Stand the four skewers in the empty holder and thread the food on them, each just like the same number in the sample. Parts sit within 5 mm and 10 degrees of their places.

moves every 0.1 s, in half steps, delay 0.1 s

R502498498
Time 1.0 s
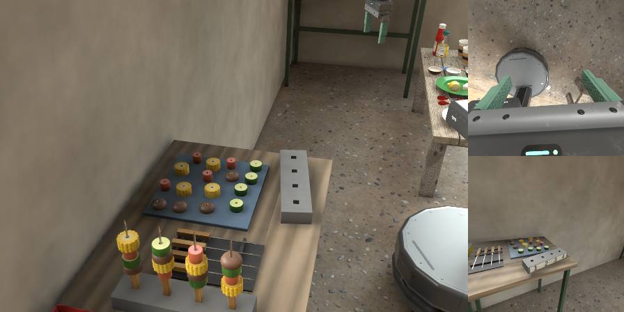C533 R620644666500600500481500598110e689542623

B501502499
B505506496
R502500498 B510512492
B516519488
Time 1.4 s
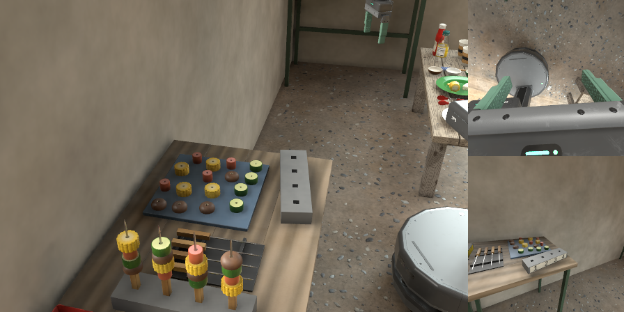C533 R619644665500600500482500598110e689542622

B521525484
B525531481
B529535478
B533539475
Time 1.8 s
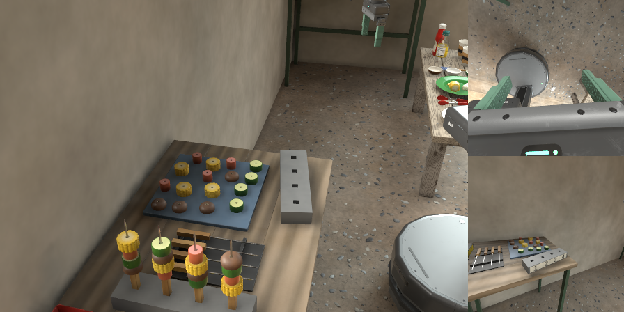C533 R615644657500600500487500599110e683542612

B537543472
B540547470
B542549468
B543551467
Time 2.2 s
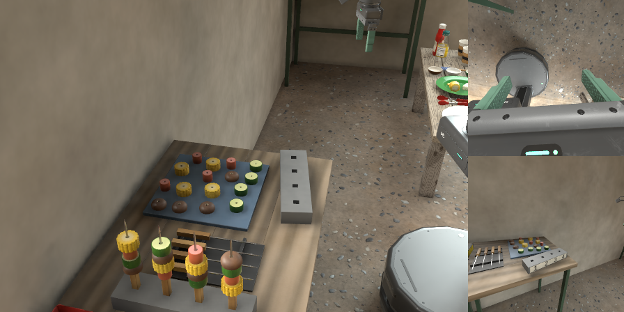C533 R606644646500600500496500600110e670542595

B544552466
B545553466
B546552466
B545552466
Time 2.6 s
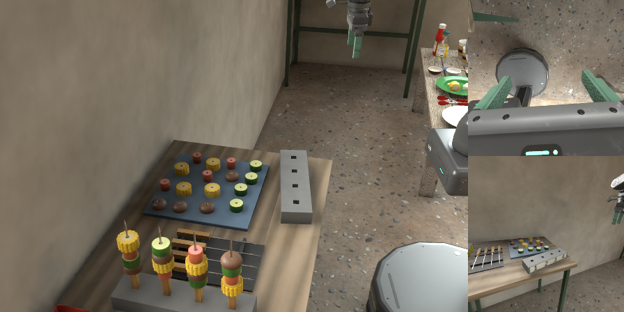C533 R594644632500600500507500600110e652542575

B543550467
B541548469
B538545471
B535542473
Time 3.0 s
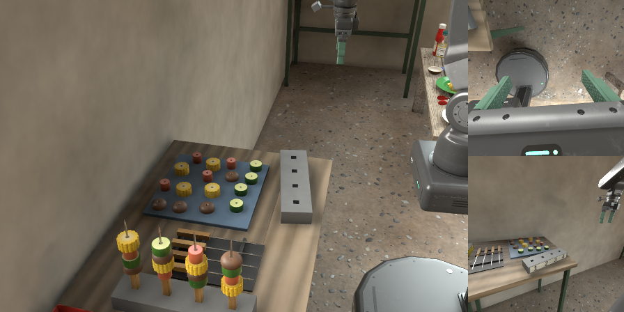C533 R581644621500600500517500599110e633542559

B532538475
B528533478
B523528482
B518522486
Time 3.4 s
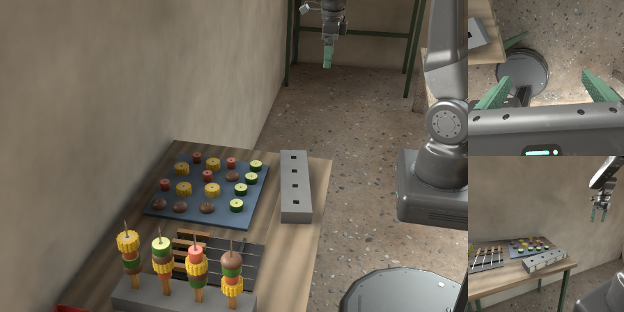C533 R571644614500600500524500597110e618542547

B513516490
B509510493
B504505497
hold
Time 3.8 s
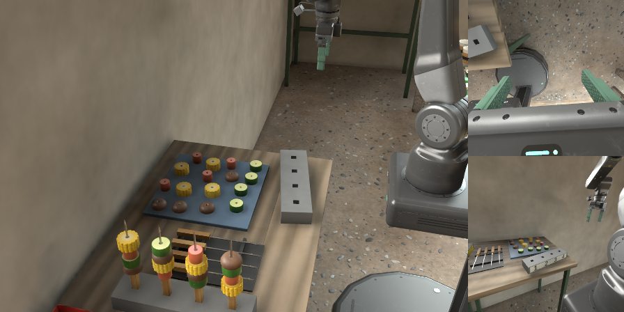C533 R567644612500600500527500596110e611542542

hold
hold
hold
R493498483501496504500
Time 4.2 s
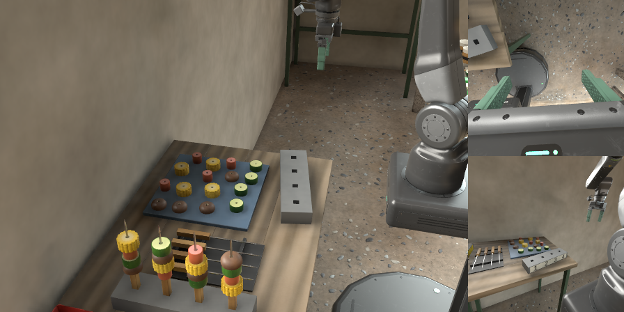C533 R568644612500600500527500596110e611542542

R485496464501492508500
R476494445504488511500
R467494429505484515500
R460494414504482520500
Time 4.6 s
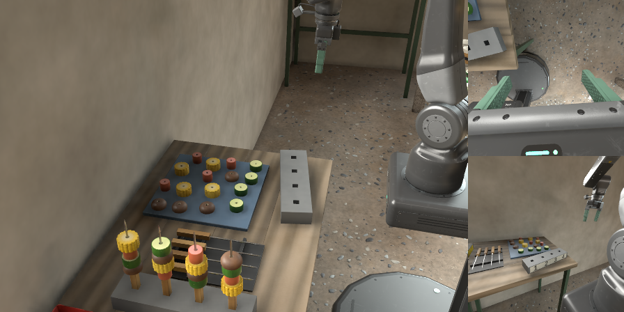C533 R563643603493600502520500598110e614541537

R459492406502480522500
R457492404500478524500
R454492403500478524500
R454492403500480522500
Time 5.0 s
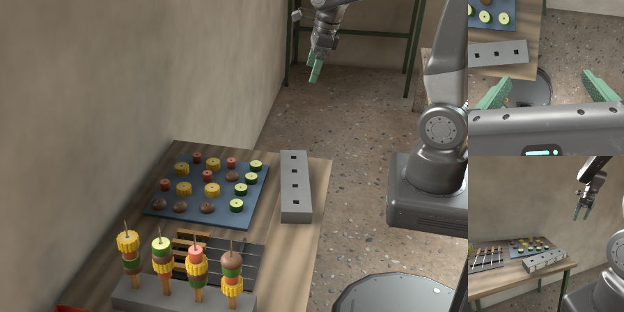C533 R553642583477597501504500600110e623538526

R456490402498480523500
R456490402496478523500
R456490402496478523500
R454490401496478523500
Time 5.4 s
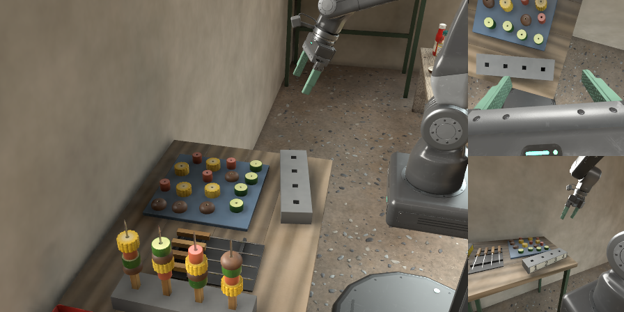C533 R543640561461592496488500599110e632538520

R456492400494478523500
R456490400494478523500
R456490400492478522500
R456490400492478522500
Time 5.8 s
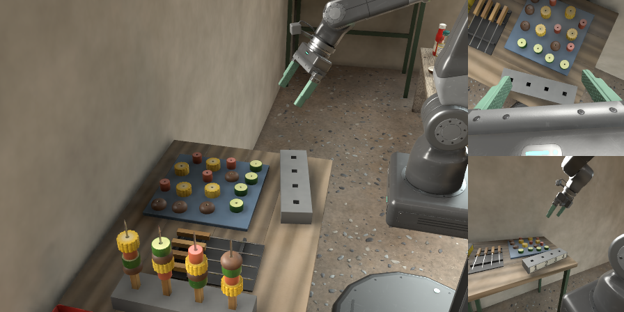C533 R533638539447584485472499596110e637538519

R456490400492478522500
R457490398490478522500
R458488400487478521500
R462488409489480518500
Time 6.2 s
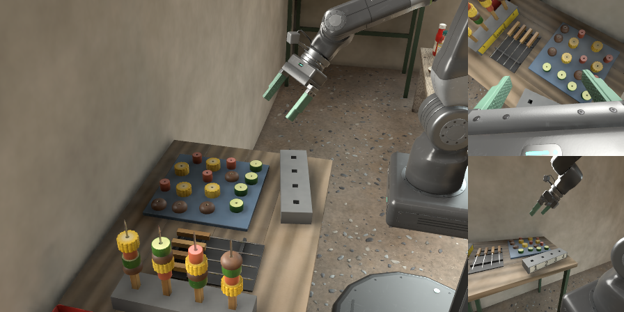C533 R524636517438573471457500590110e635538520

R466490423491482516500
R475494441492486512500
R483494460494490509500
R491496481
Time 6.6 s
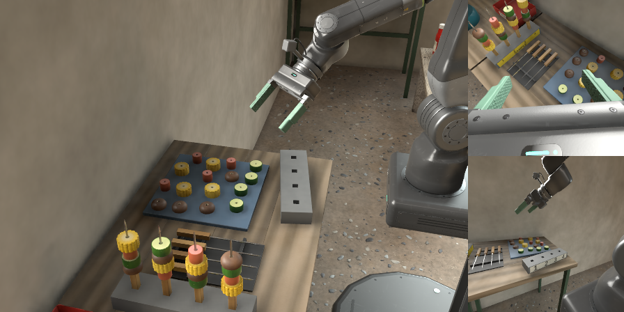C533 R517634502435564459447500585110e629538520

R497498494
hold
hold
R491506497503504495460
R481516495505508491460
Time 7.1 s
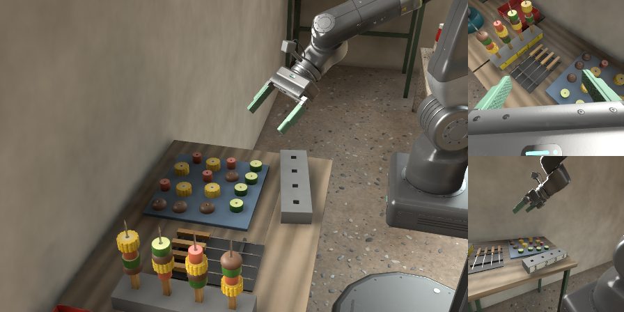C533 R516634500435563458445500584110e628538520

R468526489508512486460
R457532485511518482500
R448538481511522480460
R443548478510526478460
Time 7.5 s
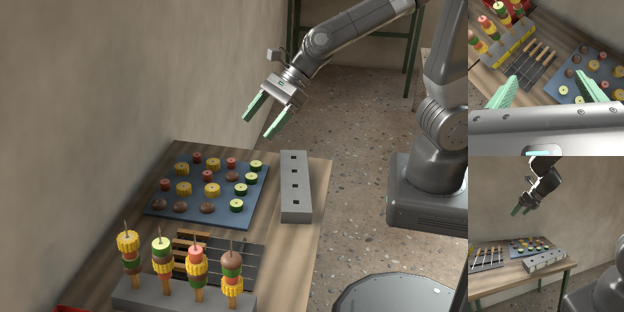C533 R510639498439572468453500588079e619538517

R443556474509530480468
R444564471507532482500
R448572469503532485500
R450578468502534487500
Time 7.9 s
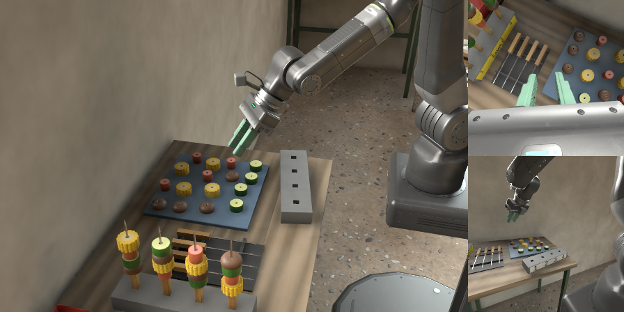C533 R497652492446583485473500596028e599543508

R452582468501534492500
R454584470501534496500
R458586471500532498500
R461586474498530500500
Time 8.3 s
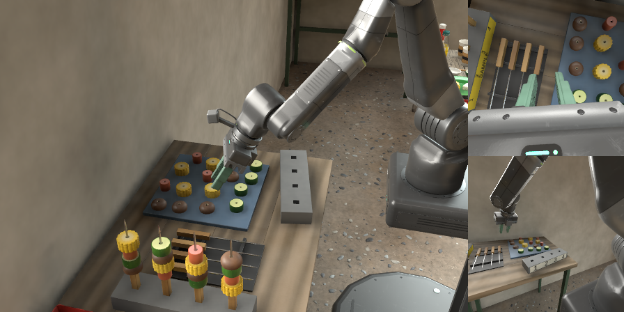C533 R486670485451587500498499600028e578555497

R466580478498526500500
R473570483498522502500
R482552489499516504500
R489534494500512502500
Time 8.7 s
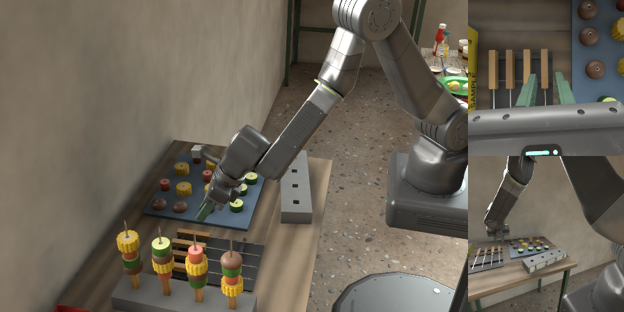C533 R478689480452587509518500598028e563568489

R495516497
hold
hold
hold
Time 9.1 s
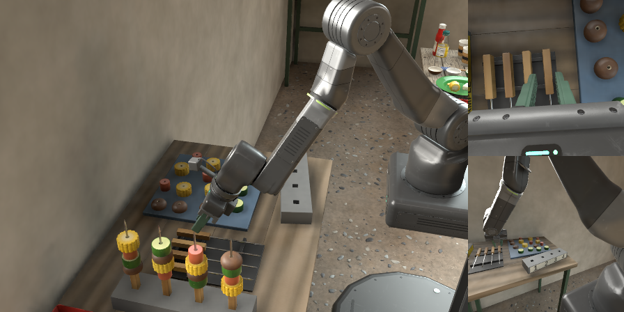C533 R476694478452587512524499597028e560572486

hold
hold
R503496504
R505496503
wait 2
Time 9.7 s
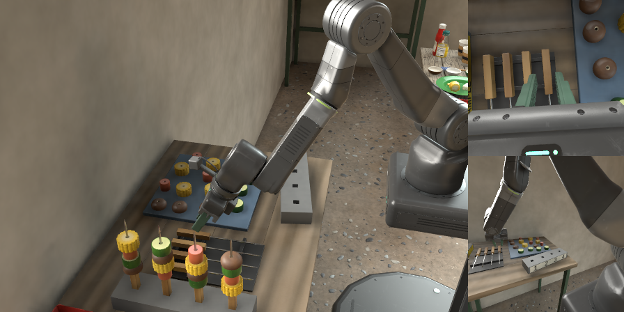C533 R476694479452587512523500597028e560572487

hold
R499510504
R495522507
R493532505
R492538503498500502500
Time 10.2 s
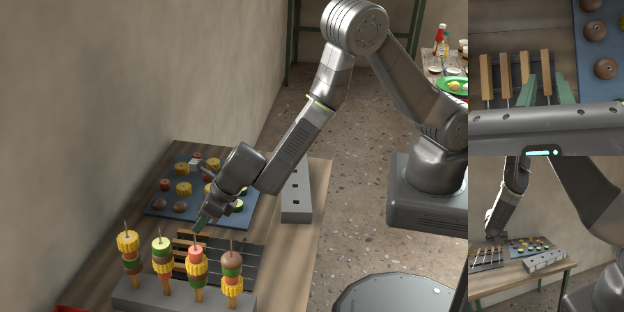C533 R475696479452587512524499597028e558574487

R492534503
R497526505500500500480
R498512502
R500504502
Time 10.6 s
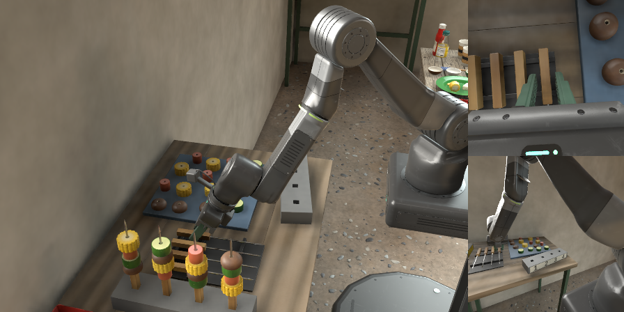C533 R473704480451587512524500597028e553579487

hold
hold
hold
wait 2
R502482502
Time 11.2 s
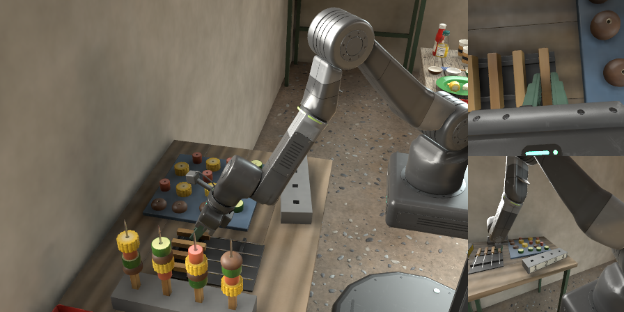C533 R473704480451587512524500597014e553580487

R502464502
R507458503499500492500
R515462505497500482500
R532472509495498472500
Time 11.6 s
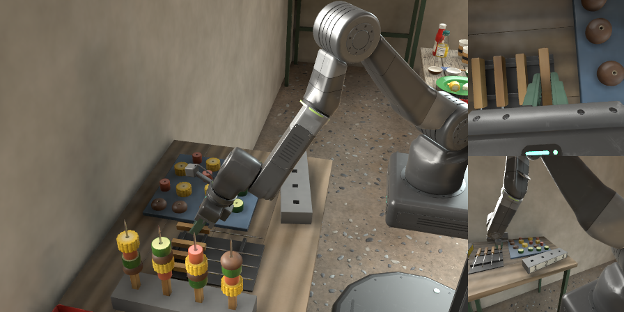C533 R473699481453588511524500597014e556576487

R547482514492496467500
R556492518492496465500
R561494522492496465500
R563492523493496463500
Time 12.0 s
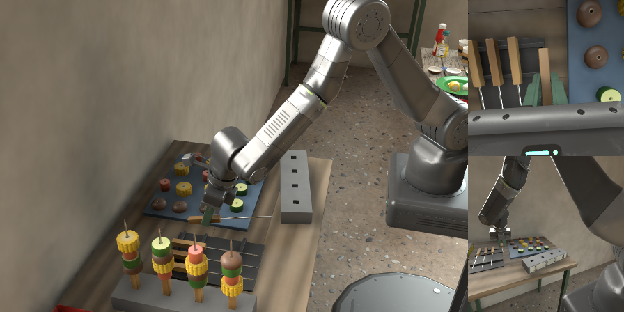C533 R482695483474596506521500598014e560571489

R563490523493496463500
R563488521494496465500
R561486524496498464500
R561486526496498464500
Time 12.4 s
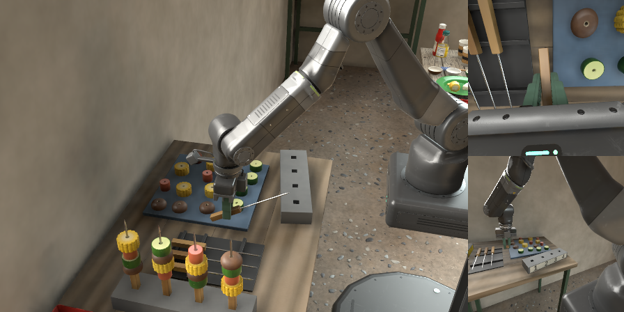C533 R496693487501600499518501598014e561568494

R561486526494496465500
R563484525495496462500
R564484527495496462500
R561486526496496464500
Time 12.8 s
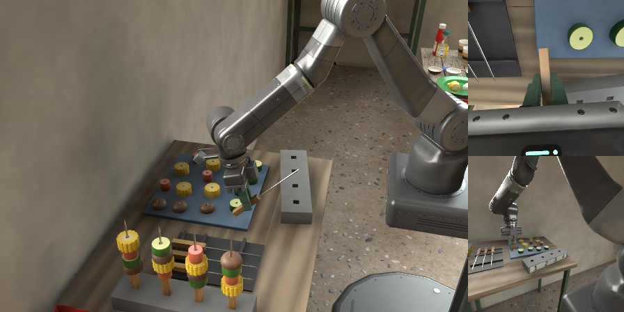C533 R509690492527596495515500599014e560568498

R561484526498496464500
R561482526498496464500
R559482526496498464500
R559480526496498464500
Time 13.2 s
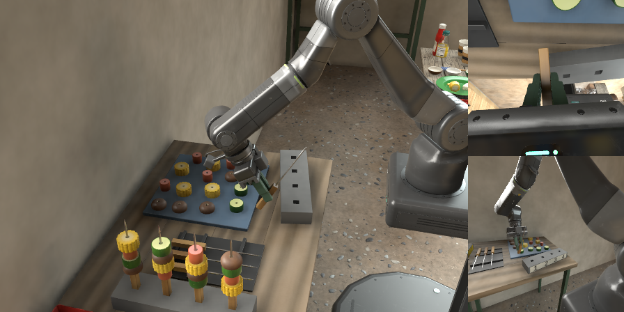C533 R522686497552585494512500599014e557570501

R559478526498496464500
R557480524498496464500
R553486523496496466500
R540494517496496468500
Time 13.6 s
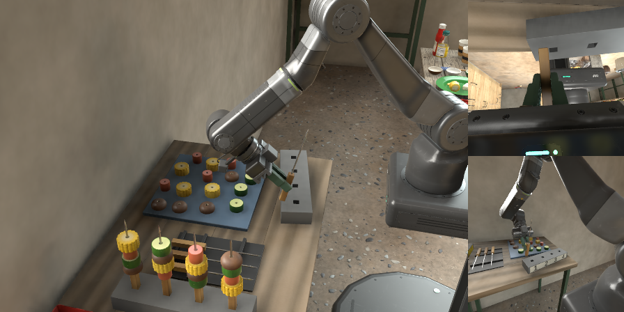C533 R535682502574567493510500599014e554573503

R526504512499496472500
R513514506501498482500
R509518503501500492500
R504512501500500498500
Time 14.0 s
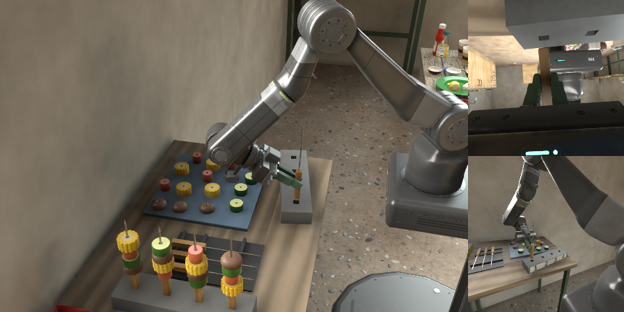C533 R541683505586551493508500600014e548580504

hold
hold
hold
R502502502
R501506504500498500500
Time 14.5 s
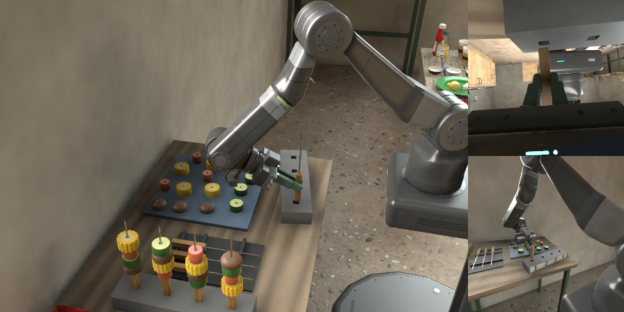C533 R541685505586550493508500600014e547581503

R499508504
R500508502
R502510502
R502510502
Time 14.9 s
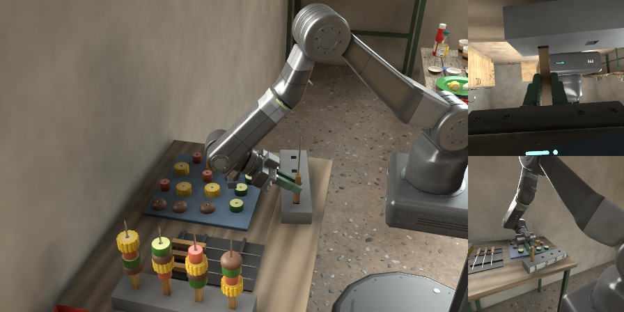C533 R541687505586550494507500600014e546582503

R502510502
R502510502
R502510500
R502510500
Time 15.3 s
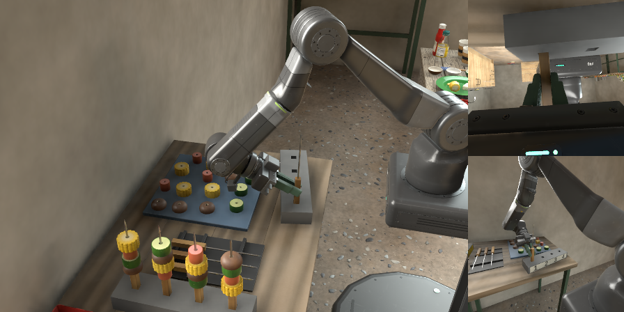C533 R541689505586550494507500600014e545584503

R502510502
R502510502
R502510502
R502510502
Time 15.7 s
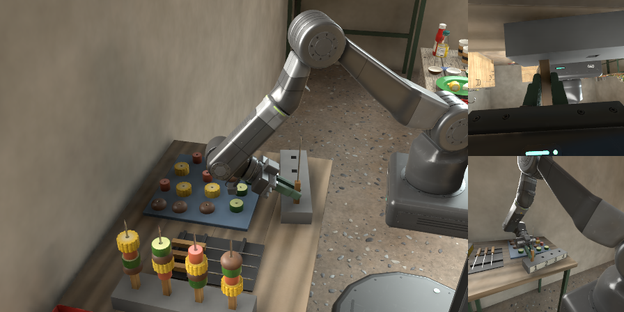C533 R541692505586550494507500600014e543586503

R502510502
R502510502
R502508500500500500514
hold
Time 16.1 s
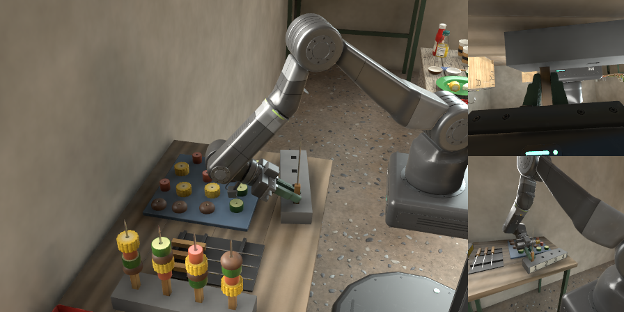C533 R541694505586550494507500600014e542588503

hold
hold
hold
hold
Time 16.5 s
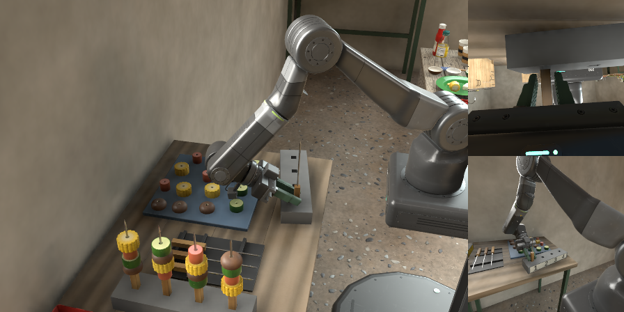C533 R541695505586550494507500600028e542588502

hold
hold
hold
R484494503
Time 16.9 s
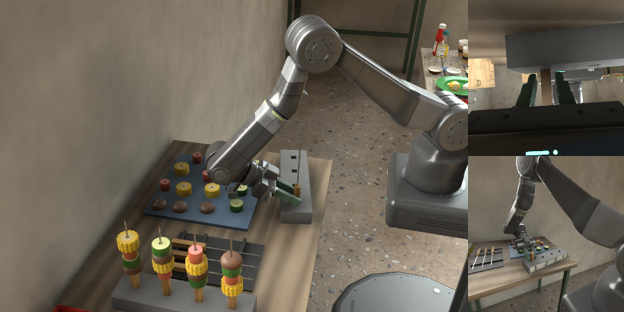C533 R541695505586550494507500600028e542588502

R466490504498500502500
R449488501500500510500
R440486496502502522500
R443486486501504530500
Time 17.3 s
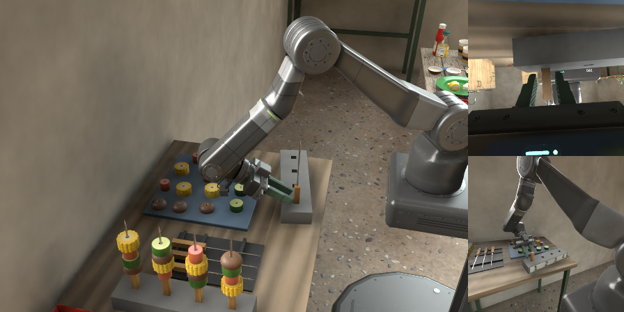C533 R533693505585553494507500600028e541589503

R449490477502504536500
R452496470503504538500
R456500467503504538500
R456502467503504538500
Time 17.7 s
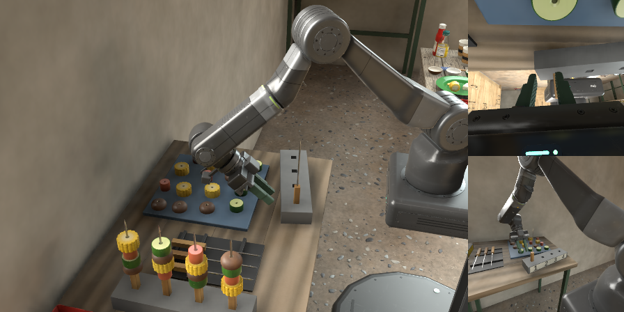C533 R521691501568573493510500600028e546582502

R454504470503504538500
R454506470505504538500
R454506470505504538500
R454504468505504538500
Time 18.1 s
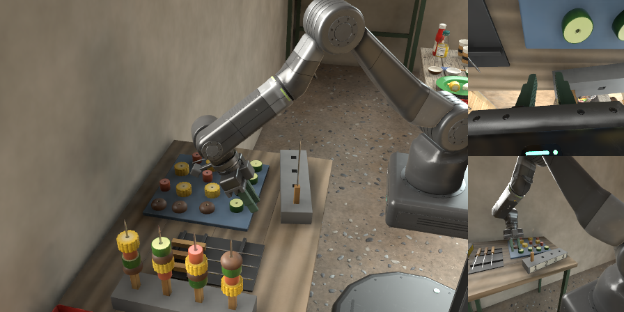C533 R510693494545589494513500599028e552576498

R454502470505504538500
R454500470505504540500
R454500470505504540500
R454500470505504538500
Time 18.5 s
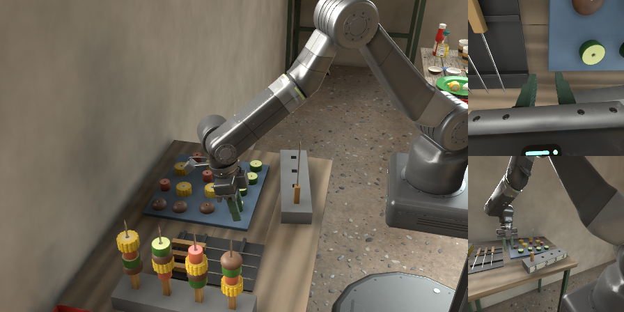C533 R500694487517598497516500599028e557572494

R454500470507504537500
R452500470507504537500
R454498472507504537500
R455496474507504539500
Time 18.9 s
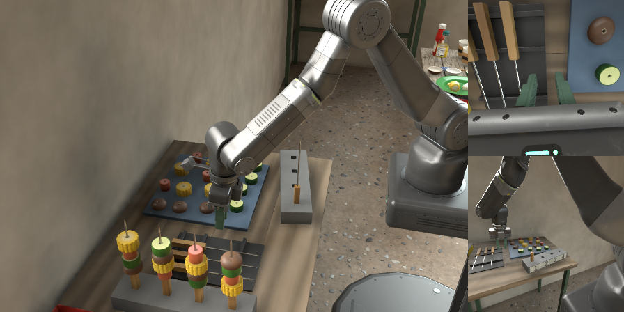C533 R489694479489599502519500598028e560571489

R454496472507504537500
R457496473506504535500
R463496476506502532500
R474496482504502524500
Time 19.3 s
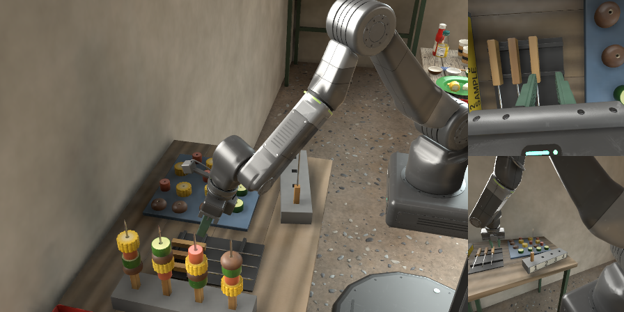C533 R478694473463592509522500598028e561572484

R484498489503502516500
R491498495501500508500
hold
hold
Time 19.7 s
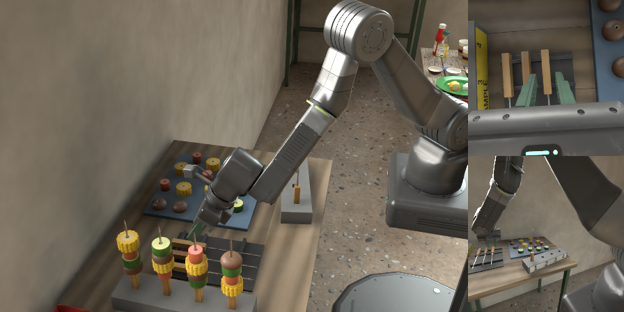C533 R474693470452587511523500597028e560574482

hold
R500510502
R496524503
R495534505
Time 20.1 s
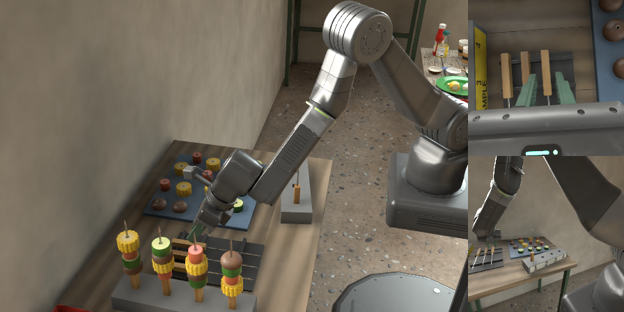C533 R473695470452587511523500597028e559575482

R495538505
R494534503
R494526503500500502480
R498512502
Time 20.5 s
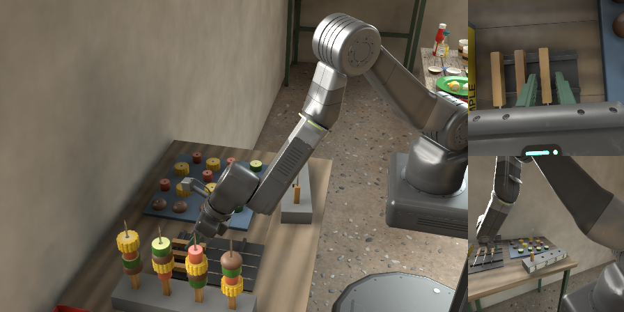C533 R471703471451587511523500597028e555581481

R502504502
hold
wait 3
R502482502
R502466502500502498500
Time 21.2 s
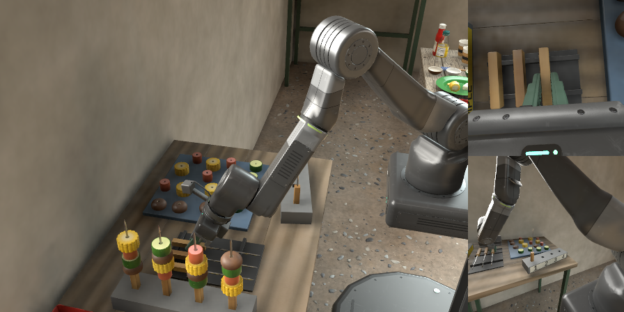C533 R471704471451586512523500597014e554582481

R505458505498500490500
R512460510497498482500
R528472519495498474500
R542482529492498467500
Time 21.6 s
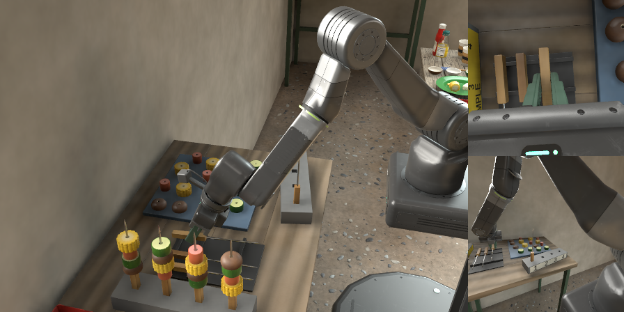C533 R472697472457590510522500597014e558577482

R554490539492498465500
R559492544494496465500
R559492546493496463500
R557490545493496463500
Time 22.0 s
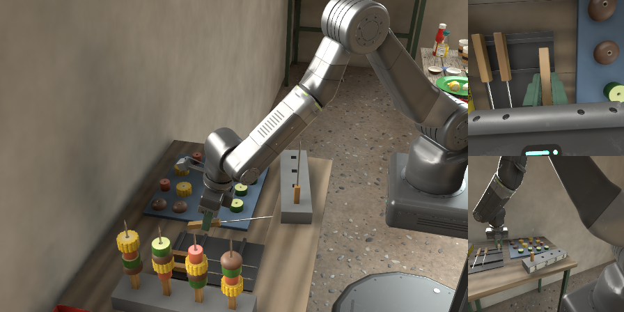C533 R483694480481598504520500598014e559572488

R557488545494496465500
R557486547494498465500
R557484547496498464500
R555484547496496464500
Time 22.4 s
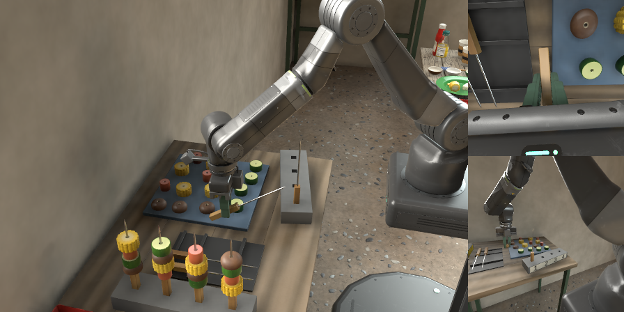C533 R495692489507600498518501598014e558570495

R557482547496496464500
R557482549496498464500
R557482549496498464500
R559484548498496464500
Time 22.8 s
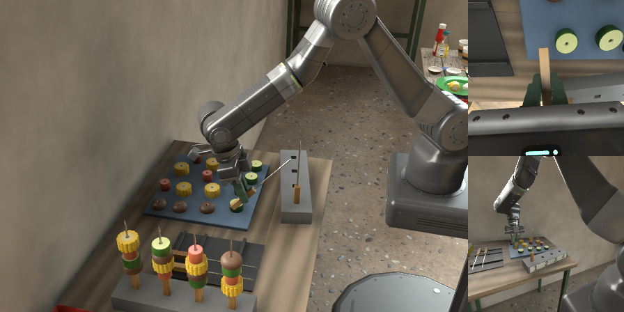C533 R507688498534594494515501599014e556571502

R563486548498496464500
R566486549496496464500
R568482553496496464500
R572482552498494464500
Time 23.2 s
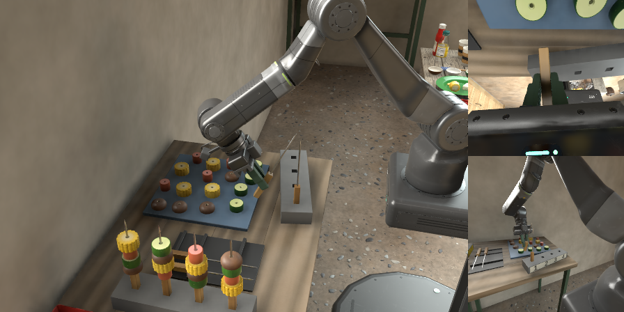C533 R521685509558581492512500599014e553573507

R576482551498494464500
R576486549498496464500
R560494540498496468500
R539504526499496474500
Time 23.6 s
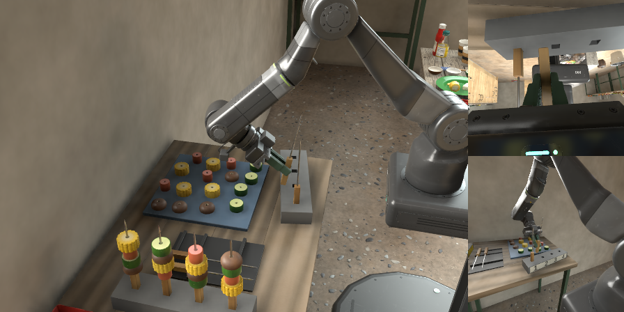C533 R537682520578562493509500600014e551575513

R521514513499496482500
R509520505
R504512501500500498500
hold
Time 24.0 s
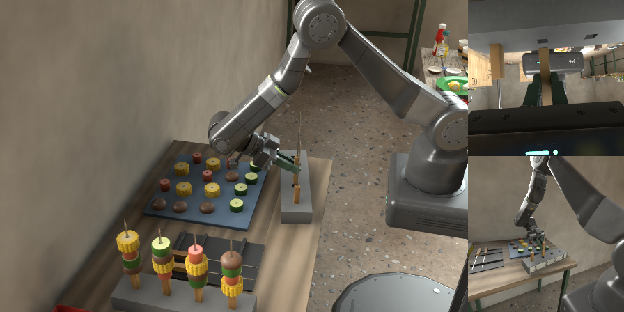C533 R542684523586550494507500600014e546580514

R502500500500500500500
hold
hold
R500502502
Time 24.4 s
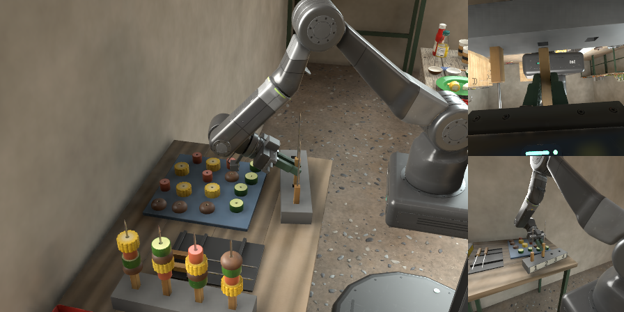C533 R542685523586550494507500600014e546581514

R500506500
R500508500
R500508500
R502510502
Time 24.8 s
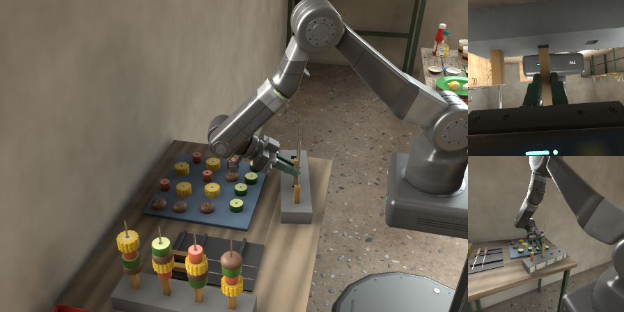C533 R542686523586550494507500600014e545582514

R502510502
R502510500
R502510500
R502510502
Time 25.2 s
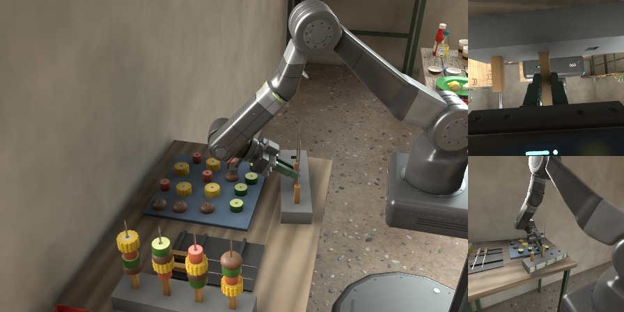C533 R542689523586550494507500600014e544583514

R502510502
R502510500
R502510500
R502510502
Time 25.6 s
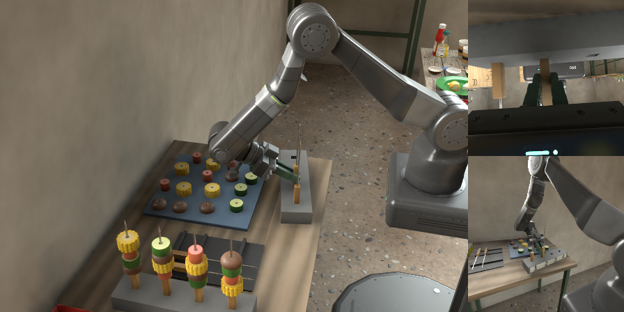C533 R542691523586550494507500600014e542585514

R502510502
R502510500
R502510500500500500514
R502506502
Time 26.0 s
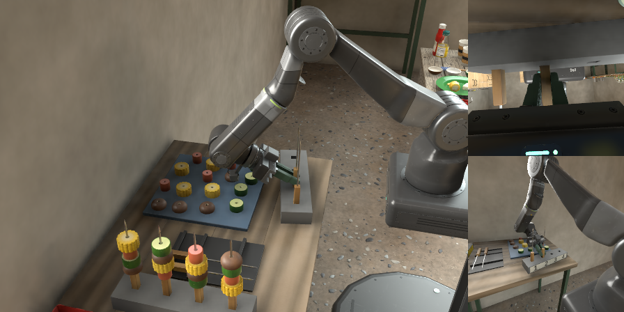C533 R542694523586550494507500600014e541587514

hold
hold
hold
hold
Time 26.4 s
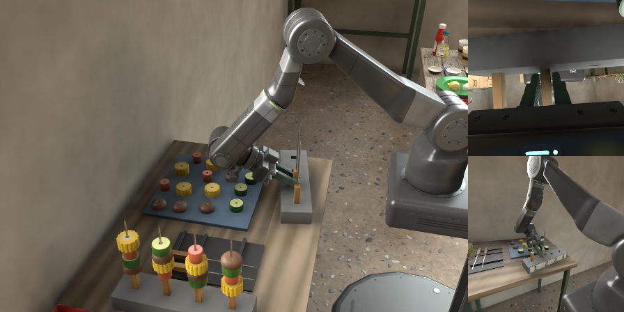C533 R542695523586550494507500600028e541588514

hold
hold
R484494501
R464490500500500502500
R449488497500500512500
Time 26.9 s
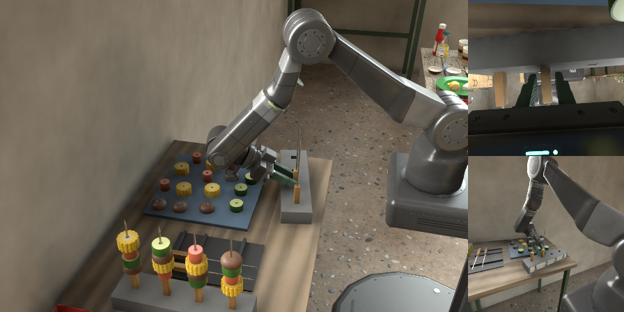C533 R539694523586550494507500600028e541588514

R441486490502502522500
R443488474501504530500
R448492457502504534500
R450496446503504538500
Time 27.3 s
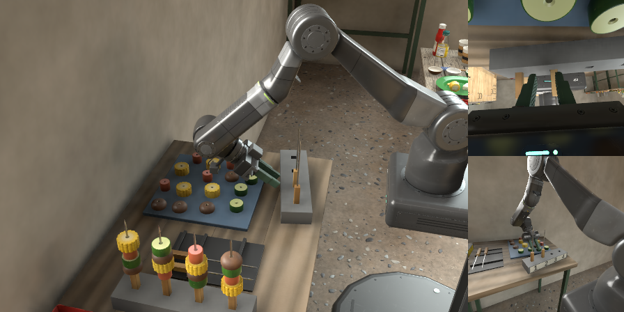C533 R526692519576565493509500600028e542585513

R451500444503504538500
R453502443503504538500
R451506444505504538500
R452506446505504538500
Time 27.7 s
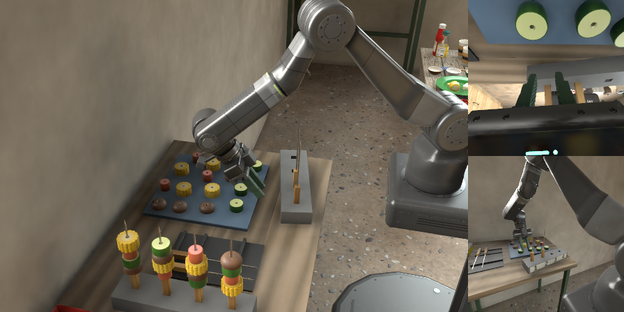C533 R515692507554584494511500599028e549578506

R452506448503504538500
R452504448503504538500
R450502446505504540500
R451500444505504540500
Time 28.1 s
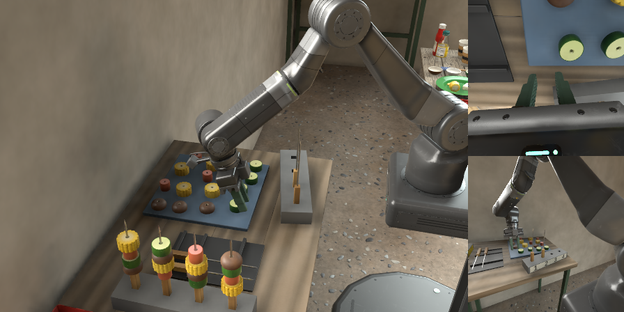C533 R503694495528596496514500599028e554574500

R452500446505504538500
R450500446505504538500
R450500446507504537500
R452498448507504537500
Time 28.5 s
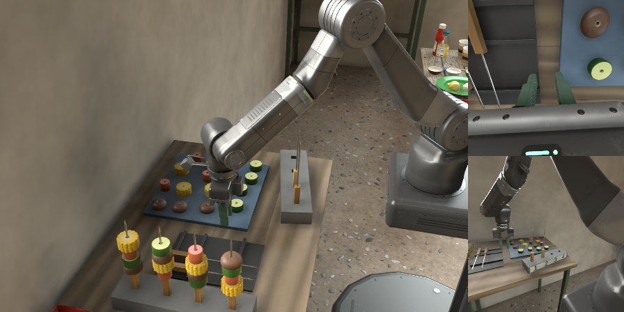C533 R492694482500600500517500598028e558571492

R452498448507504537500
R450498448507504537500
R450498450507504537500
R455496453506504535500
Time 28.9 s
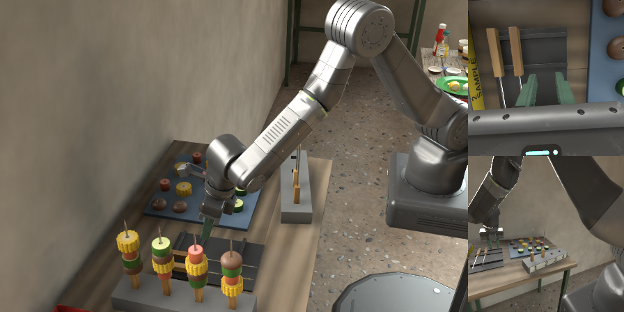C533 R480694470472596507521499598028e561573484

R462496458506504532500
R472496468504502524500
R482496481503502516500
R490498492502500510500
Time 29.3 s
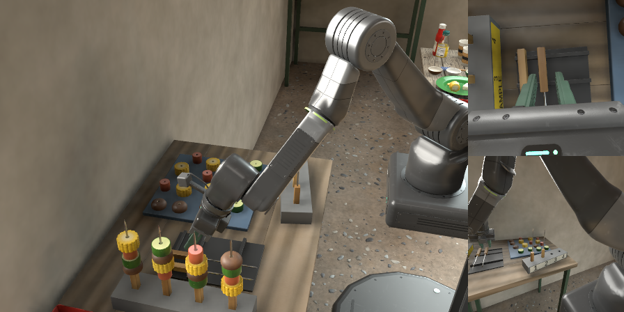C533 R472693462454588511523500597028e560577477

hold
hold
hold
R500510502
R496524503
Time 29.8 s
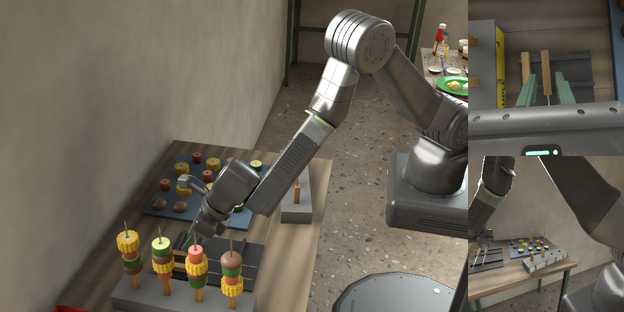C533 R471693461451586512523500597028e560577477

R494534503
R495538505
R495534505
R494526503500500500480
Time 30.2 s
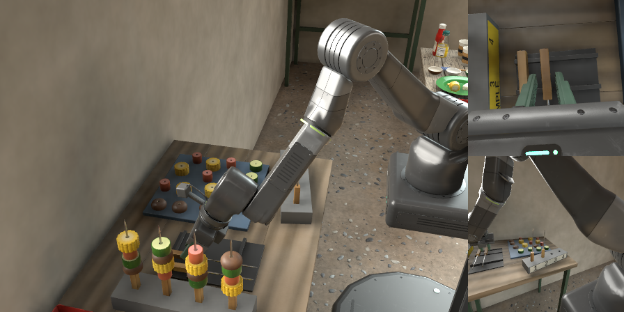C533 R470701461451587512523500597028e556582476

R498512502
R500504502
hold
hold
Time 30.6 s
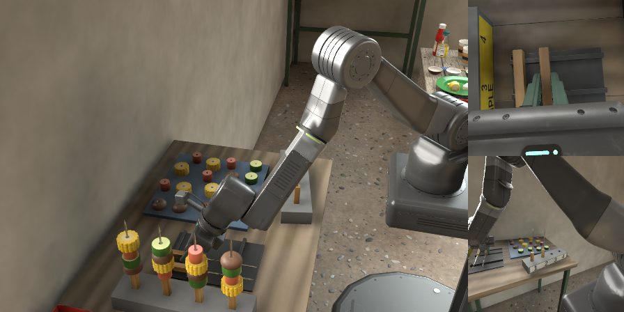C533 R469705462451587512523499597014e554585475

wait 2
R502482502
R502464502498500498500
R507458507499500492500
R515462514497500482500
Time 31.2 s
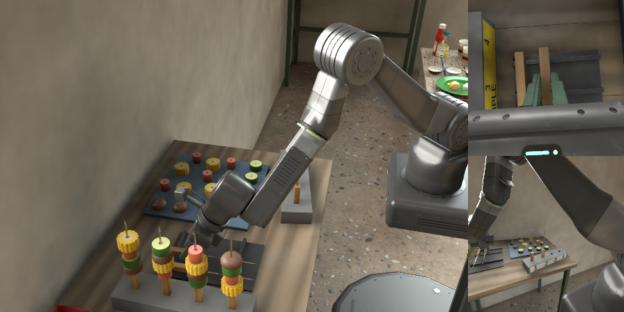C533 R469701462452587511523500597014e556583476

R532472529495498472500
R547480545492496467500
R557488559492496465500
R561490566494496465500
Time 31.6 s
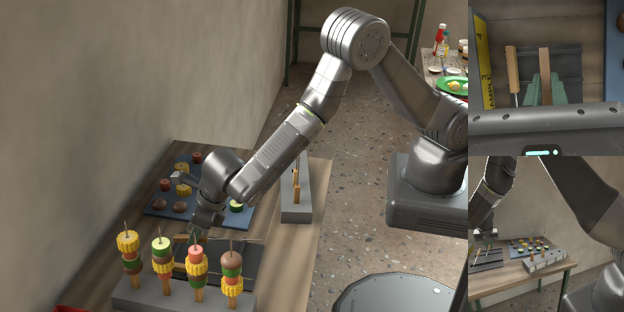C533 R475695468468595507521500598014e559576481

R563488568494496465500
R563486568493496463500
R561484568495496462500
R559484569496496464500
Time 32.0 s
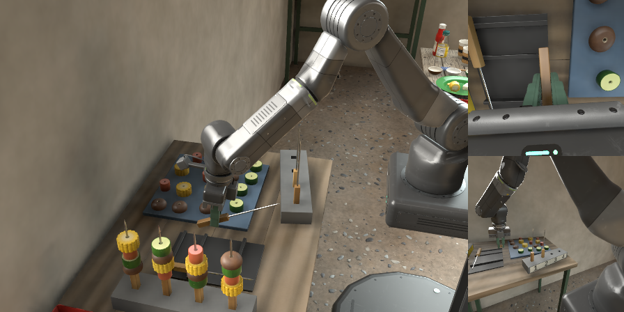C533 R488693482494600500518501598014e559571491

R559482569496498464500
R557482571495498462500
R557484571497496462500
R558484573498496464500
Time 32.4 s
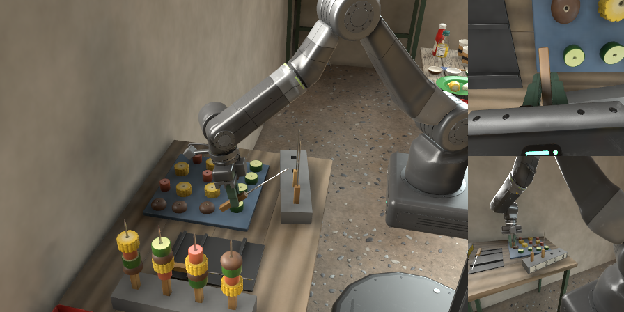C533 R501689496522598496516501599014e557570500

R560484575498496464500
R562484576496496464500
R564486576498496464500
R568486575498496464500
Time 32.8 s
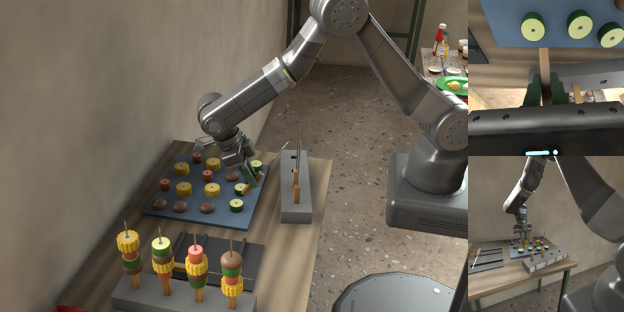C533 R514686512547588493512501599014e554571509

R573486576498496464500
R575484578498496464500
R579484577500496465500
R576488574500496465500
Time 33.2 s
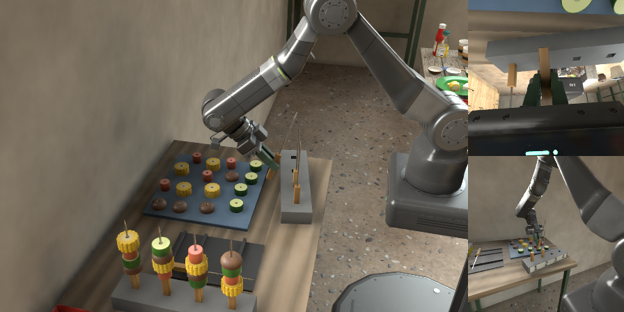C533 R529683528569572493510501600014e551573518

R561498558498496468500
R543508539499496472500
R524514520501496482500
R509518506501498492500
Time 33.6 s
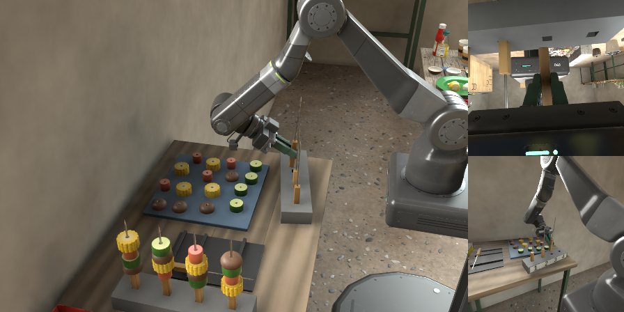C533 R542682540584554493507500600014e547578525

R504514501
hold
R502500500500500500500
R502498500
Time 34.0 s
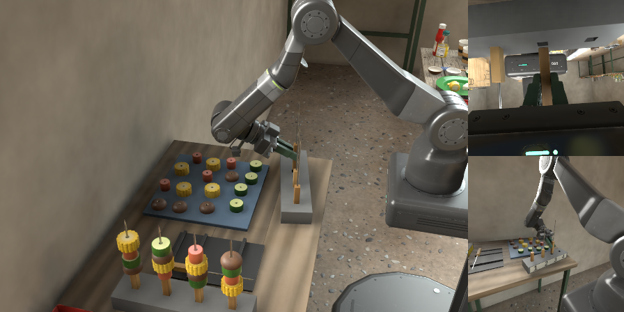C533 R543685541586550494507500600014e545581525

hold
R502502500
R500506500
R500508500
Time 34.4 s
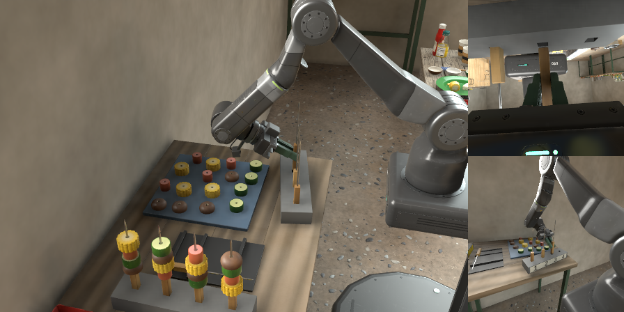C533 R543685541586550494507500600014e545582525

R502508500
R502508500
R502510500
R502510500
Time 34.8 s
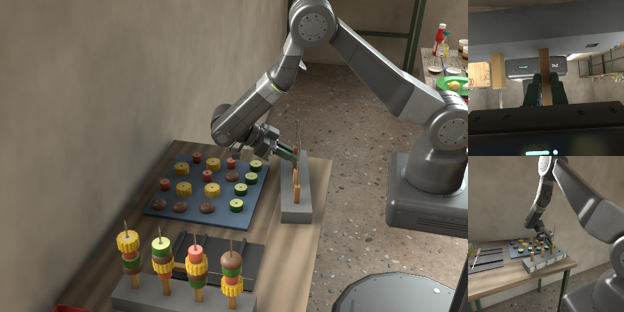C533 R543688541586550494507500600014e544583525

R502510500
R502510500
R502510502
R502510502
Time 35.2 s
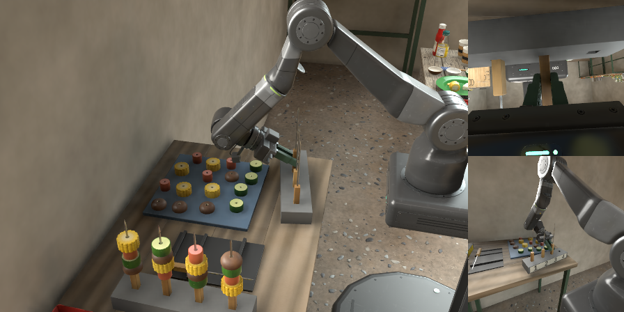C533 R543690541586550494507500600014e543585525

R502510500
R502510500
R502510500
R502510500
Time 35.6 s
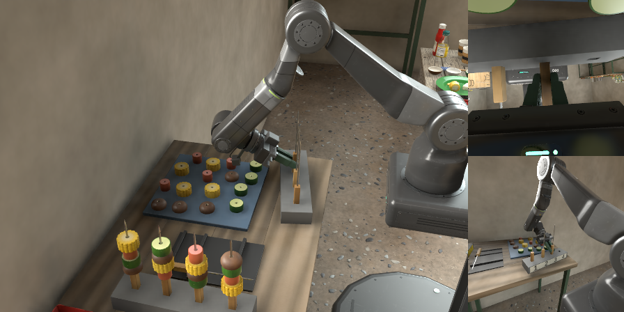C533 R543693541586550494507500600014e542586525

R502510500500500500514
R502506502
hold
hold
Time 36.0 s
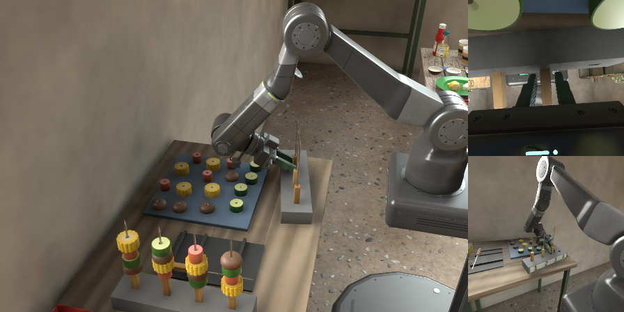C533 R543694541586550494507500600028e541588525

hold
R500500500
hold
hold
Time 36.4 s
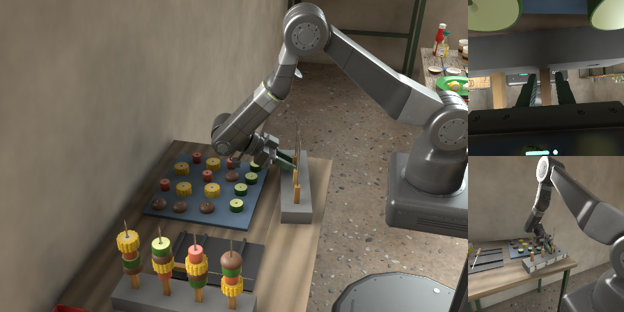C533 R543695541586550494507500600028e541588525

R502498500
hold
hold
hold
R502500500
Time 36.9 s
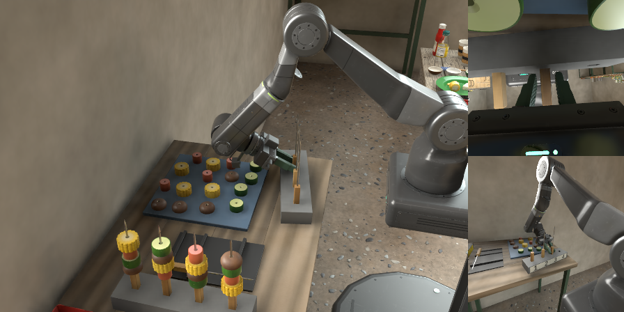C533 R543695541586550494507500600028e541588525

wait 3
R500498500
R484494501
R465490500
R450488495500500510500
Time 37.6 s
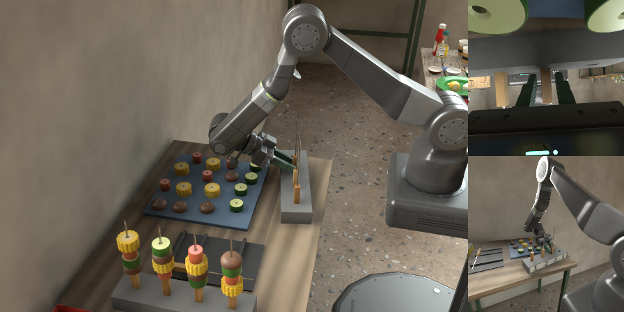C533 R540694541586550494507500600028e540589525

R442488484502502522500
R440490460503504530500
R442492437502504536500
R446496424503504538500
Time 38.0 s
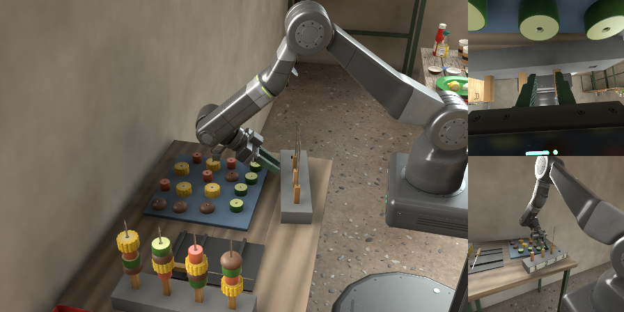C533 R527692535576564494508500600028e542586522

R449500420503504538500
R449504420503504538500
R449504420503504538500
R448506422503504538500
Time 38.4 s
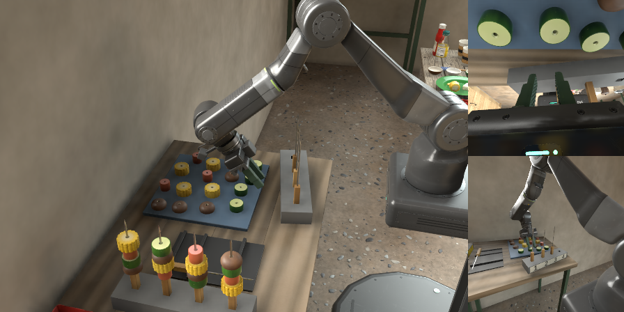C533 R515692517554584494511500599028e548578512

R448506424503504538500
R450504424505504538500
R450500422505506538500
R447500420505504538500
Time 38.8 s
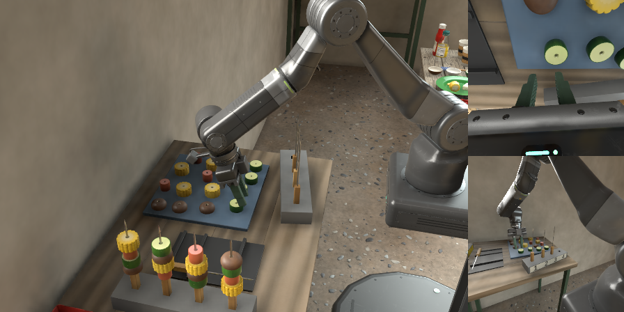C533 R503694500528596497514499599028e553574503

R448500422505504540500
R448500422505504540500
R448498422505504538500
R448500424505504538500
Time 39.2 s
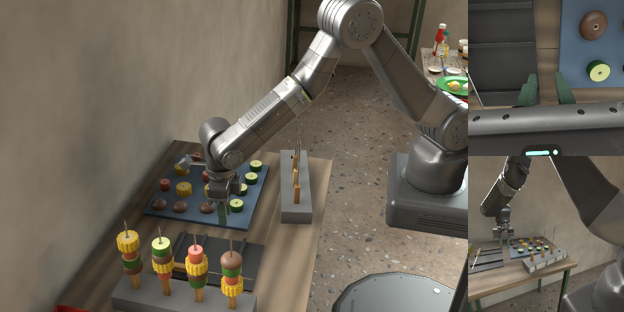C533 R491694482500600501517499598028e558572492

R448498424507504539500
R448498424507504539500
R450498426507504537500
R453498431506504533500
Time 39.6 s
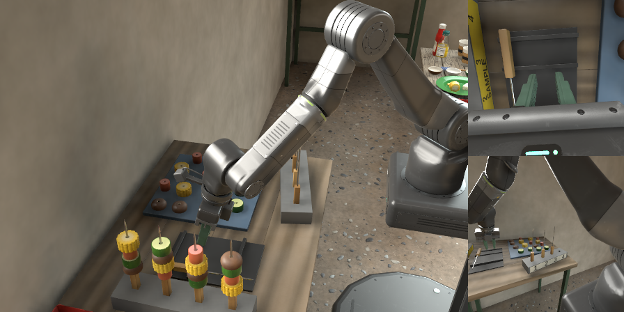C533 R478694465472596506521500598028e560575481

R459496438506502532500
R470496455504502524500
R481496471503502516500
R490498488502500510500
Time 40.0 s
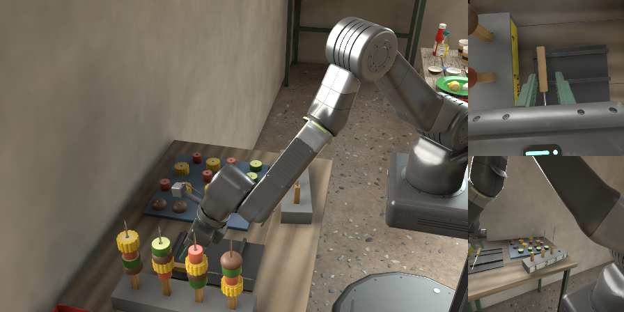C533 R470693452454588511523500597028e560580473

hold
hold
hold
hold
hold
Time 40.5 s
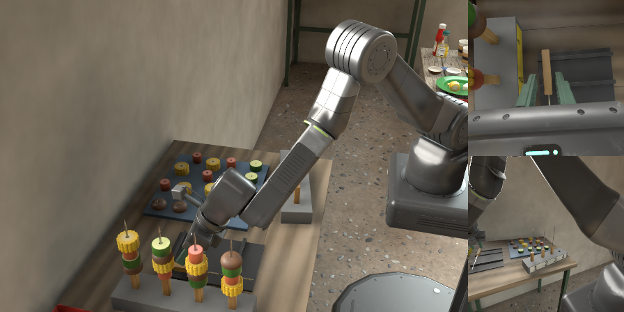C533 R469694451451587511523500597028e560581472

hold
R503496504
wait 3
R498510502
R496524503500502500500
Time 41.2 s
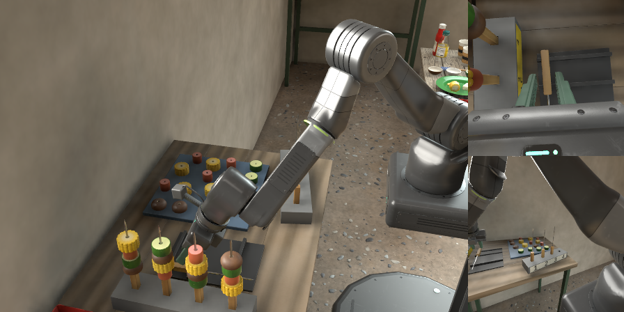C533 R469694452451587511523500597028e560581472

R492536503
R492538503
R494534503
R496524503500500500480
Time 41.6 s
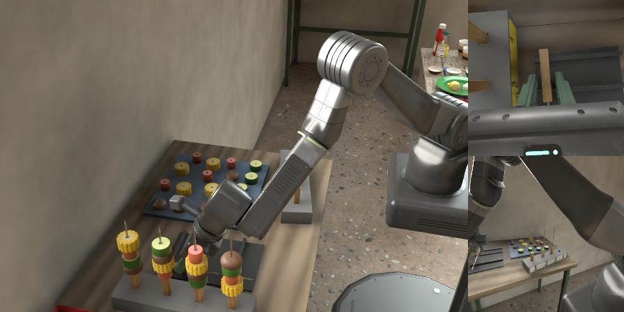C533 R467702452452587512524500597028e556586471

R500514502
hold
hold
hold
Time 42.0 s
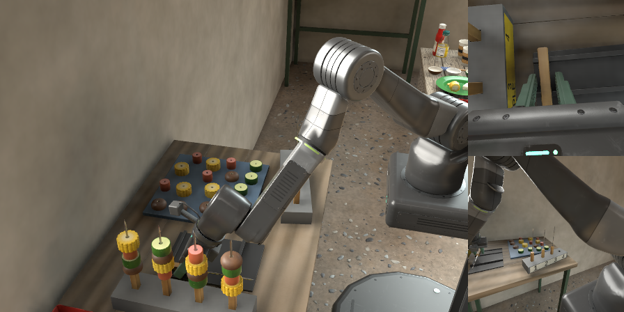C533 R467705452452587512524500597023e555589470

hold
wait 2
R500480502
R503462504
R510456510498498490500
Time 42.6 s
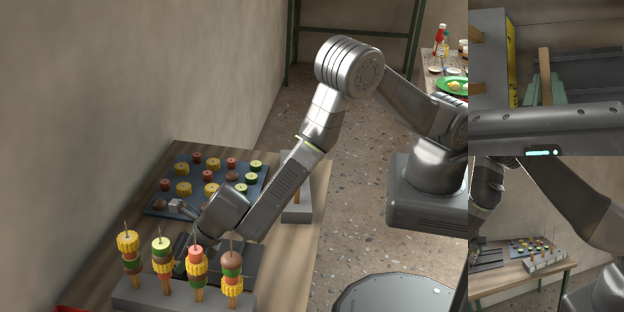C533 R466702452452587512523500597014e555588470

R520464523496498478500
R535474547495498470500
R551484572494496467500
R560488587492496465500
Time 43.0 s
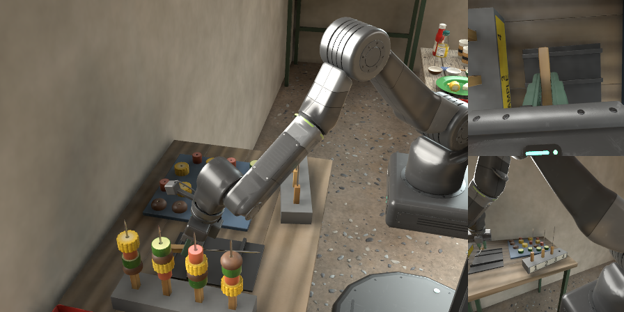C533 R472695460467594508522500598014e558581475

R563490592492498465500
R563488594494498465500
R563486594496496464500
R563482594496496464500
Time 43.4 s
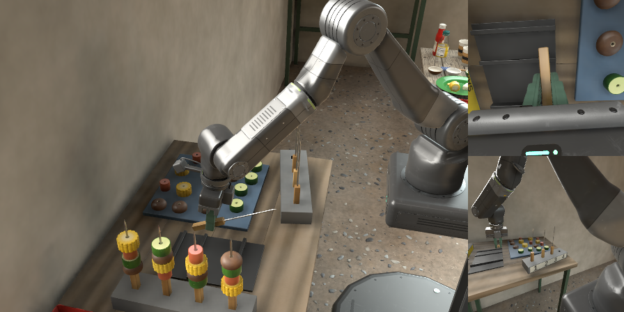C533 R486693479492600501519500598014e559573488

R566480596495496462500
R566482596495496462500
R564482596496496464500
R564484598496498464500
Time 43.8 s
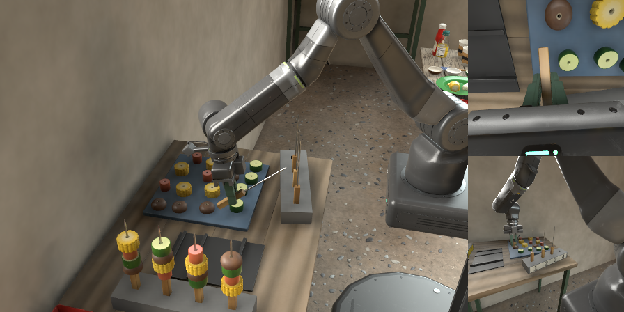C533 R499689499519598496516501599014e558569500

R566486598498498464500
R564488598497496462500
R562490599497496462500
R563490601497496462500
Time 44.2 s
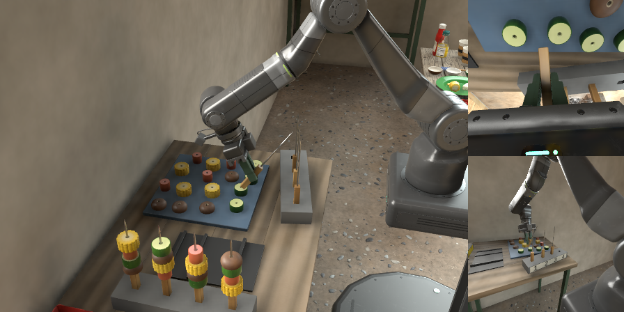C533 R513686520545589493513501599014e555570512

R565488600498494464500
R566488596498496466500
R571486593500496465500
R575486590500496467500
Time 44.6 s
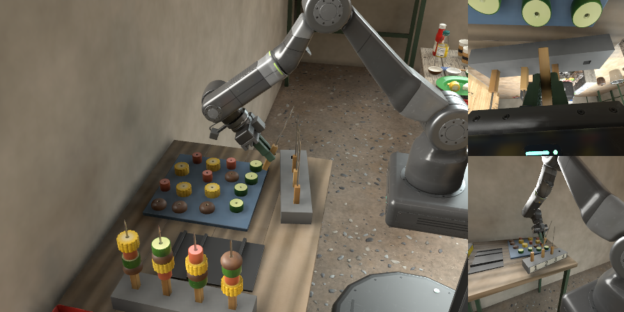C533 R527684541566574492511501599014e551574524

R576486584500496467500
R565492570500496467500
R552502550499496472500
R529514527500496480500
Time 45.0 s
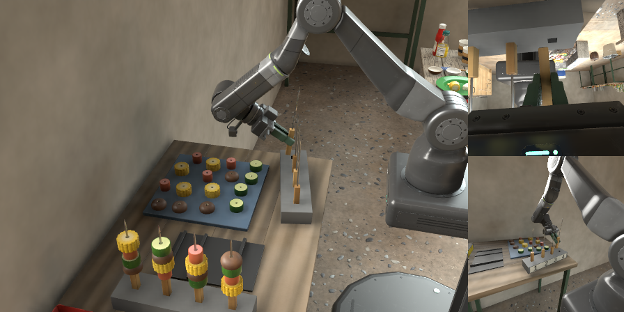C533 R542682557582556493508501600014e549578534

R512520512502498487500
R505514503
hold
hold
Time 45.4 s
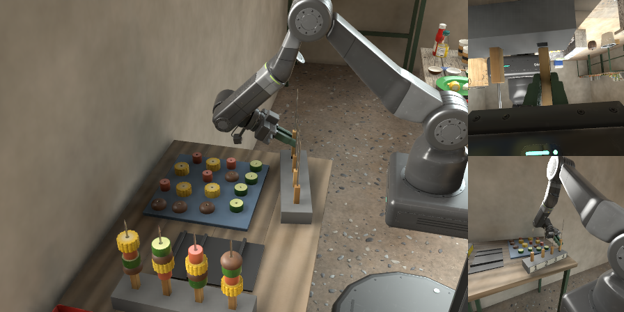C533 R544685559587550494507500600014e545583536

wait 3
R502498498
R499498496
hold
R502500500
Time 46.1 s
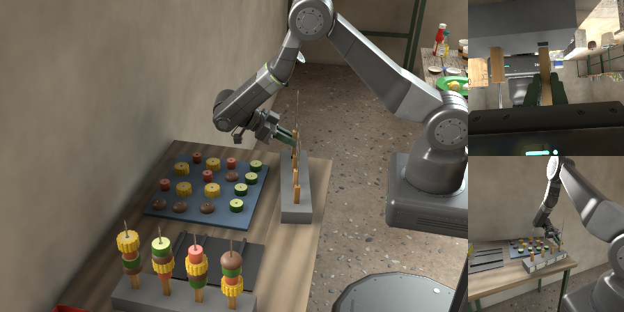C533 R544685559587550494507500600014e545583536

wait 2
R502500500
R504504499
R504508499
R502508500
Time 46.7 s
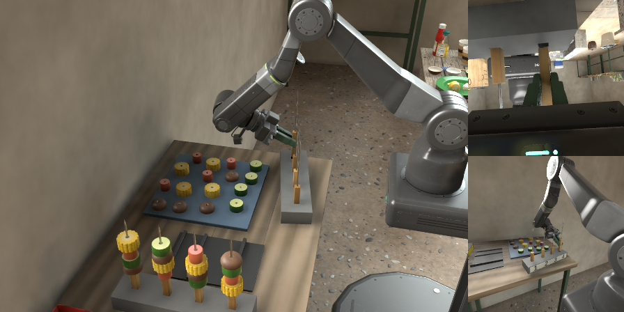C533 R544686559587550494507500600014e545584536

R502508500
R502510500
R502512500
R502512500
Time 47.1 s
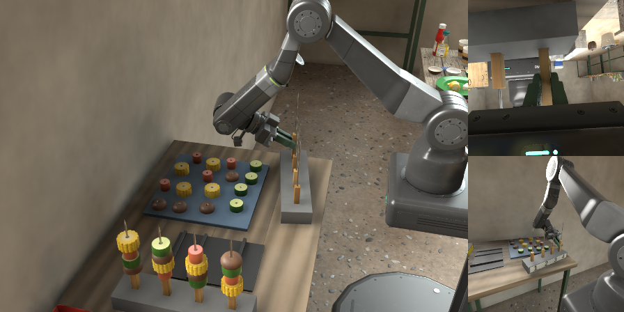C533 R545688559587550494507500600014e544585536

R502510500
R502510500
R502510500
R502510500
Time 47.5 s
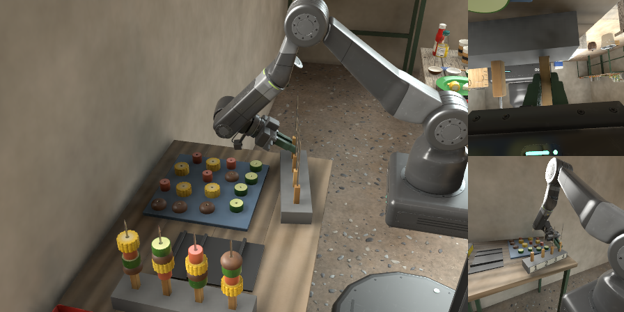C533 R545690559587550494507500600014e543587537

R502510500
R502510500
R502510500
R502510500
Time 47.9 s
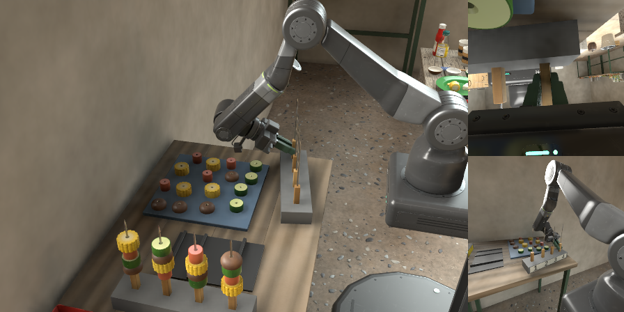C533 R544693559587550494507500600014e542589537

R502508500500500500514
R502504500
hold
hold
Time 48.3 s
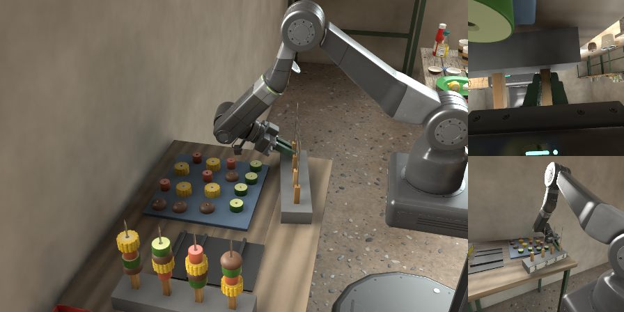C533 R544695559587550494507500600014e541590537

hold
hold
hold
hold
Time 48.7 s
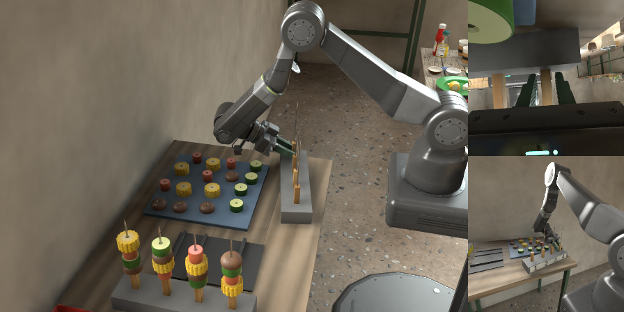C533 R545695559587550494507500600028e541590537

R486494500
R465490500498498500500
R444488496499492506500
R430486486500486512525
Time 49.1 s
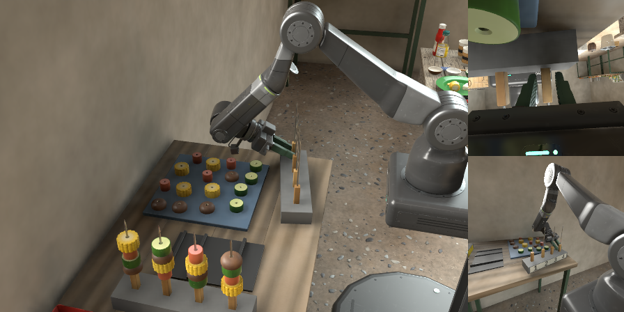C533 R541694559587550494506500600028e540591537

R421488467501480516500
R416494452499478518500
R415498442498476521500
R416498440498476521500
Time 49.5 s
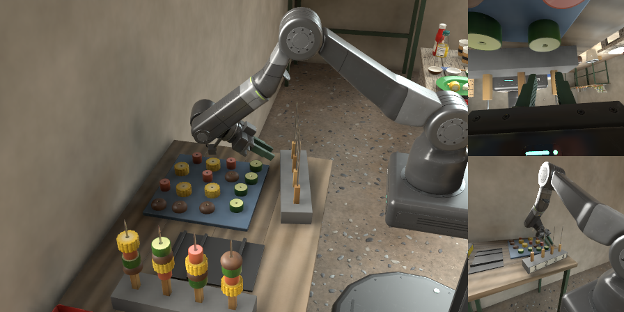C533 R523692553580559506492500600031e538592528

R416498440497478519500
R416500440495478519500
R416500440493476519500
R418498439493476519500
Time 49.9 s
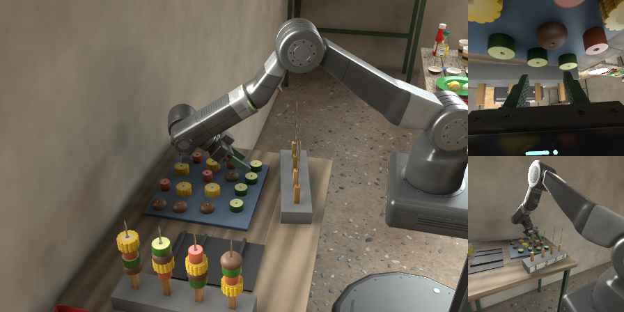C533 R504692539569570518475500597053e537595516

R425498444493480518500
R437498452495484515500
R453498466496488511500
R470498477495490509500
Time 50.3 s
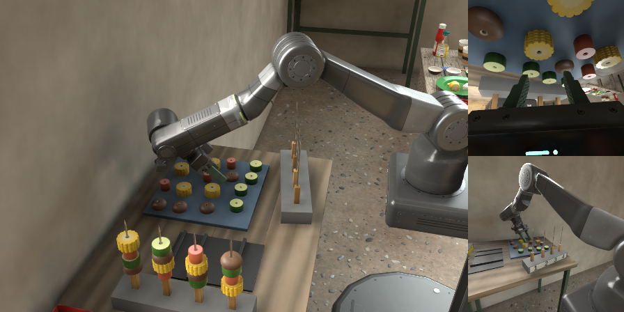C533 R486692527556579525460500591053e535600507

R486498490
R498498498
hold
hold
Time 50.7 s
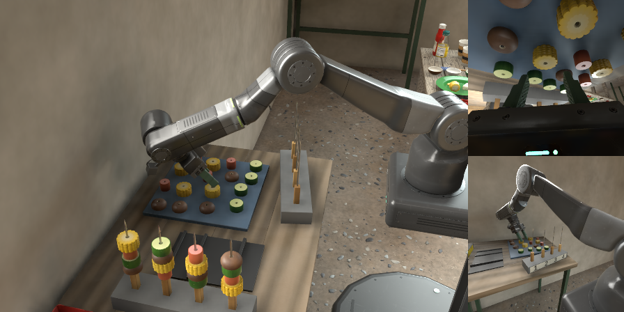C533 R482692524551582525456500590053e534601505

hold
hold
hold
R503498504
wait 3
R507510503
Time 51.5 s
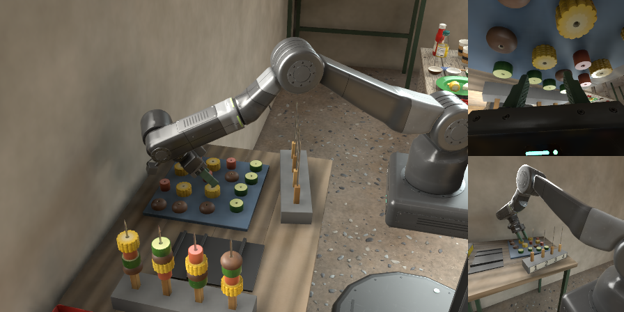C533 R482692524551582525456500590053e534601505

R511524504
R511536504
R511540504
R509536503
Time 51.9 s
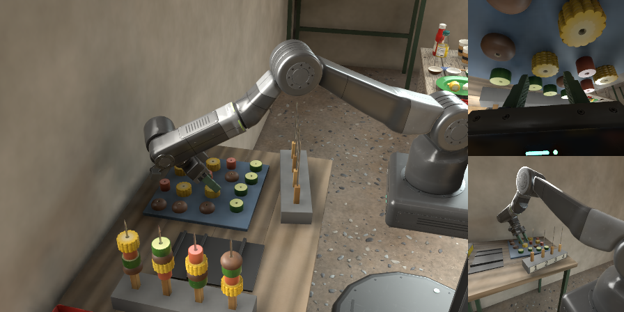C533 R484698525551582525456500590053e534603505

R505526503500500500487
R502514502
R502504502
hold
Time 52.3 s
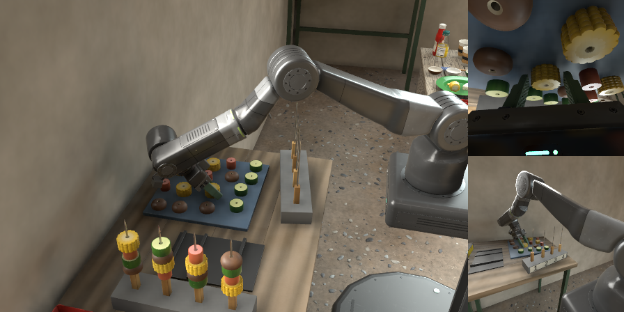C533 R484703525552582525456500590044e532606505

hold
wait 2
R502482502
R504464501
R510444498
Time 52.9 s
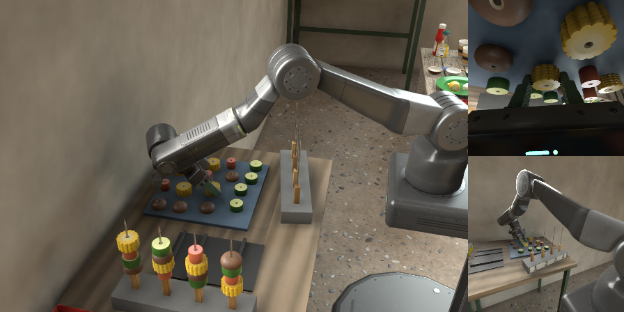C533 R484701525552582525456500590043e533605505

R517430495
R537424489
R556424484
R566424480
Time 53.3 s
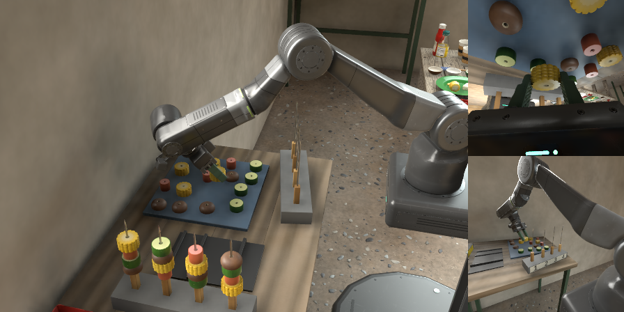C533 R490686523551582525456500590043e538593505

R567426478
R569428478
R571430479
R571432479
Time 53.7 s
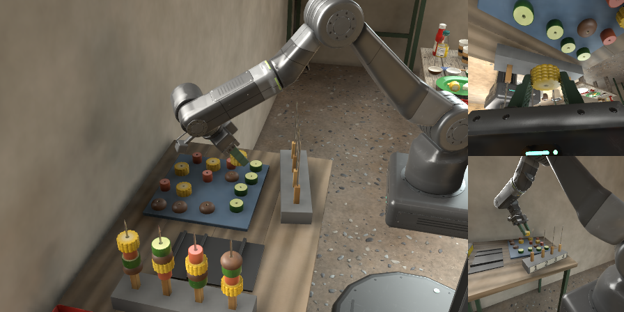C533 R505670518551582526456500590043e552575503

R573434479
R575434477
R575436478
R577438478
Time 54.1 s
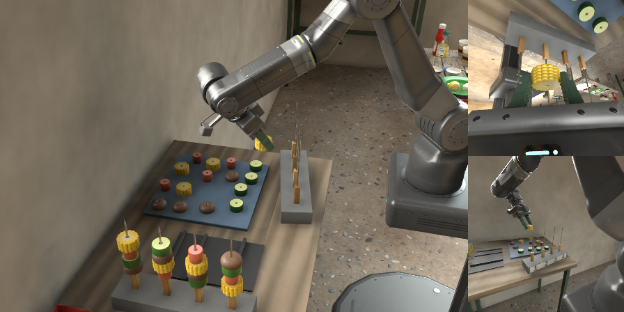C533 R521655512551582526456500590043e568560503

R577444478
R573458479
R564474483
R543496488
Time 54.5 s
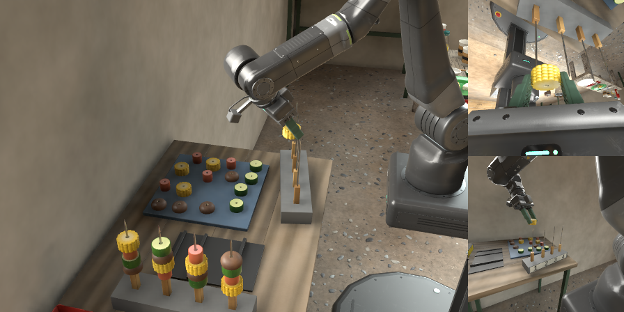C533 R537645507551582526456500590043e584550503

R522514496
R506514499
hold
hold
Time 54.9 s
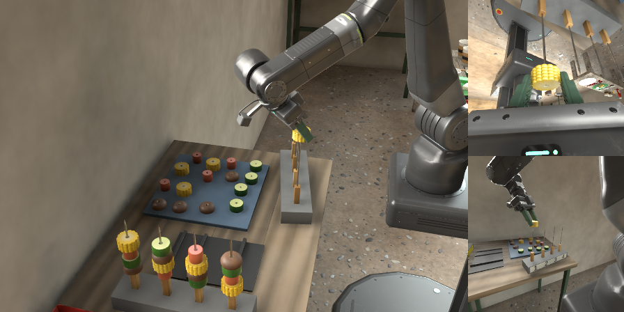C533 R541647506552582526456500590043e588548503

hold
R502512502
R502526502
R500534502
R500538502
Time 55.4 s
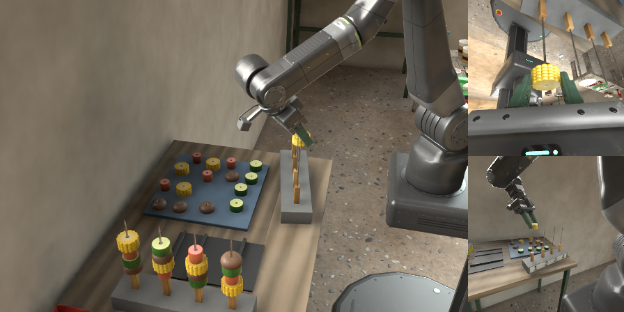C533 R541651506552582525456500590043e586549503

R502550502
R502562500
R500570500
R502576502
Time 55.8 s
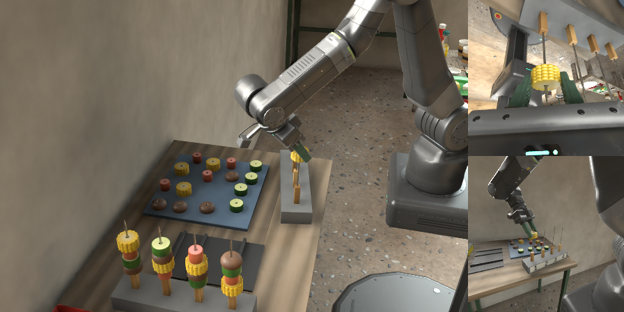C533 R541663506552582525456500590043e580553500

R502574502
R502568502
R502552502
R502534502500500502509
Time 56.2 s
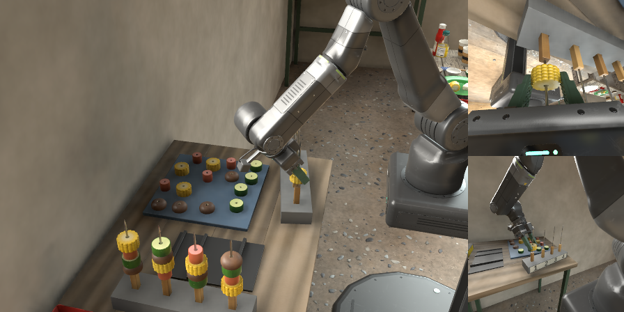C533 R541679506552582526456500590043e571560497

R502516502
R502506500
hold
hold
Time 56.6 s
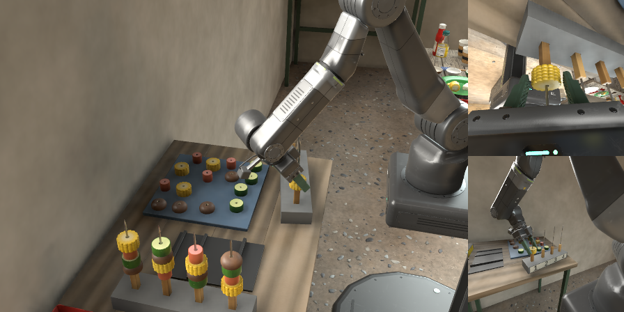C533 R541683506551582526456500590052e568562496

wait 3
R489496494
R472494489
R453496488498506500500
R442498496498514500487
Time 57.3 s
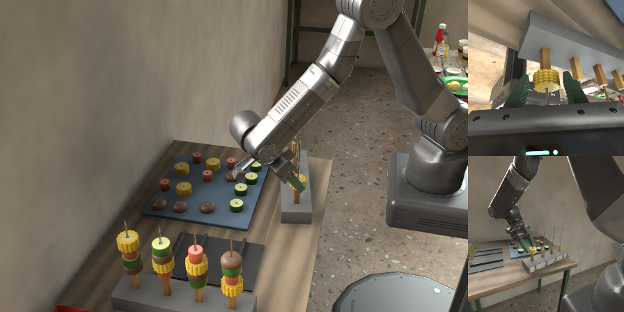C533 R536682504551582525456500590052e567563495

R437502525500518500500
R436508554500520500500
R444512573500522500500
R451514580500520500500
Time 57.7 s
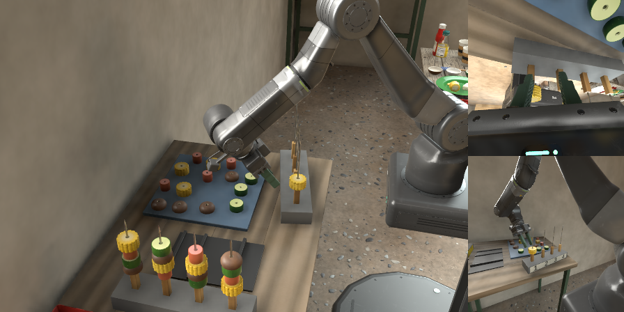C533 R522683512555582517470500595039e558570500

R454512583500520502500
R452512584500520502500
R452514584500518500500
R454514581500518500500
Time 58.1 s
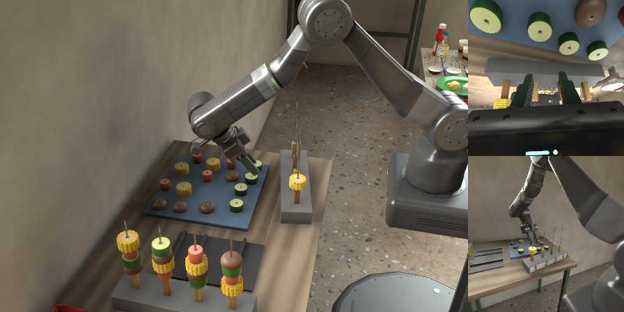C533 R511687530557582508485500599039e549577512

R454514581500518500500
R455512581502518500500
R458512574502516502500
R465510563500514502500
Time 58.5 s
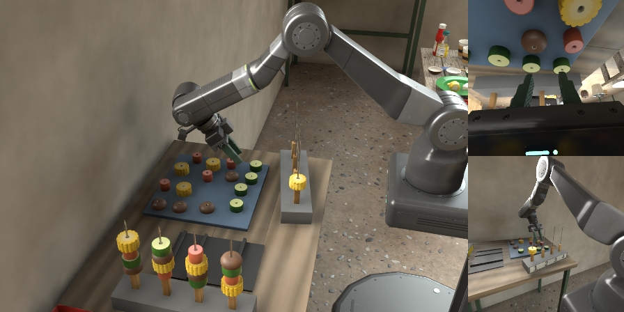C533 R500690548558582501499500600039e541588525

R476508547500510500500
R483504531500508500500
R492500514
hold
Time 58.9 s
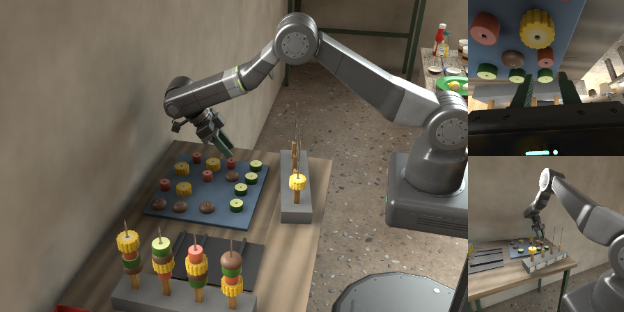C533 R495691557558582496507500600039e537596533

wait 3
R502500500
R502500498
hold
hold
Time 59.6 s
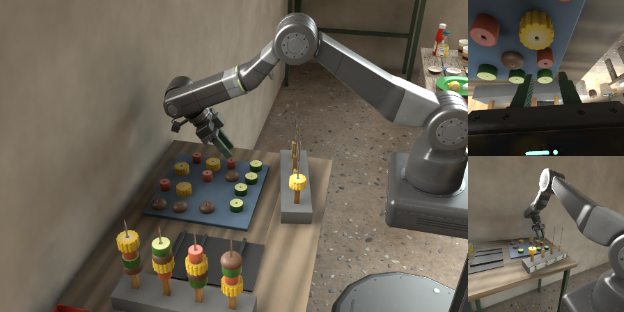C533 R495692557557582496506500600039e537596533

hold
R506510501
R510524500
R512536500
R512540500
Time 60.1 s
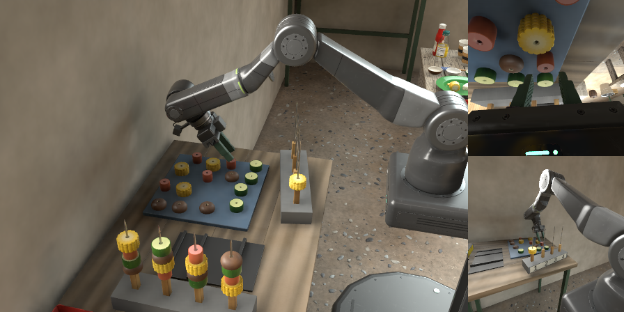C533 R496695557557582496506500600039e536597533

R508536499
R504526499500500502486
R504514499
R502504500500500500500
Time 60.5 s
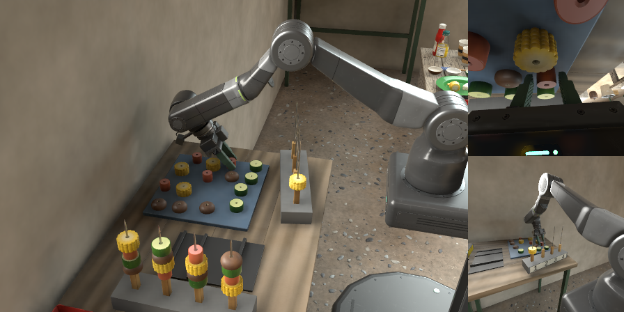C533 R497703557557582496506500600039e535600533

R502500500
hold
hold
hold
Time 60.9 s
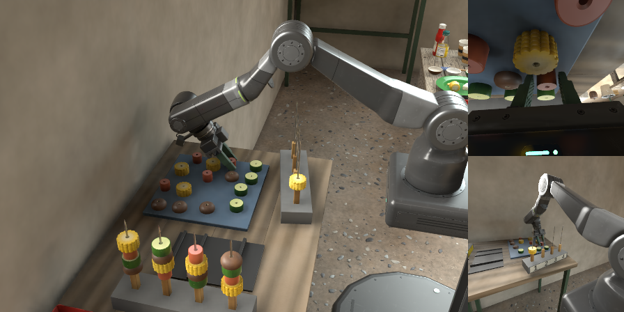C533 R497703557557582496506500600028e535601533

hold
hold
R502482500500500500497
R504462499
R511442492
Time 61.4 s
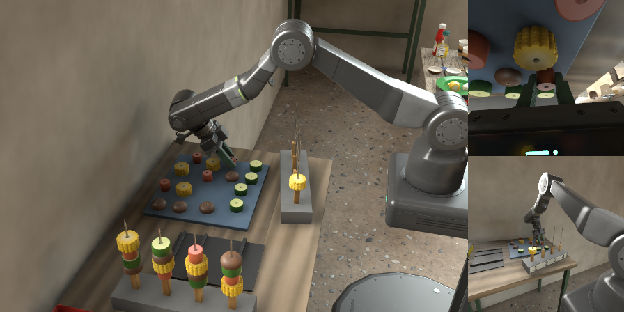C533 R497700557557582496506500600027e535600533

R519430480
R534426463
R548428449
R554430440
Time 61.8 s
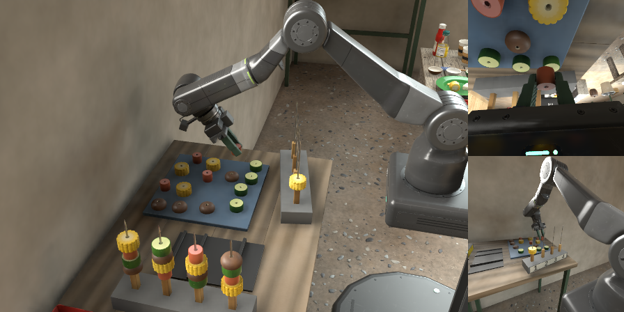C533 R503686551557582496506500600027e541588530

R556434439
R556436439
R556436439
R556436437
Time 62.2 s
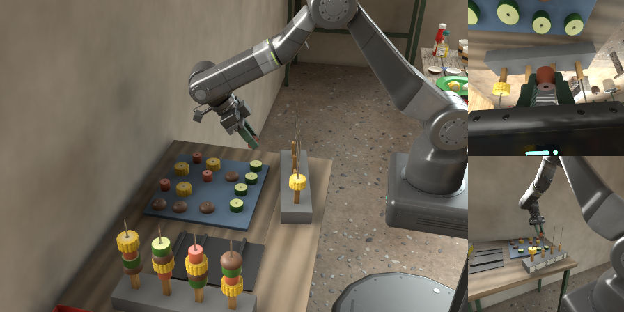C533 R515671537557582496506500600027e554571522

R557436435
R558436437
R556436437
R556438437
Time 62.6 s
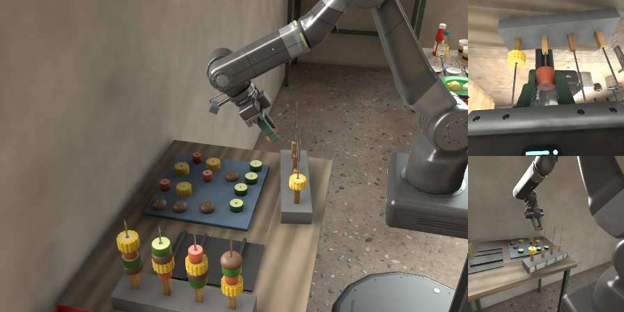C533 R527657523557582496506500600027e568558516

R556440437
R550450440
R543466446
R530492464
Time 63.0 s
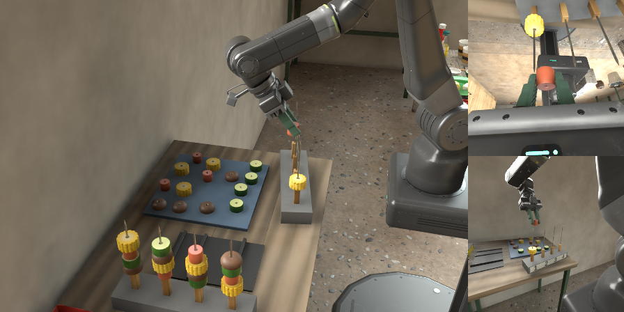C533 R538646509557582497506500600027e583550511

R517512483
R507512495
hold
hold
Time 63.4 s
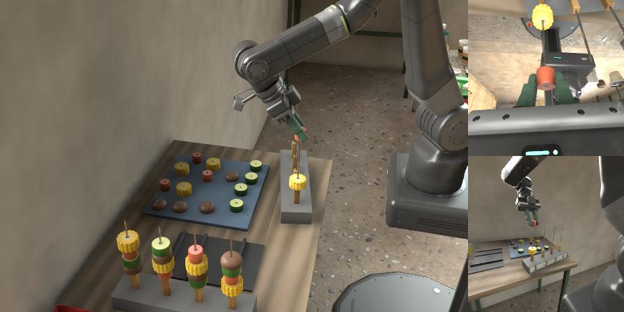C533 R541647505557582496506500600027e586548509

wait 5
R502514502
R502528502
R500536502
R500542502
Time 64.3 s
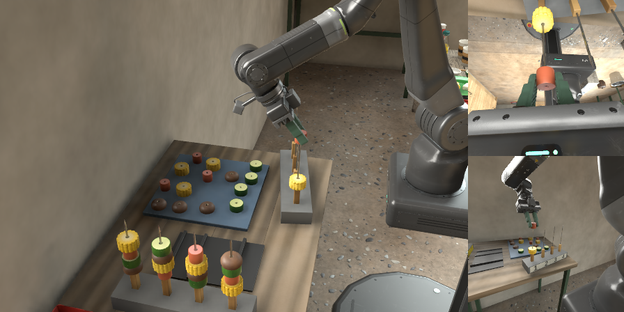C533 R541650505557582496506500600027e584549509

R502556502
R502570502
R502574500
R502572500
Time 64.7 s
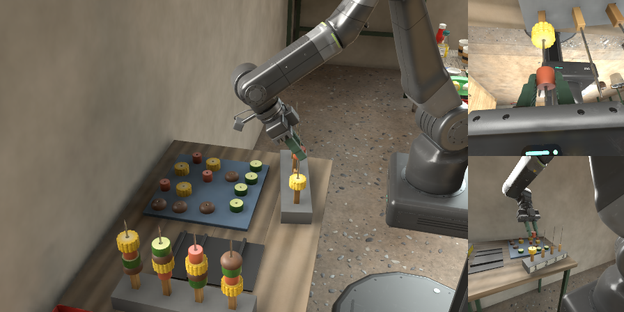C533 R541663505558582496506500600027e577553507

R502558502
R502540502500500502512
R502520502
hold
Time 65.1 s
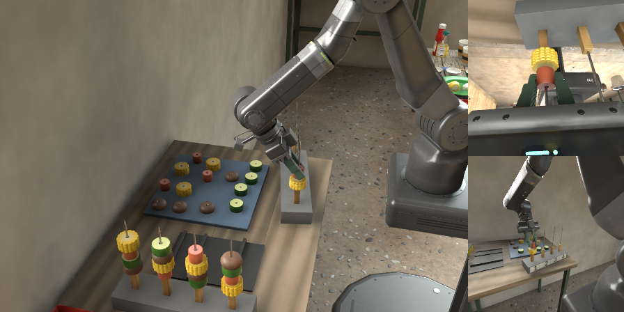C533 R541676505557582496507500600027e570559505

hold
R502500500
hold
hold
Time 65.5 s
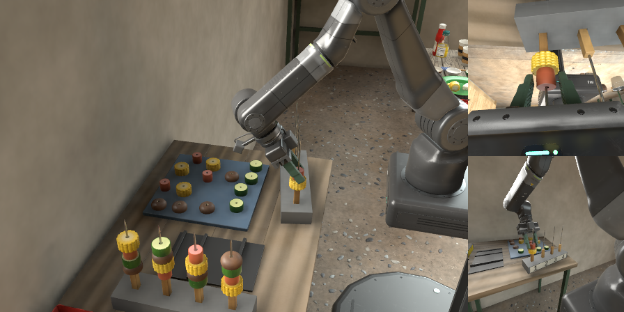C533 R541677505557582496506500600039e569559505

hold
R502498502
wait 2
R486496502
R468494504
R448498503
R432504504500500500509
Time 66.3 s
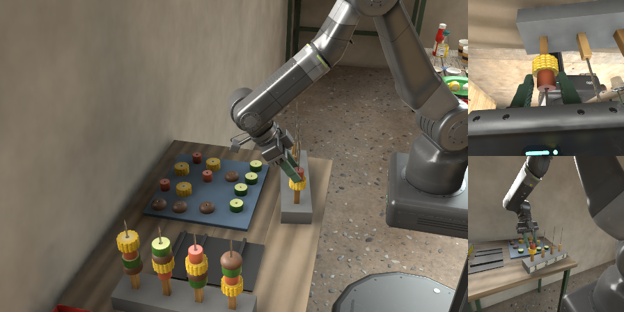C533 R537676506557582496506500600039e567560505

R420516506
R416530505
R414540505
R416544505
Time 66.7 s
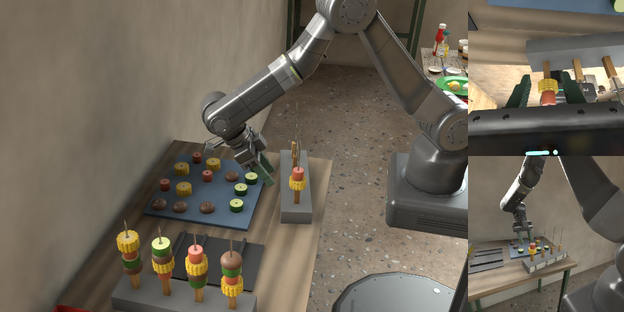C533 R520680507557582496506500600048e556570505

R426540505
R438534503
R454526502
R470518503
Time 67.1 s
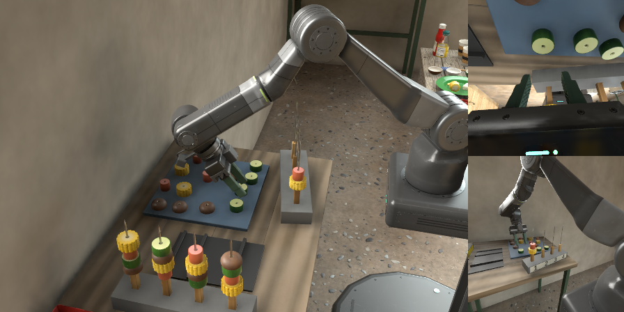C533 R503689507558582497506500600048e544585505

R488506502
R498500500
hold
hold
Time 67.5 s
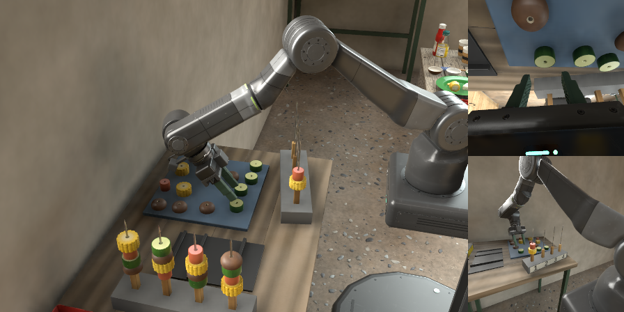C533 R498692508557582497506500600048e541589505

R506510501
R512524500
R512534500
R512540500
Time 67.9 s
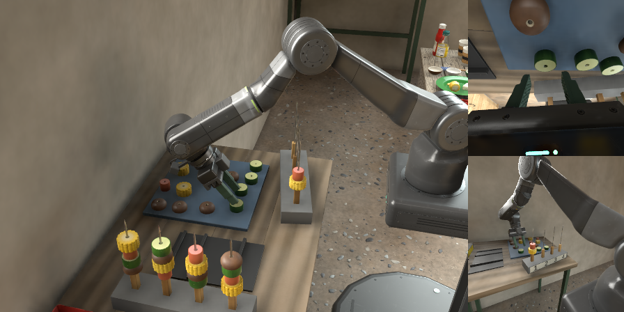C533 R500695507557582497506500600048e540590505

R508536501
R506526501500500500486
R504514501
R502506502
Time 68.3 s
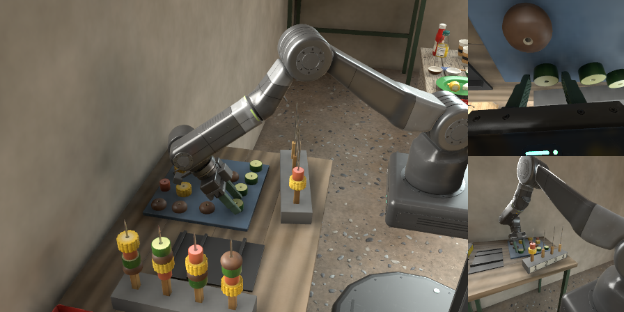C533 R501703507558582497506500600048e538594505

hold
hold
hold
R502498502498500500496
hold
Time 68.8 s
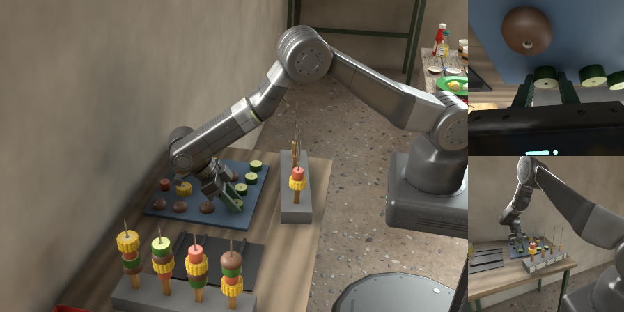C533 R501703507557582497506500600036e538594505

hold
R502482502
R502464502
R506444501
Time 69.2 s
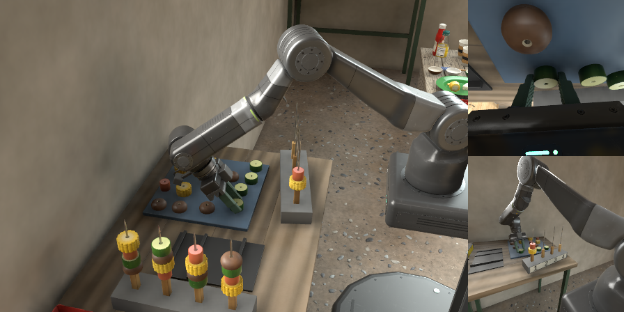C533 R501702507557582496506500600036e538594505

R514430501
R529420503
R543414502
R551414503
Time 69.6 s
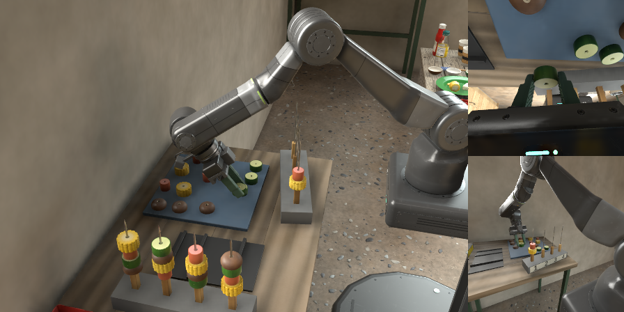C533 R504688508557582496507500600036e545583506

R554416505
R557416502
R559416502
R559418500
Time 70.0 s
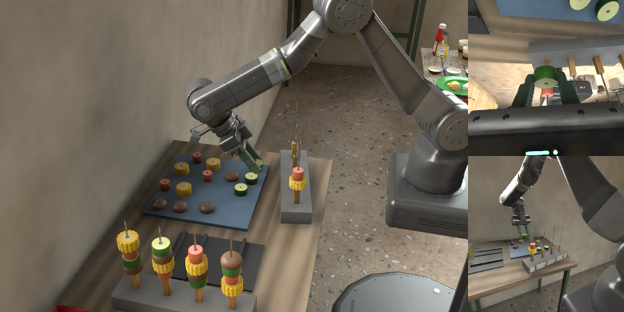C533 R515669508557582496506501600036e558567507

R559420500
R562424497
R566430494
R566450492
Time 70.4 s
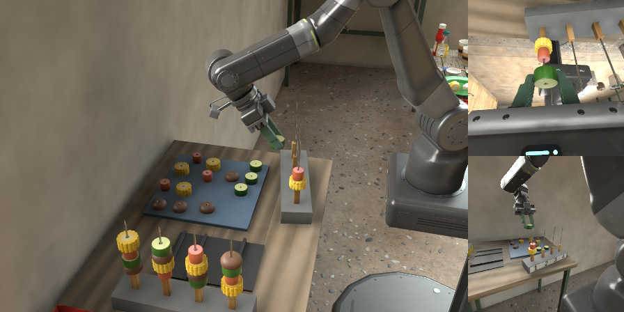C533 R528651507557582496506500600036e575555509

R557472492
R537498493
R518516497
R506516501
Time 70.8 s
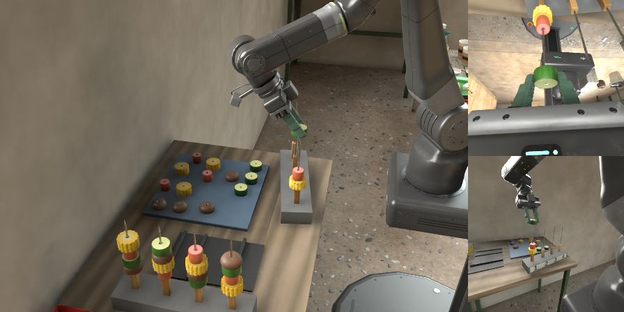C533 R540645505557582496506500600036e586548509

hold
hold
hold
R500510500
R500522500
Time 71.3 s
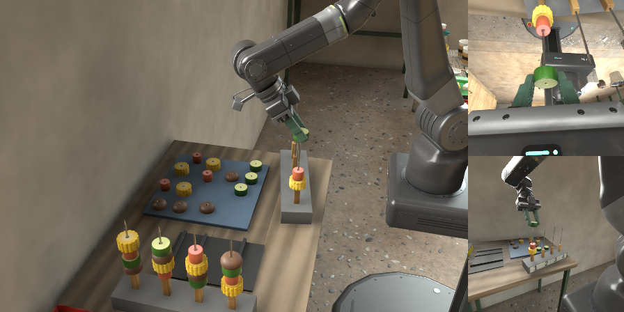C533 R541647505557582496506500600036e585549509

R502530500
R502534502
R502542502500500502500
R502552502
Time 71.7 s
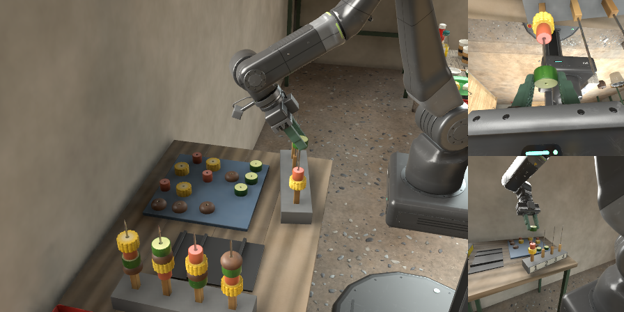C533 R541653505558582496506500600036e582550508

R502558500
R502556500
R502544502
R502530502500500500510
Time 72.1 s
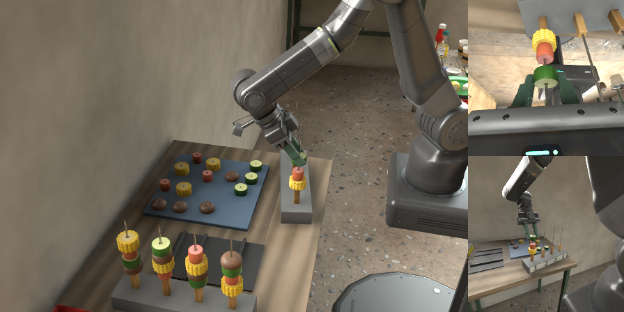C533 R540666505557582496506500600036e575554507

R502516502
hold
hold
hold
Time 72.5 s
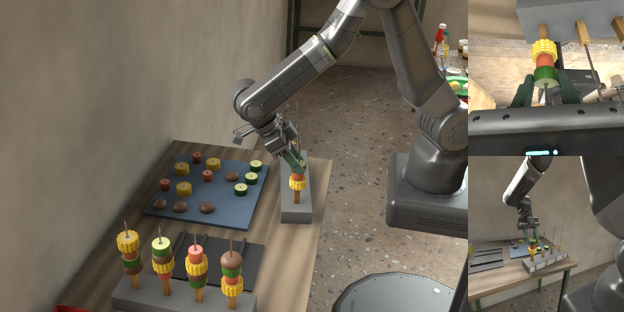C533 R541670505557582496506500600046e573556506

hold
hold
R484496501
R462496505
R442502516
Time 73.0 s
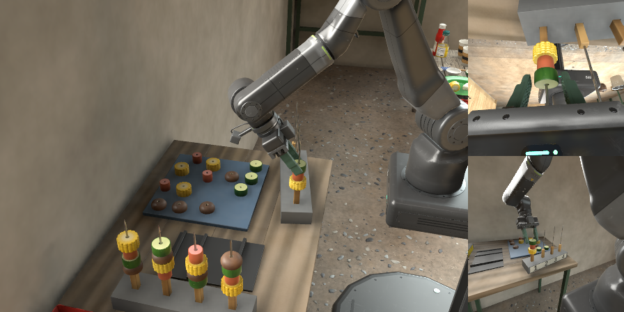C533 R538670505557582496506500600046e572557506

R430510529500500500505
R425524548
R428536564
R431542571
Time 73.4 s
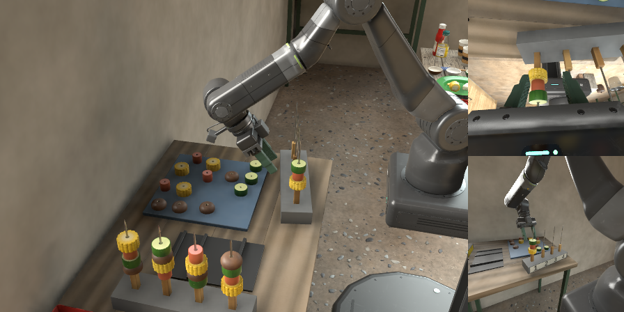C533 R522674514558582496506500600051e561565509

R434544573
R434544573
R436544572
R441540565
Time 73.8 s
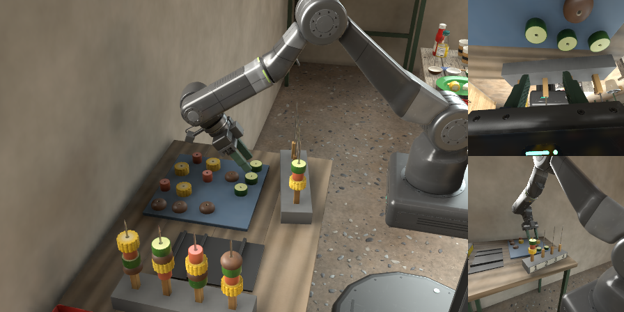C533 R507684530558582496506500600051e547578517

R447534558
R461526543
R475518529
R488508514
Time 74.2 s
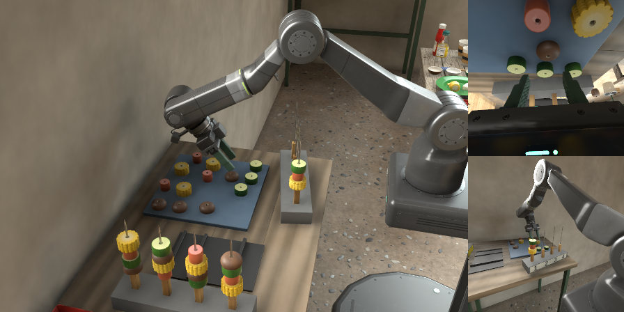C533 R496691541558582496506500600051e538592524

hold
hold
hold
hold
R502498500
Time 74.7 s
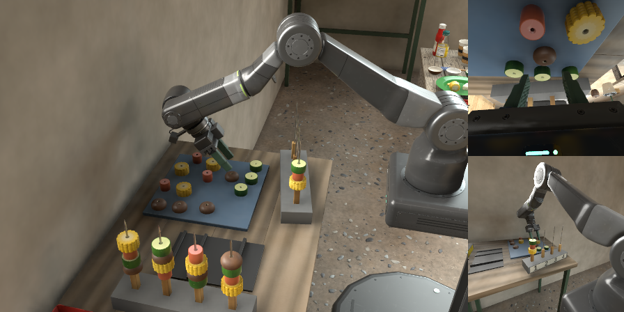C533 R495692542557582496506500600051e537594524

R502498498
hold
R502498500
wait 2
R506510501
R510524500
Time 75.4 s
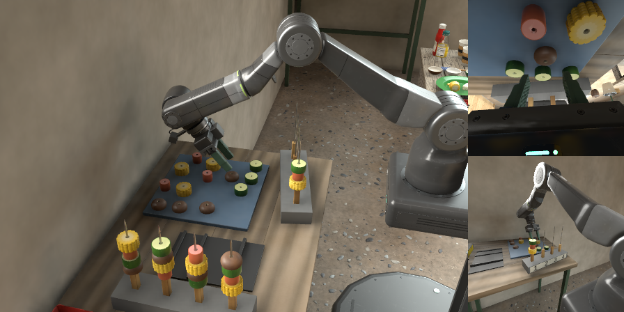C533 R495692542557582496506500600051e537594524

R512536500
R510540500
R508536501
R506526501500500502487
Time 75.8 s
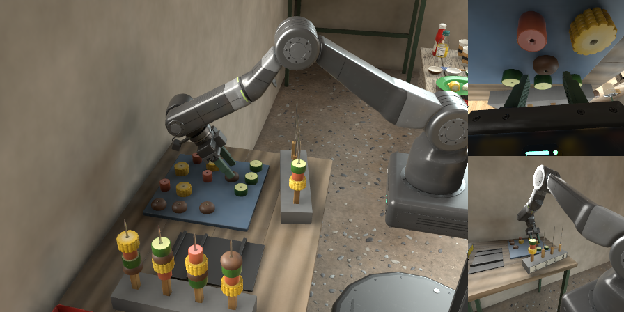C533 R497699542557582496506500600051e536596524

R504514501
R502504500
hold
hold
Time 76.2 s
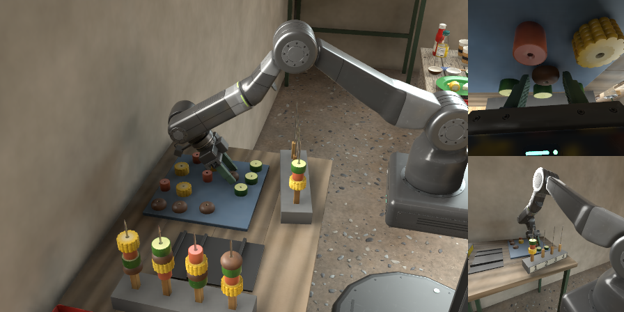C533 R497703542557582496506500600051e535598524

hold
hold
R502500502500500500496
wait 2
R502480500
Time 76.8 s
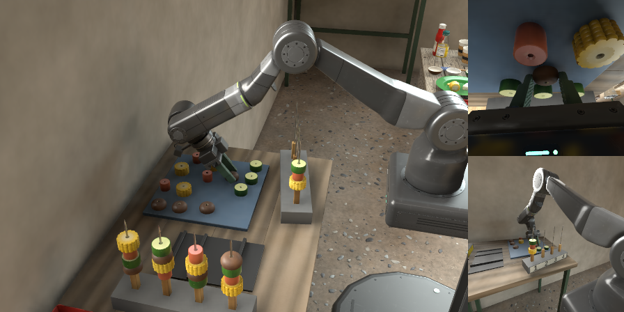C533 R497703542557582496506500600039e535598524

R504460499
R511436494
R522422486
R538416473
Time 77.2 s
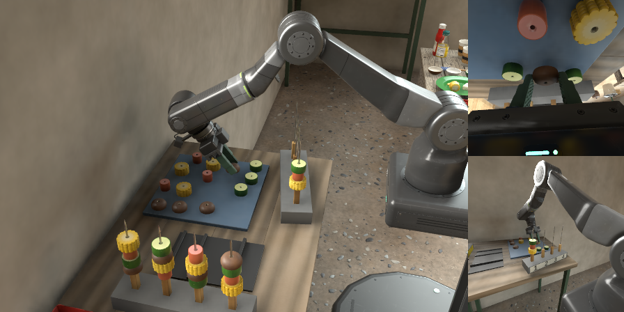C533 R499693541557582496506500600039e538592524

R554416462
R561418457
R561420455500500498500
R563422454
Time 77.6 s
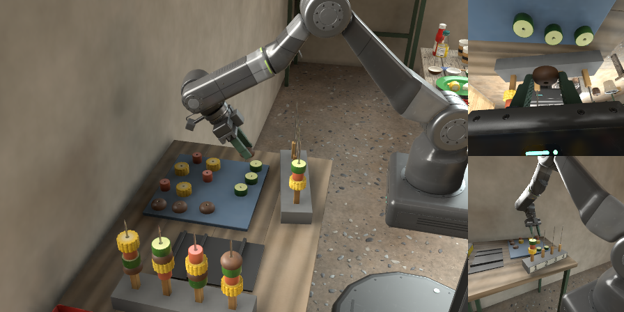C533 R510675532556582497506500600039e550575520

R565424452
R564426450
R564428450
R566430448
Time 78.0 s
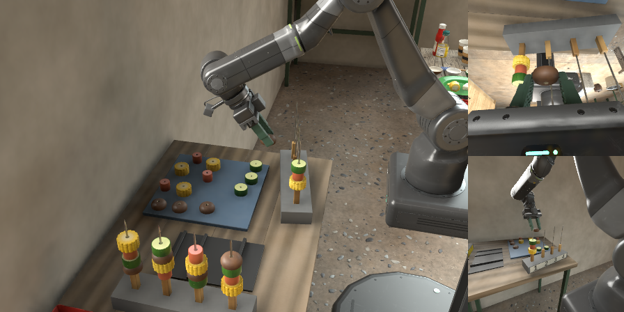C533 R524658521557582497506500600039e566560515

R565434444
R561446444
R552464450
R534492465
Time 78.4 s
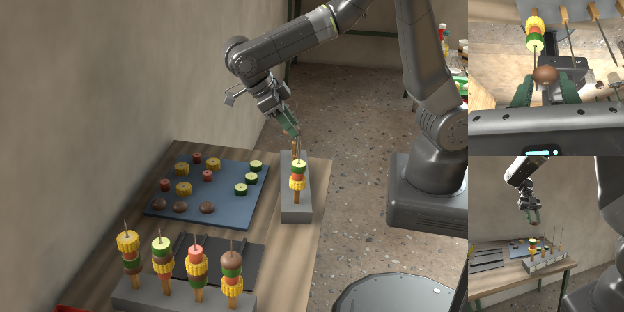C533 R537645509557582497506500600039e582550511

R519512482
R507514495
hold
hold
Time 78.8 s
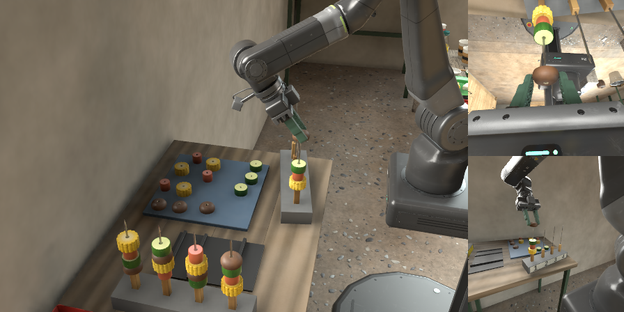C533 R541647505557582497506500600039e585549509

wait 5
R502512502
R502526502
R502534502
R502538502
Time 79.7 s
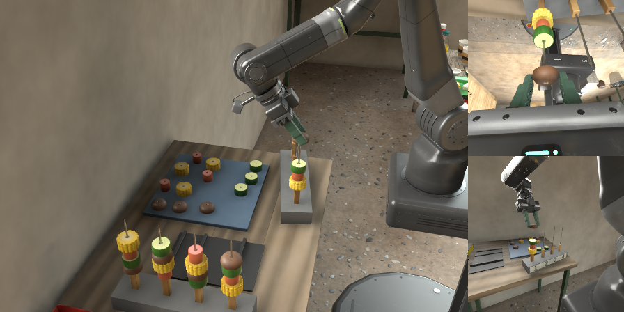C533 R540650505557582497506500600039e584549509

R502546502
R502554500
R502546500
R502534502500500500511
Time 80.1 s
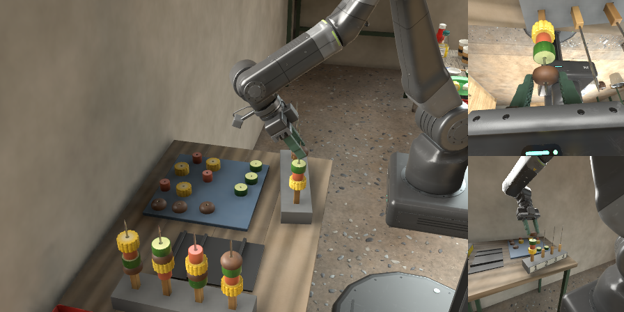C533 R541660505557582497506500600039e578553507

R502518502
hold
hold
hold
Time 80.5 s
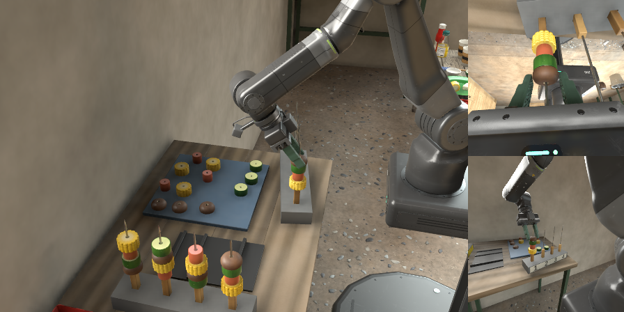C533 R540665505558582497506500600050e575554507

hold
hold
R488498502
R470496503500502502500
R450500507500506502500
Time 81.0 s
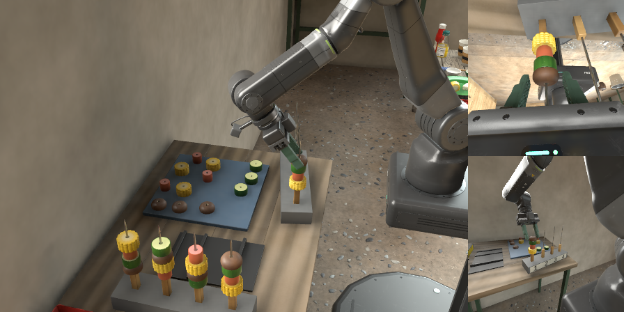C533 R538665506557582497506500600050e575555507

R441506512500510500497
R437526523500514500500
R437544534498518500500
R438554541498520500500
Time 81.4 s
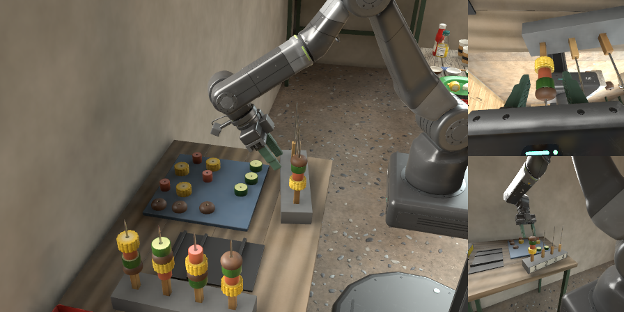C533 R525669509557582491515500599050e566561509

R441558545500520502500
R443560543500520502500
R444556540500520500500
R450550537500516500500
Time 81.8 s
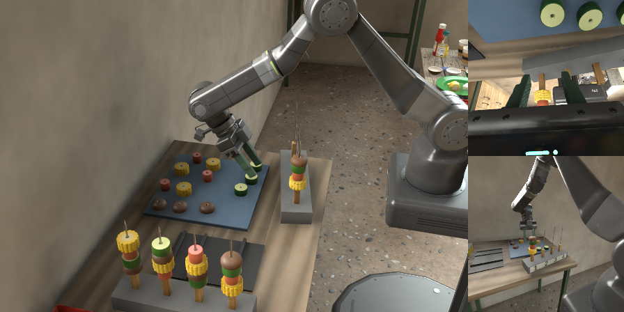C533 R511682519555582482531500595047e552573515

R459542532500514502500
R470532524500510502500
R480520516500506502500
R491510508500504502500
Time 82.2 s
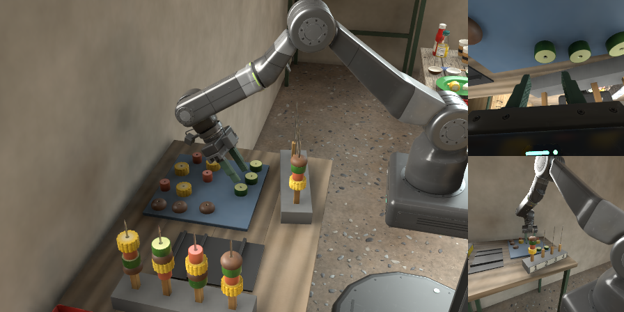C533 R503691525553582477539500592047e543584521

R498502502
hold
hold
hold
R506510499
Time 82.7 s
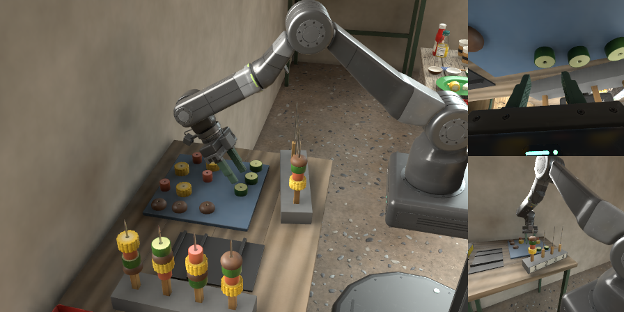C533 R502692526552582477540500591047e542585522

R511524496
R511536496
R509540496
R508536497
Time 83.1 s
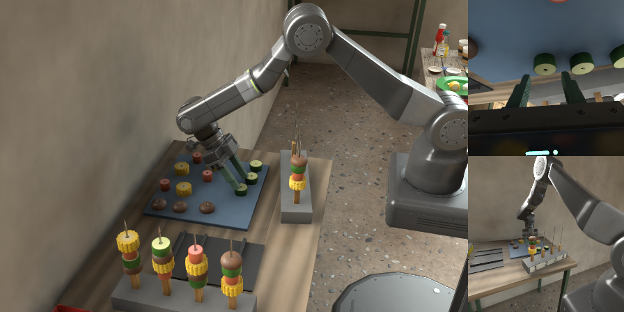C533 R503698525552582477540500591047e541587522

R506526499500500500486
R504514501
R502506502
hold
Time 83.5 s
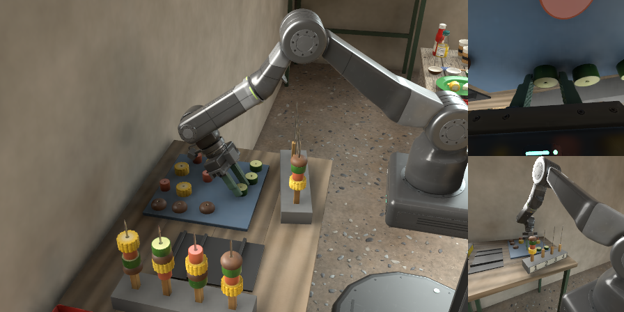C533 R504703525552582477540500591036e539590521

hold
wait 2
R502482500
R502460500
R510434500500498500500
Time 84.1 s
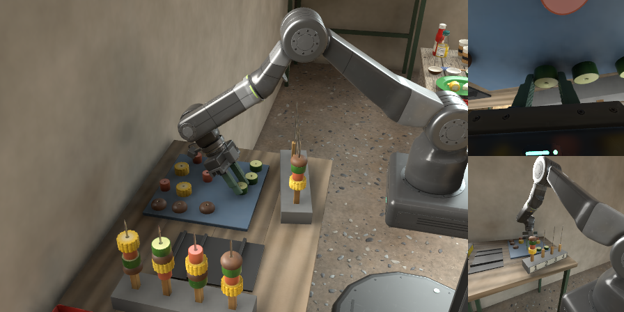C533 R504700525552582477540500591035e539590521

R521416502500496500500
R537408504500494500500
R553406503500492500500
R561406501500492500500
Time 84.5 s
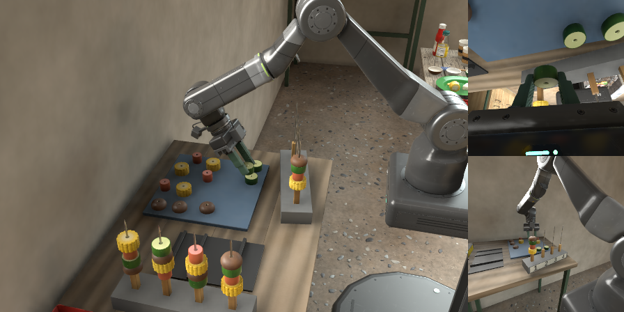C533 R510682525553582479537500593035e548578521

R562406503500492500500
R562408503500492498500
R563408501500494498500
R565408501500494500500
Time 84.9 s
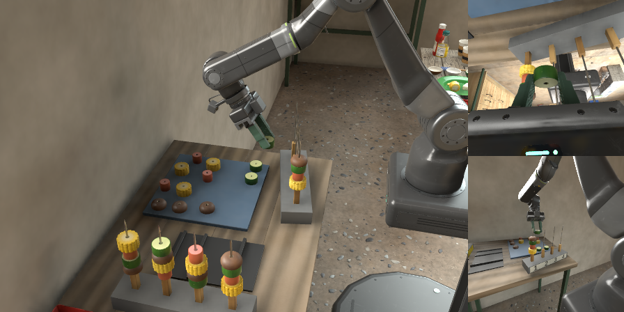C533 R523662525554582482532500595035e564562520

R567412498500492500500
R566432494500492498500
R561456489500492498500
R543490490500494498500
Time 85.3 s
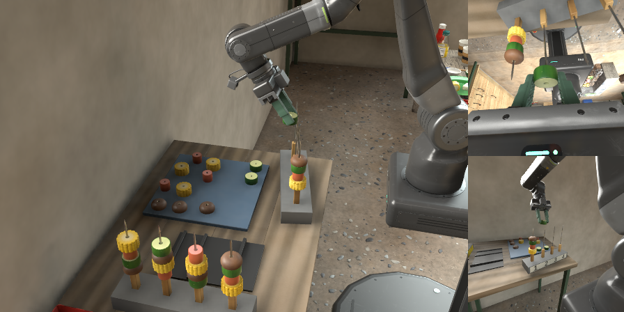C533 R537645524555582485526500596035e582550519

R524516496
R508516499500498500500
hold
R502500500
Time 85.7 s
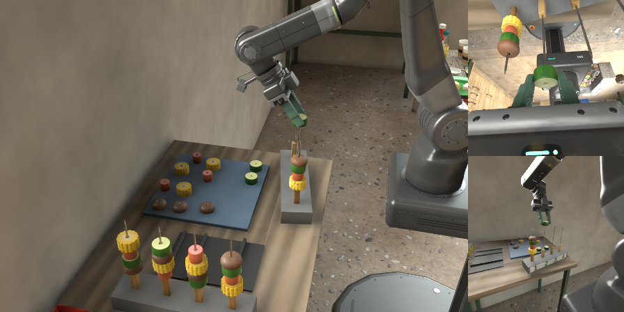C533 R542647523555582486524500597035e586548518

hold
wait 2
R502512500
R502524500
R502532500
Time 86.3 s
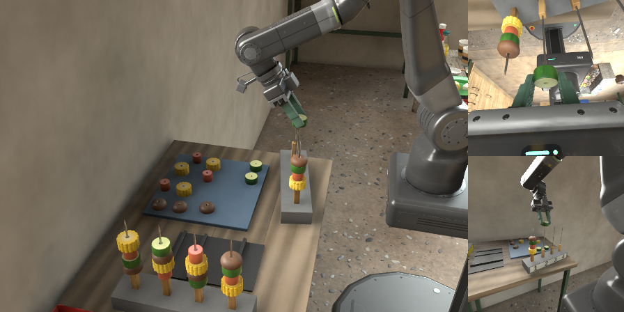C533 R542648523555582486524500597035e585548518

R502538502
R502550502
R500562500
R502572500
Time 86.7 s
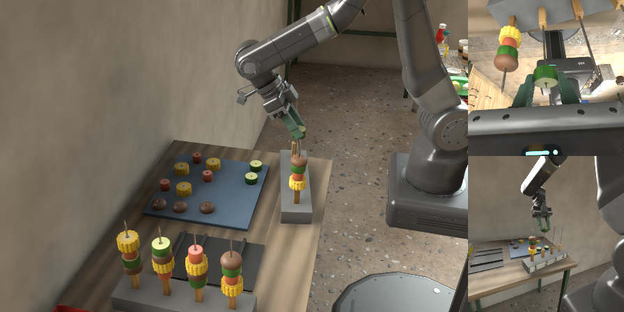C533 R542657523555582486524500597035e580551518

R502576500
R502574500
R502568502
R502552502
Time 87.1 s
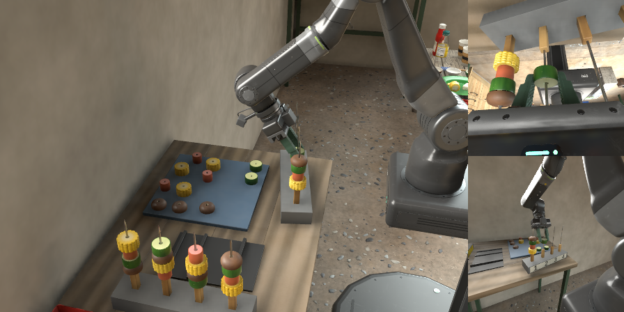C533 R542674523556582486524500597035e570557517

R502534500500500500511
R502516500
R502506500
hold
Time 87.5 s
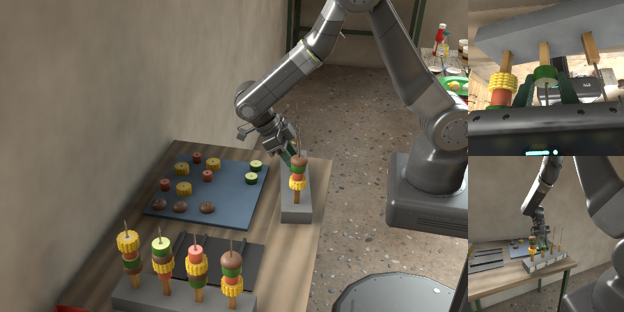C533 R542682523556582486524500597043e565561517

hold
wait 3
R487496504
R469496508
R451496509500502500500
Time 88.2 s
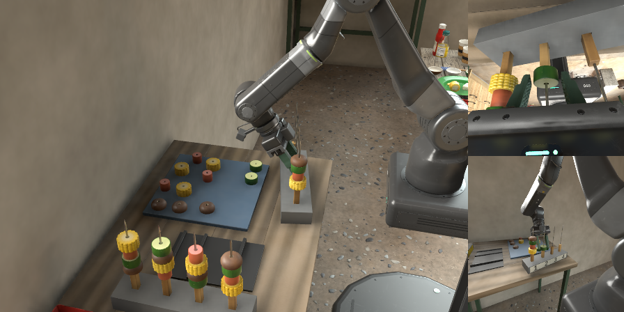C533 R540682523556582486524500597046e564562517

R436498505500504500505
R421504492500506500500
R413510479500508500500
R412514471500510502500
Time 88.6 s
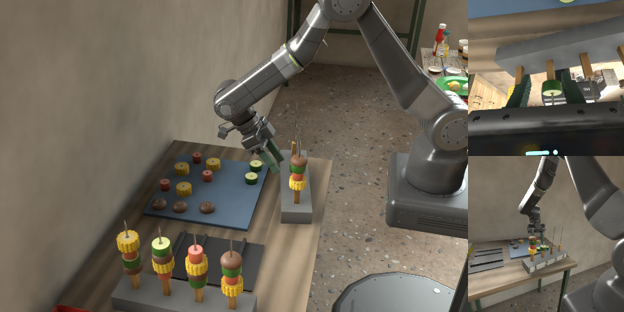C533 R526683524556582485527500596051e557568518

R413516469500510502500
R413516467500508500500
R413516467500508500500
R413518467500508502500
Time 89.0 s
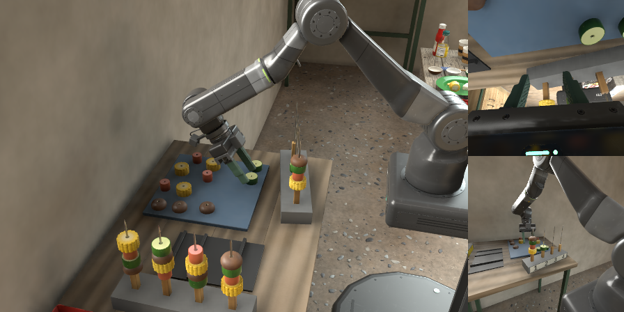C533 R506686517555582481533500594051e546580516

R415516466500508502500
R426514471498506500500
R437514475498506500500
R454510482
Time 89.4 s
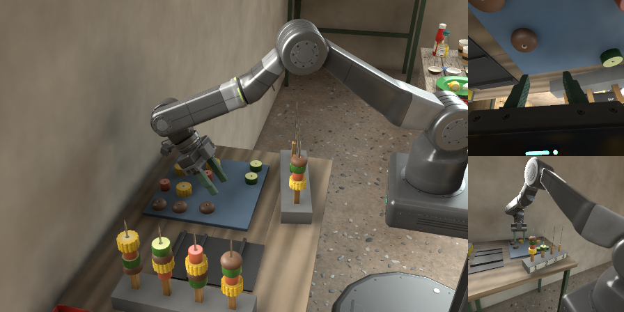C533 R487690510554582478538500593051e536596513

R469504487500504502500
R485500495
R498500500
hold
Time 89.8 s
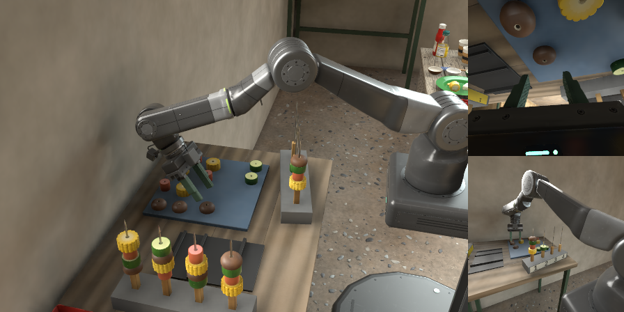C533 R479692507553582477540499591051e533604512

hold
R506510499
R509524496
R509534496
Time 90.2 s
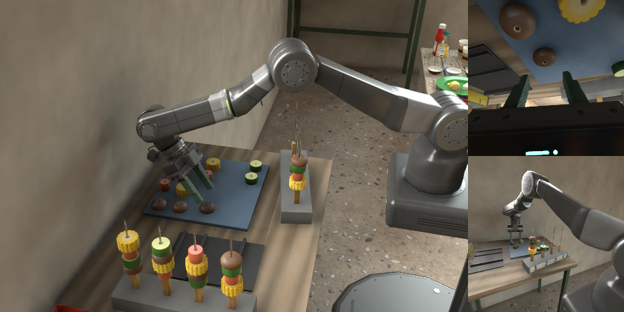C533 R480693507552582477541500591051e533604512

R510540498
R508536499
R506526499500500500486
R504514501
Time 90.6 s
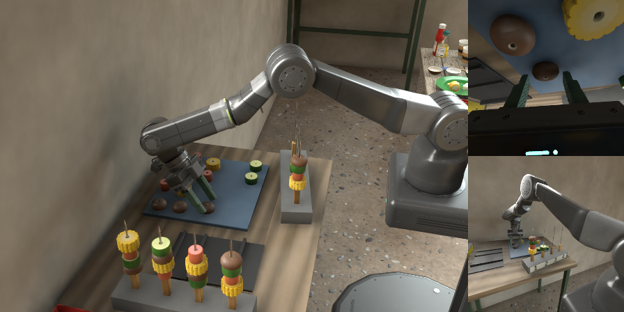C533 R481702506553582477541500591051e531607511

R502506502
hold
hold
hold
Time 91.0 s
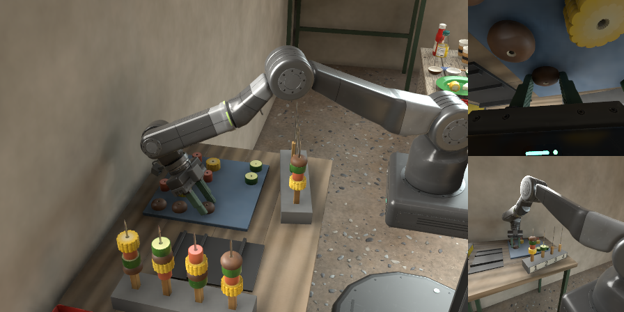C533 R481703506553582477540500591040e531608511

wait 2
R502482502
R504462501
R511442502500498500500
R521428506500496500500
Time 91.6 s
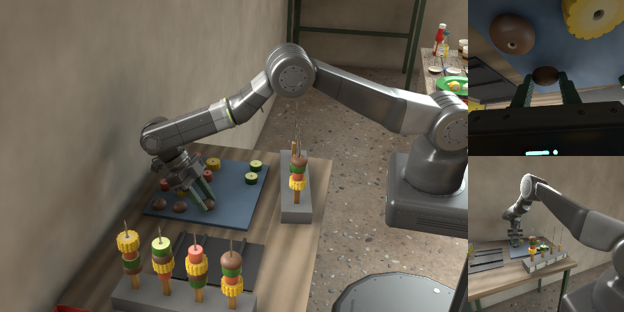C533 R481699506552582477541500591039e532606511

R541424513500496500500
R560424518500494500500
R571426520500494500500
R575428521500494500500
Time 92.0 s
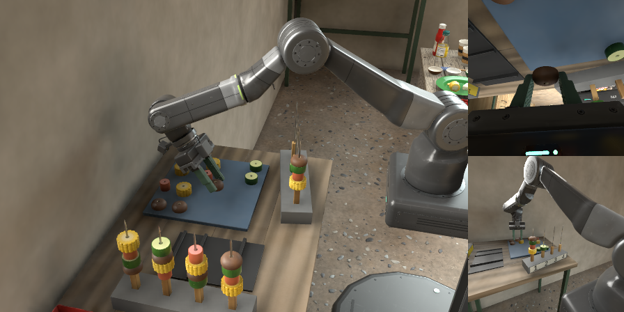C533 R489684508553582479537500593039e540590512

R575430521500494500500
R575430521500494498500
R577432523500494498500
R577434523500494500500
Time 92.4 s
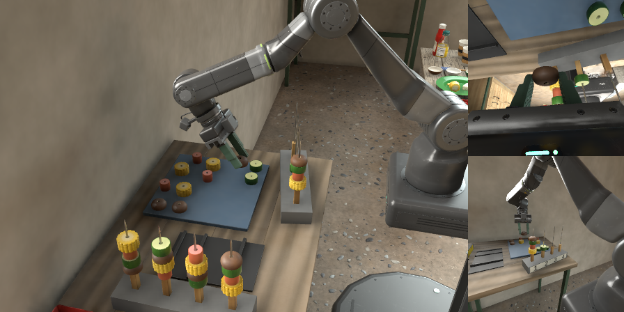C533 R506668512554582481533500594039e553572514

R579436522500494500500
R579436522500494498500
R580438524500494498500
R580444526500494500500
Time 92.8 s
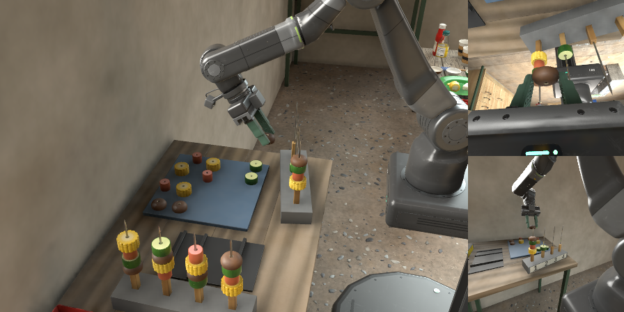C533 R523654517554582483529500596039e570557516

R576456525500494500500
R567472521
R543496515502496498500
R522516508
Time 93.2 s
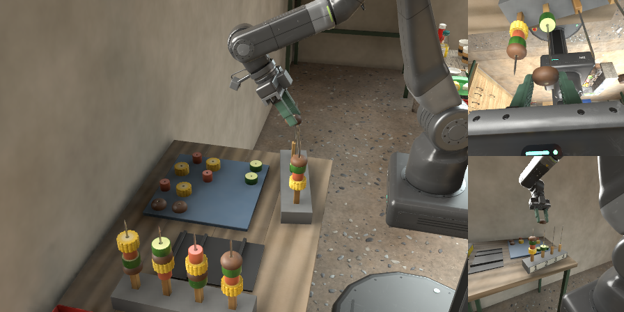C533 R539645522555582485526501597039e585548518

R509516503500498500500
hold
hold
R500512500
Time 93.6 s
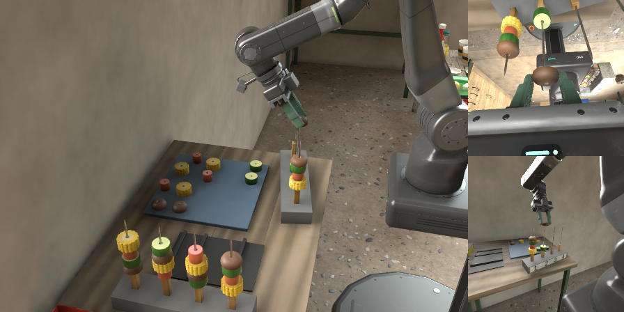C533 R542647523555582486524500597039e586548518

R500528500
R502538500
R502544500
R502558500
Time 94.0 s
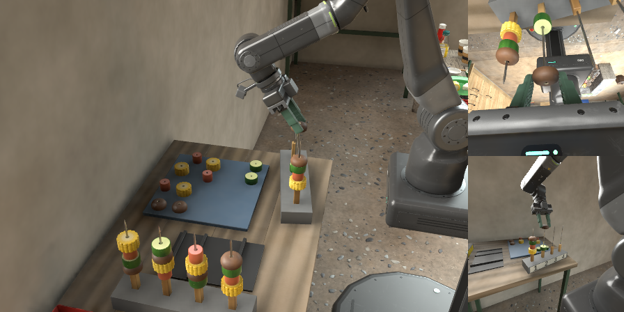C533 R542653523556582486524500597039e583549518

R502572500
R502578500
R502574500
R502560502
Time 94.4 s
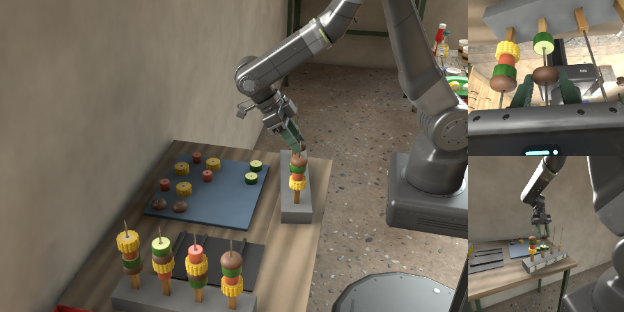C533 R542668523556582486524500597039e574554518

R502540502500500500511
R502520500
hold
R502500500
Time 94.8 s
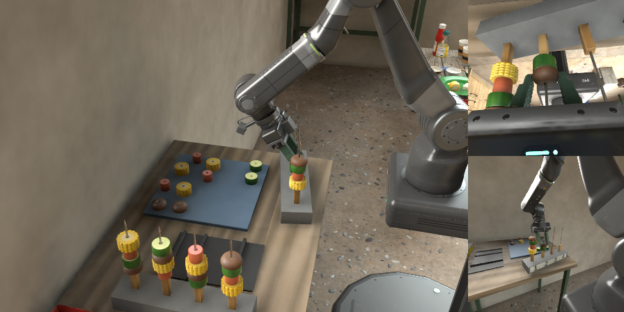C533 R542678523556582486524500597039e568559517

hold
hold
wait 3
R487496504
R469494510
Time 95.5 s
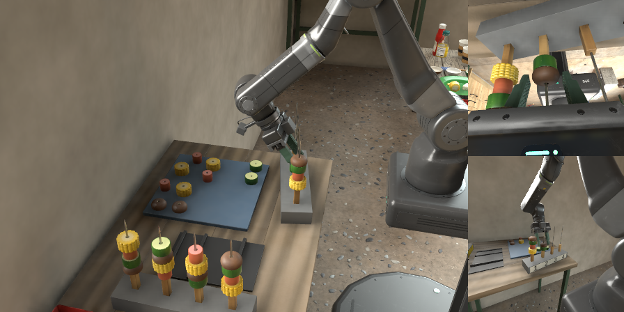C533 R542678523556582486524500597050e567559517

R454496514500508500500
R444500518500516500503
R436506528500524502500
R431514537500532500500
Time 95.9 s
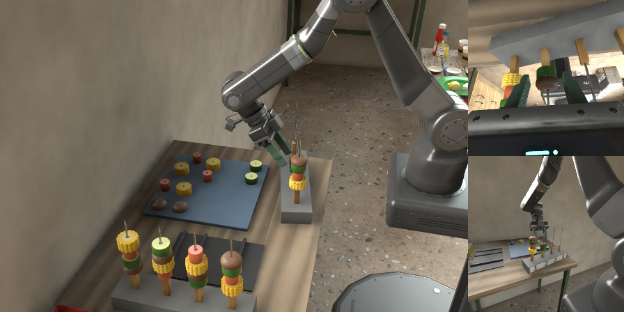C533 R532677526555582483530500595050e563563520

R430518543500534500500
R431520545500534502500
R431520545500534502500
R429520545500534500500
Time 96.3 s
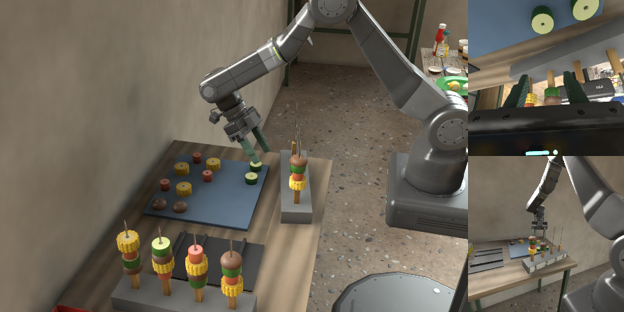C533 R516681535549582470553500585053e554572529

R429520545500534500500
R429522545500534502500
R429522545500534502500
R429520545500534502500
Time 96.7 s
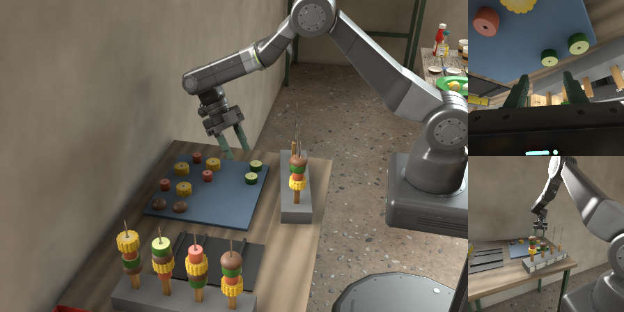C533 R500686545540582458573499568053e546583539

R436518542500532500500
R447516536500526500500
R462512525500518502500
R474506515500514502500
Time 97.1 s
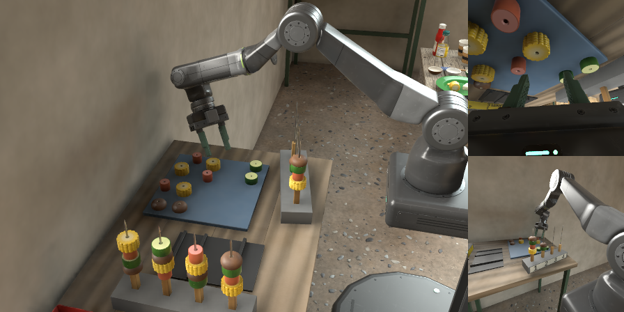C533 R485690555529582450587499550053e540595547

R487502508
hold
hold
hold
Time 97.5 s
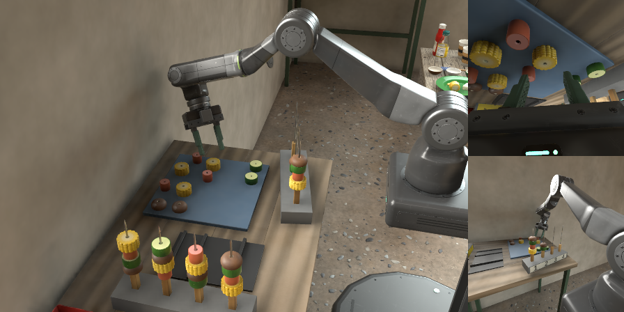C533 R481692557526582449590500544053e539598549

hold
R502498498
hold
R502498498
R502498498
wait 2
R503510495
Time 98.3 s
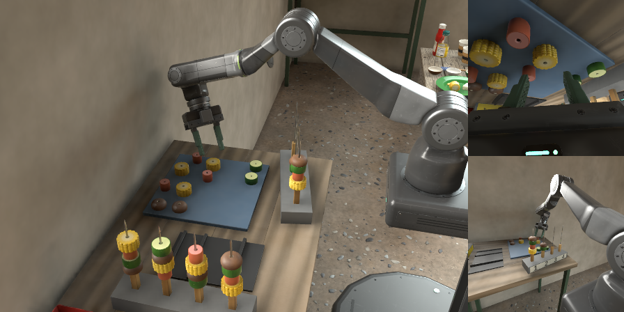C533 R481691557526582449590500544053e539598549

R505524491
R506536491
R507540493
R505536495
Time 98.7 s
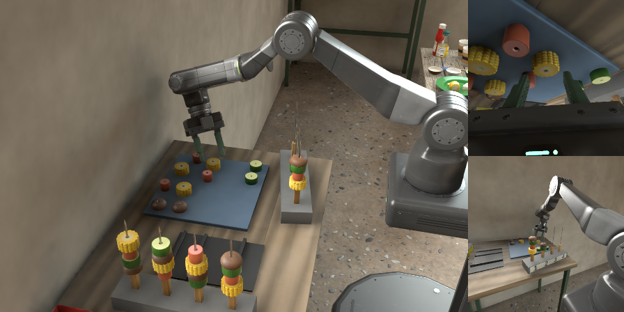C533 R482698555526582449590500544053e538599548

R503526495500500500487
R502514498
R502506500
hold
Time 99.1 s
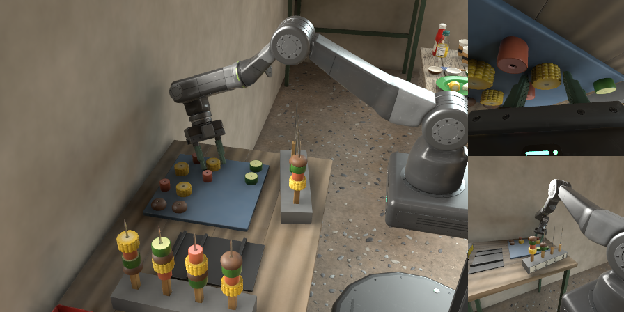C533 R482703554526582449590500544053e537603548

hold
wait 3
R502482500
R504462497
R513442494500492500500
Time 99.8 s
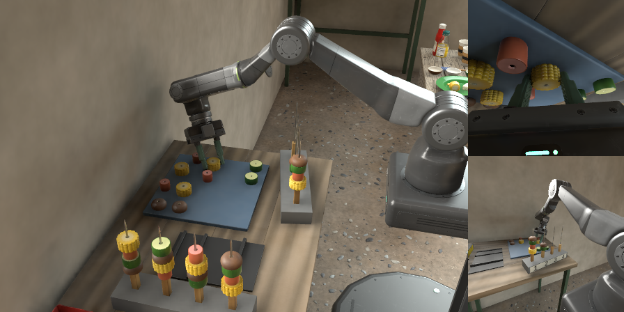C533 R482702555526582449590499544043e537602548

R528428487500484500500
R548426475500480500500
R565428466500478500500
R575430462500478500500
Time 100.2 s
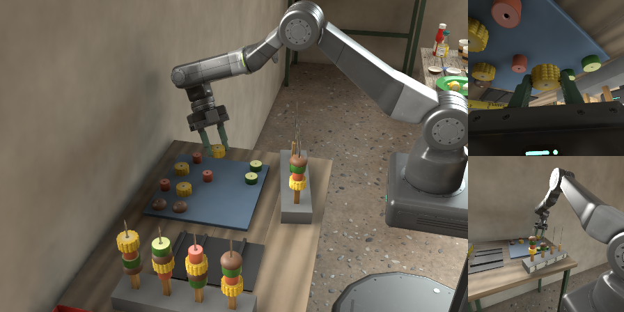C533 R488688552530582452585500553043e542590545

R577432462500478500500
R574432460500476498500
R574432460500476498500
R576434460500478500500
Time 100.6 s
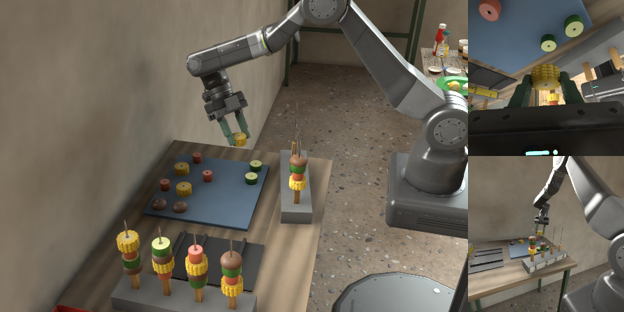C533 R504673543538582458575500567043e554573537

R577434462500478500500
R575432462500478498500
R575432462500478498500
R576434460500478498500
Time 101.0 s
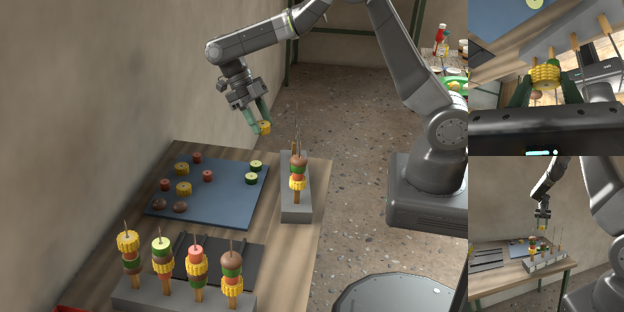C533 R521658534544582465562500578043e568559529

R576440460498478500500
R570456461498478500500
R561474465500478498500
R539496479500484498500
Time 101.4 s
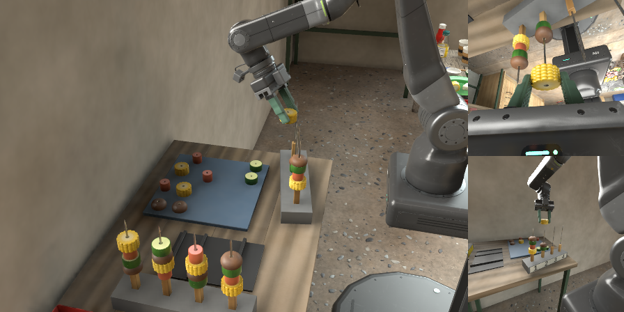C533 R537646525549582472548501588043e585548522

R519514491500490500500
R506514499
hold
hold
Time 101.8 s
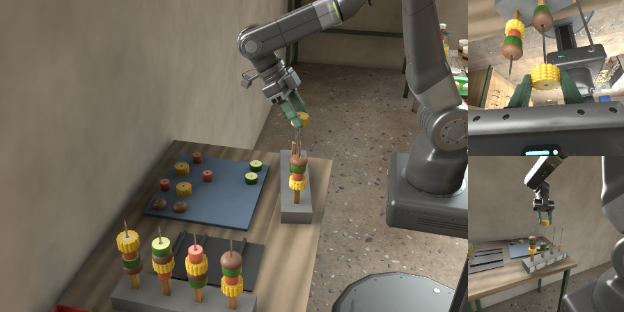C533 R542647522552582477540500591043e587547520

hold
R502512500
R502524500
R502532500
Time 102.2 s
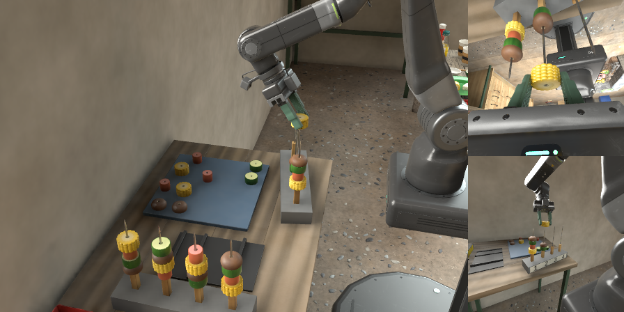C533 R542649522552582477541500591043e587547520

R502536500
R500548500
R502560502
R502566502
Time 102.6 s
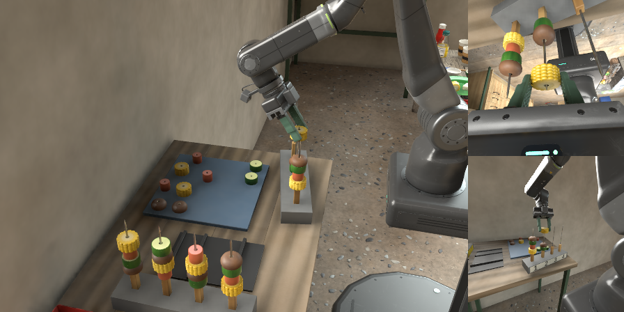C533 R542659522553582477541500591043e582550520

R502562500
R502550500
R502534500500500500510
R502518500500500500509
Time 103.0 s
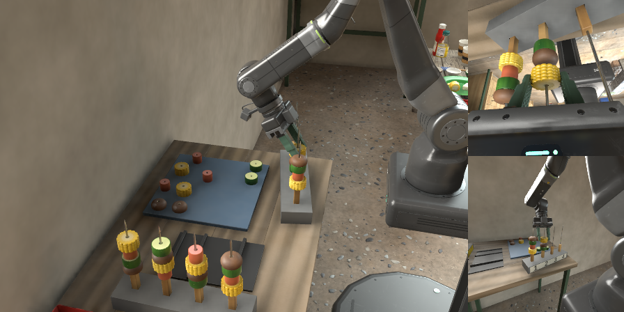C533 R542671522553582477541500591043e573555520

hold
R502500502
hold
hold
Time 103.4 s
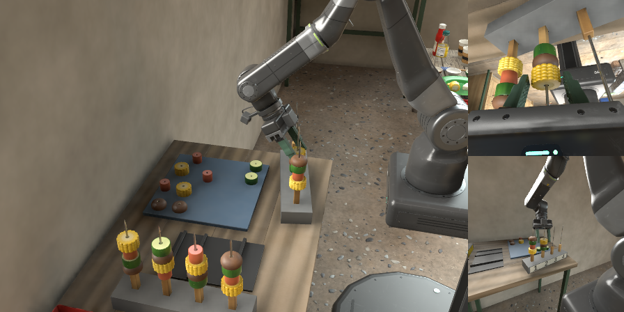C533 R542673522553582477541500591052e572556520

R502498500
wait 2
R489496506
R470496513
R451498521501496504500
R436502526504490509487
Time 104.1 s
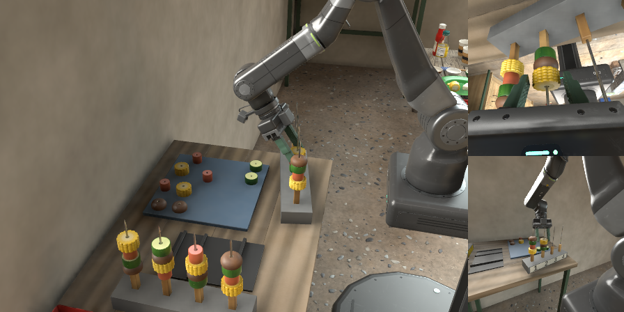C533 R539672524553582477541500591052e570557521

R421514526504488513500
R411526526505486515500
R407532527505484515500
R409532524505484515500
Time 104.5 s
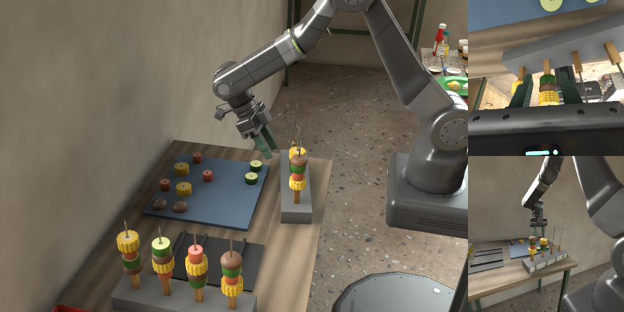C533 R521676530547587484532500595039e562564522

R409534524505484517500
R409536522505484517500
R409536522503484518500
R409534522503484516500
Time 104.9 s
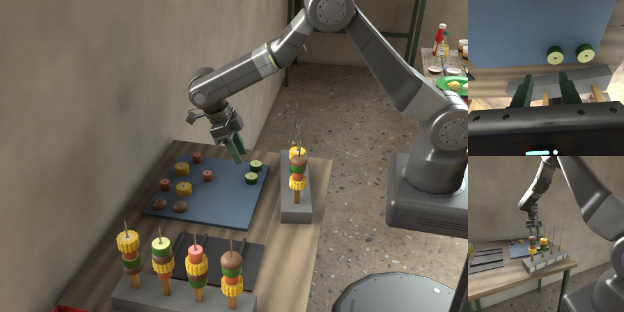C533 R501683535538592492520500598039e551574522

R418530519503486516500
R430526517500488514500
R450518513500490510500
R467512510501494508500
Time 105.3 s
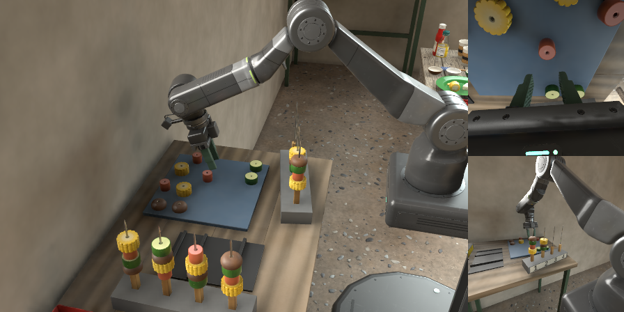C533 R482690540529596497510500600039e542585523

R485504505
hold
hold
R502498500
R502502500
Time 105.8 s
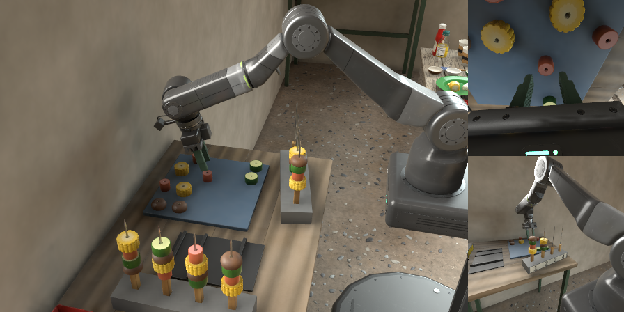C533 R477692541526597498507500600039e540588523

R506512499
R512522500
R512532500
R512540500
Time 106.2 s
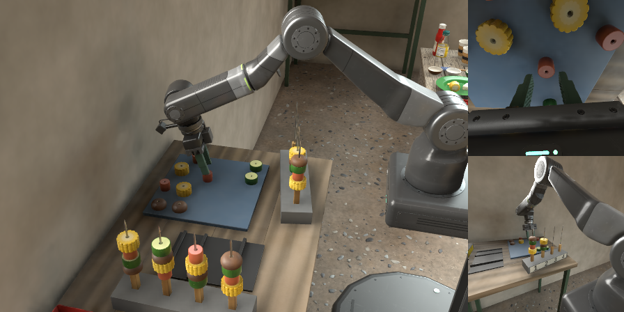C533 R479696541526597498507500600039e540589523

R508538501
R506528501500498500485
R504514501
R502504500
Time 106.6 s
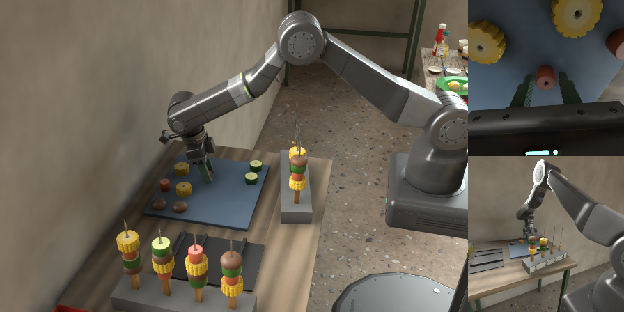C533 R480703541526597499506500600039e538592523

hold
hold
hold
R502498502500500500496
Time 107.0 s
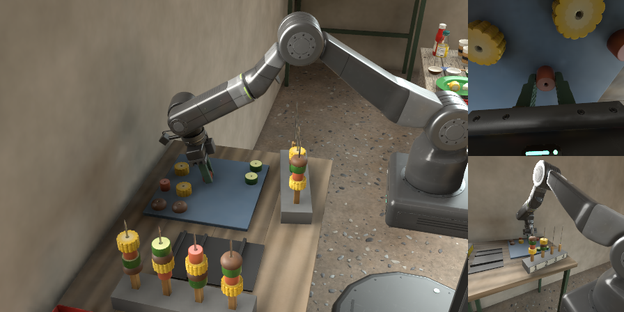C533 R480704541526597499506500600027e538593523

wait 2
R502498500
hold
R502496500
R502482500
R504464499
R512444498
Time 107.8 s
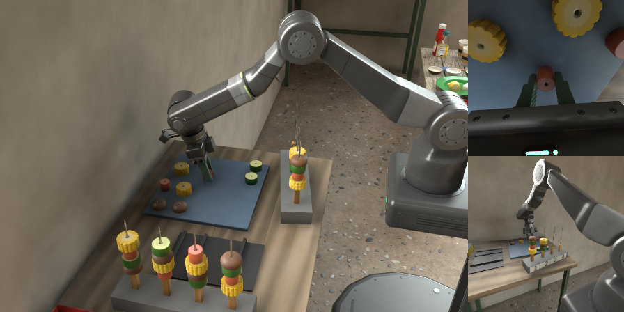C533 R480701541526597499506500600027e538592523

R523430494
R545424488
R564426483
R574428481
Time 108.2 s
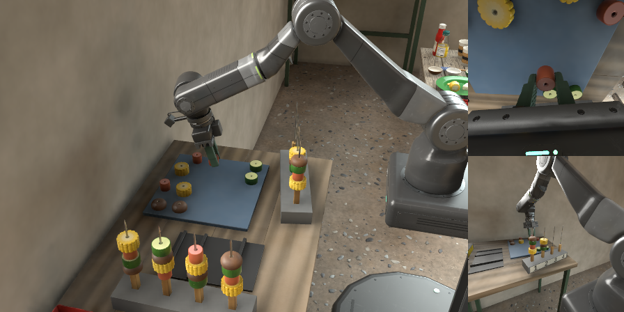C533 R487686539526597499506500600027e546580522

R575432478
R575434478
R578434480
R580434480
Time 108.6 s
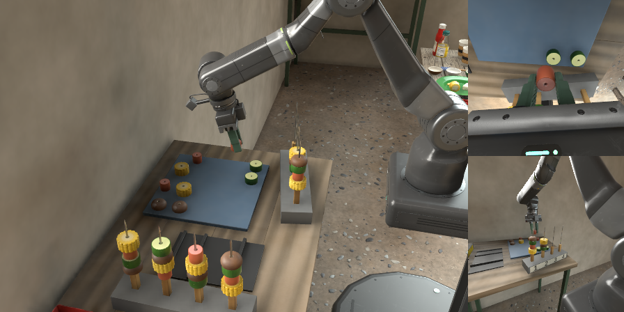C533 R503672534525597499506500600027e561564519

R579436478
R579438478
R580438480
R582438479
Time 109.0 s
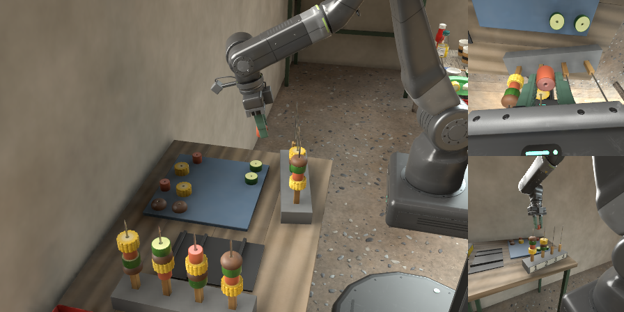C533 R521658529525597499506500600027e580551517

R582442479
R576452480
R566466484
R543492490
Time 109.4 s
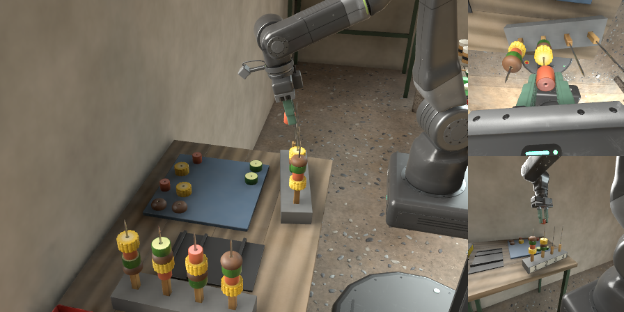C533 R538646524526597499506500600027e600542517

R521514494
R508514499
hold
hold
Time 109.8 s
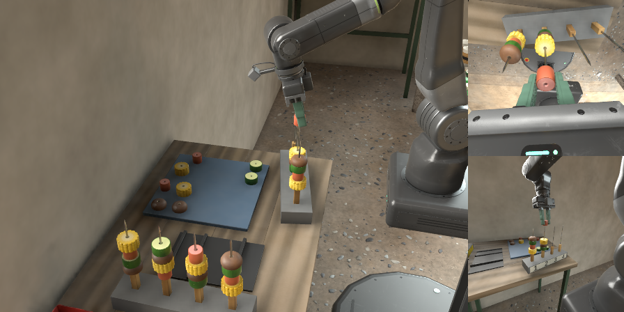C533 R542648523526597499506500600027e605541517

hold
hold
hold
R500500502
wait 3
R502512500
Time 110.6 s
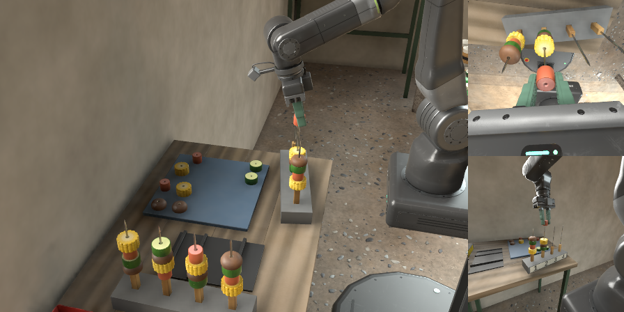C533 R542648523526597499506500600027e604541517

R502526502
R502536502
R502542500
R502554500
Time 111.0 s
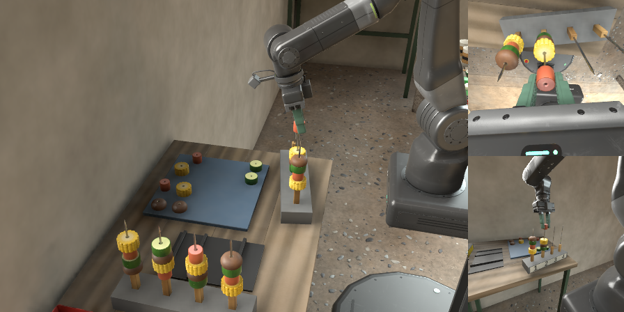C533 R542654523526596499506500600027e601542516

R502560500
R502552502
R502538502498502502511
R502520500
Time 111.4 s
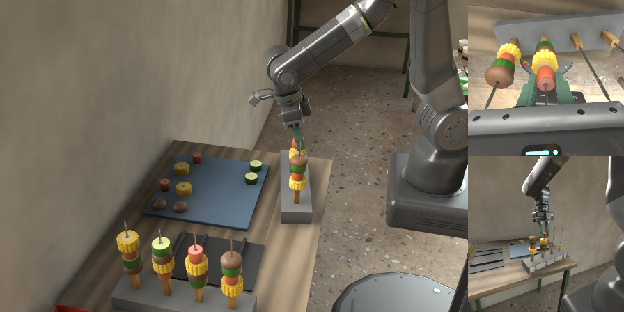C533 R542666523526596498506500600027e594545515

R502506500500500500500
hold
hold
hold
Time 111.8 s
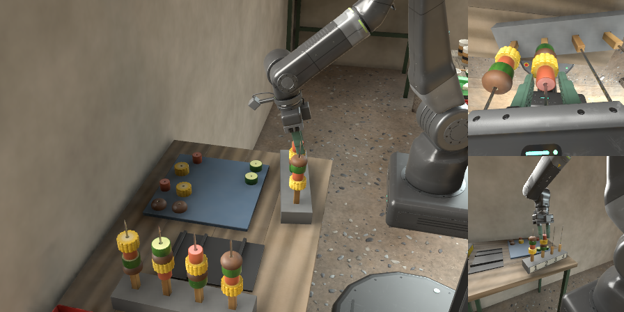C533 R542668523526597498507500600038e592545515

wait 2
R484498501
R464496504500498500500
R449496509499490496500
R440502515501482494500
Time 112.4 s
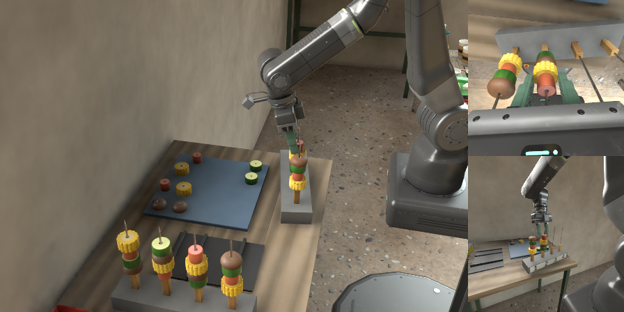C533 R537667524526596498505500600038e589546515

R430512529501472492500
R426522540500466490500
R425528548502466489500
R428530549504466489500
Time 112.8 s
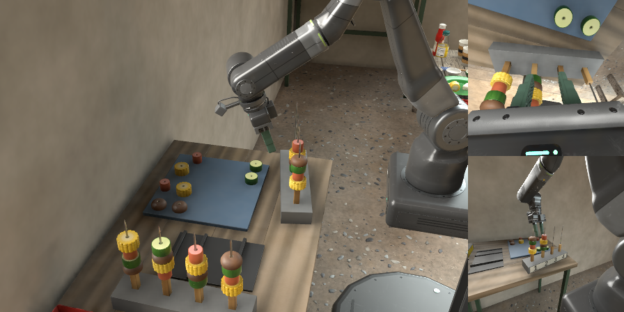C533 R521671531533594505483501599038e574555516

R428530549504466489500
R428530549505464491500
R426530550505464491500
R426530550506466491500
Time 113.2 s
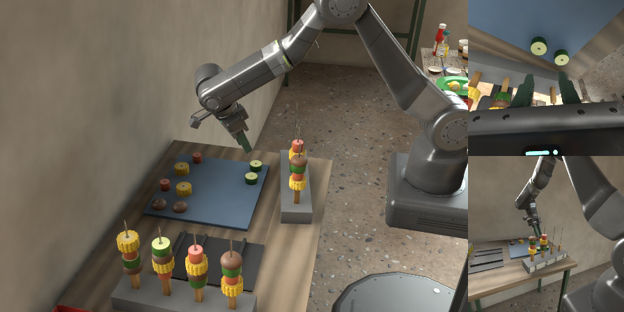C533 R504678542538591517457501590038e557568518

R424530552506466491500
R424530552507464493500
R424530550509464492500
R426528550509466492500
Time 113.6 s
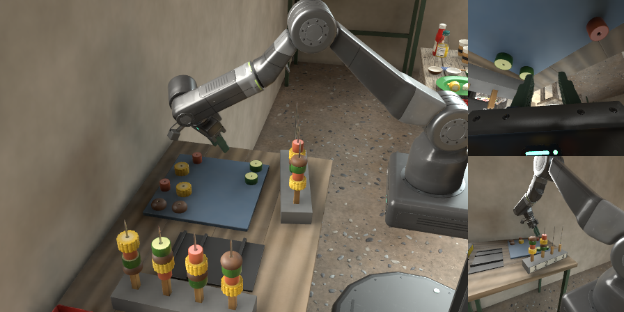C533 R487685554538587532435501576038e543584520

R431526547509468494500
R440522541508472497500
R455516530506478499500
R469510520504486499500
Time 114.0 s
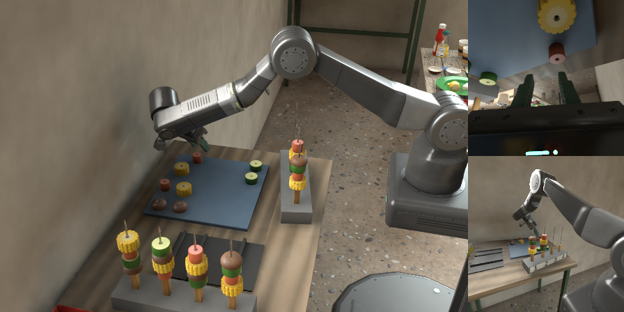C533 R472690563534583544420501560038e534600521

R485504509502492500500
hold
hold
R502498500
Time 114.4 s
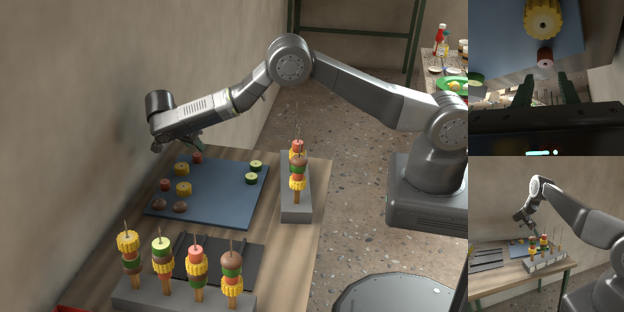C533 R469692565532582547417501555038e532605522

hold
R503506504
R505516507
R508528509
R507540507
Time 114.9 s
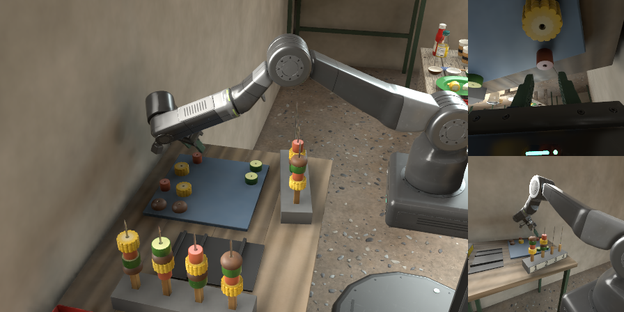C533 R469693566532582547417501555038e532605522

R507540507
R505530505
R502520502500500502487
R502510500
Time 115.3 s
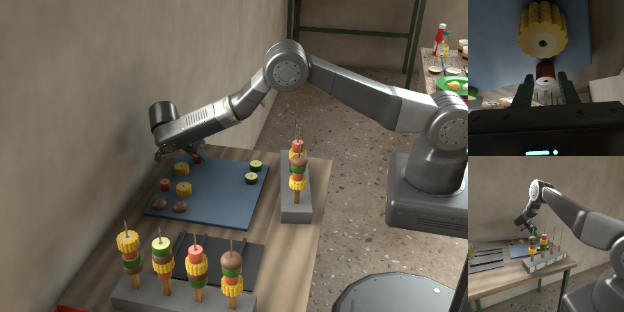C533 R470702567532582547417501556038e530609523

hold
R502498502
hold
hold
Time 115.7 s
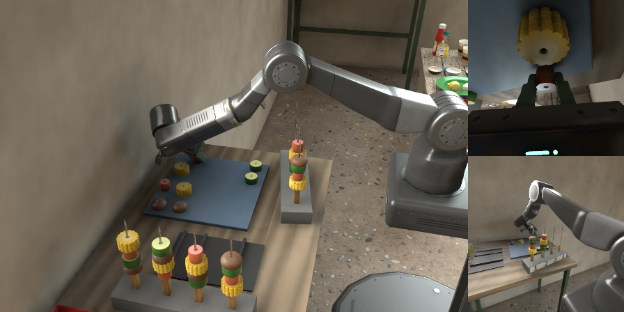C533 R470703567532582548417500555027e530610523

R502498500500500500497
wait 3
R502482502
R504464499500502500500
R514446498500508500500
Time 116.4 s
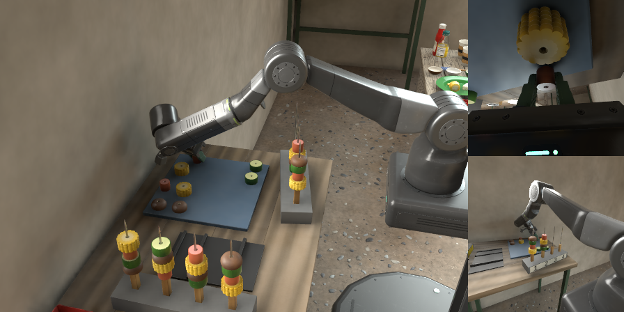C533 R470702567532582548417500555026e530609523

R529440491500516500500
R554436484500524500500
R575440477500530500500
R587442472500532500500
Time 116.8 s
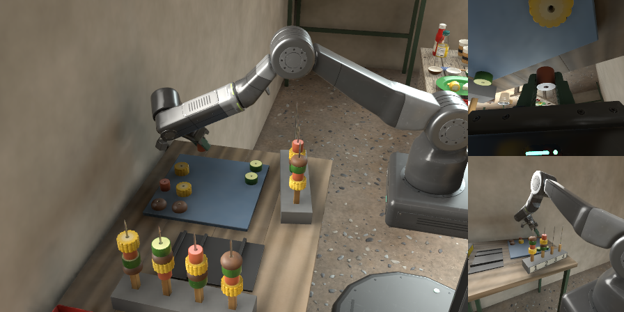C533 R476690565537582544424500565026e535598523

R588442472500532498500
R587440472500534498500
R584440471500534500500
R586438470500532500500
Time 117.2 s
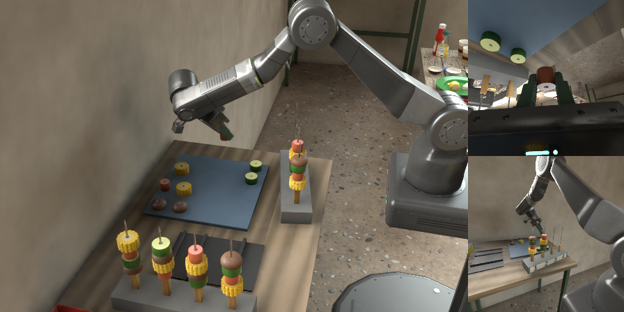C533 R495677559546582533442500581026e545581522

R587438472500532500500
R585438473500532498500
R582438471500532498500
R582436471498532498500
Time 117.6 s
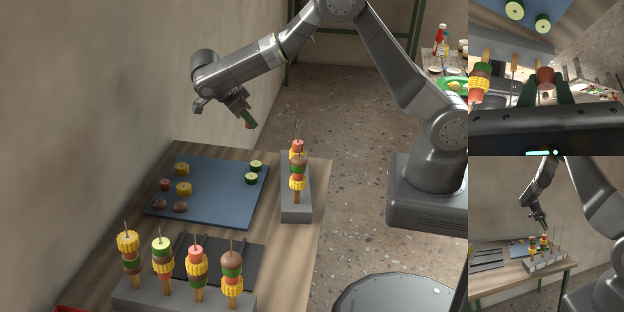C533 R513663552553582522463499593026e559566522

R583436473498530500500
R583440473500530500500
R582446471500530498500
R573462475500530498500
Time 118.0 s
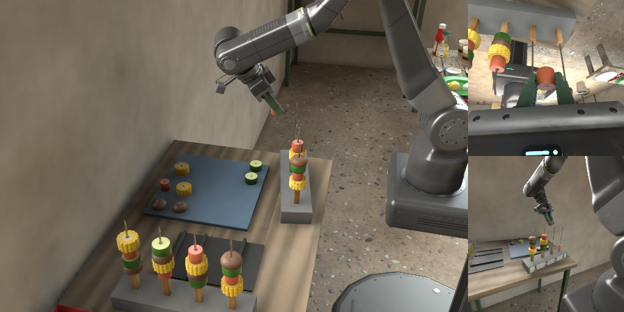C533 R531650546556582509485500599026e575554522

R556480482500528500500
R532500488500520500500
R513514494500510498500
R504512497500504498500
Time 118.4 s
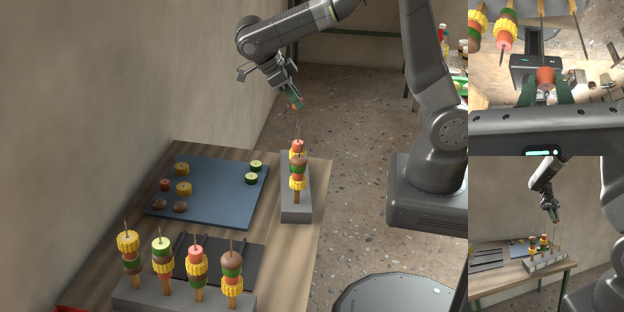C533 R543645541557582498505500600026e586548522

hold
hold
hold
hold
R500512500
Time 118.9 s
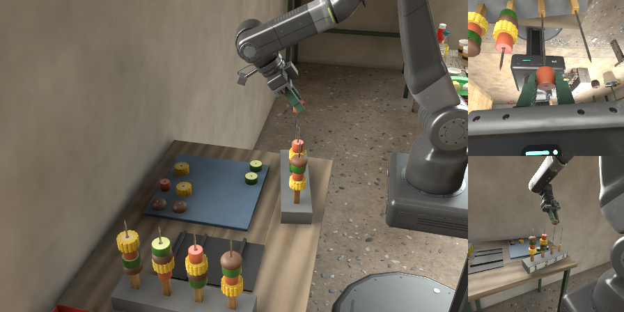C533 R543647541558582496507500600026e585548523

R500524500
R502532500
R502538500
R502550500
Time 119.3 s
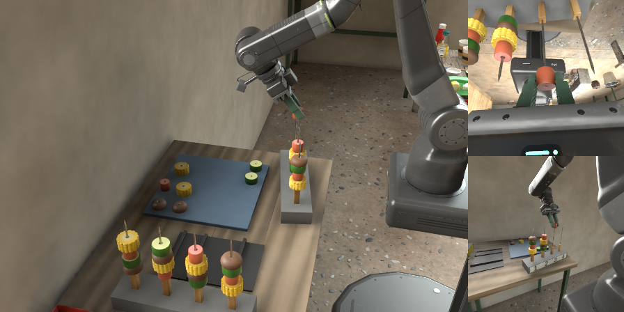C533 R543653541558582496507500600026e582550523

R502564500
R502572502
R502576502
R502574500
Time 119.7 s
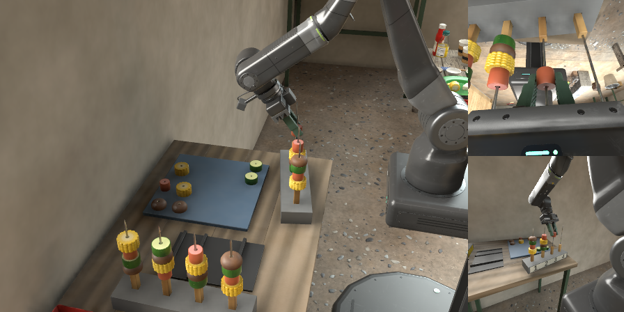C533 R543668541558582496507500600026e574554523

R502566500
R502552500
R502536500500500502512
R502518500
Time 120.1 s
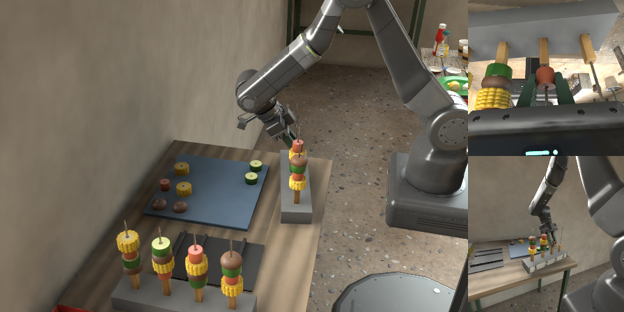C533 R543681541558582496507500600026e565561524

R502504500
hold
hold
hold
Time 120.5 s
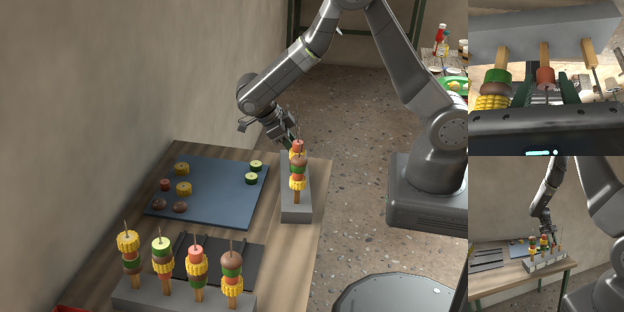C533 R543683541557582496507500600038e564562524

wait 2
R484498501
R466496502
R450496505500490500500
R440496507500480500515
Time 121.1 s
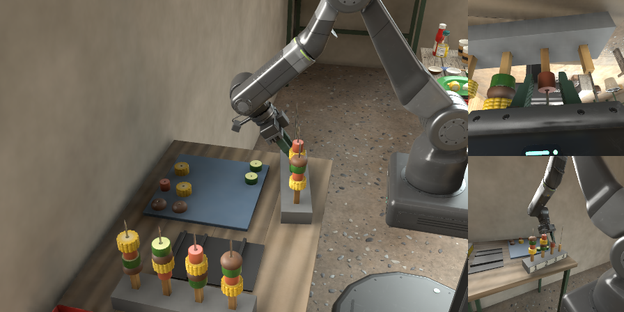C533 R538682542557582497506500600038e562563524

R432500508500472500500
R426504509500466500500
R423508510500464500500
R423510510500464500500
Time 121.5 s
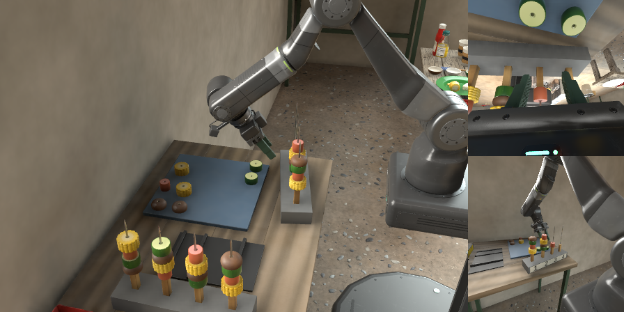C533 R522683543557582510483500598053e555570521

R423510512500464502500
R423510510500464502500
R423510510500464500500
R423510510500464500500
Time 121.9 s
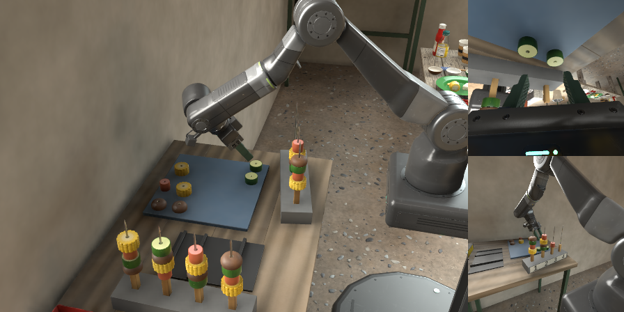C533 R504685546552582525456500590053e546579518

R423510510500464502500
R422510508500464502500
R420510508500464502500
R421510510500464502500
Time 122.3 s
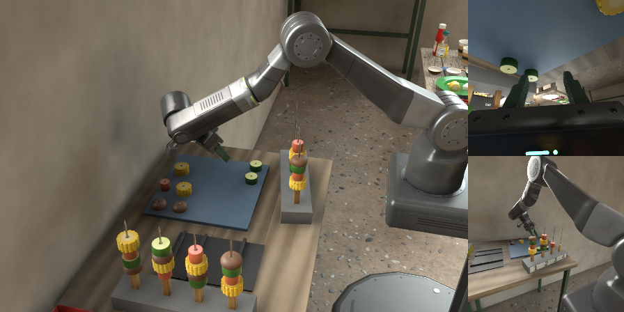C533 R486688548543582538433500575053e539590515

R421510510500462500500
R420510508500464500500
R428510507500468502500
R438508507500472502500
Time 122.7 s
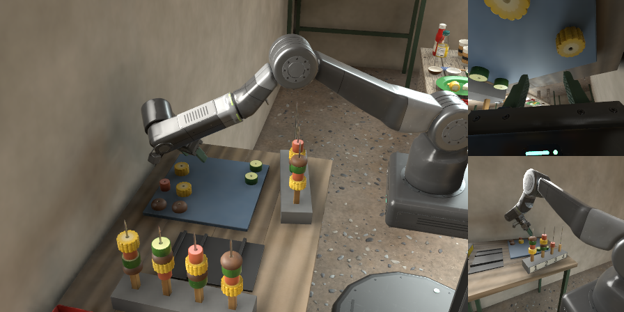C533 R468690550532582548416501554053e533602513

R454504506500478502500
R470502503500484502500
R486500502
hold
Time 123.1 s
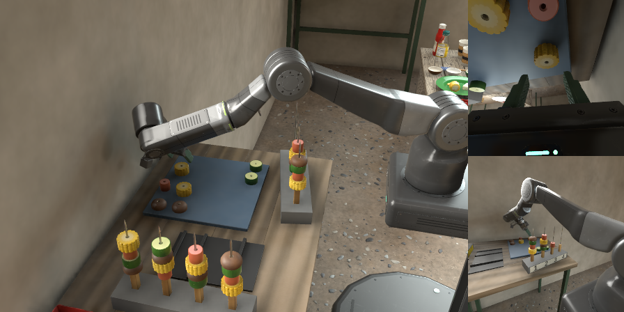C533 R459692551524582553409500541053e530610512

hold
R502498502
R502500502
R503510504
R505522507
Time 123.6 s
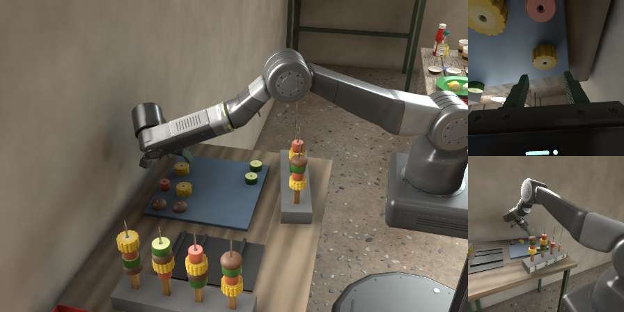C533 R458692551523582553409500541053e530610512

R506534509
R506542509
R505538507
R505526503498498500487
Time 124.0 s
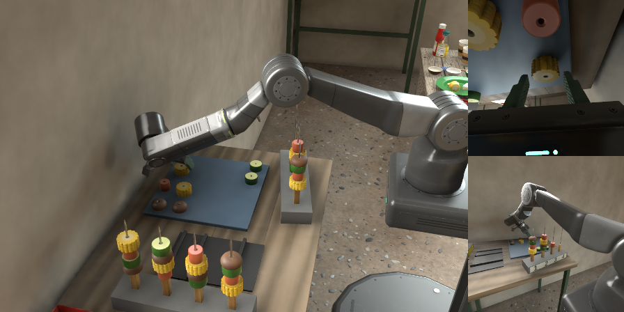C533 R459700553524582553409500541053e529614513

R504512501
R502504502500500500500
hold
hold
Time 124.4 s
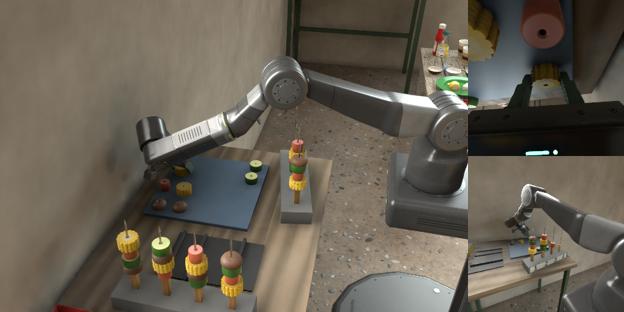C533 R459703553523582552408500540043e528615513

hold
R502500502500500500496
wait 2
R502484502
R504466501500502500500
R510450500500508500500
R522444498500516500500
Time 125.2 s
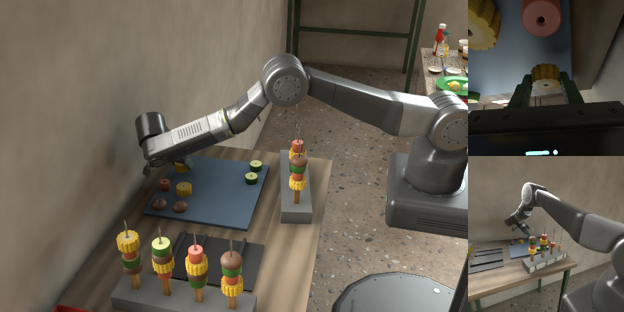C533 R460698553524582552409500542043e529613513

R548440496500526500500
R574440493500532500500
R588442491500532500500
R592444490500532500500
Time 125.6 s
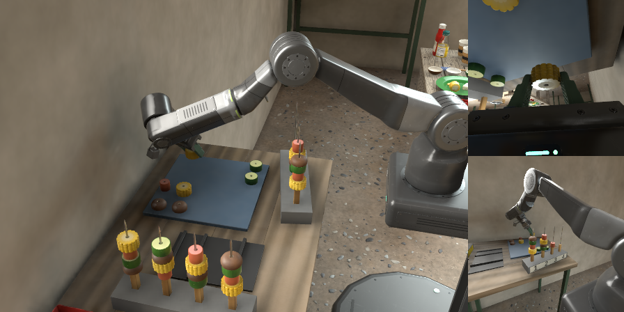C533 R471686551533582547419500559043e534601514

R592444490500534498500
R592442490500536498500
R590442490500536500500
R590444490498534500500
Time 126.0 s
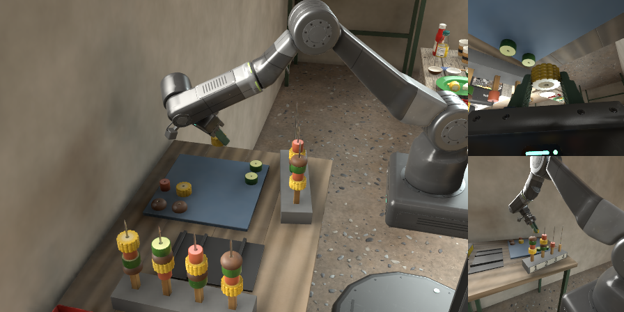C533 R491674549544582537437500577043e544583515

R590444490498534498500
R589442488500534498500
R589442488500534500500
R587440489500534500500
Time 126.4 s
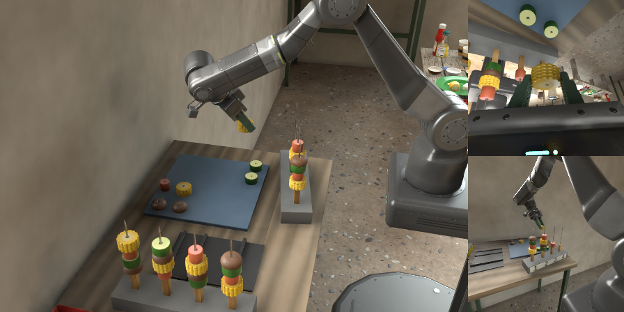C533 R510661546552582524458500591043e557568518

R587440489500534498500
R587444489500532498500
R589448488500532500500
R588456491500534500500
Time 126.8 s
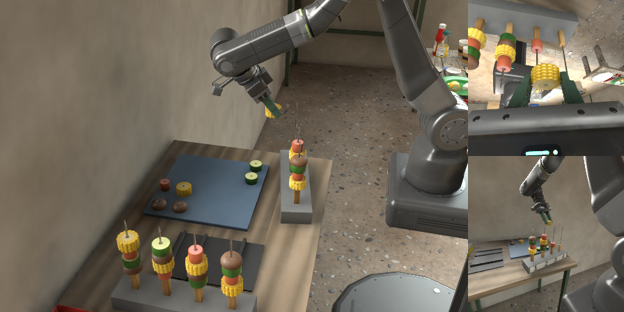C533 R529649543556582511482500598043e572556520

R572472493500532498500
R550492493500526498500
R526508495500518500500
R512514498500510500500
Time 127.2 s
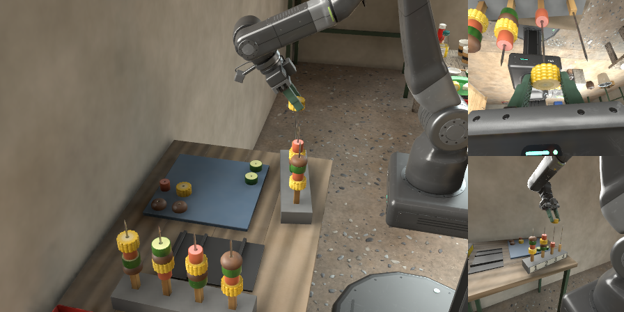C533 R543645541557582498503500600043e585548522

R504510499
hold
hold
hold
R502512500
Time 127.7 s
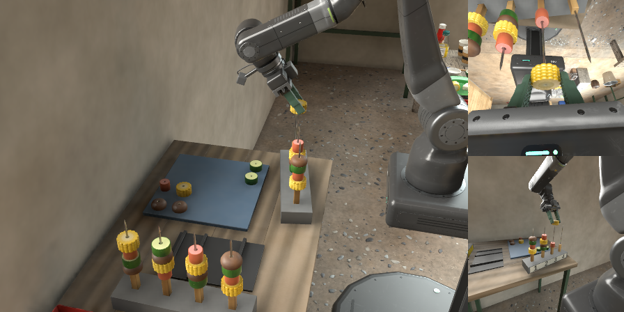C533 R543647541557582497506500600043e585548523

R502526500
R502536500498502500500
R502542500
R502554500
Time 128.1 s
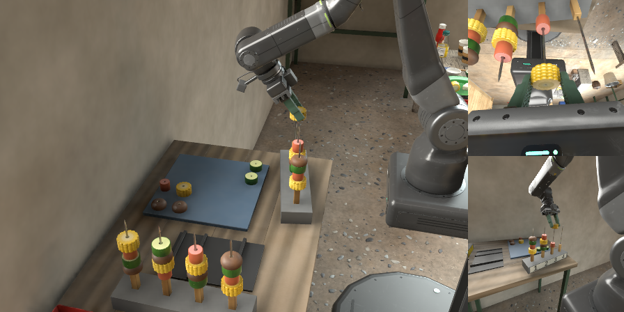C533 R543653541557582496507500600043e582550523

R502568500
R502574500
R502572502
R502556502
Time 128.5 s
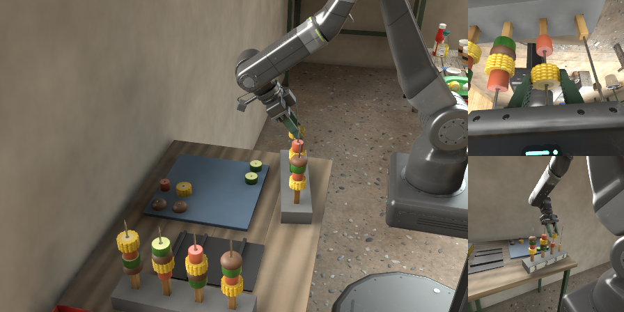C533 R543669541558582495507500600043e574555523

R500538500500500502510
R502520500500500502509
hold
R502500500
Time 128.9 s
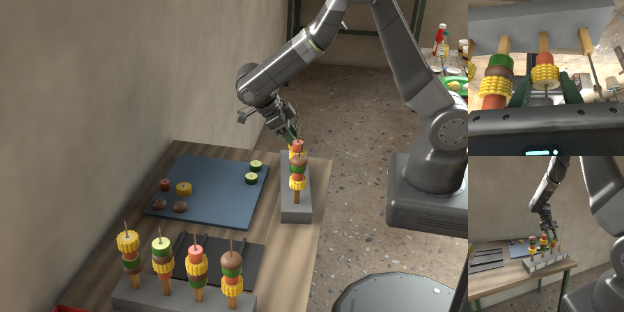C533 R543676541557582496507500600047e568558524

hold
hold
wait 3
R484496501
R466494502
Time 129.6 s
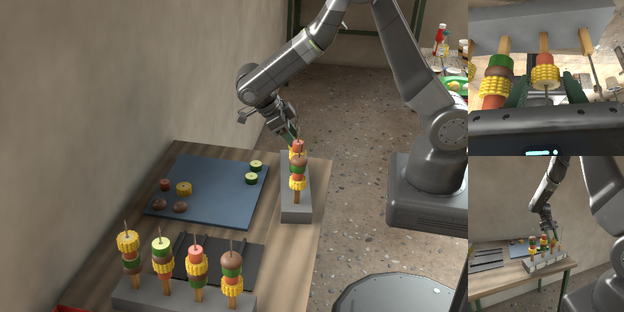C533 R543676541557582496507500600052e568559524

R451496499500508500500
R442500492500520502500
R432506482501530504500
R428512470501534504500
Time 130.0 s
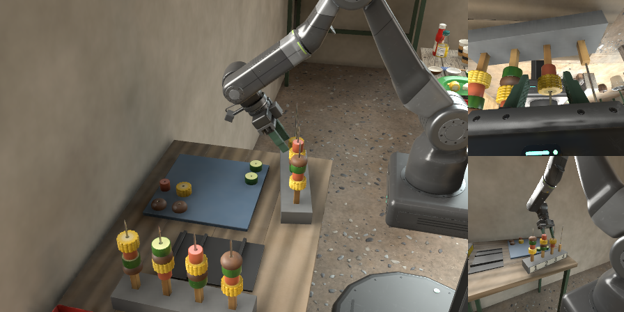C533 R533676541556582492514500599052e563563525

R427514464501536504500
R426516462501536506500
R424518463501536506500
R424518463503536504500
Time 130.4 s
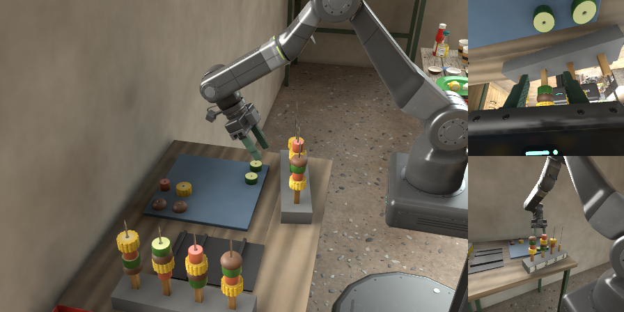C533 R516679533550584478540500592052e555570525

R424516463503536504500
R424516463501536506500
R424518463501536506500
R424518463503538504500
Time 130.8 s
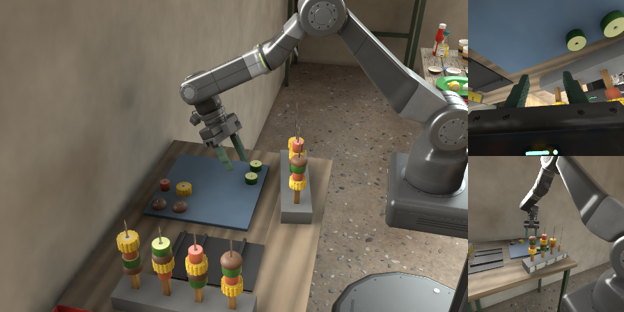C533 R498683525540586468564500577052e548578525

R424518463503538504500
R422516463503536504500
R423516465503536504500
R425518467503536504500
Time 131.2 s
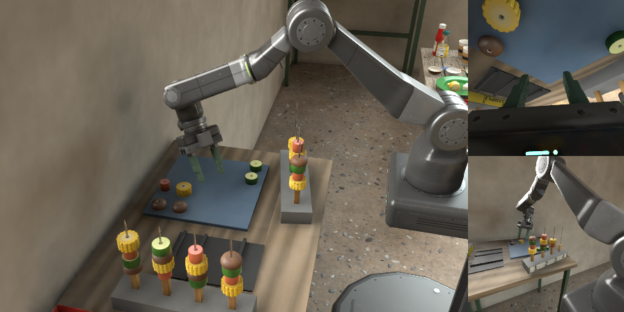C533 R481687517528587460583499556052e542586523

R432516470503532504500
R440512472503528504500
R456508479502522502500
R472506489502516502500
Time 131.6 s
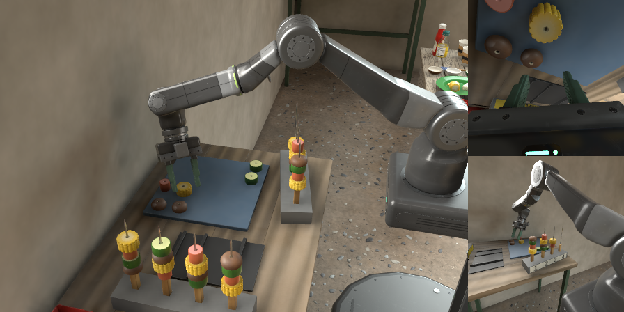C533 R465691510516589457594500535052e537594520

R487502494
hold
hold
hold
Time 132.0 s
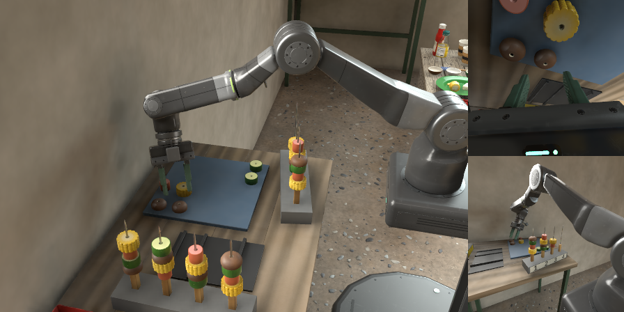C533 R461692508513589457596500528052e536596519

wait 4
R504510497
R505522493
R506534491
R505540491
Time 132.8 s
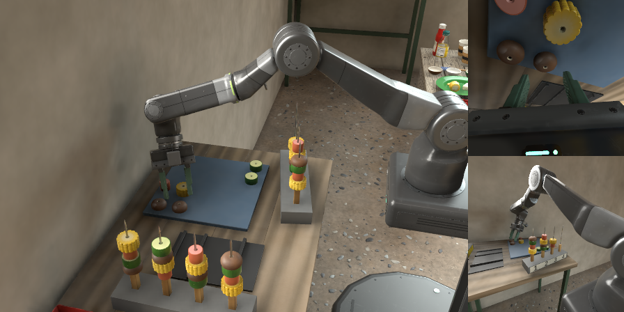C533 R461695507513589457596500528052e535597519

R503536493
R504526497500500500485
R504514499
R502504502
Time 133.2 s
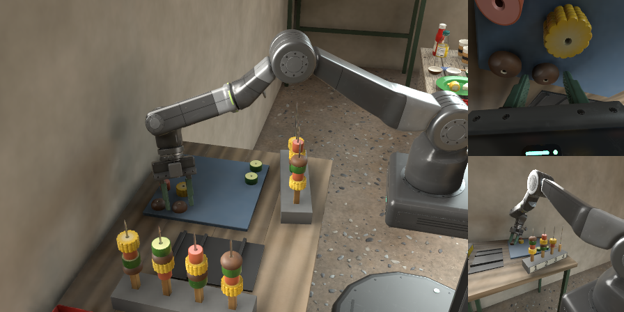C533 R462703506513589457596500528052e533601518

hold
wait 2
R502498500500500500497
hold
hold
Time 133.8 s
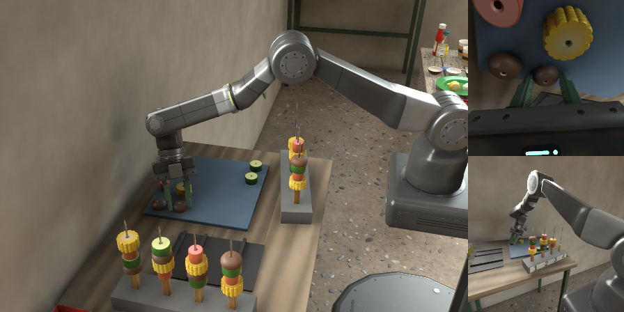C533 R462703506513589457596500528040e533602518

hold
R502482502
R504464501
R511450504500492500500
R522442510500484500500
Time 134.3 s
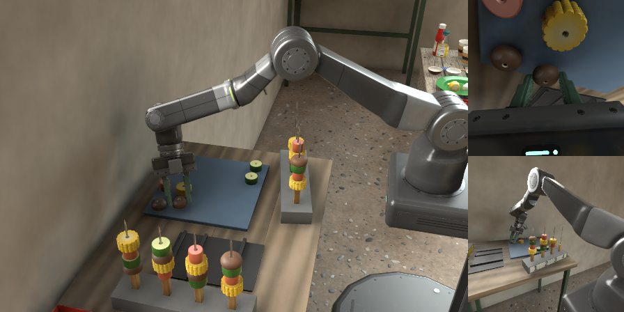C533 R462698506513589457596500529040e534599518

R549442522500478500500
R573444532500472500500
R583446534500470500500
R586448536500472500500
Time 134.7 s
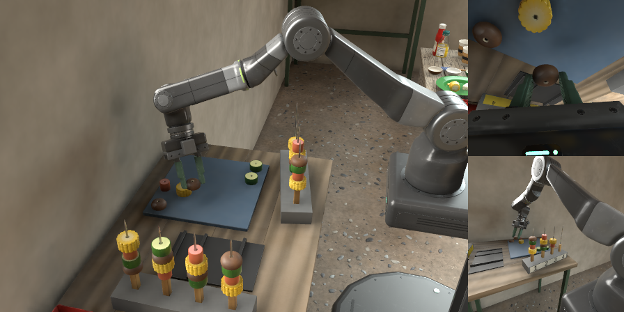C533 R474686511520589460589500546040e540588520

R586448538500472500500
R586446538500472498500
R586446536500472498500
R586446536500472500500
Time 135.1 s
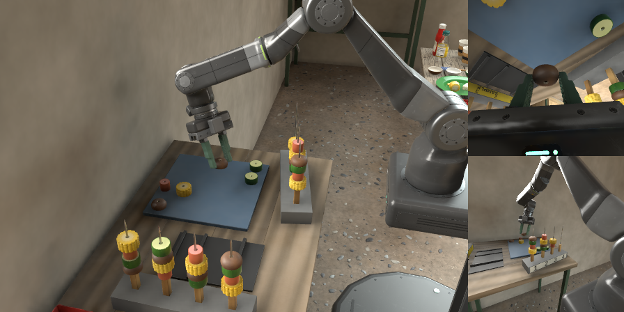C533 R492675519528589465577500563040e551574522

R586446536500472500500
R584446538500472498500
R582444538500472498500
R582444536502472500500
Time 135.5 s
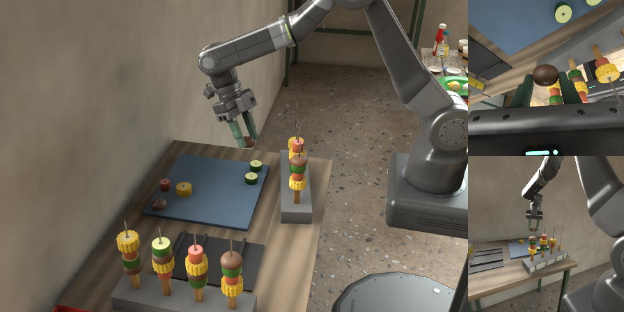C533 R510663527535589471563501578040e564561523

R584442536502472500500
R582442536500472498500
R584446536500472498500
R582454536500472500500
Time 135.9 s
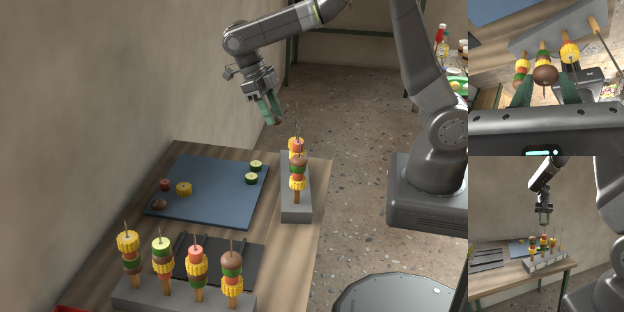C533 R528651534540589479545501589040e579551524

R573468532502474500500
R557484526502476498500
R533502516500482498500
R514514508500490500500
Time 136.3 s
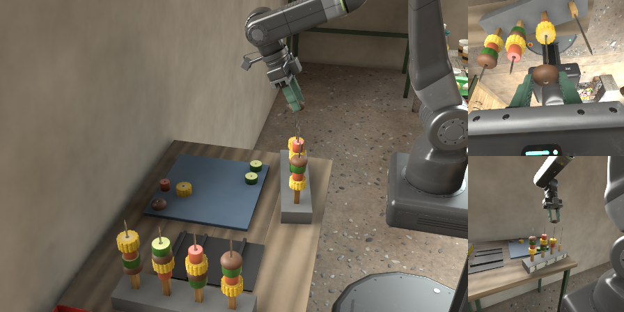C533 R542645541543589487527500596040e592545524

R504512501
R502504500500498500500
hold
hold
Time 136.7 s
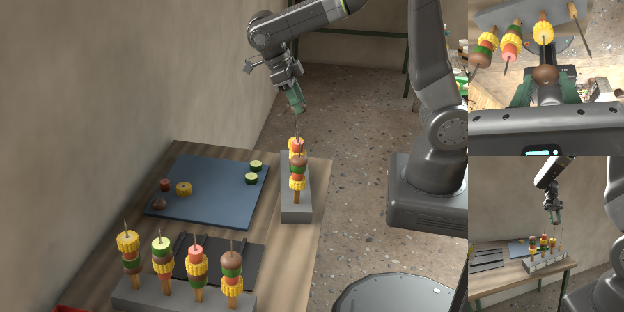C533 R543647541544589489524500597040e592545524

hold
hold
R502498498
R500500498
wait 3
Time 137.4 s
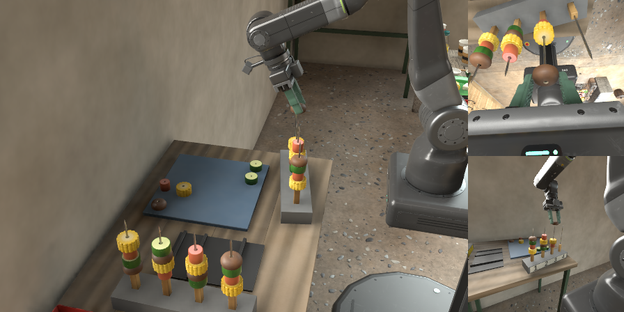C533 R543647541544589489524500597040e592545524

R504510499
R504522499
R502528500
R502532500
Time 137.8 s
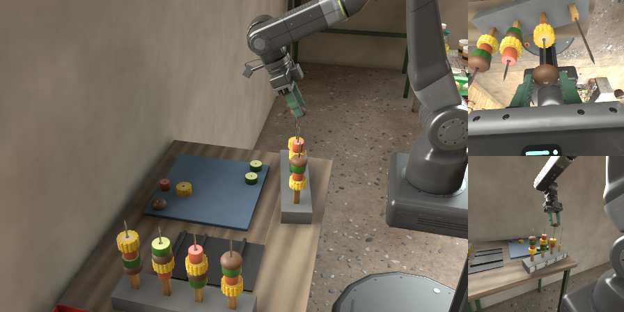C533 R543651541544589489524500597040e591546524

R502544500
R502554500
R502558500
R502556500
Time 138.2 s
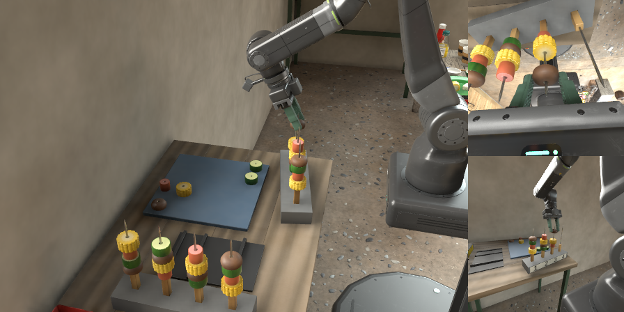C533 R543661541544589489524500597040e585548524

R502544500
R502530500500500500510
R502514500
R502504500
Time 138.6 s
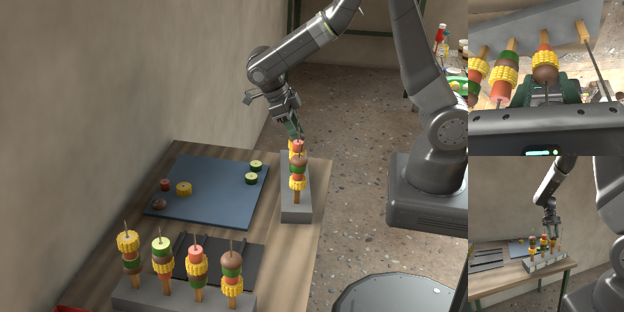C533 R543670541544589489524500597040e579552525

R502500500
hold
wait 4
R489498504
R471496507
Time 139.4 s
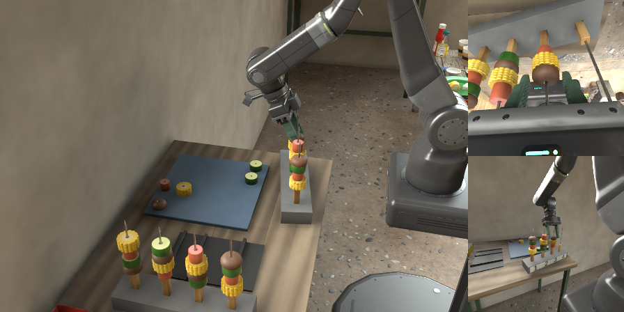C533 R543670541544589489524500597050e578552525

R453498510500498498500
R439504509499494496497
R433526502499490494500
R432548492499488492500
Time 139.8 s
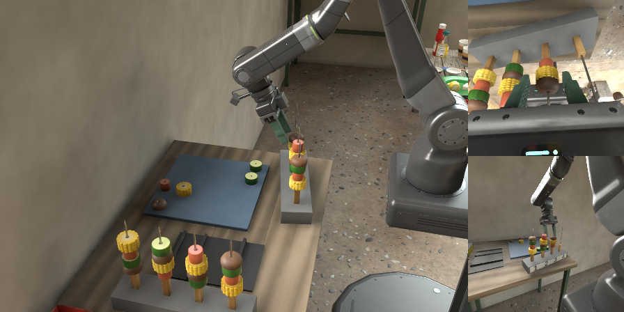C533 R533670543546588489522500598050e571557526

R435560487498488490500
R438562485498488490500
R447556485499488492500
R455546488501490494500
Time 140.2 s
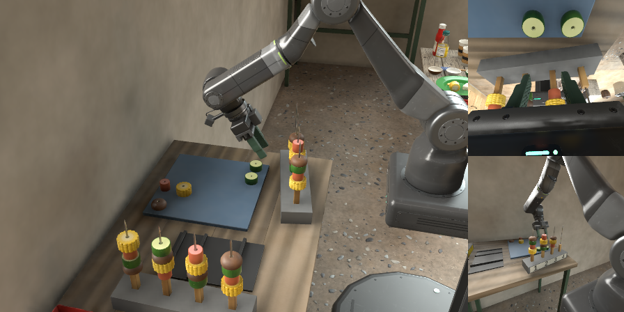C533 R518683541554584493513500599047e553572525

R466534492499494496500
R477524496500496498500
R491510497
R500502498
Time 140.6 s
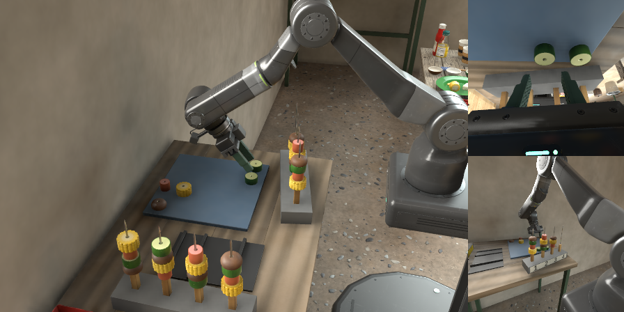C533 R509691539557582496507500600047e544583523

hold
hold
R506510501
R510522500
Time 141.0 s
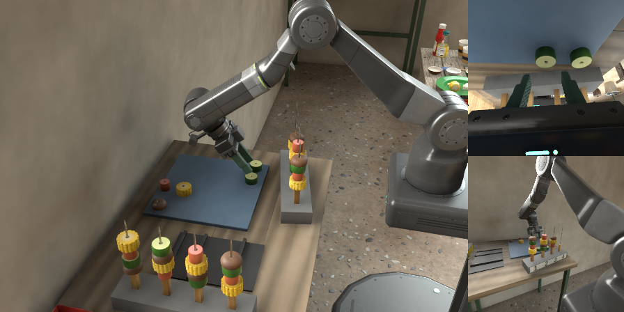C533 R509692538557582496507500600047e544583522

R512534500
R512542500
R510538500
R504526501500500500487
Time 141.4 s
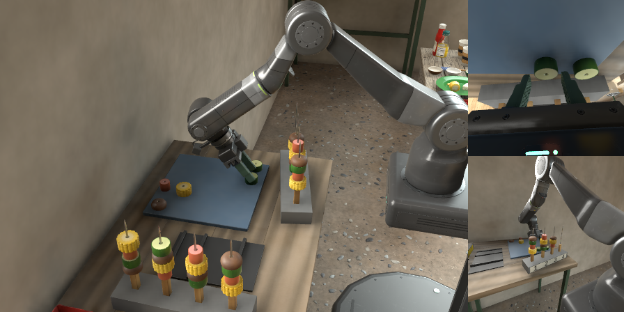C533 R511700538557582496507500600047e542586522

R502514502
R502506500
hold
hold
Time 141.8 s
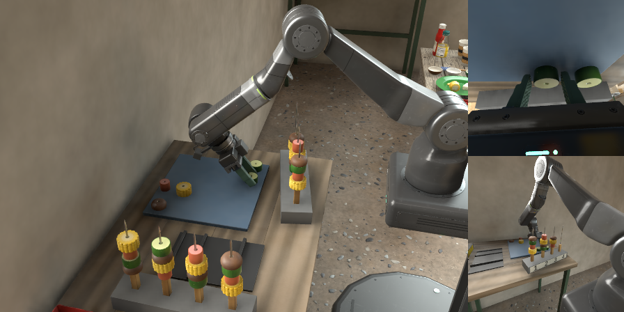C533 R512703538557582496507500600037e540588523

hold
hold
R502498502500500500496
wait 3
R502480500
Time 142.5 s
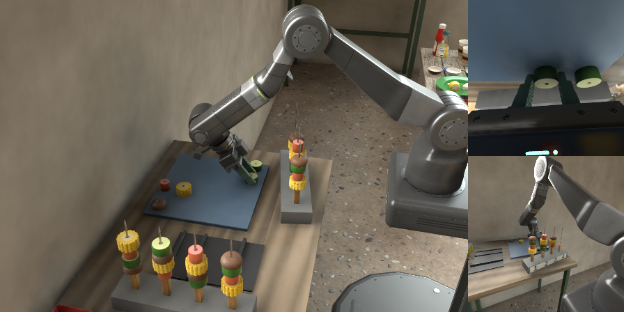C533 R512703538557582496507500600036e540588523

R502460500
R506438501
R513420504
R526408510500498500500
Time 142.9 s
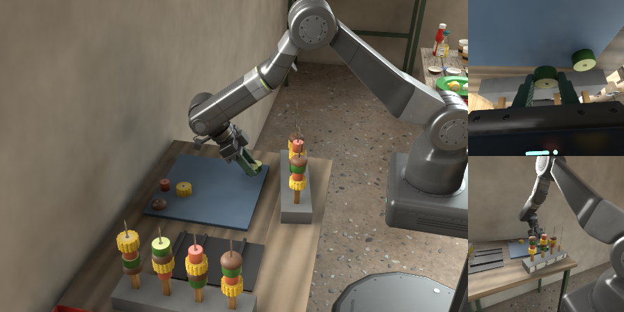C533 R512693538557582496507500600036e544583522

R539404511
R545402512
R549402512
R550404509
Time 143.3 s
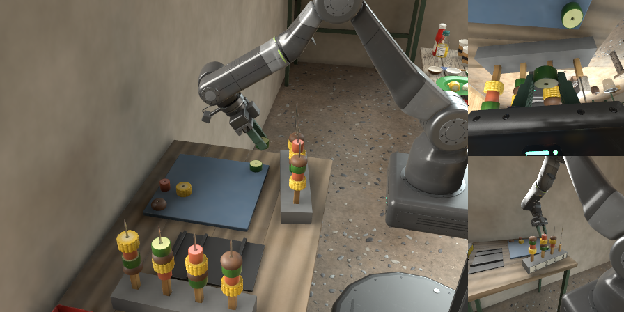C533 R520672541557582497506500600036e556569523

R552406507
R556410504
R559416502
R562434497
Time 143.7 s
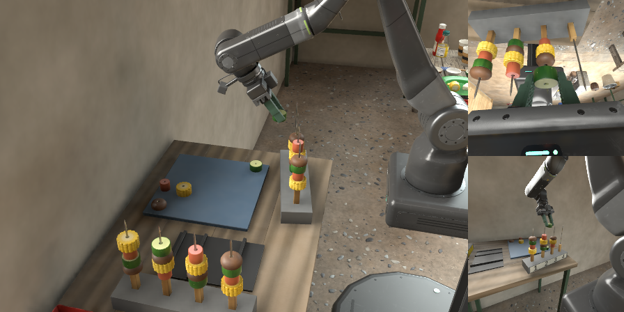C533 R532651542557582497506500600036e573555523

R560458495
R542492497
R522518498
R508518499
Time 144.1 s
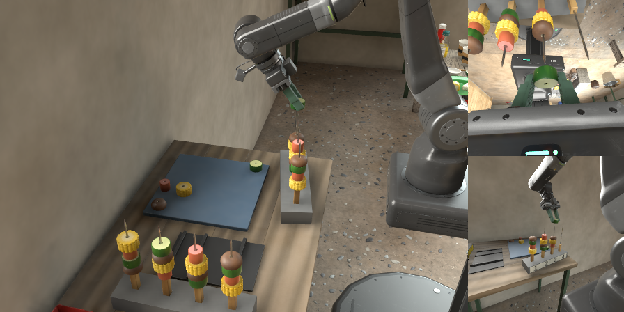C533 R543645541557582497506500600036e585548523

hold
hold
hold
R502512500
R500526500
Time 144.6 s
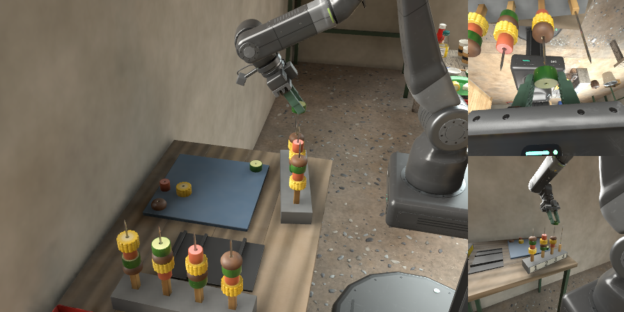C533 R543647541557582497506500600036e584549523

R500534500
R502538500
R502546500500502502500
R502554500
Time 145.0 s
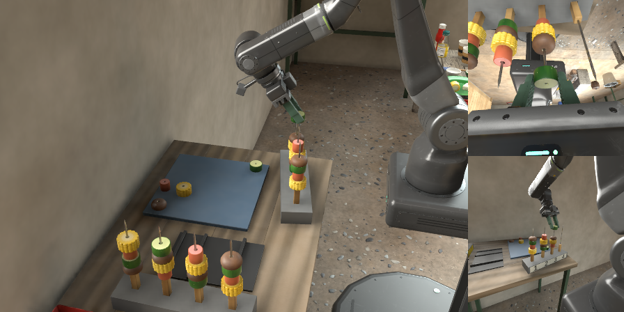C533 R543656541557582497506500600036e580551523

R502548502
R502534502498500500511
R502518500
R502506500
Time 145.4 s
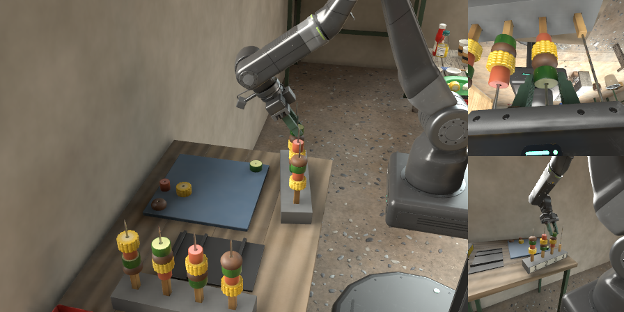C533 R543665541557582496507501600037e575554523

hold
hold
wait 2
R486498500
R468496502
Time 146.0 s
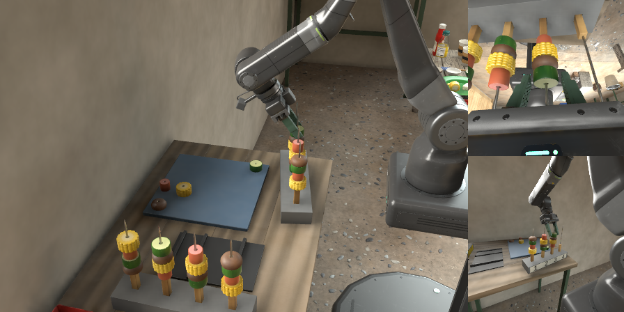C533 R542665541557582496507501600047e574554523

R455496500500508500500
R451498497500518500505
R447504489500528500500
R444510484500534500500
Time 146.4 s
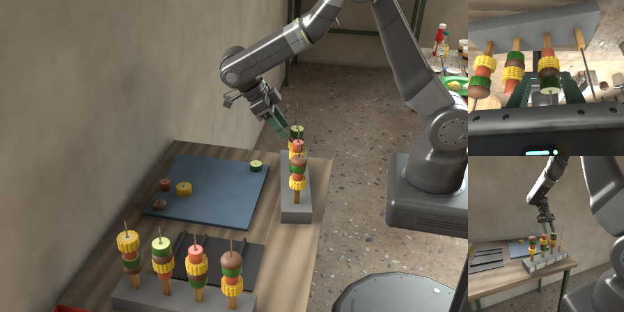C533 R532665541557582490516500599047e569558524

R443516478500536502500
R443518474500536502500
R441520474500536500500
R441520476500536500500
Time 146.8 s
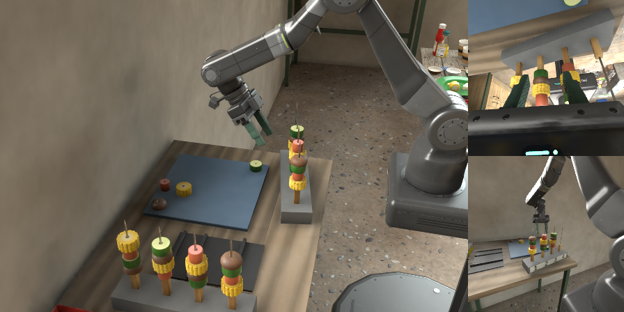C533 R519669536552582476542500591052e561565527

R441520476500536500500
R441518476500536502500
R439518476500536502500
R439518476498534502500
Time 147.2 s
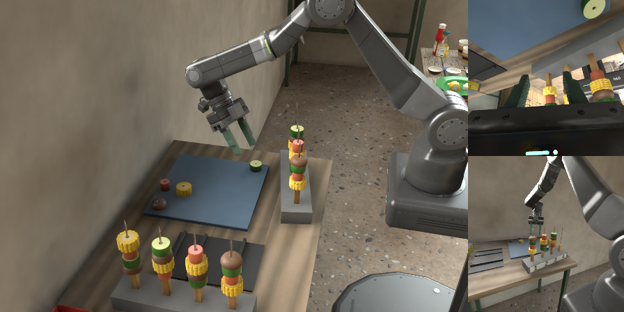C533 R505674530543582463565499576052e553572528

R439518476498534500500
R439518476500536500500
R439518476500536502500
R439518476500536502500
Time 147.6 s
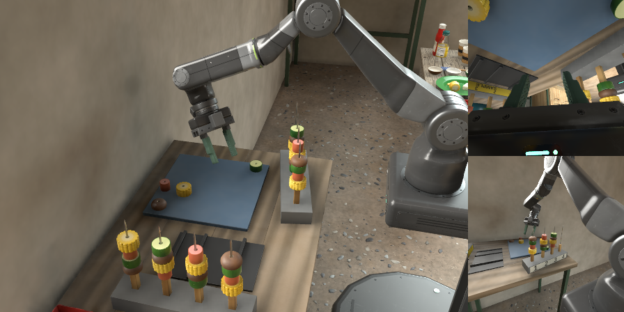C533 R490678525532582453583499555052e548579530

R439520476500536502500
R437520479498536502500
R437518479498536500500
R437518479500536500500
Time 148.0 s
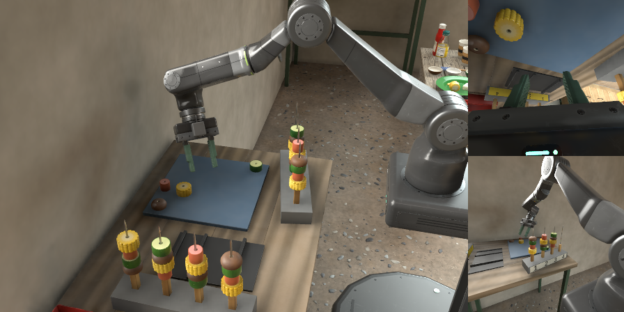C533 R476683520518582445595500530052e543584530

R437518479500536502500
R440518480500536502500
R438518481500536502500
R440518480500534502500
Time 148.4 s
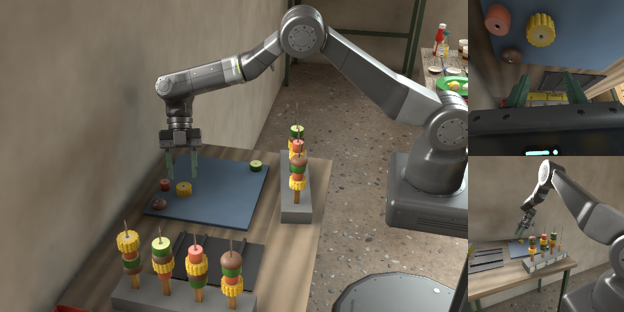C533 R462687516502582443600500503052e539590529

R444516482500532500500
R452514484500528500500
R466510490500520502500
R477504494498514502500
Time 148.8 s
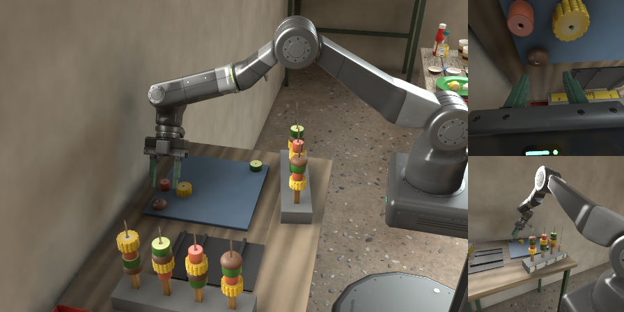C533 R450691512490582444598499481052e536596527

R489502498
hold
hold
hold
hold
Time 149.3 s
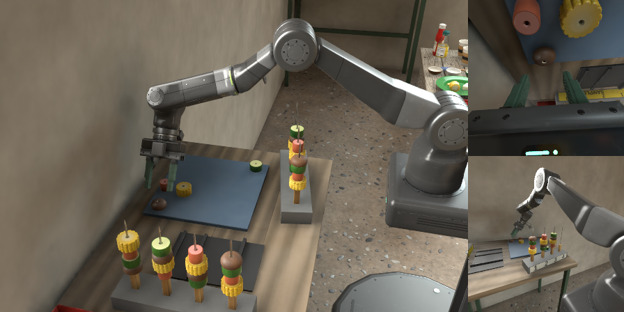C533 R447692512487582444597500477052e535597526

hold
hold
R504496501
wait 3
R499510496
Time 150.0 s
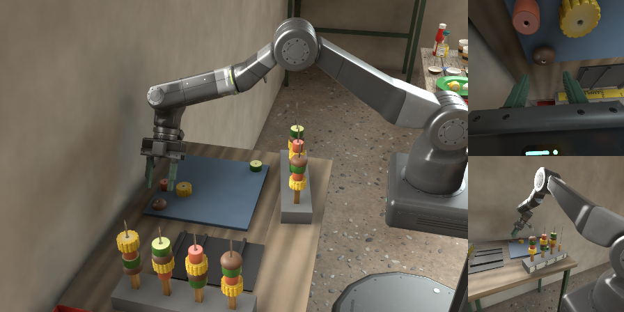C533 R448691512487582444597500477052e536597526

R496524491
R498536488
R498540490
R501536494
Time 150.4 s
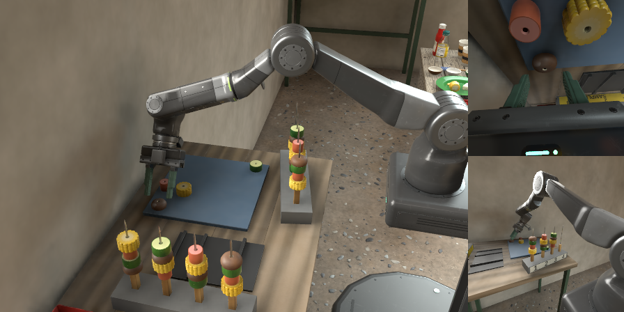C533 R447698510487582444597500477052e534600525

R502526498500502500486
R502514500
R502504500
hold
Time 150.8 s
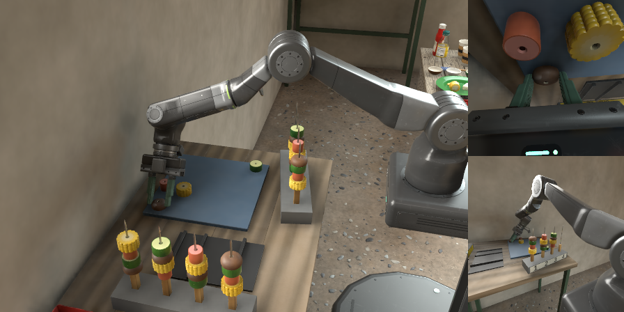C533 R447703509486582444597500476040e532604525

R502500500
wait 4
R502482500
R504464501
R513446506
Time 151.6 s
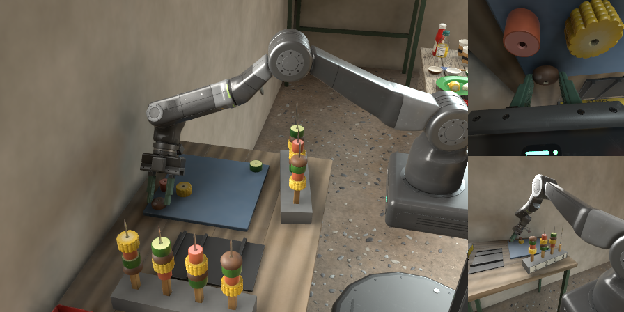C533 R447700509486582444597500476039e533603525

R529440515
R554440527
R574446538
R583450544
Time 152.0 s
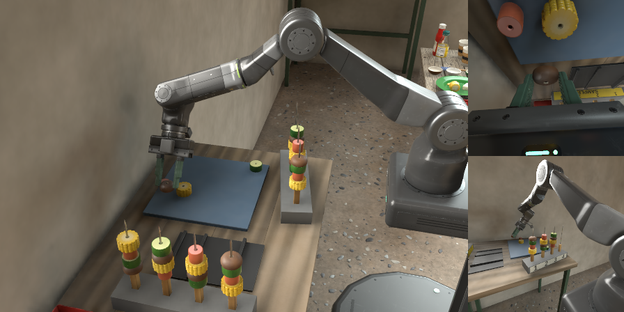C533 R455688513486582444597500476039e539591526

R585454544
R585454544
R585454544
R587454543
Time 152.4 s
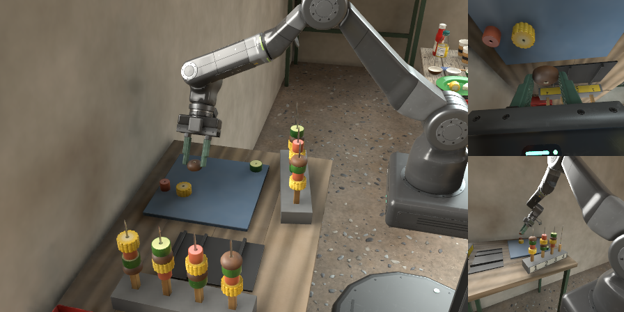C533 R473678523486582444597500476039e551575531

R587456543
R585456544
R585456544
R587456543
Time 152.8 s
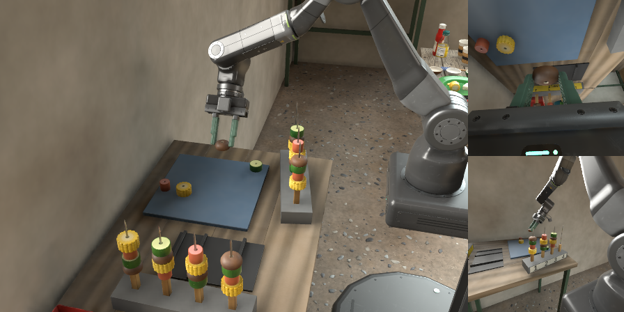C533 R492668532486582444597500476039e565562535

R587456543
R585454544
R585454544
R585454542
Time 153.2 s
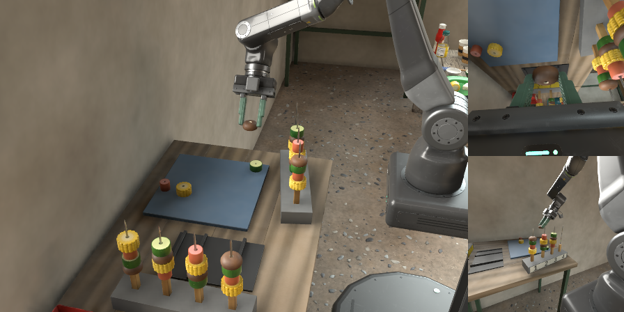C533 R511659542486582444597500476039e581552538

R583454542
R583454544502498500500
R583456544
R578464541
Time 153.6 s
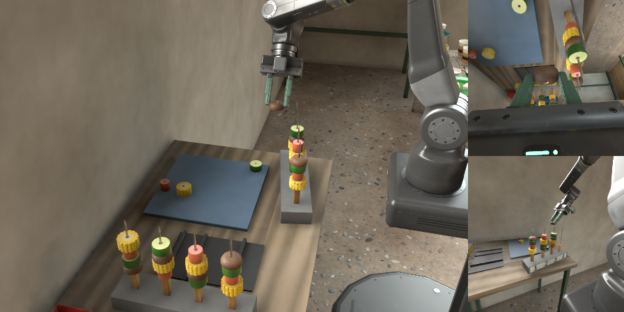C533 R530649551486582445597501476039e596545538

R567474535
R543496523
R522512512
R509514505
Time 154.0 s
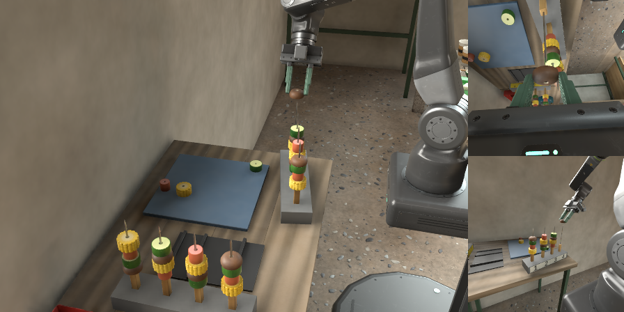C533 R542645558486582445597500476039e605542537

hold
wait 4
R500500498
hold
hold
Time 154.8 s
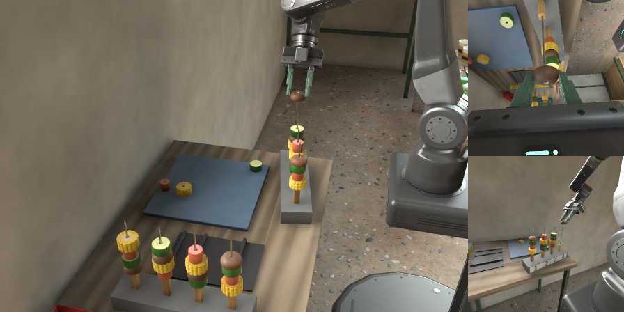C533 R542647558486582445597500476039e605543538

hold
R500512498
R500524498
R502532498
R502538500
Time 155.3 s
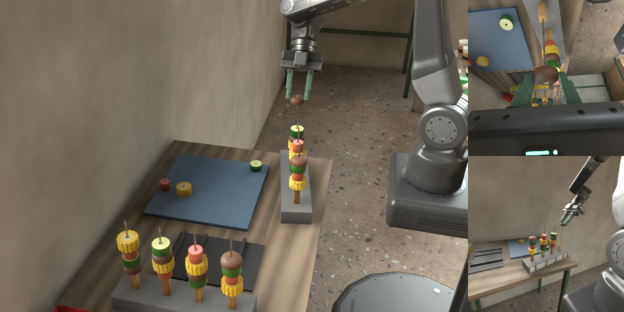C533 R542650558486582445597500476039e603543539

R502552500
R500564500
R502572498
R502576498
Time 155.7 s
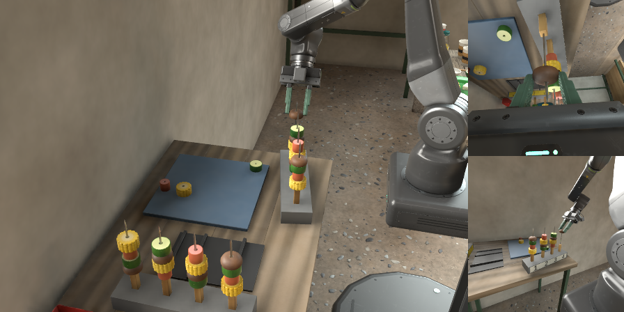C533 R542663558487582444597500477039e596546543

R500574500
R502568500
R502550500
R502534500500500500511
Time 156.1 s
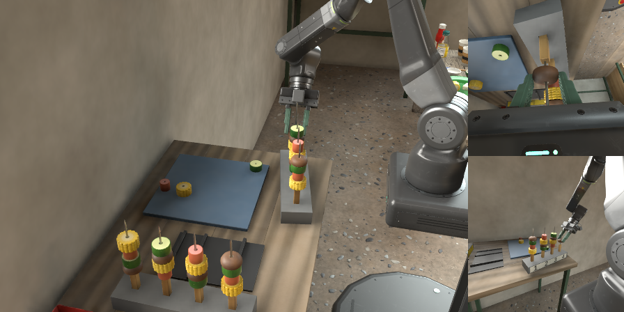C533 R542679558487582444597500477039e586553550

R502518498
R502506498
hold
hold
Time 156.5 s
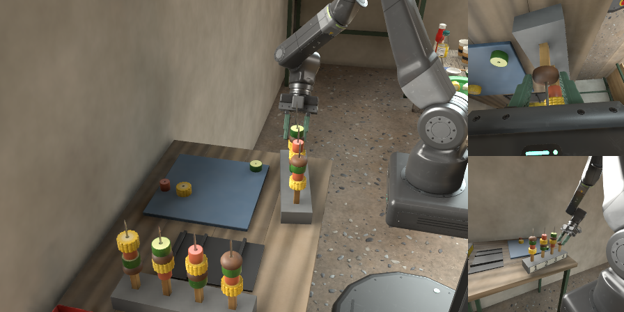C533 R542683558487582444597500477050e583555553

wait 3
R505496515
R508496535500502500500
R502498555500504500500
R487502561502506500497
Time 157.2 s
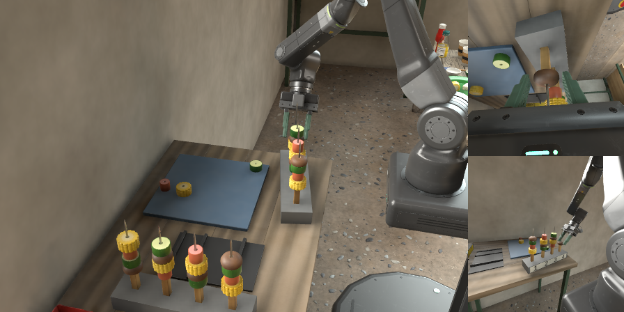C533 R543682562486582444597500476050e584555555

R455512547502508500500
R425520522502510500500
R414526483500512500500
R420526447500514502500
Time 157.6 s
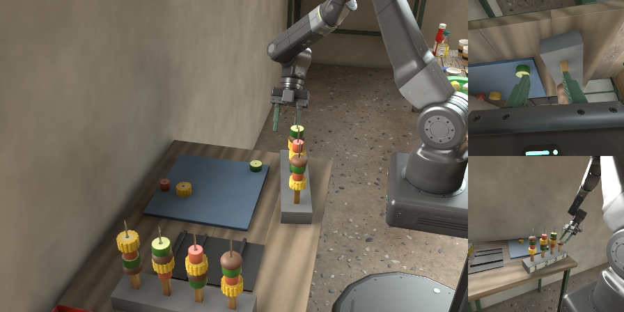C533 R533685572484582446596499470050e578561560

R433522433500512502500
R445518433500510502500
R460514448500508502500
R475508464498506502500
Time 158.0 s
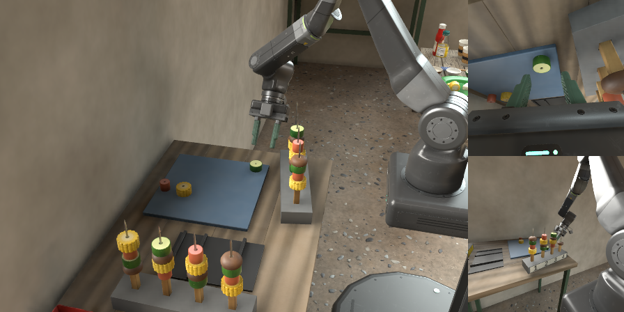C533 R518690560479582447593500462047e570564554

R489502482
R499500494500502500500
hold
hold
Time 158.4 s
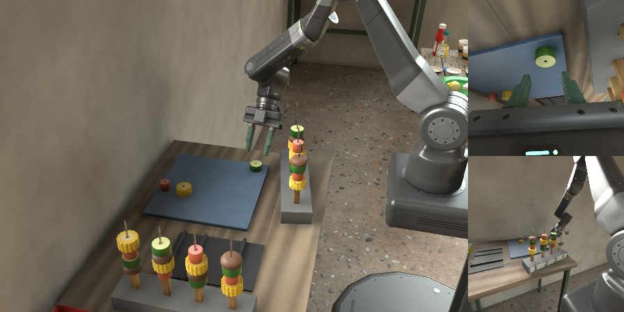C533 R514692555477582448591500460047e568565552

R499510496
R499524492
R498536490
R498540490
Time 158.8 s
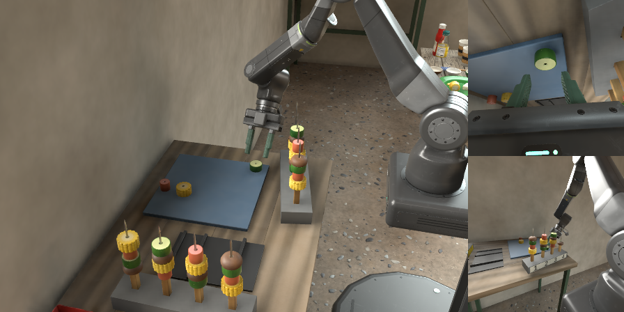C533 R514694554477582448591500459047e566566553

R499536492
R501526496500500500487
R502514498
R502506500
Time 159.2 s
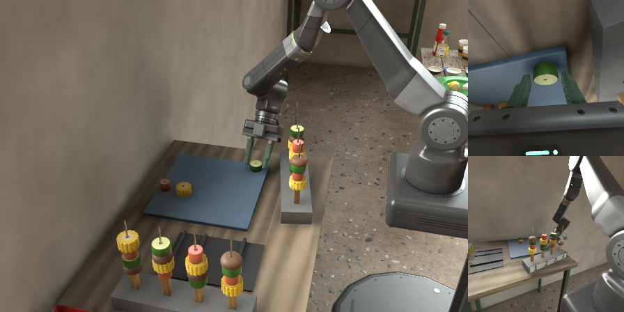C533 R513702553477582448591500460047e561571554

hold
hold
R500502500500500500496
hold
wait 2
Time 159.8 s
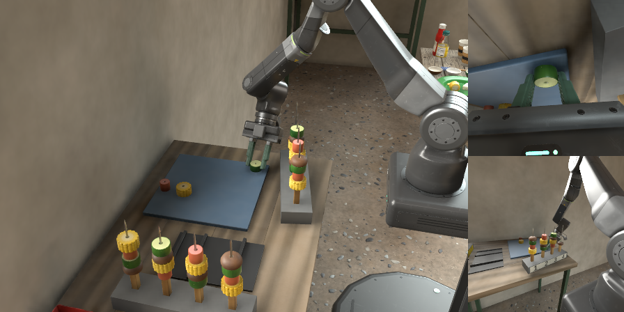C533 R513703553477582447591500460036e561572554

R502484500
R502464500
R506436499
R508418501
R517404503
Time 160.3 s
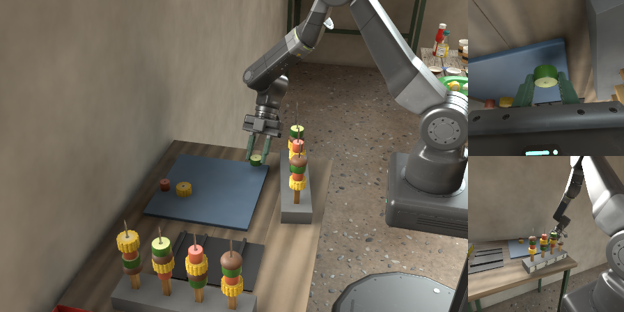C533 R513695553477582448591500459036e565567552

R523398506
R529398505
R535400504
R543404504
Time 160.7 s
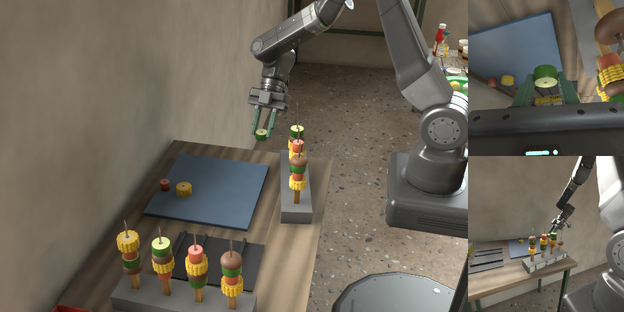C533 R518674554477582448591500459036e580555546

R552406505
R558412504
R564420505
R567438508
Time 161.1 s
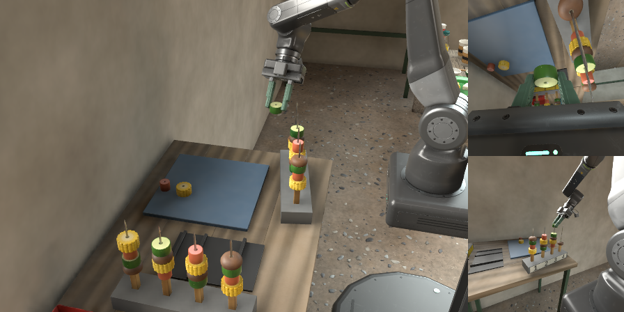C533 R529653555477582448591500459036e598545539

R563462509
R542494509
R521518504
R506518501
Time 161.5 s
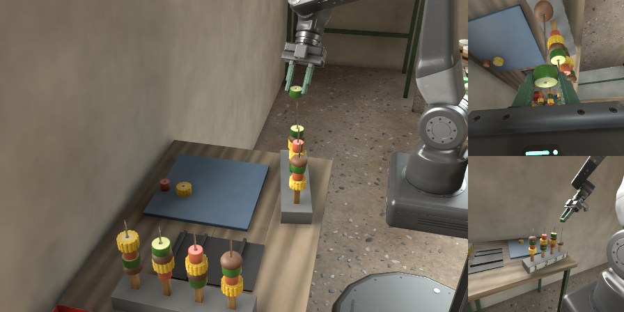C533 R541644557477582448591500459036e609541535

hold
hold
hold
R500514498
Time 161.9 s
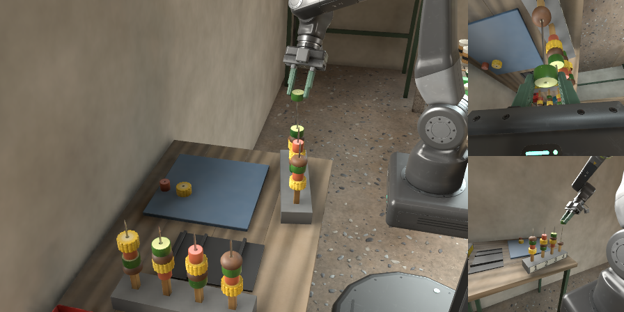C533 R542647558477582447591500460036e608541536

R500528498
R500538500
R500544500
R502560500
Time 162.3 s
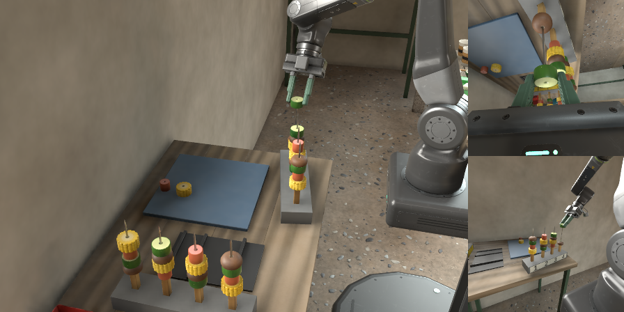C533 R542653558477582447591500460036e605543538

R502574500
R500578500
R500576498
R502560498
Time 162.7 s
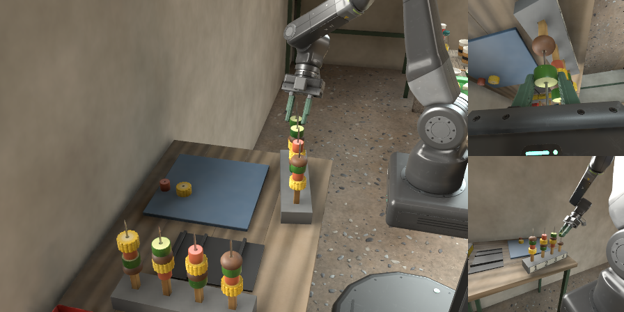C533 R542670558477582447591499460036e596547545

R502540500502500502510
R502520500
R502506498500500500500
R502500498
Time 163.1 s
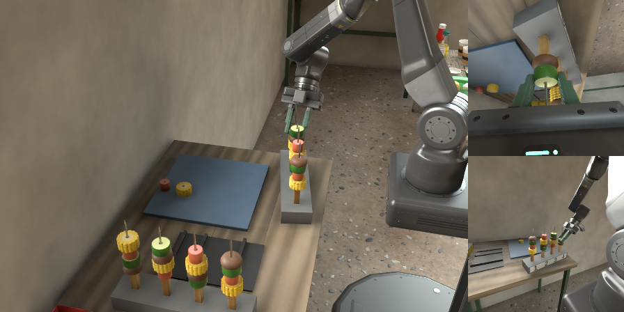C533 R542678558477582448591500460036e589551549

hold
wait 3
R509498515
R514494532500502500500
R508484545500508500500
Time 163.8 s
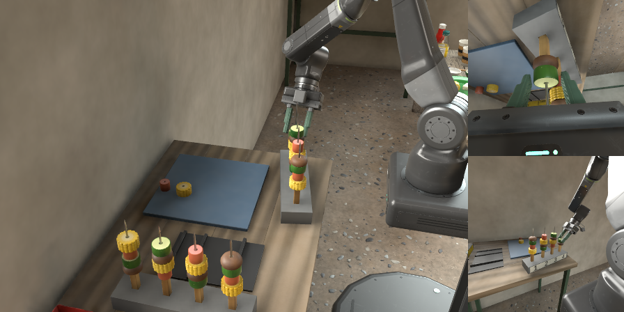C533 R542678559477582448592500460046e589551550

R495476550500514500493
R460468538500520500500
R426466517500526500500
R408482488500526500500
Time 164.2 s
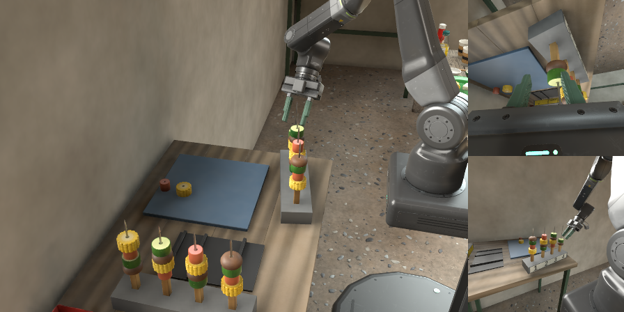C533 R539673569472582450587500450046e592551553

R405506468500526502500
R407522458500524502500
R408526453500522502500
R410528451500522502500
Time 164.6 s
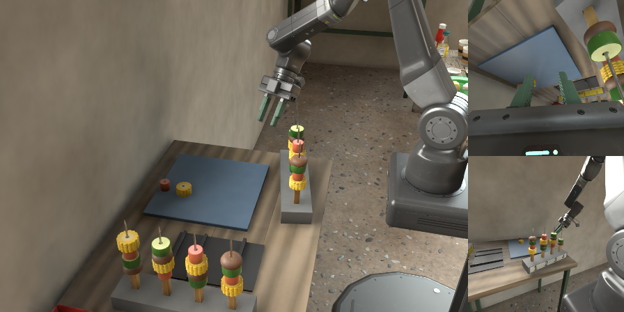C533 R519673564463582456576500435039e585553549

R410526451500524502500
R408522453500524500500
R408520453500522500500
R408522453500522502500
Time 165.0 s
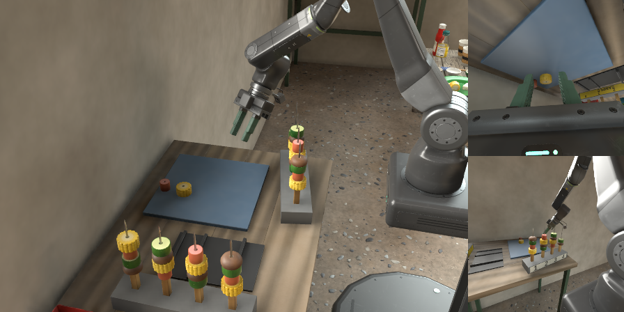C533 R498679554456582463563499423039e574557543

R408524453500522502500
R408524453502522500500
R410524453502522500500
R410524453500522502500
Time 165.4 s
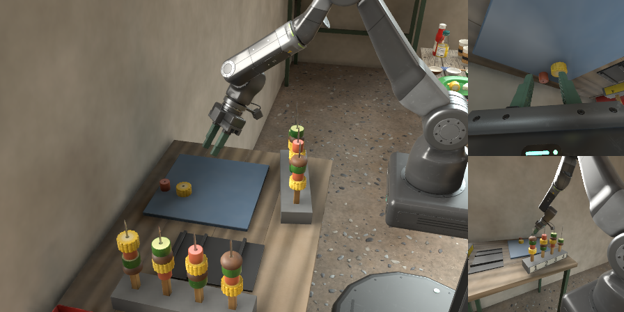C533 R477684544451582471550500413039e562564536

R411522457500522502500
R420520459500522502500
R431518464500518502500
R449514475500512502500
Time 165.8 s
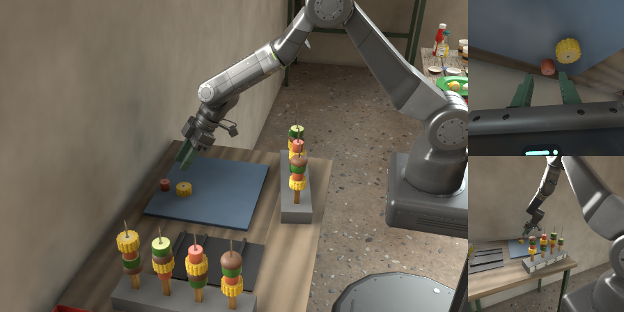C533 R458689535447582480535500406039e552574527

R465508484500510500500
R484502493
hold
R502498502500500502500
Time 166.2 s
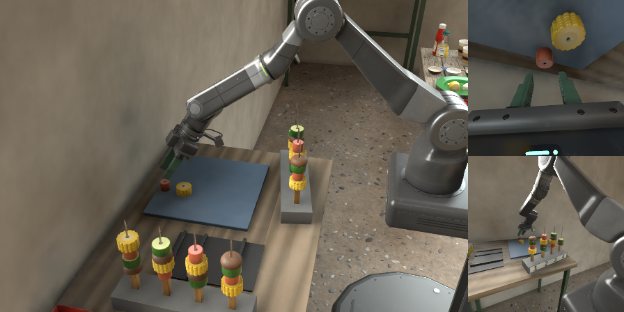C533 R449692531446582484528500404039e547579523

hold
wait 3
R502498502
R505498503
hold
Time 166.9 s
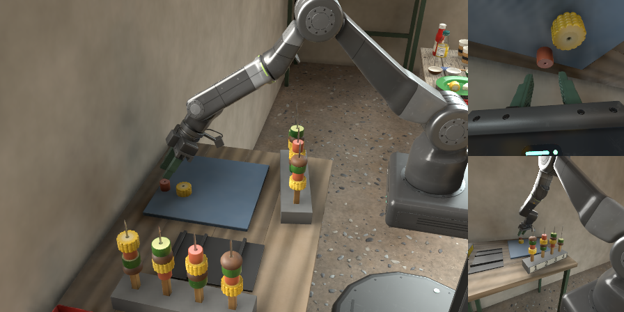C533 R449691531445582484528500404039e547579523

hold
hold
R496510499
R491524497
R491536495
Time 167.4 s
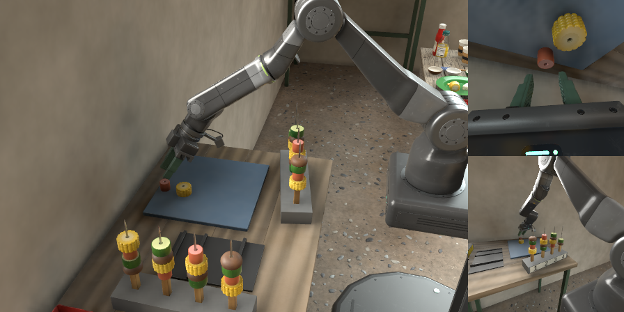C533 R449692531445582484528500404039e547579523

R493540497
R498536498
R500526500500500500486
R500514500
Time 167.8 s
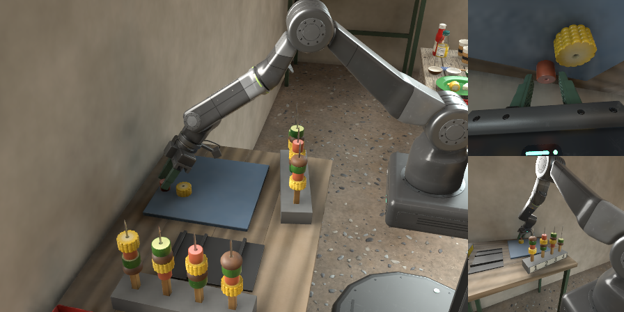C533 R447701530445582484528500404039e542585523

hold
hold
hold
hold
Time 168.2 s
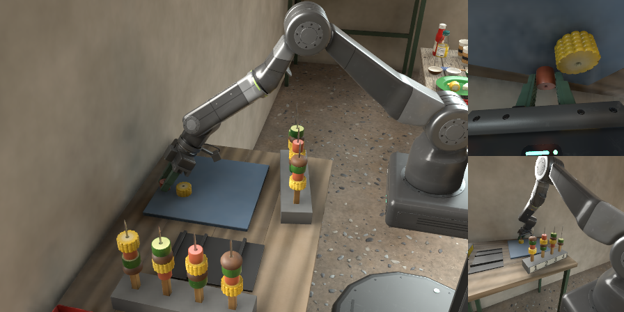C533 R446703530445582484528500404027e541587523

R502498500500500500497
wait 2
R502482502
R504462501
R517444505
R534436510
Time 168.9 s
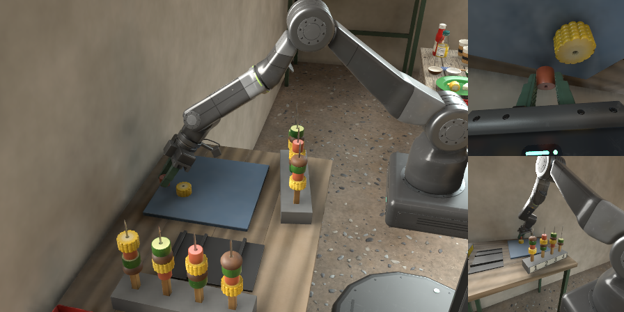C533 R447698530445582484528500404027e543584523

R558436518
R580444526
R588448529
R590450529
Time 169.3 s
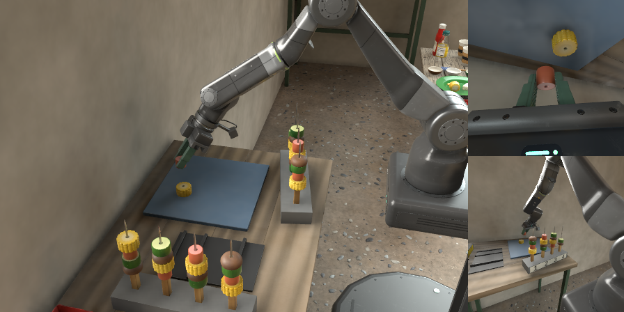C533 R461685535445582484528500404027e554571525

R592450528
R592450528
R593452530
R592454528
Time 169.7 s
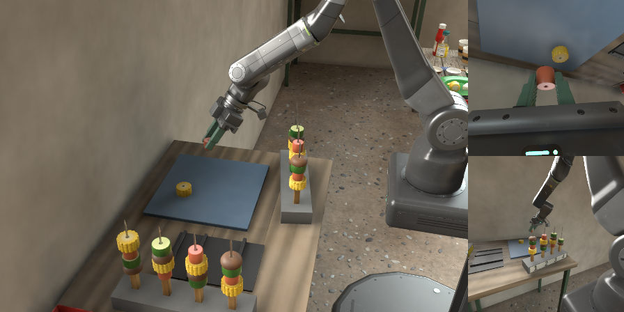C533 R481674541445582484528500404027e570557528

R592452528
R592452528
R592452528
R590452529
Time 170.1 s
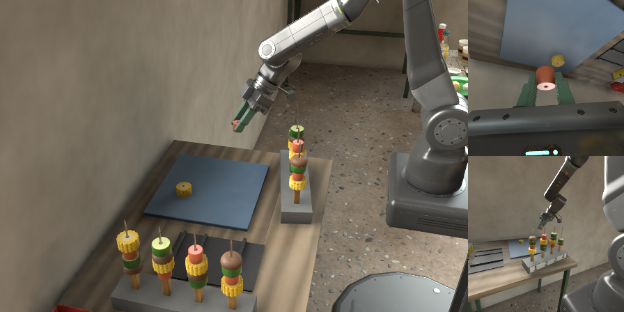C533 R501663547445582484528500404027e589547529

R592452528
R592452528
R590450529
R588450527
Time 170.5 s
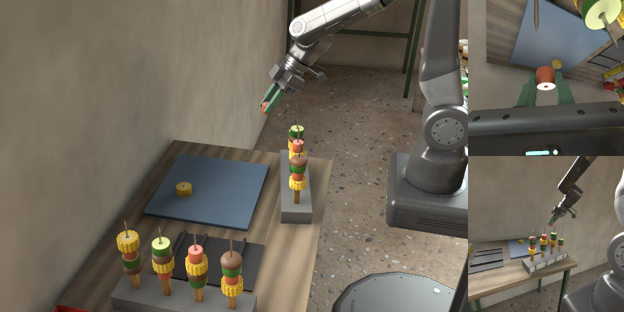C533 R522653553445582484528500404027e609540528

R583458524
R573470522
R548492516
R524510510
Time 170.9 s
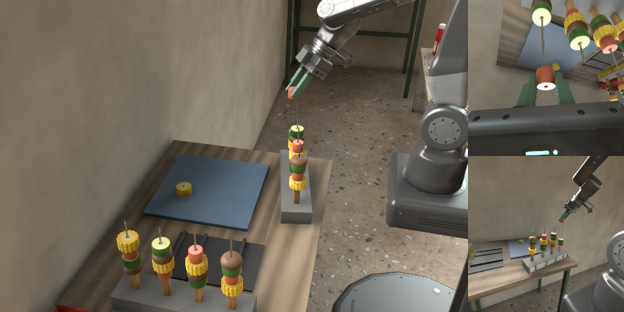C533 R539645558445582484528500404027e627538522

R509512505
hold
hold
hold
hold
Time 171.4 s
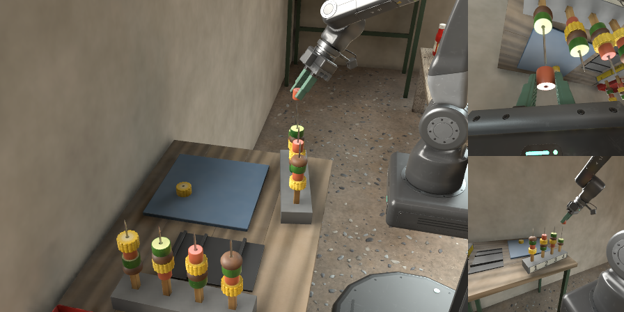C533 R541647559445582484528500404027e628538522

R500500498
R498502498
hold
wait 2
R502510498
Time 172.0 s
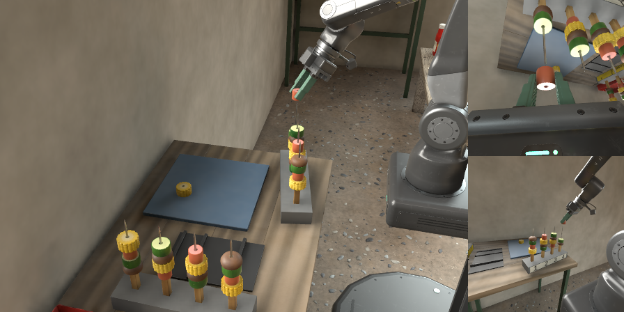C533 R540647559445582484528500404027e627538522

R502524498
R500534500
R500538500
R500548500
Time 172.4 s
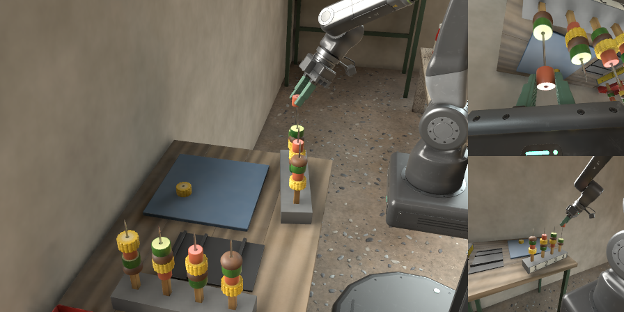C533 R541653559445582484528500404027e624538524

R502560500
R502566500
R500564500
R500552500
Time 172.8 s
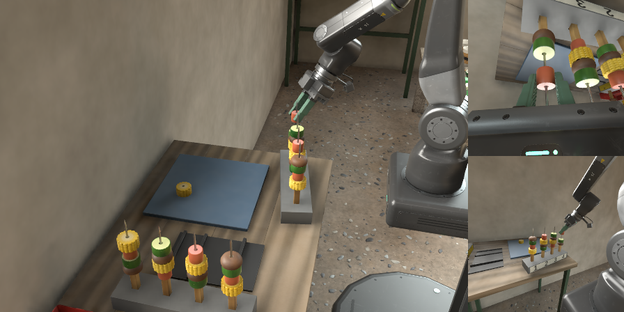C533 R541666559445582484528500404027e614540531

R502534500500500500512
R502516500
R502506498
hold
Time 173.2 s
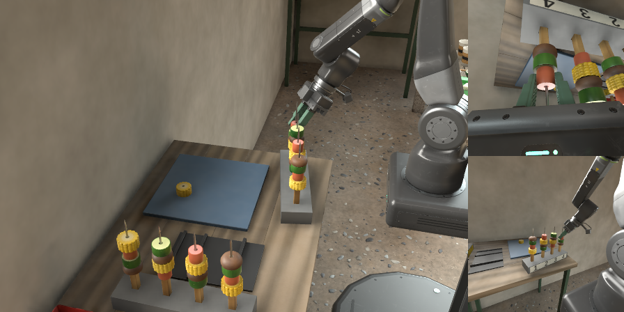C533 R541673559445582484528500404027e606542536

hold
hold
R500500500
hold
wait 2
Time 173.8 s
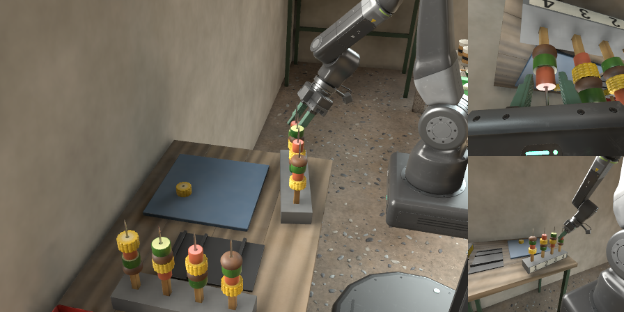C533 R540673559445582484528500404039e605542536

R517496505
R532492509
R532482509500498500500
R519470505500498498515
R489454496502498498500
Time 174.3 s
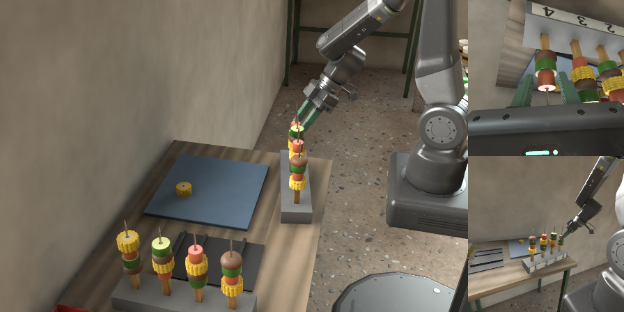C533 R545671560445582484529500404039e610541535

R456444483502496498500
R430448474
R415460468500498498500
R410484461500496498500
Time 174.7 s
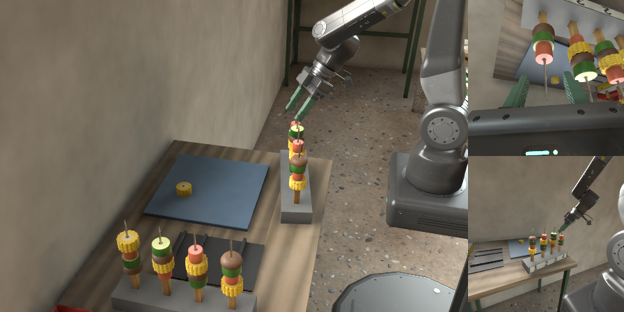C533 R537660557447583483530500405054e615539529

R409508457500496500500
R411526457500496502500
R413536459500496502500
R417544458500496502500
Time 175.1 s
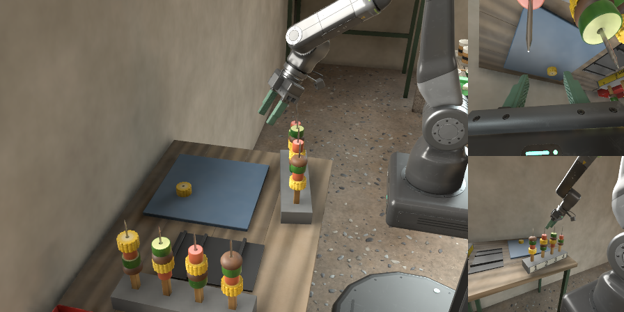C533 R517661549448584482533500406054e603542529

R420548459498496502500
R420550461498494502500
R418550464
R418550464500496502500
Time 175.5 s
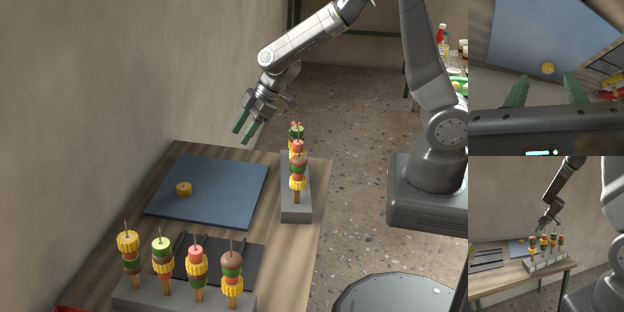C533 R498671540449583479537500407054e583549529

R419548466499494504500
R417548466499494504500
R419546468500494502500
R426540471500494502500
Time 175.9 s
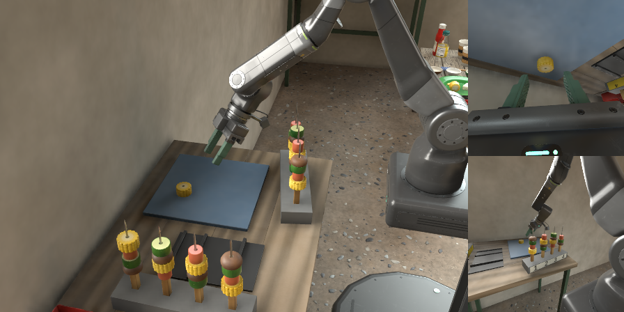C533 R479682532448582477540500409054e566560527

R437534477498496502500
R452524482
R468516489500498500500
R485506495
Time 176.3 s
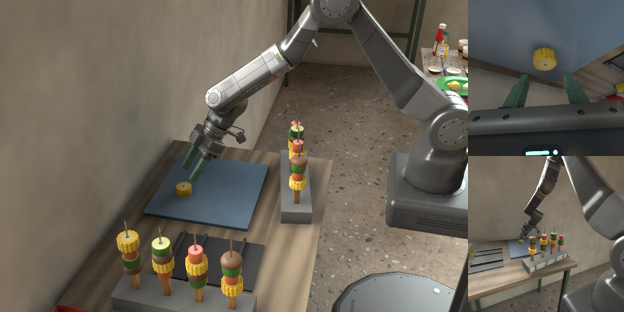C533 R465691527449582475543500410054e554571525

hold
hold
hold
hold
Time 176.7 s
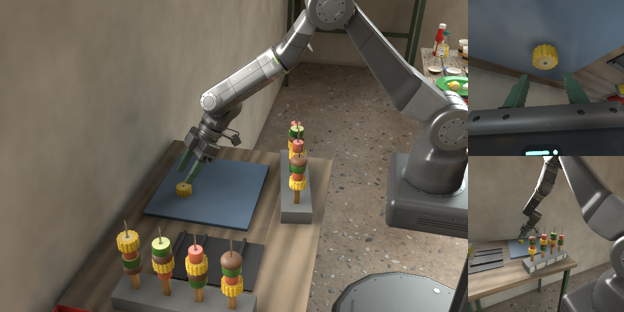C533 R463692526449582475544500410054e553572524

hold
R504498501
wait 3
R498510498
R493522497
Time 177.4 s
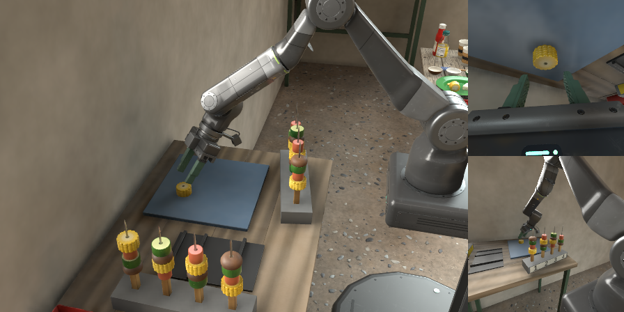C533 R463692526449582475544500410054e553572524

R493534495
R493542495
R495536497
R500526498500500502487
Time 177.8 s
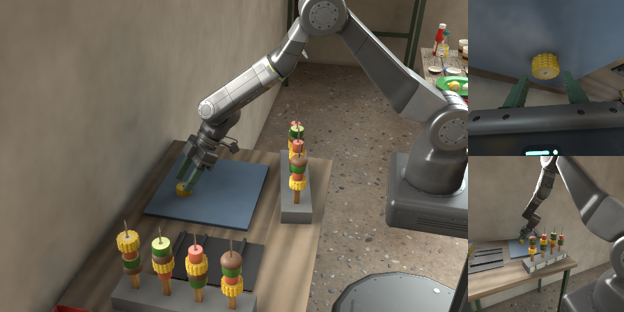C533 R461699525449582475544500410054e548577524

R502514500
hold
hold
hold
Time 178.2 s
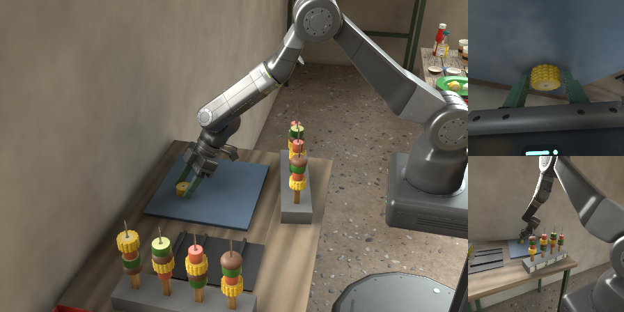C533 R461703525448582475544501410054e546580524

hold
hold
hold
hold
R502480500500500500497
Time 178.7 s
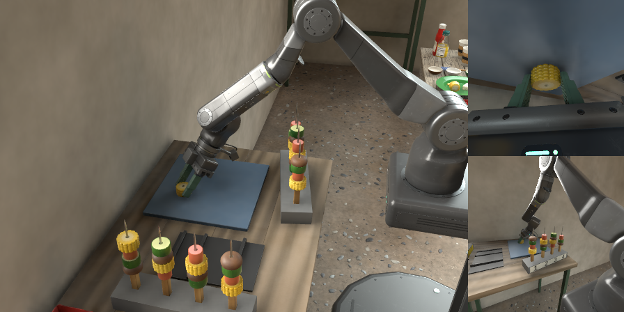C533 R461703525448582475544501410043e546580524

R504460501
R516442507
R531432513
R557430522
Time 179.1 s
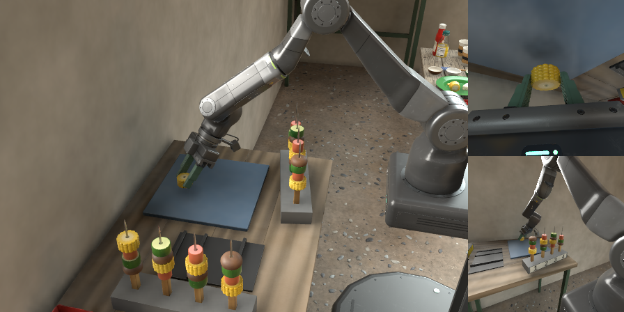C533 R463694526448582475544501410043e550575524

R577434531
R584438536
R586442536
R588444535
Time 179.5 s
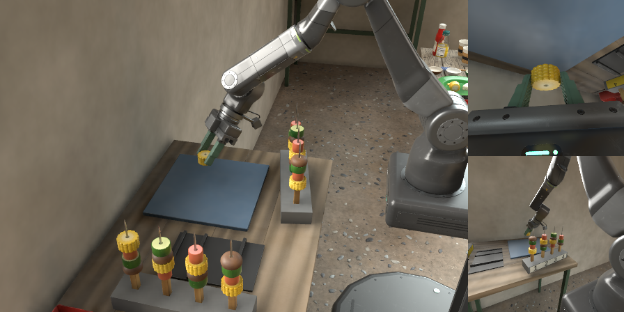C533 R479679532448582475544501410043e565561527

R588444535
R588444537
R588446537
R588446537
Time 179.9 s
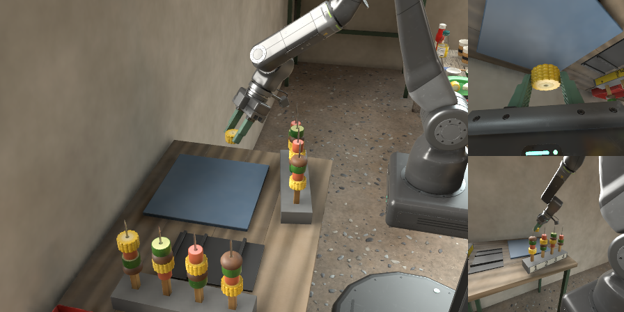C533 R498667540448582475544501410043e583549530

R588448537
R588448537
R588446537
R588446539
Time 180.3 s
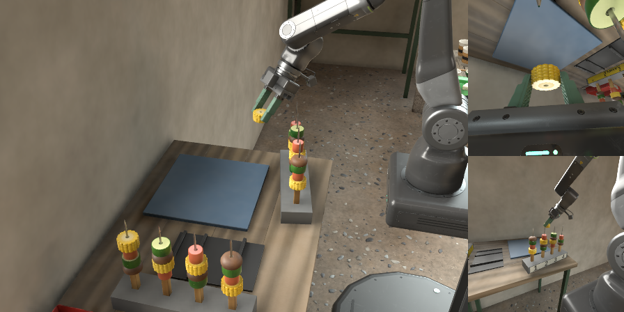C533 R518655548448582475544501410043e603542529

R588450539
R582458536
R571470532
R549494524
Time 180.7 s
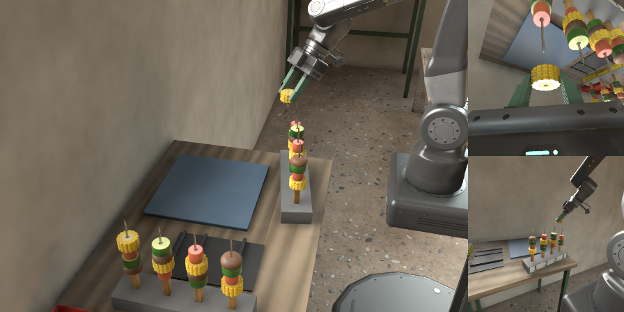C533 R536645556448582475544501410043e622538525

R525512514
R507514505
hold
R500500500
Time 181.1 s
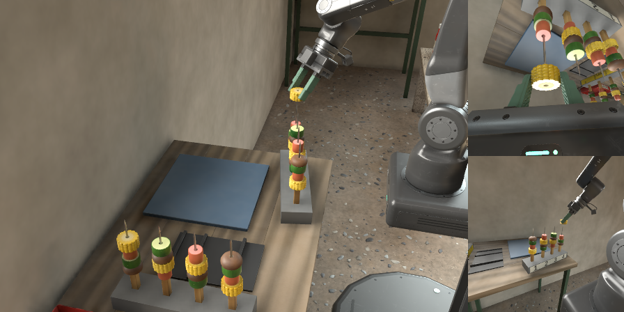C533 R541647558448582475544500410043e624538525

hold
hold
hold
R500500498
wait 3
R500514500
R500528500
R500536500
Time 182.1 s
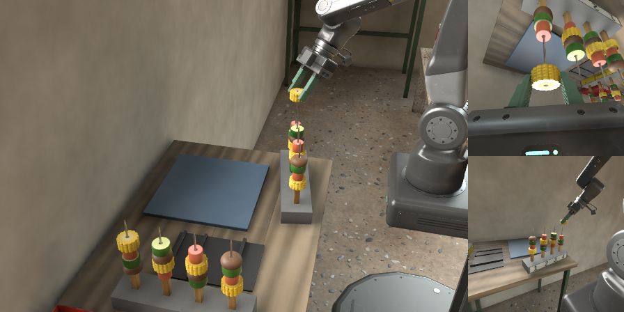C533 R541648558448582475544501410043e623538525

R500540500
R500550498
R502558500
R500552500
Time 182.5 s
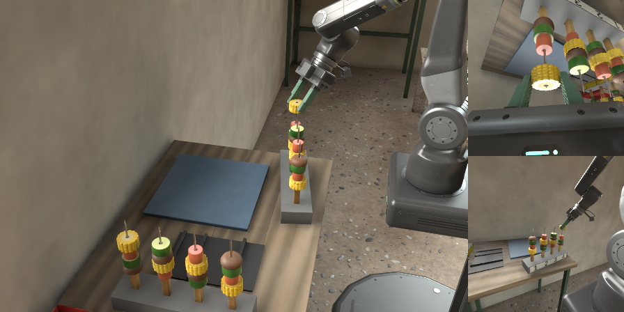C533 R541658558448582475544500410043e616539530

R500538500500500500509
R502518500
R502506500
hold
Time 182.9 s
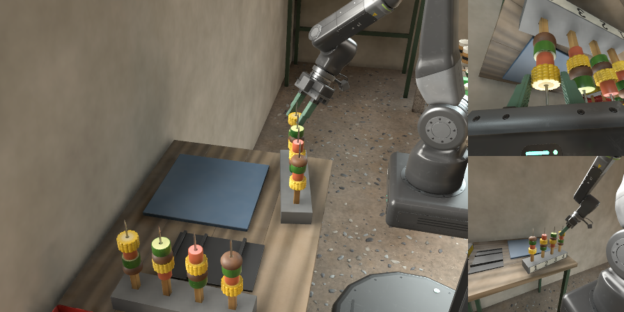C533 R541666559448582475544500410052e609541535

hold
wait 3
R515498505
R531494513
R547486522497500505500
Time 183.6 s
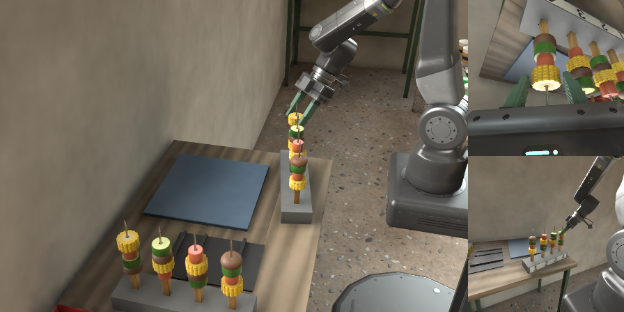C533 R542666559448582475544500410052e610541535

R558476528495500509500
R562456532494500513500
R562436528491500516500
R557426526491500518500
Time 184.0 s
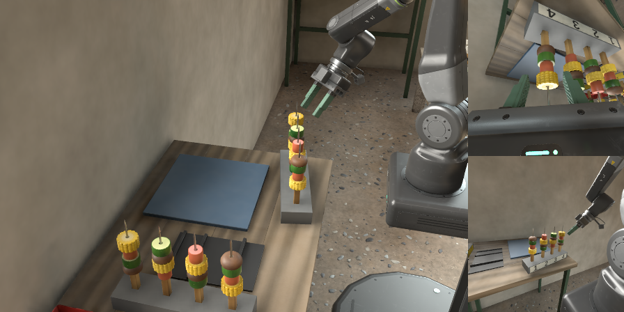C533 R554660565443578472544500410052e618539534

R554424527491498518500
R549430524492498514500
R540442521494500511500
R529458513494500509500
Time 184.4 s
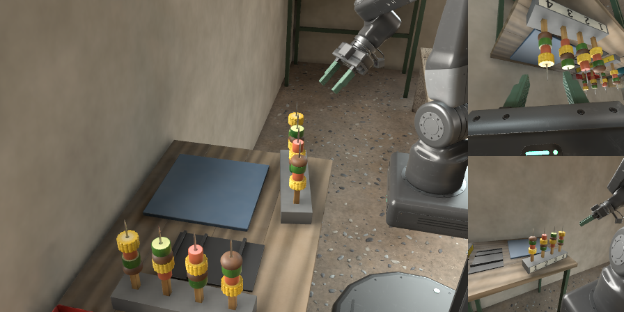C533 R566644571434568468544500410052e628538527

R520472509495500507500
R509486505
R502496502
R500500500
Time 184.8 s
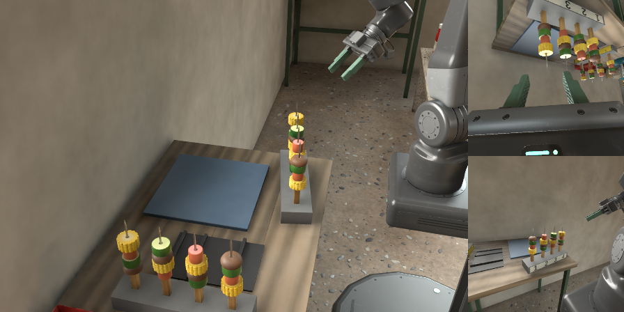C533 R571637573430563466544500410052e630538525

hold
R500500498
hold
hold
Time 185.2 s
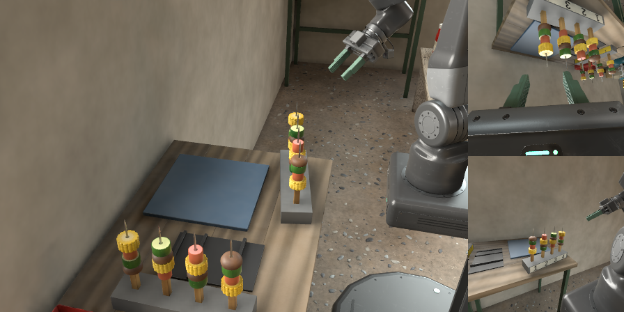C533 R571637573430563466544500410052e630538525

hold
hold
hold
hold
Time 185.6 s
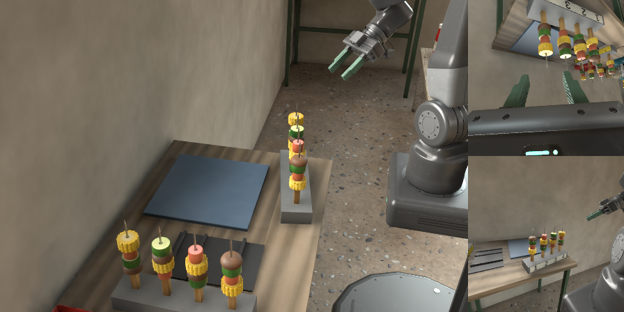C533 R571637573430563466544500410052e630538525

done
